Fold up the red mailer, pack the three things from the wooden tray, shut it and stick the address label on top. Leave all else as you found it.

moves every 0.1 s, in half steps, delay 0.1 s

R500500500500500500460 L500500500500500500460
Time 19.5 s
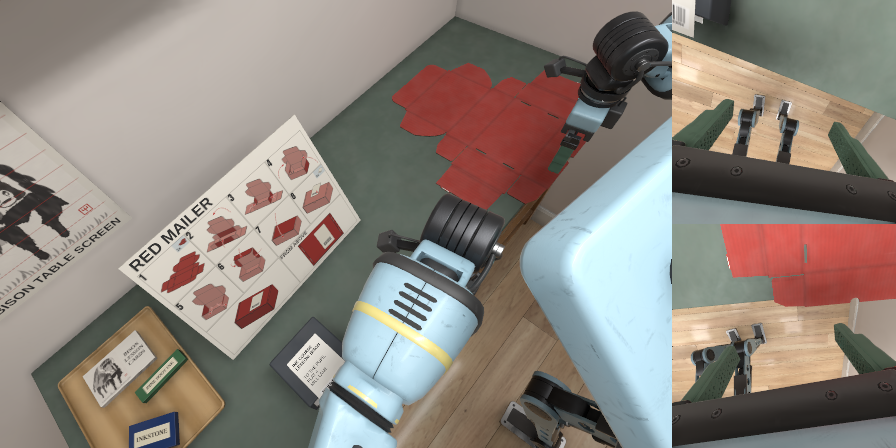C559 R595652370500600500559500581110e669617368 L523649298500600501558500581110e485599231

R480514511500494500460 L513522513500494500460
R450536528500486500460 L532554533500482500460
R431550542500482500460 L544574547500474500460
R426554546500480500460 L548580549500472500460
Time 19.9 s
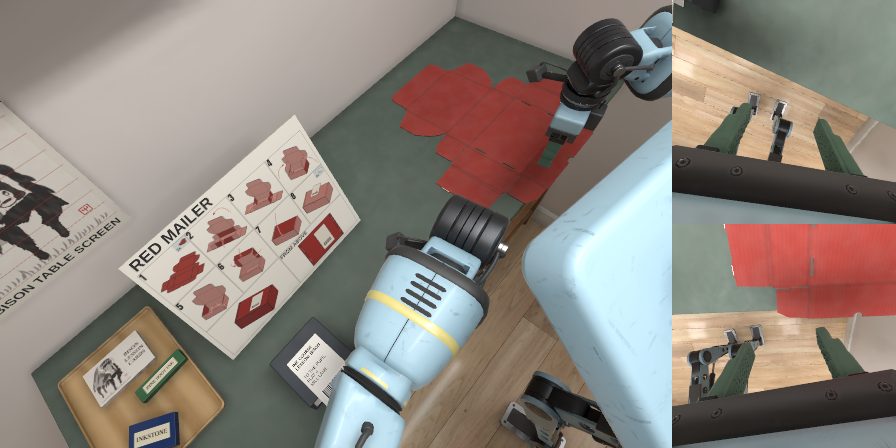C559 R588657374500600500553500585064e665615370 L528657303500600500551500586066e487601235

R426552543501480502460 L549578547500474500460
R428552541501480502460e434490518 L549576547500474500460
R426552543501480502472 L536558535500480500470
R426550543501480502500 L514524514
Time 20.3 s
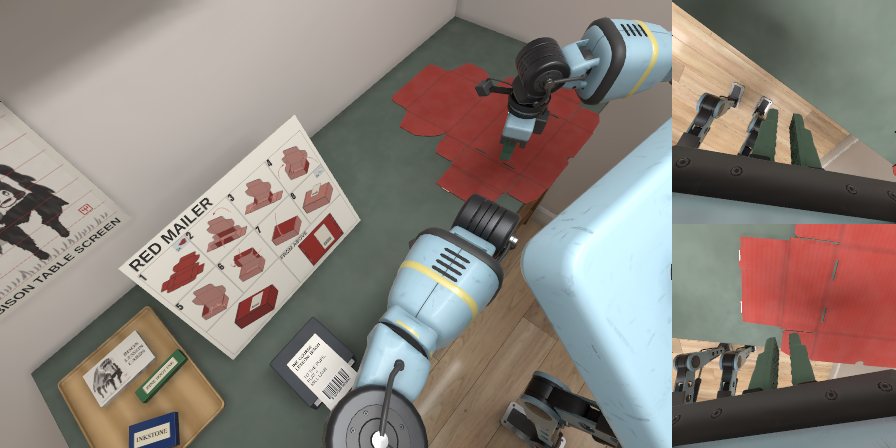C559 R572669384501600500540500592007e650614375 L538674313500600499533501594008e495610248

R446540529501484502500
R476518512
R495502504 L500500500
hold
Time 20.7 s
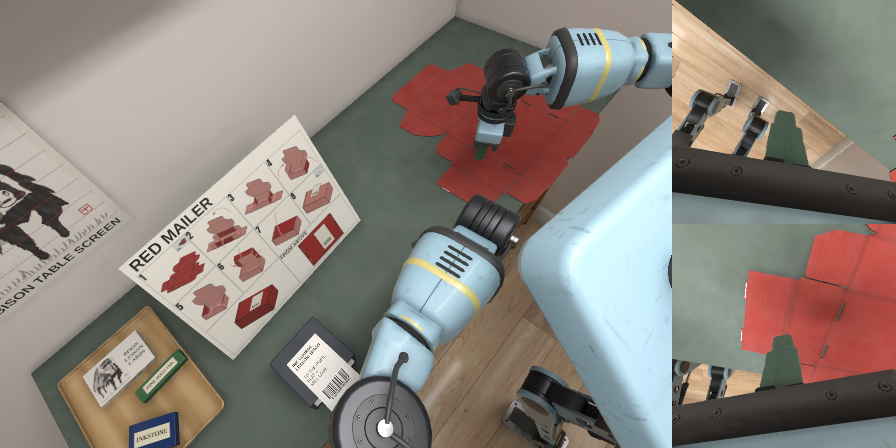C559 R563676389500600500531500595000e639614377 L539676314500600500531500595000e497612250

R500500500500500500500
R500500500
B501499499
B503496491
B508489478
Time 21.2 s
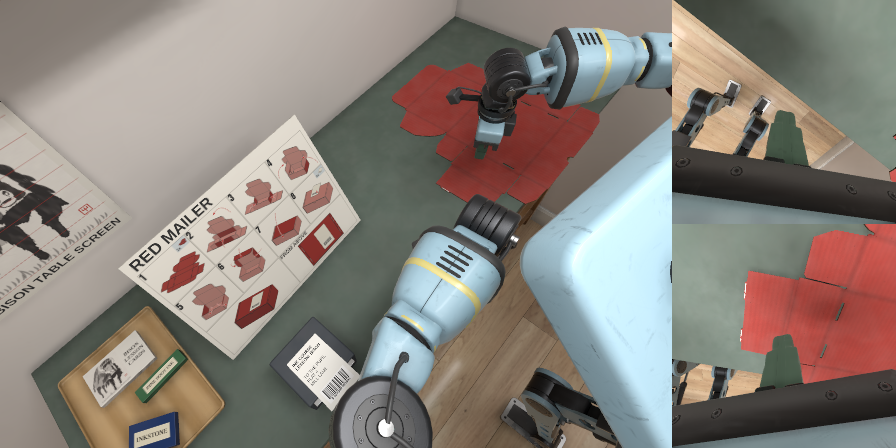C559 R563676389500600500531500595000e639614377 L539676314500600500531500595000e497612251

L501500502 B513482464
B517475452
B520470442
B522467436
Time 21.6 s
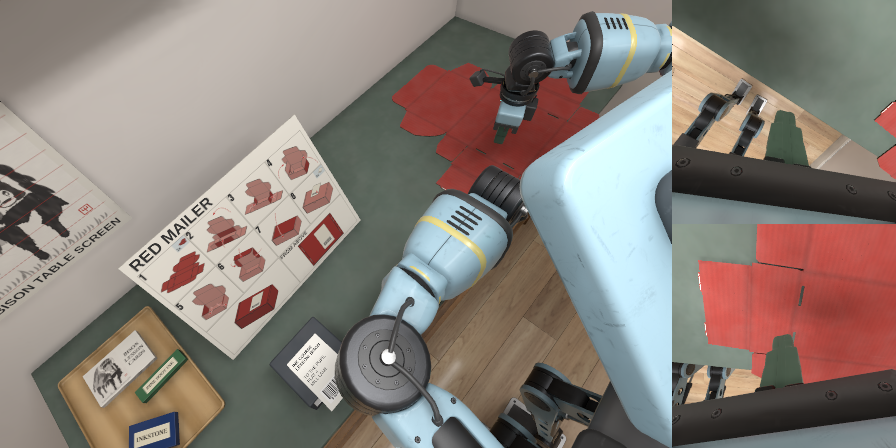C559 R580676402500600500541500591000e654614382 L548676330500600500541500591000e499612271

B523466433
B523467435
B521469439
B518473446
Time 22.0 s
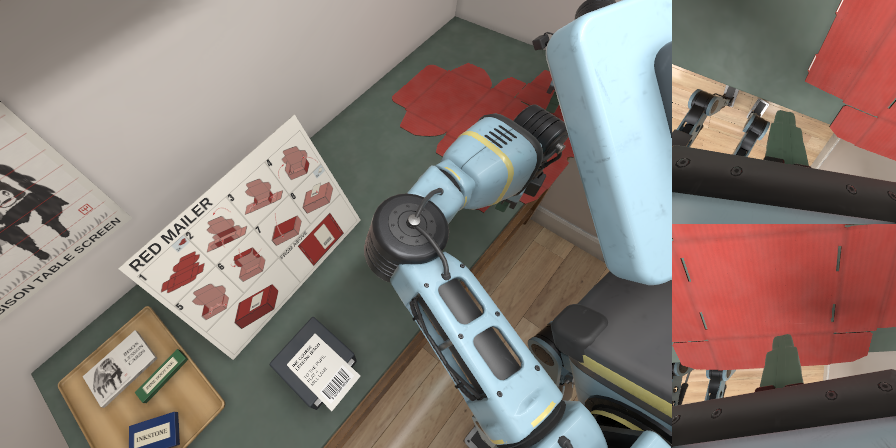C559 R616676423500600500558500581000e685614388 L570676358500600500558500581000e511612310

B515478456
B511484468
B506491483
hold
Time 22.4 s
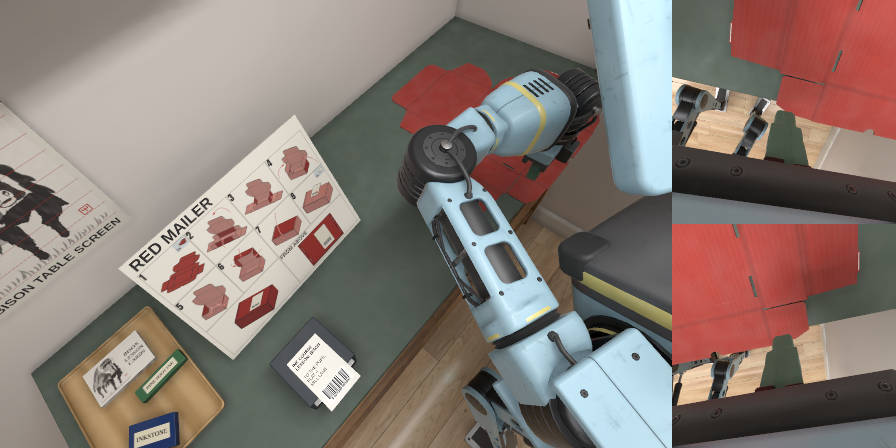C559 R644676432500600500569500572000e707614388 L589676375500600500569501572000e523612335

hold
hold
hold
hold
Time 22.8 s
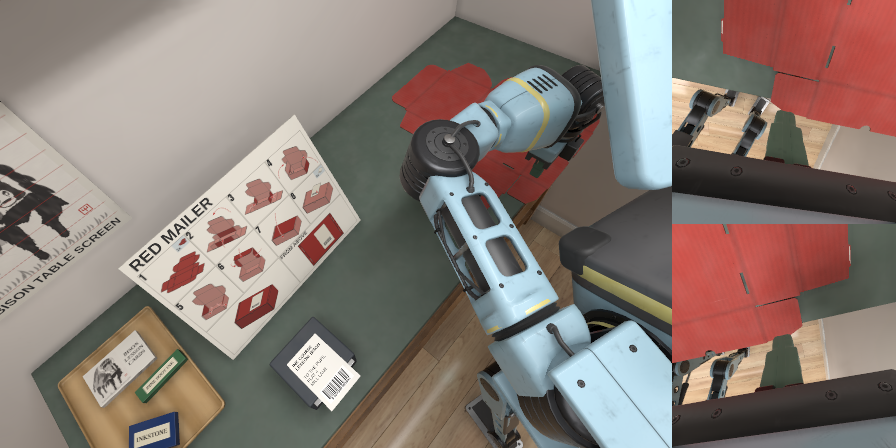C559 R645676432500600500570500572000e708614388 L590676375500600500570500572000e524612337

hold
hold
R498538501 L500534503
R497578503 L499570508
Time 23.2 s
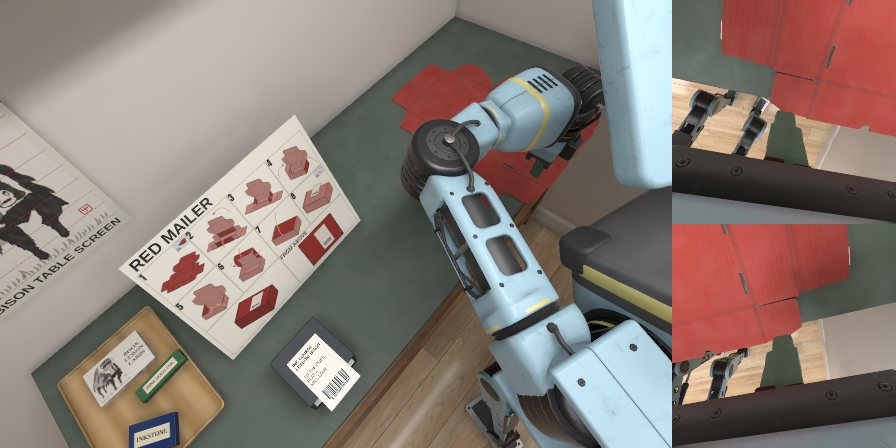C559 R645676432500600500570500572000e708614388 L590676375500600500570500572000e524612337

R498592504 L499584511
R498584504 L499578508
R500564500 L500560503
R500542500 L500540500
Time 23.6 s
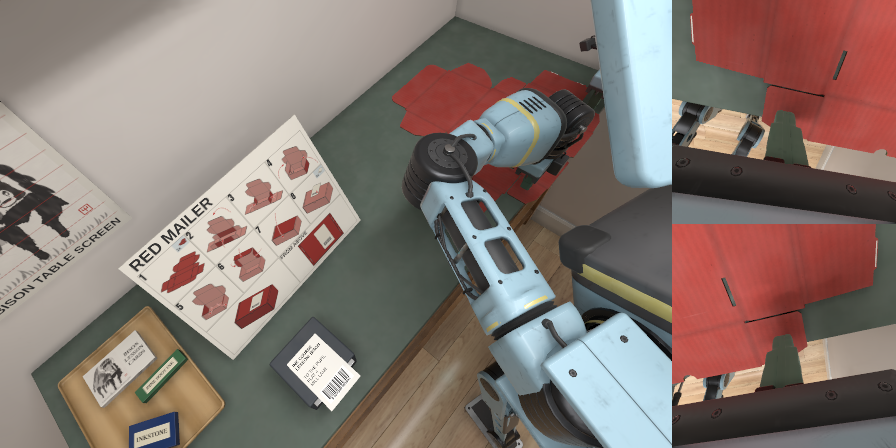C559 R645694433500600500570500572000e706620390 L590692377500600500570501572000e526621338

R500520500 L500520500
R500520500
hold
hold
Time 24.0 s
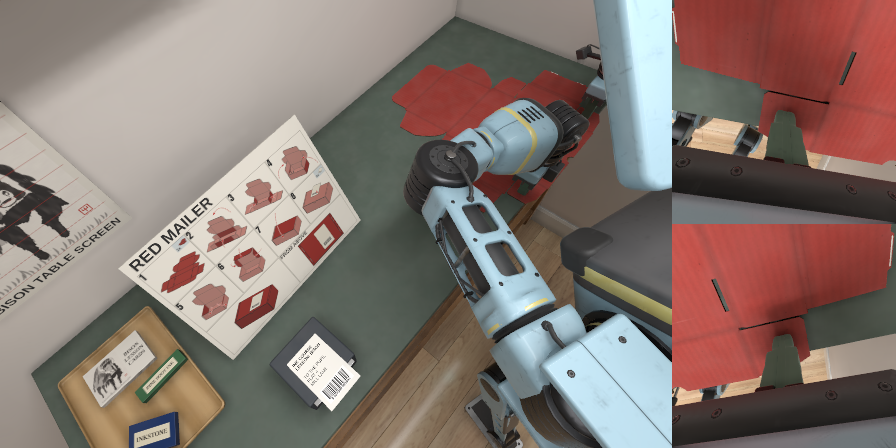C559 R645697433500600501570499572000e705622390 L590696377500600501570500572000e526623338

R479514481498504501500e491496505 L473510486499502498500
R457508460500506500500 L446508472499506498500
R447508448499506498500 L431508466498508501500
R447508448498508501500 L431508466498506501500
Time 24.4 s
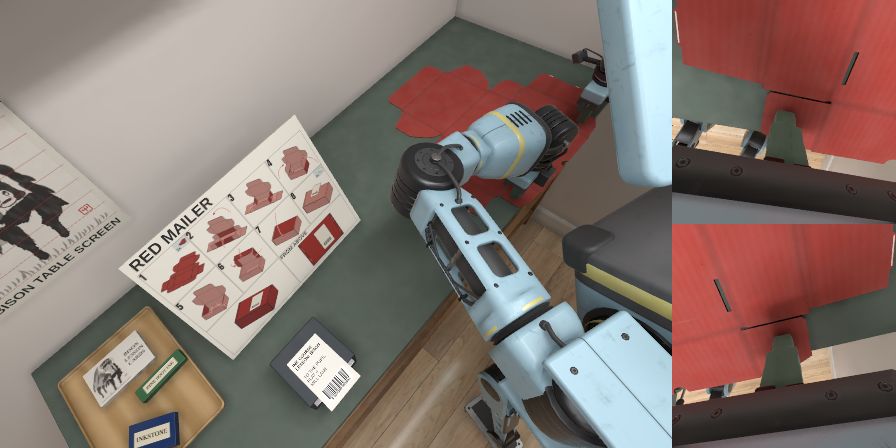C559 R639697428500600501572499570000e704621391 L583696374501600501572499569000e520622336

R448508450498508501500 L432508465498506501500
R448508450498506501500 L432508465498508501500
R446508451498506501500 L434508467498508501500
R447508448497508500500e464498517 L431508466498506501500e447490461
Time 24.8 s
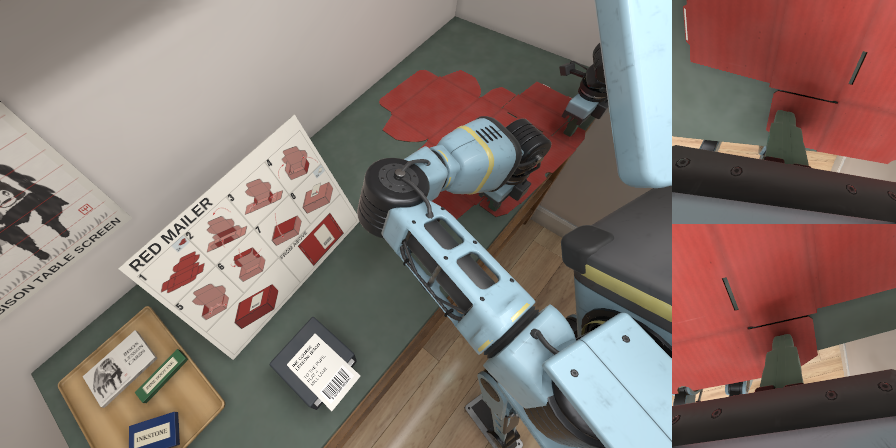C559 R628697418500600501575499566000e699621393 L569696367501600501576499565000e507621328

R447508448498508501500e463498515 L431508466498506501500
R447508448500506500500e460502515 L434508467498508501500
R445508449500506500500e453502515 L434508467498508501500
R446508451497508500500 L434506467498506501500
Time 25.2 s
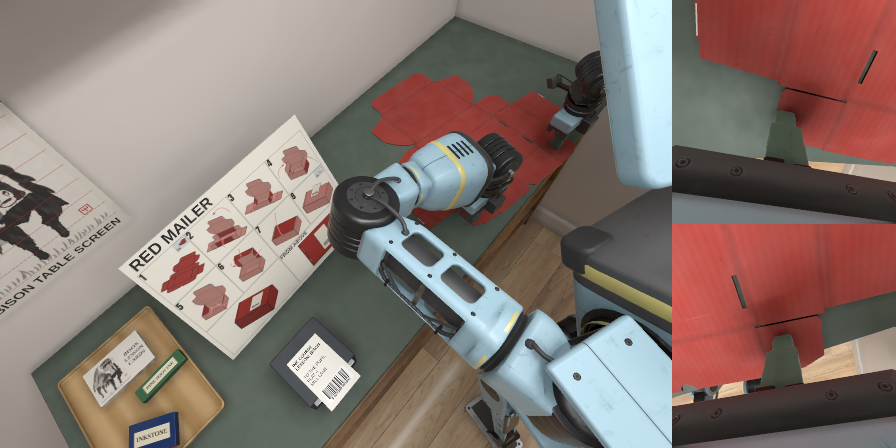C559 R617697407500600501579499562000e691621396 L556696360500600501579499561000e495619319

R446508451498508501500 L432506468498506501500
R449508451498506501500 L437506471498506501500
R466508468498504501500 L461506481498504501500
R487506487
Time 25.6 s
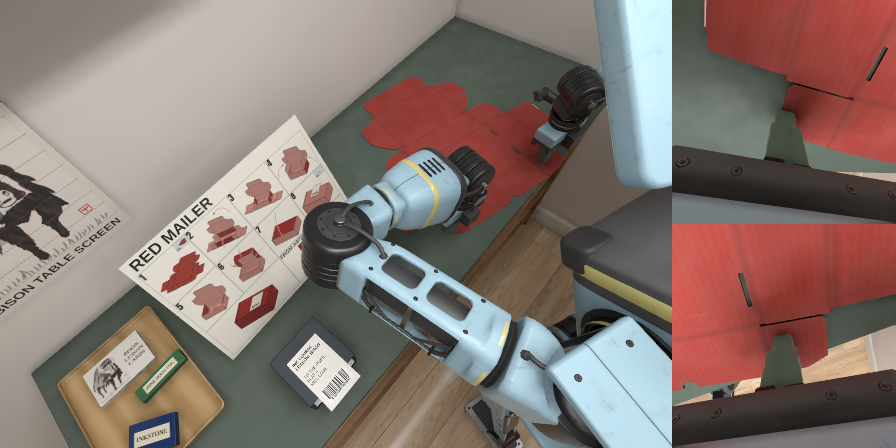C559 R607697398500600500582500558000e682621399 L543696354500600501582500558000e485618308

R497496497 L497494500
R503482500 L496480498
R517456512 L483456488
R533438522 L468440477
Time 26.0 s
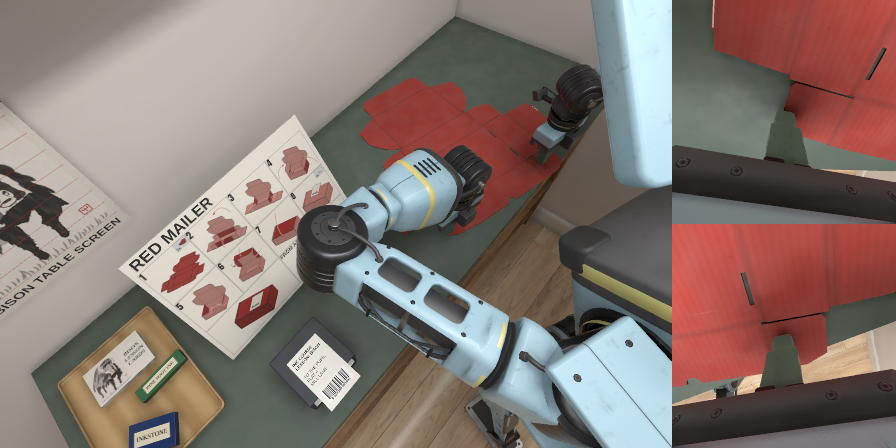C559 R607694397500600500582500557000e681620399 L541693353500600500582500557000e484617306

R539434525e544468487 L463434474e472460450
R538440523e538468487 L464440475e478464451
R523462515 L477464485
R507488505 L493490495
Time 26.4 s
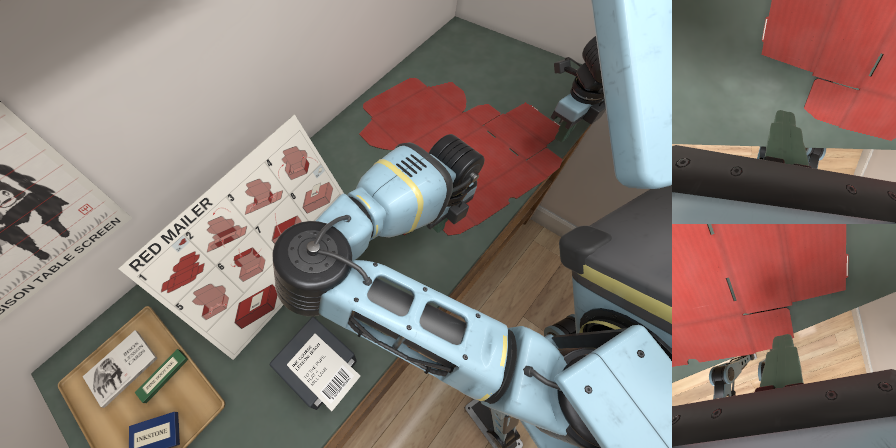C559 R615680403499600500582500557000e690614397 L533679347500600501582500557000e479609296

hold
hold
L500500500 B500500499
B503501490
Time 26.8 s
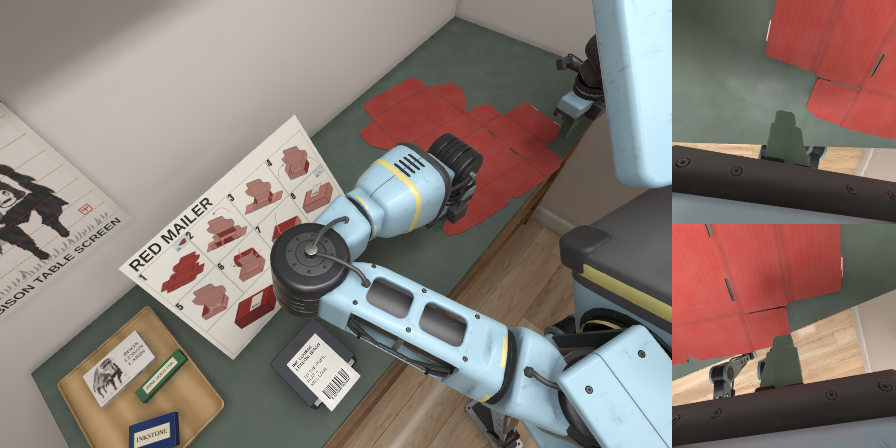C559 R615680403500600500582500557000e691613396 L533679347500600500582500557000e478609295

B507501476
R500502503 B509501467
B508501471
B504501486
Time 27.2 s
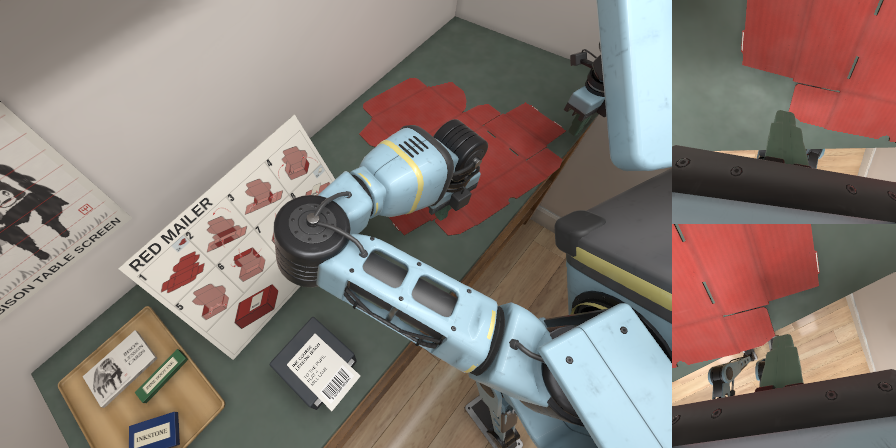C559 R623680405500600500586500551000e697613393 L537679356500600500586500551000e479609305

hold
hold
hold
hold
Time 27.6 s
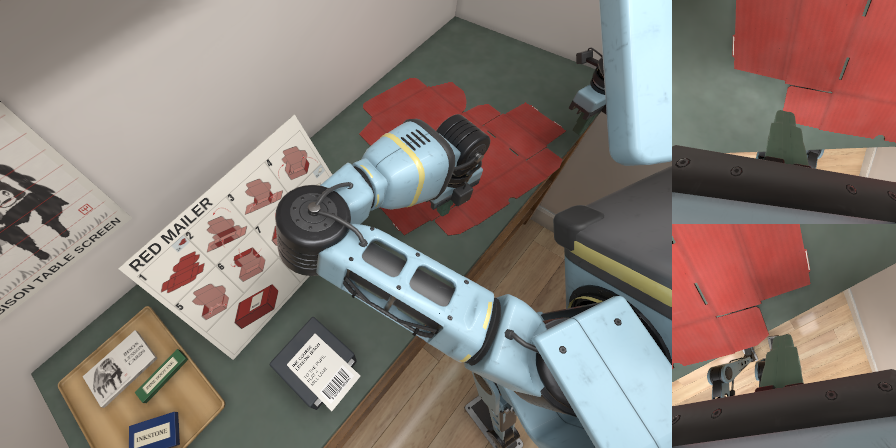C559 R624680405500600500587500550000e699613392 L538679357500600500587500550000e479609310

R493530501500498500500 L496530495500498500500
R484560500500496500500 L491558486500496500500
R482572500500496500500 L490570485499496498500
R483568498500496500500 L491566489500496500500
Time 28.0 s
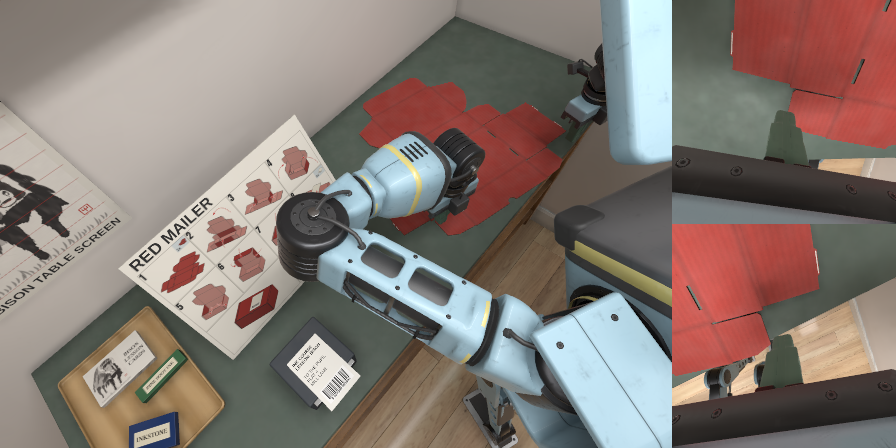C559 R622689405500600500586500551000e697616393 L537687355500600500586500552000e478612309

R489554499500496500500 L495554494
R497538500 L497538497502498499500e503514503
R500520500 L499520498e500502500
L500514500e503508503
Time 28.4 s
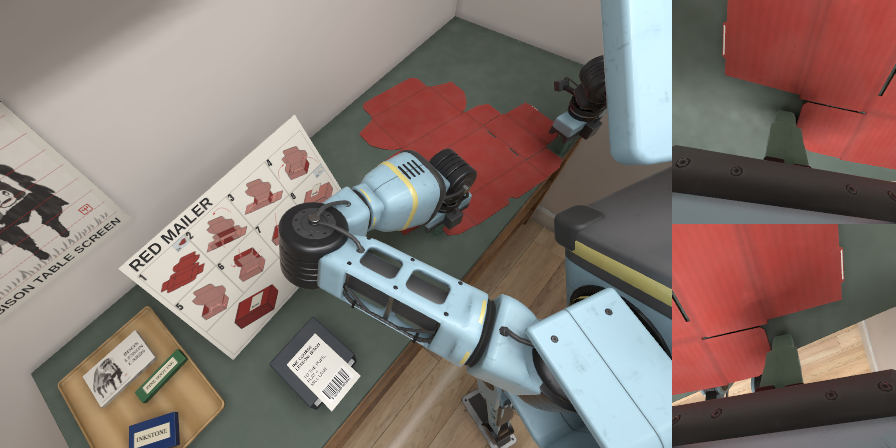C559 R620698405499600500585500553000e694622395 L536696354500600501585500553000e477618309

hold
hold
R491512492 L512512508499510498500
R481510487 L520508515500518500500
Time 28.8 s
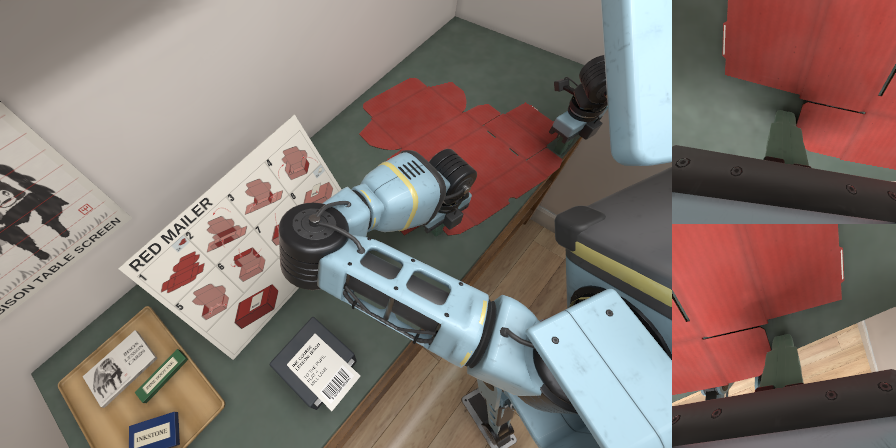C559 R620698405500600500585500553000e693622395 L536696354500600500585500553000e477618309

L520498515514514501500
R493510495 L512488508531506503500
Re496498501 L512480508538504499500
L512478508537504495500
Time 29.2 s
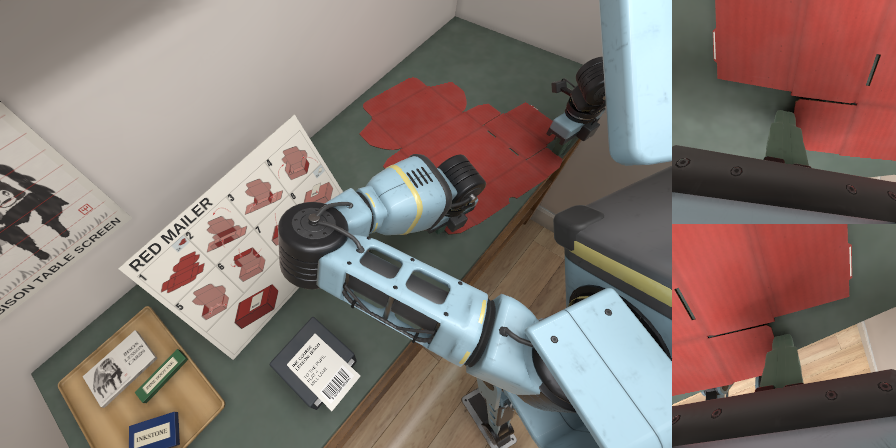C559 R619698404501600501585499553000e692622395 L537695355497599514589496546000e477618309

L513480510528494484500
L516480510520486473500
L520478512517492468500
L523478515519500466500e478506445
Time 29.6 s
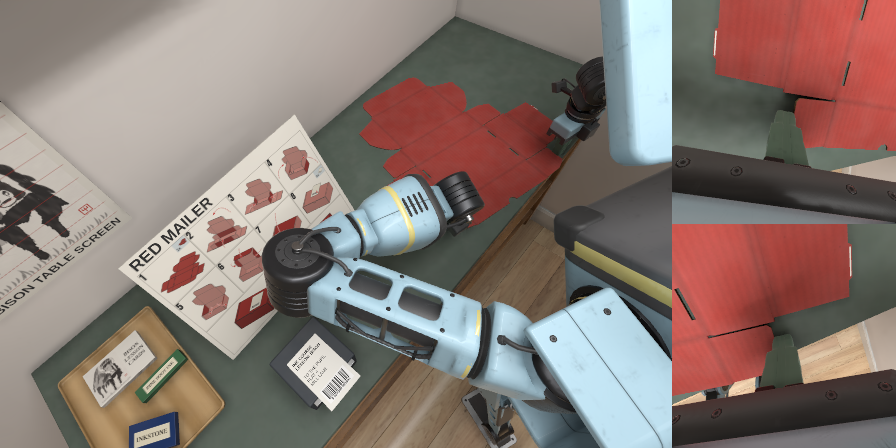C559 R619698404501600500585499553000e692621396 L539691356507595532584477549000e473619299

L529478520518508465500
L541480528513512466500
L547484531500510474500
L554488533484508484500
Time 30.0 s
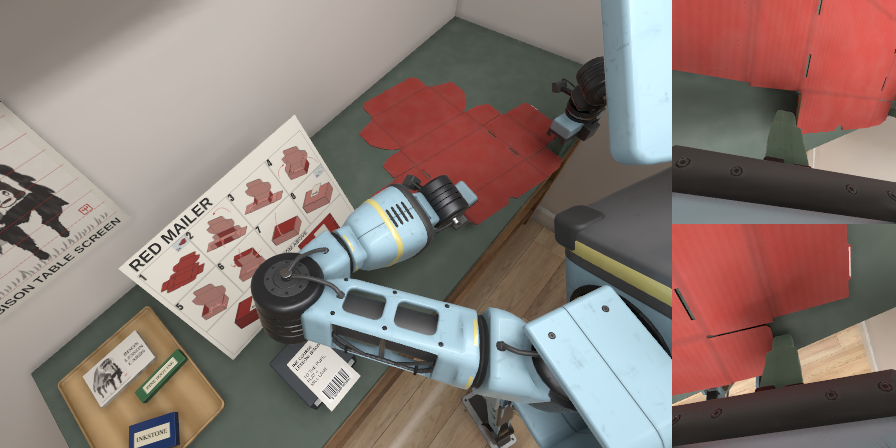C559 R619698404500600500585499553000e692621396 L545686360530586540578453542000e470621291

L559504540473504499500
L559524540471500511500e560488619
L547536529471500521500e569490612
L530542517472500526500e569494593
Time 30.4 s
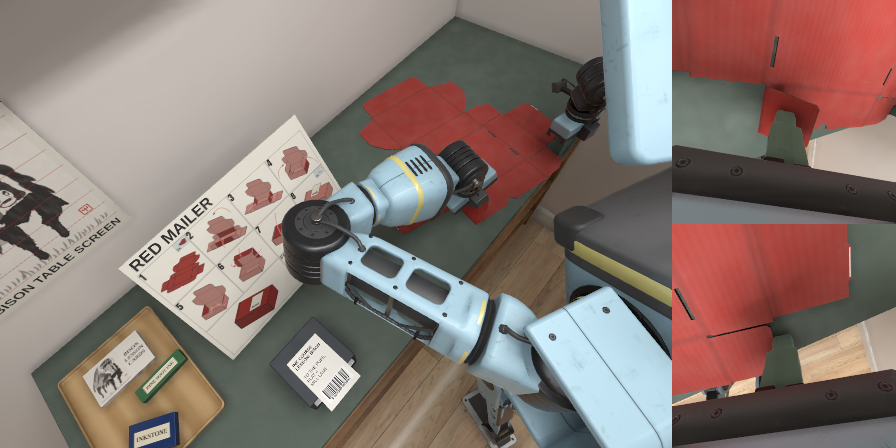C559 R619698404500600500585500553000e692621396 L558689368529593522580464548000e478619310

R492510494498490501500 L516540510476498528500e565494576
R486508493500482503500 L507534505482498528500e557494559
R488498492509486514500 L501518504490500519500
R489488493517494527500
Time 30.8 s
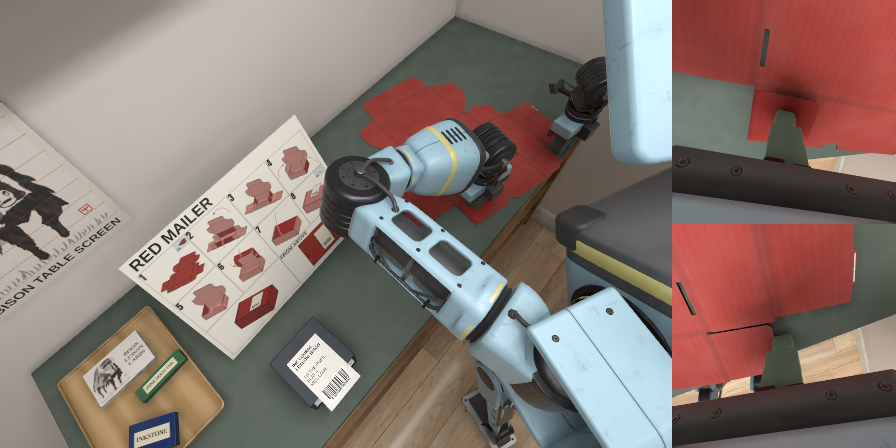C559 R618698404500600502580499559000e691621396 L561694370509599506584489553000e492617328

R489482493517496536500 L500516503498500501500
R488480492511496535500
R487482490498506533500
R485482489485514528500
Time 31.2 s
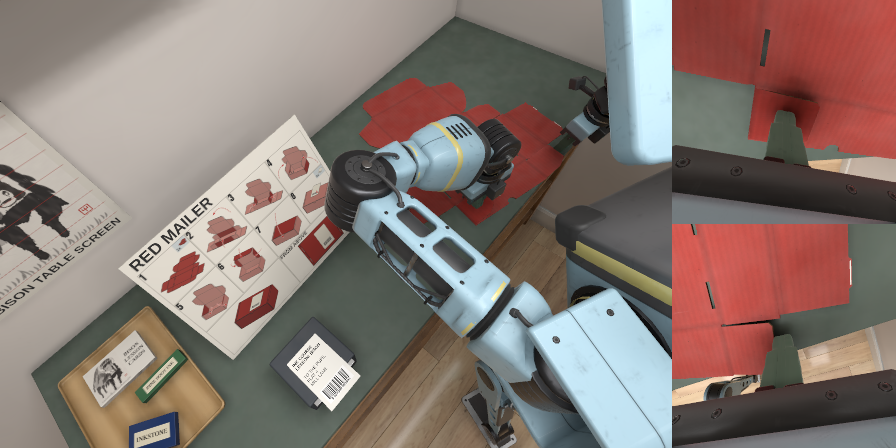C559 R618694404477596513579511560000e703622391 L561694370507600504584492553000e495616330

R481480487477508529500
R479480487476500530500
R471480480476492530500
R460480473476488528500
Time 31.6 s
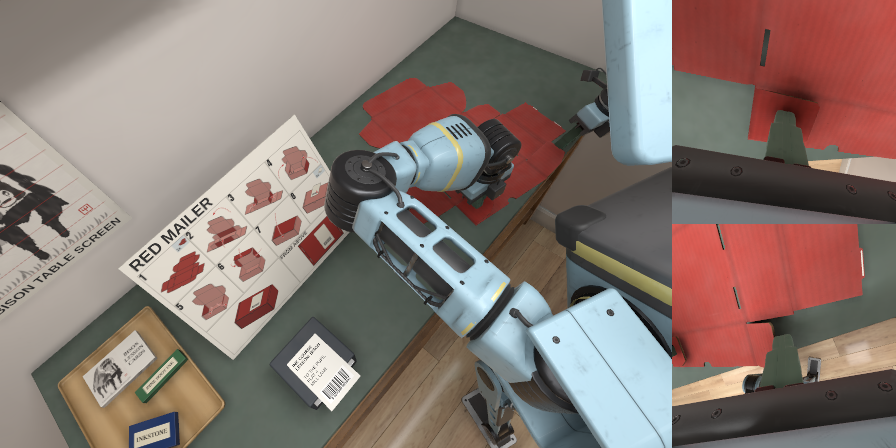C559 R615689402458591500577536552000e711623386 L561694370507600504584492553000e495616330

R450484471476488512500e467500520 L501516502502500499500
R444490466479490494500
R439506464488496476500 L500516503
R441522463498502466500
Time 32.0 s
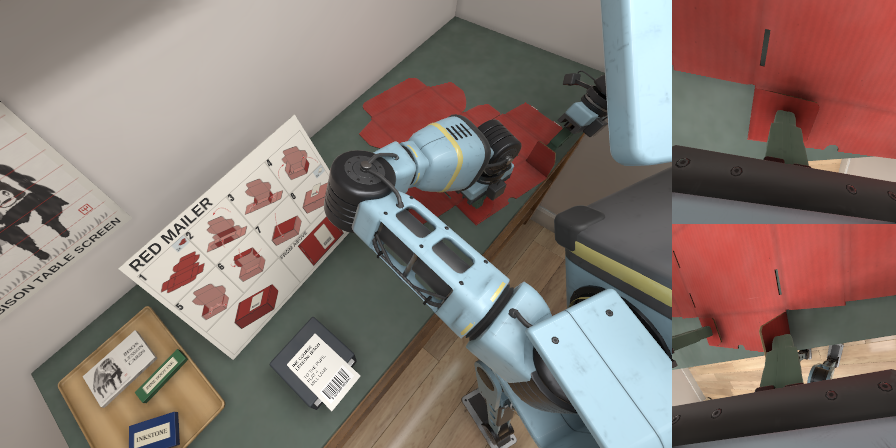C559 R604687395455588483572547551000e705624390 L561694370507600505584492553000e494616329

R453536471505502465500
R468542483510502465500 L498510501
R484540493514502467500e413484517 L492482496498500504500
R492534496517500470500 L481450490495500509500
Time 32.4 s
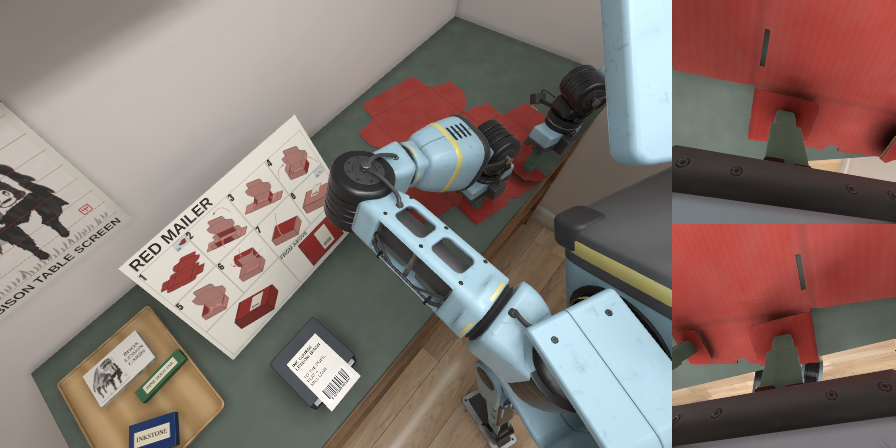C559 R595694389480597488582523552000e683622398 L561694370507600504584492553000e494616329

R497518500513500481500 L473440483495500507500
R502510499505500491500 L465452480495500504500
R510482502504500492500 L462460479498500504500
R520450509505500491500 L461462481498502504500
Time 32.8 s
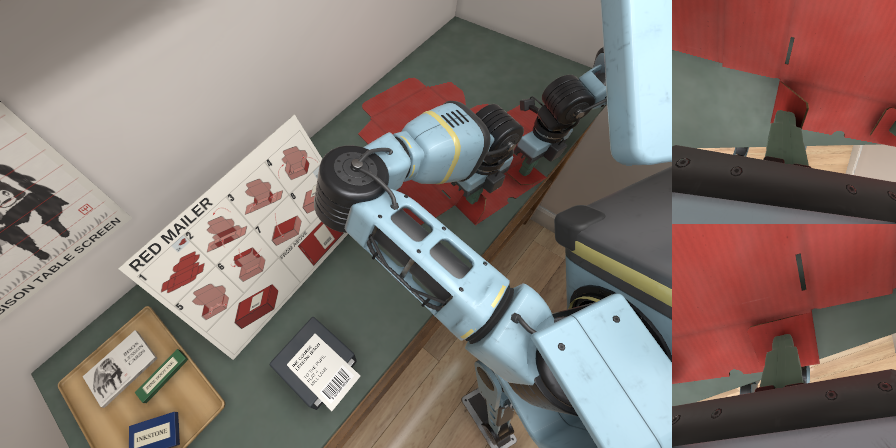C559 R594695389493600496585508553000e672618399 L555683366501600501584498553000e492610326

R528438518505500493500 L452468493
R535450520502500496500 L444476507e474488465
R538460523502500496500 L440480516e479486468
R534462526502500496500 L443482516
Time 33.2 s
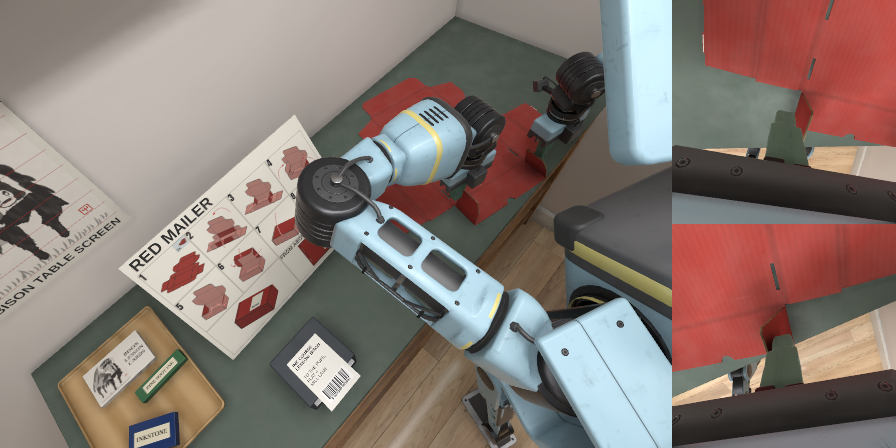C559 R601684393498600499585502553000e676612398 L544676365500600500585500553000e486606318

R528466540e528480493 L465490508
R519476554e516484494 L490496503
R514482561
R513484557
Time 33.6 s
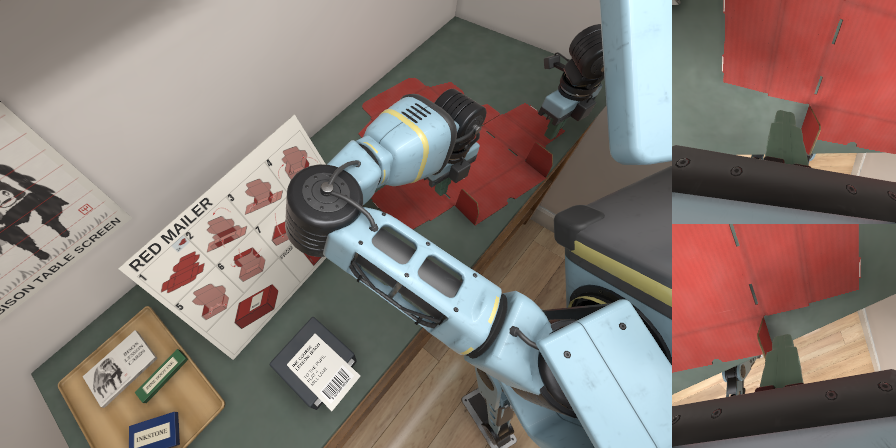C559 R606677403500600500585500553000e682608397 L537674367500600500585500553000e483604314

R507488533 L500502500
hold
hold
hold
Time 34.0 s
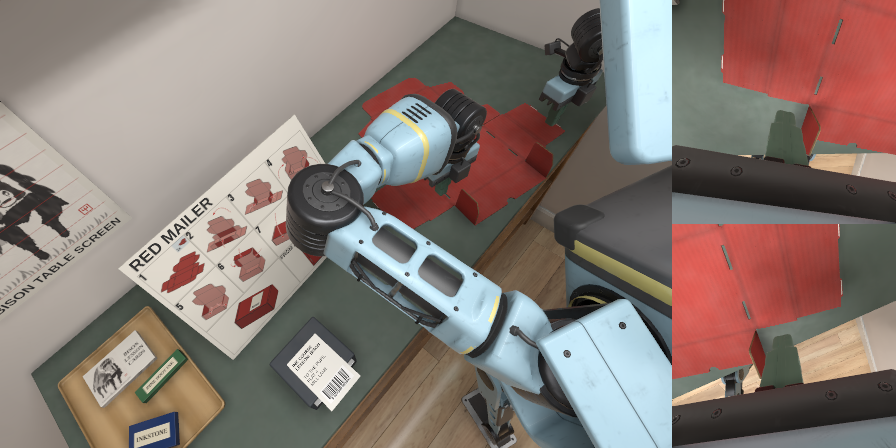C559 R608675409500600500585500553000e683608397 L537674367500600500585500553000e483604314

R485520538 L472520529
R470540577 L443538560
R463548590 L429548571
R463546590 L431546570
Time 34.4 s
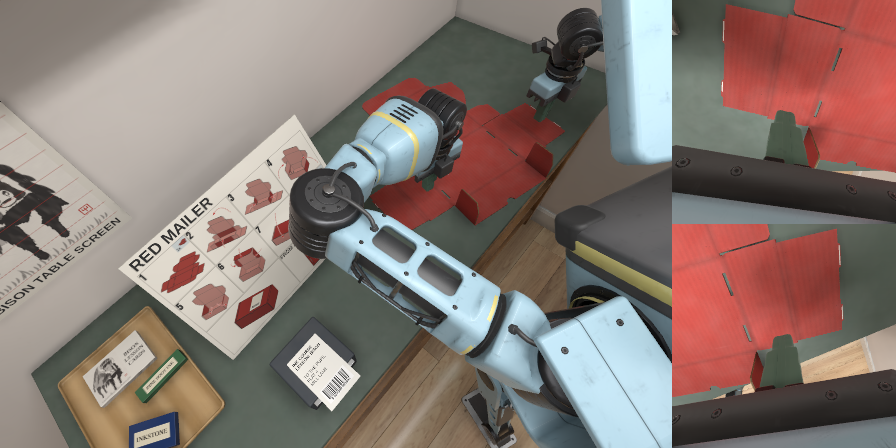C559 R604681420500600500585500553000e678611398 L529680375500600500585500553000e483608315

R465544586 L434544568
R465544586 L434544568
R467542579 L440542563
R469536570500500503500 L448536556e523522528
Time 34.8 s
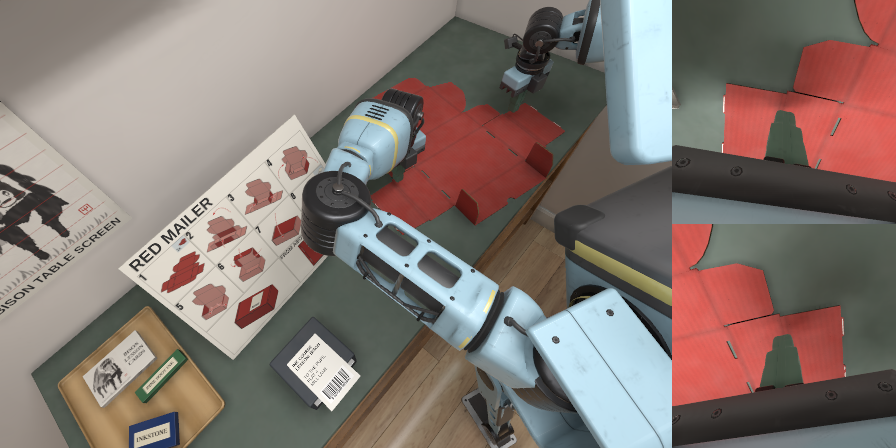C559 R596691439501600500585500553000e662619399 L514690390500600499585500553000e485616320

R478534555 L459532544
R490534529 L479532522
R496530508 L494528505
R498516501 L500516500
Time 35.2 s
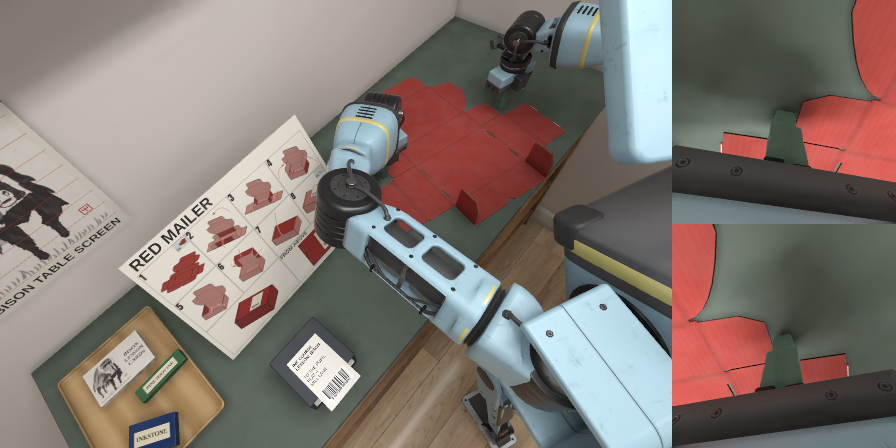C559 R593698448500600499585501553000e648626398 L508696397500600499585500553000e490621325

hold
hold
R488510495 L511512507499510498500
R478510489 L520508512502518499500
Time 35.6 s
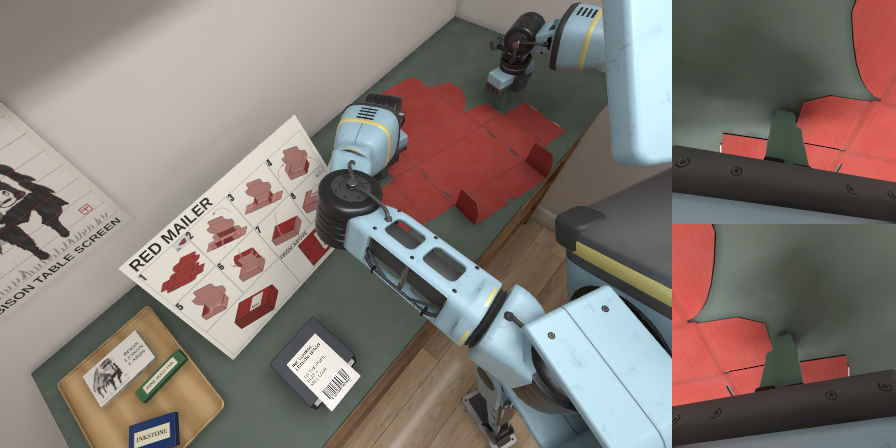C559 R593698448500600500585500553000e648627397 L507696397500600500585500552000e490621325

R481510490 L521500513515514503500
R492510496 L512488508529506504500
L514482507538504499500
L516478507538502492500
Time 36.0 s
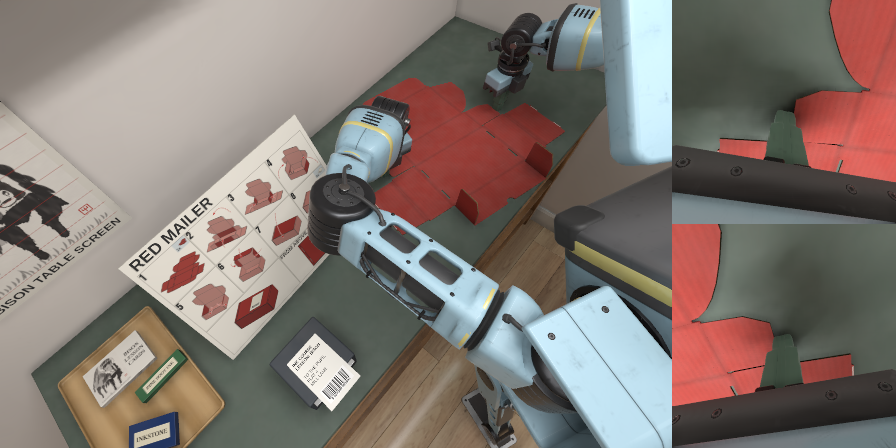C559 R591698448501600500585499553000e647627397 L509695398496599514589497545000e487620322

L518478509528494484500
L520478509518486475500
L522480511517490468500
L526480512518500465500
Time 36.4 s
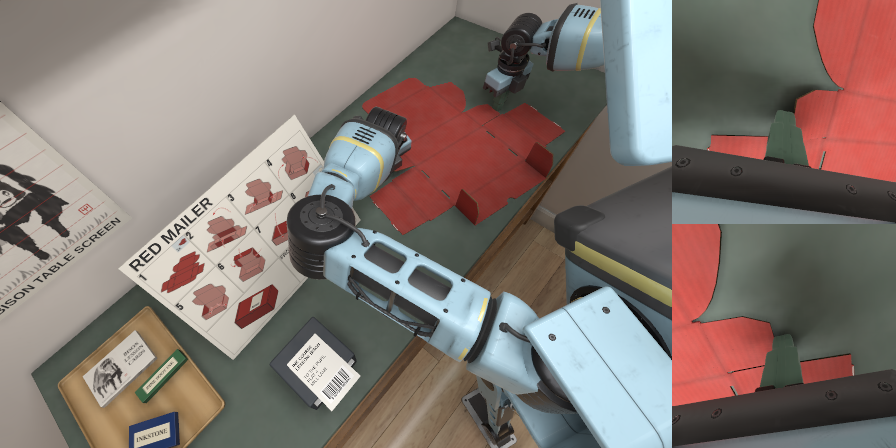C559 R591698448501600500585499553000e647627397 L510690399506595532584478549000e480620313

L534480519518508465500
L544480526513512466500e499518498
L547482531500510474500
L555488535484508484500
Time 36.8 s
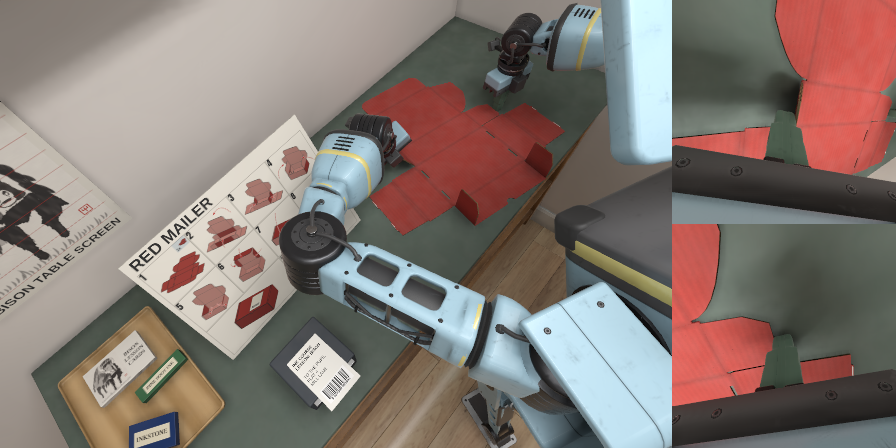C559 R591698448500600500585499553000e647627397 L517686403530586540578453542000e477624308

L562508537473504499500
L559526537471500511500
L547536529471498521500
R492510496498498501500 L529542520472498526500
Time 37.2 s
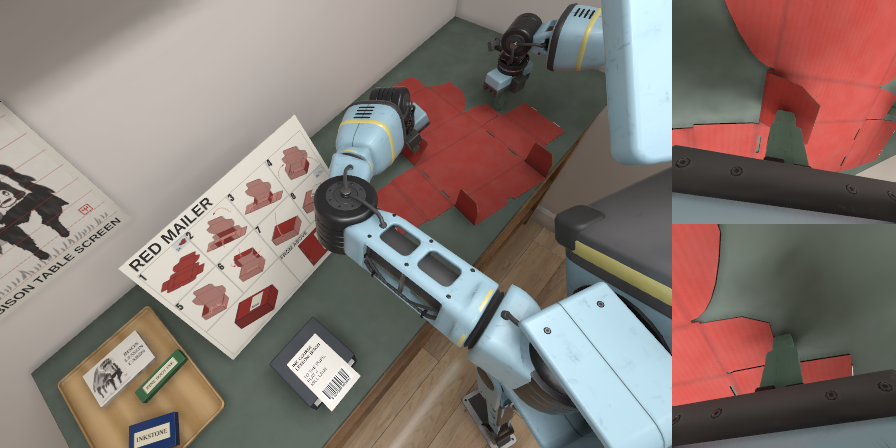C559 R591698448500600500585499553000e647627397 L530689411529593522580463548000e489624324

R488510495498490501500 L516540513476500528500
R485508494501482504500 L506534508482500528500
R485498494509486514500e536486509 L503520503488500520500
R488488495516492526500 L501516502495500509500
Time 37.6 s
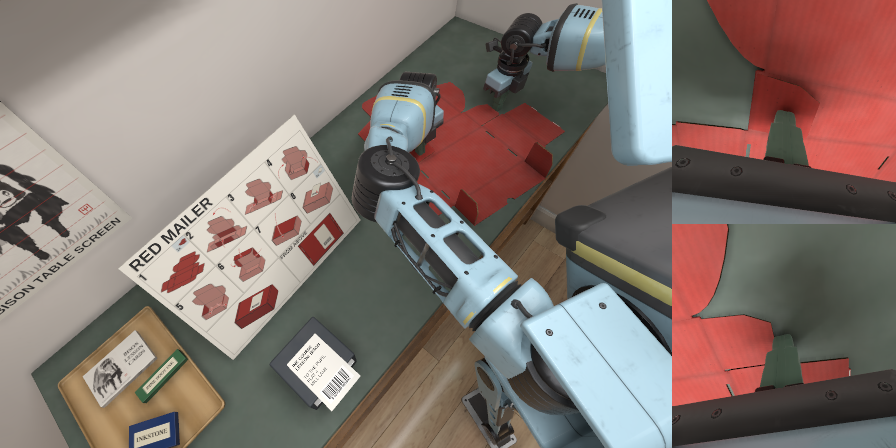C559 R591698448499600502581499559000e647627397 L533694413509599506584489553000e505623337

R486480493517496533500
R485480491512498537500
R484480490498506533500
R483482488485512528500
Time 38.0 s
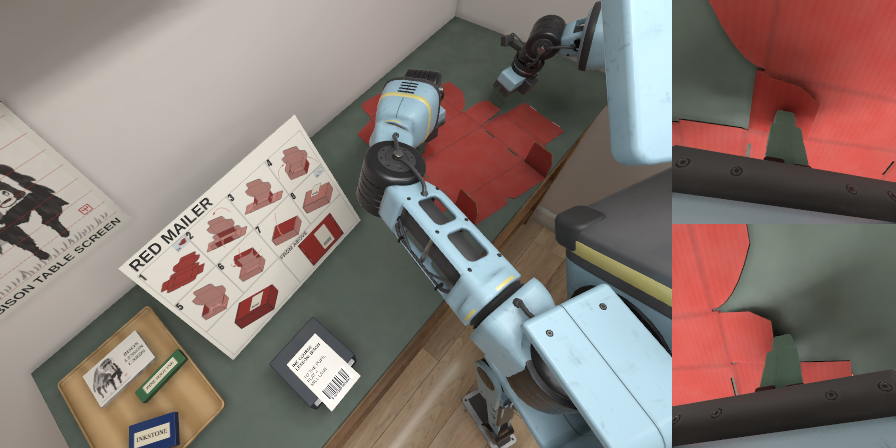C559 R590694448477596513579511560000e664624400 L533694413507600504584492553000e507623339

R481482487477508529500
R477480485476500530500
R469480481476492530500
R457482473475488526500
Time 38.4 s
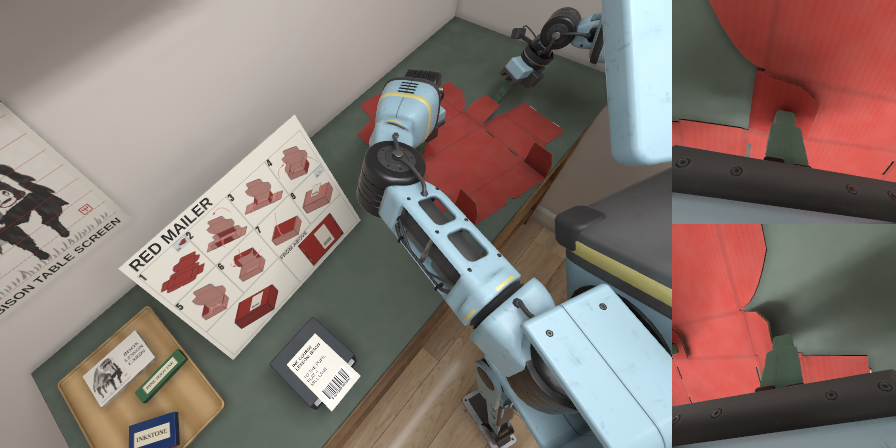C559 R587689445457591500577536553000e671626399 L533694413507600505584492553000e507623339

R452484470478490511500
R444490466479492494500 L501516502
R439506464487496477500
R439524464497500468500
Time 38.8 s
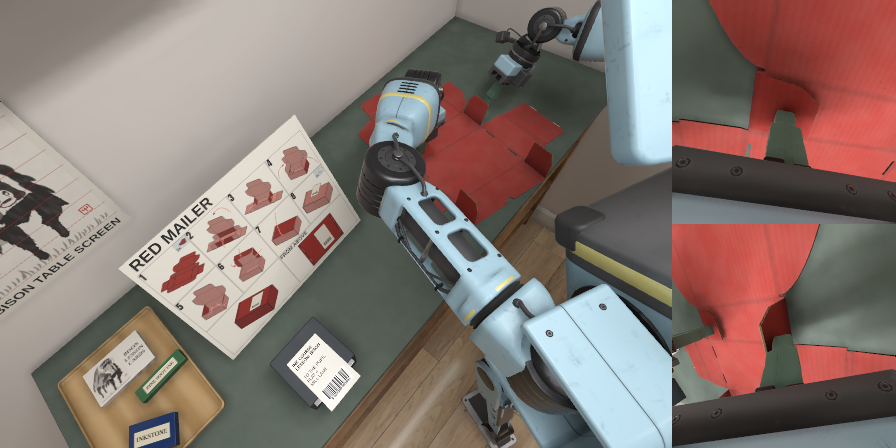C559 R576686438455588483572547550000e662629399 L533694413507600505584492553000e507623339

R453538471506502464500
R469544481511502463500 L500512500
R482542491515502464500 L492482496498500504500
R492536496517500470500 L482450491494500508500
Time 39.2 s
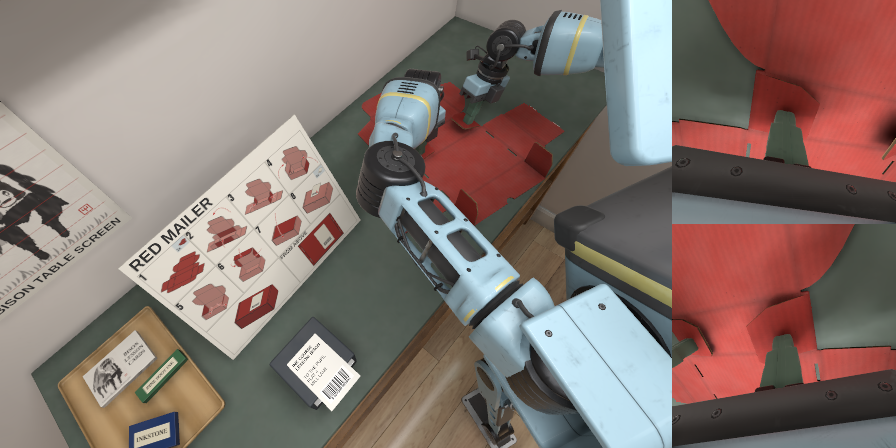C559 R567694433481597488583523552000e642628396 L533694413507600504584492553000e507623339

R497520500513500481500 L470440483495500507500
R502510499505500491500 L465452477497500505500e475462482
R508482504504500492500 L461460478497500505500
R519450510505500491500 L466460481498498504500
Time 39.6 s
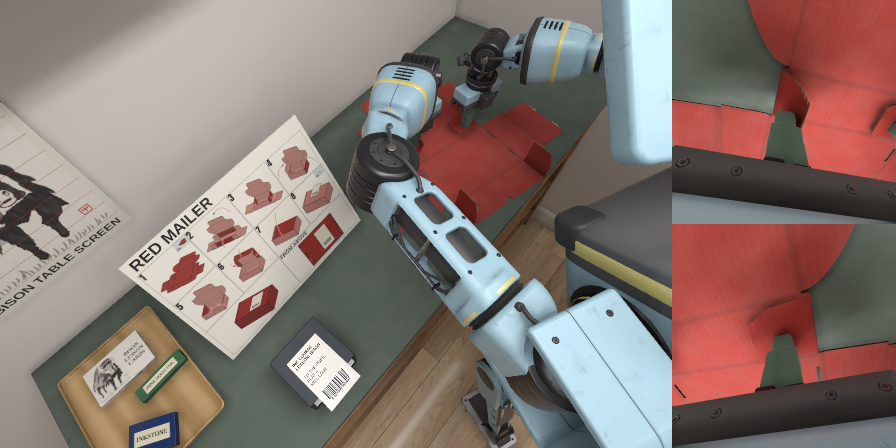C559 R567696433493600496585508553000e633627393 L527683409501600501585499553000e504615336

R531438519505500493500 L481458487498484501500
R537450519503500495500 L495460497500470500540
R539460522502500496500 L501470507498464501540
R535458518502500496500e526466507 L501482507497464500540
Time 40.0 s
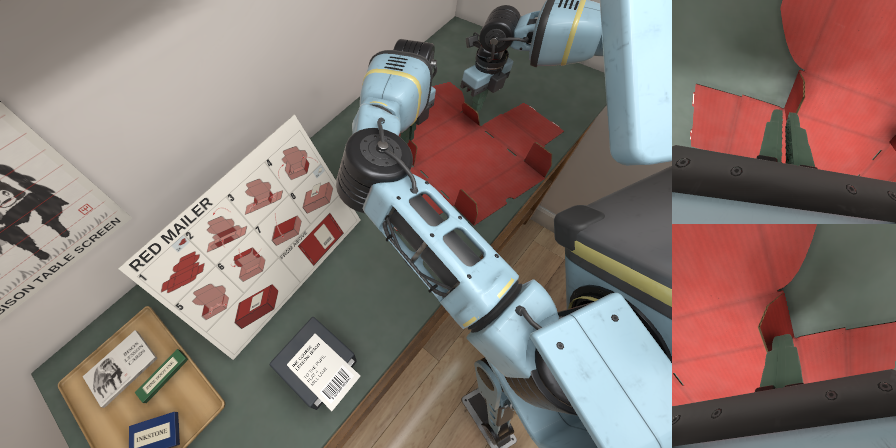C559 R573684436499600500585501553000e637619394 L523674407500600500575500566014e500610333

R523448484502500499500 L501490507497464500540
R510444443504500502500 L499494506497464500540
R504462424511500507500 L500498503498464501532
R503490422515500509500 L500500503498468501500
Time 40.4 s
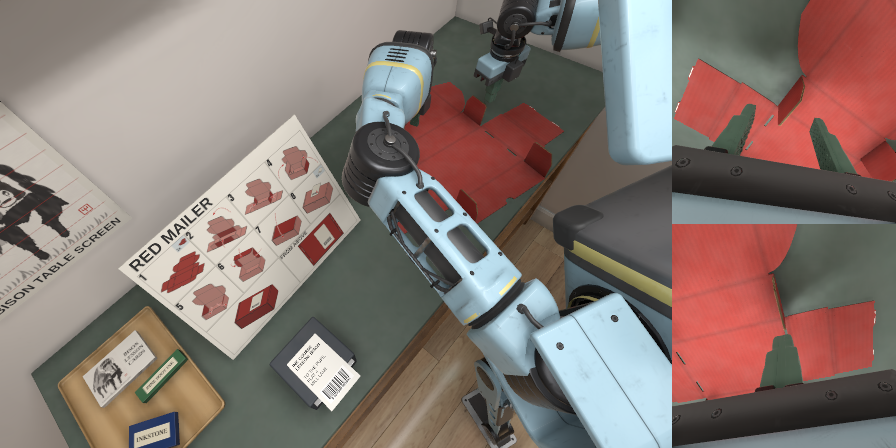C559 R577673430498600503585500553000e646610397 L523672408500600498554501584071e503609335

R504504417516500510500 L499498506497468500500
R503504409517500512500 L499498506496466501500
R502504402520500512500 L501500504496464501500
R501506403520500512500e513470494 L501500504497464500500e512494508
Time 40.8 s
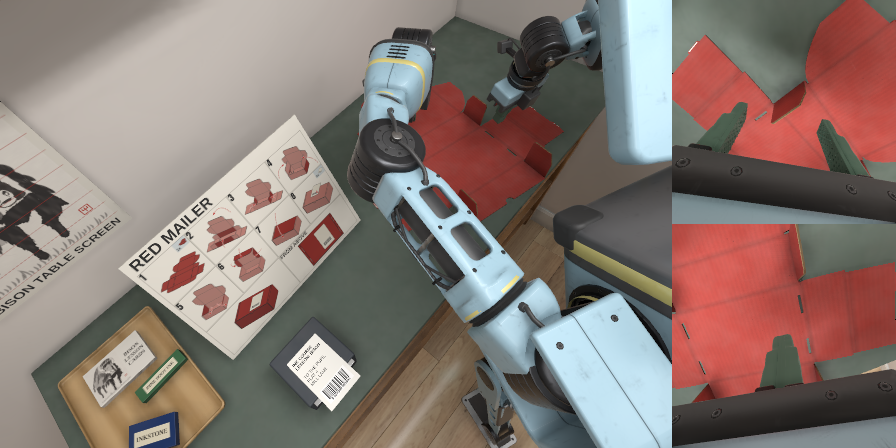C559 R578673411490598517585500553000e658604398 L523671409500600496531504595082e505609336

R498512403520500512500e495476494 L499500506497464500500
R492516405521500513500 L499498508498464501500
R489522408521500513500 L501502507496464501500
R486524408523500515500 L499500506496464501500
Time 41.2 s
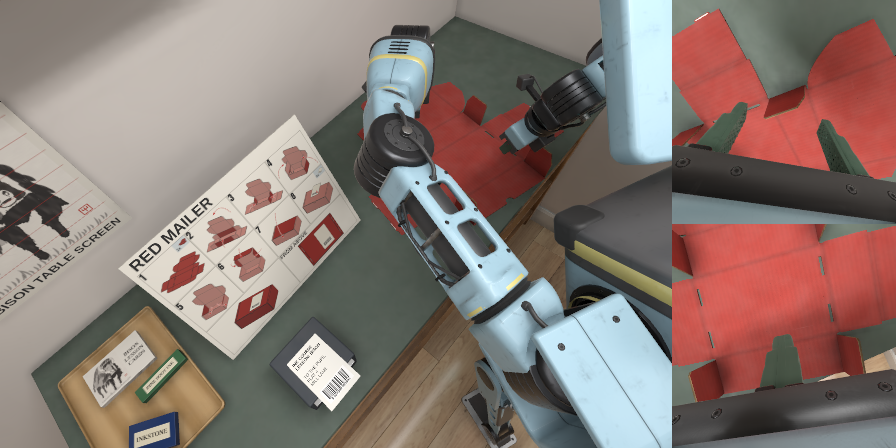C559 R577676389480592532585500553000e658599396 L523671411502600494503506600082e508608338

R483526407523500515500 L498500507497462500500
R482526409523500515500 L499500506498462501500
R486518433517502512500 L501500504498474501500
R494508471
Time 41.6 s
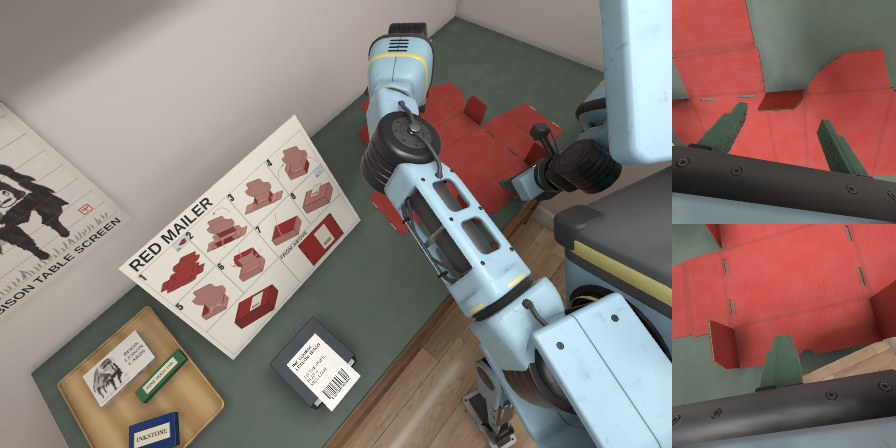C559 R574681369470583547584500554000e641602394 L523671412503600492475508597082e511609340

L501500502500498500500
hold
hold
hold
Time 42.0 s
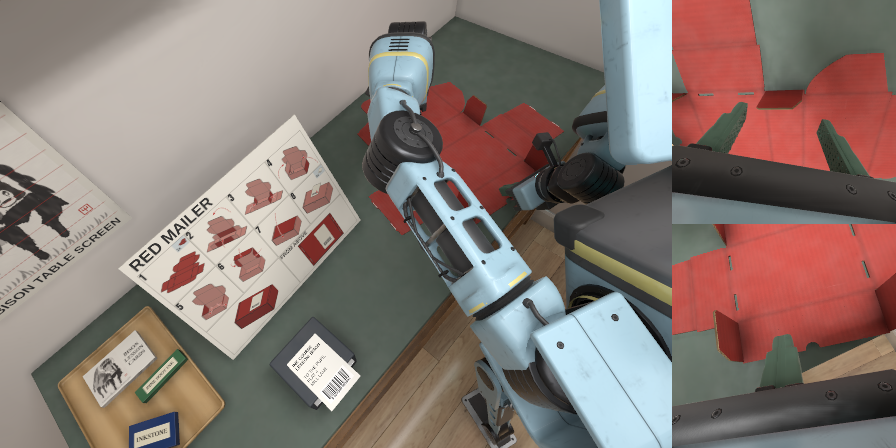C559 R573682368470582549585500553000e637603392 L523671412503600492473508596082e511609340

R484508462508500506500 L500500503498486501500
R466518424517500512500 L499500506497468500500
R455518410520498512500 L498500507497462500500
R452514420519500510500e397544438 L499498506497466500500
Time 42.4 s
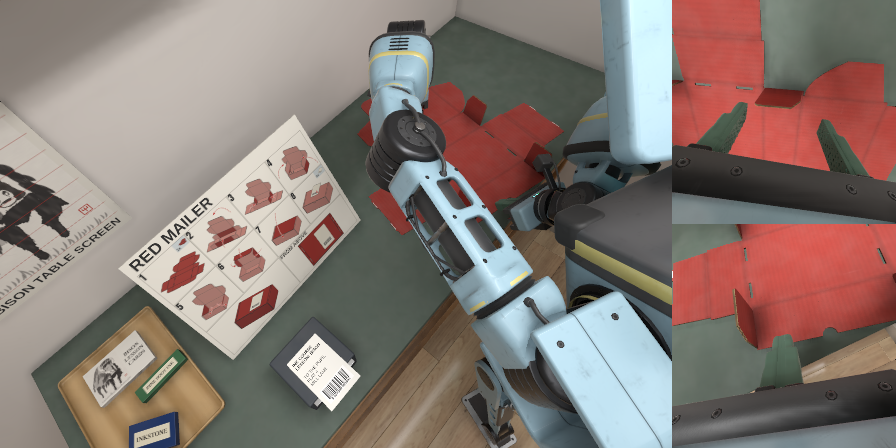C559 R569684357466576555585500553000e626606388 L523671413505600492458510590082e512610341

R470508452511500507500e441534460 L501500504497480500500
hold
hold
hold
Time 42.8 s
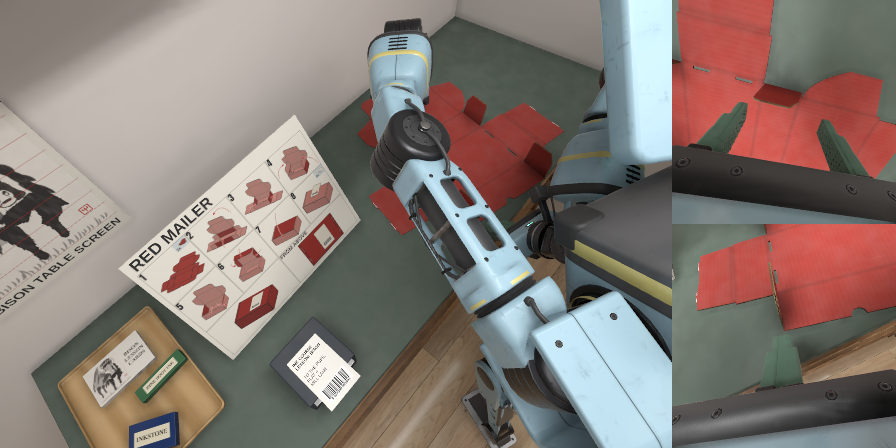C559 R563685349462571560585500553000e612613379 L523671414506599491447511584082e514611342

R492520509 L501538492
R484538518 L500576484
R485536520 L501576486
R490524516 L504552489
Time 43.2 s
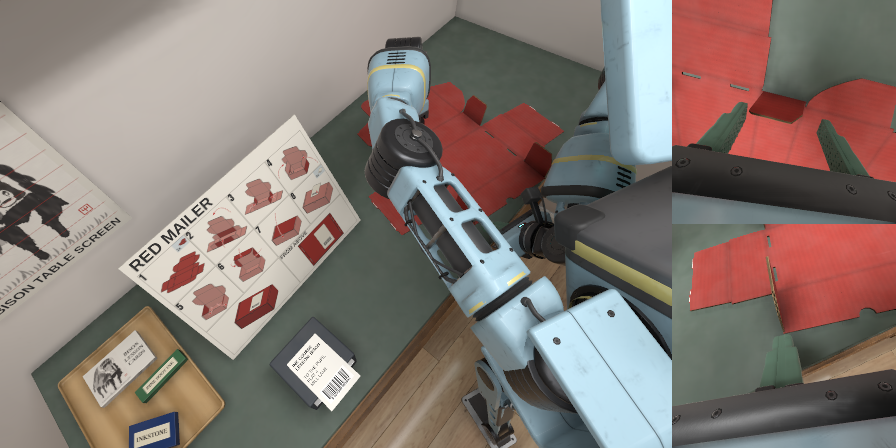C559 R561691351462571560585500553000e612615379 L523682412506599491447511584082e512614341

R488512517 L510526484
R485502523 L512506477
R487488521 L512492480
R488476517 L510484484
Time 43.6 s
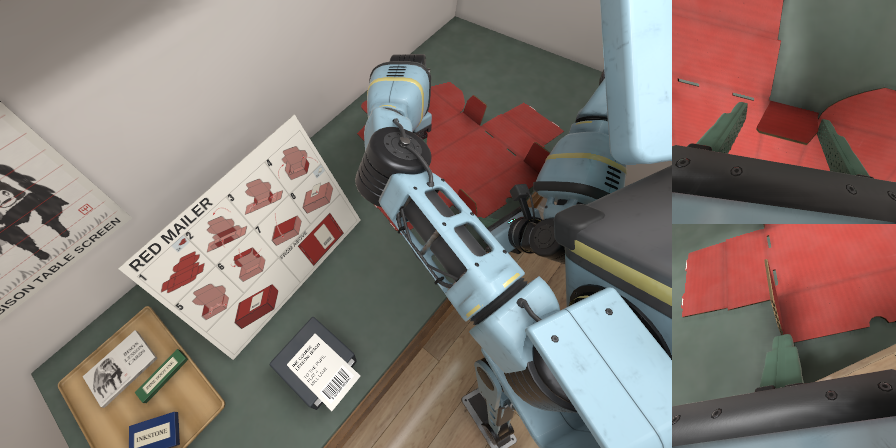C559 R559692355462571560585500553000e613616380 L525686408506599491447510584082e508616339

R486468524 L513482481
R483468532 L516482479
R478472542 L518484475
R474476547 L520486471496500498495
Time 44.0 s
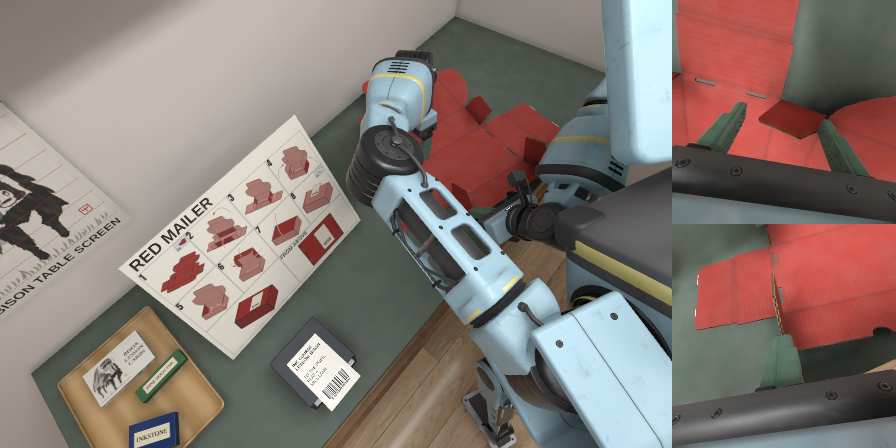C559 R556685359462571559584500554000e615611382 L527681405505600493447509584083e504612337

R475482549e511494507 L519490469e487478487
R477486548e518490509 L520494468495500497493
R477490548 L522500467
R475498549 L522504467494502499494
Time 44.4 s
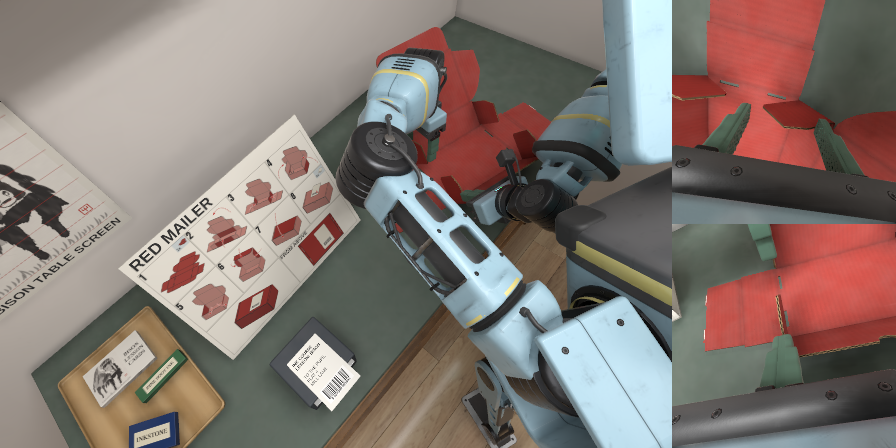C559 R551680367462571560584500554000e619607384 L531677399505600494446508584074e501607333

R479506546 L520508471
R482514538 L518510472
R489516527 L518512472495500497500
R496516517 L518514472
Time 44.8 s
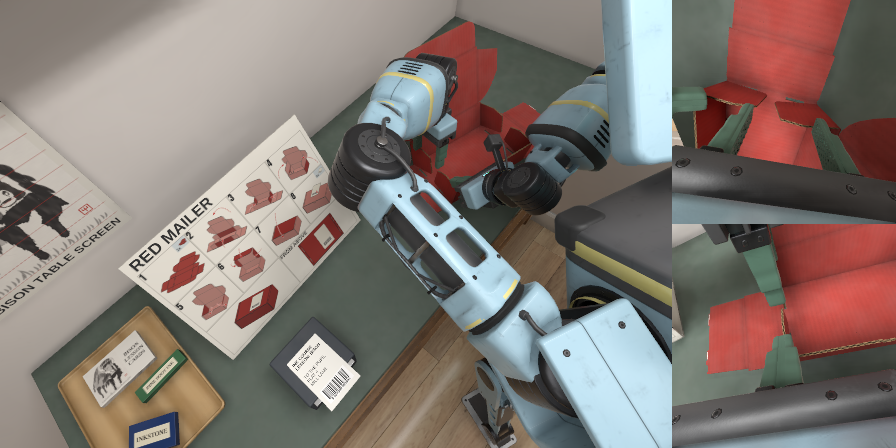C559 R546678375461570560585501553000e621606385 L535677393505600493447509584069e498604331

L517516473
L515520477499500498500
L510522487505500503500
L506524492508502506486
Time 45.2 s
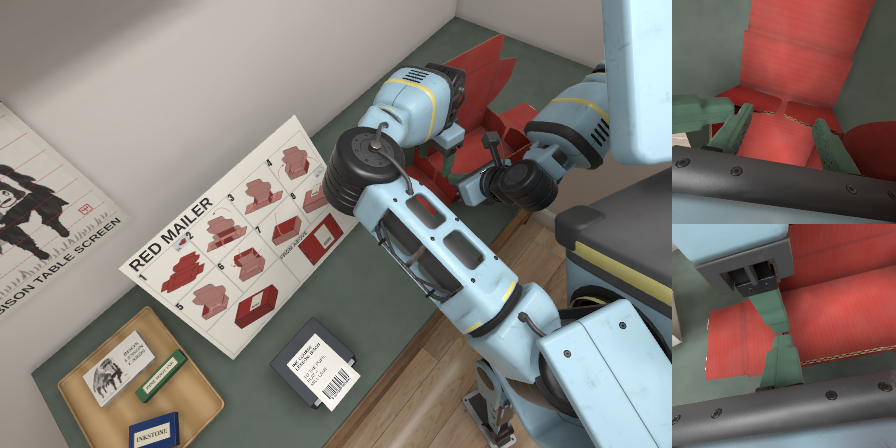C559 R546678376461569561585500553000e622606385 L538679389504600495446507584070e496604329

L506528492503502503500
R507512496 L507532489
R529494481495500497500 L502530490
R555476470493500495500
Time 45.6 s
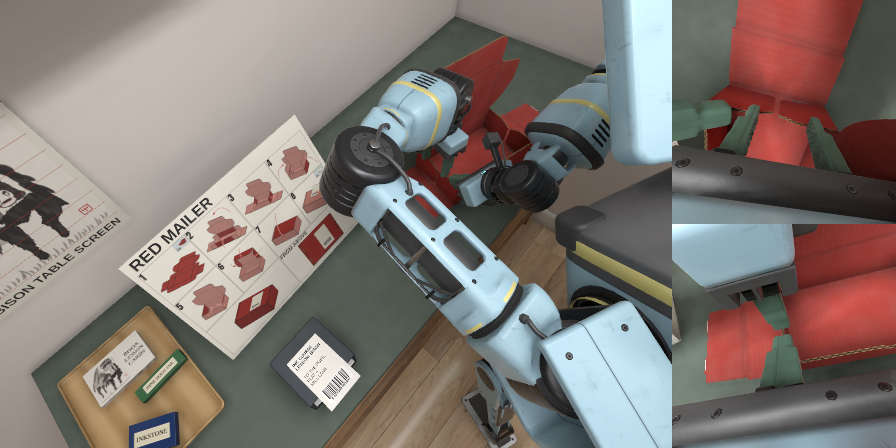C559 R547679375462570561585500553000e622606385 L538680389500600501446499584056e496603328

R575472493493500495500
R587482524489500493500
R593490540488500492500
R593490543489502493500
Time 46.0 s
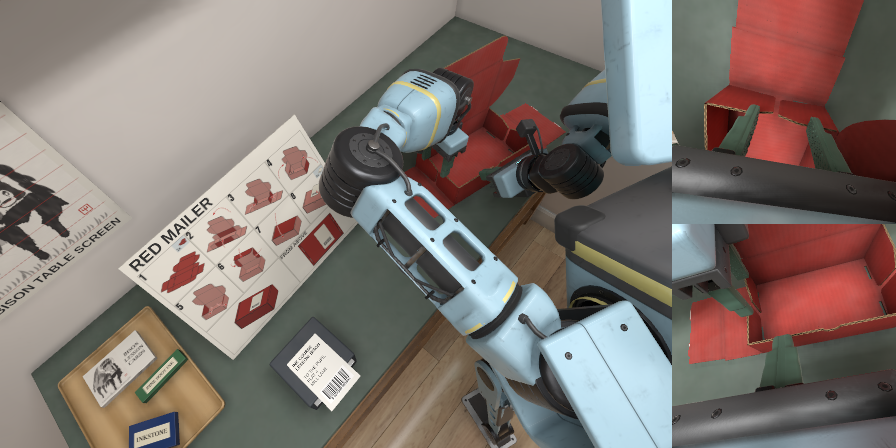C559 R565674375465575556585500553000e634601390 L538680389501600501446500584056e496603328

R591490541489502493500
R591490541488500492500e613478511
R588492547490500490500
R585494552488500492500
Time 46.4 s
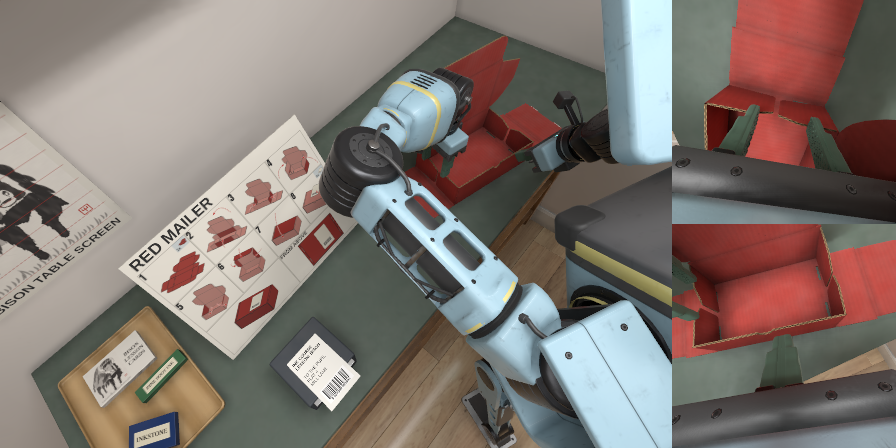C559 R585671384469581549585500553000e659597396 L538680389501600501446500584056e495603328

R578500560484500490500
R570506569479500487500
R562508576477500485500e578502482
R558510579479500487500e558502483
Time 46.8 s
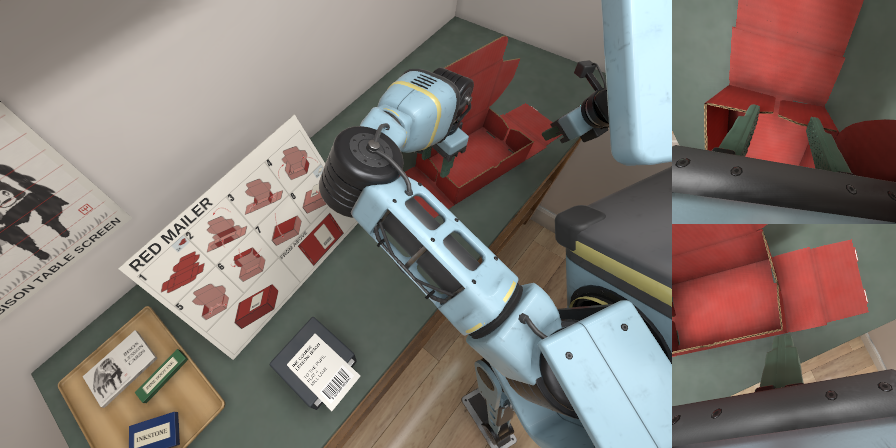C559 R602671398476589538585501553000e684597394 L538680389501600501446500584056e495603328

R556510581479500487500
R557512578477500485500
R557514578477500485500
R552514579479500487500
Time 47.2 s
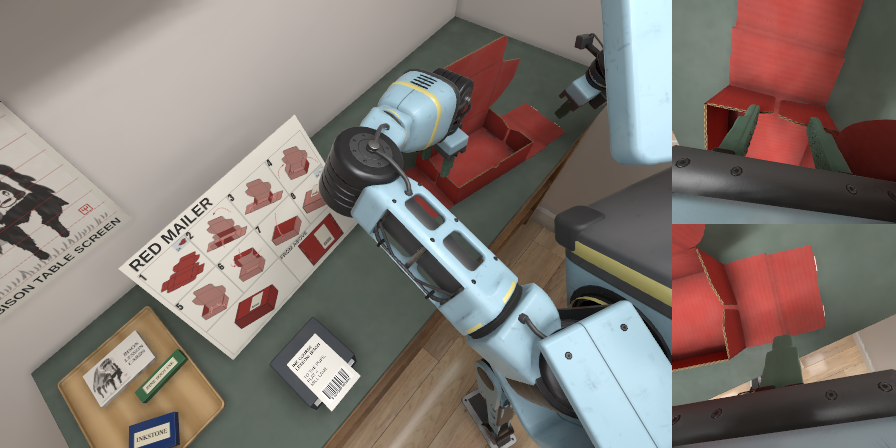C559 R615674415486597522585501553000e695599391 L538680389501600501446500584056e495603328

R541526581479500487500
R526538582480498485500
R512550581481498487500e438524525
R503552573484500490500e429532527
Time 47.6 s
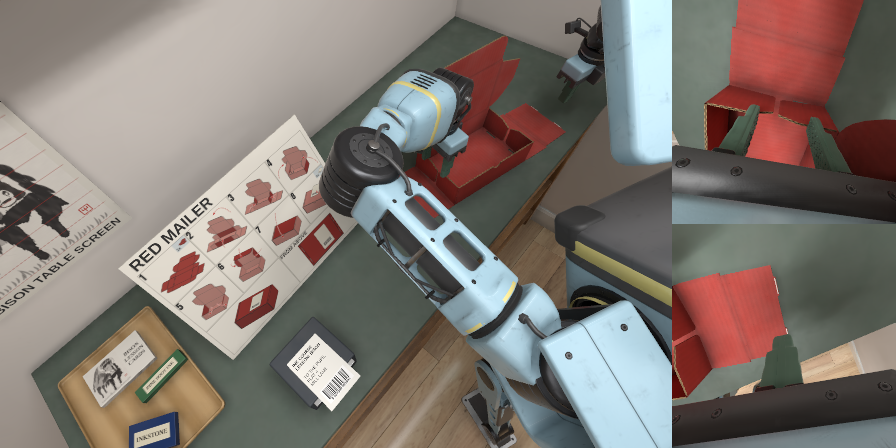C559 R623680433496600506585501553000e692604394 L538680389501600501446500584056e495603328

R499534545491500492500
R500514516497500497500
hold
hold
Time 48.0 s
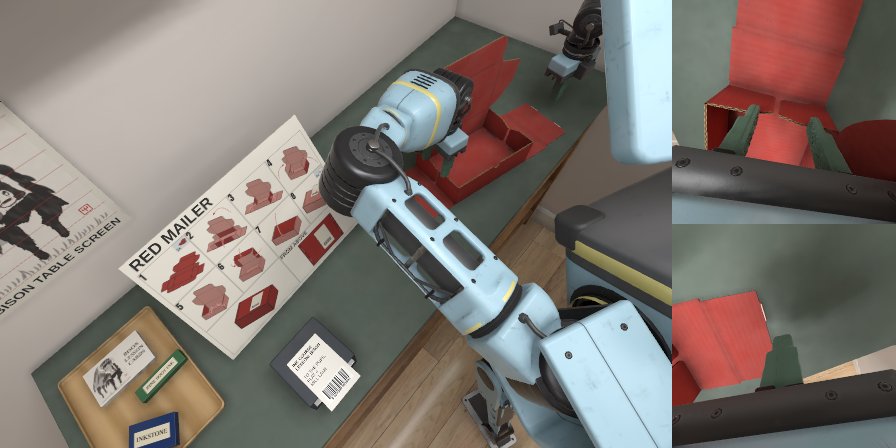C559 R624687441500600499585501553000e682609397 L538680389501600501446500584056e495603328

hold
hold
R497502503
R497502505
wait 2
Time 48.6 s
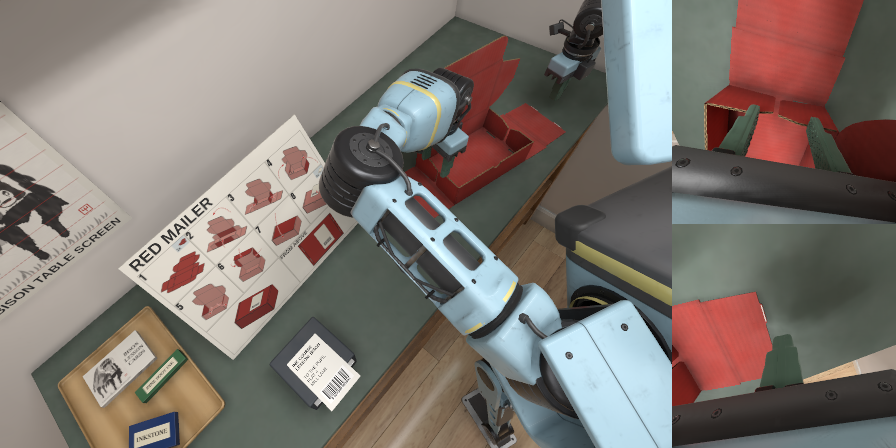C559 R623687441500600500585500553000e682609397 L538680389501600501446500584056e496603328

hold
R501536494
R501568489500502500500
R498564491
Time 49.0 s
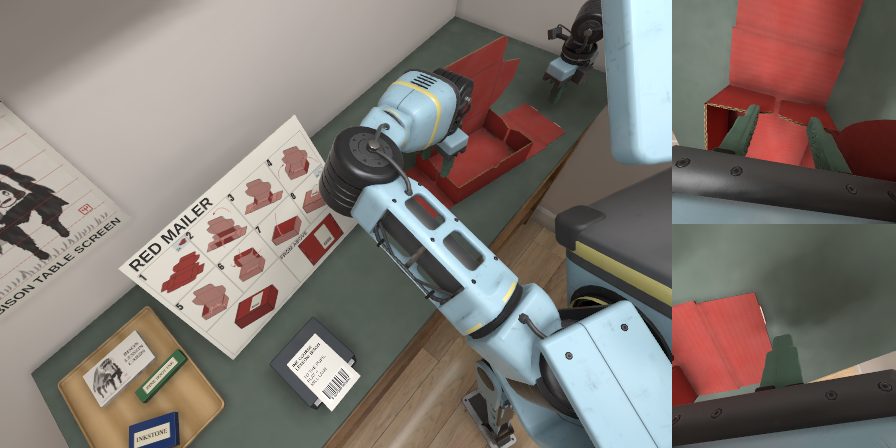C559 R624692440500600500585500553000e682610397 L538680389501600501446500584056e496603328

R493540495500500500500
R484520493500490500500 L502530490
R475508489501482502500
R478498489510486512500
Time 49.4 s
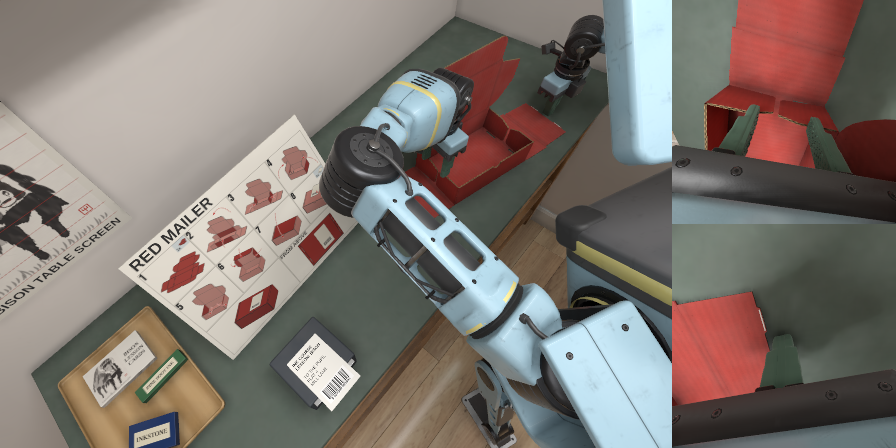C559 R622698439500600501583500556000e681614398 L538680389501600501446499584056e496603328

R488488495518494524500
R492482496517496533500e566492482 Le504516507
R489480496511498535500
R488480495500506531500
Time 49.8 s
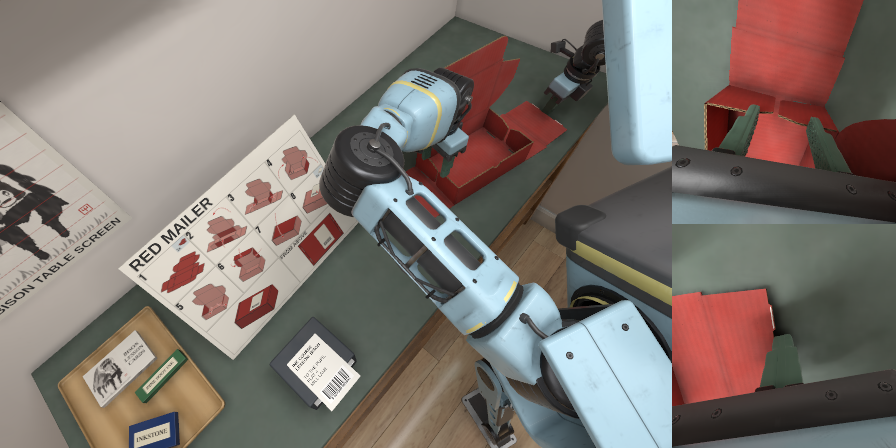C559 R621696438482598511579508560000e690613396 L538680389500600501447499585056e496602328

R486480493486514527500
R484480490479510528500
R478480489479500531500
R470480483476492530500
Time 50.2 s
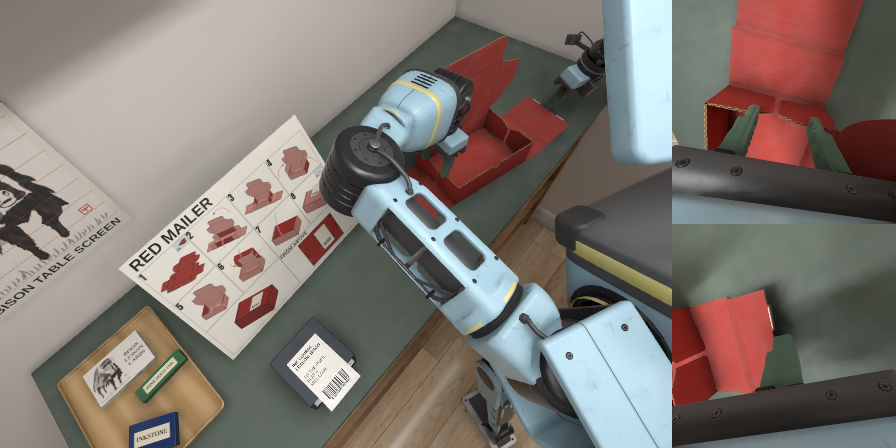C559 R619691437463593505580530552000e699616393 L538680389500600501447500585056e496602328

R460480476476488528500
R448490468473486517500
R443504469468488506500
R459526479469492500500e446524519
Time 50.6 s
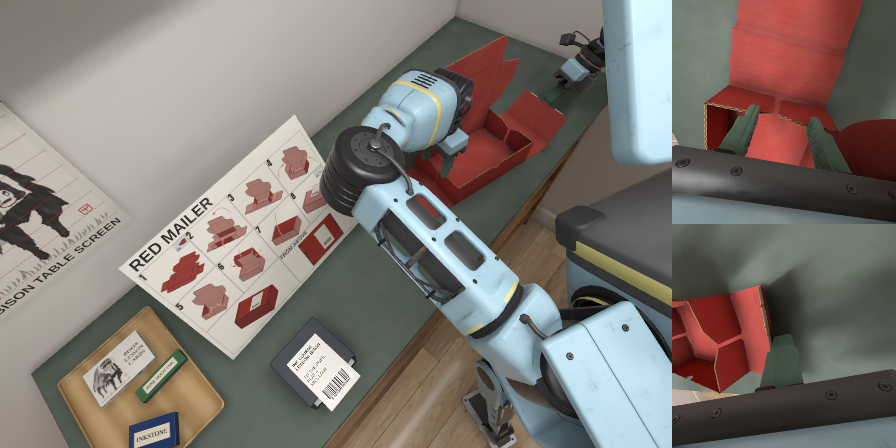C559 R611688432449585484570551550000e698621393 L538680389501600501446500584056e496602328

R476548486473496499500e450528515
R487536490483498498500
R488504495
R486484493498500501500
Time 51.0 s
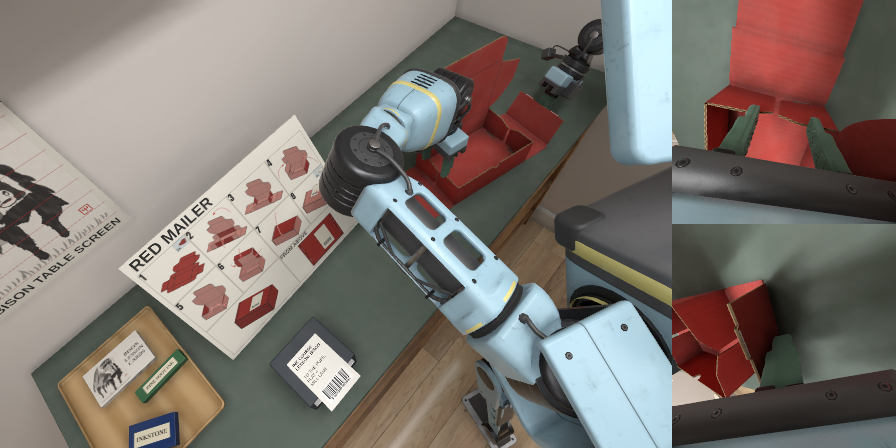C559 R607694430451582470570557543000e688626396 L538680389500600501446500584056e496602328

R482474491498500504500
R480470488495500507500
R477468485494498508500
R479472487494498508500
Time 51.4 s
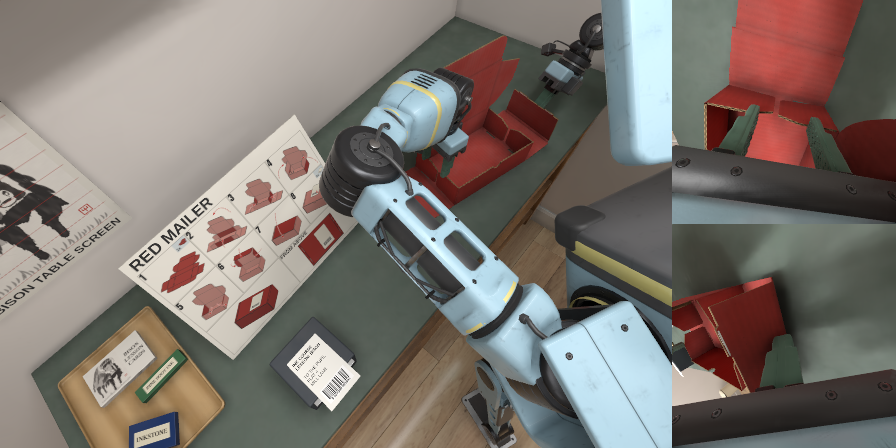C559 R604688428448580469568560541000e689624396 L538680389500600501446499584056e496602328

R480478488495500507521
R474484485497500505500
R465486480500500503540
R453486471500498500529
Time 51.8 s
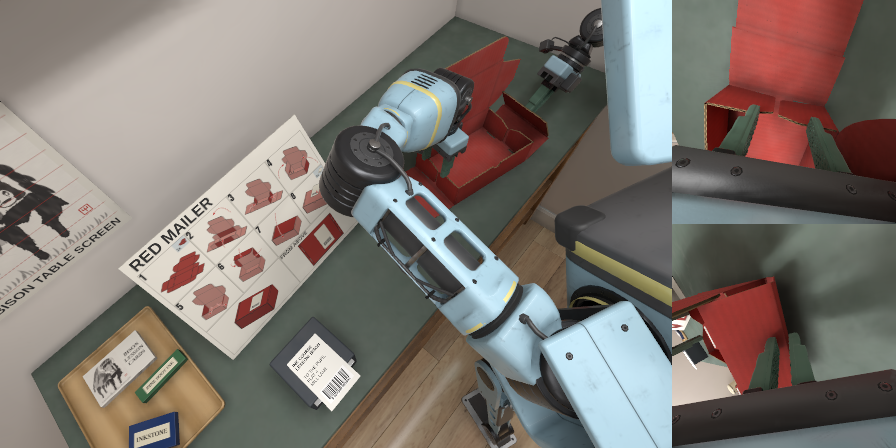C559 R600683425445576467565564540020e688624396 L538680389500600501446499584056e496602328

R444484466e474484506
R442486465504500499500e472480507
R446490469510500500500e480478504
R462494479520500496500
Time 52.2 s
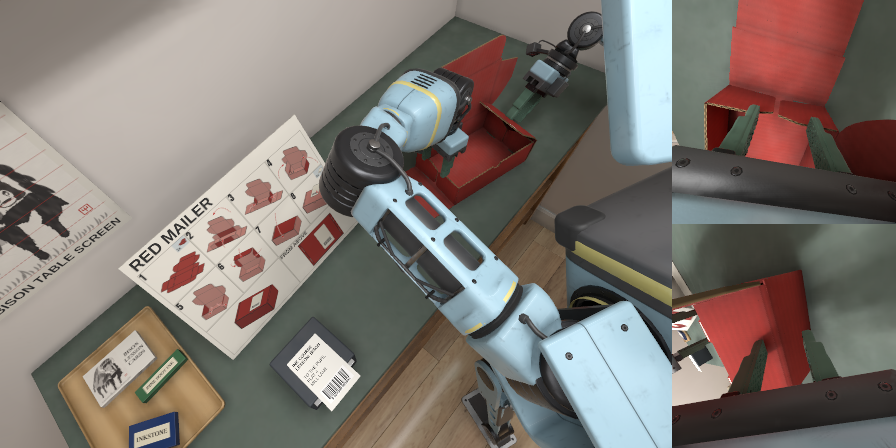C559 R588680418445577469565563541042e684621398 L538680389501600501446500584056e496602328

R478500489531502490500
R488506495535504486497
R494512499535506486494
R500516503535506486500
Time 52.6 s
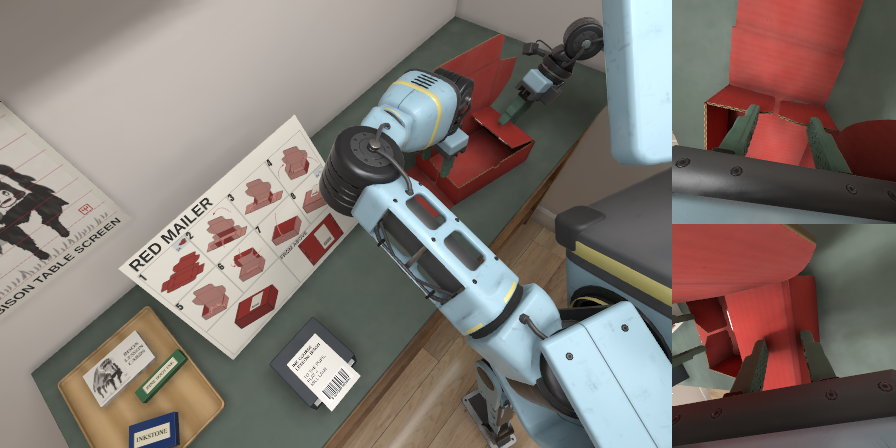C559 R584679416450586488570548553036e682613398 L538680389501600501446499584056e496602328

R504520505537508485496
R504526505537510485500
R505532503534510485496
R505534503533512486500e470490501
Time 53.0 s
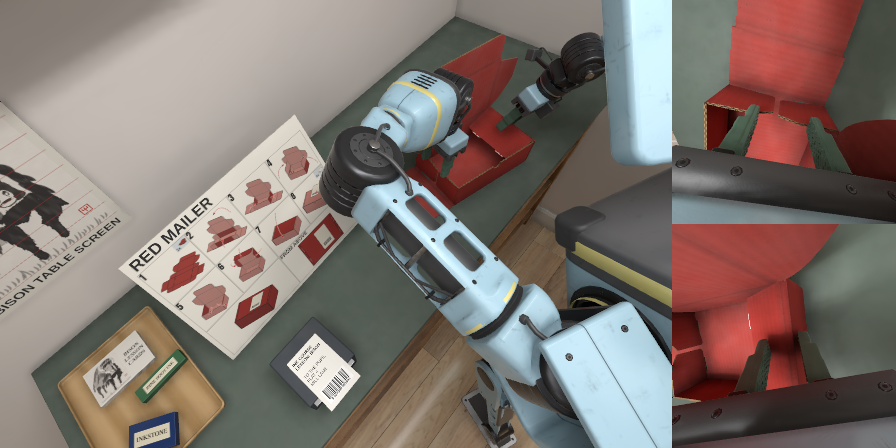C559 R585682416458590515577526558030e678602397 L538680389501600501446499584056e496602328

R507538505534514488497e469518507
R506544508535514489500
R505544509534514490500
R502530506521510493500
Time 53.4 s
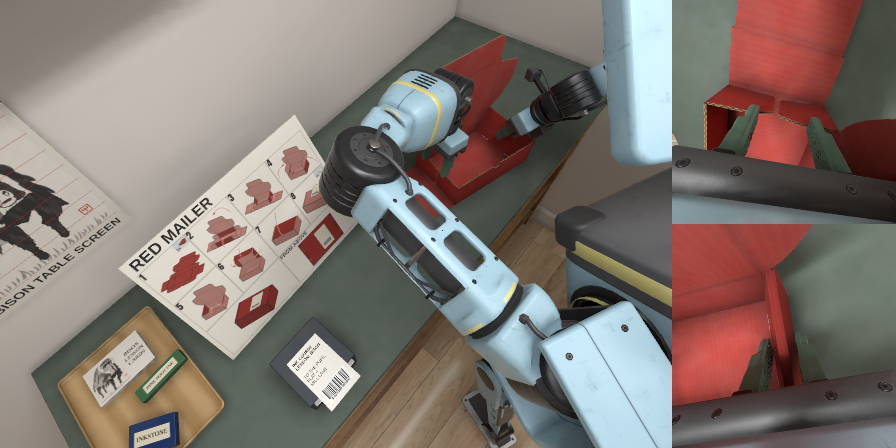C559 R586690416469586541584505555027e671604398 L538680389500600501446499584056e496602328

R502510506506504498473
R505500506
R505498506
R504498505
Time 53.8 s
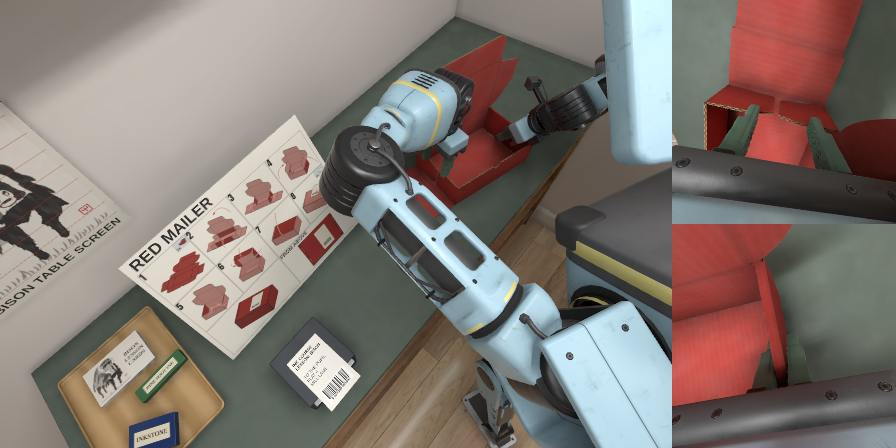C559 R587693417471584546585500552008e668606398 L538680389500600501446499584056e496602328

hold
hold
R501508504500500500509
R500516503
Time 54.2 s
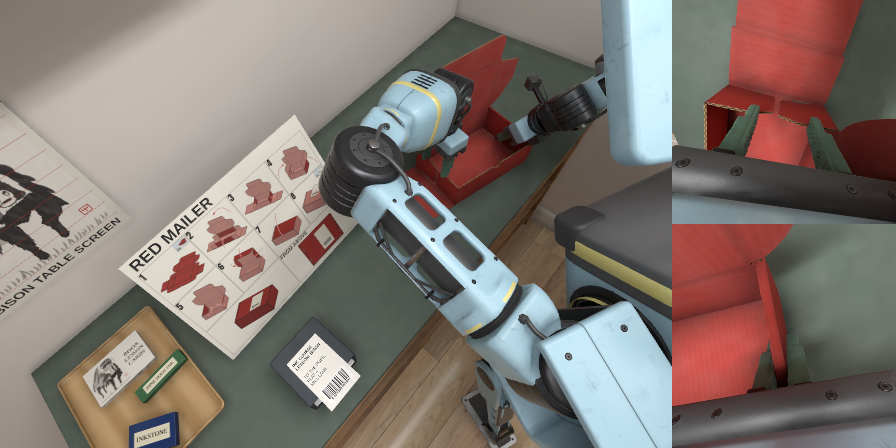C559 R587693417471584546585500553008e668606398 L538680389501600501446499584056e496602328

R501528504500502500509
R501540504
R501546504
R501548504
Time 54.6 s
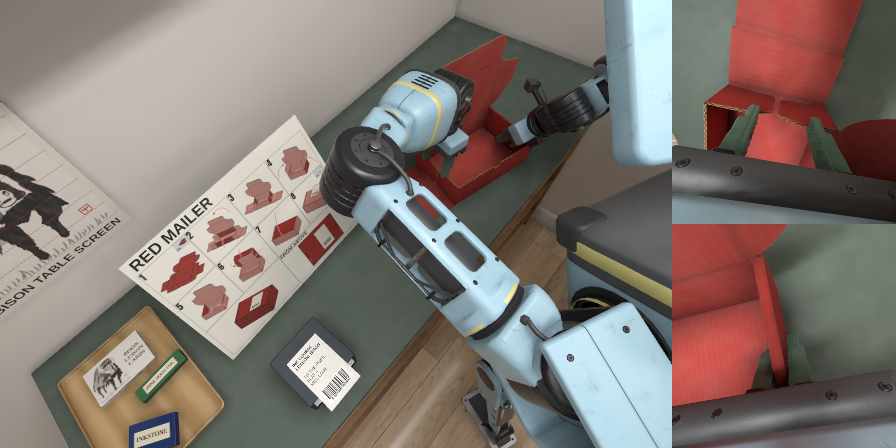C559 R587694417472584546585500552010e667607398 L538680389500600502446499584056e496602328

R499544506503500500500
hold
hold
hold
hold
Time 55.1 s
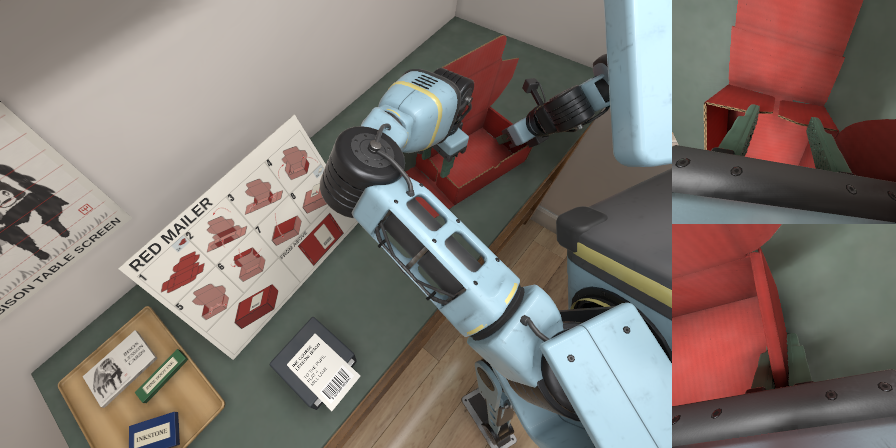C559 R587695416472585544585501552010e667607398 L538680389500600502446499584056e496603328

hold
hold
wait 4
R498544507507500502509
R498546507
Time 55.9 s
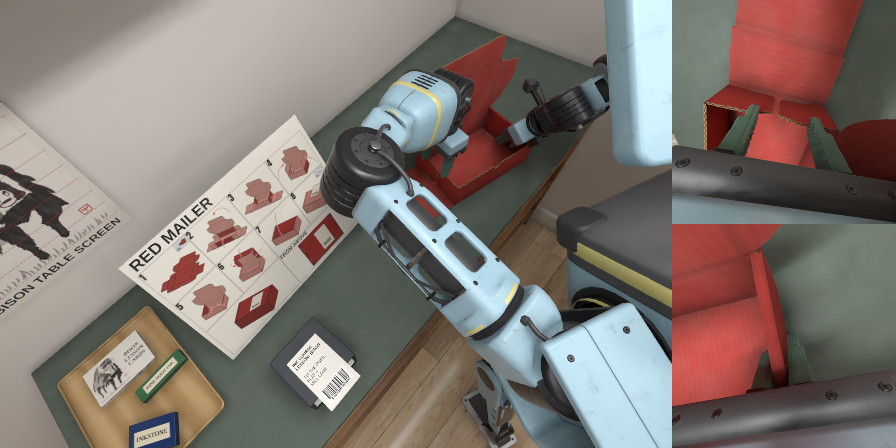C559 R587695416472585544585501552010e667607398 L538680389500600502446499584056e496603328

hold
R498546507507500502509
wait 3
R499510506507500502510
R499482506507500502504
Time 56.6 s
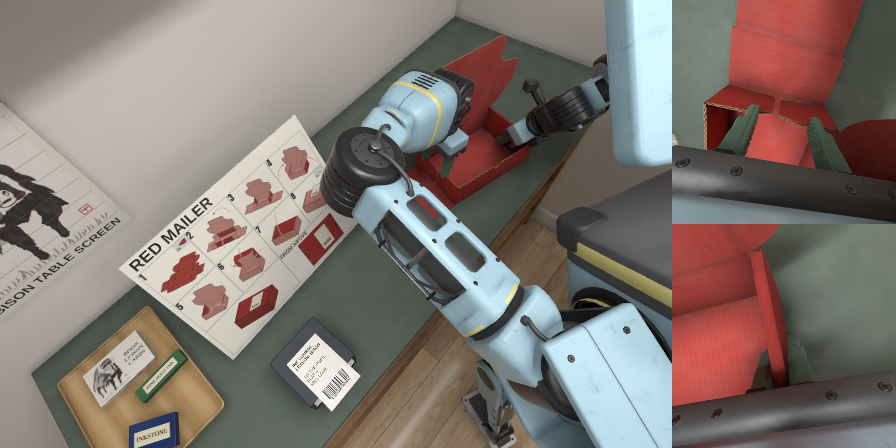C559 R587695416472586544585501552010e667607398 L538680389501600502446499584056e496603328

R498478507e506488498
R499486506e500488497
Re500500500
hold
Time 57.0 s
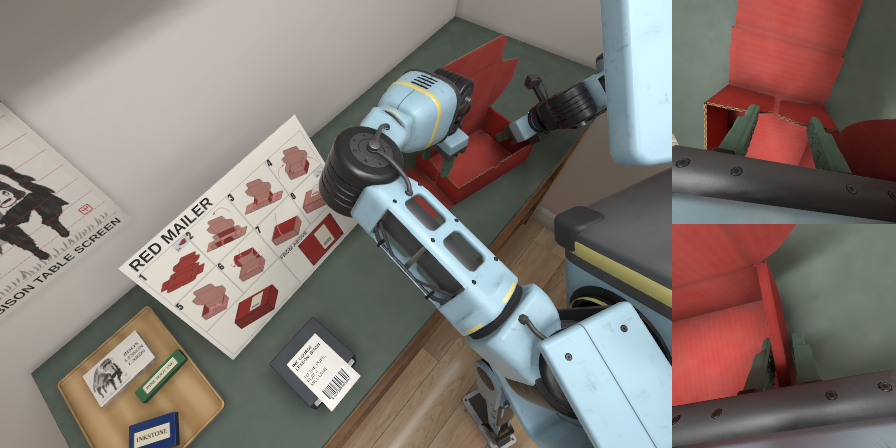C559 R587692417472584545585500553020e668605398 L538680389501600501446499584056e495603328

hold
hold
hold
hold
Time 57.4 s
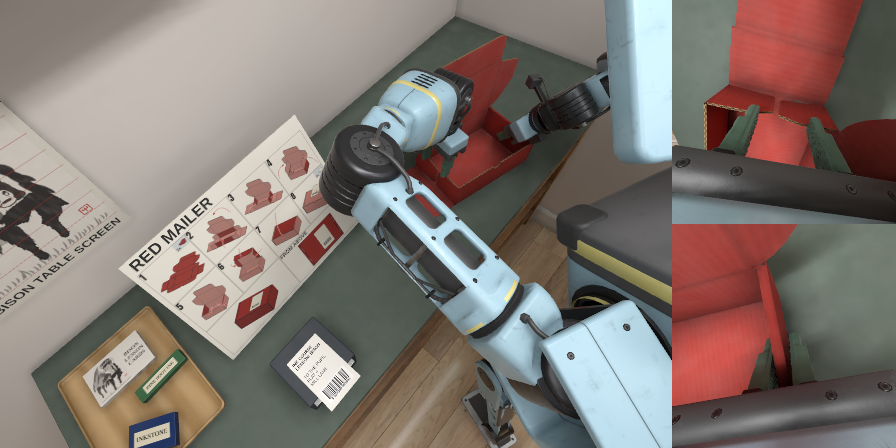C559 R587691417471584546585500552014e668605398 L538680389500600501447499584056e496602328

R500506500500502500486
R500508500
R501508502
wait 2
R501514502499500498508
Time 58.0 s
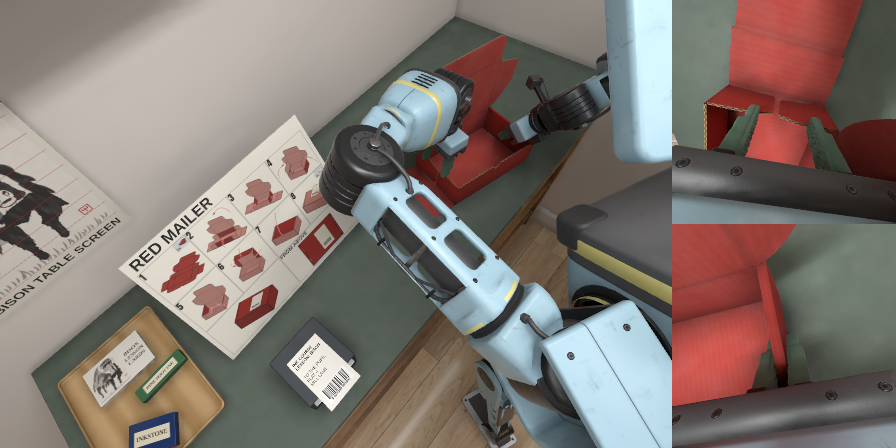C559 R587691417471584547585500552009e668606398 L538680389500600501447499584056e496602328

R501520502
R501534502
R501544502499502498508
R501544502
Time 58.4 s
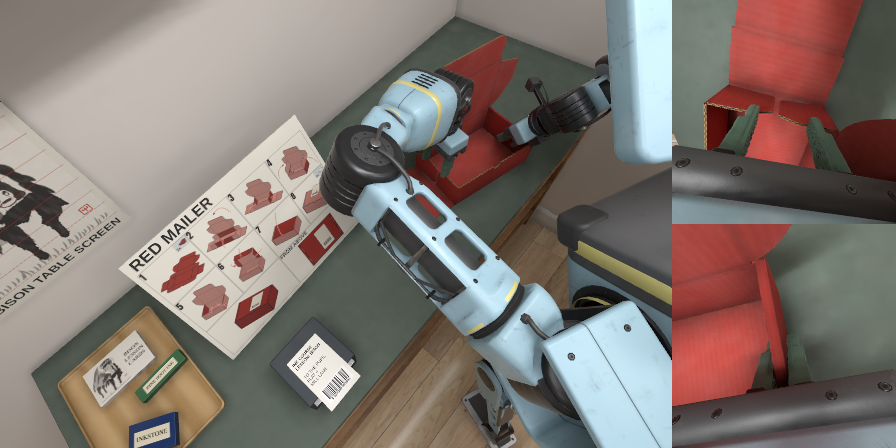C559 R587693417471583547585500553009e668607398 L538680389500600501447499584056e496602328

R500544503
R501542504
hold
R499540506
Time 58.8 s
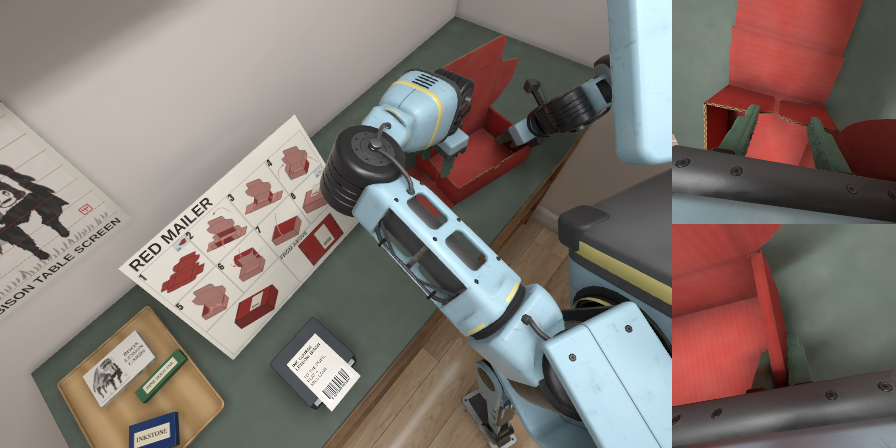C559 R587694416472585545585501552009e668607398 L538680389500600501447499584056e496602328

hold
R499540506506502501509
R499544506
R499548506
hold
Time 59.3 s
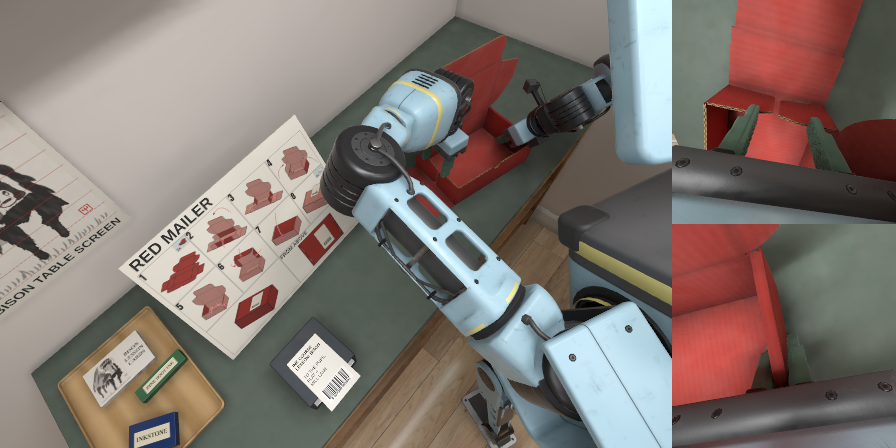C559 R587695416472585544585501552010e667607398 L538680389500600501447499584056e496602328

hold
R498546507
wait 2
L502522493490500498504
L502514496
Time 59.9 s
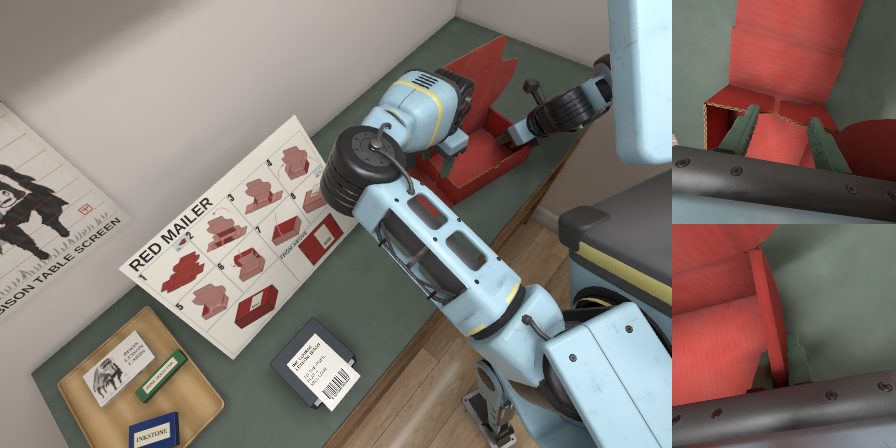C559 R587695416472586544585501552009e667608398 L538680389500600501446499584056e496602328

L500514497493502498500
hold
hold
hold
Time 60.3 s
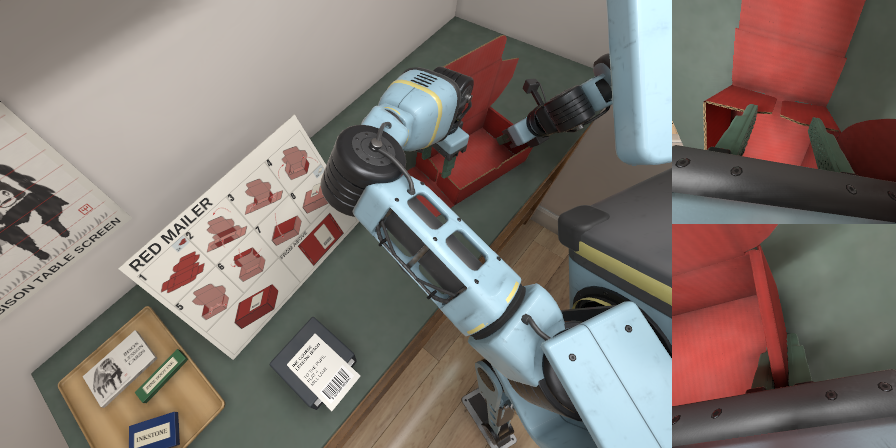C559 R587695416472586544585501552010e667608398 L538679388501600499447501585060e496602328

hold
hold
hold
L493478495497504500500
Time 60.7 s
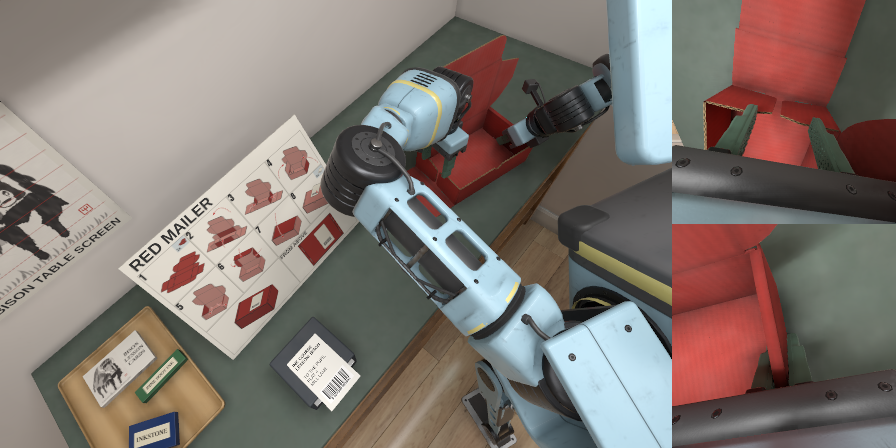C559 R587695416473586544585500552010e667607398 L538679388501600499447501585060e496602328

L487446490497508500500
L478448489500520500500
L473478483501532502500
L466492481503536500500
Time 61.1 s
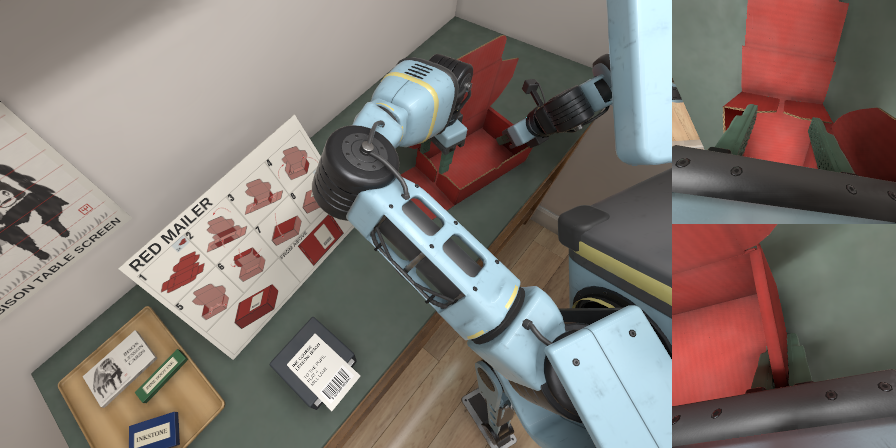C559 R587695416473586544585500552010e667607398 L535670385501600499457502590060e493599325

L464496478503536500460
L466498481500536500460e476498471
L470502486498536501460e484494477
L473504489500536500463e483502480
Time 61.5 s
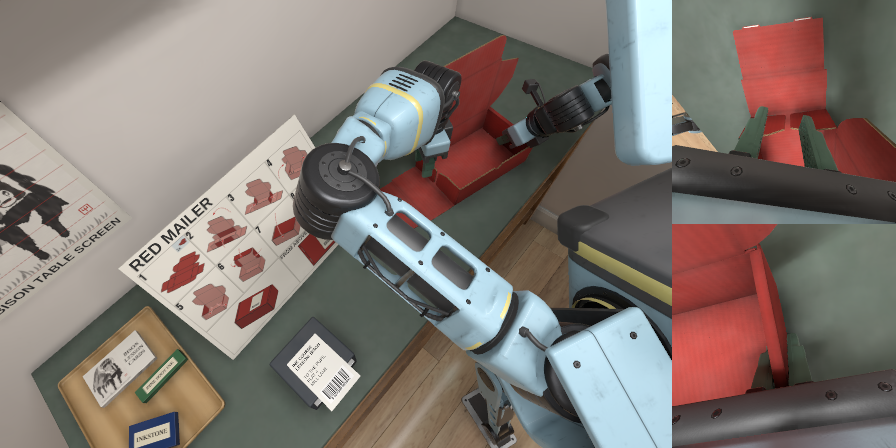C559 R587695416473586544585500552010e667607398 L528669380500600500483500599030e487598318

L475504489499536498500
L473506489499536498500
L473506489500536500500
L473506489498536501500
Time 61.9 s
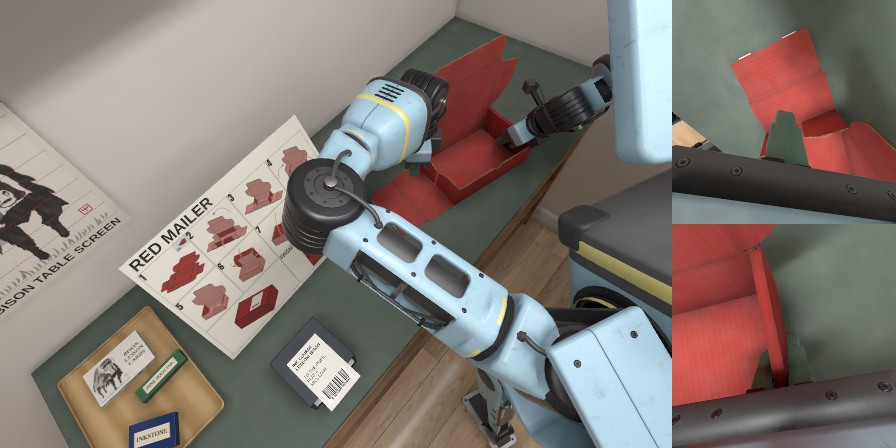C559 R587695416473586544585500552010e667607398 L523669376500600501511499599000e483599313

L474506490498536501500
L474506490499536498500
L474508490499536498500
L474510490500536500500e489502480
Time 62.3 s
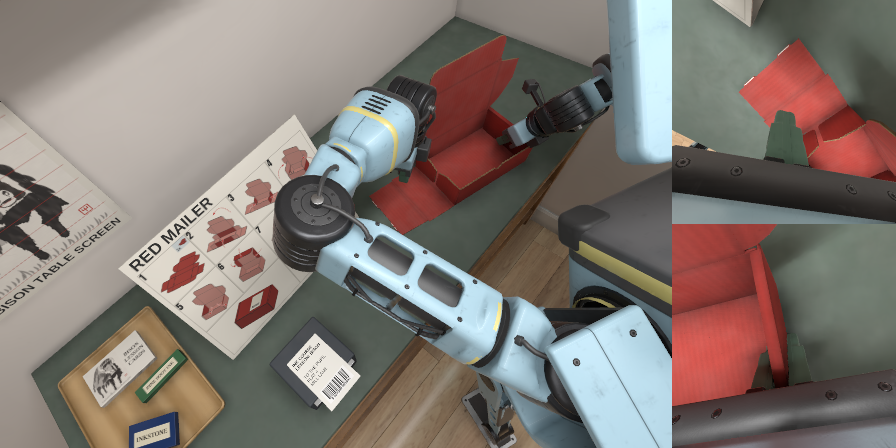C559 R587695416473586544585500552010e667607398 L517669373500600500538500592000e480601308

L474512490500538500500
L470520489500536500500
L461530488500536500500
L457542486497536500500
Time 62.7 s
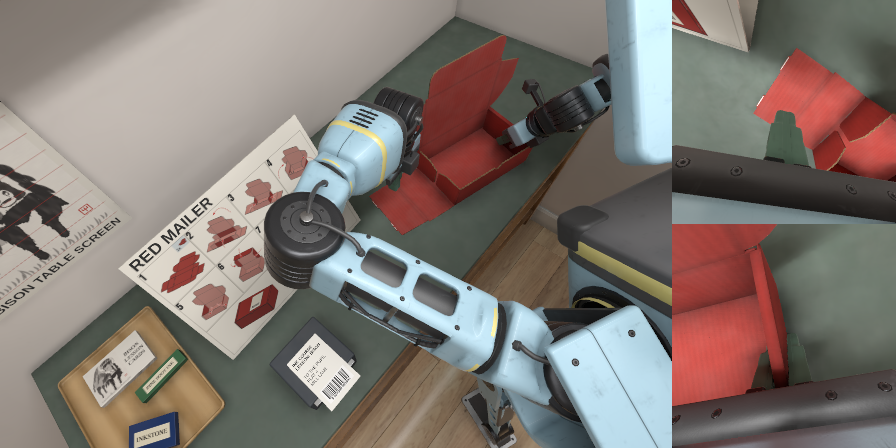C559 R587695416473586544585500552010e667608399 L511672369500600501563500578000e477603303

L457548486499536498500
L459552488500536500500
L460550489500534500500
L475532495500520500500
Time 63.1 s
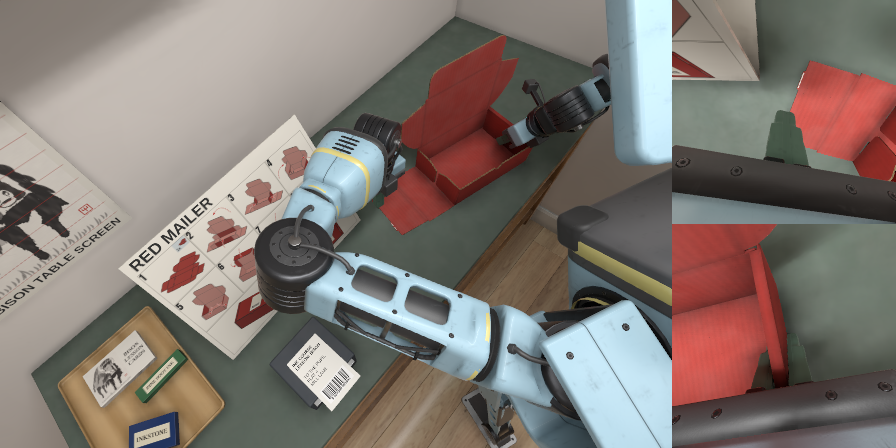C559 R587695416473586544585500552010e667608399 L502682366500600500582500557000e473609297

hold
L498504504498502501500
hold
hold
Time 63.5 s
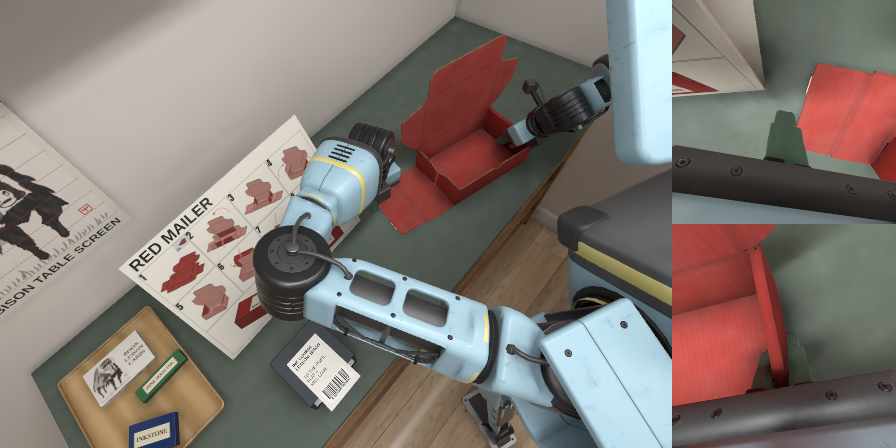C559 R587695416473586544585500552010e667608398 L500685365500600500585500552000e472611296

hold
hold
L498504507
L496506508
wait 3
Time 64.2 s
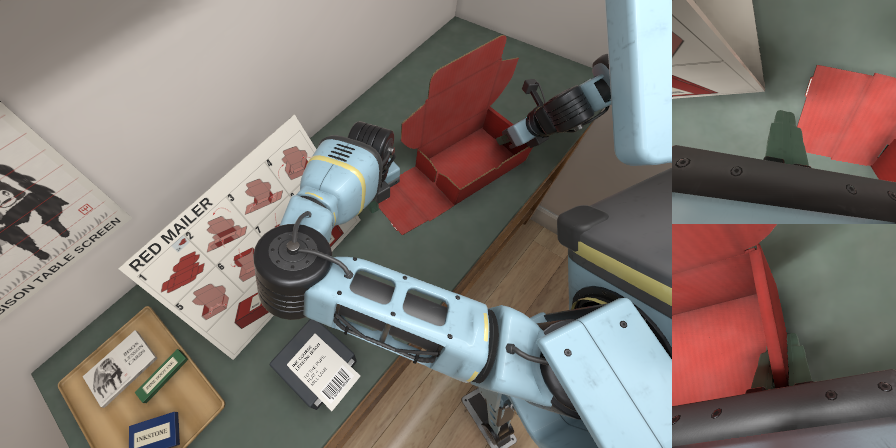C559 R587695416473586544585500552010e667608398 L500685365499600500585500552000e472611296

R498542507508502504510 L505538509e505508512
R498540507508502504503 L510570512e508522525
L509564511e507520521
L505542509
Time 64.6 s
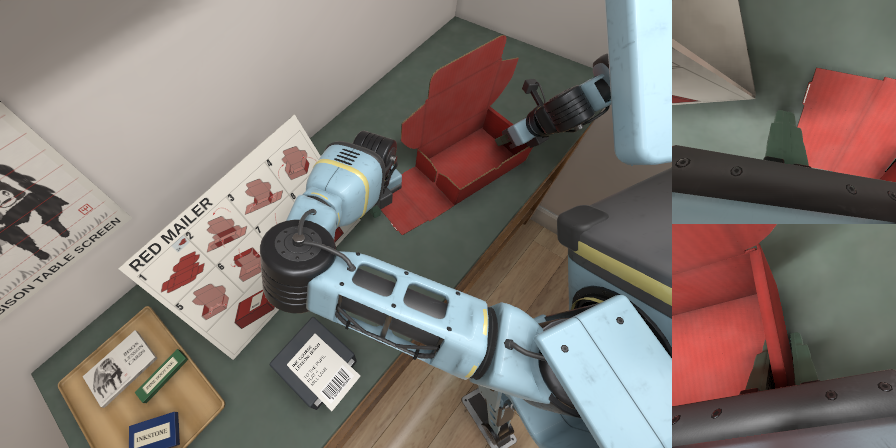C559 R587695416472586543585501552013e667608398 L501694366499600500585501552000e473613299

R499540508 L511520514502508499500
L520510517502516499500
L520502517514514501500
L512492511528508503500
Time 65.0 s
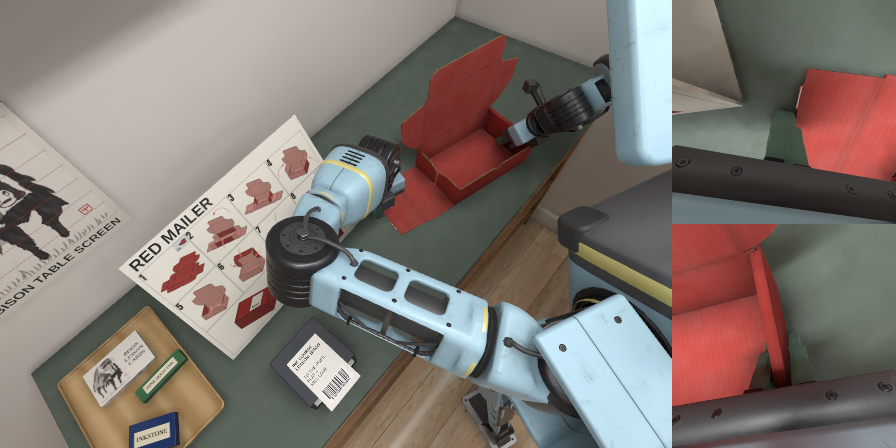C559 R587695416472586543585501552013e667608399 L503696368499600502589500546000e474615302

L509484508538504499500
L510482510537502495500
L513482510527494486500
L515482509517486473500
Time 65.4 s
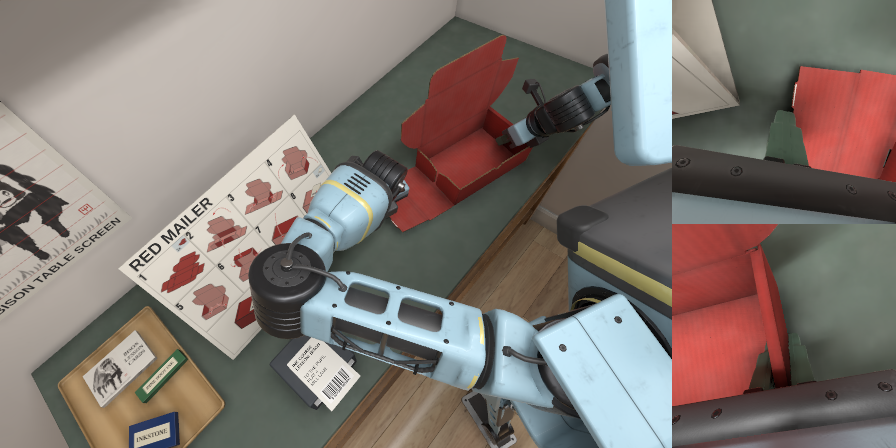C559 R587695416472586543585501552013e667608398 L504693369499596527589489544000e470615292

L517480512514490467500
L521480513516500466500
L531480521518508465500
L540484527515512464500
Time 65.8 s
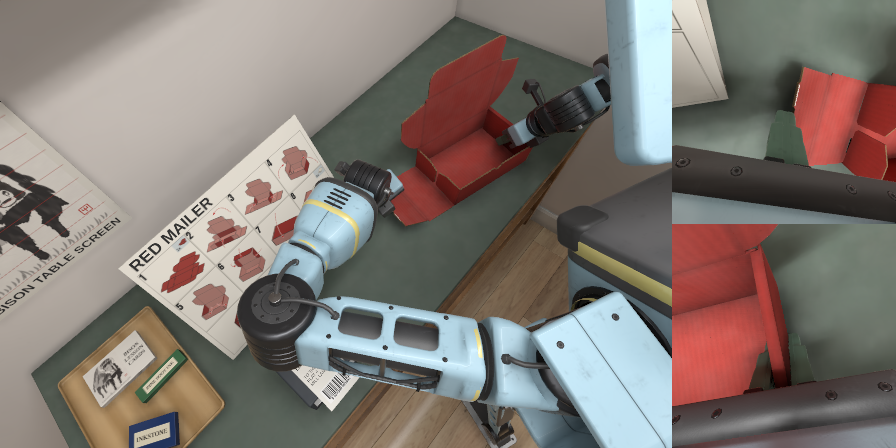C559 R587695416472586543585501552013e667608398 L506688370518591538581465546000e468617282

L548492533502512467500e505510525
L545502533490512469500e509508545
L534528526486508473500e511520548
L524550516485504476500e511532538
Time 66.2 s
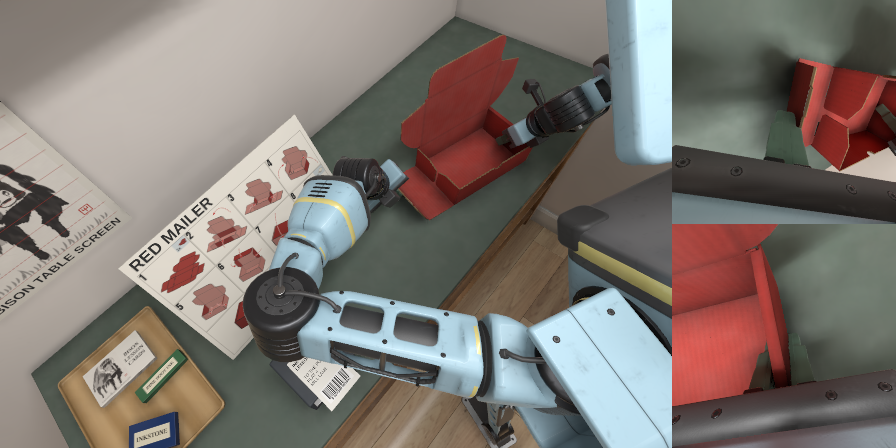C559 R587695416472586544585501552013e667608398 L516687375542584535574446540000e468620285

L513536510491500486500
L509508508496500495500
L512486511500502497500
L516476513502502496500
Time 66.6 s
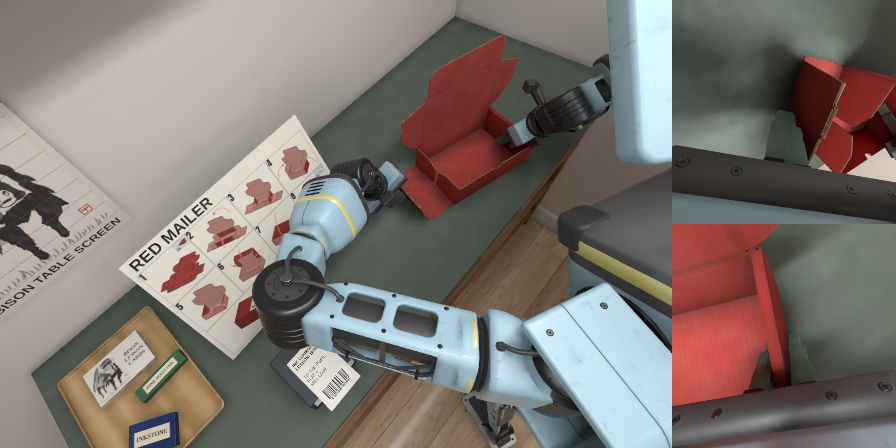C559 R587695416472586544585501552013e667607398 L518692377549582530570443543000e470623290

L517472514503500495500
L521470516504500492500
L521474516505500491500
L518482516504500492521
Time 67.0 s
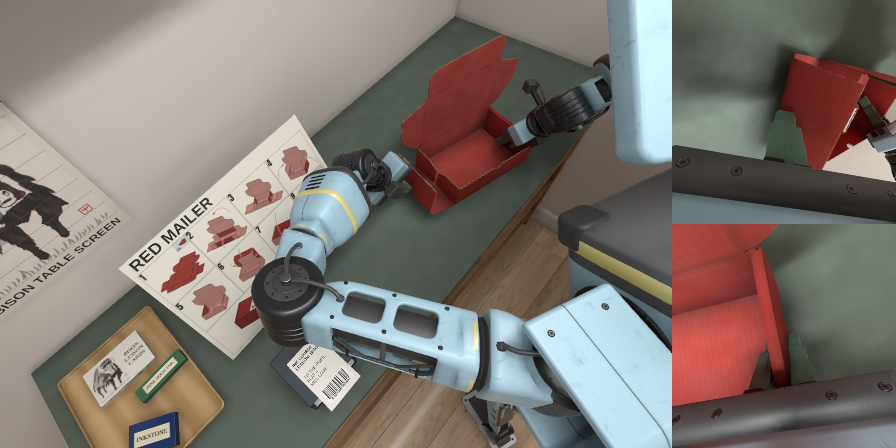C559 R587695416472586543585501552013e667607398 L521685379552579532567438541000e470622290

L522488518
L532490523502500499539
L544488531e512488537
L553486536e518482550
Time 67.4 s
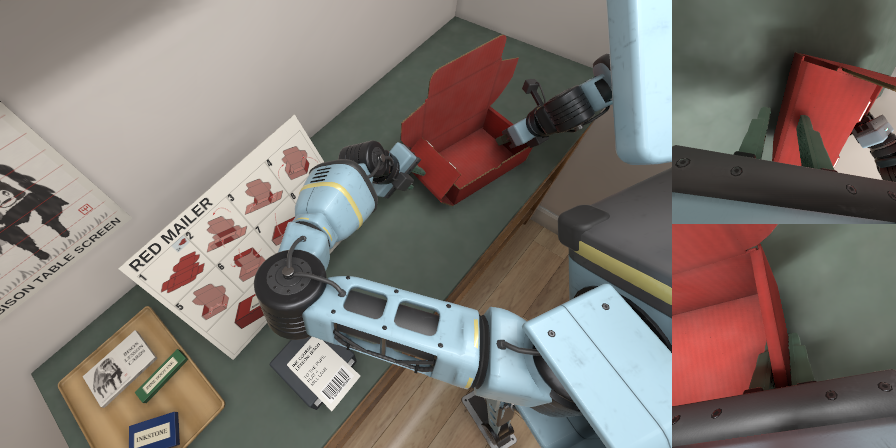C559 R587695416472586543585501552013e667607398 L527681382555576534565436540040e470622293

L555488538501500504500
L551492536503500510500
L533496527504500520500
L517502517503498532497
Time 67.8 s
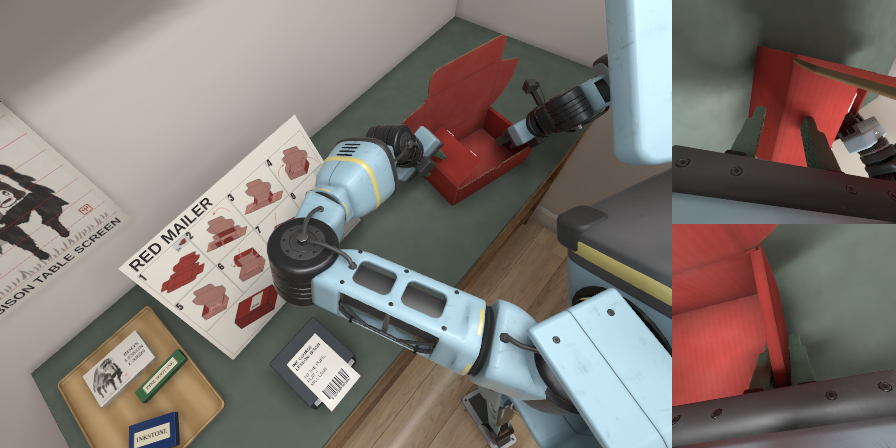C559 R587695416472586544585501552013e667608399 L538678389550579536569438539042e475618303

L505508509505496537500
L498512504505496537495
L496518501502494537500
L496522501502492537496
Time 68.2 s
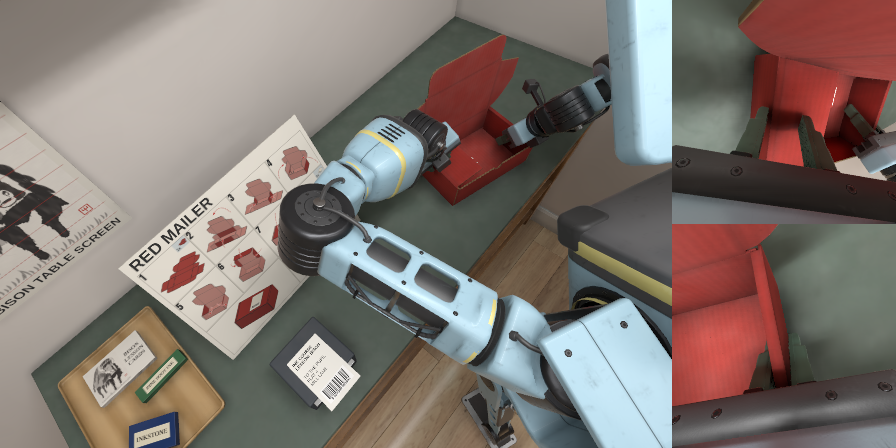C559 R587695416472586544585501552013e667608399 L540678391527588540582457539036e479608310

L496526501503492539500e536468540
L494530499502490537496
L494532499504488536500
L494540499504488536497
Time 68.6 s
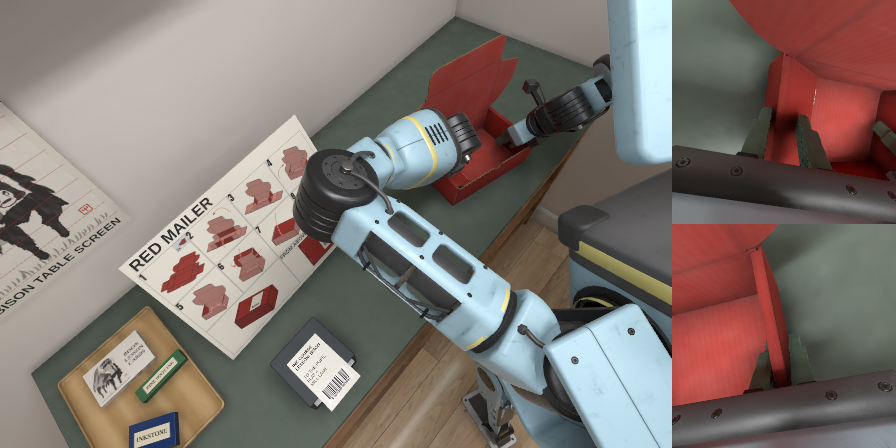C559 R587695416472586544585501552013e667608398 L540682390498590544587480544029e487602318

L492548499504486536500
L490552500504486533500
L490534500504490520500
L490516500499496508473
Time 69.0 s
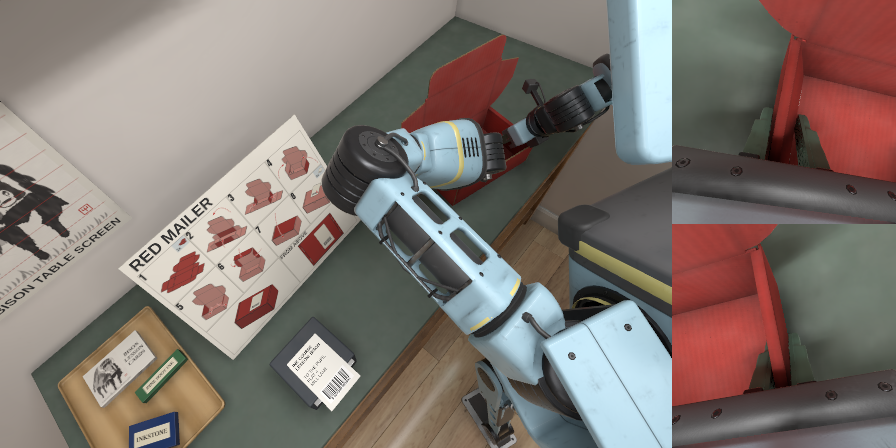C559 R587695416472586543585501552013e667607398 L540690390473584547586498551027e497604329

L485510497
L483510496
hold
L489512499
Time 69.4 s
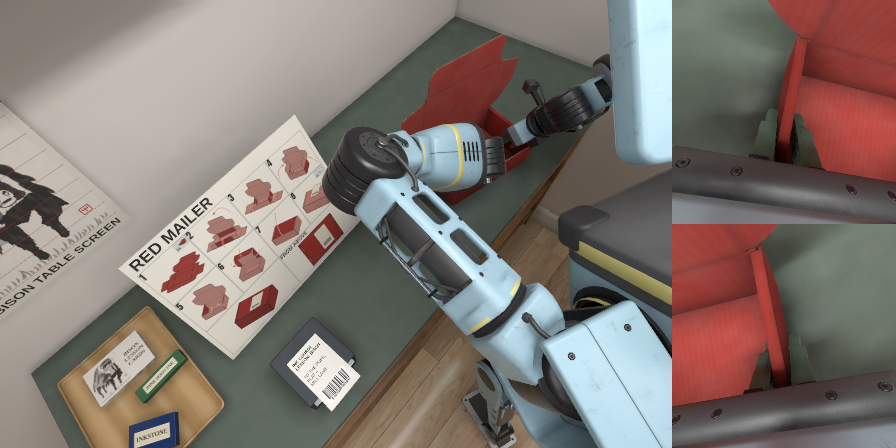C559 R587695416472586544585501552013e667608398 L538690389473583548585498552012e497604329

hold
hold
L495516504497500500497
L495522504
L495534504
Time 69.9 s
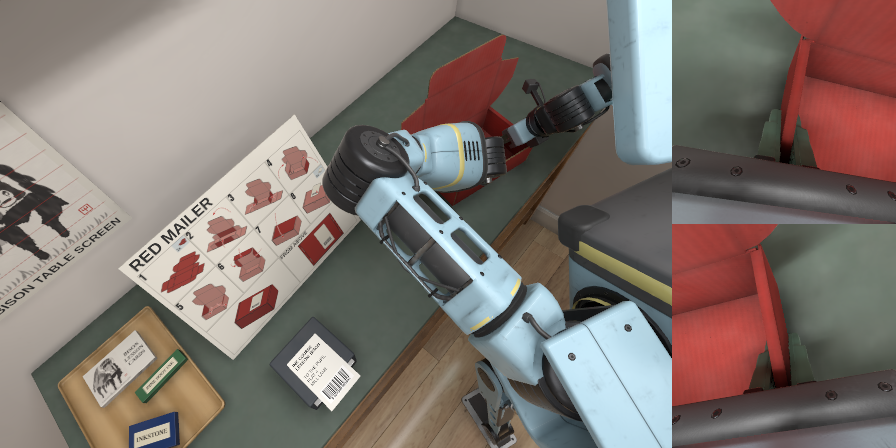C559 R587695416472586544585501552013e667608399 L538690389471583547585500552009e497604330

L495548504497498500509
L495554504
L494538505500500500509
L494538505
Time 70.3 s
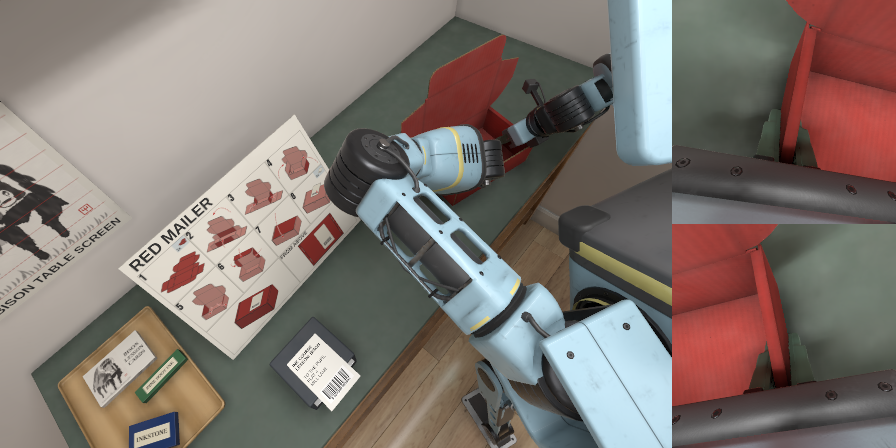C559 R587695416472586544585501552013e667608399 L538693388472584546585500553010e497606330

hold
hold
hold
R498516507 L492514506505500503510
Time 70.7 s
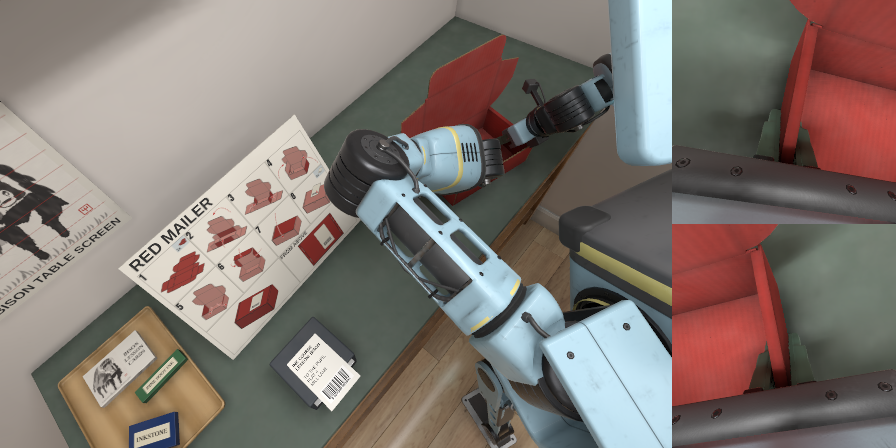C559 R587695416472586544585501552013e667608399 L538693388473585545585500552010e497606330

R499494506 L492496506505500503503
R498490507 L491492508
hold
R498498501504500502500
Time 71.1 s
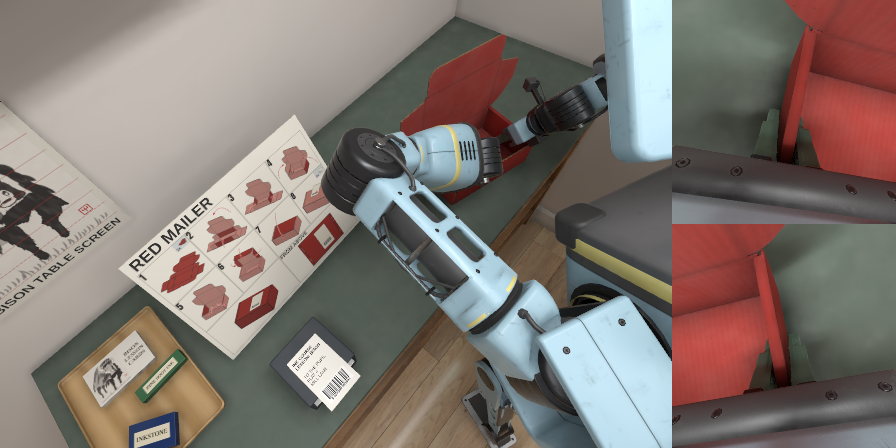C559 R587694417473585545586500552013e668607398 L538693389472585545585500552013e497605330

L500500500501500502500
L500500500
R500500500500500500496 L500500500500500500496
hold
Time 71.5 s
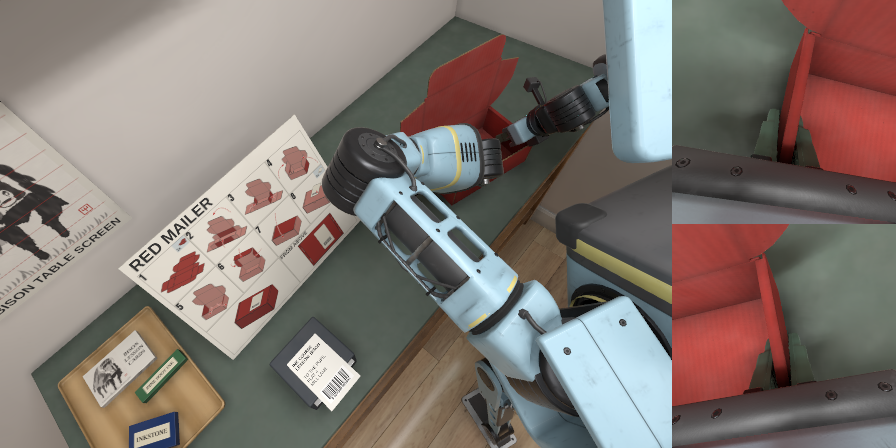C559 R587694417472584546586500552013e668607398 L537692389471584546585500552013e497605330

hold
R501502502500500500497 L499502498500500500497
Le504494502
hold
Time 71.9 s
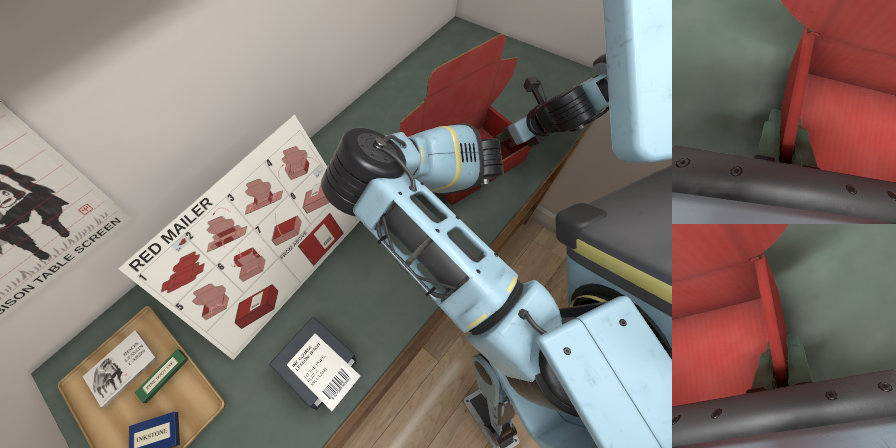C559 R587693417472584546585500552009e668607398 L538692389472584547585500552010e497605330

hold
hold
B497501505
B487503518
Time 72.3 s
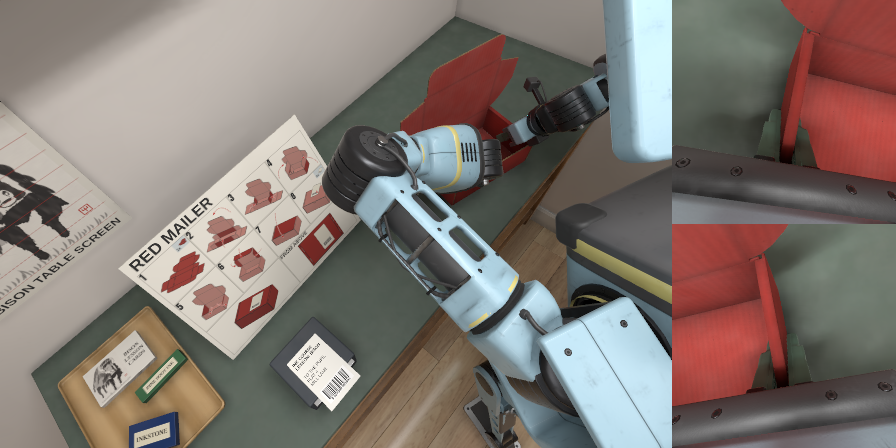C559 R587694417471584546585500552009e668607398 L538692389472584547585499552009e497604330

R500500497 B474505536
B462506551
B457507558
B458507557
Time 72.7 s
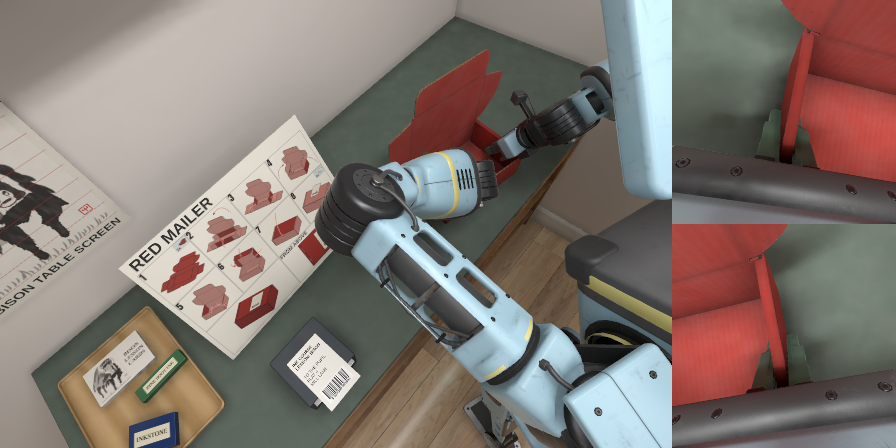C559 R575694404467584543580500560009e658607393 L529692371468584544580499560009e495604308

B465505549
L500502503498498501500 B476504534
B490502515
hold
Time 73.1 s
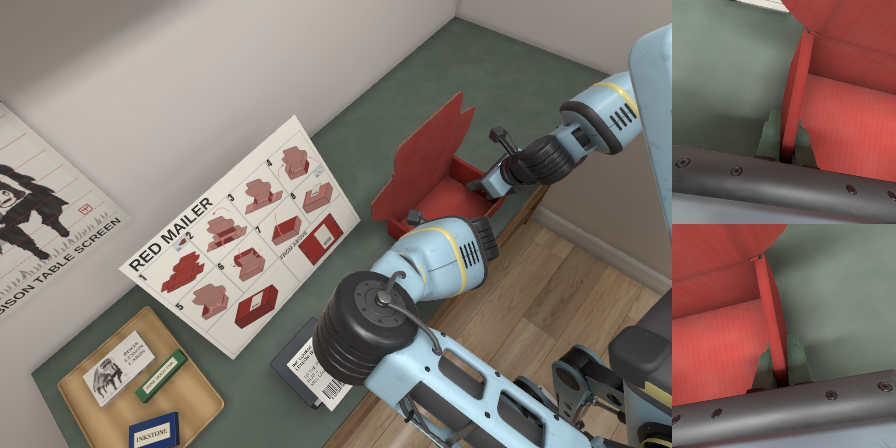C559 R560693380461584538570500571009e644607383 L520692341461584539570499571009e495605274

hold
R498502501500500500521 L500502503500500500521 B499500501
R502494496 L503494497
R512460483 L514460486498500501500
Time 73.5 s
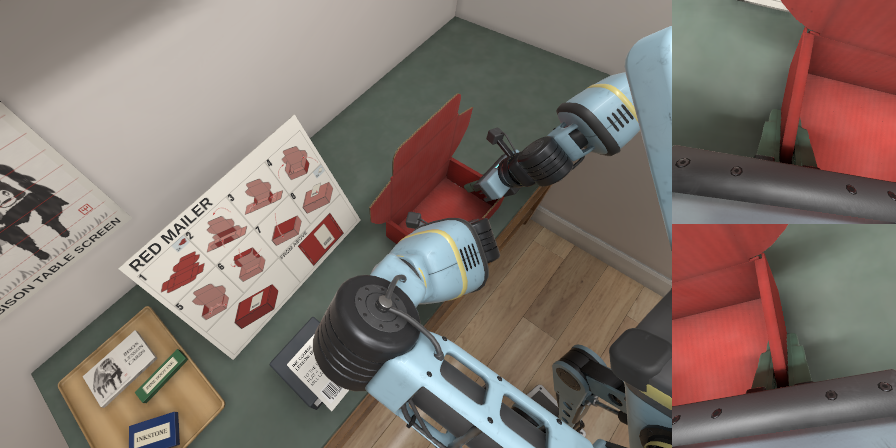C559 R560694380461584537570500572010e643607382 L519692341461584538570500572015e495604273

R524422475 L522422477498500501519
R535408471 L517410468500498500500
R546412467499500498500e549438490 L505416462500494497500
R564440468490500488500e555452491 L480442460499484493500
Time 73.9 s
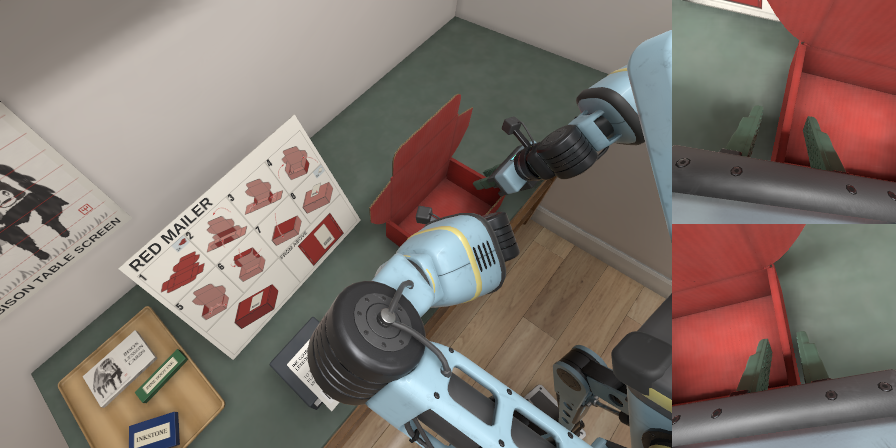C559 R565679375461584537569500572030e650599382 L523678336461584538569500572048e495596268

R584468470478500477500e570484499 L454470457498472488500
R595484471473500473500e578504503 L437488459500468487500
R601488468473500473500e574504498 L429492458500466487500
R603490467473500470500e572518500 L426494455501466486500e466526427
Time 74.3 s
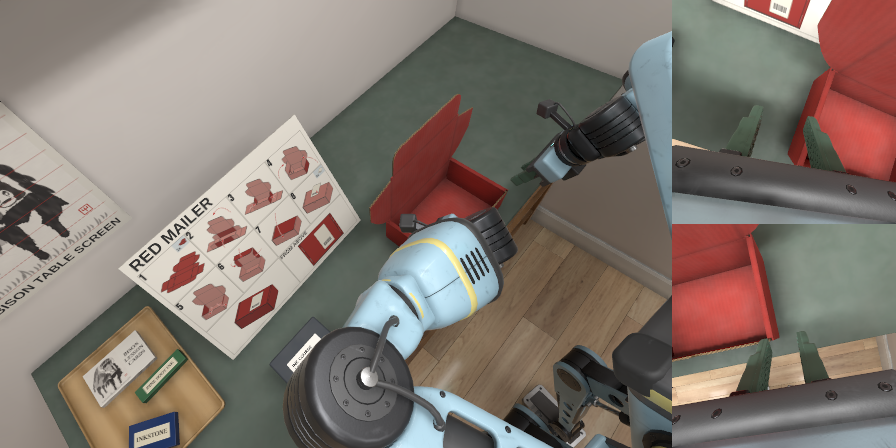C559 R582670368472593526570501572030e664593381 L514670326461587531555495583048e490591255

R604488466473500470500 L423496454501466486500e468532423
R603488467473500470500 L423498454500466487500
R597488469476500474500 L425494456500466487500
R560494482483500483500e539520497 L427494456500466487500
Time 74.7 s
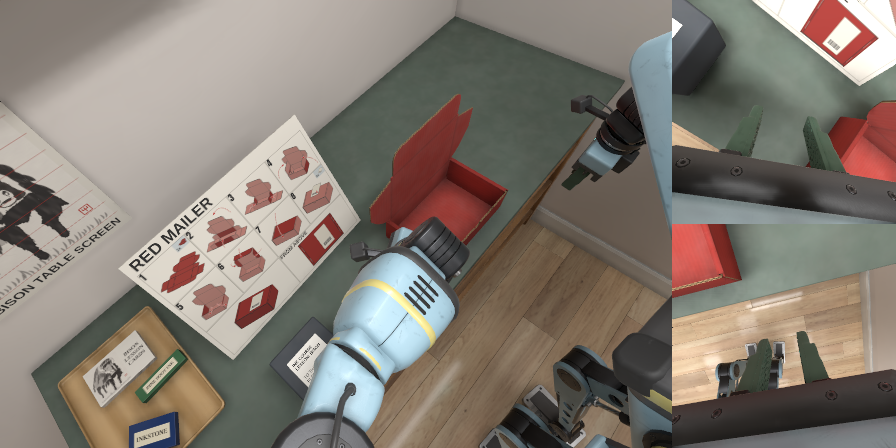C559 R604667361493599507570500572030e680596380 L497668316464591522531490595048e483596239

R521498493 L427496456500466487500
L425498456500466487500
L425496456500468487500
L425496456500468487500e499512454
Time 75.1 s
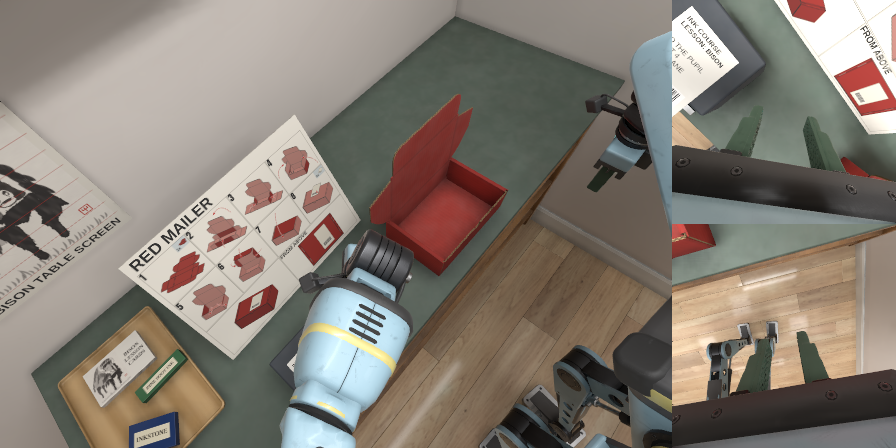C559 R612666358500600500570500572030e685598379 L481667306469594513504488599048e481600225

L425498456500466487500
L425500456501466486500e498526466
L425500456501466486500
L423502454500466487500
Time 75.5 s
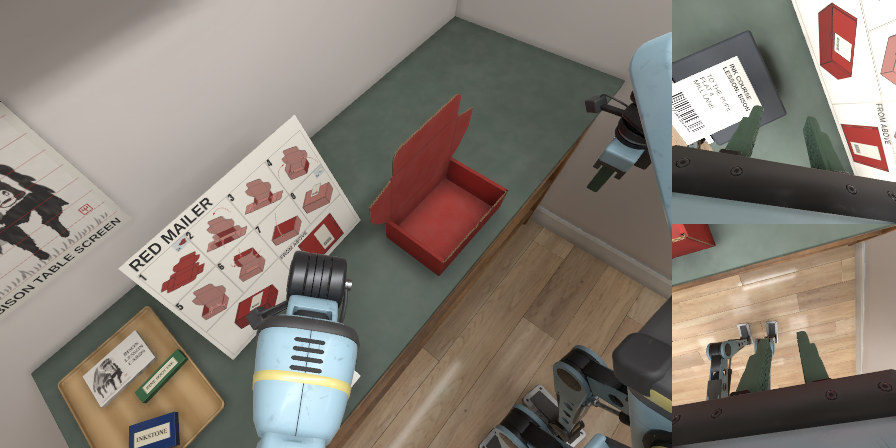C559 R612665358500600500570500572030e685598379 L464667296477597506477488597048e481604216

L423500457500466487500
L425500456500466487500
L425500456500468487500
L423500457500466487500
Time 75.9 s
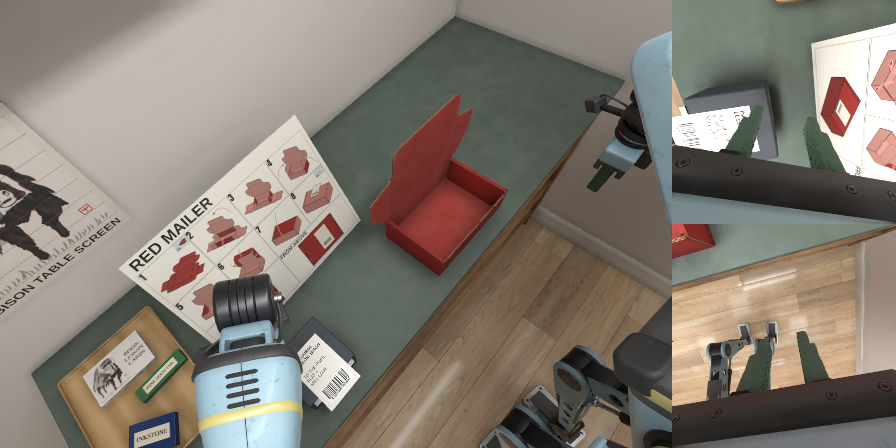C559 R612666358500600500570500572030e685598379 L447667286487599502452492587048e480607213

L424500459500466487500
L424500459500466487500e499498524
L428498461501470489500
L457498476501482494500
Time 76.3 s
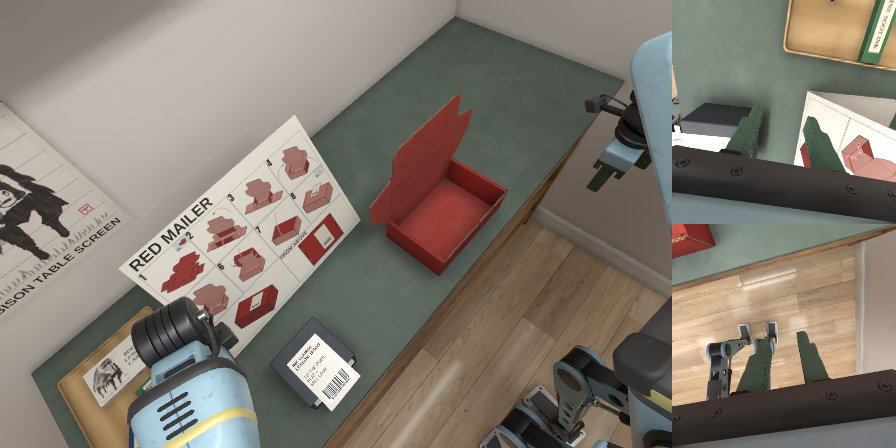C559 R612666358500600500570500572030e685598379 L430667276497600500430498572048e480608216

hold
hold
hold
L499500498
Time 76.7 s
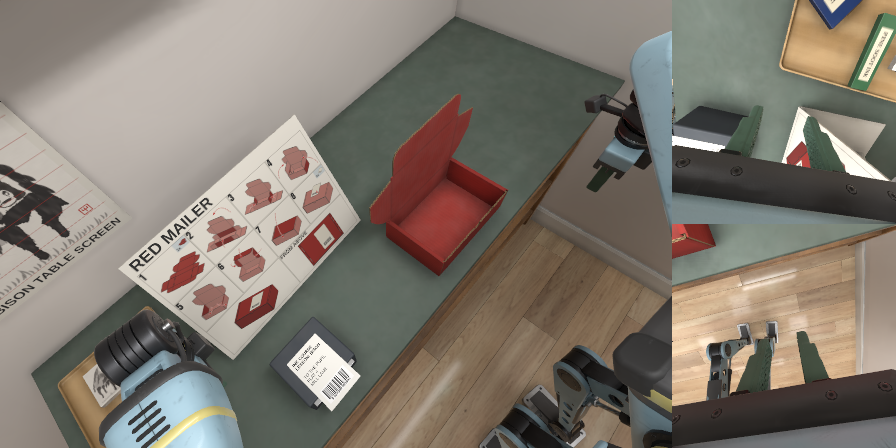C559 R612666358500600500570500572030e685598379 L425667273500600500425500566048e480609219

hold
hold
L500498497
hold
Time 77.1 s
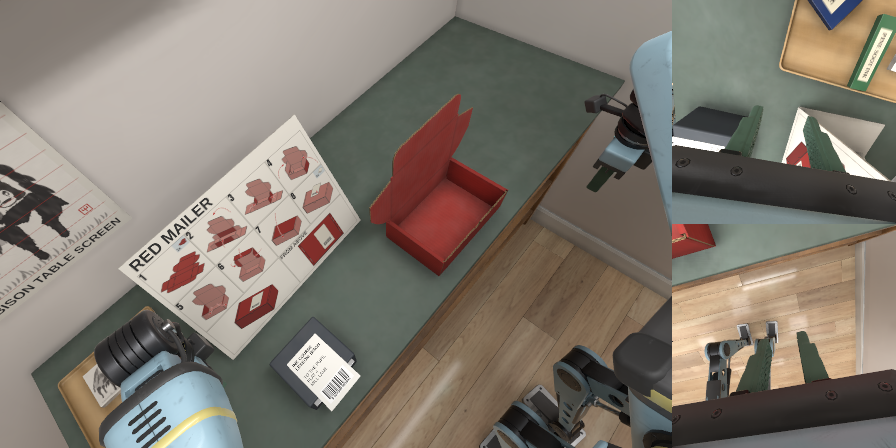C559 R612666358500600500570500572030e685598379 L425667273500600500425500566048e480609219

R502500499 L500498497
hold
L500500500
B501501500
B503505500
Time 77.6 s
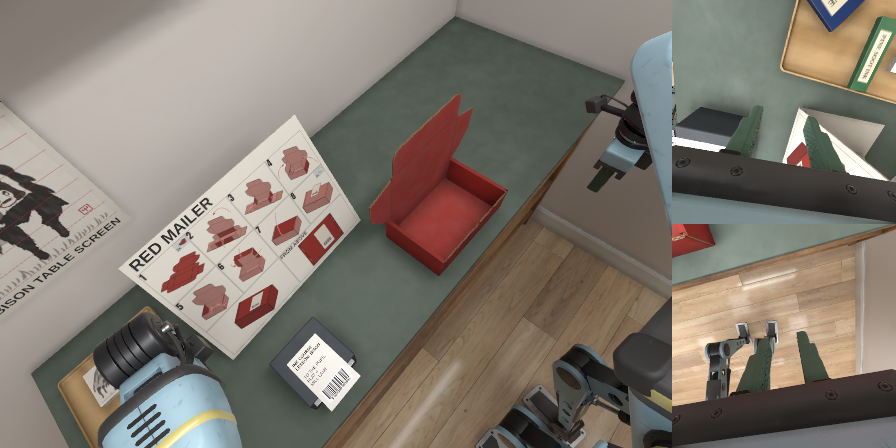C559 R612666358500600500570500572030e685598379 L425666272500600500425500566048e480609218

R498500501 B508511500
B513518500
B518524500
B521529500
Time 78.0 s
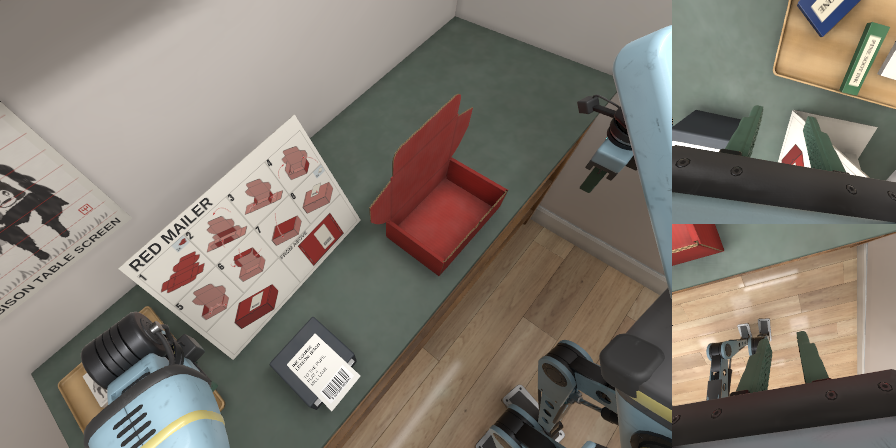C559 R607666358500600500570500572030e680598379 L420666272500600500425500566048e474609218

B523532500
B524532500
B523531500
B521529500
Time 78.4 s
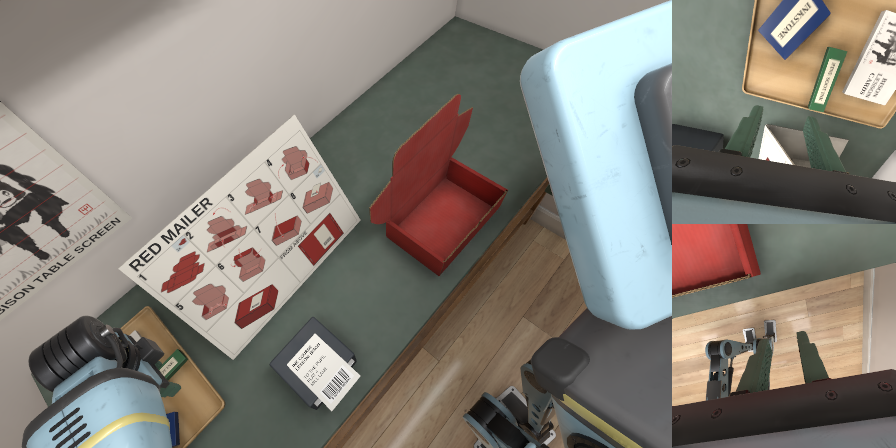C559 R590666358500600500570500572030e663598378 L402667272500600500425500566048e457609218

B518524499
B514518499
B509512500
hold
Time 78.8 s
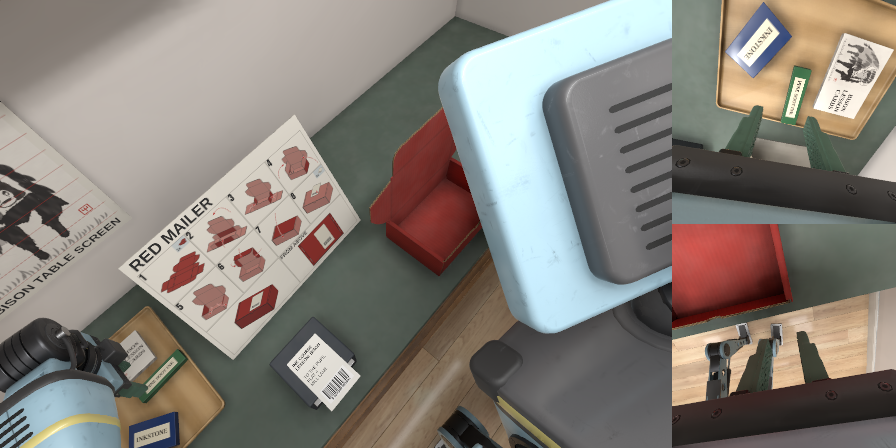C559 R576666358500600500570500572030e649598378 L388667272500600500425500566048e443609218

hold
hold
hold
hold
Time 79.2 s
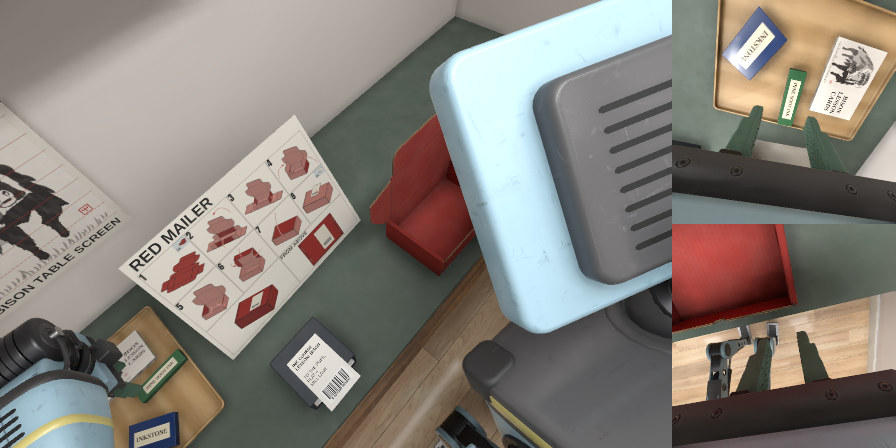C559 R575666358500600500570500572030e648598378 L388666272500600500425500566048e442609218

hold
hold
hold
Re500510500 L492526506
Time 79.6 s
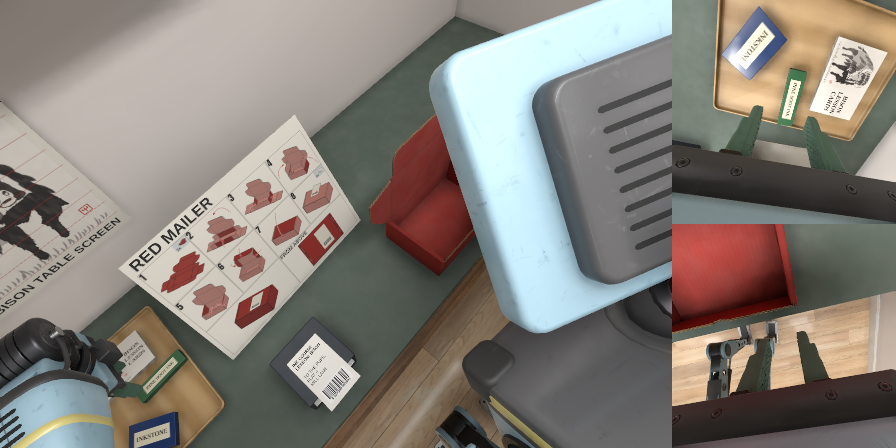C559 R575666358500600500570500572030e648598378 L387666272500600500425500566048e442609218

L486552514
L484560516
L484552516
L491534508
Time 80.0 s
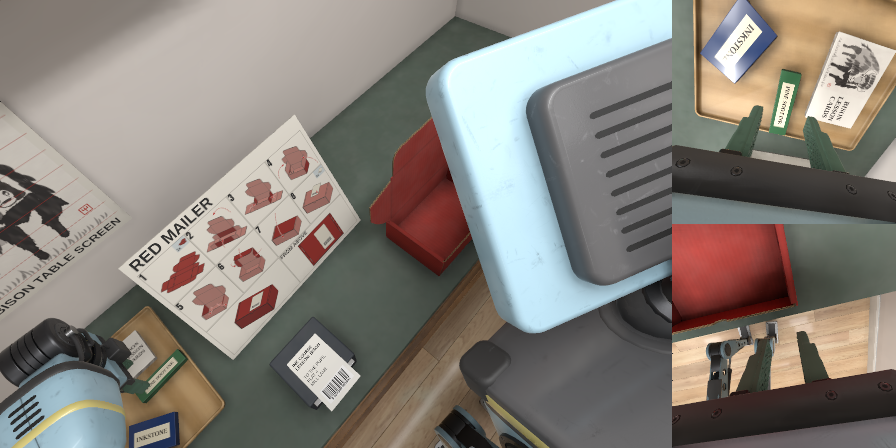C559 R575665358500600500570500572030e648600378 L384677275500600500425500566048e441613222

hold
hold
hold
L500500500
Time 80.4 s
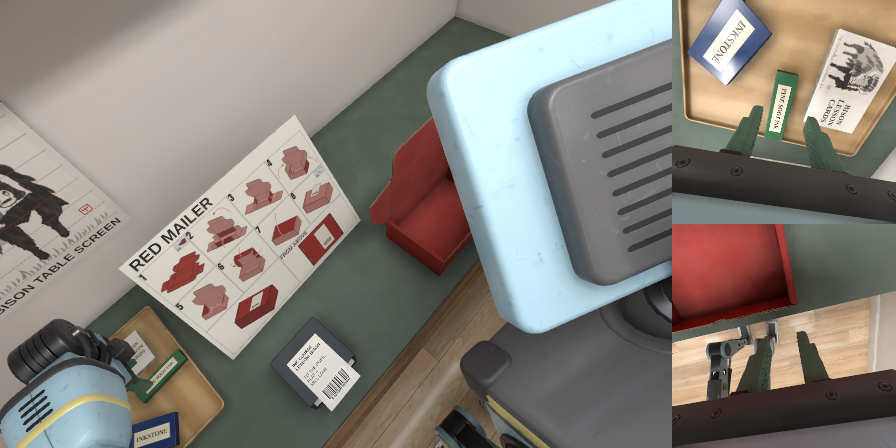C559 R575666358500600500570500572030e648600378 L384680275500600500425500566048e441615225

hold
L503500500
hold
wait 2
L502538499
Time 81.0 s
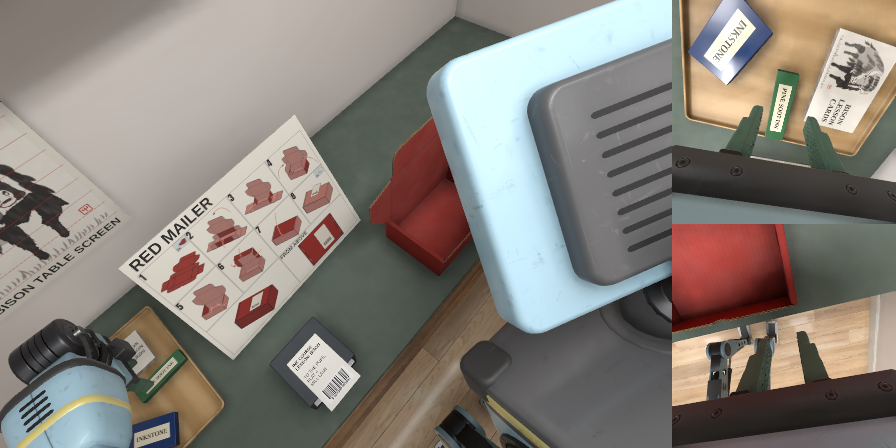C559 R575666358500600500570500572030e648600378 L384680275500600500425500566048e441615224

L503572497
L502572496
L502550499500498500478
L502526499
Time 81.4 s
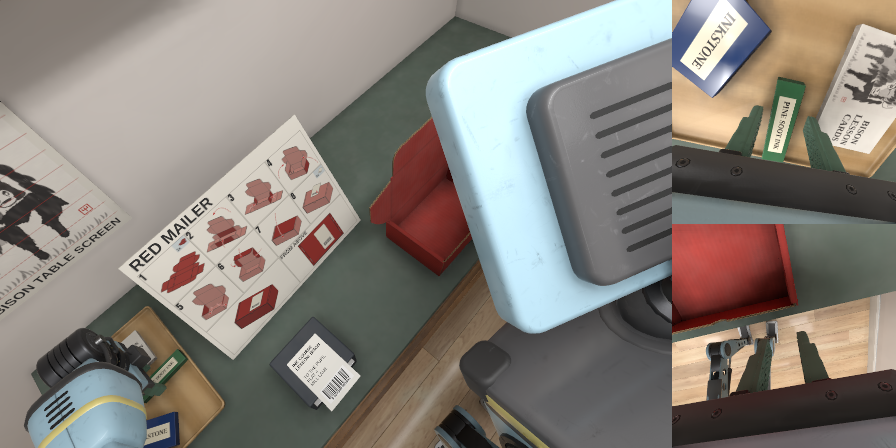C559 R575666358500600500570500572030e648600378 L384692275500600499425500566048e441620225

L500508500
L500502500
L500502500500500500494
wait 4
R525500521 L503456497
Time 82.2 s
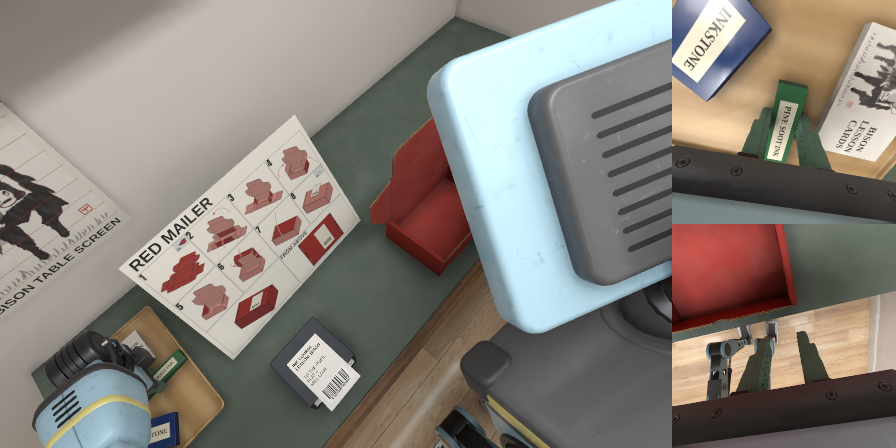C559 R575666358500600500570500572030e648600378 L384694275500600500424500565029e441621225

R552500540 L506410495500502500500
R565498547e580544478 L518390485501512502500e503450456
R564498549e572542474 L533402478500524500500
R561500548e568532470 L555424485499530498500
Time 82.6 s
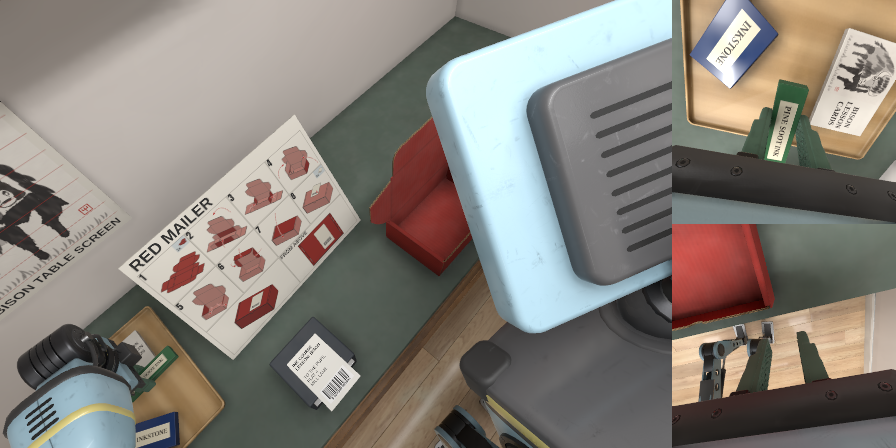C559 R584665365500600500570500572030e660605375 L386679273499600500427499568029e441614219

R555500545 L578446500500532497500
R533500527500502500500 L592472517499530498500
R512500508 L601492531499530498500
L602502535499528498500
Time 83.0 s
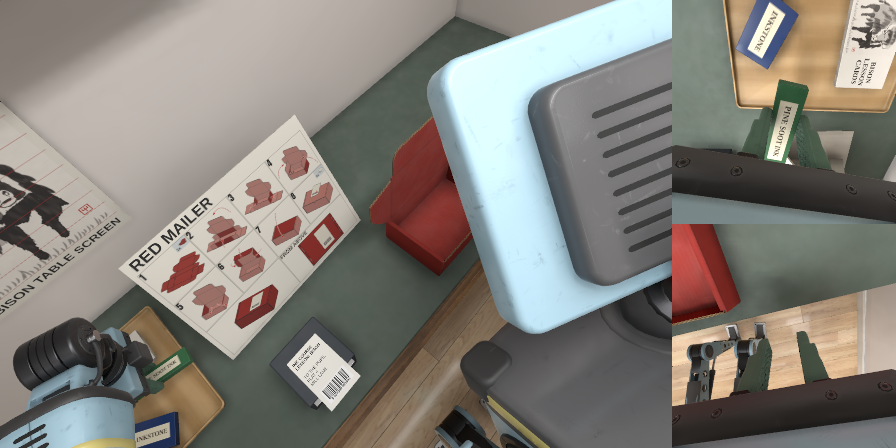C559 R595665374500600500570501571030e672611369 L402666273499600500445500583029e443610208

L602502535502528499500
L603500537502528499500e501490502
L603502537500528497500
L603500537499528498500
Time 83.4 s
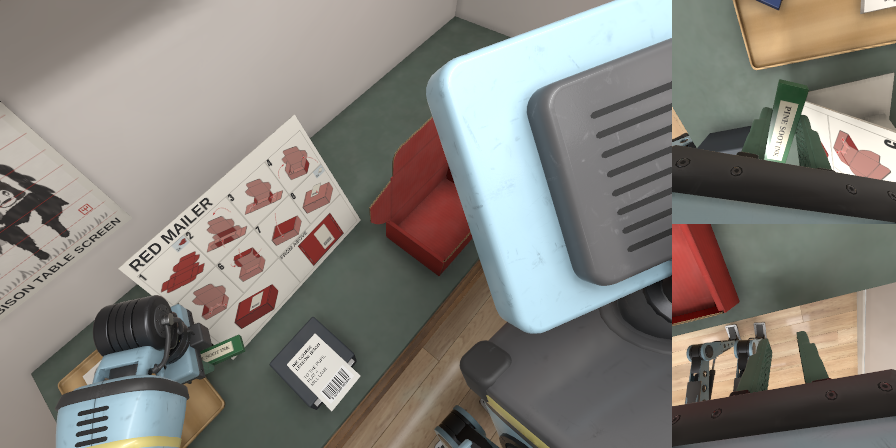C559 R595665374500600500570500571030e672611369 L424666281499600500464499593029e444610206

L602502535499528498500
L602500535502528499500
L602500535502528499500e497484544
L600500536499526498500e498474551
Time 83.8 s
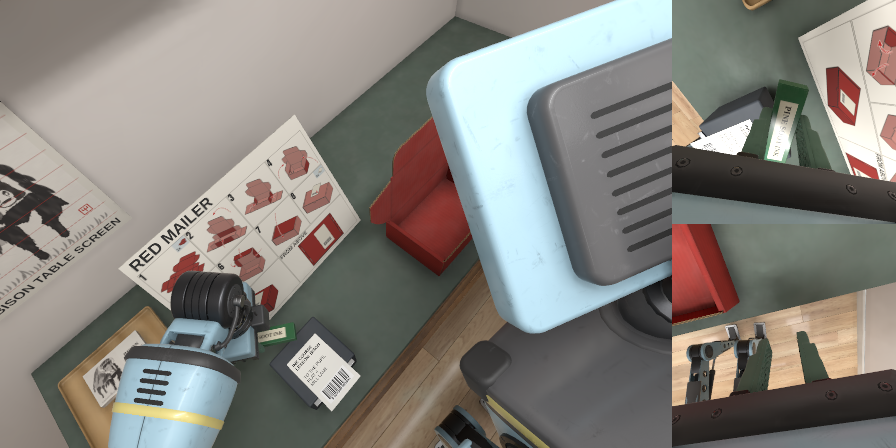C559 R595665374500600500570500571030e672611369 L447666289499600500485500599029e443608212

L600500536499528498500
L602500535500528500500
L602500535502528499500
L599500535502528499500e511482579
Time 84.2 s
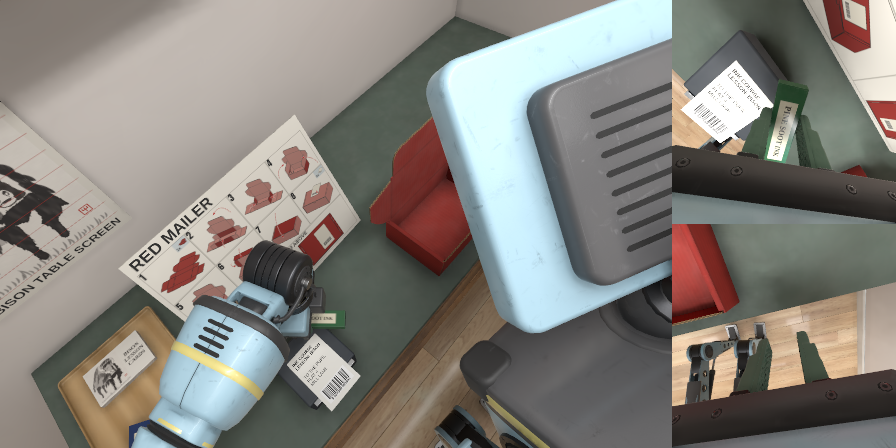C559 R595665374500600500570500571030e672612369 L470666297499600500506500600029e443603225

L599500535499526498500e517478587
L599500538499526498500e523478590
L597500542500528500500e529486595
L590500553502528499500e538492599
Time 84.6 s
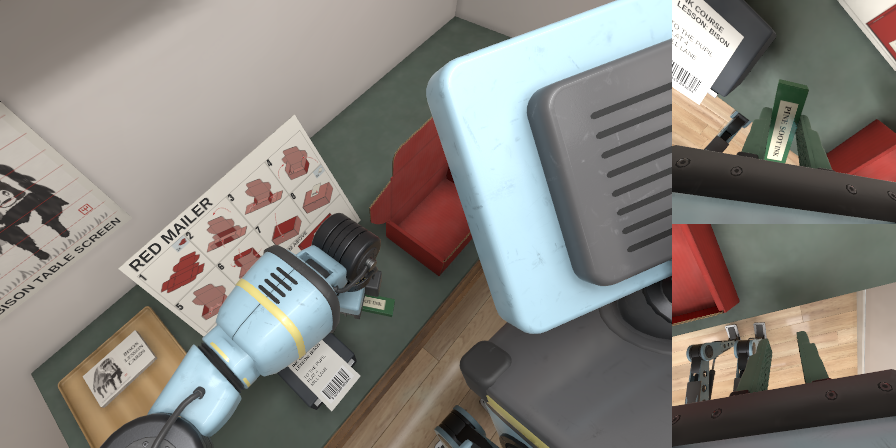C559 R595665374500600500570500571030e672611369 L492666305500600499527501596029e447599245

L583500563502528499500e545494598
L577500574502528499500e553494596
L573500579500528500500
L572498581500528500500
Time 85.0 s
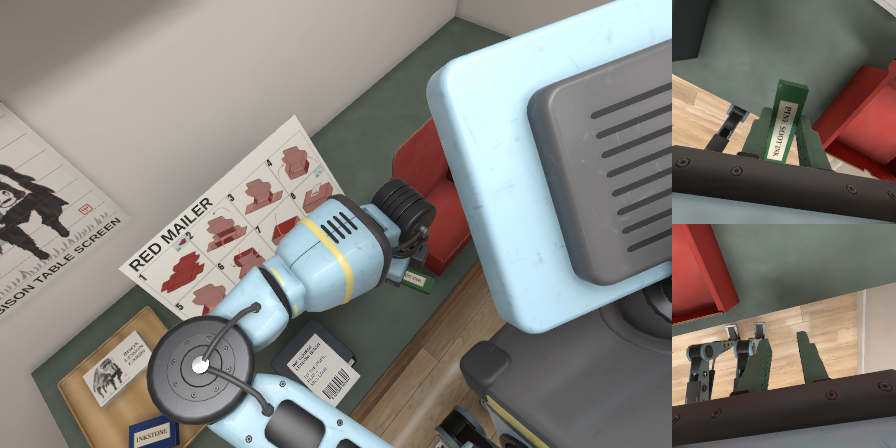C559 R595665374500600500570500571030e672612369 L511667319500600500547500588029e457597266

L571500579502528499500
L569500580502528499500
L565500576502526499500e569510565
L540500545500516500500
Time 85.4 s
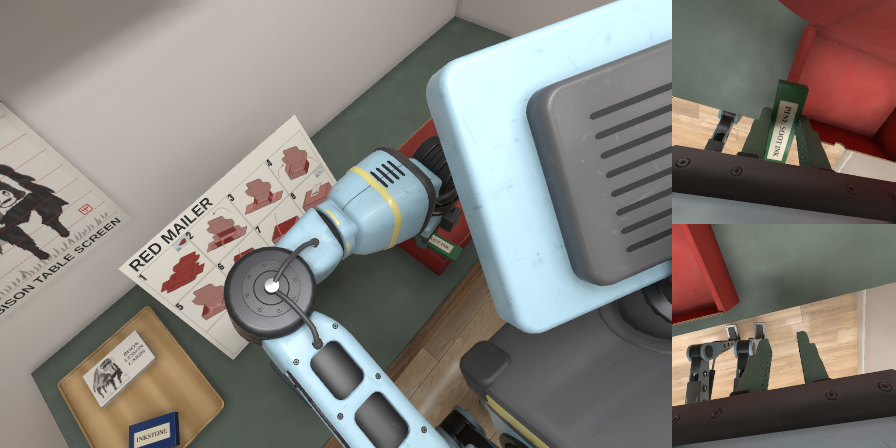C559 R595665374500600500570500571030e672612369 L527666337500600500565500576029e471600285

L510500515
hold
hold
L500500500
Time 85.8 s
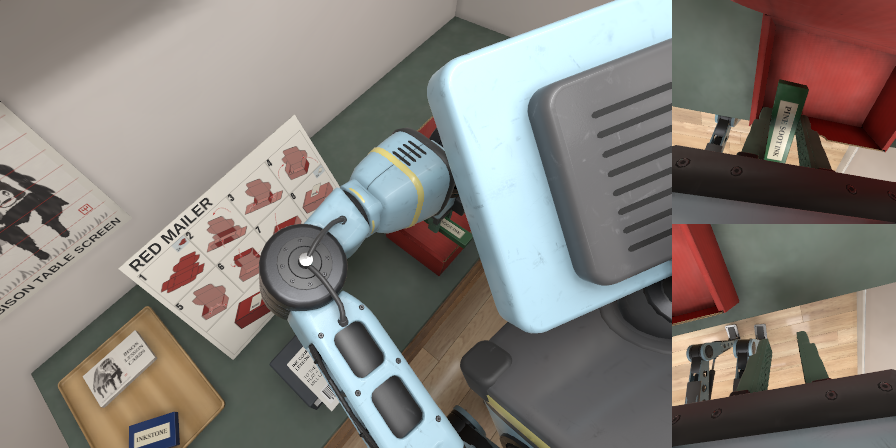C559 R595665374500600500570500571030e672611369 L532666343500600499570500571029e477600290

hold
B497497500
B490491500
B481483500
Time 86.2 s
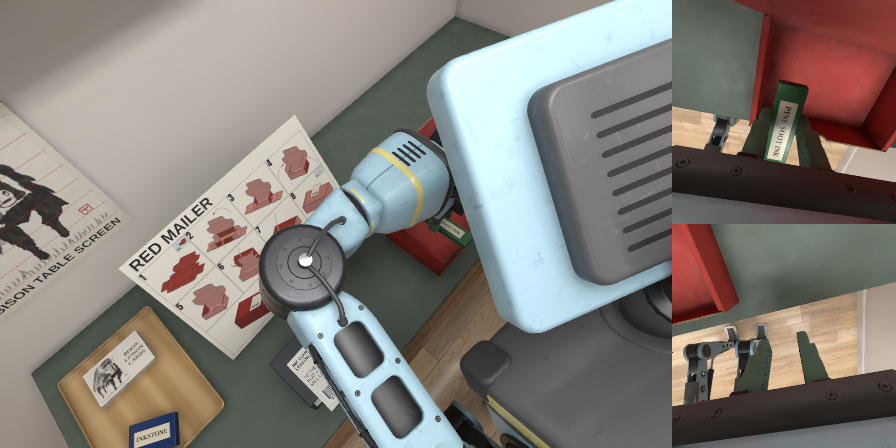C559 R595665374500600500570500571030e672611369 L533667343500600499570500571029e478600290

L506498498501500502500 B476479500
B478481500
B486488500
hold
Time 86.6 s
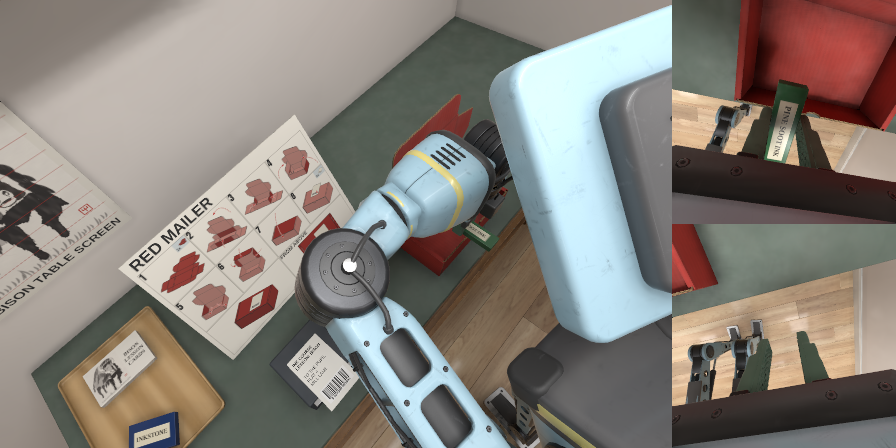C559 R608665371500600500570500571030e684611367 L545666340499600500570500571029e489600288

hold
hold
hold
hold
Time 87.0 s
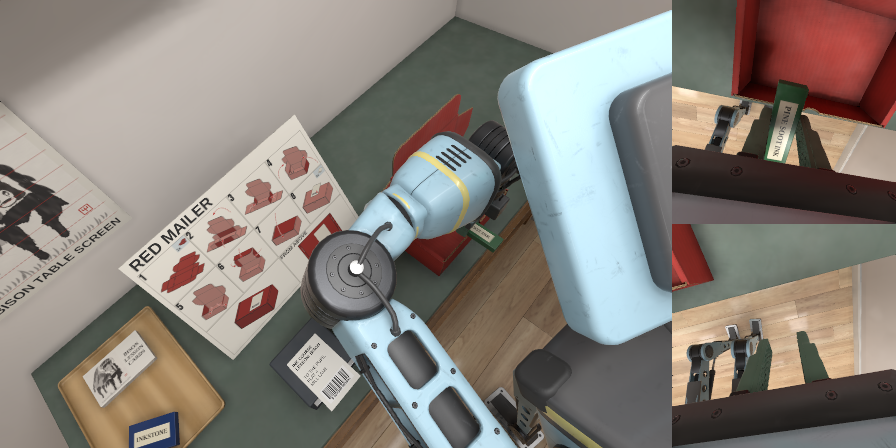C559 R608665371500600500570500571030e686611367 L545667340500600500570500571029e491600287

R500500500
hold
hold
hold
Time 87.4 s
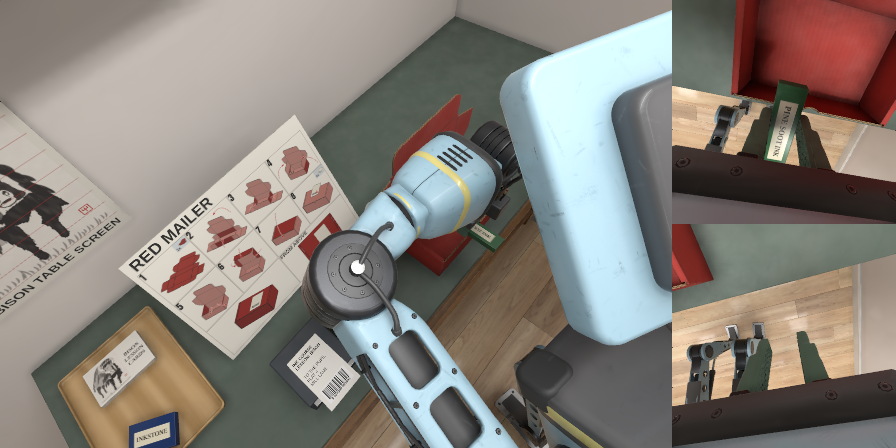C559 R609665371500600500570500571030e686611366 L546667340500600500570500571029e491600287

L470516530
L440534560
L432546569
L442554558
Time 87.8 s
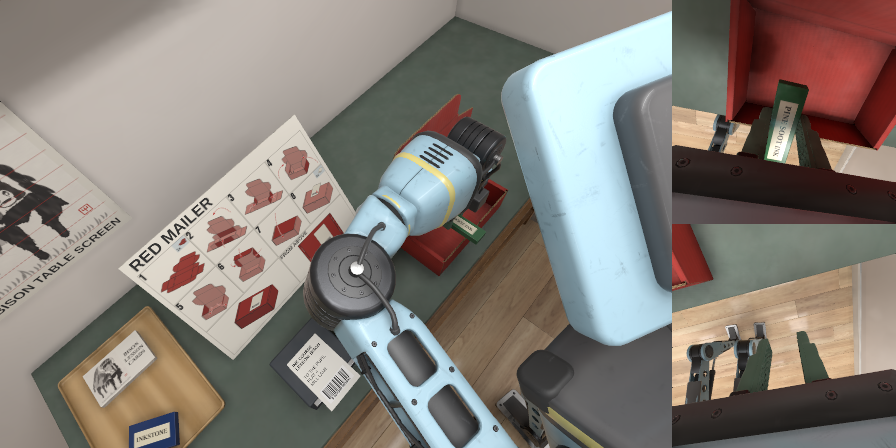C559 R609665371500600500570500571030e686611366 L538671348500600500570500571029e490604288

L466576534
L489592512
L498584501e504542507
L500562500502500499511e504526505
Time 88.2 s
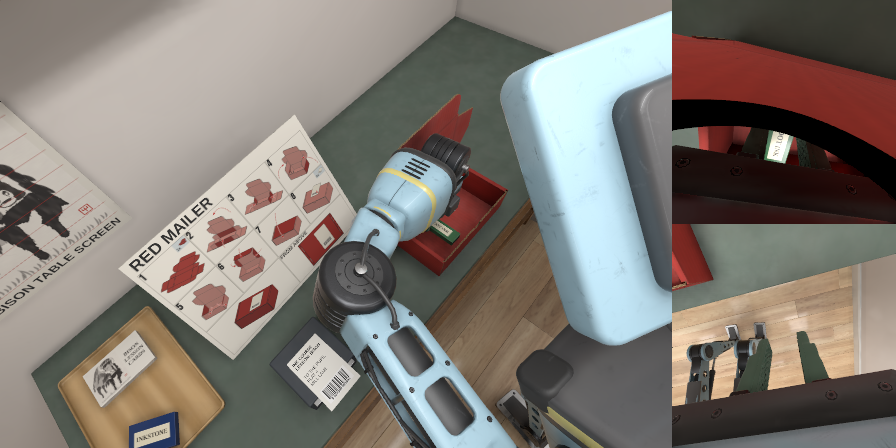C559 R609665371500600500570500571030e686611367 L531689354500600500570501571029e491615291

L500532500e501514502
L500510500
hold
hold
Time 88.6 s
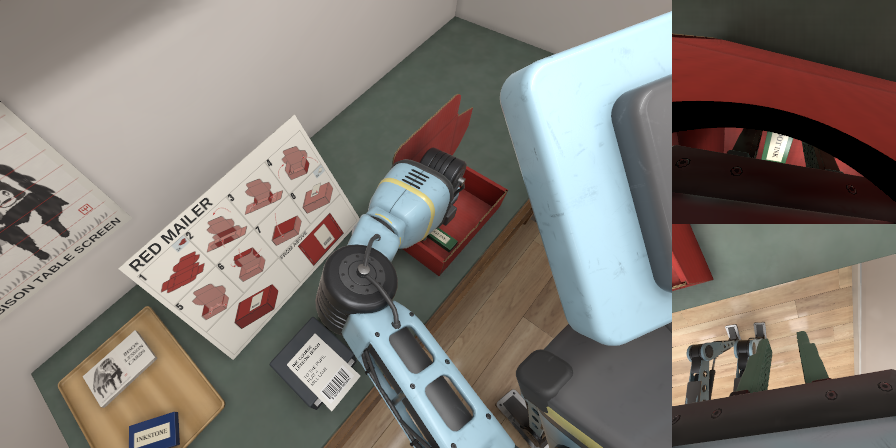C559 R609665371500600500570500571030e686612367 L531695354500600500570500571040e492619291

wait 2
L500454500
L500408500
L495392494
L488404482498498501536
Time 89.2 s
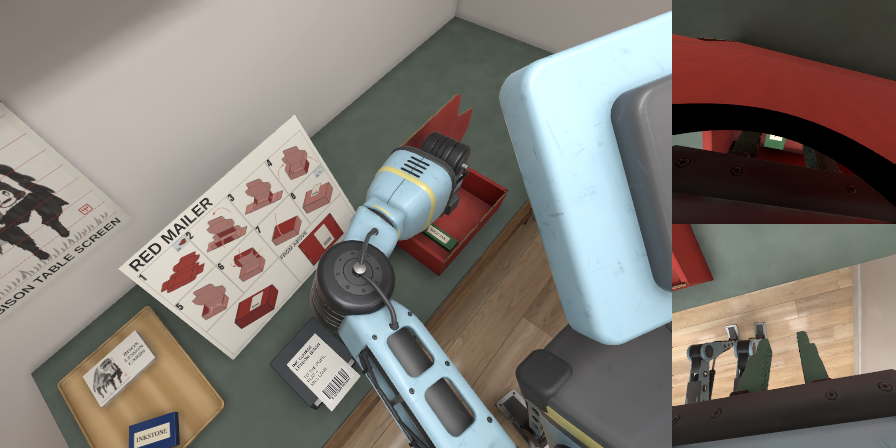C559 R609665371500600500570500571030e686612367 L531682354500600500570500571040e491613290

L465430461498490501500
L445458437500484500500
L433480423499482498500e432472427
L431492420499482498500
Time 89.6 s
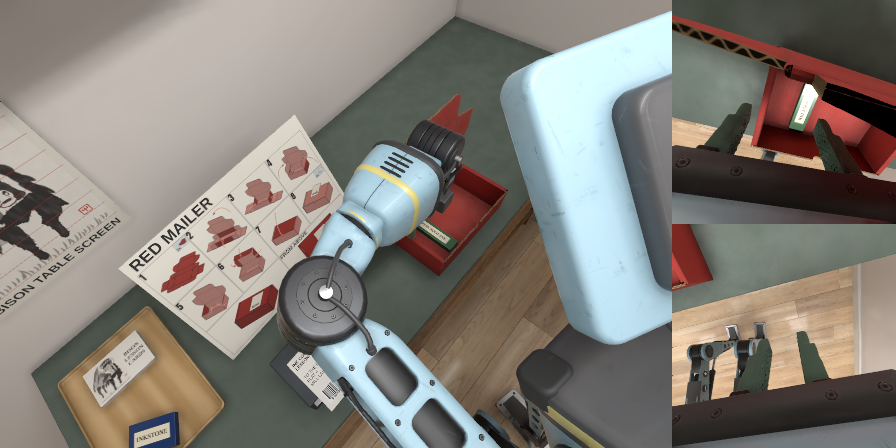C559 R609665371500600500570500571030e686612367 L522668344500600500564500577076e482604281

L431494420500482500500
L431496420500482500500
L429496421498482501500
L429498424497482500500
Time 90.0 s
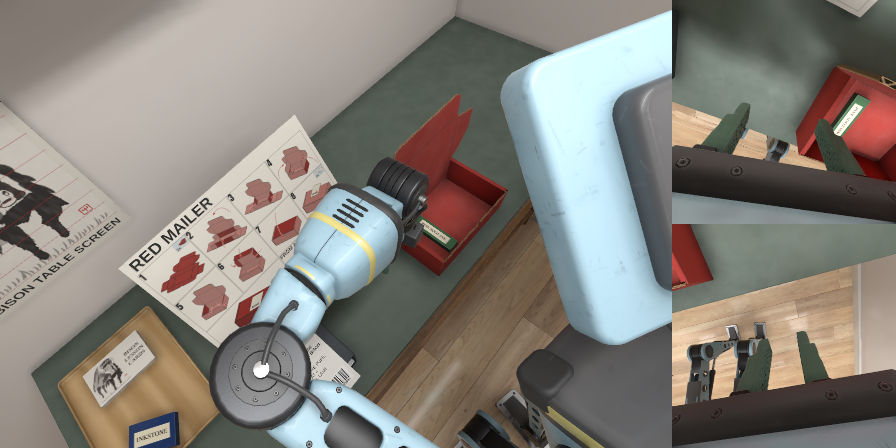C559 R609665371500600500570500571030e686611366 L507667326500600501553499585076e468601262

L423500429499482498500e463502408
L417504434500482500500e469502406
L415506441498482501500
L413510445498482501500
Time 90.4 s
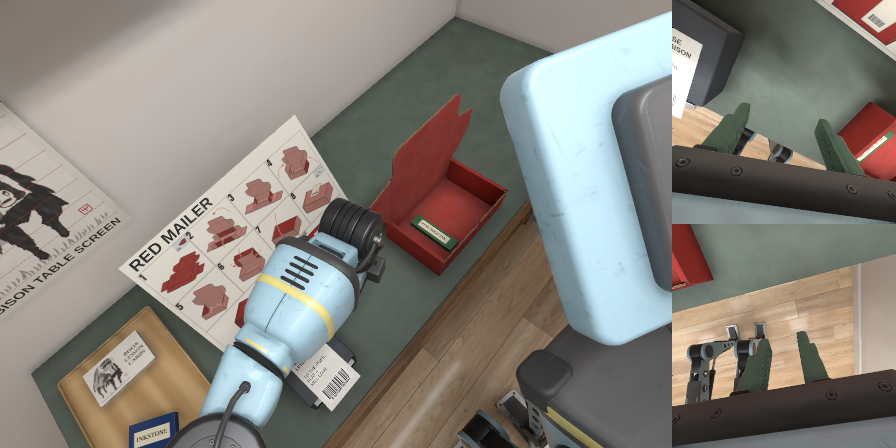C559 R609665371500600500570500571030e686612366 L489667310500600501540499592076e459602242

L410512447500482500500
L409512446500482500500e491518427
L410512447500482500500e496512433
L410510447500482500500
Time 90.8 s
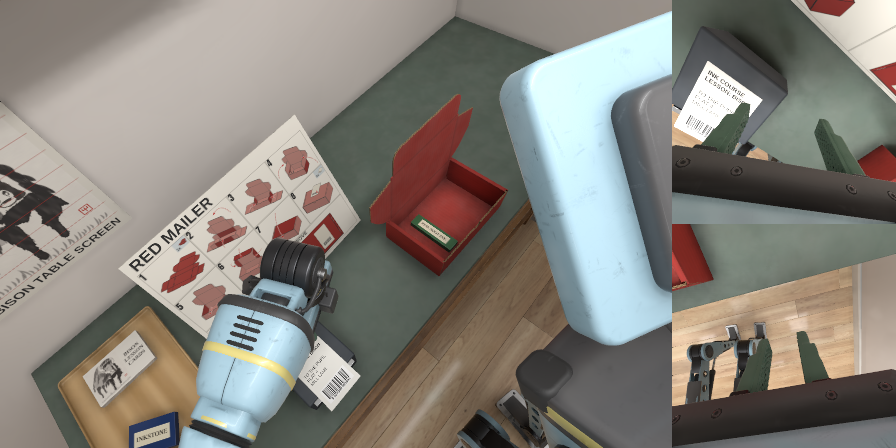C559 R609665371500600500570500571030e686612367 L469670298500600500527500596076e456606224

L408510449498482501500
L410512447498482501500
L410510447500482500500
L410510447500482500500e505512459
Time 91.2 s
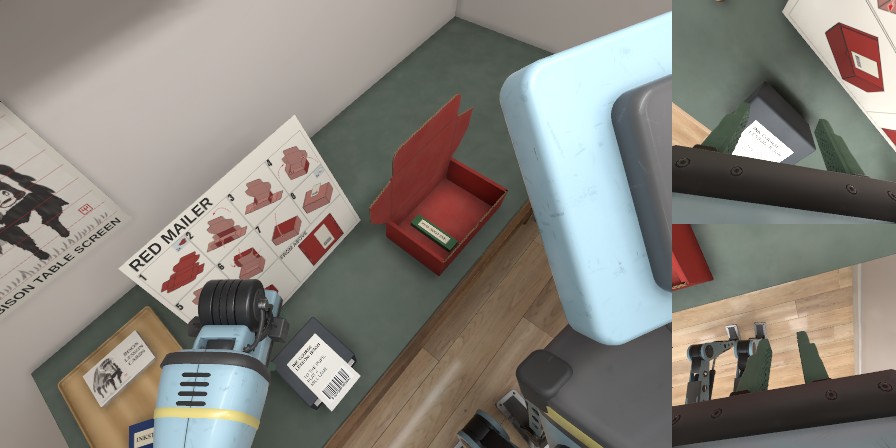C559 R609665371500600500570500571030e686612366 L449672286500600500513500599076e456610211

L410512447498482501500e506506466
L408512449500482503500e504510476
L408512449501482502500e503508482
L410510447500484500500
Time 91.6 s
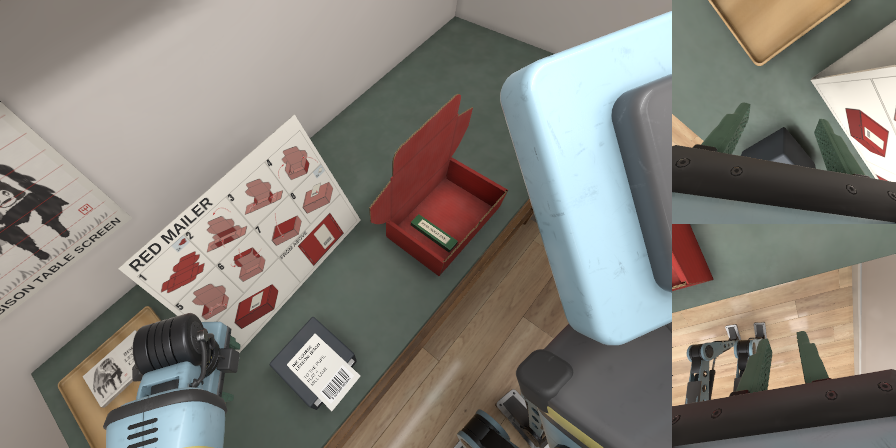C559 R609665371500600500570500571030e686612366 L428675274500600500499500600076e457613203

L410510447500484500500
L410512447498482501500
L408510449500482503500
L408510449501482502500
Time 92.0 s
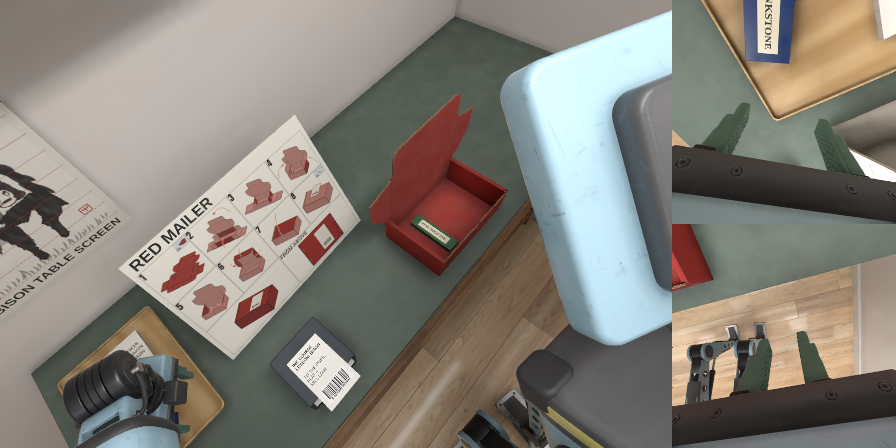C559 R609665371500600500570500571030e686611366 L408677262500600500486500599076e457615202

L411512449500482500500
L416512452498484501500
L447506474500490503500
L481500493
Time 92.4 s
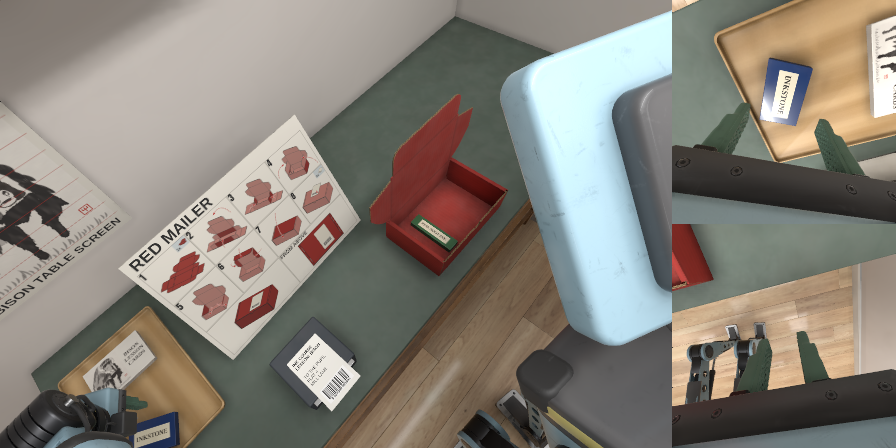C559 R609665371500600500570500571030e686611366 L390680251500600500474500596076e456617210

hold
L501500502500500500500
hold
hold
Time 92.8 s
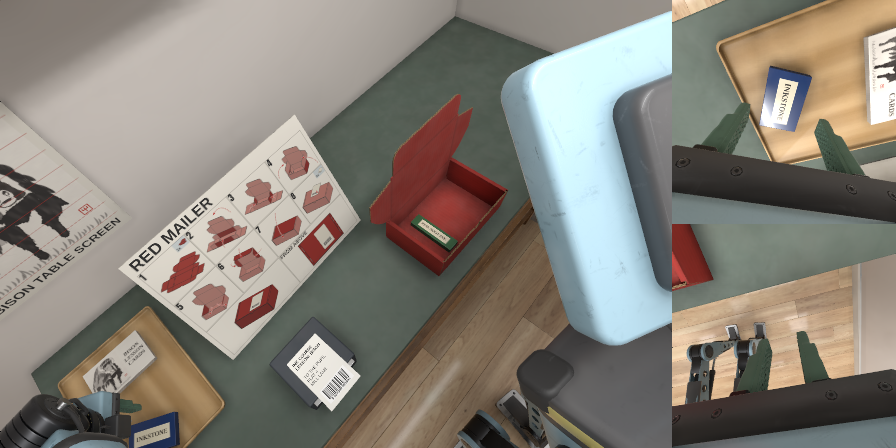C559 R609665371500600500570500571030e686611367 L389679250500600500473500596076e455617212

hold
hold
L500538500
L500572500e498522510
L499572498e500522510
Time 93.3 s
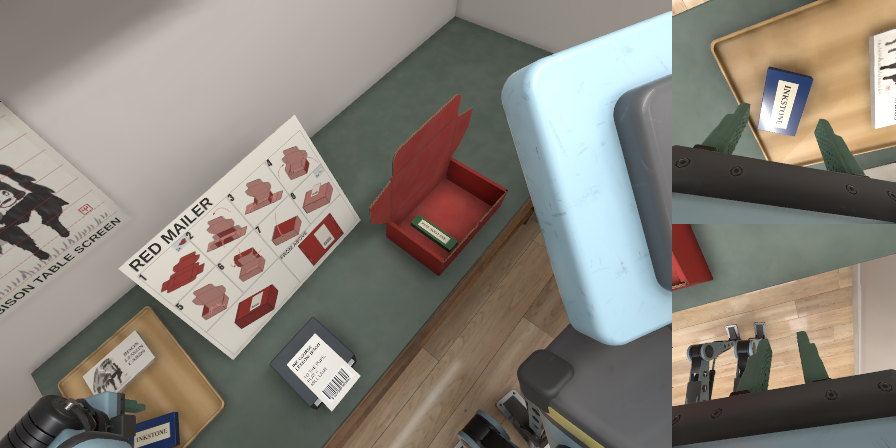C559 R609665371500600500570500571030e686611366 L389685251500600500473500596076e455619212

L499548498500500500478e500514510
L500526500e501508507
L501510502
L500504500500500500494
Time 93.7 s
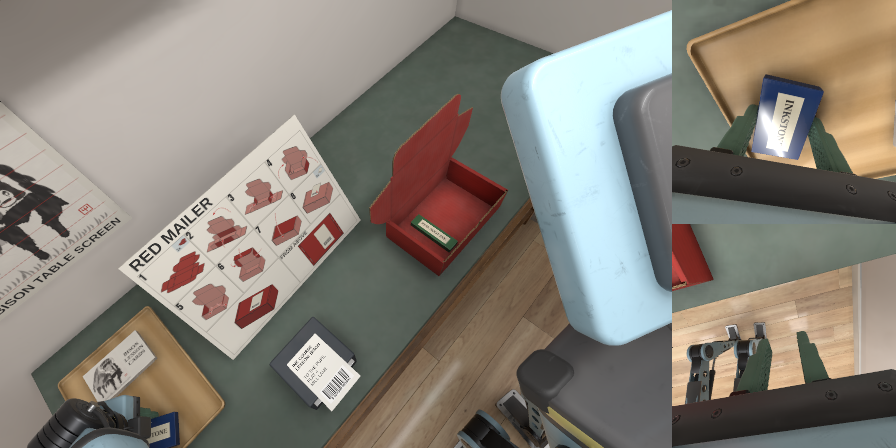C559 R609665371500600500570500571030e686611366 L389694250500600500473500596058e455622215

hold
hold
L505460503
L515418511500502500500
L541418528500508500500
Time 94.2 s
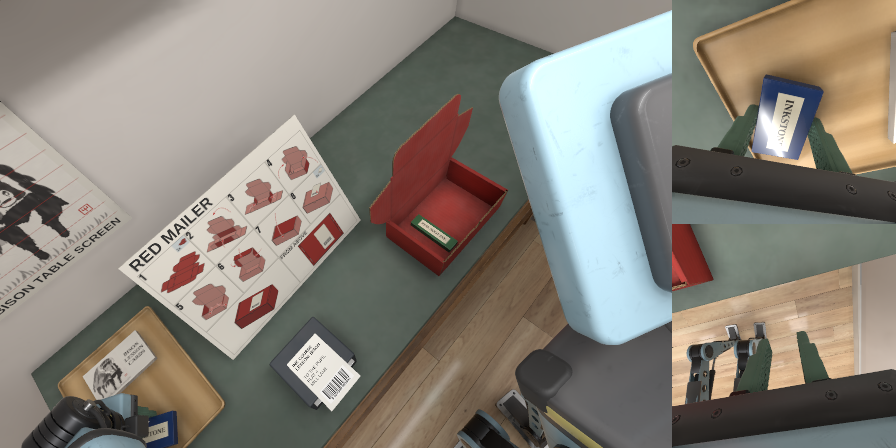C559 R608665371500600500570500571030e686611367 L390688251500600500473500596057e455621213

L569446546500514500500
L580464556500516500500
L582470559500516500500
L584470560500516500500
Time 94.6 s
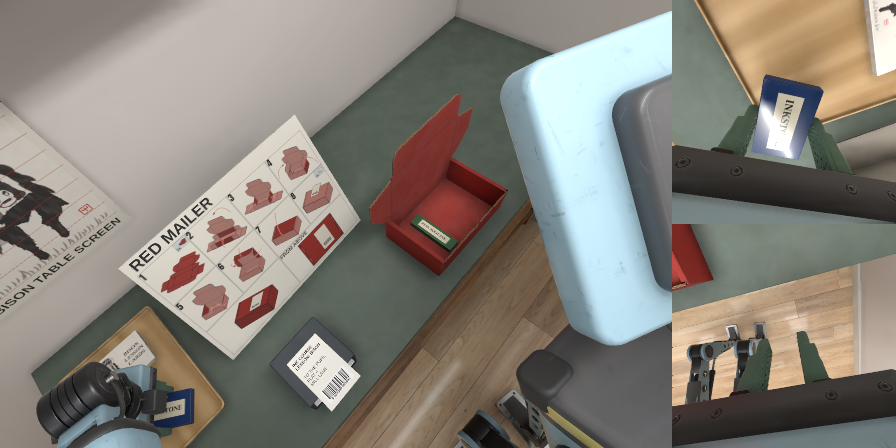C559 R609665371500600500570500571030e686611367 L404677261499600500483500599057e457615205

L585470559500516497500e503484500
L582472559500516497500e500480510
L584474560500516500500
L585474559500516500500
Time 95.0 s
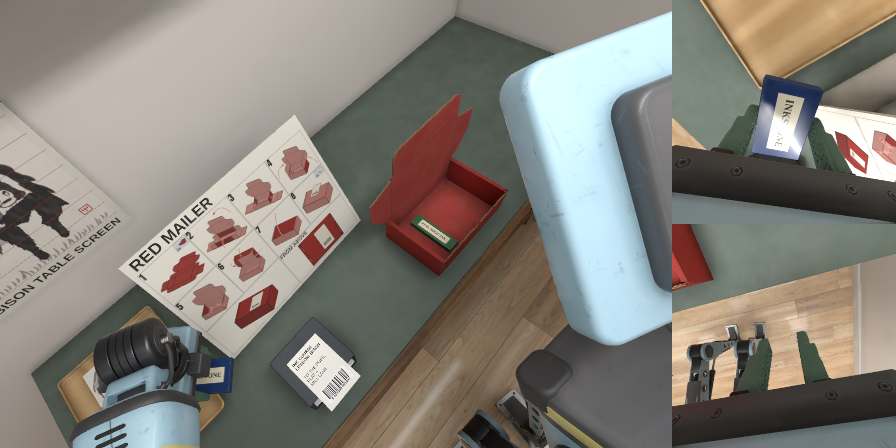C559 R609665371500600500570500571030e686612367 L423671275500600500496500600057e457612205

L587476555499516498500
L590484553499516498500
L592490548502516499500e499482530
L594496544502516499500
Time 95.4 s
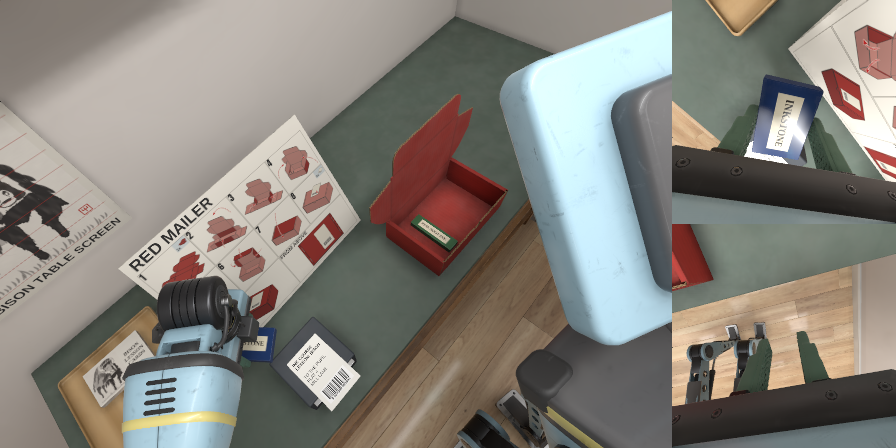C559 R609665371500600500570500571030e686612367 L443667287500600500508501600057e456609211

L597498545500516500500
L595500543500516500500
L595500543500516500500e502484553
L595500543500514497500e504484559
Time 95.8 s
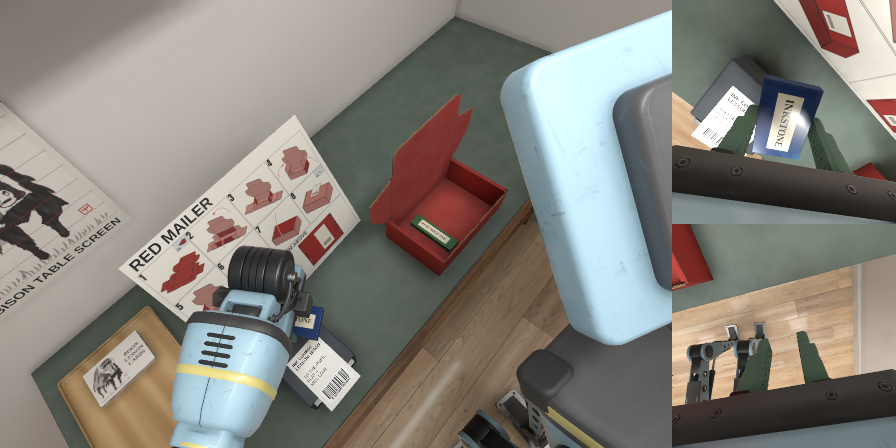C559 R609665371500600500570500571030e686611366 L464666297499600500520500598057e456606219

L595498543500514497500e508484566
L597498545500516500500e510482569
L595498543500516500500e514486574
L595500543500516500500e518488576
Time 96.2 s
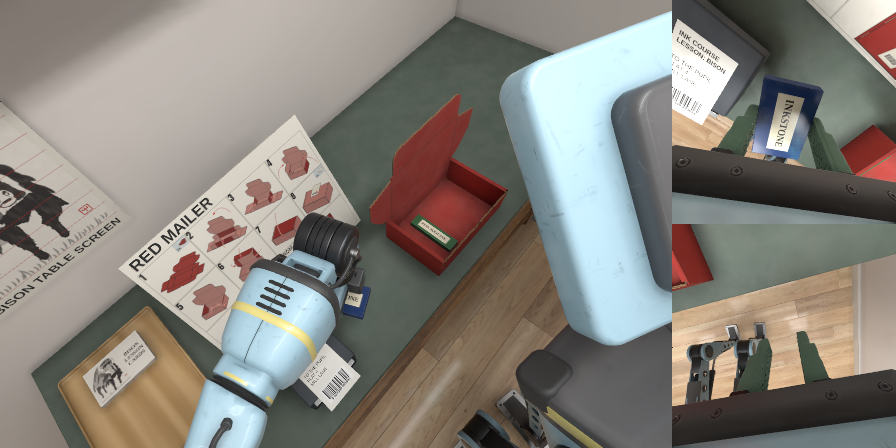C559 R609665371500600500570500571030e686611367 L485666307499600500532500595057e458602234

L595500543500516500500e524488579
L594500547502516499500e532492585
L590502553502516499500e537494586
L582504562500516500500e545494590
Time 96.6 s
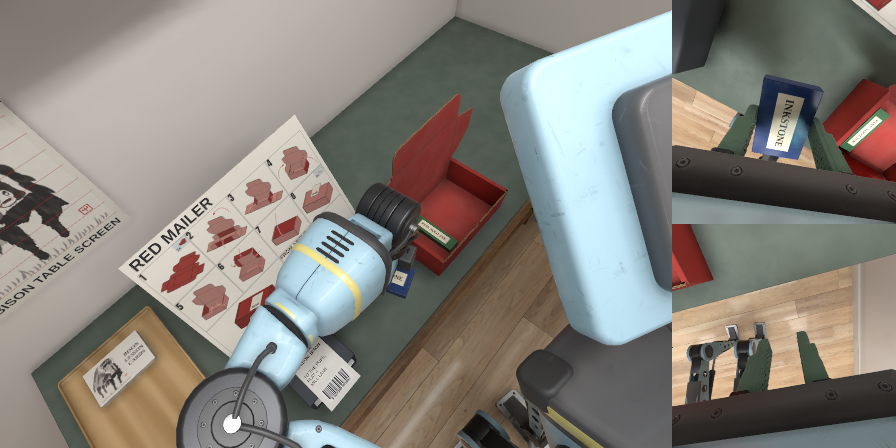C559 R609665371500600500570500571030e686611367 L507667317500600500543500590057e463600252

L573506572500516500500e551504590
L568506582502516499500e556510586
L563508586502516499500e560514582
L561508587500516500500e568514579
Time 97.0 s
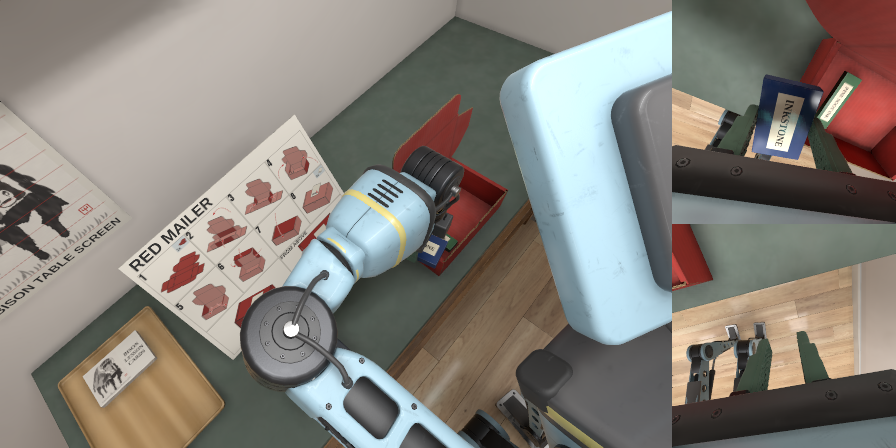C559 R609665371500600500570500571030e686612367 L523668334500600500554500584057e474600271

L560508585500516500500e575514575
L560508585502516499500
L560506588503516500500
L559508587501516502500
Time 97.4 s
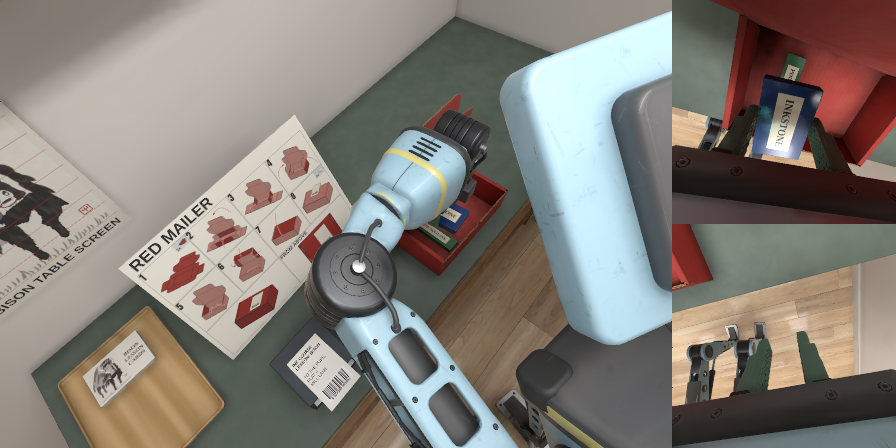C559 R609665371500600500570500571030e686612367 L537670353500600499564500577057e491604288

L555508579503514500500
L535504549502508499500
L508500516
hold
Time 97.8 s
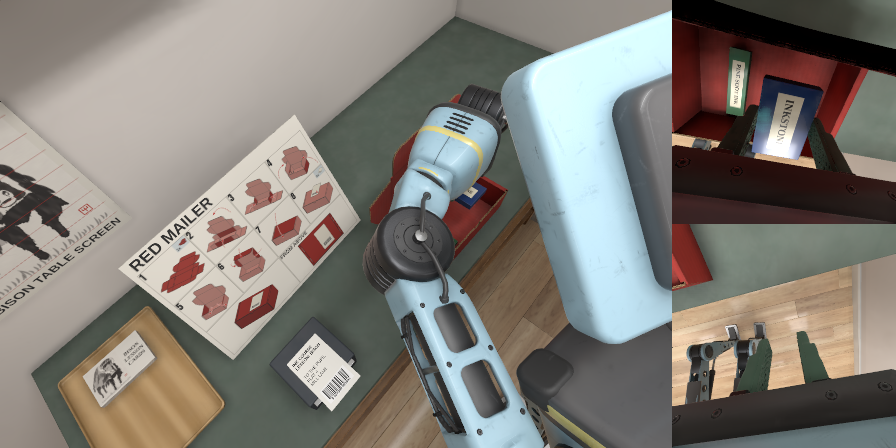C559 R609665371500600500570500571030e686611367 L547672366500600500570500571057e509610299

hold
hold
hold
L498536501
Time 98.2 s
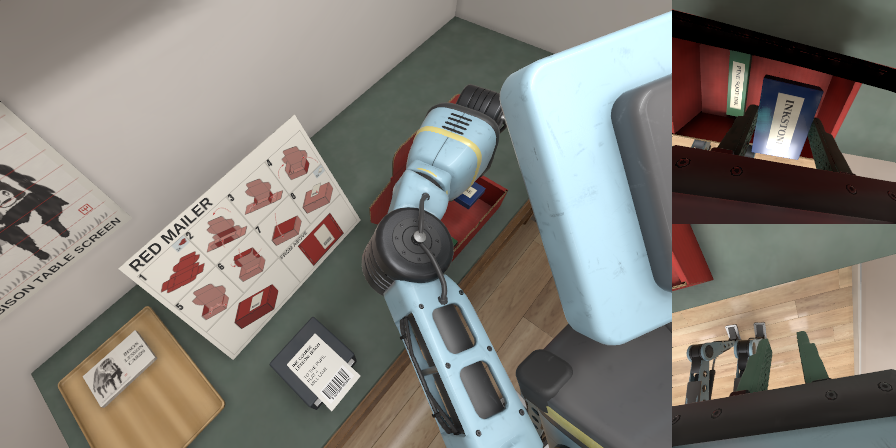C559 R609665371500600500570500571030e686612366 L546672366500600500570500572057e509610299

L497574503500502500500
L497586503
L498576501
L500562500
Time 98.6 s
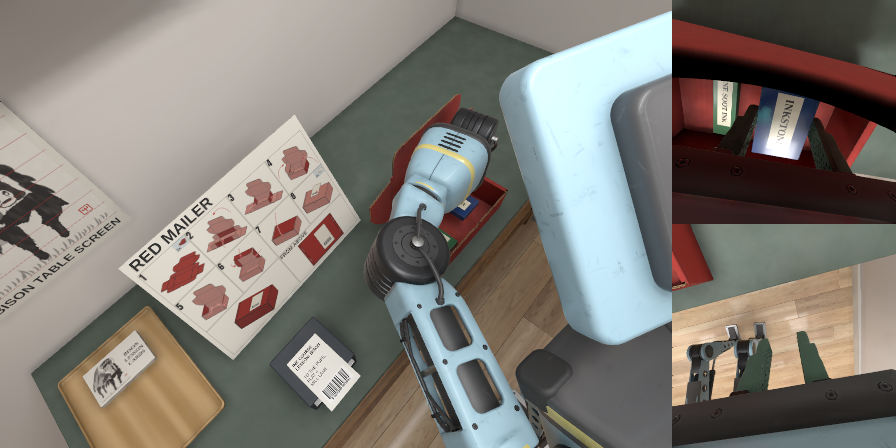C559 R609665371500600500570500571030e686612367 L546687367500600500570500571057e509617300

L498544501501500502511
L498524501
L500508500
hold
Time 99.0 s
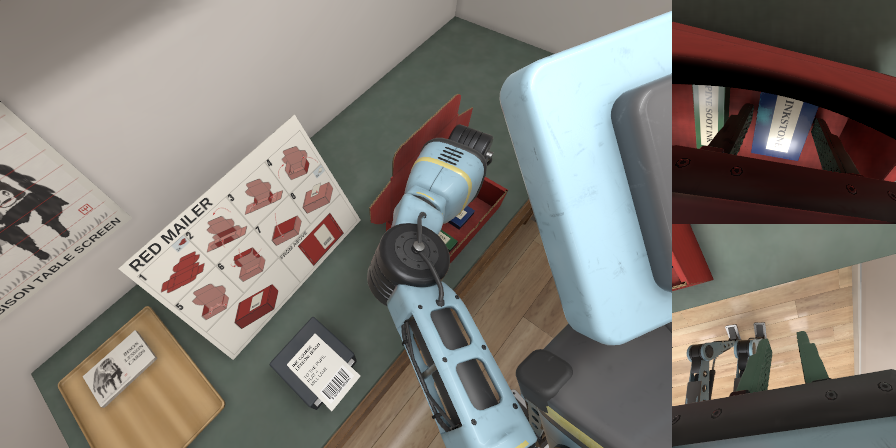C559 R609665371500600500570500571030e686612367 L545695367500600500570500571068e510623300

hold
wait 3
L500456500
L500412500e492442494
L498394494
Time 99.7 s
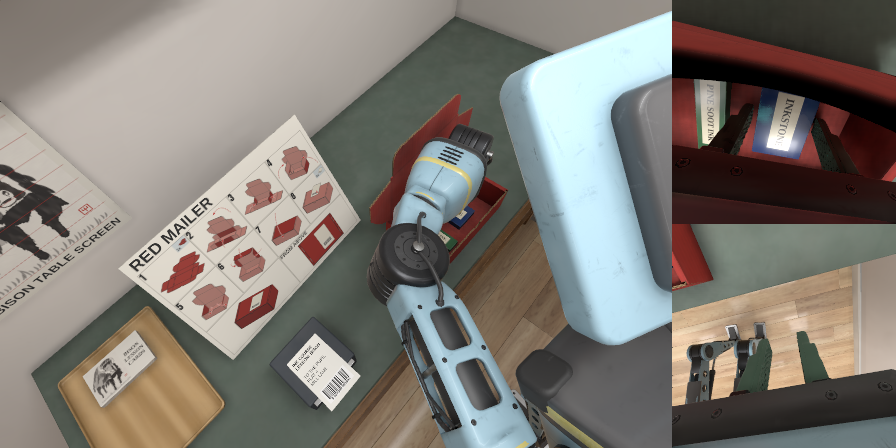C559 R609665371500600500570500571030e686612367 L545692367500600500570500571068e509621300

L492404484499498498535
L472428460499488498500
L454456435498478501500
L444476419498474501500
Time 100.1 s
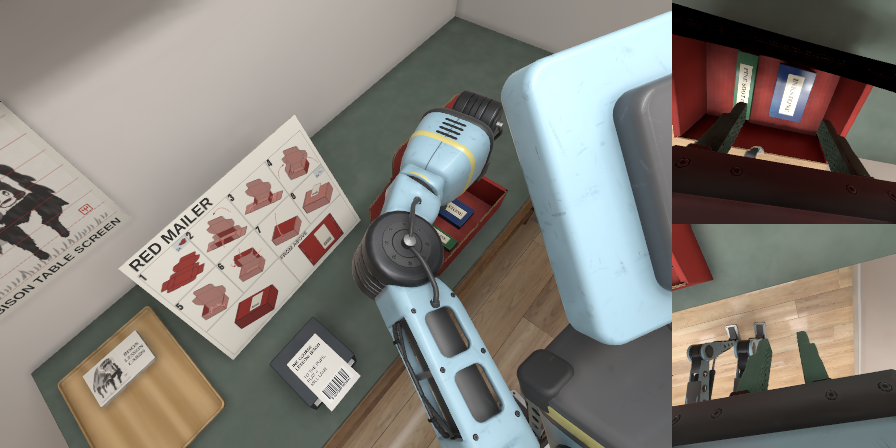C559 R609665371500600500570500571030e686611366 L543671363500600500568500574090e503608296

L443490415500472500500
L441496413500472500500
L441496413499472498500e429478429
L440496415497472500500e435476424
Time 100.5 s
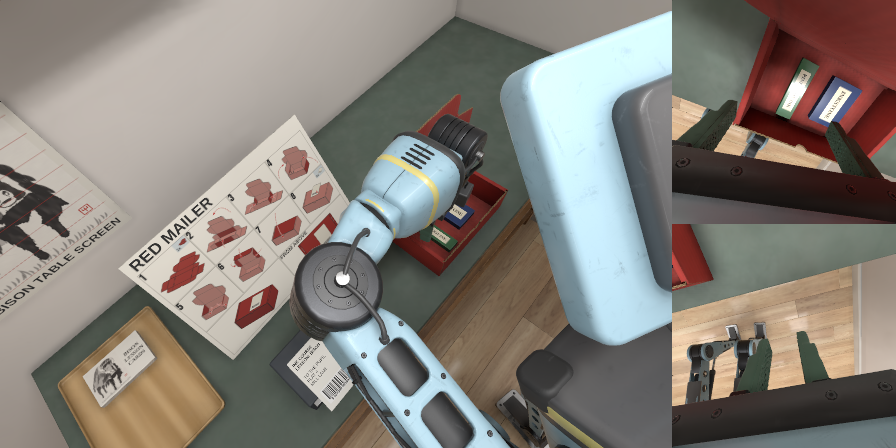C559 R609665371500600500570500571030e686611366 L530667344500600501551499586103e485602283

L438498416497472500500
L429498424497472500500
L421498433500472500500
L418500441500472500500
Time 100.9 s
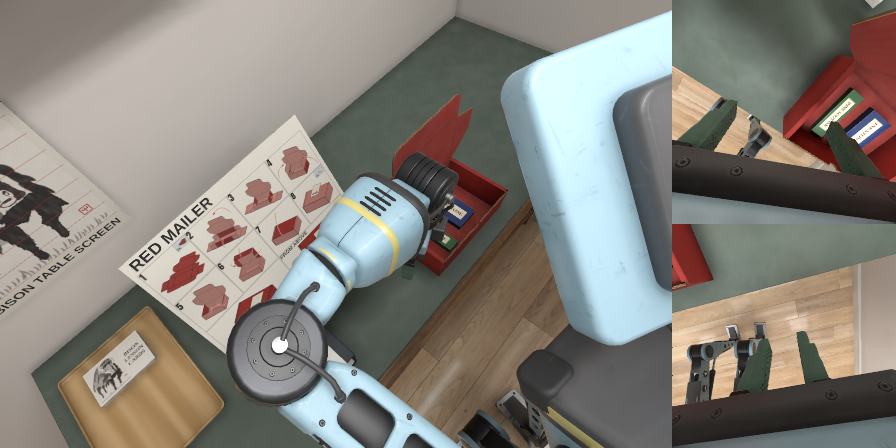C559 R609665371500600500570500571030e686611366 L516666326500600500532500595103e471599265

L413502445498474501500e461500415
L413500448498474501500e468502417
L413500448500472500500e472508416
L413500448499472498500e476512418
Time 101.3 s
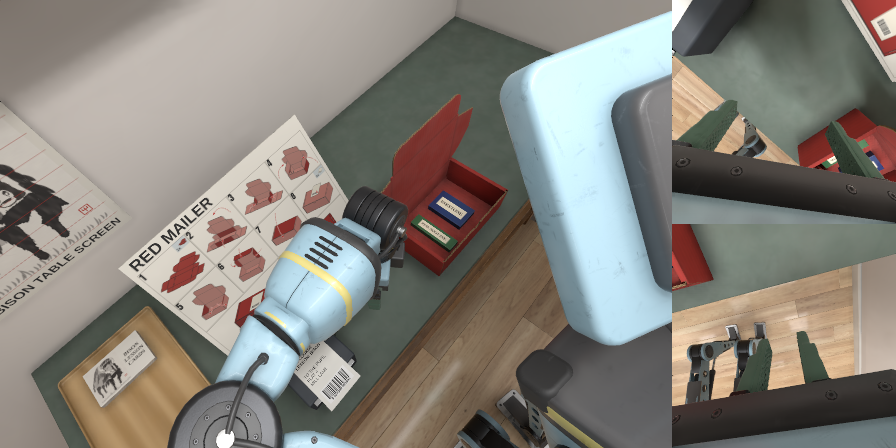C559 R609665371500600500570500571030e686612366 L497666314500600500511500599103e461599246

L413500448500474500500e482512419
L411500449498474501500e486514421
L411500449498474501500e491516427
L411500449500472500500e495514429
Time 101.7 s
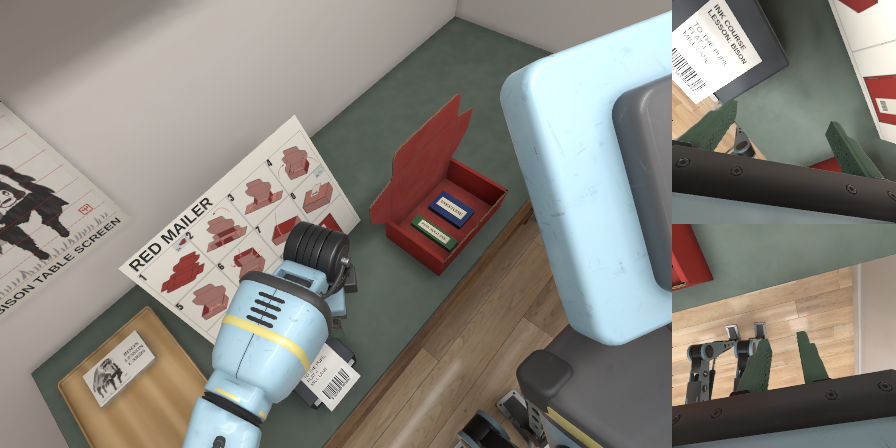C559 R609665371500600500570500571030e686612366 L477666302500600500490500600103e457602228

L411500446500472500500
L413500448498474501500
L411500449498474501500
L411500449500472500500
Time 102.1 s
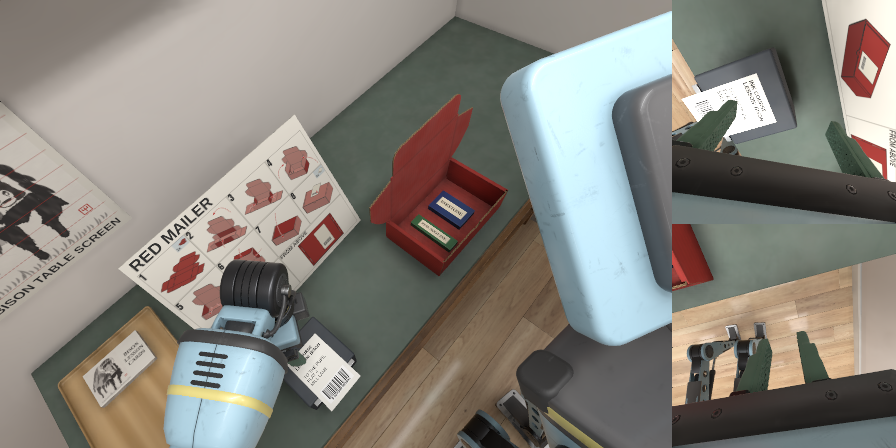C559 R609665371500600500570500571030e686611366 L458666290500600500470500595103e457606213

L413500448500472500500e505512459
L413500448498474501500e506506466
L412498450500474503500e505506472
L411500449501472502500e503508479
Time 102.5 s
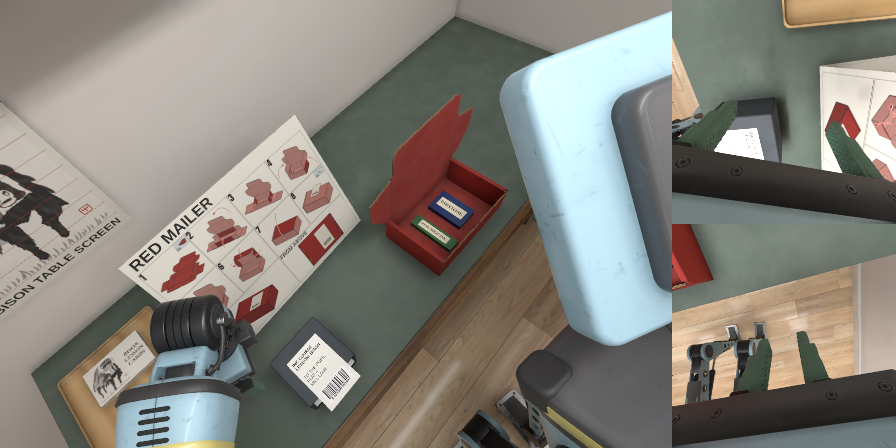C559 R609665371500600500570500571030e686612366 L438666278500600500450500587103e458609204

L411500455500472500500e502504490
L413500489498472501500
L421500524498474501500
L452500527500484500500
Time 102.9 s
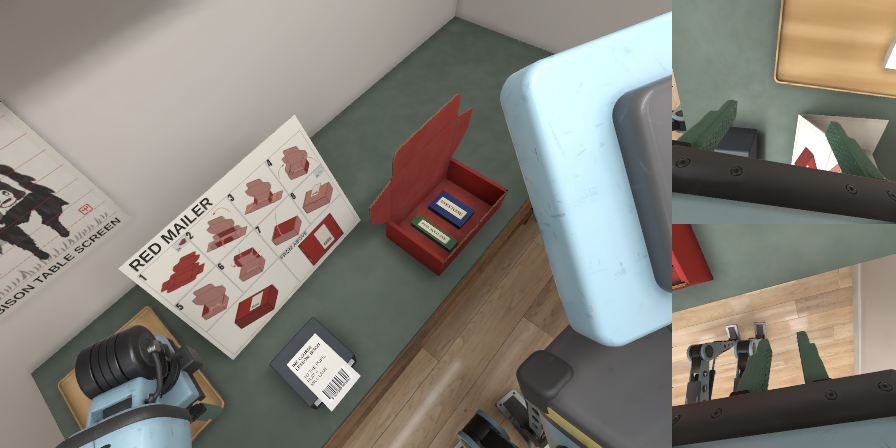C559 R609665371500600500570500571030e686611367 L418666270500600500433500574103e457610204

hold
hold
L501500502500500503500
L500500503
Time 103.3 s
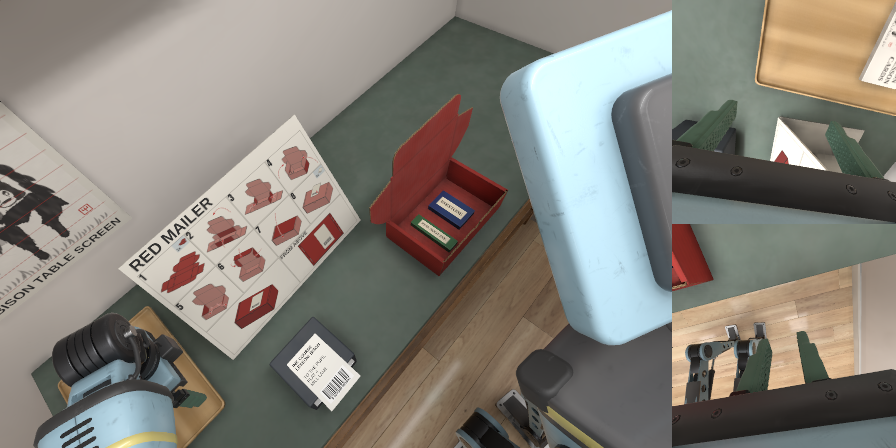C559 R609665371500600500570500571030e686611367 L412666273501600500428500569103e456609210

hold
hold
hold
B501502500
B505506500
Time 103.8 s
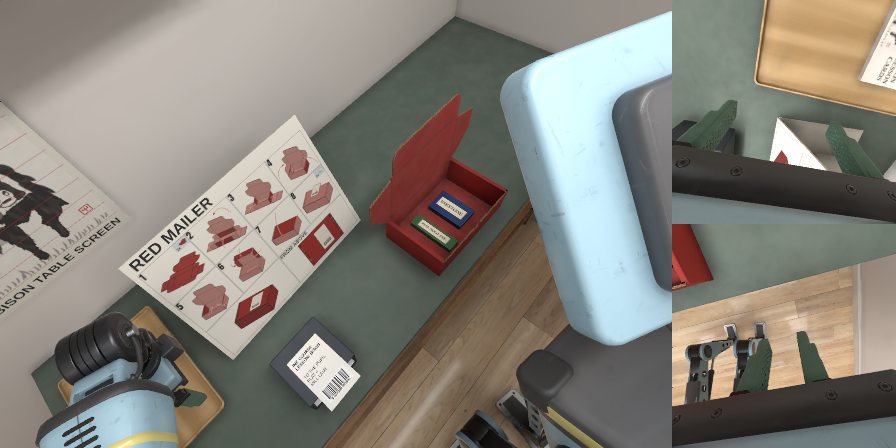C559 R609665371500600500570500571030e686611367 L412666273500600500428500569103e456609210

B509513500
B513520500
B517525500
B521529499
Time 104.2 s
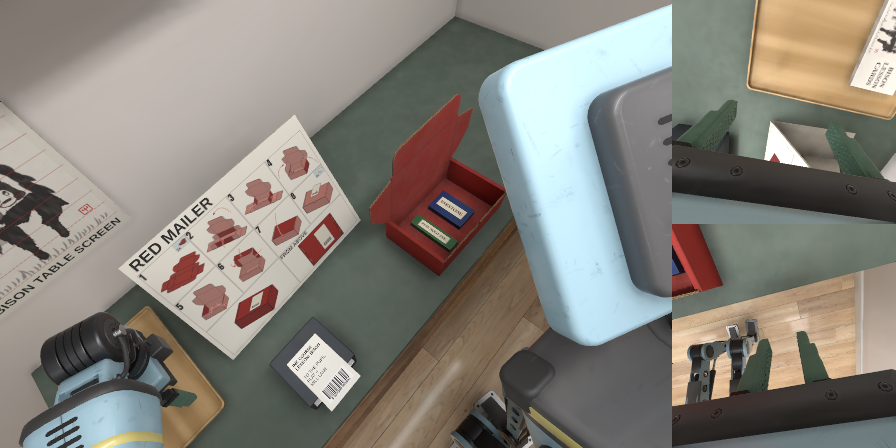C559 R603665371500600500570500571030e679611366 L406666273499600500428500569103e450609209

B522532499
B523533500
B523533500
B521531500
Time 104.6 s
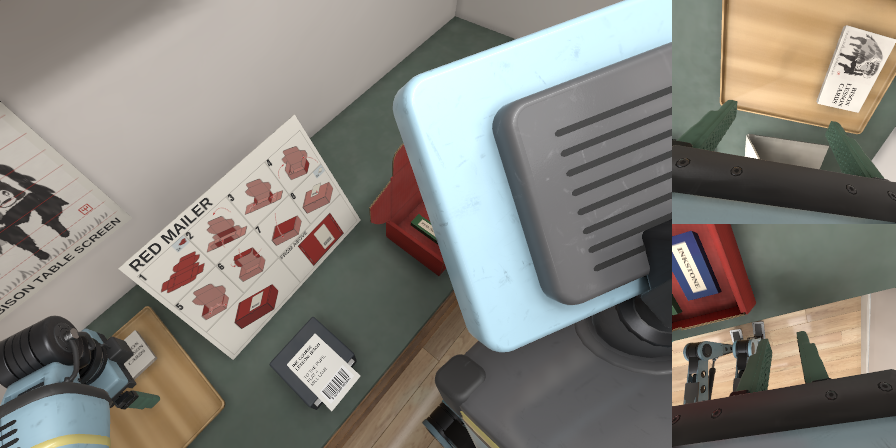C559 R586665370500600500570500571030e663611365 L389666272500600500428500569103e433609209

B518527500
B516522500
B512517499
B507511499
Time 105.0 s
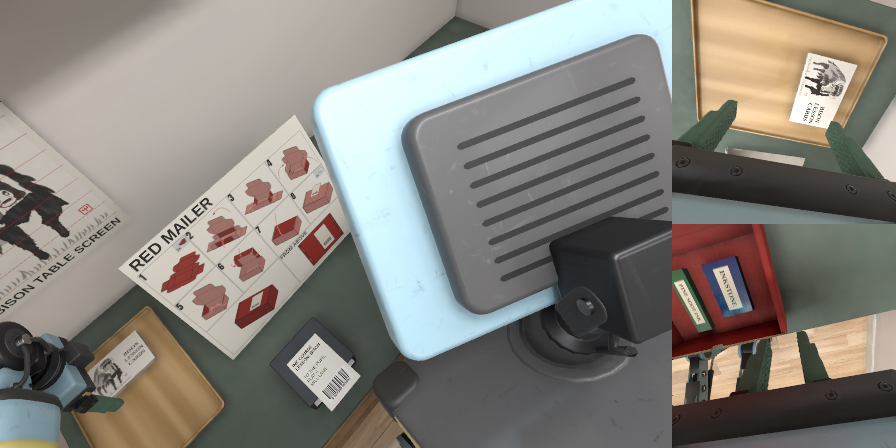C559 R571665369500600500570500571030e648611365 L374666272500600500428500569103e418609208

hold
hold
hold
hold
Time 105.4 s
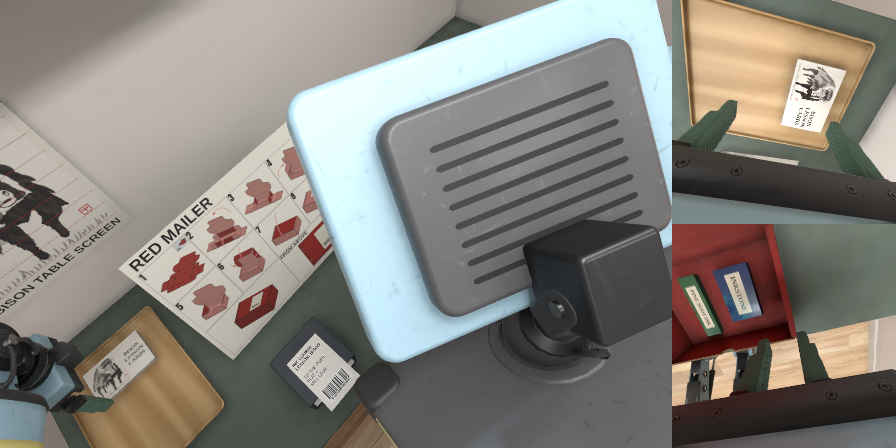C559 R568665369500600500571500571030e644611364 L371666272500600500428500569103e415609208

hold
hold
hold
hold
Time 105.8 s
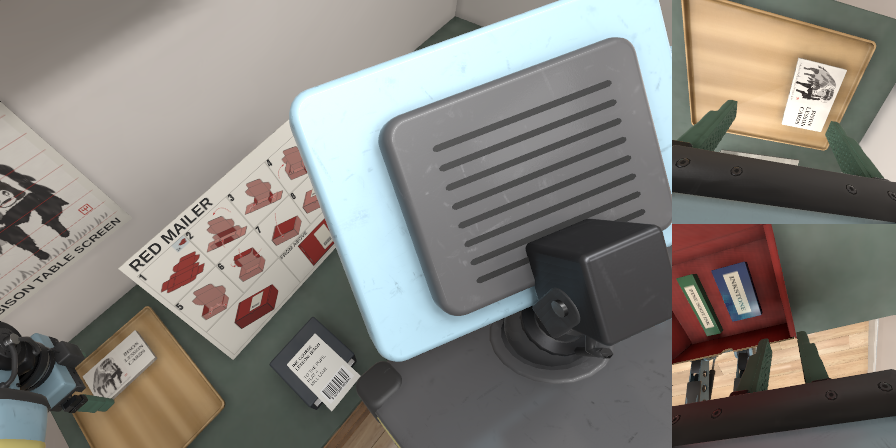C559 R568665369500600500571500571030e645611364 L371666272500600500428500569103e415609208

hold
L478526521
L458552540
L451564548
L455558545
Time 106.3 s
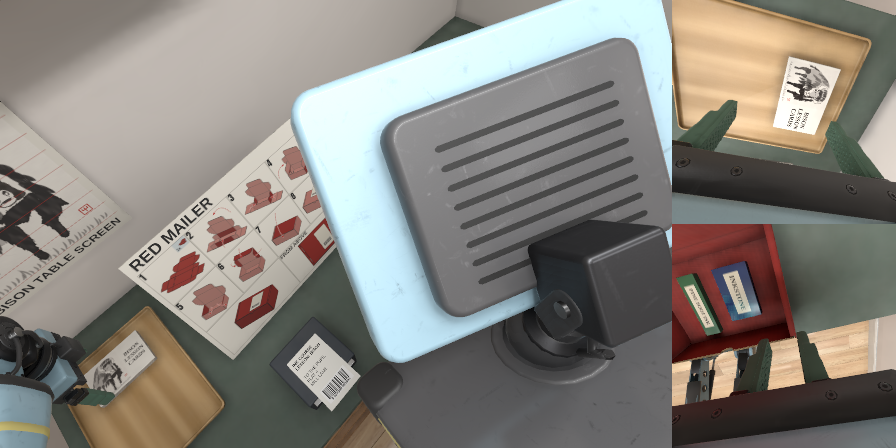C559 R568665369500600500571500571030e645611364 L366672276500600500428500569103e414611216

L472536529
hold
hold
hold
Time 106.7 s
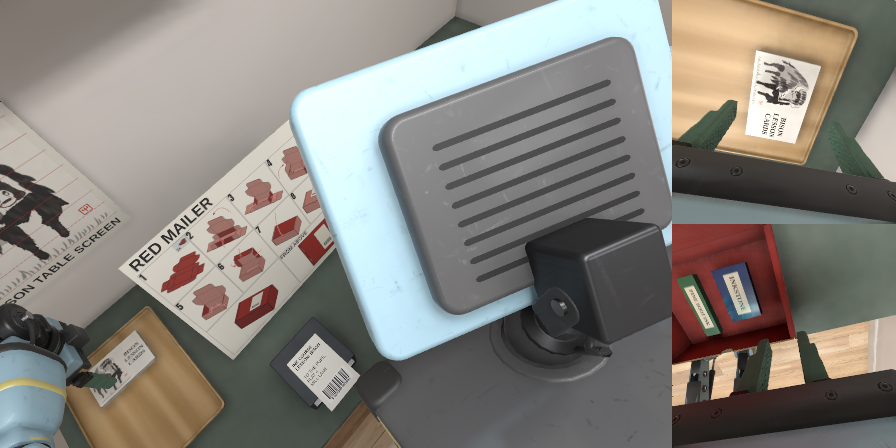C559 R568665369500600500571500571030e645611364 L360680282500600500428500569103e414615227

L506538498
L510574497
L507572496
L503548500502500499477
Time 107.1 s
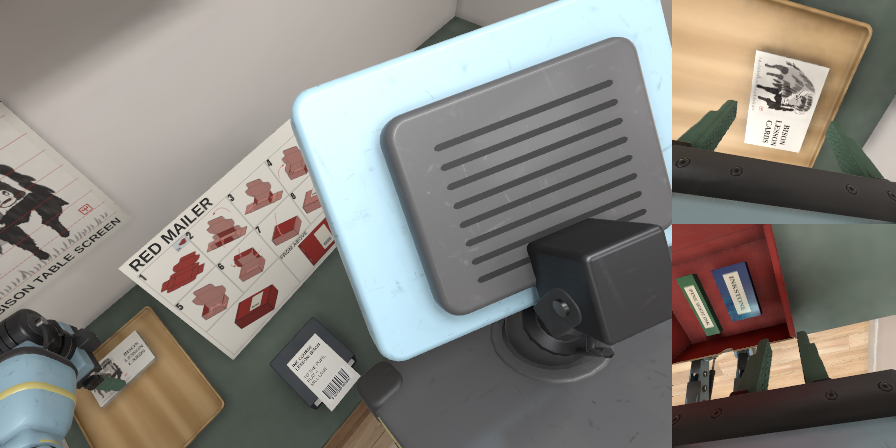C559 R568665369500600500571500571030e645611364 L361688282500600500428500569103e414618227

L501526502
L500510500
hold
L500500500
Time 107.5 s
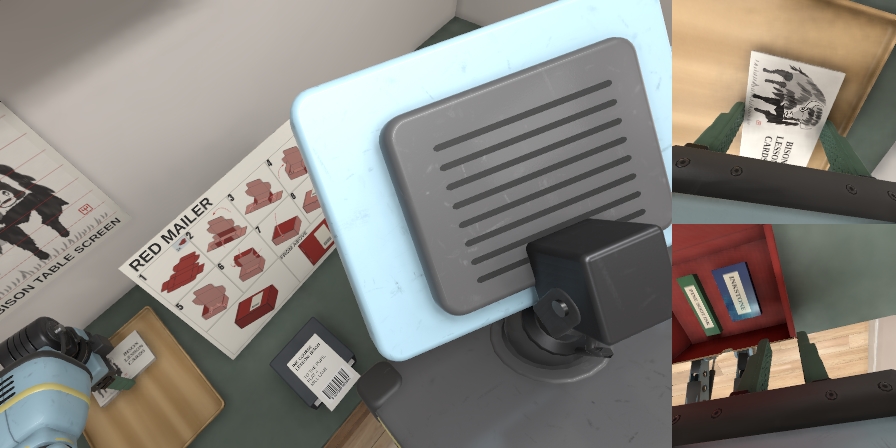C559 R568665369500600500571500571030e645611364 L362695282500600500428500569085e414622227

hold
L500500500500500500494
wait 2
L505456496
L512416490e499454467
L531414469
L553436448
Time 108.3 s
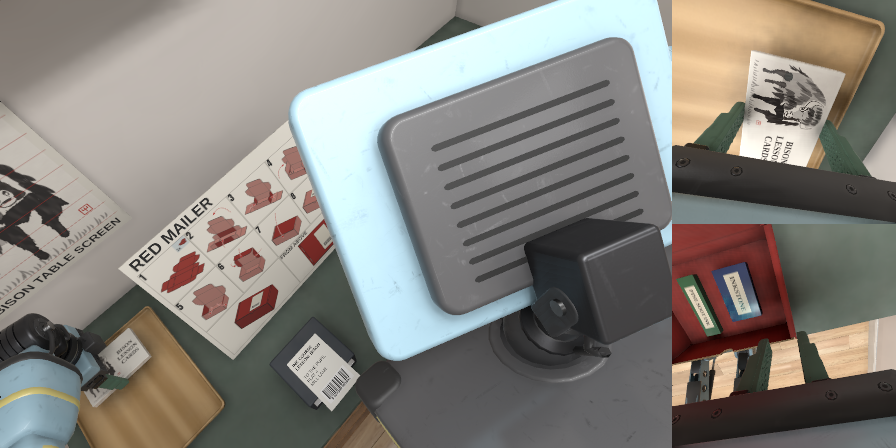C559 R568665369500600500571500571030e645611364 L363686281500600500428500569085e413617224

L563450438
L567454434
L571458439499502498500
L578460446
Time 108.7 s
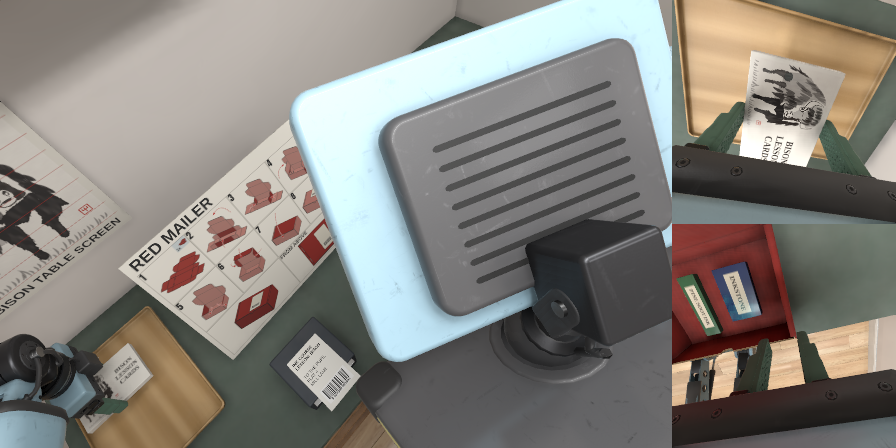C559 R568665369500600500571500571030e645612364 L376673268500600501428499569085e416613202

L586472473
L595484502
L598492525e503490497
L597496536
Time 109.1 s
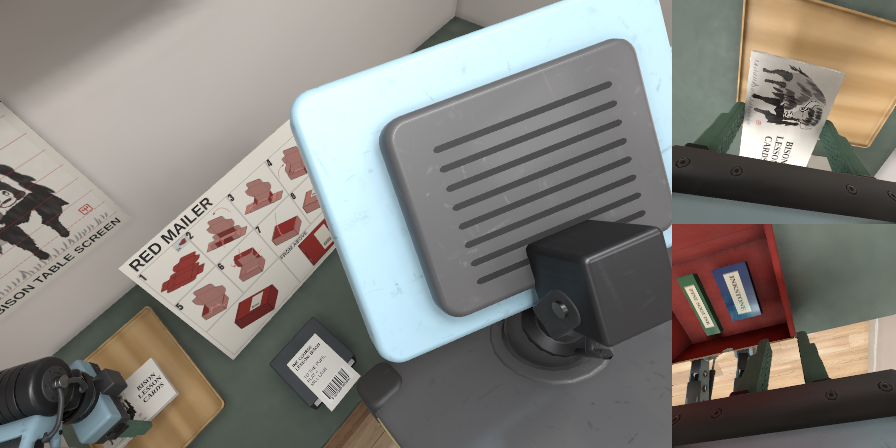C559 R568665369500600500571500571030e645612364 L394667262500600500429499570085e420615189

L596500540
L596502540
L597500542
L595500543500500500500
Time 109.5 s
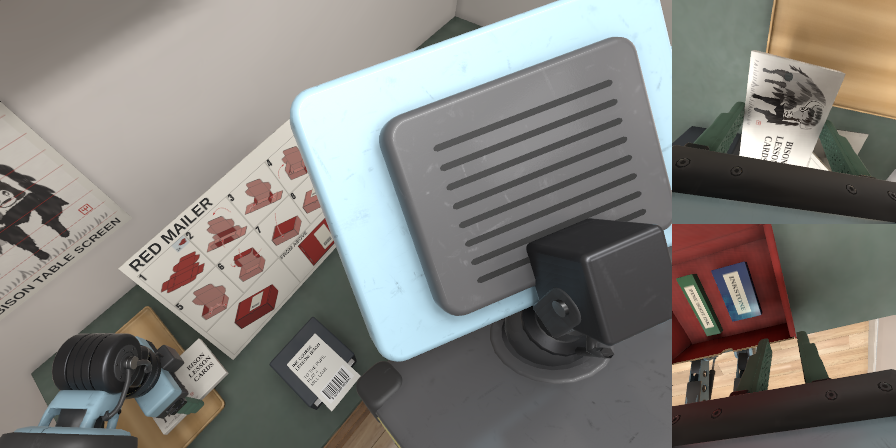C559 R568665369500600500571500571030e645611364 L416667270500600500428500570085e418612193

L594500542e490472560
L596500540e492468566
L596500540e495468572
L596500540
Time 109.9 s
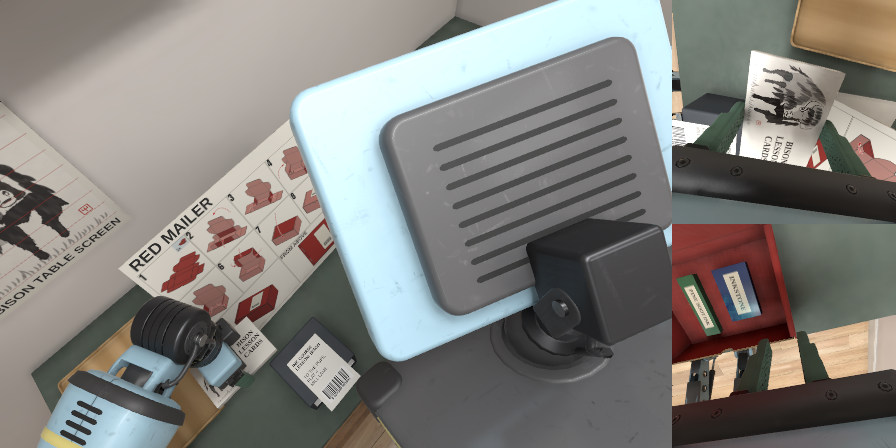C559 R568665369500600500571500571030e645611364 L437667280499600500428500570085e416606206

L593498540
L593500540
L591500541e516472598
L594500542e524470602
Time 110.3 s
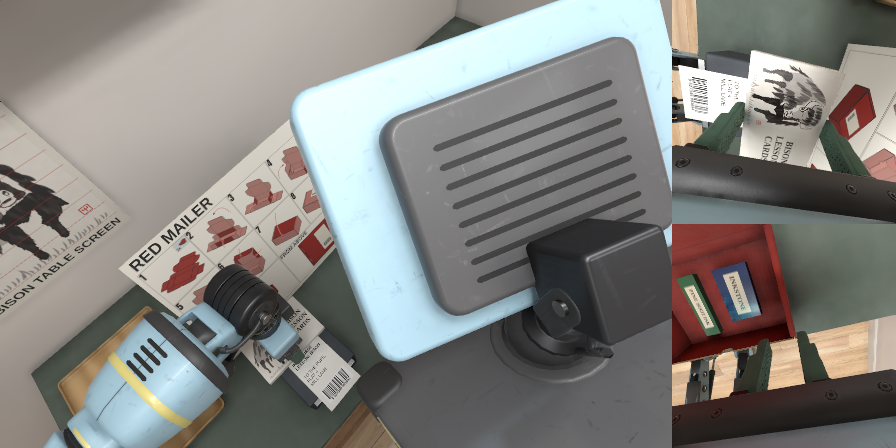C559 R568665369500600500571500571030e645611364 L458667289500600500428500570085e416600225

L594498542500502500500e531474604
L593498540e537482602
L594500542e547482601
L594500542e555486598
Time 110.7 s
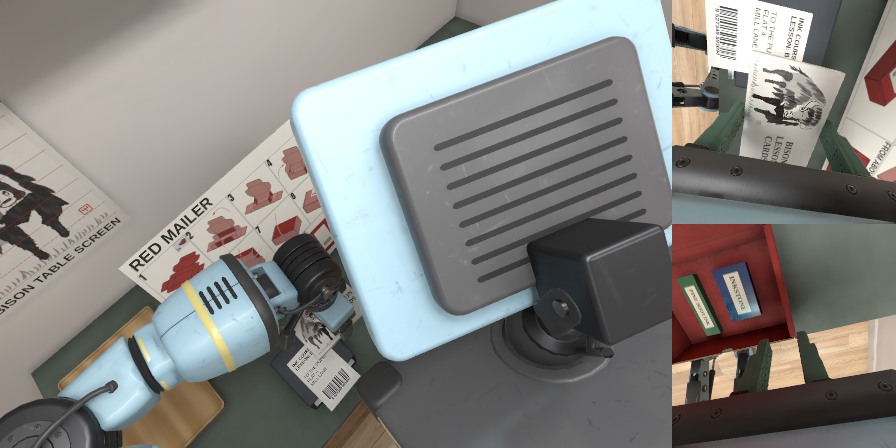C559 R568665369500600500571500571030e645611364 L479666298499600500429500571085e423595248

L594498542e560486591
L593500540
L591500544
L589500548
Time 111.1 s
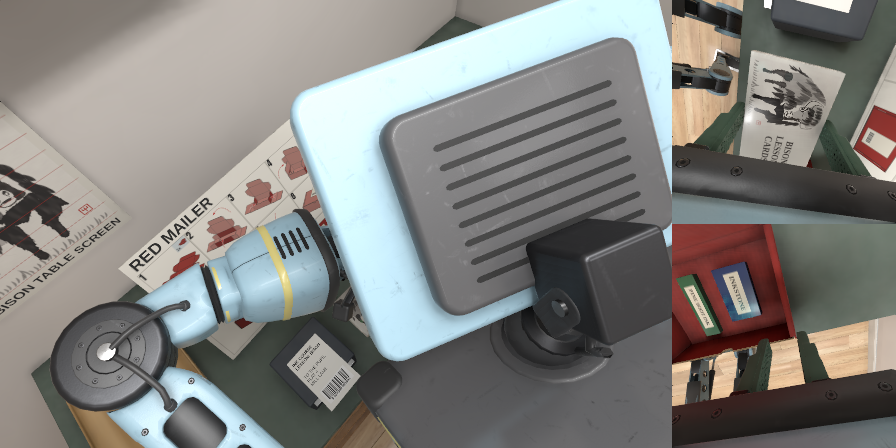C559 R568665369500600500571500571030e645611364 L500667307500600500429500570085e436592269

L586500556
L581500563e577504561
L576498570e579504554
L567498569
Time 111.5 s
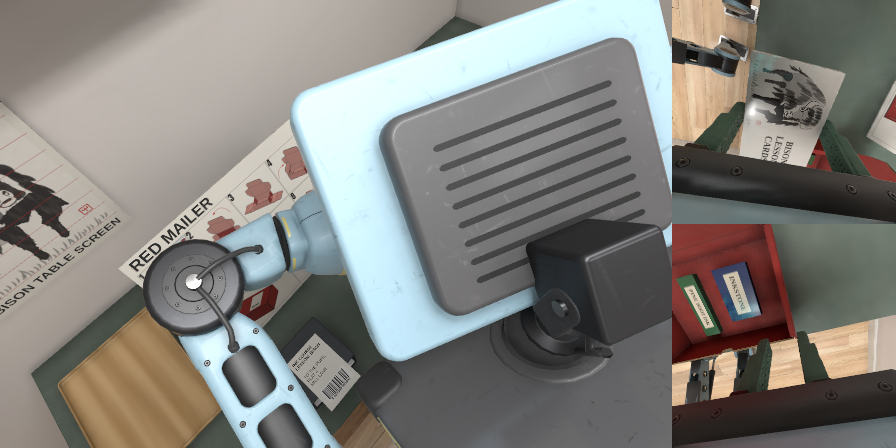C559 R568665369500600500571500571030e645611364 L519667320500600499429500570085e453593285

L540500542
hold
hold
hold
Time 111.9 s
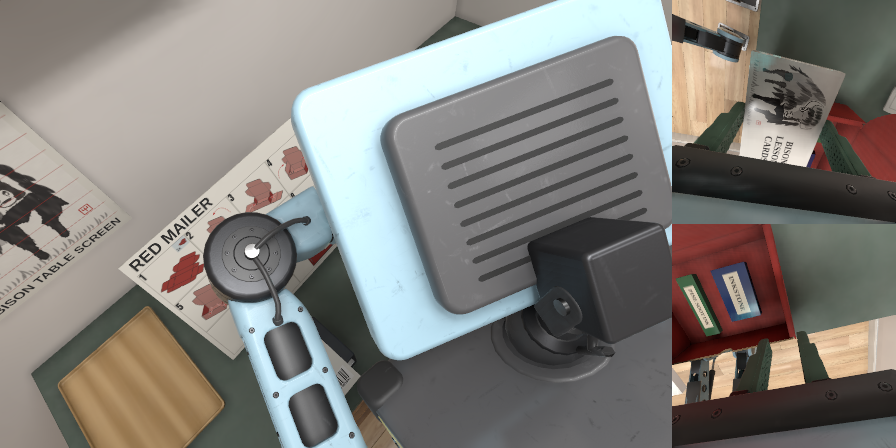C559 R568665369500600500571500571030e645611364 L529667329500600500429500571085e464595292

hold
hold
B499498500
B496494500
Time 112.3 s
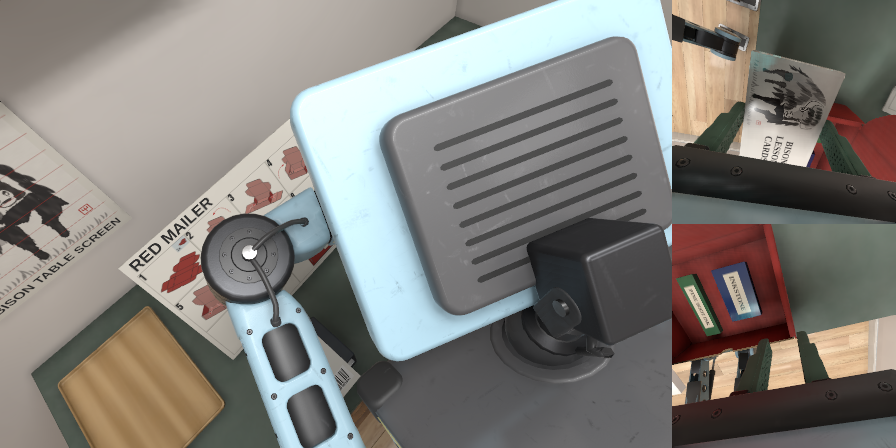C559 R568665369500600500571500571030e645611364 L529667329500600500429500571085e463594292

B491487500
B487480500
L506498501 B483474500
B481471500
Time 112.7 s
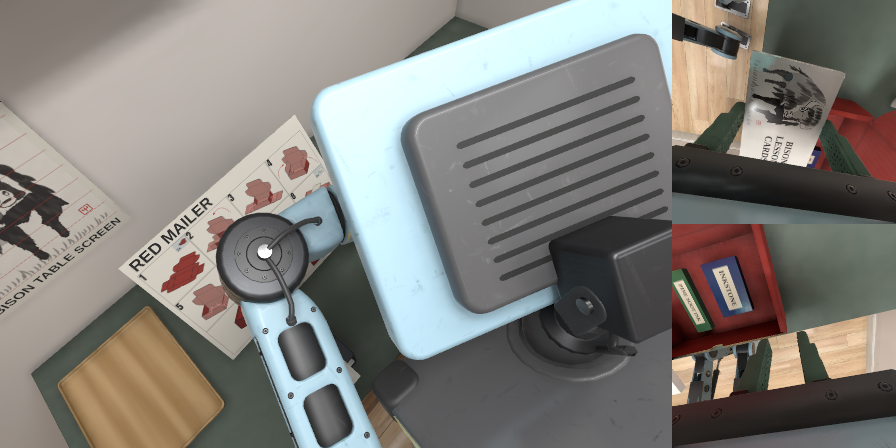C559 R574665369500600500571500571030e651611365 L534667329500600500429500570085e469594292

B479468500
L500500500 B478467500
B478467500
B480469500
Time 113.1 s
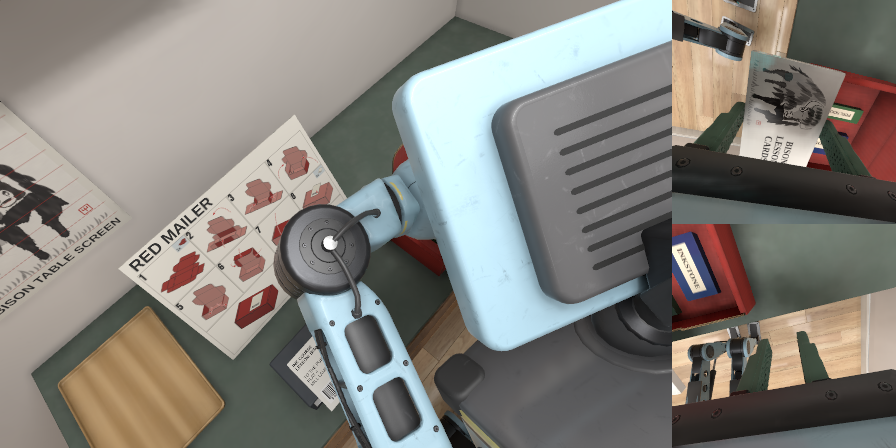C559 R590665370500600500571500571030e667611366 L551667331500600500429500571085e486594293

B483473500
B485477500
B488483500
B493489500
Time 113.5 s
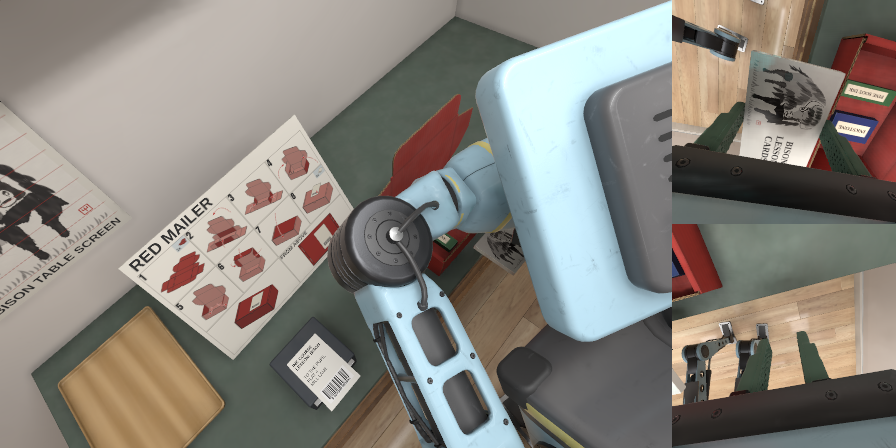C559 R605665372500600500571500571030e682611367 L566667332500600500429500571085e501594294

hold
hold
hold
hold
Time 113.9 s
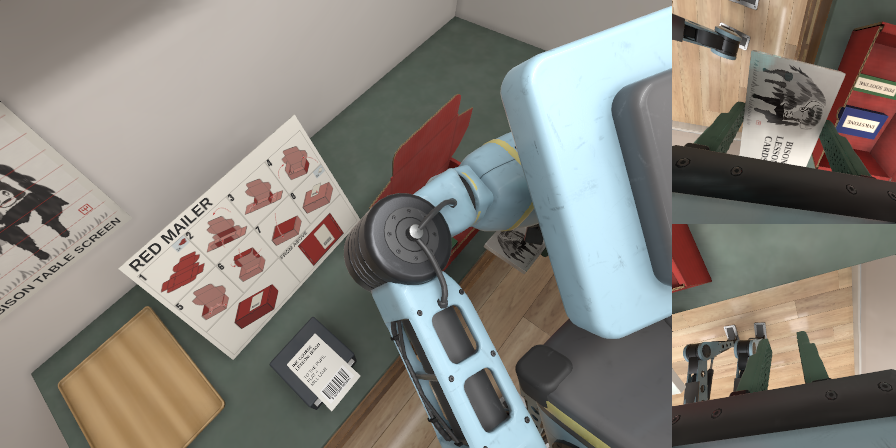C559 R609665372500600500571500571030e686611367 L569667332500600500429500571085e504594295

hold
hold
hold
L472508526
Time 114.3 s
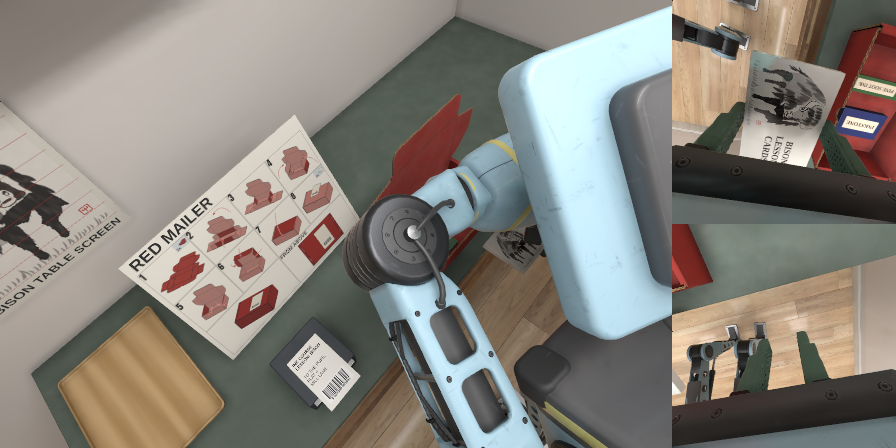C559 R609665372500600500571500571030e685611367 L569667332500600500429500571085e504595295

L445514553
L434518565
L434518565
L436516564500498500500
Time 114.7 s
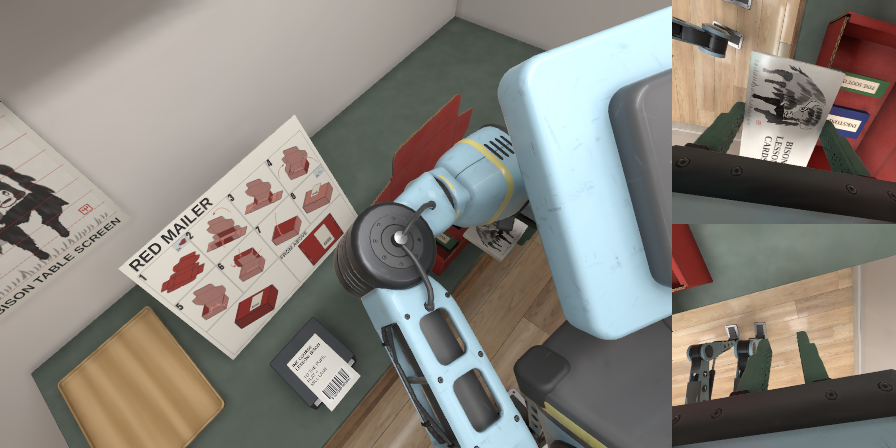C559 R609665372500600500571500571030e685611367 L560669341500600500429500571085e501599294

L437518562
L438524559
L445532553503500500500
L467554532
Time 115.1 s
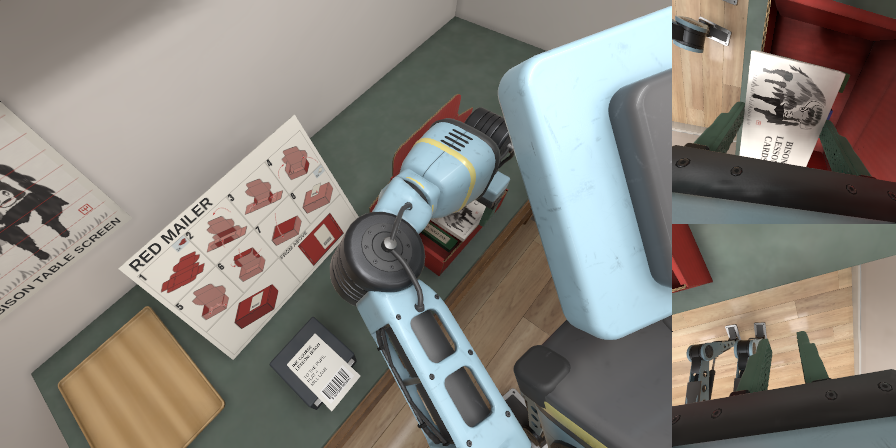C559 R609665372500600500571500571030e685611367 L545674355500600499428501570085e499605295

L490572510e505536509
L501566502e506530508
L500548500500500500511e504524505
L500526500
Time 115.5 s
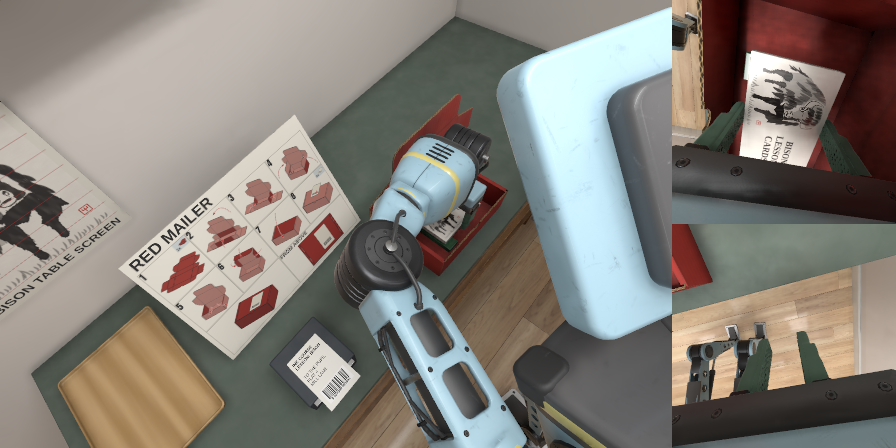C559 R609665372500600500571500571030e685611367 L541687359500600500428500570085e500613297

L502510499
hold
hold
L500500500
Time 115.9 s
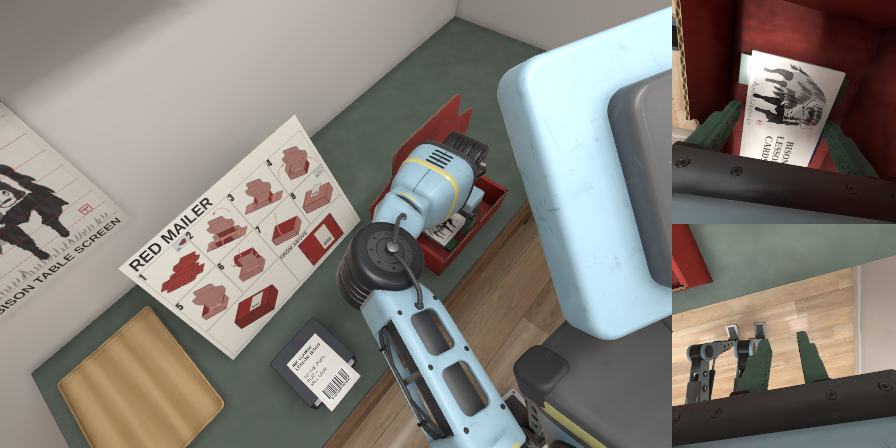C559 R609665372500600500571500571030e685611367 L541691359500600500428500570096e500615297

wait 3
R491496508492514499540 L500456500
R480494514483526501540 L499410498500500500481
R477492516480530501540 L494398489503500497500
R477492516480532501530 L488408473506500495500
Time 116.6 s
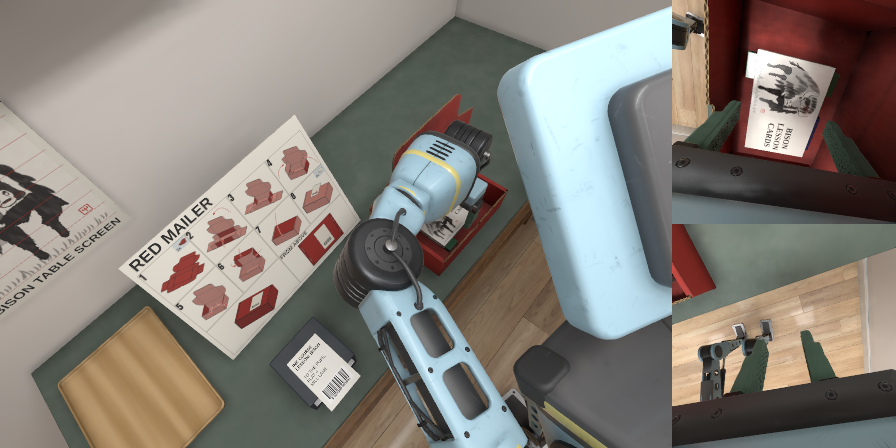C559 R607665373500600493577505563046e683611368 L541681359500600500428500570090e499610296

R474492516479532499500 L476426449511500488500
R476492518480532498500 L467448431519500482500
R476492518482532500500 L457464429522500477500e397482401
R476492515480530501500 L452474433524500475500e401498390
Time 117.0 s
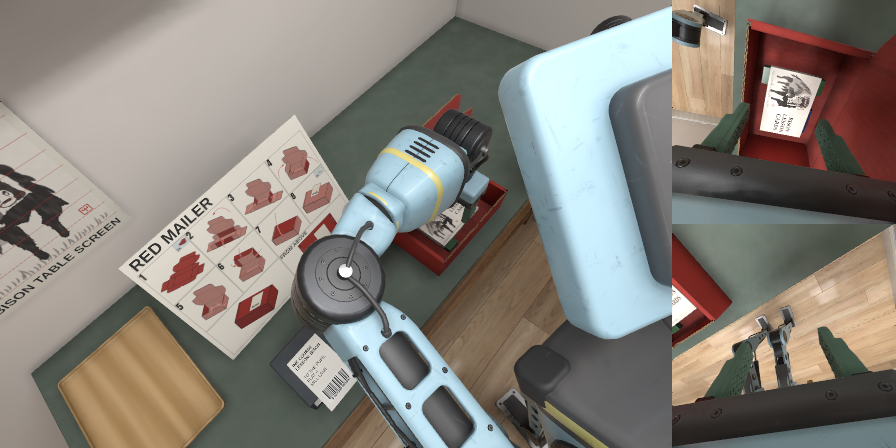C559 R601663377497598478590512541076e678610371 L536665349508599510428499570077e484600284

R477492516480530501500 L449480438525500474500
R476490518482532500500e481492508 L446484441524500472500
R474490519482532500500e481492508 L443484441524500472500
R474490519480530501500e481494508 L441482445525500474500
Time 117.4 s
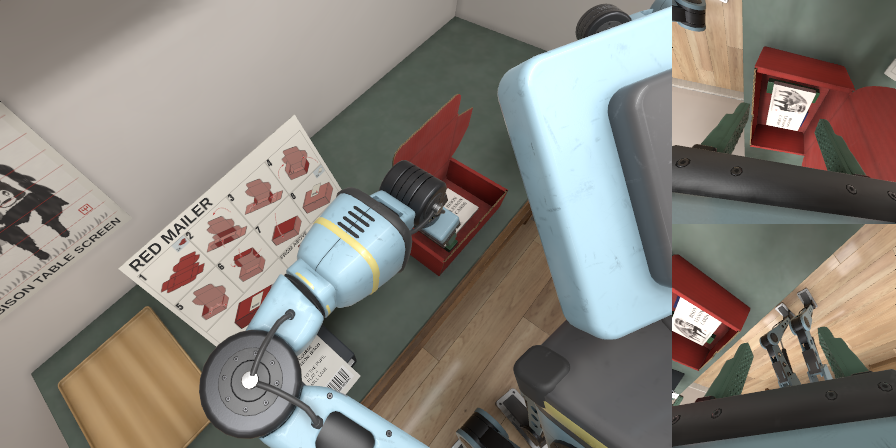C559 R596661381490593465597517516076e674609373 L525659335527592528428500570077e464603258

R476492518480530501500e485502507 L433482460525500474500
R476492518480532501500e485504507 L421482477525500474500
R474492519479532499500 L411480493524500475500
R474490522482530500500 L410480504523500478500
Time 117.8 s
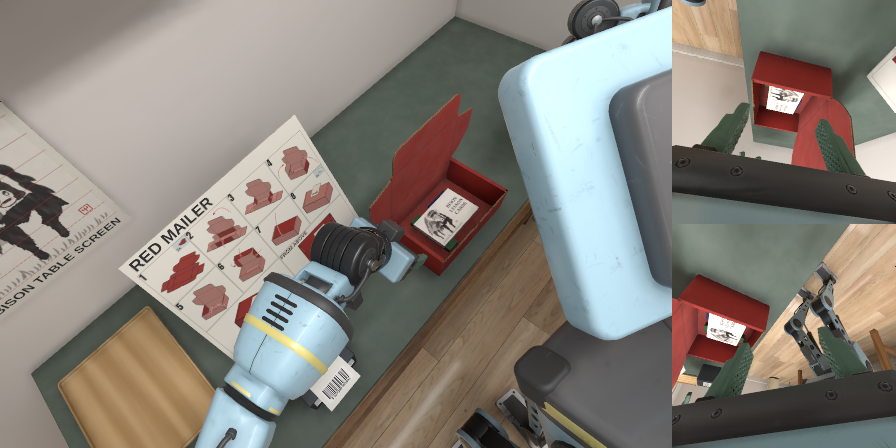C559 R590659385480587455598517489076e670609375 L510655326544577545428500570077e455614230

R474490522482530500500 L443488506514500486500
R474490519480530501500 L483498504
R475492520480532501500
R475492520480532501500
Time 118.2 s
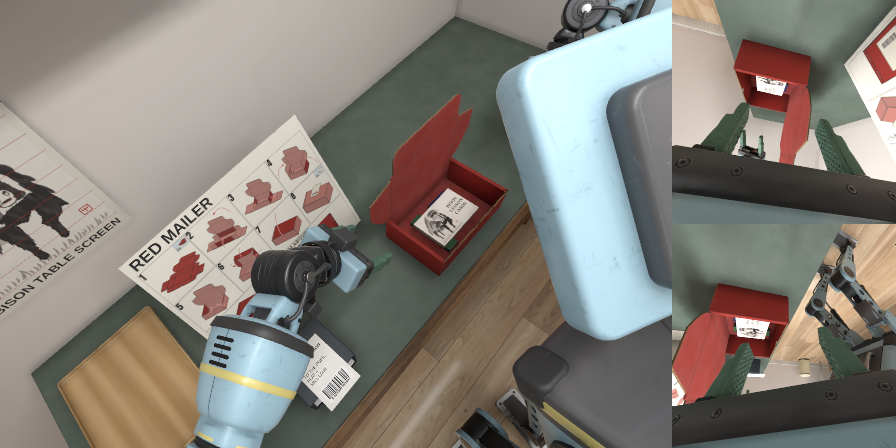C559 R585657390469580448592513464076e667609377 L497653326552567553428500570077e454620221

R474490519480530501500
R474490522480530501500
R474490522480532498500e490498503
R475490520482530500500e490494503
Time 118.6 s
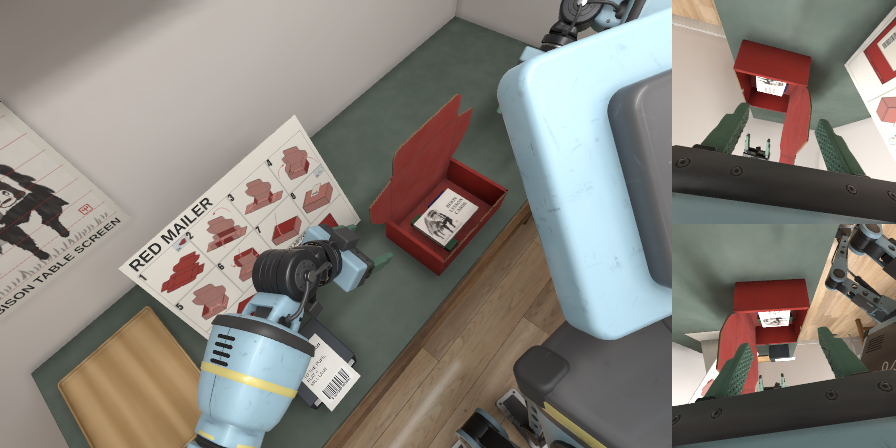C559 R579655394456571446581506442076e664611378 L497653326552567553428500570077e454620221

R485494513490518500500e494498502
Re498502501
hold
hold
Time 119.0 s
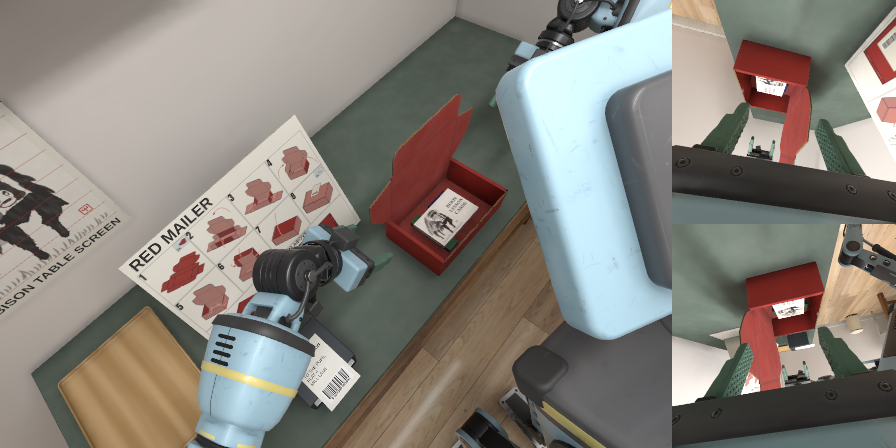C559 R575654397448567447572500430076e663610378 L497653327552567553428500570077e454620222

R500500500
B499496504
B497489510
B494482516
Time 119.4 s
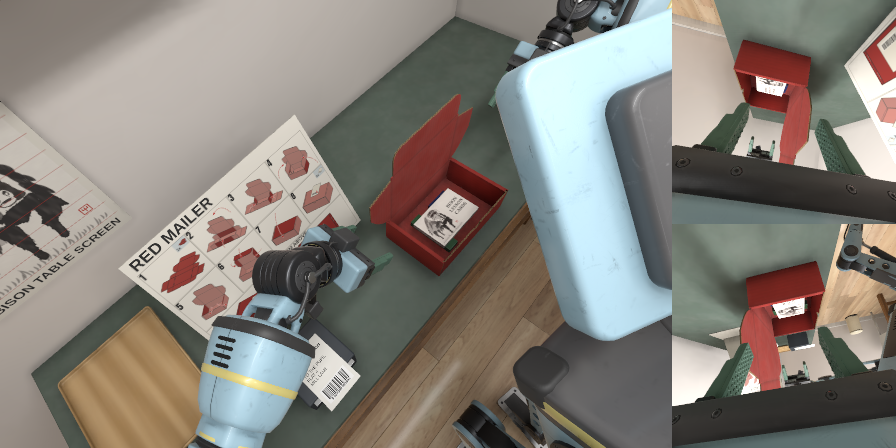C559 R575654397449567447572500431076e663610378 L497653326551567554428500569077e455620221

R504500502498500501500 B492475521
B491470526
B490468528
R501502502 L500500500 B490469528
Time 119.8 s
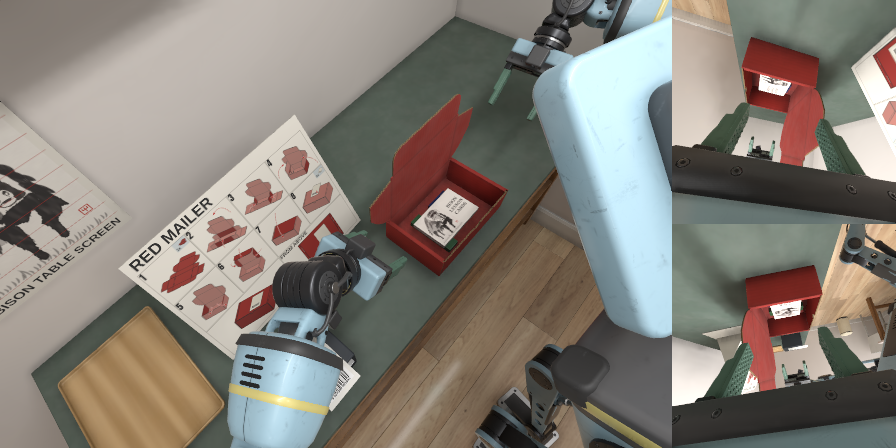C559 R576654400452567443577500436076e665610386 L504653323548567557423500564077e467620216

B491471527
B492474523
B494480518
B496487512
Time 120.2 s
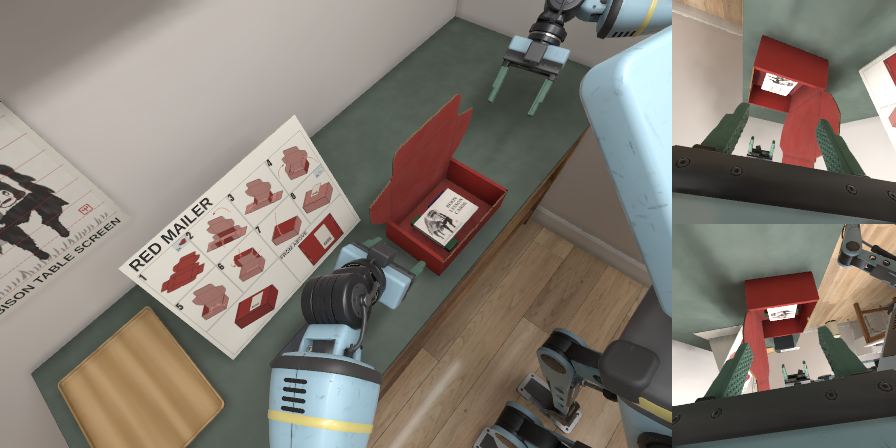C559 R577654402457567439582500442076e666610396 L510653320543567561418500558077e482620210

hold
hold
hold
hold
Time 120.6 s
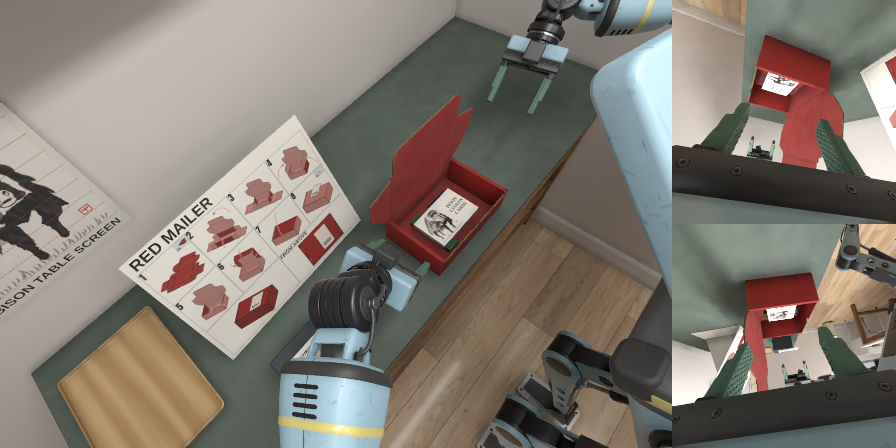C559 R576654402458567439582500443076e666610398 L511653319542567561418500557077e486620209

hold
R472502516498506501500 L475500526502504499500
R440504531495512504500 L450502552503510497500
R428508539495516504500 L440504563503512497500
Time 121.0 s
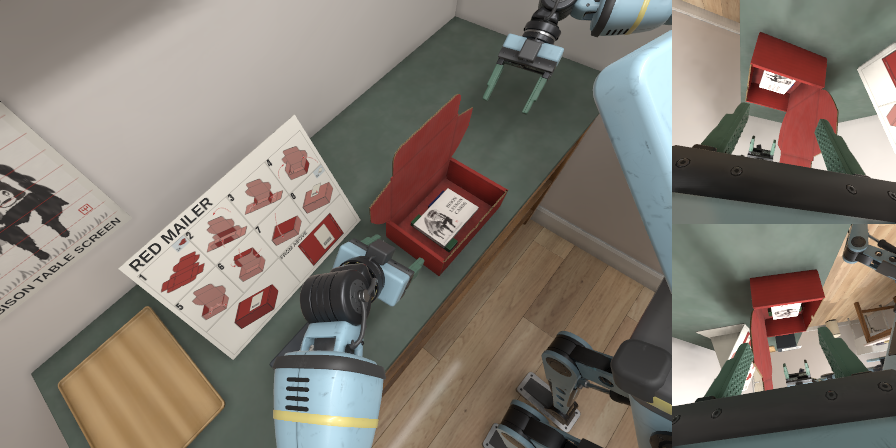C559 R572654405455566439581500441076e664611398 L507653323544566561419500558077e486620211

R431506539495516504500 L442502561503512497500
R434504536495516504500 L445500559505512496500
R437504534495514504500e435508497 L443502557505510496500
R460504520497510503500 L442502558504510499500
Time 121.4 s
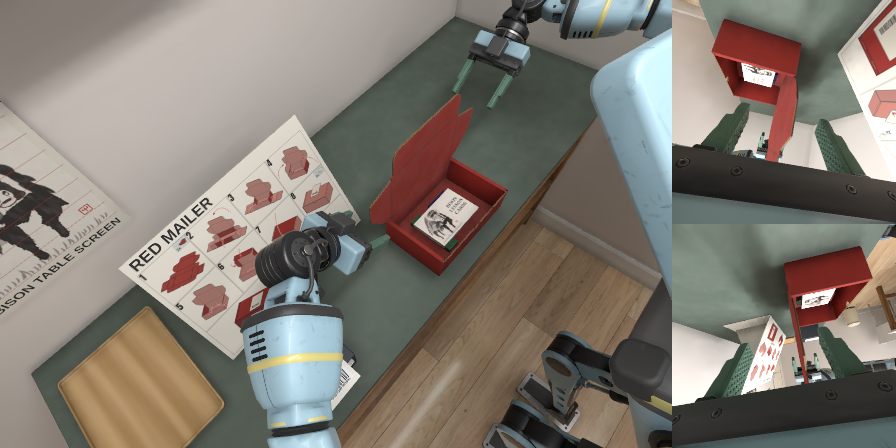C559 R557656413447562443573500432076e650613399 L495653336552563558425501566077e485624228

R485502504 L446502557504510499500
R492500491 L477502545
R482498481 L507500531
R481498480 L512498518
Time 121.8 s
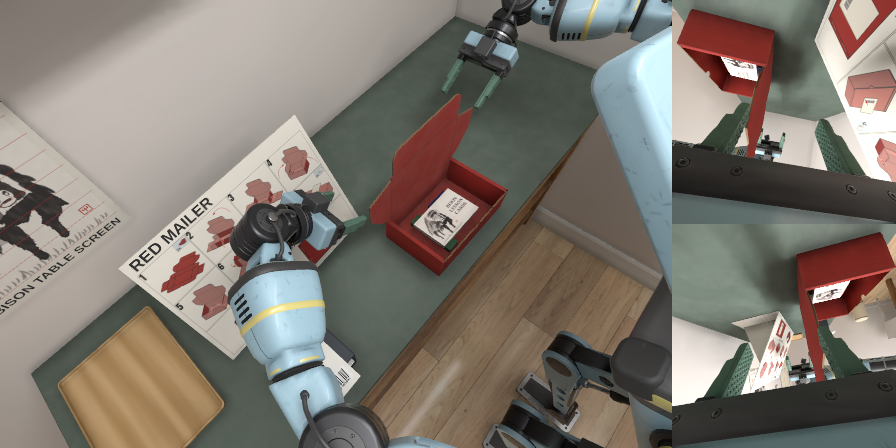C559 R552656414445561444571500430076e644614399 L487654347556561556429500571077e488626246

R489500486 L512498511
R501500489 L511500504
R510500487 L513500494
R513500481 L520500489
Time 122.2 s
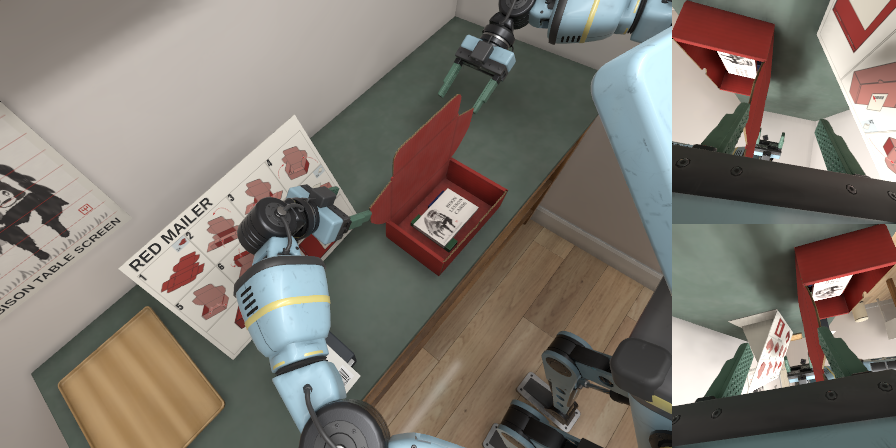C559 R551656410445562444571500430076e645613399 L490654349555562556429500570077e488625247

R512500474 L525500487e492494475
R513500466 L533502486
R514500457 L541500487
R506498448e527484498 L549500493e495500488
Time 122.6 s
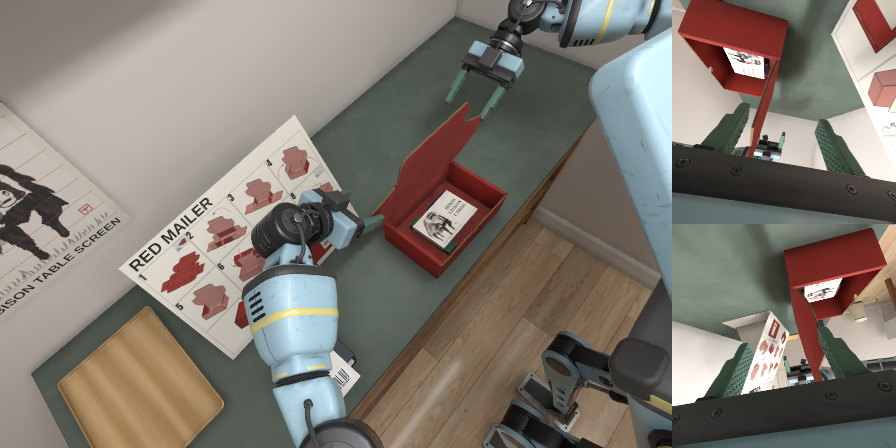C559 R554656404445561444571500430076e651613399 L496654346555562556429500570077e487625242

R494500443 L555500504e499500493
R476500439 L559500521e502496512
R464502441500500500486 L558500535500500500486e506494529
R470502460 L538502531e506496529
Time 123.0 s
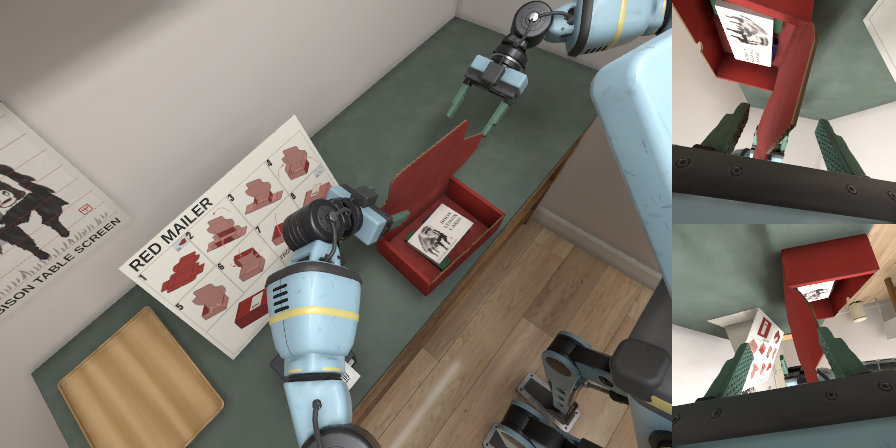C559 R551656391445561444571500430075e655610399 L509654349555562556429500570077e486624240

R479498481500500500473 L520502517499502498468
R480498488 L514508517
R476498486498502501480 L516508523502500499474
R476500486 L518508524
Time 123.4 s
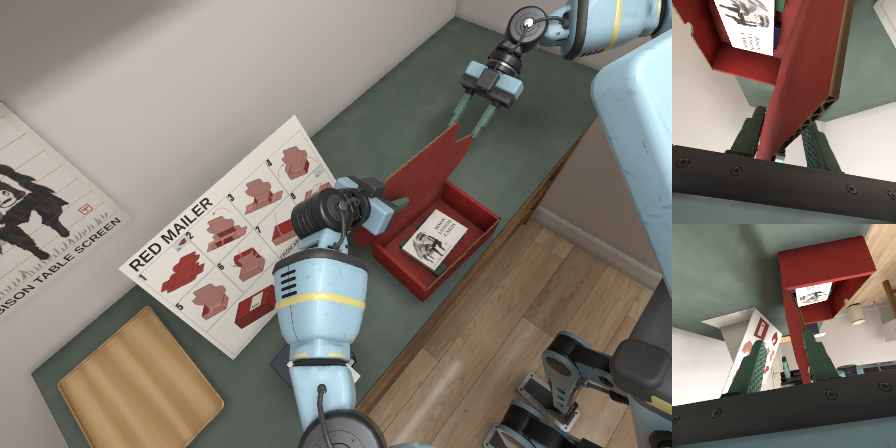C559 R549656389446563444572500431035e652609399 L510653352555562556428500570035e487623244

R478500482 L520508527500502500472
R478500479 L518508532
L517508530501498502500
L520508525
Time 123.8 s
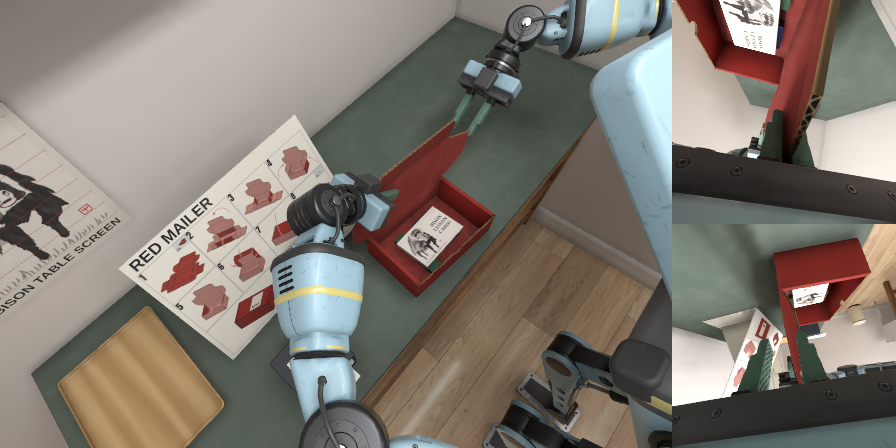C559 R548656390446563444572500431029e651609399 L509652354556561556429501571005e488624247

R484502487 L523510515
R498508491509504511500 L523512499509502511500
R515508487521502522500 L521514485518500522500
R523508481524502526500 L525516480523500525500
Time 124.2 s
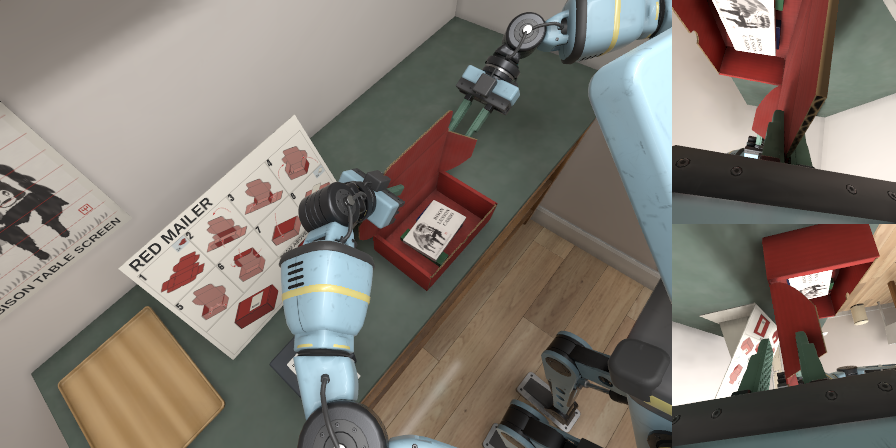C559 R547656386442562447571507430028e652610399 L513652355552561560429492570003e488624247

R522510482524502526500 L523518481523500525500
R520514483525500524500 L520520483523500525500
R520516483525500524500 L520524483523500525500
R517520483525500524500 L518526485524500526500
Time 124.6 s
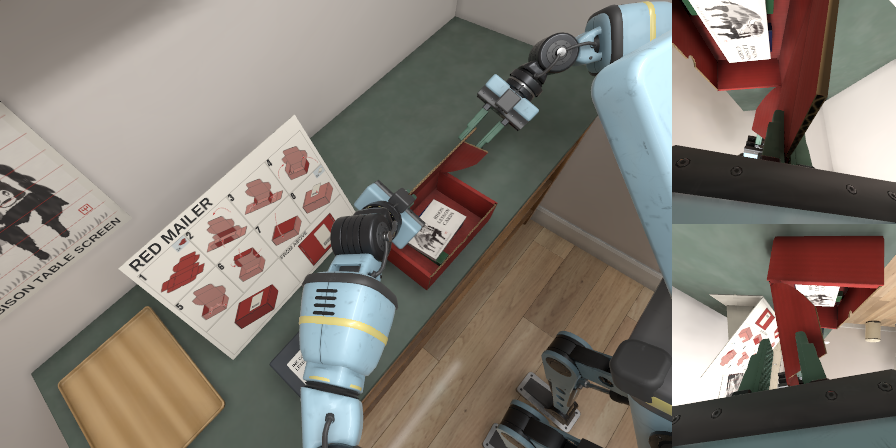C559 R552658382430558459567534434028e665611398 L518654350540557571433466566003e486623236

R517522483523500525500 L516528484523500525500e497494468
R517526483525498524500 L516532484524500526500
R517534480526498522500 L519540482527498530500
R516542479525498521500 L522554482529498528500e500548472
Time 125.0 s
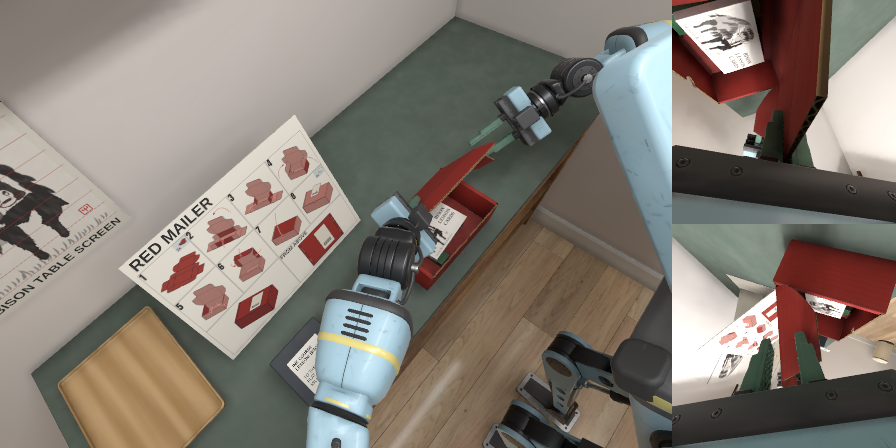C559 R556659379418548470556560443025e675614397 L521654347531551580442444559006e485621229

R515552477524496519500 L523566487530500527500e504594473
R495502504497500497500 L498502504500500500500
L495506507488500489500
L492508509499498493500
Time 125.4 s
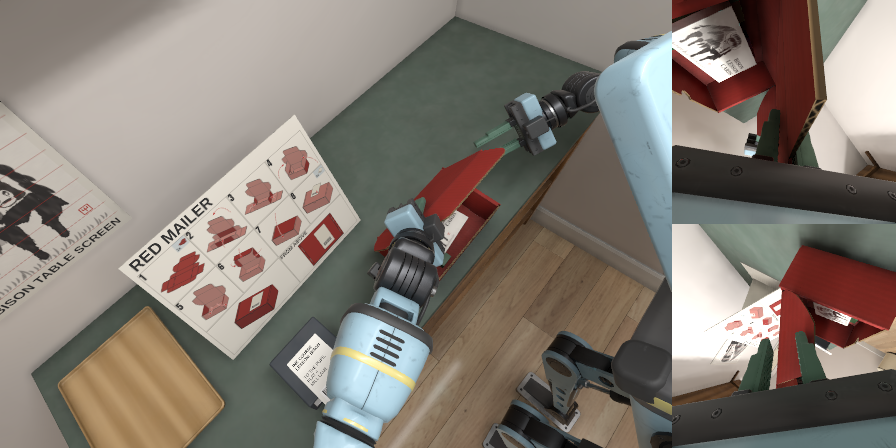C559 R557659378413542475549568446028e680618396 L523652345527549583450433555009e485621225

hold
hold
hold
R503502513493498488500 L490510510507496499500
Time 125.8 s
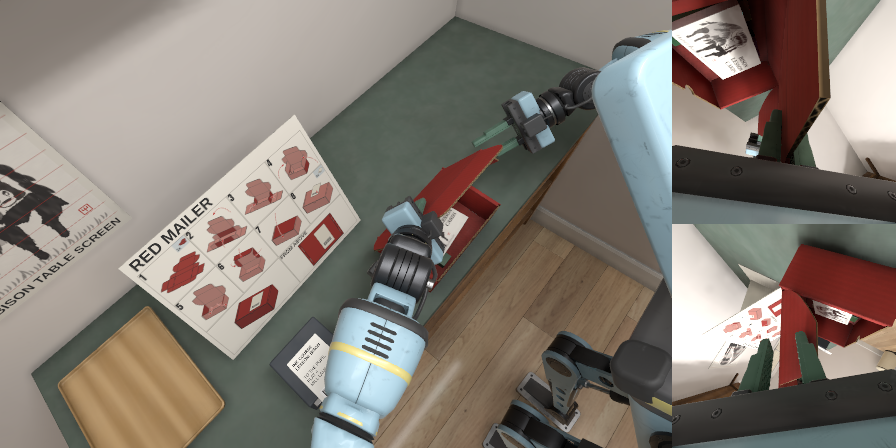C559 R557659378413543474550568446027e679617396 L523652345528550582448435556008e485619226

R508500522486496480500 L487510513503496495500
R506494529481494477500 L484510516498494488500
R503494529478494474522 L480510517494494484500
R497494528478496474500 L475510520493494479500e500508513
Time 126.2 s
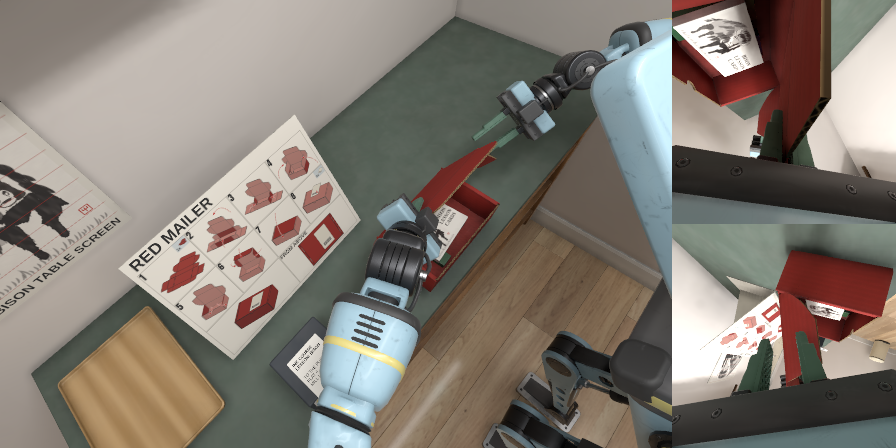C559 R558659383422552466561553441028e677617396 L522653346531552579443444559006e485619228

R492496525479498478540 L475506520491494476500
R488498520481498480528 L475500520487494475500
R484498516483500480500e455484506 L477498519485496476500
R483494514483500480500e453482505 L480498517485498476500
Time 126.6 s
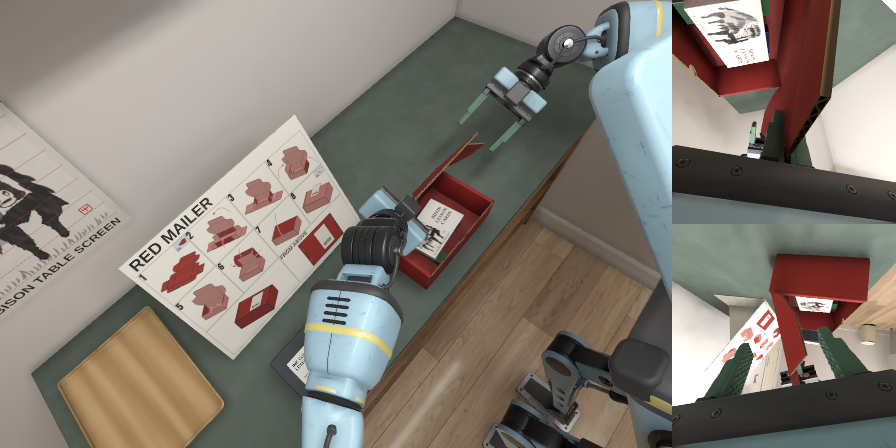C559 R556658388432558456569532436076e670615398 L517654350538557573432463563003e485620232

R483494514483500483500e457490504 L482498515488500479500
R485498513483500483500e459494503 L484500516488500482500
R485498513484500484500 L484500516488500482500
R488498510490500488500 L486500511492500484500
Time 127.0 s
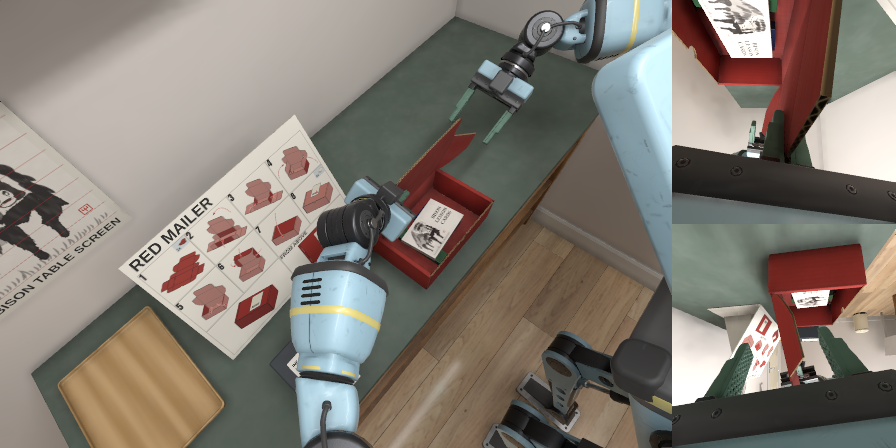C559 R553657391440561448573514433076e660612399 L514653353545560566428481567003e486621239

R492500506492500491500 L489502509495500488500
R495498504 L494502505499500493500
hold
R500500500500500500500
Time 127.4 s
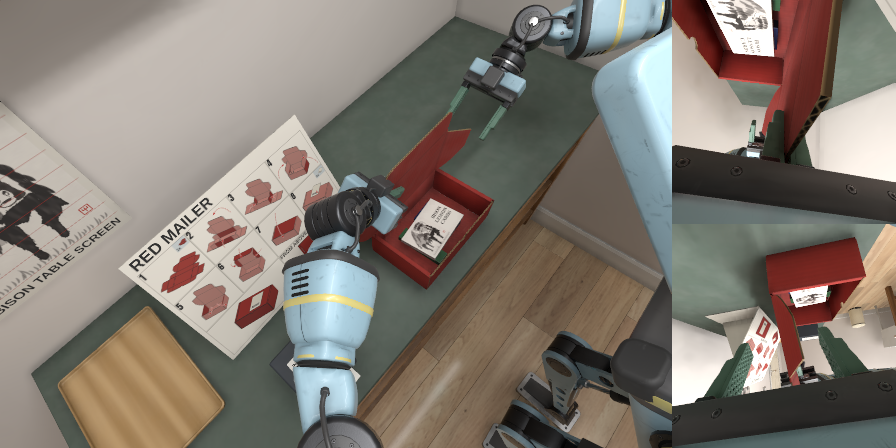C559 R551656392444562445573506432076e655612399 L512652355549560563427489567003e487622243

L500504500
R501500504
R504500517503502503500
R503498529505502506500
R488496533
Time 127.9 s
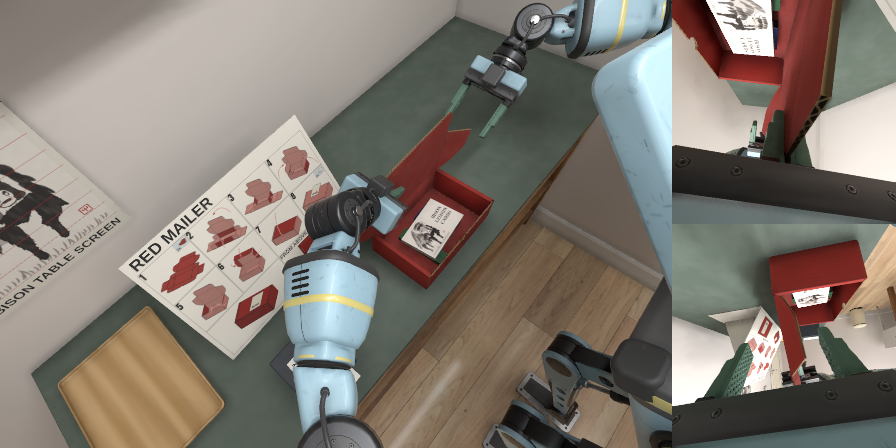C559 R552656395442562447572508432076e655612399 L512652354549560563427489567003e487622243

R473496527501500502500
R469500507
R476500486
R490502472
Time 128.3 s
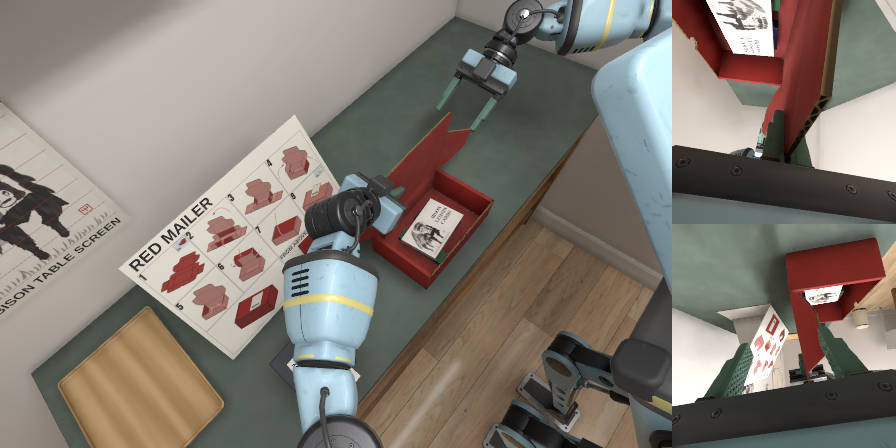C559 R547656398441561447572510432076e651613399 L512652354549560563427489567003e487622243

R501504463
R501504455
R493504444e507486496
R475504438
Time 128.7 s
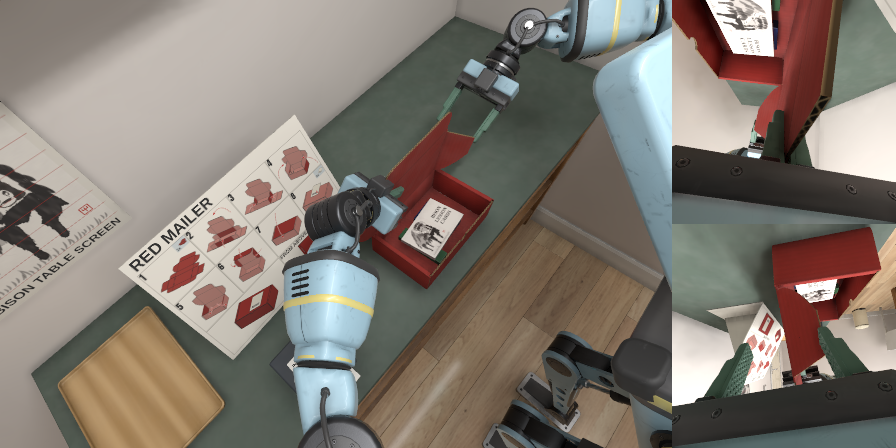C559 R547656389441561447572510432076e652612399 L512652355549560564427489567003e487622242

R462504441500500500486
R468504461
R483502483500500500476
R488500495
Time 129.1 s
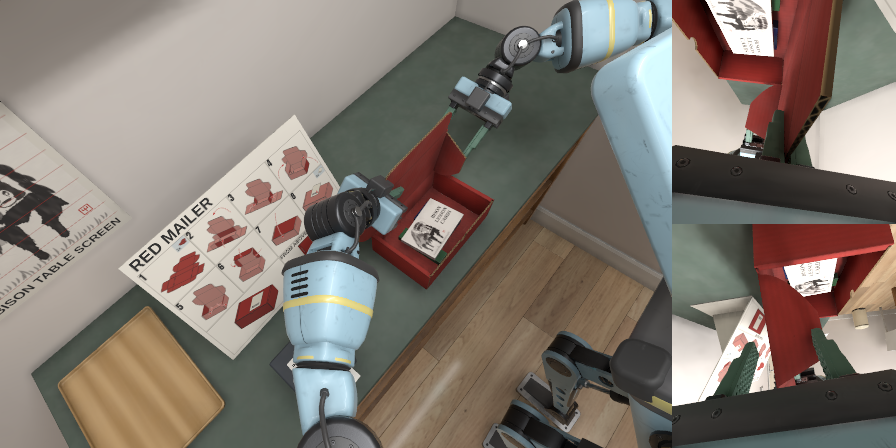C559 R541657379442562447573510432055e648610399 L512652354549560564427488567003e487622242

R485498497500502500474
R483498498
R484500500500500500472
R486500501
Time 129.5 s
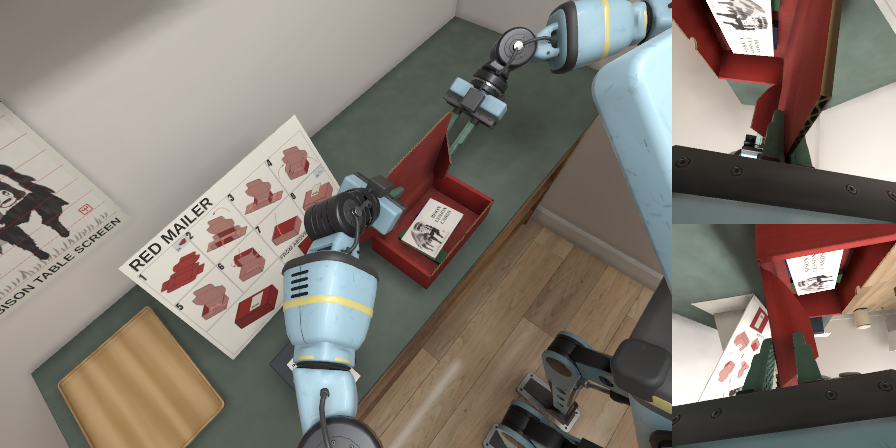C559 R538656379441562448572511432016e646610399 L512652354549560564427489567003e487622242

R489500499
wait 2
R495502497
hold
L503504503503500497519
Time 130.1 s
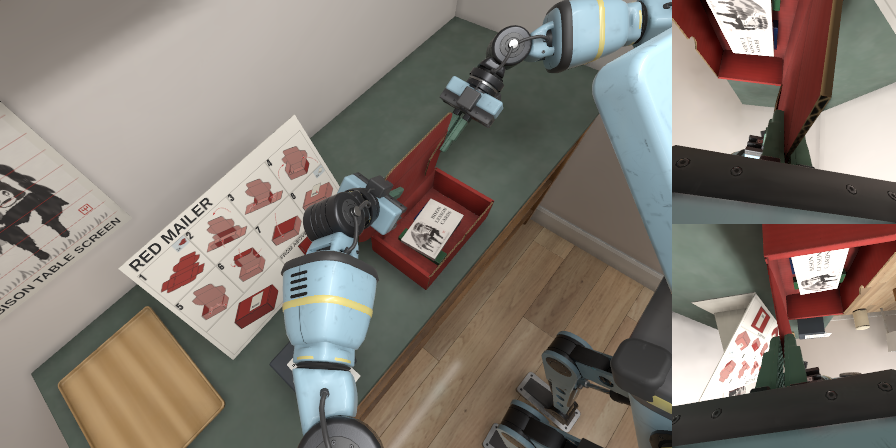C559 R537656380442562447573511432004e644610398 L512652354549560563427489567003e487622242

L504504499
R496502495500502503500 L509508495503500500517
R504504489509502511500 L514518483508500509500
R510506484515502518500 L517526470515500518500
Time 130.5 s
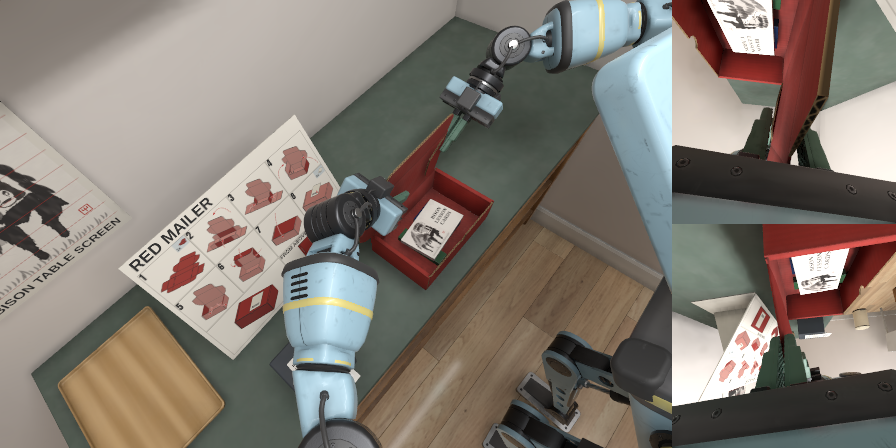C559 R537656379441562447573512433004e644610398 L512652354549559564427488567028e487622241

R513508481518502522500 L507530458521500522500
R513512481518502522500 L495528453522500521500
R516514484521502522500e541494500 L489524452524500519500
R518514488522502523500 L489520452524500519516
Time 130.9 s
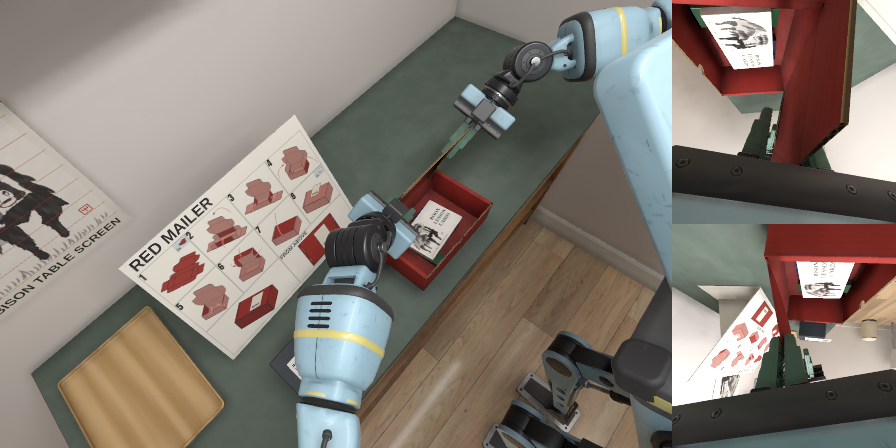C559 R540657375432558456569532436004e653611399 L514656346539558571431467564028e485622230

R518516488522502523500 L491516455524500519500
R517518489521502522500 L491514458522500521534
R517520489521500522500 L474504449515500518500
R517522489521500522500 L459490441506500513500
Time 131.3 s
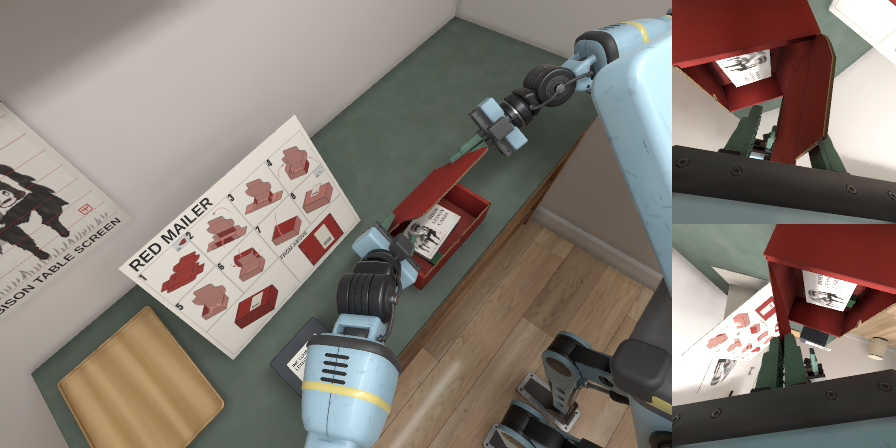C559 R543660372421552466561555443004e660610399 L512660336530551581438446557057e485625215

R515526487521500519500 L473466455488496505500e507470458
R514526489521500519500e482448491 L497448474470494499500e500444500
R515528490519500520500e475456492 L510438484462492498500
R512528493518500519500e483484498 L514434486461492496500
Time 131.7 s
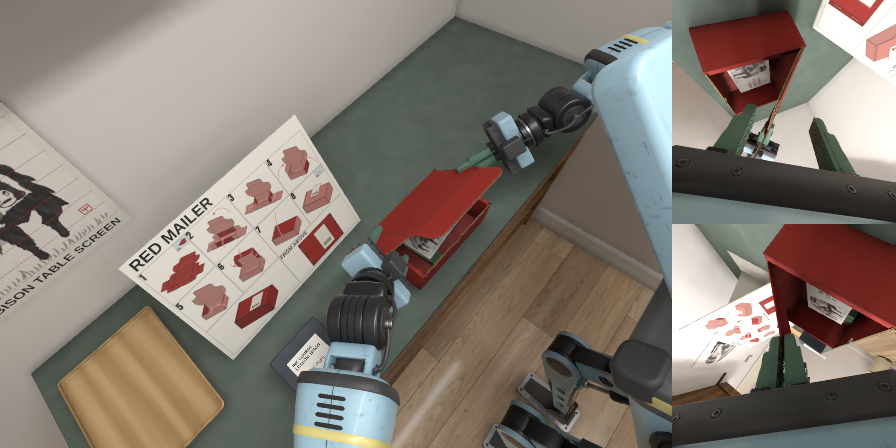C559 R547663368413542474549574454004e661603398 L507653326525558578439447559062e487620206

R507520496512500511500e487502500 L517436489463492497500
Re498504501 L523444497463492497500
L540462517466492497500
L559482540469494497500
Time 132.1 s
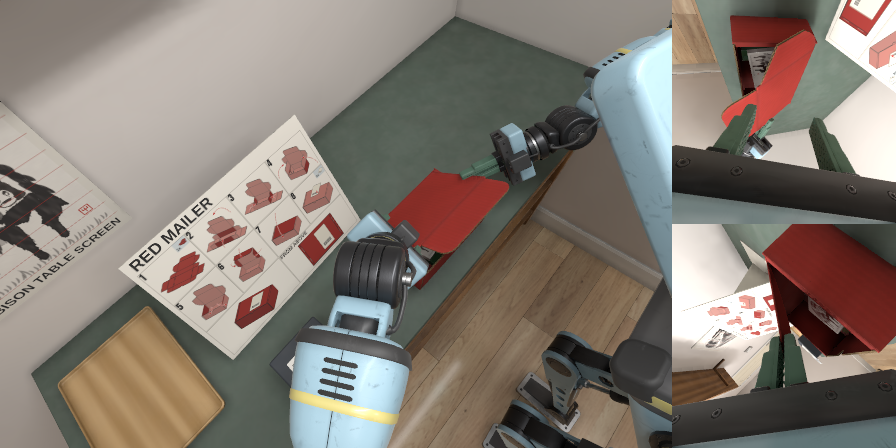C559 R548666367409535477541583461004e658601397 L511639323523577560434467567062e487606215

L571502555472494497500
L576514564476494499512
L577520568477496498500e532468617
L576520570479496497500e540472615
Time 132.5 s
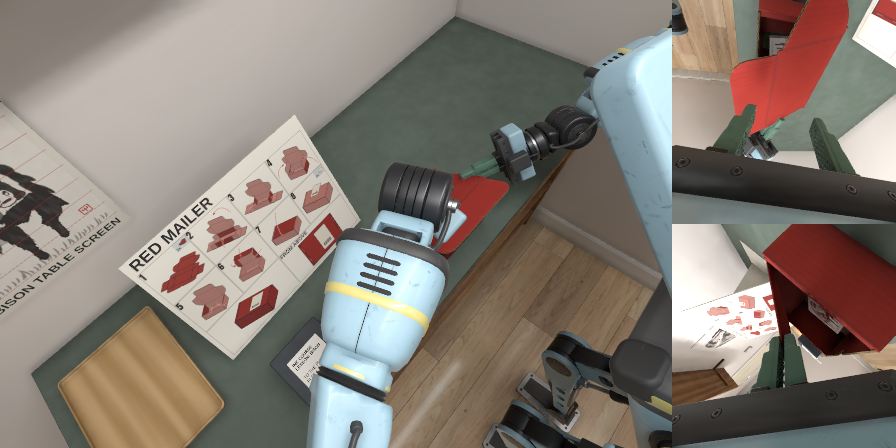C559 R548666367409535477541583461004e658601397 L525638334522588543430483569069e490597238

L573524569480494498500
L566526565483496498500
L540518539490498500500
L513506513
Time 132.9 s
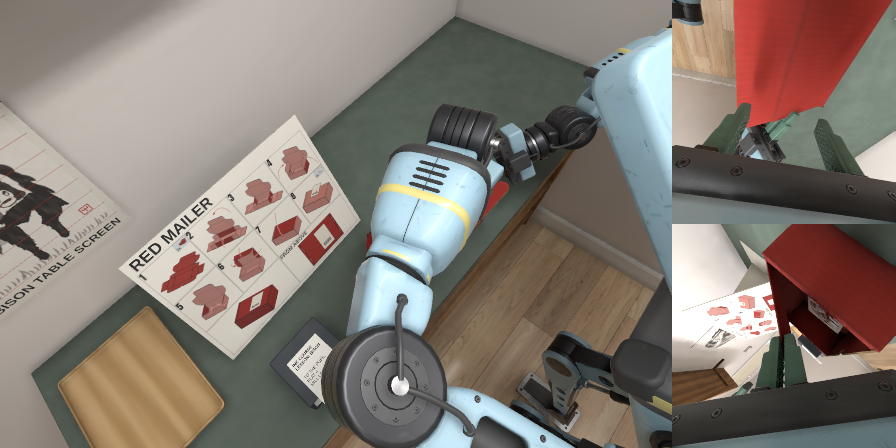C559 R548666367409535477541583461004e658601397 L542643349522593529427496569074e499594262

hold
L497498500502500499500
L495498497502500499503
L468496474508502494500
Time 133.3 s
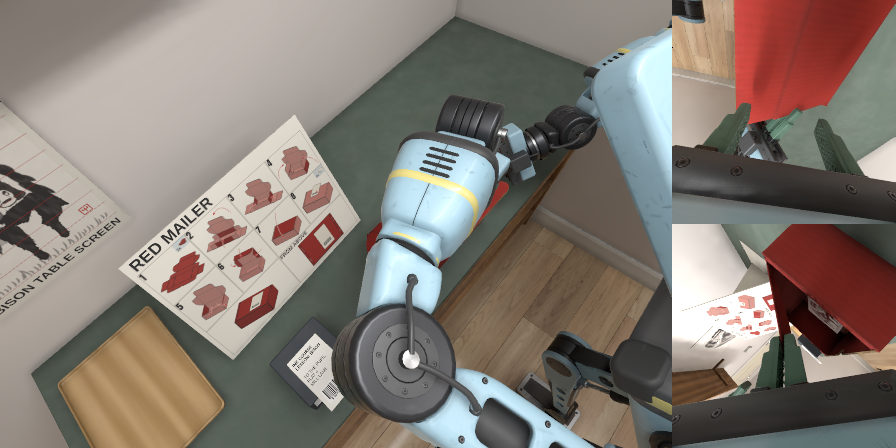C559 R548666367409535477541582461004e658601397 L543644351522593528427496568074e501594264

L440494449514502486500
L424492436517502483500
L425490435518504485500e456534391
L428490438518504485500
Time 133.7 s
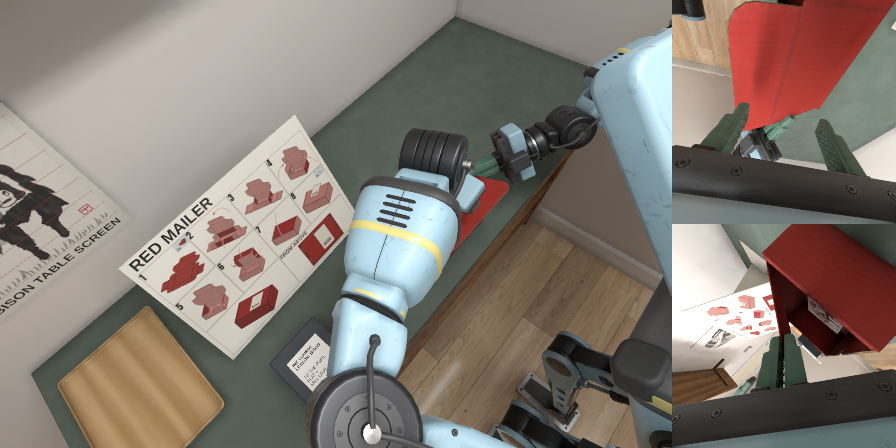C559 R548666367409535477541582461004e658601397 L532642341530588536428496569077e492599248

L428488438517502483500
L426490436517502483500
R500504503496502495500 L425492440517504486500
R496496508487502487500e515512503 L419498455517504486500
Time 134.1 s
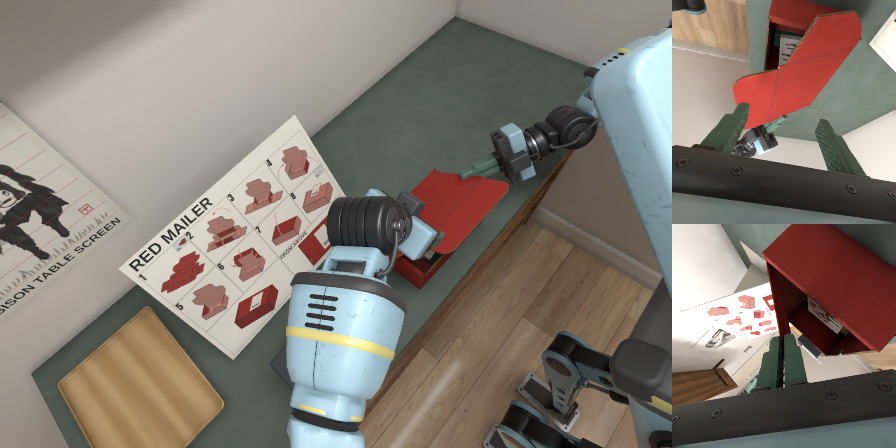C559 R548666367409535477541582461004e658601397 L516640327541578548428495570077e486609225

R490488513479500478500 L414506475516502484500
R487484516477500475500 L415522508511502488500
R487484519475502476500 L416534536508502494500e497522537
R485484520474502475500 L420540553506500495500e495520563
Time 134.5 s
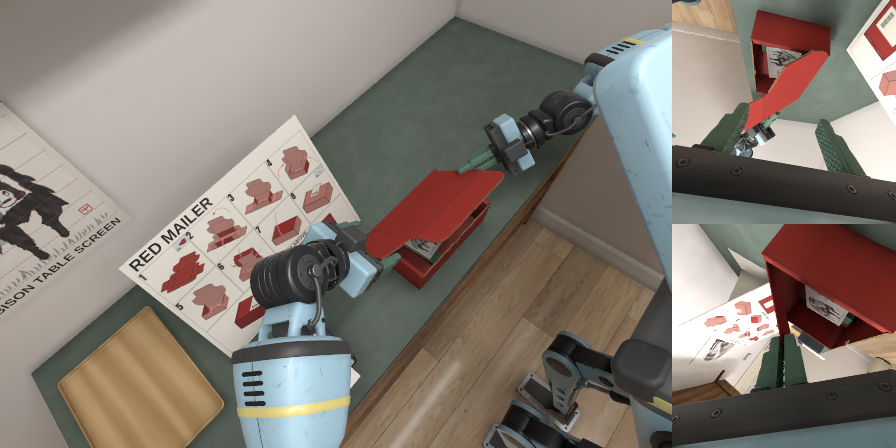C559 R546663369414543472552571452004e662606398 L497642321549568555429494571077e485617216

R485484520474502475500 L422540554506500495500e499524568
R485486520475502476500 L425540554506500495500e503524578
R487488519477502478500 L428534551506500495500
R484488518477502478500 L456524534
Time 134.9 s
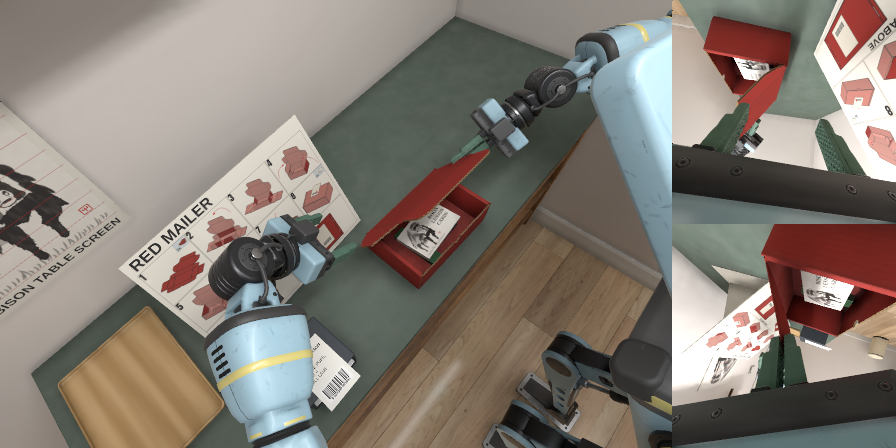C559 R543659372423552464562551440004e659611399 L480650332553562558430494571077e485622231

R483488520477500478500 L486510514
R483490520475500476500
R481490518475500476500 L500500500
R480492519477500478500
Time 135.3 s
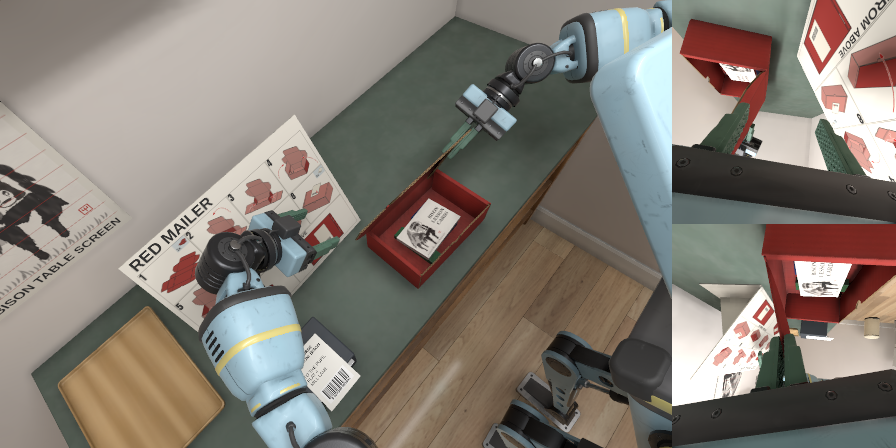C559 R539657377433558454569527433004e652611399 L474653336553561559430494571077e486624239

R480492519479502478500
R485494513484502484500
hold
hold
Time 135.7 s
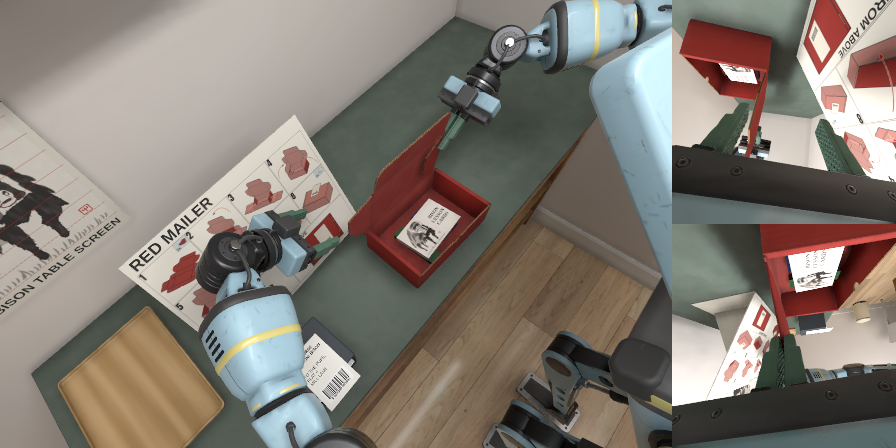C559 R535656381442560445572505431004e642611398 L474653336553561559429494571077e486624239

hold
L507498521501504502500
L512498539503508503500
L514498535
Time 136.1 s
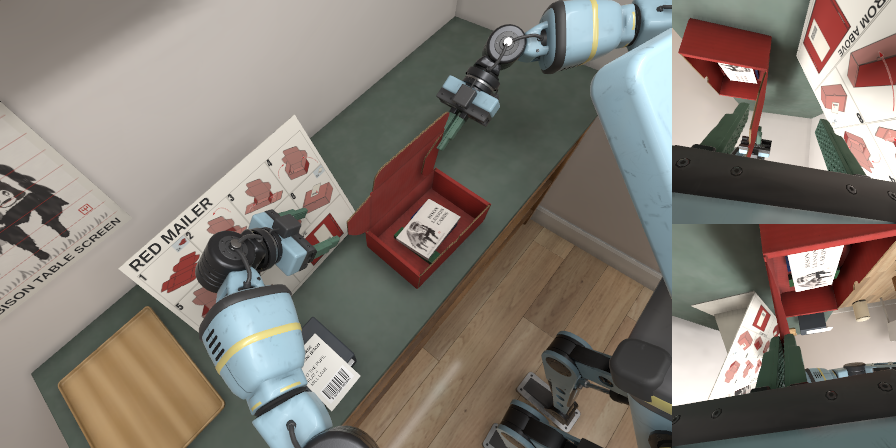C559 R535656380442560445572505430004e642611398 L474653338554561558430493571077e487624241

L514500520
L510500510
L509500505
L512502498
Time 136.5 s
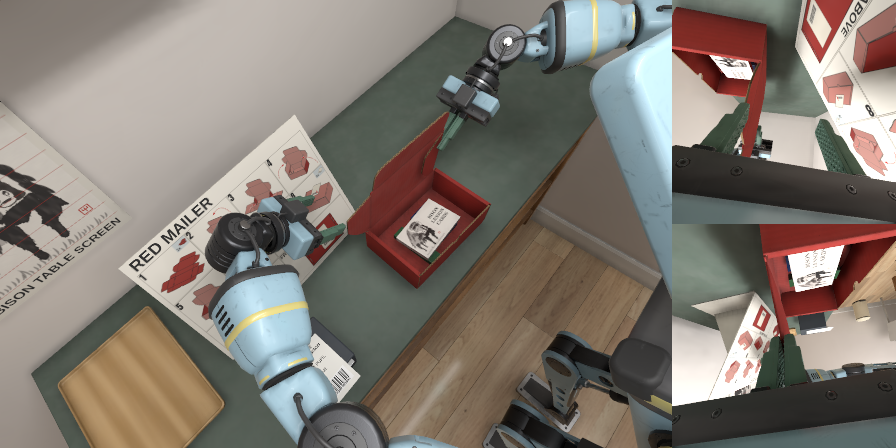C559 R535656381442560445572505430004e642611398 L477653343554561557432492573077e488624246

L515502490
L521504485
L526504484
L536504483
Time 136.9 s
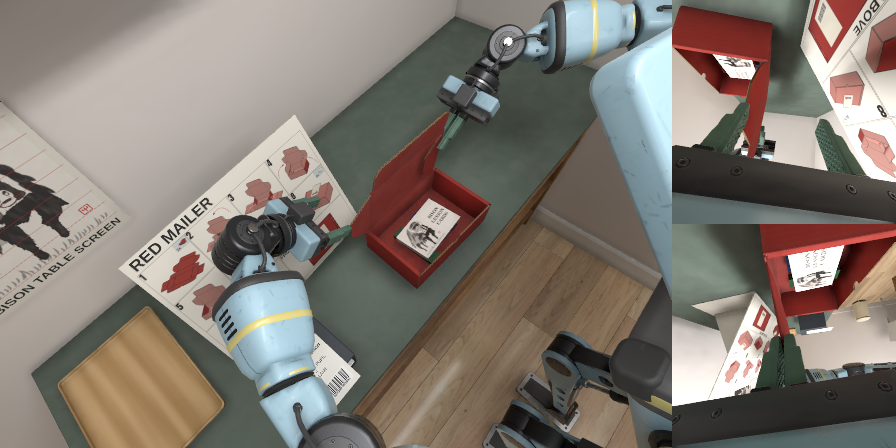C559 R535656381442560445572505430004e642611398 L480653342554561558432492573077e487624242

L545504486
L556504495
L562504506
L565504522e500494500
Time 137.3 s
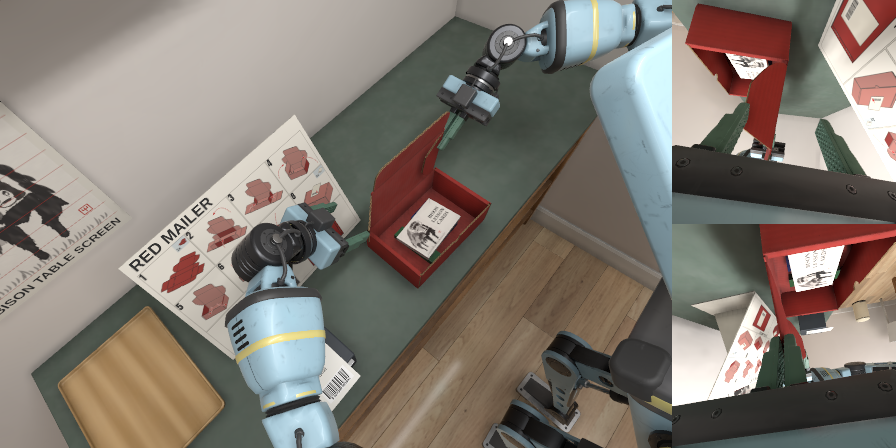C559 R535656381442560445572505430004e643611398 L490654339554561557432492573078e485625235

L561502533502500499485e501490517
L537500526e503498516
L513500513500498500472
L505500509
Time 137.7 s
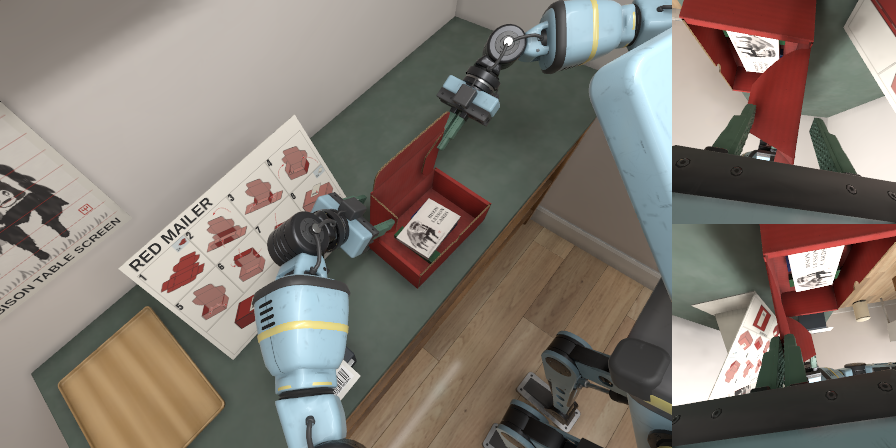C559 R536656381442560445572505430004e643611398 L501654344555561557432492573062e486624237

L505500512500500500480
L503498510
L502498506
hold
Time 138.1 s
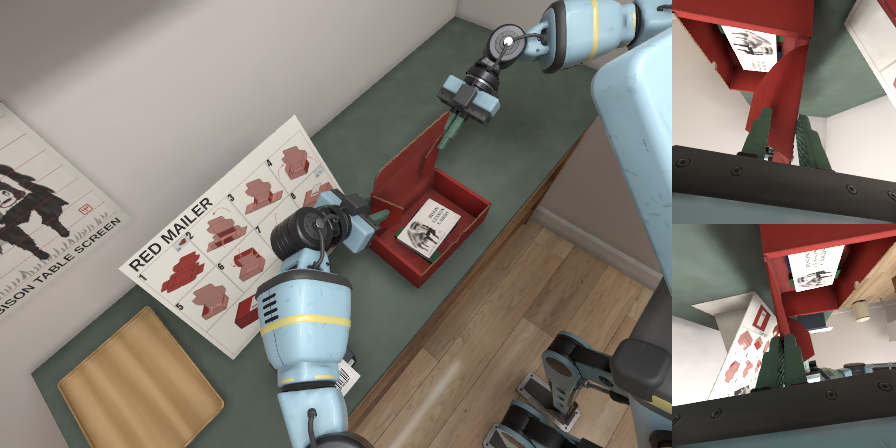C559 R536656381442560445572505430004e643611398 L502654346554561557432492573029e486624238

hold
R507502489510500510500 L509502492510500510500
R514504483521500519500 L519506482521500519500
R521506478523500522500 L522508477525500521500
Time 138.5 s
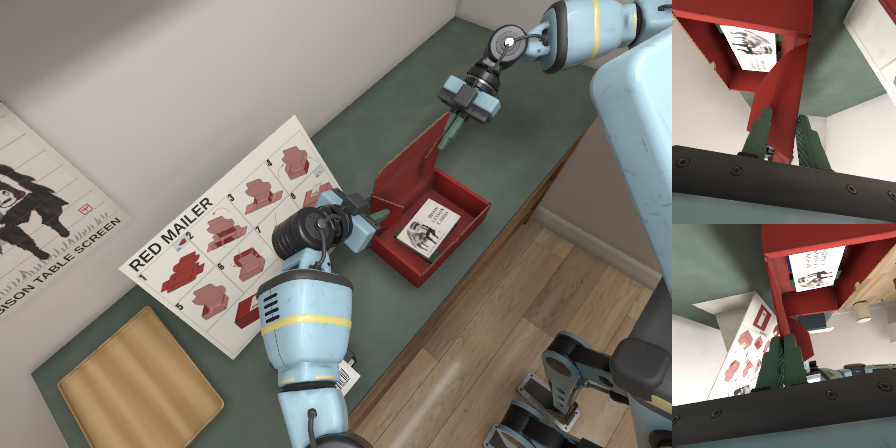C559 R536656380440560447571510431004e644611399 L503655346553561559433488573029e486624237

R519508479522500521500 L521510478525500521500
R519510482522502521500 L517514480523498522500
R517512483523502522500 L519516482523500522500
R517516483522500521500e530494499 L519518482522500521500
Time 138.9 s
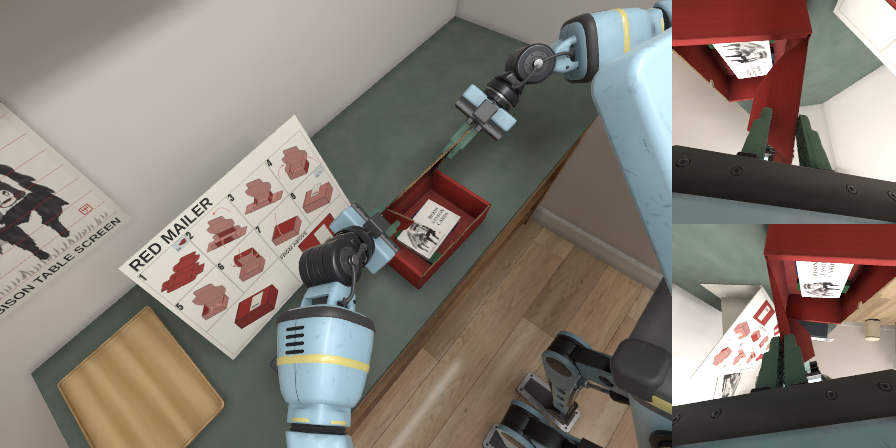C559 R540657375430557458568534435004e654611399 L507657341542557571436463568029e485626225

R516518484522500521500 L517520483522500521500
R514520486522500521500 L514520483522500521500
R514522486524502519500 L510520481521500519533
R513524487522502518500 L479506471514500514500
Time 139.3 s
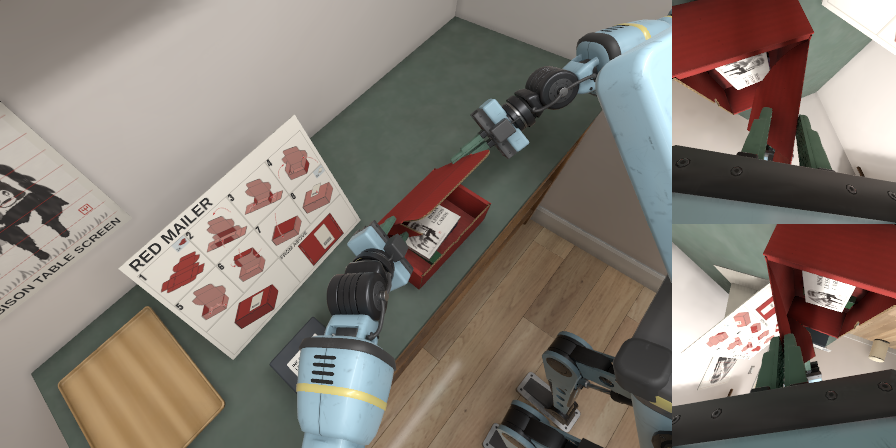C559 R544660371420551467560557444004e661610399 L511660337533549580444441559029e486628216

R510524484520500517500e477436488 L447488461506500508500
R510526487520498517500e464440485 L454472466490498500500e503476469
R510528490522500518500e474472493 L480458475475494498500e498448494
R508522494515500511500e487498500 L499444486467492498500
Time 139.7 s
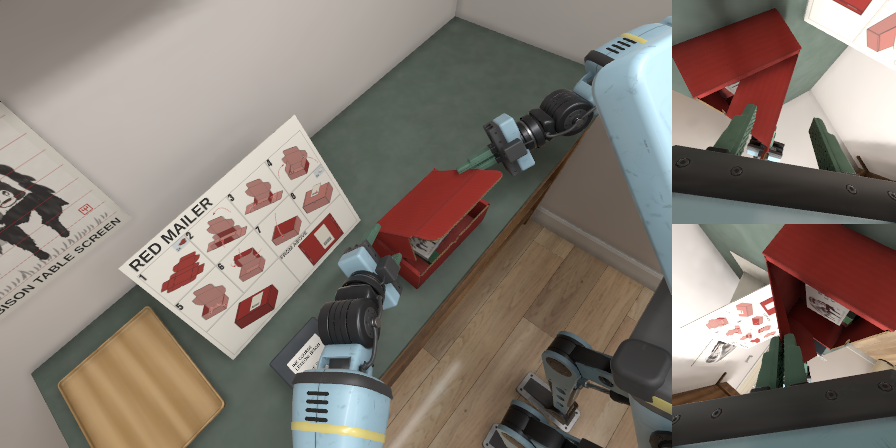C559 R547664368412542475548575455004e658598396 L504659329530548582448436556062e487628207

Re497506503 L507444489465492498500
L508440488465492498500
L507440486466492497500
L512446493466492497500
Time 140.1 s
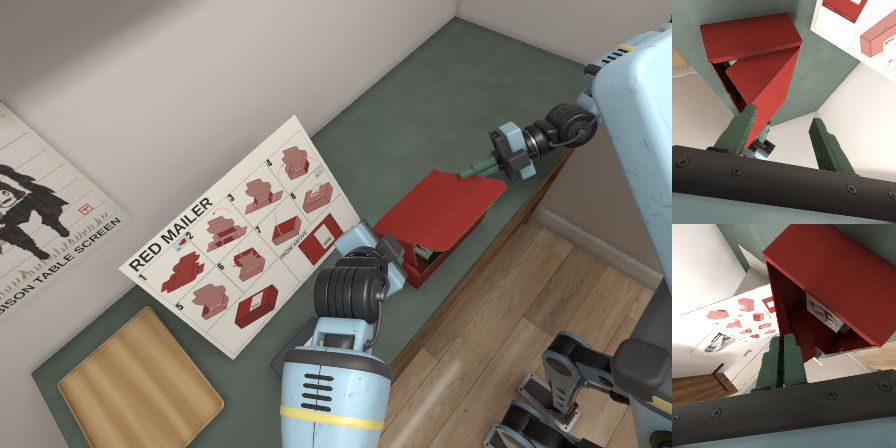C559 R548665367410537478543581460004e656598396 L505646326526567569443452567062e486615211

L521454501466492497500
L542474520469492497500
L563496541473494499500
L575512553476494499500e515460594
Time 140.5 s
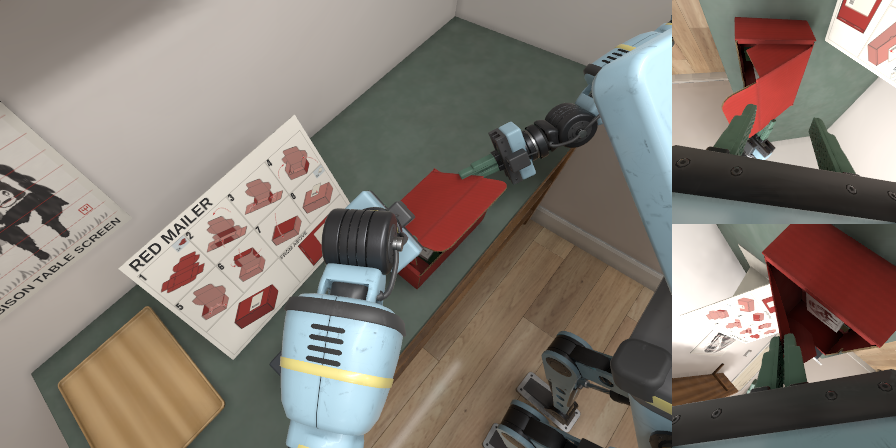C559 R548666367410537478543581460004e656598396 L510636327524582552438472573062e487604223

L577518556477494498512e522466599
L574518555477496498500e529472601
L573520557477496498500
L571524558480494498500
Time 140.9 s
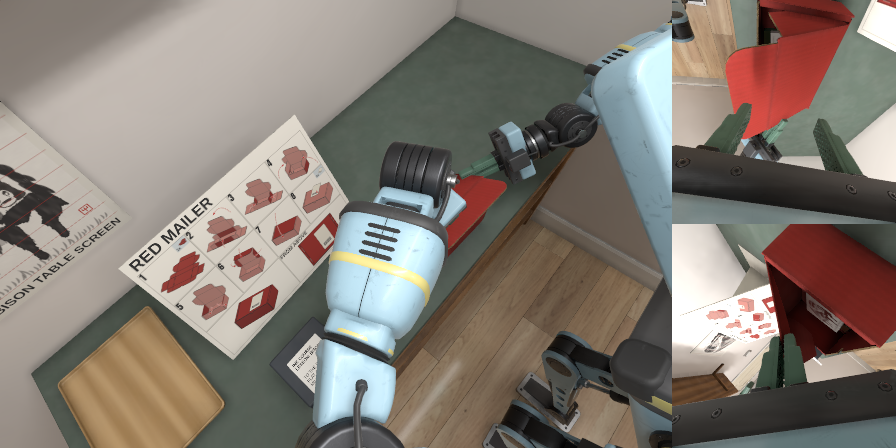C559 R548666367410538478543581460004e656598396 L527639339523590537434486574074e491597245

L568528558483496498500
L546520540489498499500
L517506514
hold
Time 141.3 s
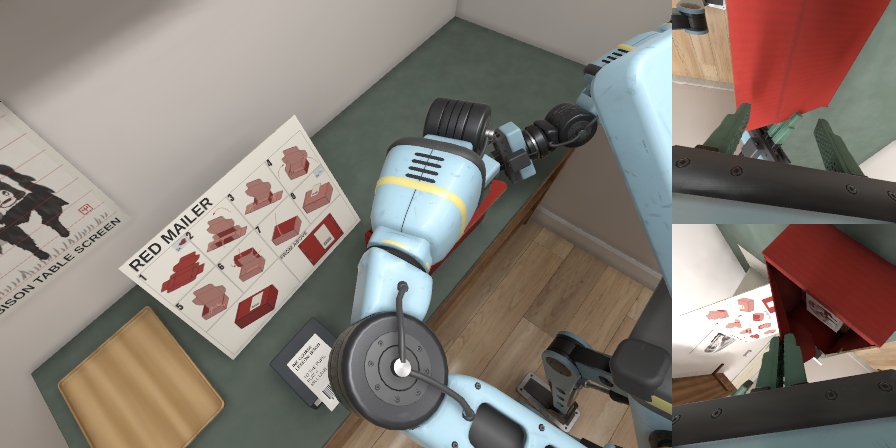C559 R548666367410538478543581460004e656598396 L541644350523594526432497573074e500596264

R500506503500502497500
hold
hold
hold
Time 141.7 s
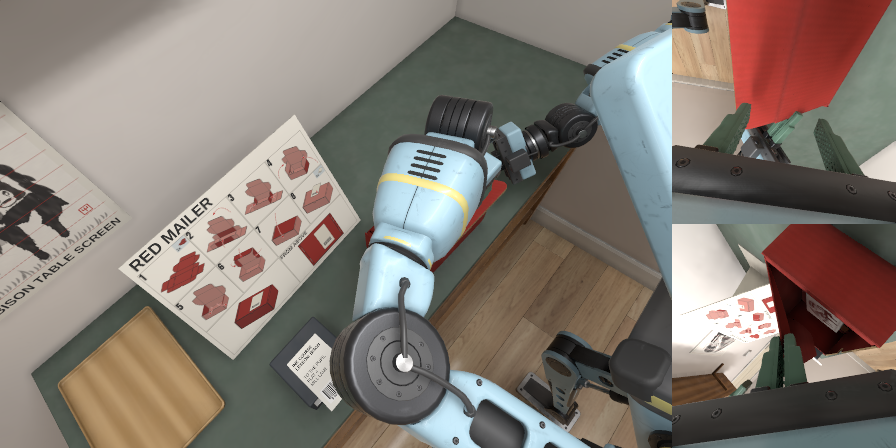C559 R548666367410538478543581460004e656598396 L541644350524594526432497573074e500595264

hold
hold
L498502501
hold
L498500501
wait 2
L505520493500498500500
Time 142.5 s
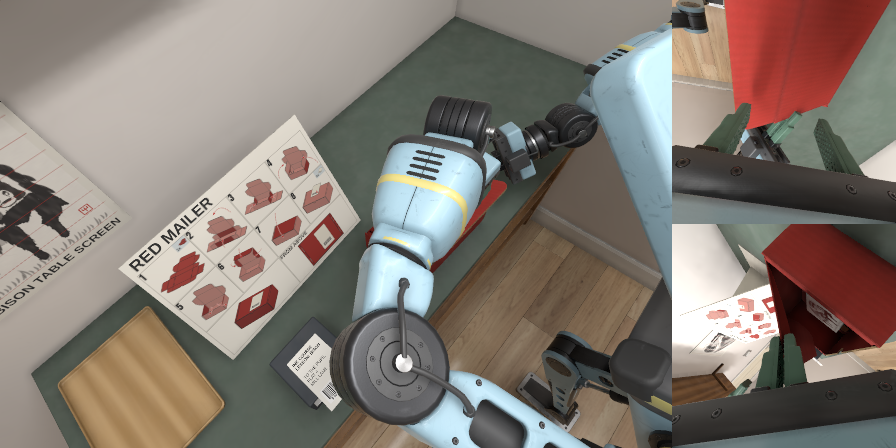C559 R548666367410538478543581460004e656598396 L541644350524594526432497573074e500596264

L511540488
L511546485
L511542488e496508498
L505546493
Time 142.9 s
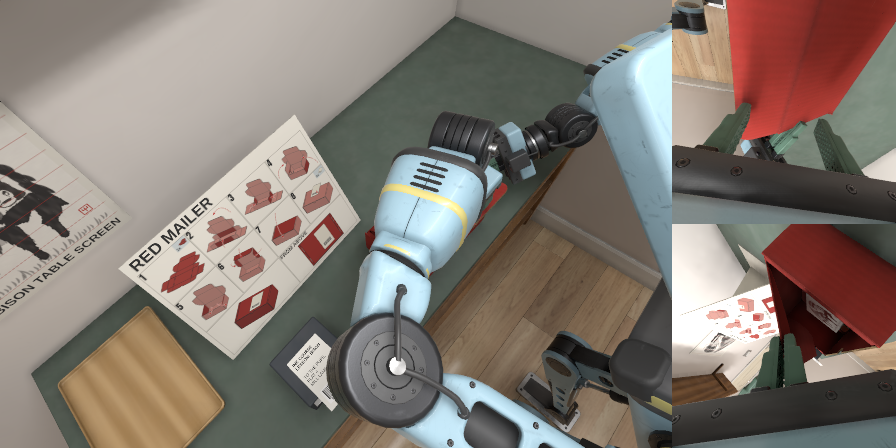C559 R548666367410538478543581461004e656598396 L543651348523594526431497573074e498598263

L498550501500500500503
L489552512497500500500
L481548518497500500484
L481534521510500510500
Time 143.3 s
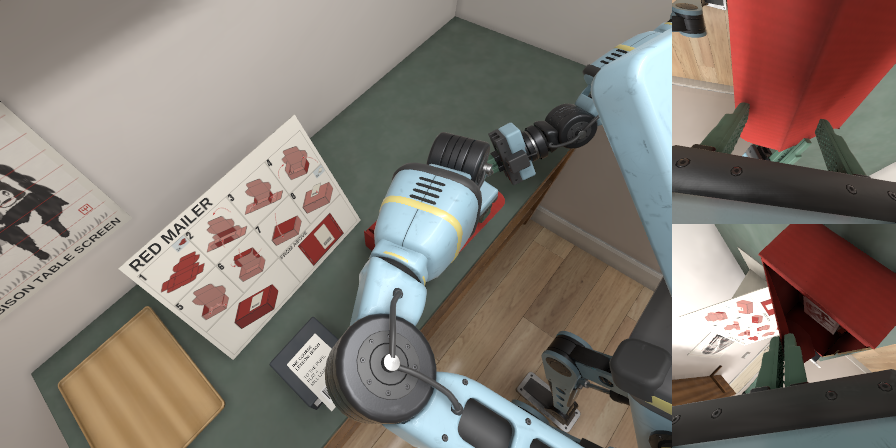C559 R548666367410539479544581461004e655596396 L543660348524594525431498573078e498602264

L483518520522500521475
L486516514521498522500
L488514510516498516490
L488512510513500513500
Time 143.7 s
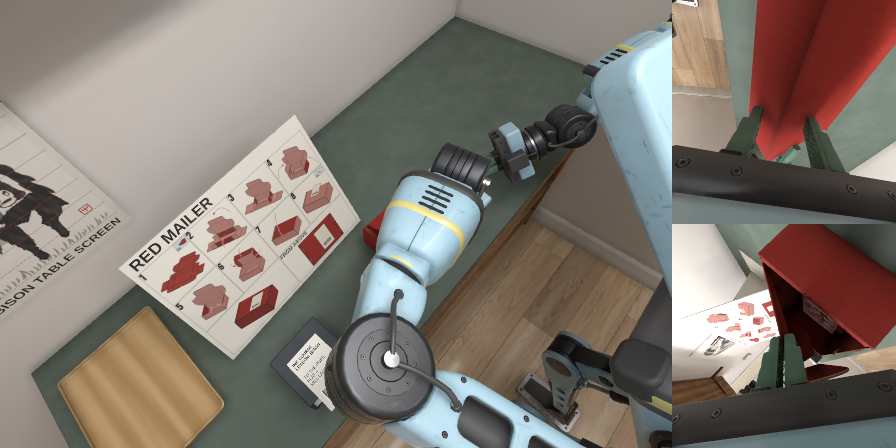C559 R548667368410539480544581461004e654596396 L540664352514592536432483571048e498602264

L491510508509500511500
L492508506
hold
hold
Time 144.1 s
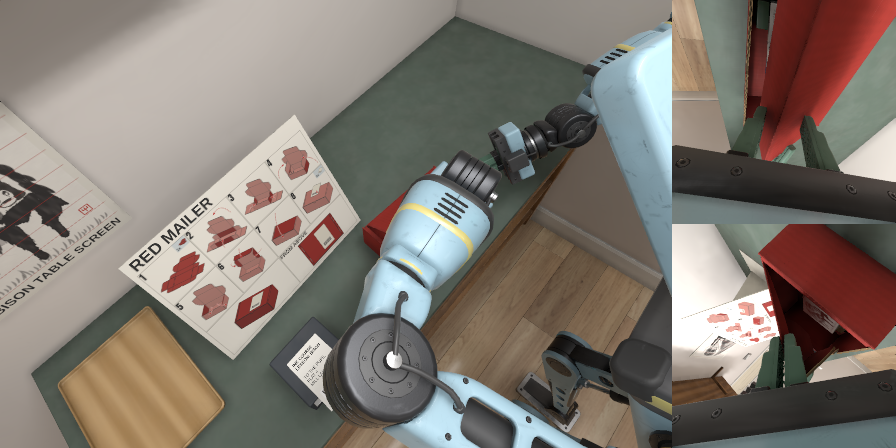C559 R548666368410539480544581461004e655596396 L538664353508590542433473570040e498600263

hold
R504512489508498509500e506528508 L499520498512500511500e500490497
R509524485518496519500e502544512 L502534493522500521500
R510528484522496521500e503550513 L505540491525500524500
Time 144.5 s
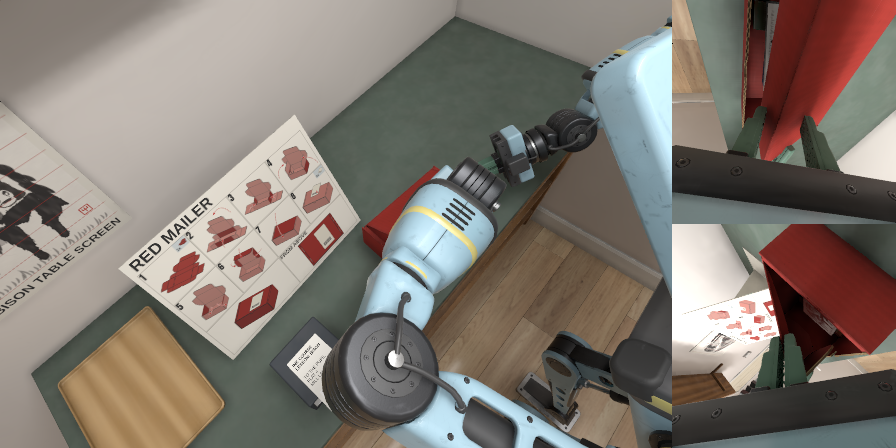C559 R548668367408535482539585466004e655598396 L539667352503588548435466568041e498599263

R508528488520498517500e505554512 L506536492522500521512
R505518491512498511500e506540508 L503520497504504505500
R503510495e505516503 L501502504485506489511
L498490504476504481500
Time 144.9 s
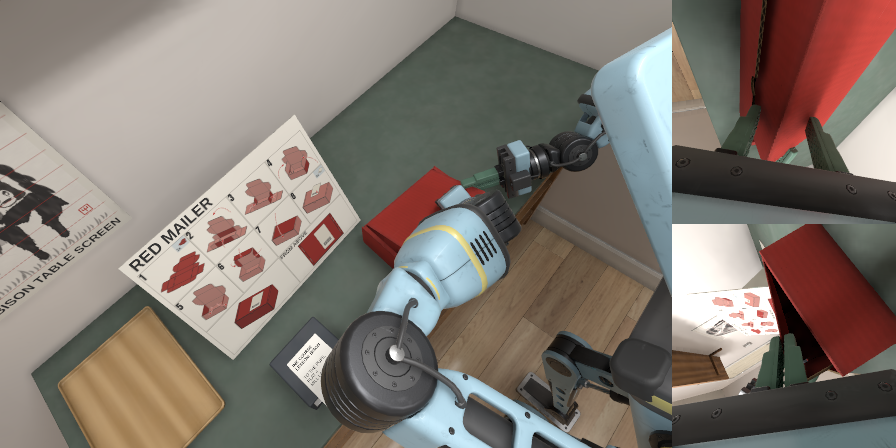C559 R549672366404526486528593478004e655607399 L540672351497584555440455566060e497600263

L503488500472502476500
L506488495472500476500
R503506497497498497516 L508490494477500478500
R504506499 L506492498486502486500e502506506
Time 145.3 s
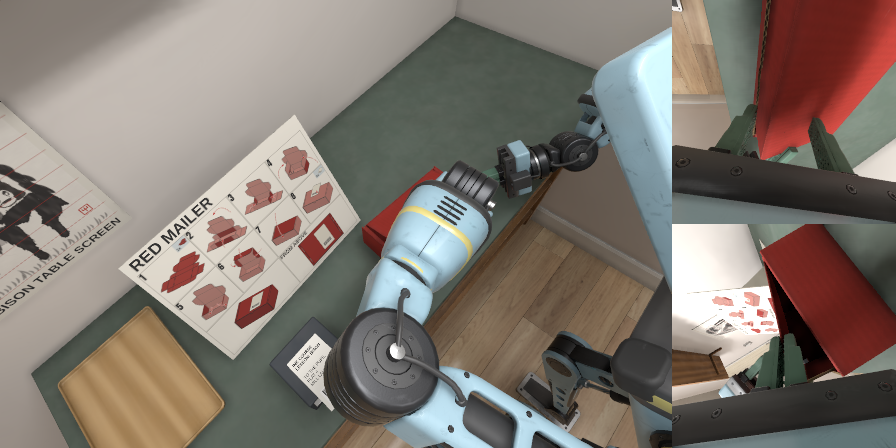C559 R549672365404526486528593478004e655607399 L541670350513592537435480573060e498600264

R508506504499498498516e520514502 L503498500495502494500
R517500514e543526501
R529500525500500500504e567536499 L500500500499498498500
R541496537e593548493 L500504497492500494500e500500500
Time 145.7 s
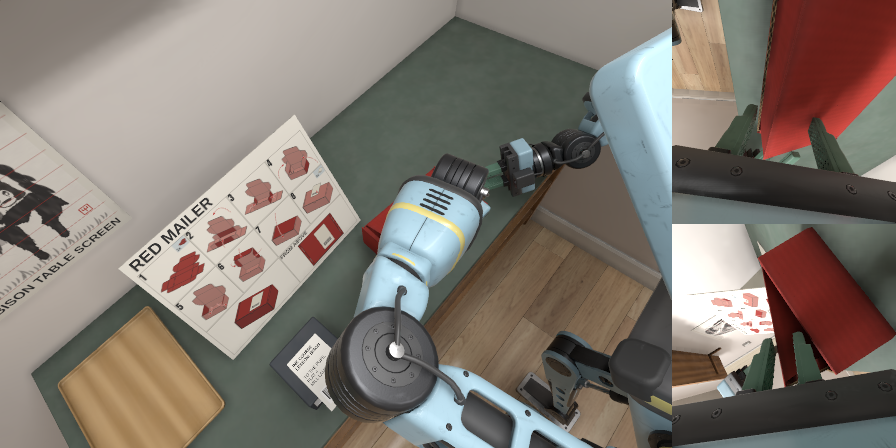C559 R552672367405526485529593477026e660610399 L541669350518593533434487574060e498601265

R545492545497500497474e601550484 L503512495485500489500e499518508
R523492546493502485500e558514488 L505520493483500486500
R494492536489502471500e496462498 L508526491483500486500e499522506
R480488529488502466500 L506530492488500489500
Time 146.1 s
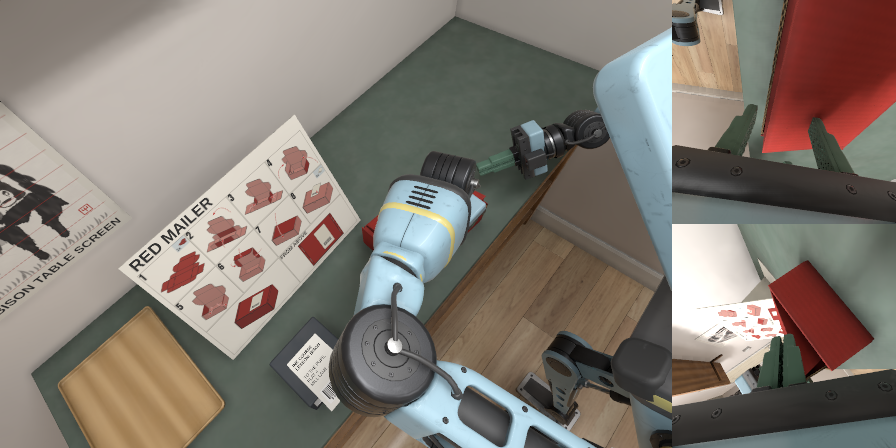C559 R559671377407533485536589473000e677618396 L542672349526594524434500575060e498605266

R483486530488506466500 L506530495493500495500
R486490533486508465500 L505524496496500498500
R487488534486510465500e454430489 L503512497
R491490533486514467500e463444487
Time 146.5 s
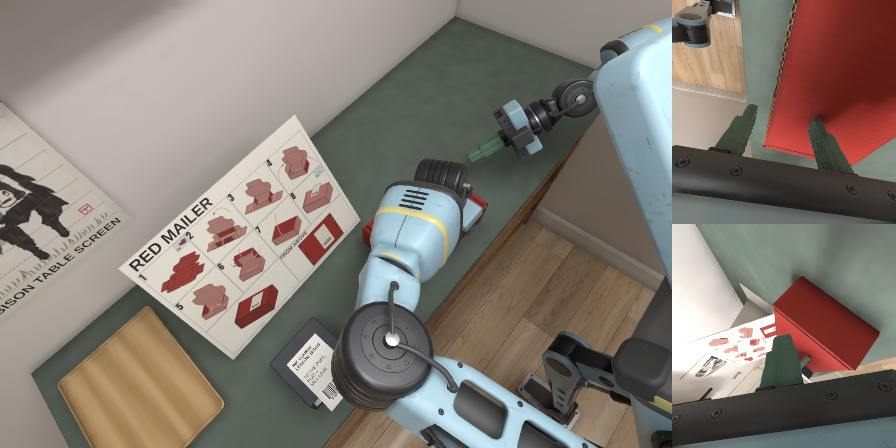C559 R555669383418555484557574463000e667600396 L543677348529594519434505575060e498608268

R495490535488516466500e467456488 L502498499500500500468
R496488529487516469500e470470491 L497466497503502497500
R497490528487516469500e472482495 L493436498509506495500
R498492525487518469500e472490497 L486444496518510493500
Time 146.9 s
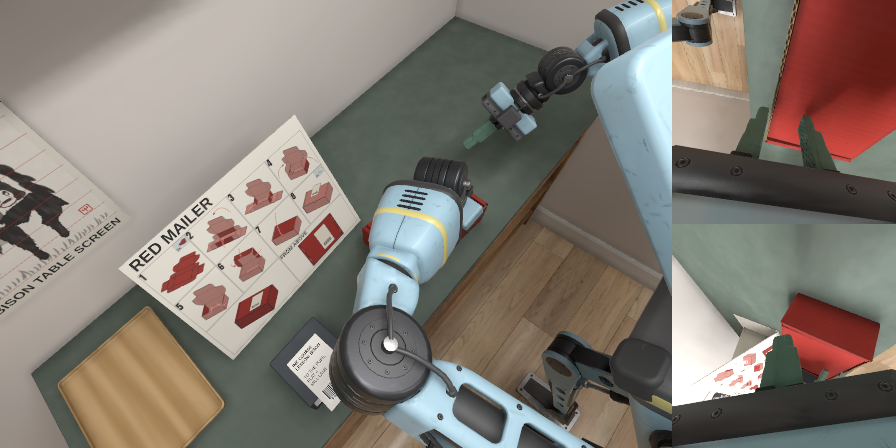C559 R554667391432572486567554449000e660591394 L543672348531593521435505576030e498607267

R501494523489520471500e473496499 L482468494525514490500
R502496522489522471500e474500500 L481482493531516487500
R504496520489522471500e473504502 L479482494532516489500
R506498516490522472500e474508503 L478480492534514490500
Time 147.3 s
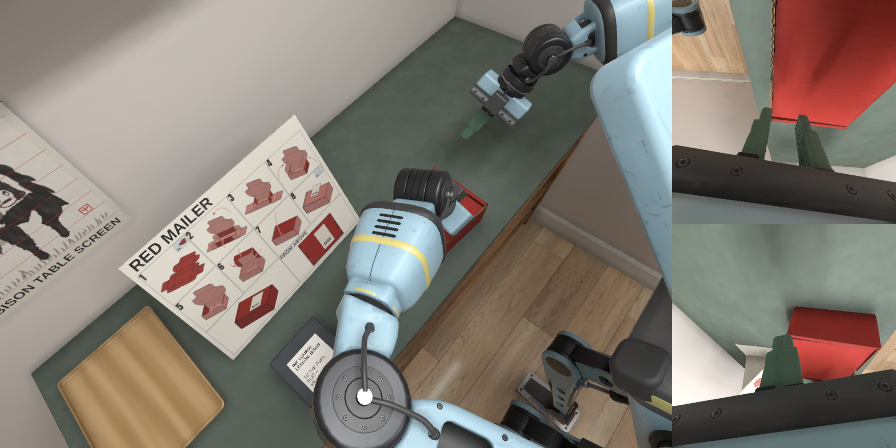C559 R554665396448585488568532434000e654590393 L539665346540585535443493582029e492609256

R507500515490522472500e473514505 L477482491535512492500
R507500512490522472500e474512503 L474482490535510495500
R509500508490524472500e474514503 L473482489536508496500
R509500505491524474500e474516503 L473480489536506496500
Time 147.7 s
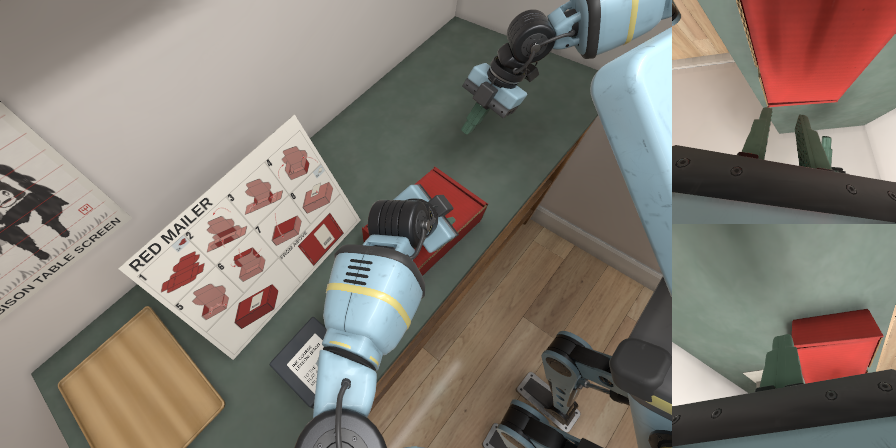C559 R556665399466593488561512421000e649592394 L533661344548571552450473582029e487617243

R510502502491522476500e476514502 L471480487536504496500
R507500502494514484500e486510501 L469480487537502501500
L466480487537498503500
L463480484537496503500
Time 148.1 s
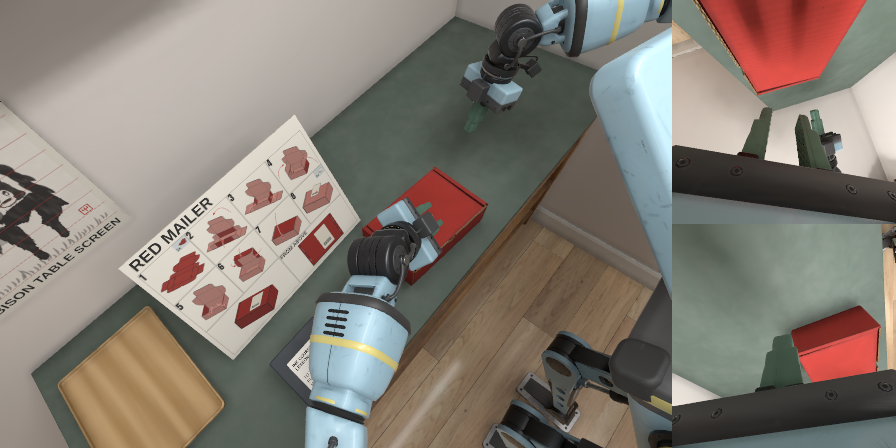C559 R557665400478597487550500414000e644595395 L526656341549554568452451573029e485625230

L460482483537494503500
L458486480535492505500
L457488479535490508500
L454490473532486510500
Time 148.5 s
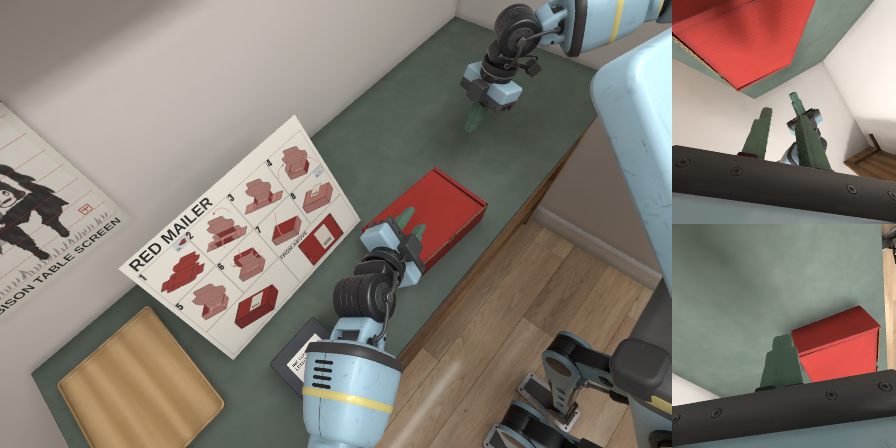C559 R557665400478597487550500414000e644595395 L517653337543535583451432554029e486633216

L452494470529482513500
L448498468527480514500
L445500465526478515500
L447500461521474516500
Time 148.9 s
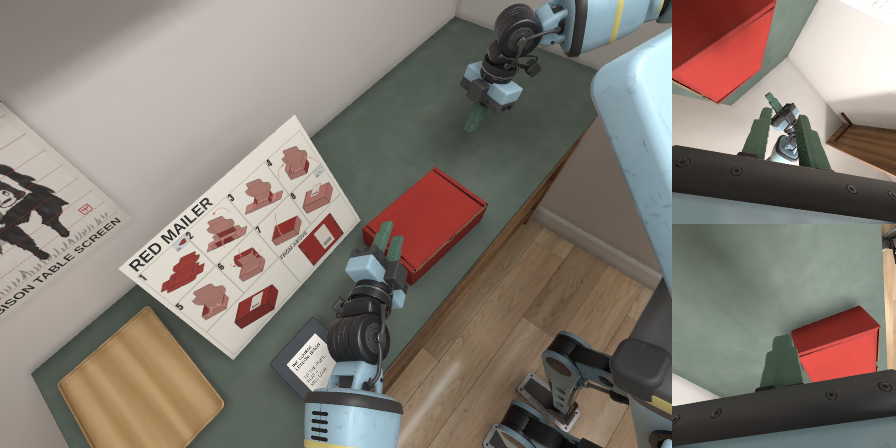C559 R557665400478597487550500414000e644595395 L506651330528519594453417531029e489639203

L448500460517474517500
L458502465510478515500
L469502471503482510500
L474500475500484510500
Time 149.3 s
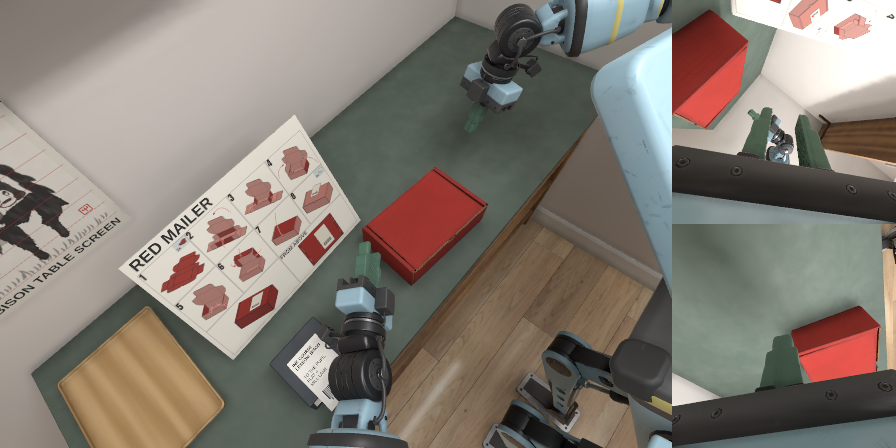C559 R557665400478597487551500414000e644595395 L496652322509511599460410514029e493639191

L470500470502482512500
L460500458500476516500
L459502456497474515500
L476502474498484510500
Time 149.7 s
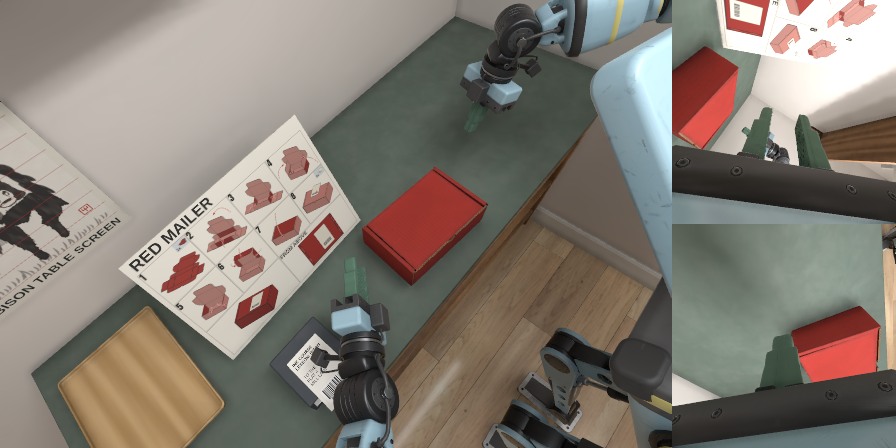C559 R557665400478597487551500414000e644595395 L488651314492511599468406508029e494626186

hold
hold
hold
L500500500 B499499502
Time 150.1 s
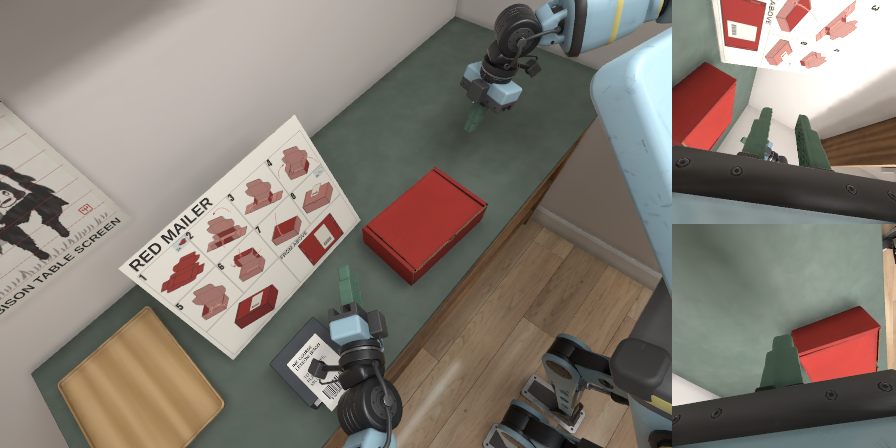C559 R557665400478597487551500414000e644595395 L487652312487511599470405507029e495624184

B490497514
B475493532
B463488547
B459486553
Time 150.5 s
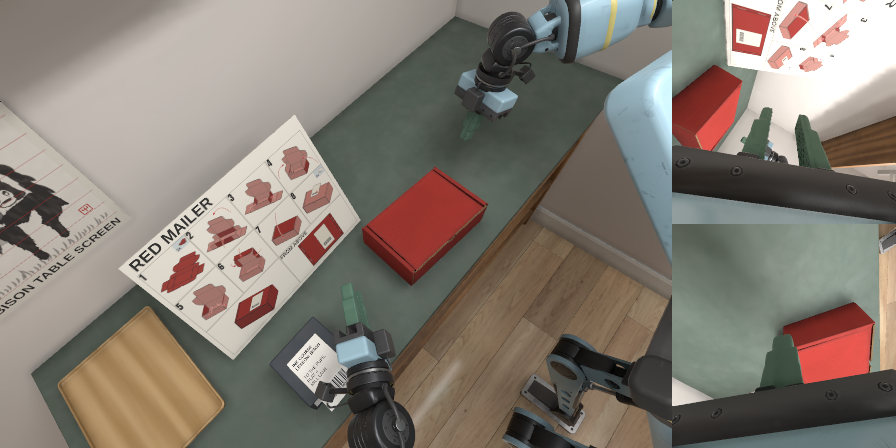C559 R554666392480597485556499417000e642595393 L489652300481512598469405505029e503624176

B463487548
B473491535
B488496516
hold
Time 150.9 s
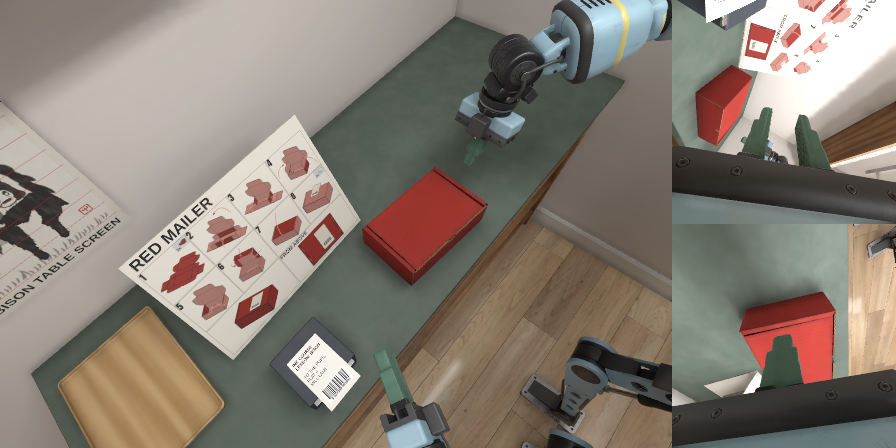C559 R553665375481597483566500425000e638595388 L500651276468511594469405501029e532624152

hold
hold
hold
hold
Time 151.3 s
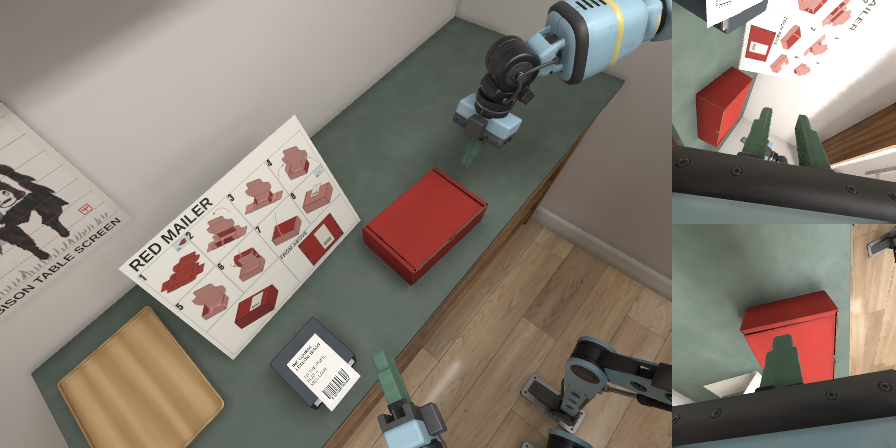C559 R552665376481597483566500425000e638595388 L499652277469511594469405501029e532624152

hold
hold
hold
L493518479494492505500
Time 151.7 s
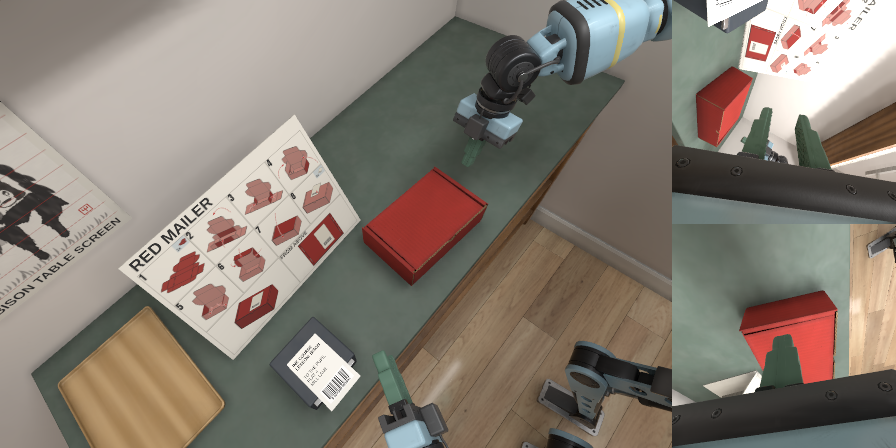C559 R552665376481597483566500425000e638595388 L499652276469511594469405501029e532624152

L487536462486482511500
L485540453482480512500
L485540453482480512500
L484542456485480513500
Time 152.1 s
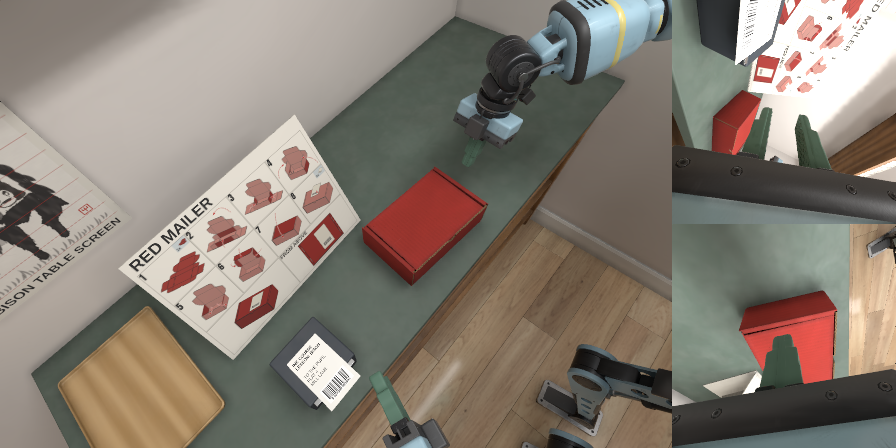C559 R552665376481597483566500425000e638595388 L496659268456518588476403508029e535623149

L484542456485480513500
L485542453483480511500
L487538456483480511500
L492524475491488508500
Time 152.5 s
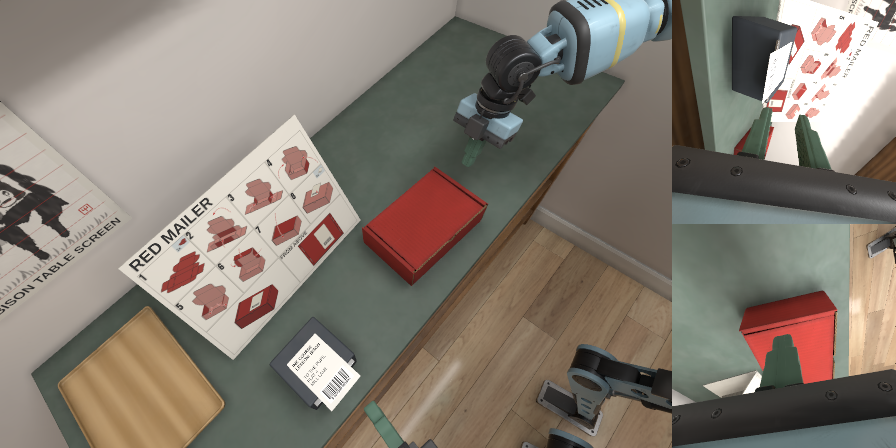C559 R552665376481597483566500425000e638595388 L493668258442523578483403517029e538624146

L496508493
hold
hold
L484520521
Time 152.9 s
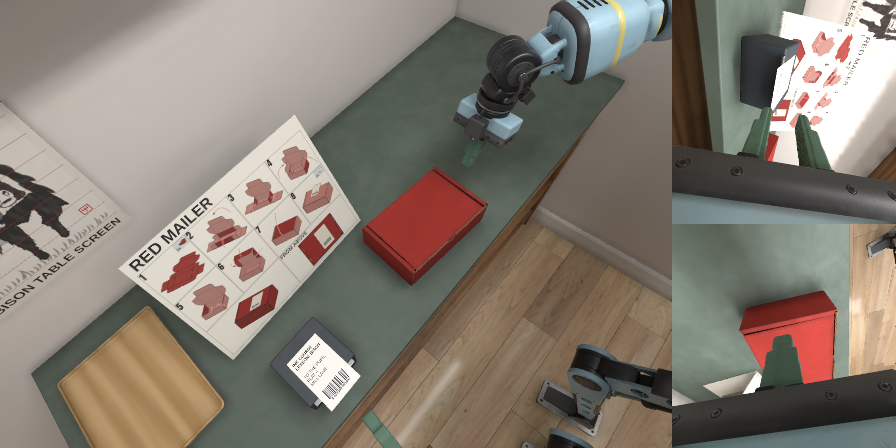C559 R552665376481597483566500425000e638595388 L492670256439524575485403519029e539625145

L469540541
L464538551
L466524546e457500554
L472510536e467494545
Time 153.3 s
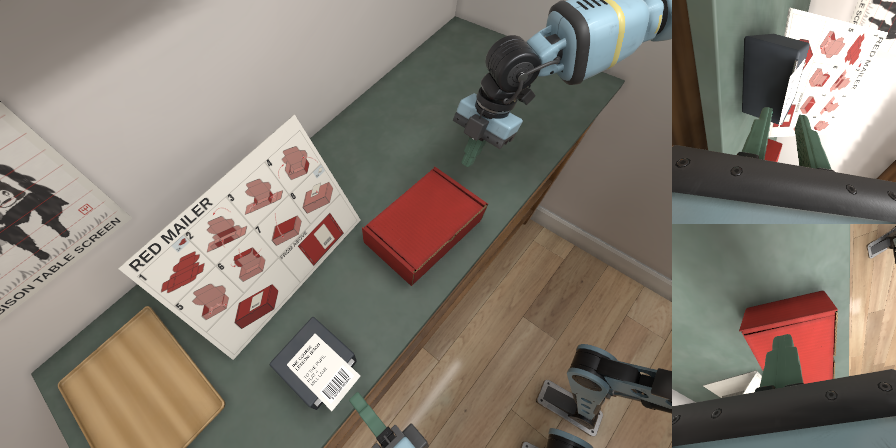C559 R552665376481597483566500425000e638595388 L486677265439524575485403518029e531626154

L478502526e479494531
L487500513e490496513
Le498498501
L500500500
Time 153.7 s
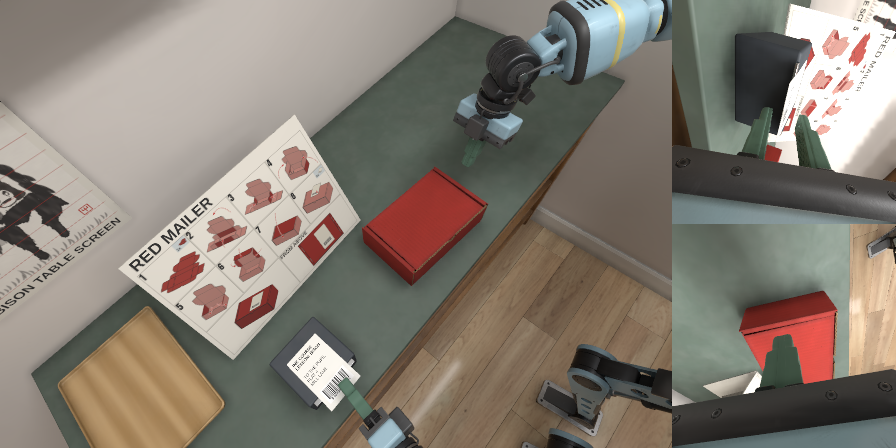C559 R552665376481597483566500425000e638595388 L482677269439524575485403518029e525625162

L500500500500500500472
hold
L500500500
hold
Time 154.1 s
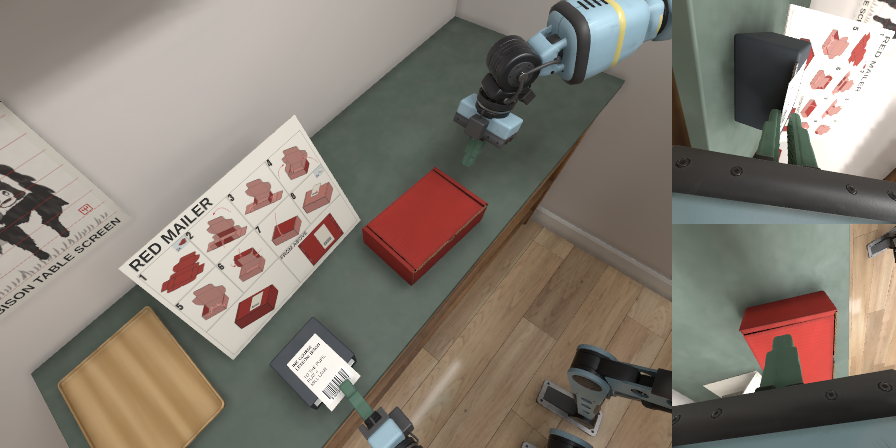C559 R552665376481597483566500425000e638595388 L482677269439524575485403518003e525625162

L502496499
L505466496
L508422491497502500500
L524406475
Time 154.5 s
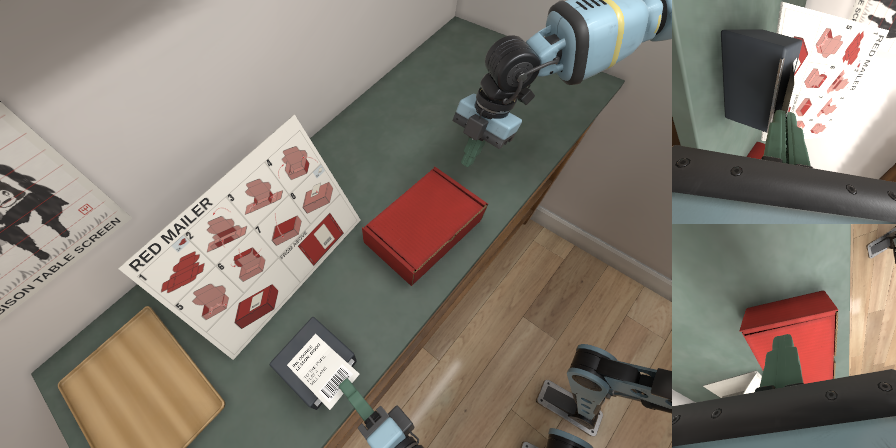C559 R552665376481597483566500425000e638595388 L482671269439524575485403518000e526624160

L538416474
L543444514500502500500
L541470562
L536486590501502502500
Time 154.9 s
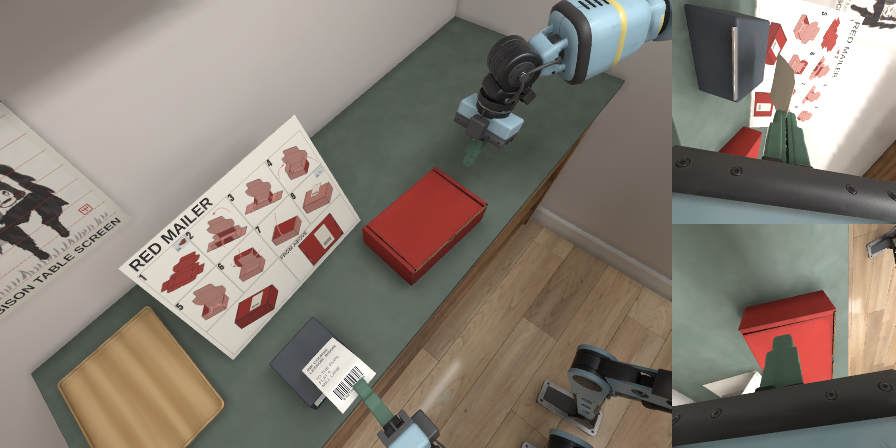C559 R552665376481597483566500425000e638595388 L490655269440524576485403519000e532618153

L533494597501504502500e444478601
L535500596501504502500e447482606
L539500595e455488612
L547504591503502500500e467496610
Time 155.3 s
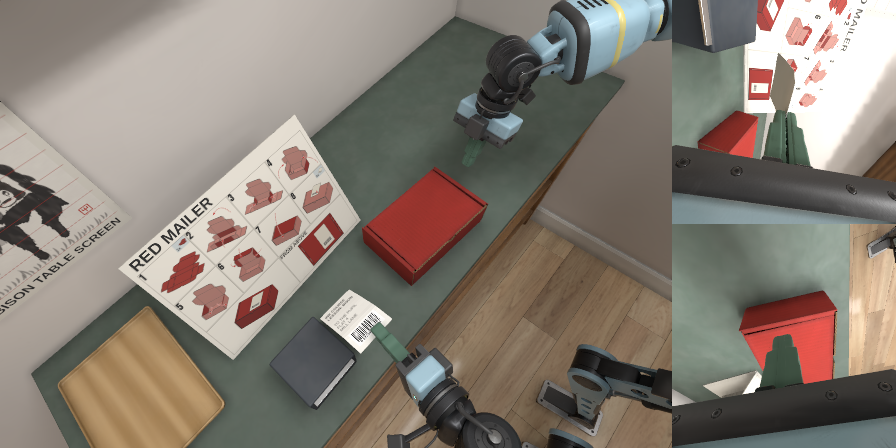C559 R552665376481597483566500425000e638595388 L498654290441523578487403518000e519614174

L553506589503504500500
L557508585501504502500
L557508585
L557510585501502502500
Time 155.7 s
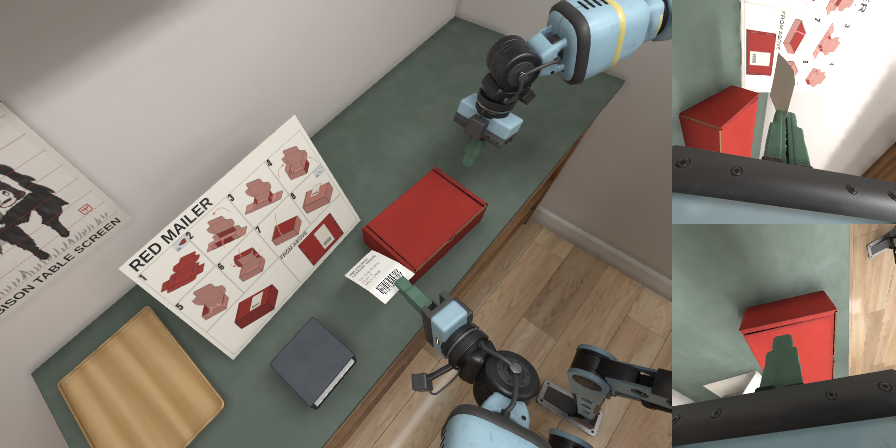C559 R552665376481597483566500425000e638595388 L510655310443521579488402517000e513614198

L559510584501504502500e507500609
L559510584501504502500e516488611
L559508584501504502500e523498606
L559510584503502500500e528512599
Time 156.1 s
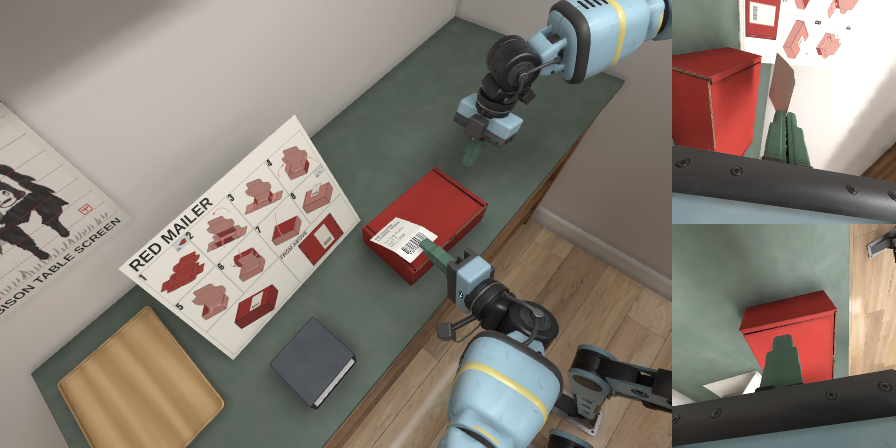C559 R552665376481597483566500425000e638595388 L523657329444519581489402516000e515614223

L556510583503502500500
L557506585501504502500e542502592
L555510576501504502500e548492590
L534506547e532492554
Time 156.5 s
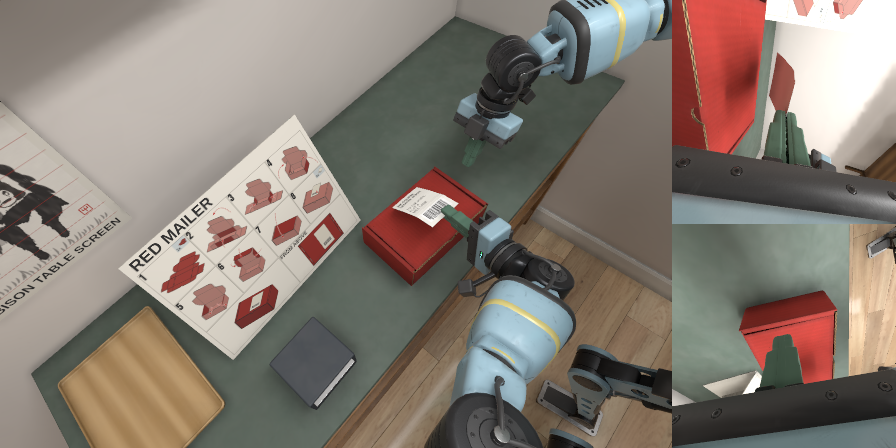C559 R552665376481597483566500425000e638595388 L536659348446518582490402515000e522616244

L511502514
hold
hold
hold
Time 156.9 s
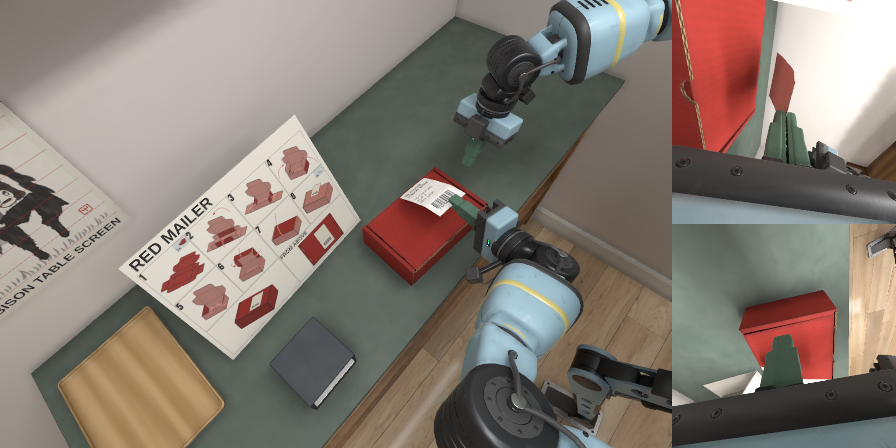C559 R552665376481597483566500425000e638595388 L539660352446517583490402514000e527615252

hold
R462506479505500496500e459510488 L497522505
R424512462506500492500e412518469 L495542507
R408514452508500491500e392514451 L495546504
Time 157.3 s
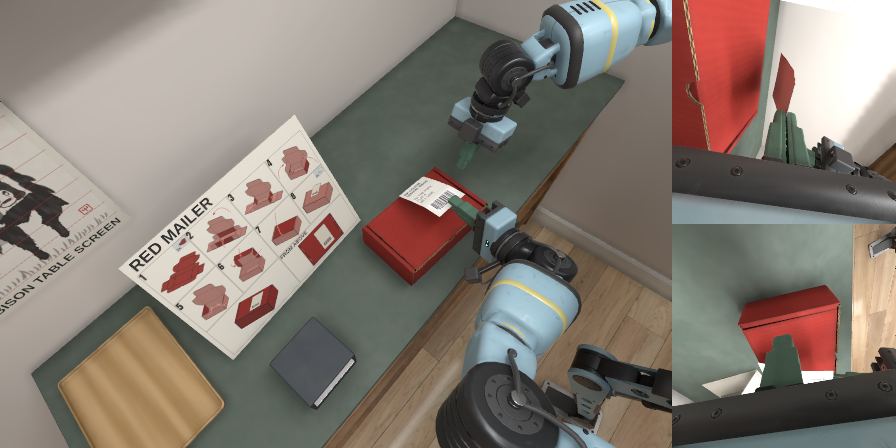C559 R547666373483597485566500425000e634596387 L539663353447517583491402515000e527616252

R412518453508502491500e396510440 L498538501
R431536464506502495500 L502524499
R451558475505500496500 L503516497
R474564488
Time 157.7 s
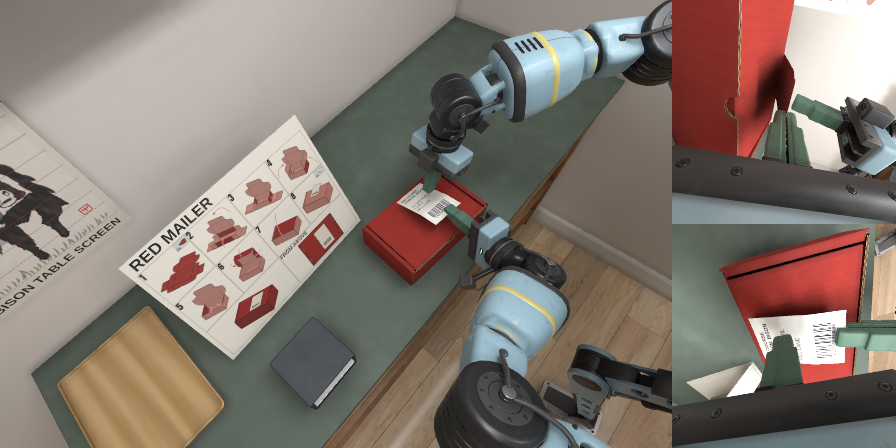C559 R529672365489599490566500424000e612600375 L538670353447517583490401514000e528622253

R492554496 L500504500500500500513
R498528501 L502504499
R501520502 L502506499
L498508501
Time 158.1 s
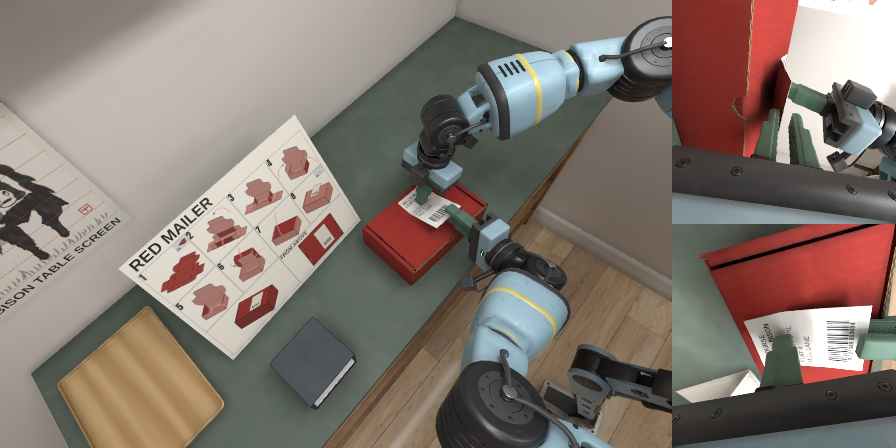C559 R527679363489599491566500425000e607606373 L539671352447517583491401514014e528623254

hold
L498502501
hold
hold
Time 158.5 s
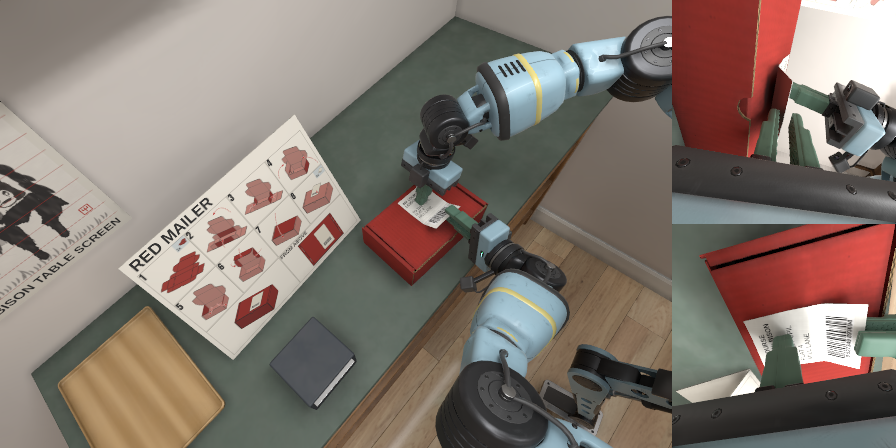C559 R527679363489599491566500425000e607606373 L539672352447517583491401514014e528624254

hold
hold
hold
L497502503
hold
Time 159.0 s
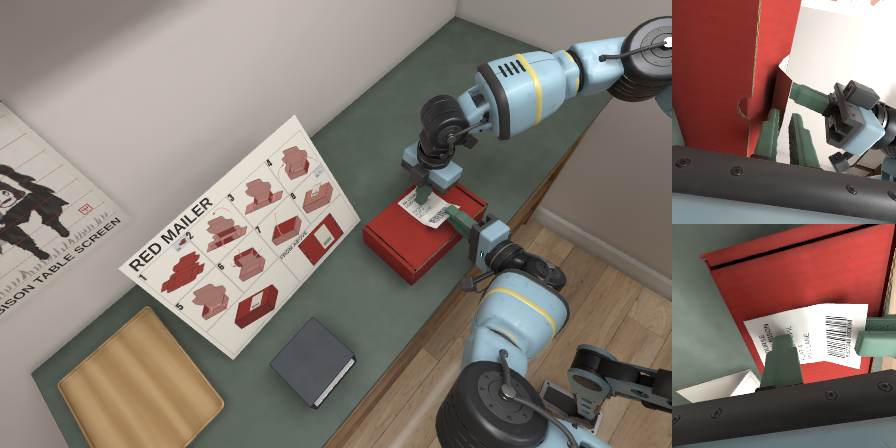C559 R527679363489599491566501425000e607606373 L539672352447517583491401514014e528624254

hold
hold
L511498485
L524492467500500500527
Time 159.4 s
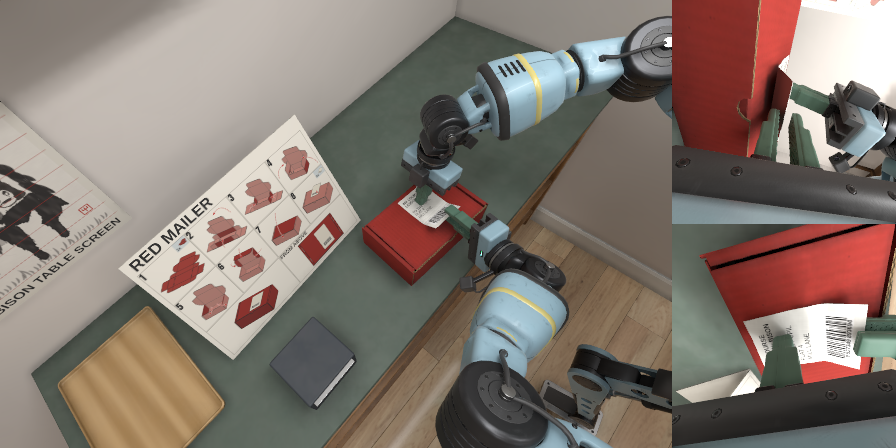C559 R527679364489599491566501425000e607606373 L539672352447517583491401514014e528624254

L526484450499502496500
R501514502 L516476440498504491500
R503500500 L481470446499508486500
R505484496 L445466455501510479500
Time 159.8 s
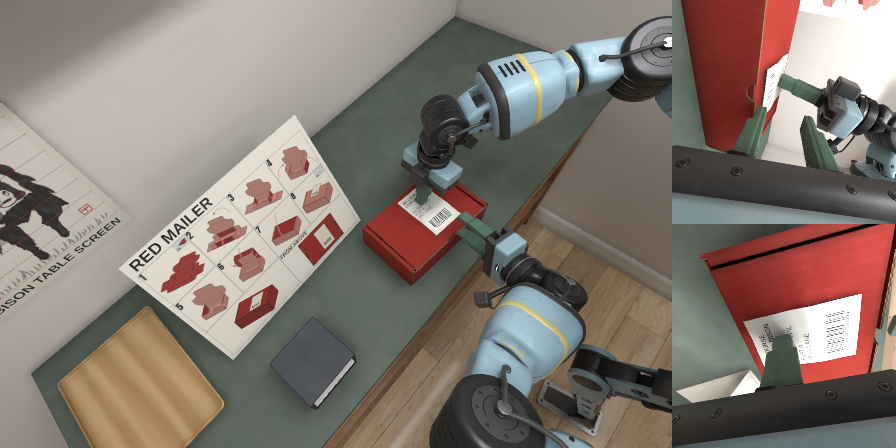C559 R527679364489599491566500425000e607606373 L544669342448519583488402515041e524620248

R522480474 L427468459500512474500
R540488454 L427470459498512476500
R532510466 L429476458497512474500
R512526490 L426482460497514471500
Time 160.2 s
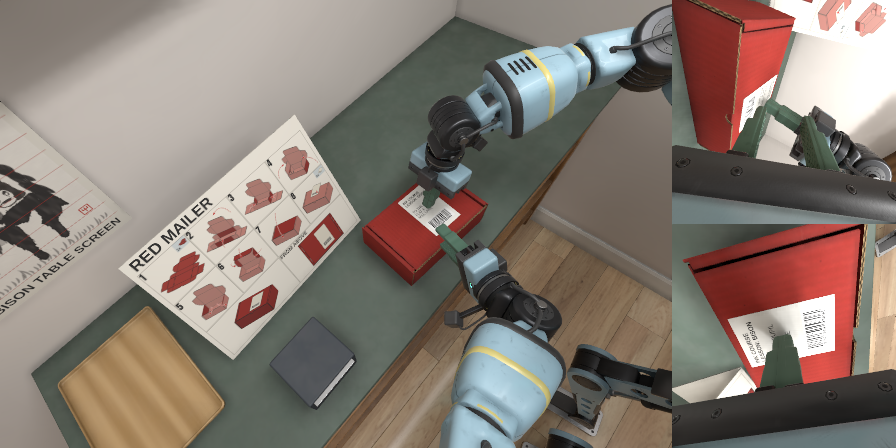C559 R532677358489599491566500425000e611602375 L530662332460528587472406518041e516612225

R501524502 L422488458496514470500
R498506501 L423488457494514471500
R498492501e496492495 L426486460494516471500
R503480497e502480496 L431488464495514473500
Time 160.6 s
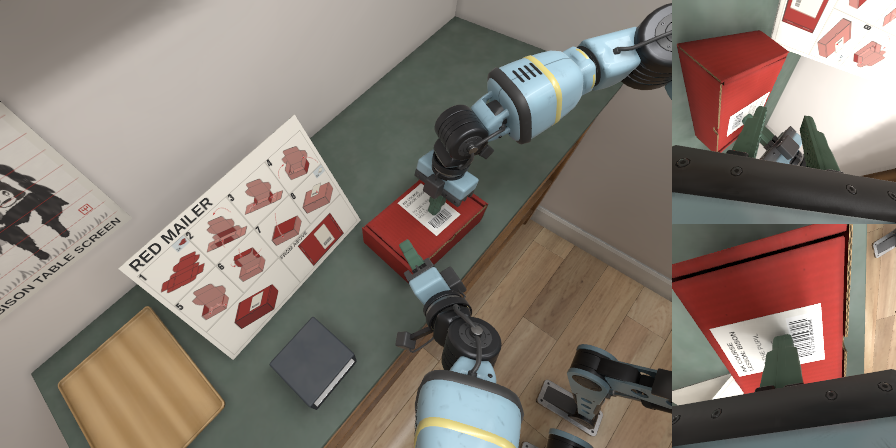C559 R533680357489599491566500425000e612602376 L513658323476538589455414524041e514606204

R522480474 L460492476499508483500
R541496456 L489496493
R530516467 L500500500499502498500
R510528490
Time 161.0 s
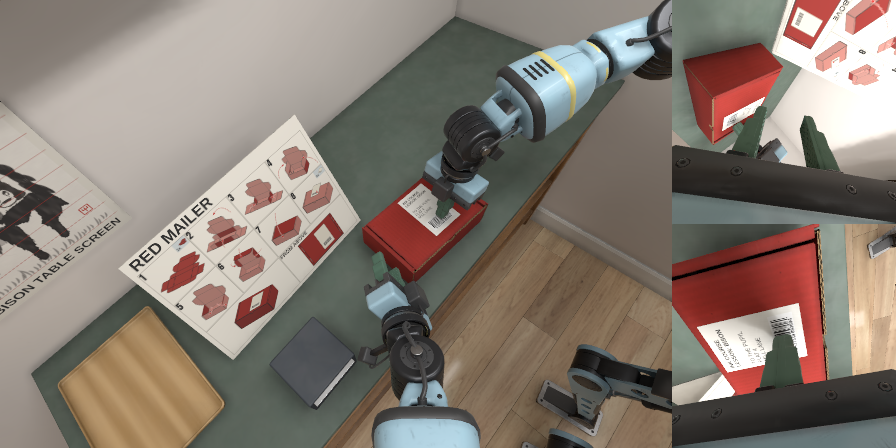C559 R538677351489599491566500425000e614598376 L503656317487542590445421529041e515602197

R500522500
L500502500
hold
hold
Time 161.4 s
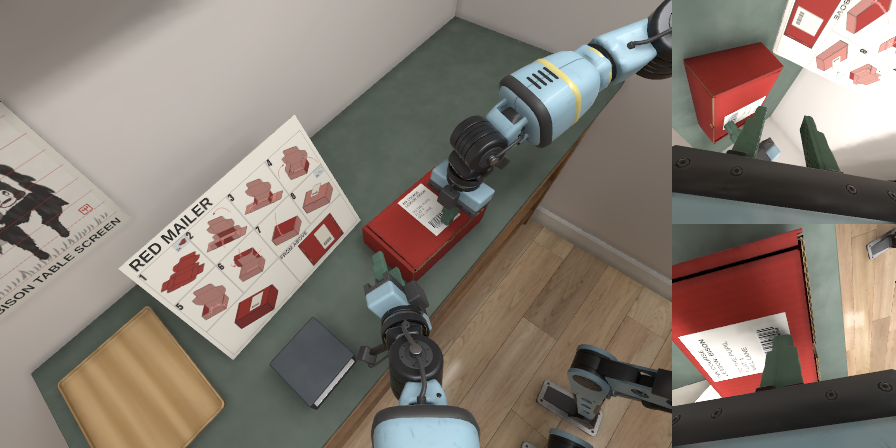C559 R539680350489599491566500425000e614599376 L503656317488542590445422530041e516601198

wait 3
L500500500
hold
hold
R500486500
R501462502500500500540
R506440513500500500540
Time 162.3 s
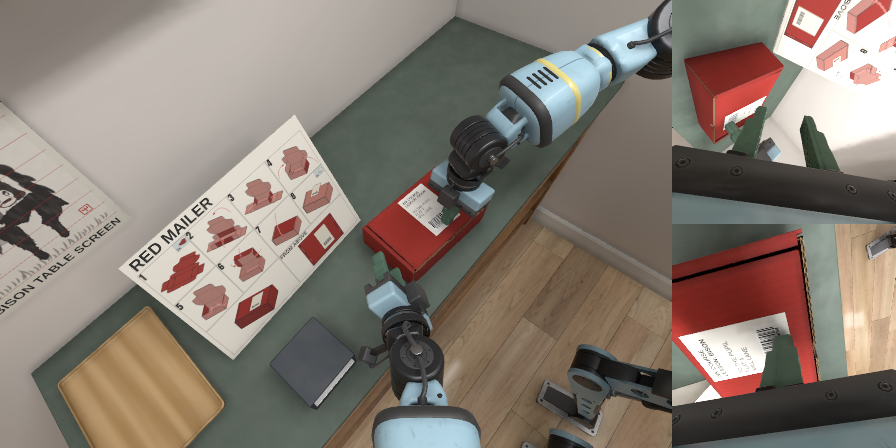C559 R539679350490599491566500425000e615598376 L503656317488542590445422530041e516601198

R519434529498500501540
R533448546495500504530
R546466558495500504500e568490535
R552472566497500505500e572492534
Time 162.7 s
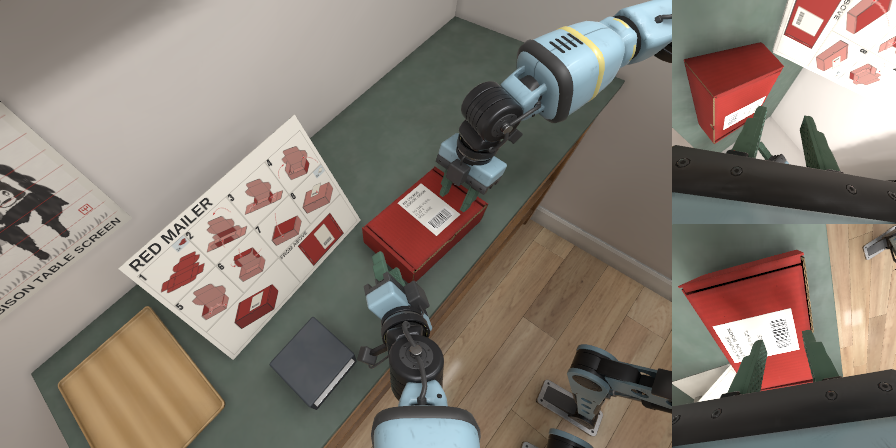C559 R543666356488599489566500425049e623594380 L503656317488542590445422530041e516601198

R554472565497500505500e577508537
R552472563494500505500e575524537
R551476564494500505500
R552474566495500504500
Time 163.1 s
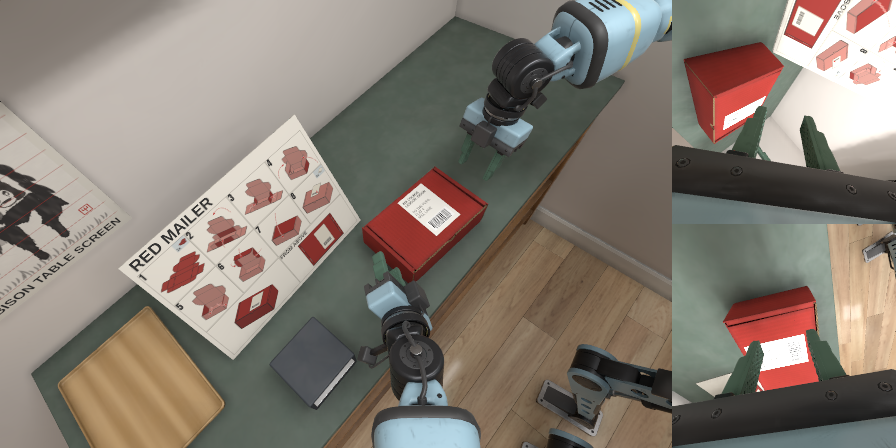C559 R555660370484598486566500425050e639595388 L503656317488542590445422530041e516601198

R548474559497500505500
R529484535
hold
R500500500 L500502500
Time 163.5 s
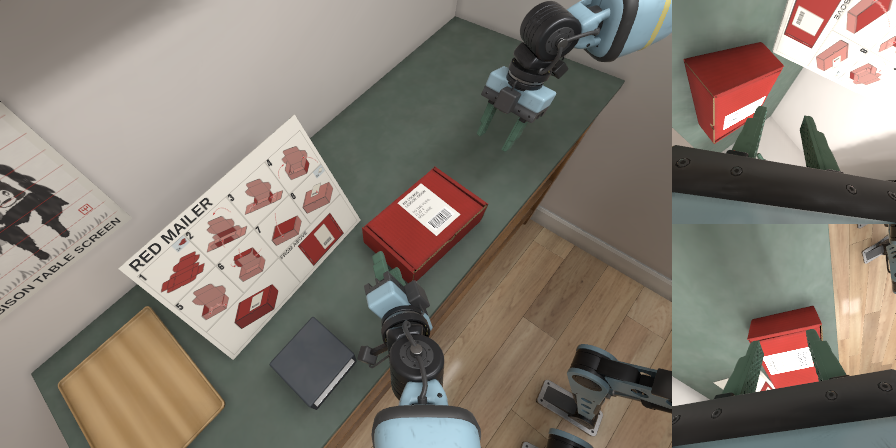C559 R564655382480597483566501424050e652598392 L504656317488542590445422530041e516601198

hold
R500500500
hold
hold
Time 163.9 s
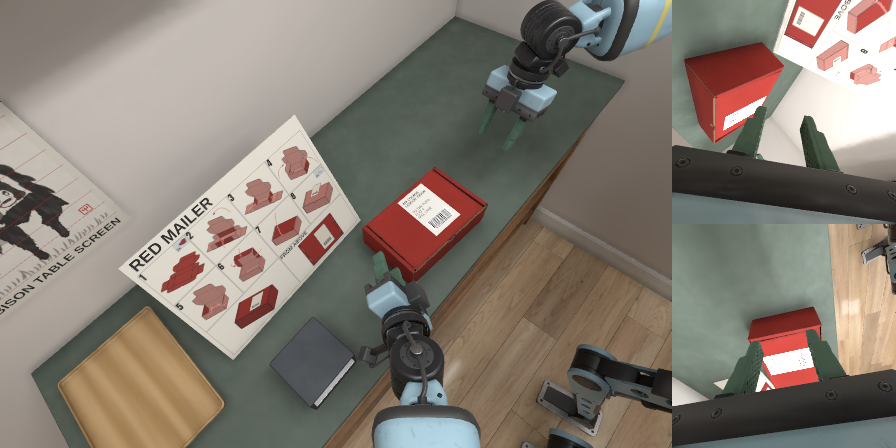C559 R564655382480597483566500424050e652598392 L504656317488542590445422530041e516602198

hold
hold
hold
hold
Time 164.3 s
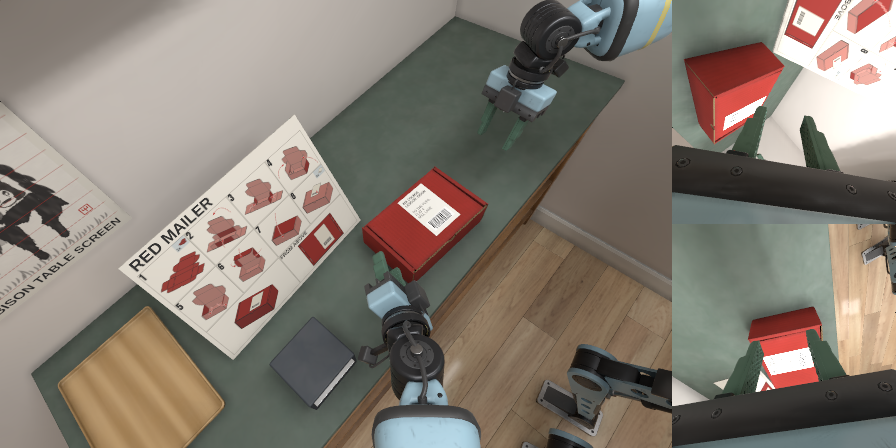C559 R564655382480597483566500424050e652598392 L504656317488542590445422530041e516602198

hold
hold
hold
hold
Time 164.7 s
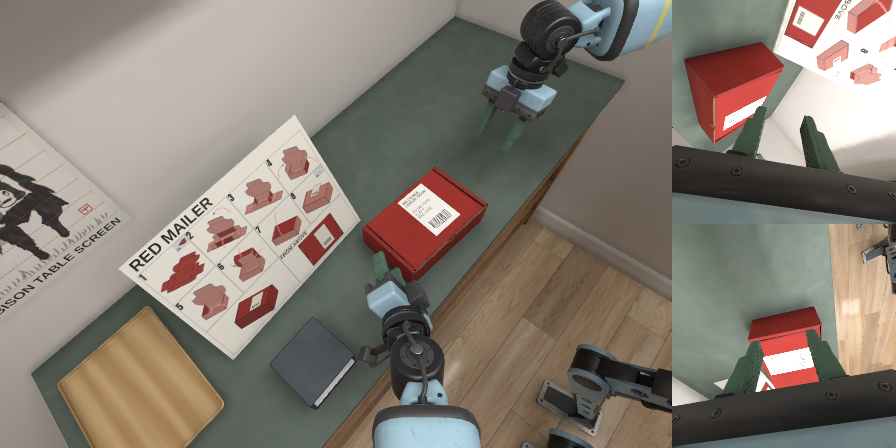C559 R564655382480597483566500424050e652598392 L504656317488542590445422530041e516602198

done
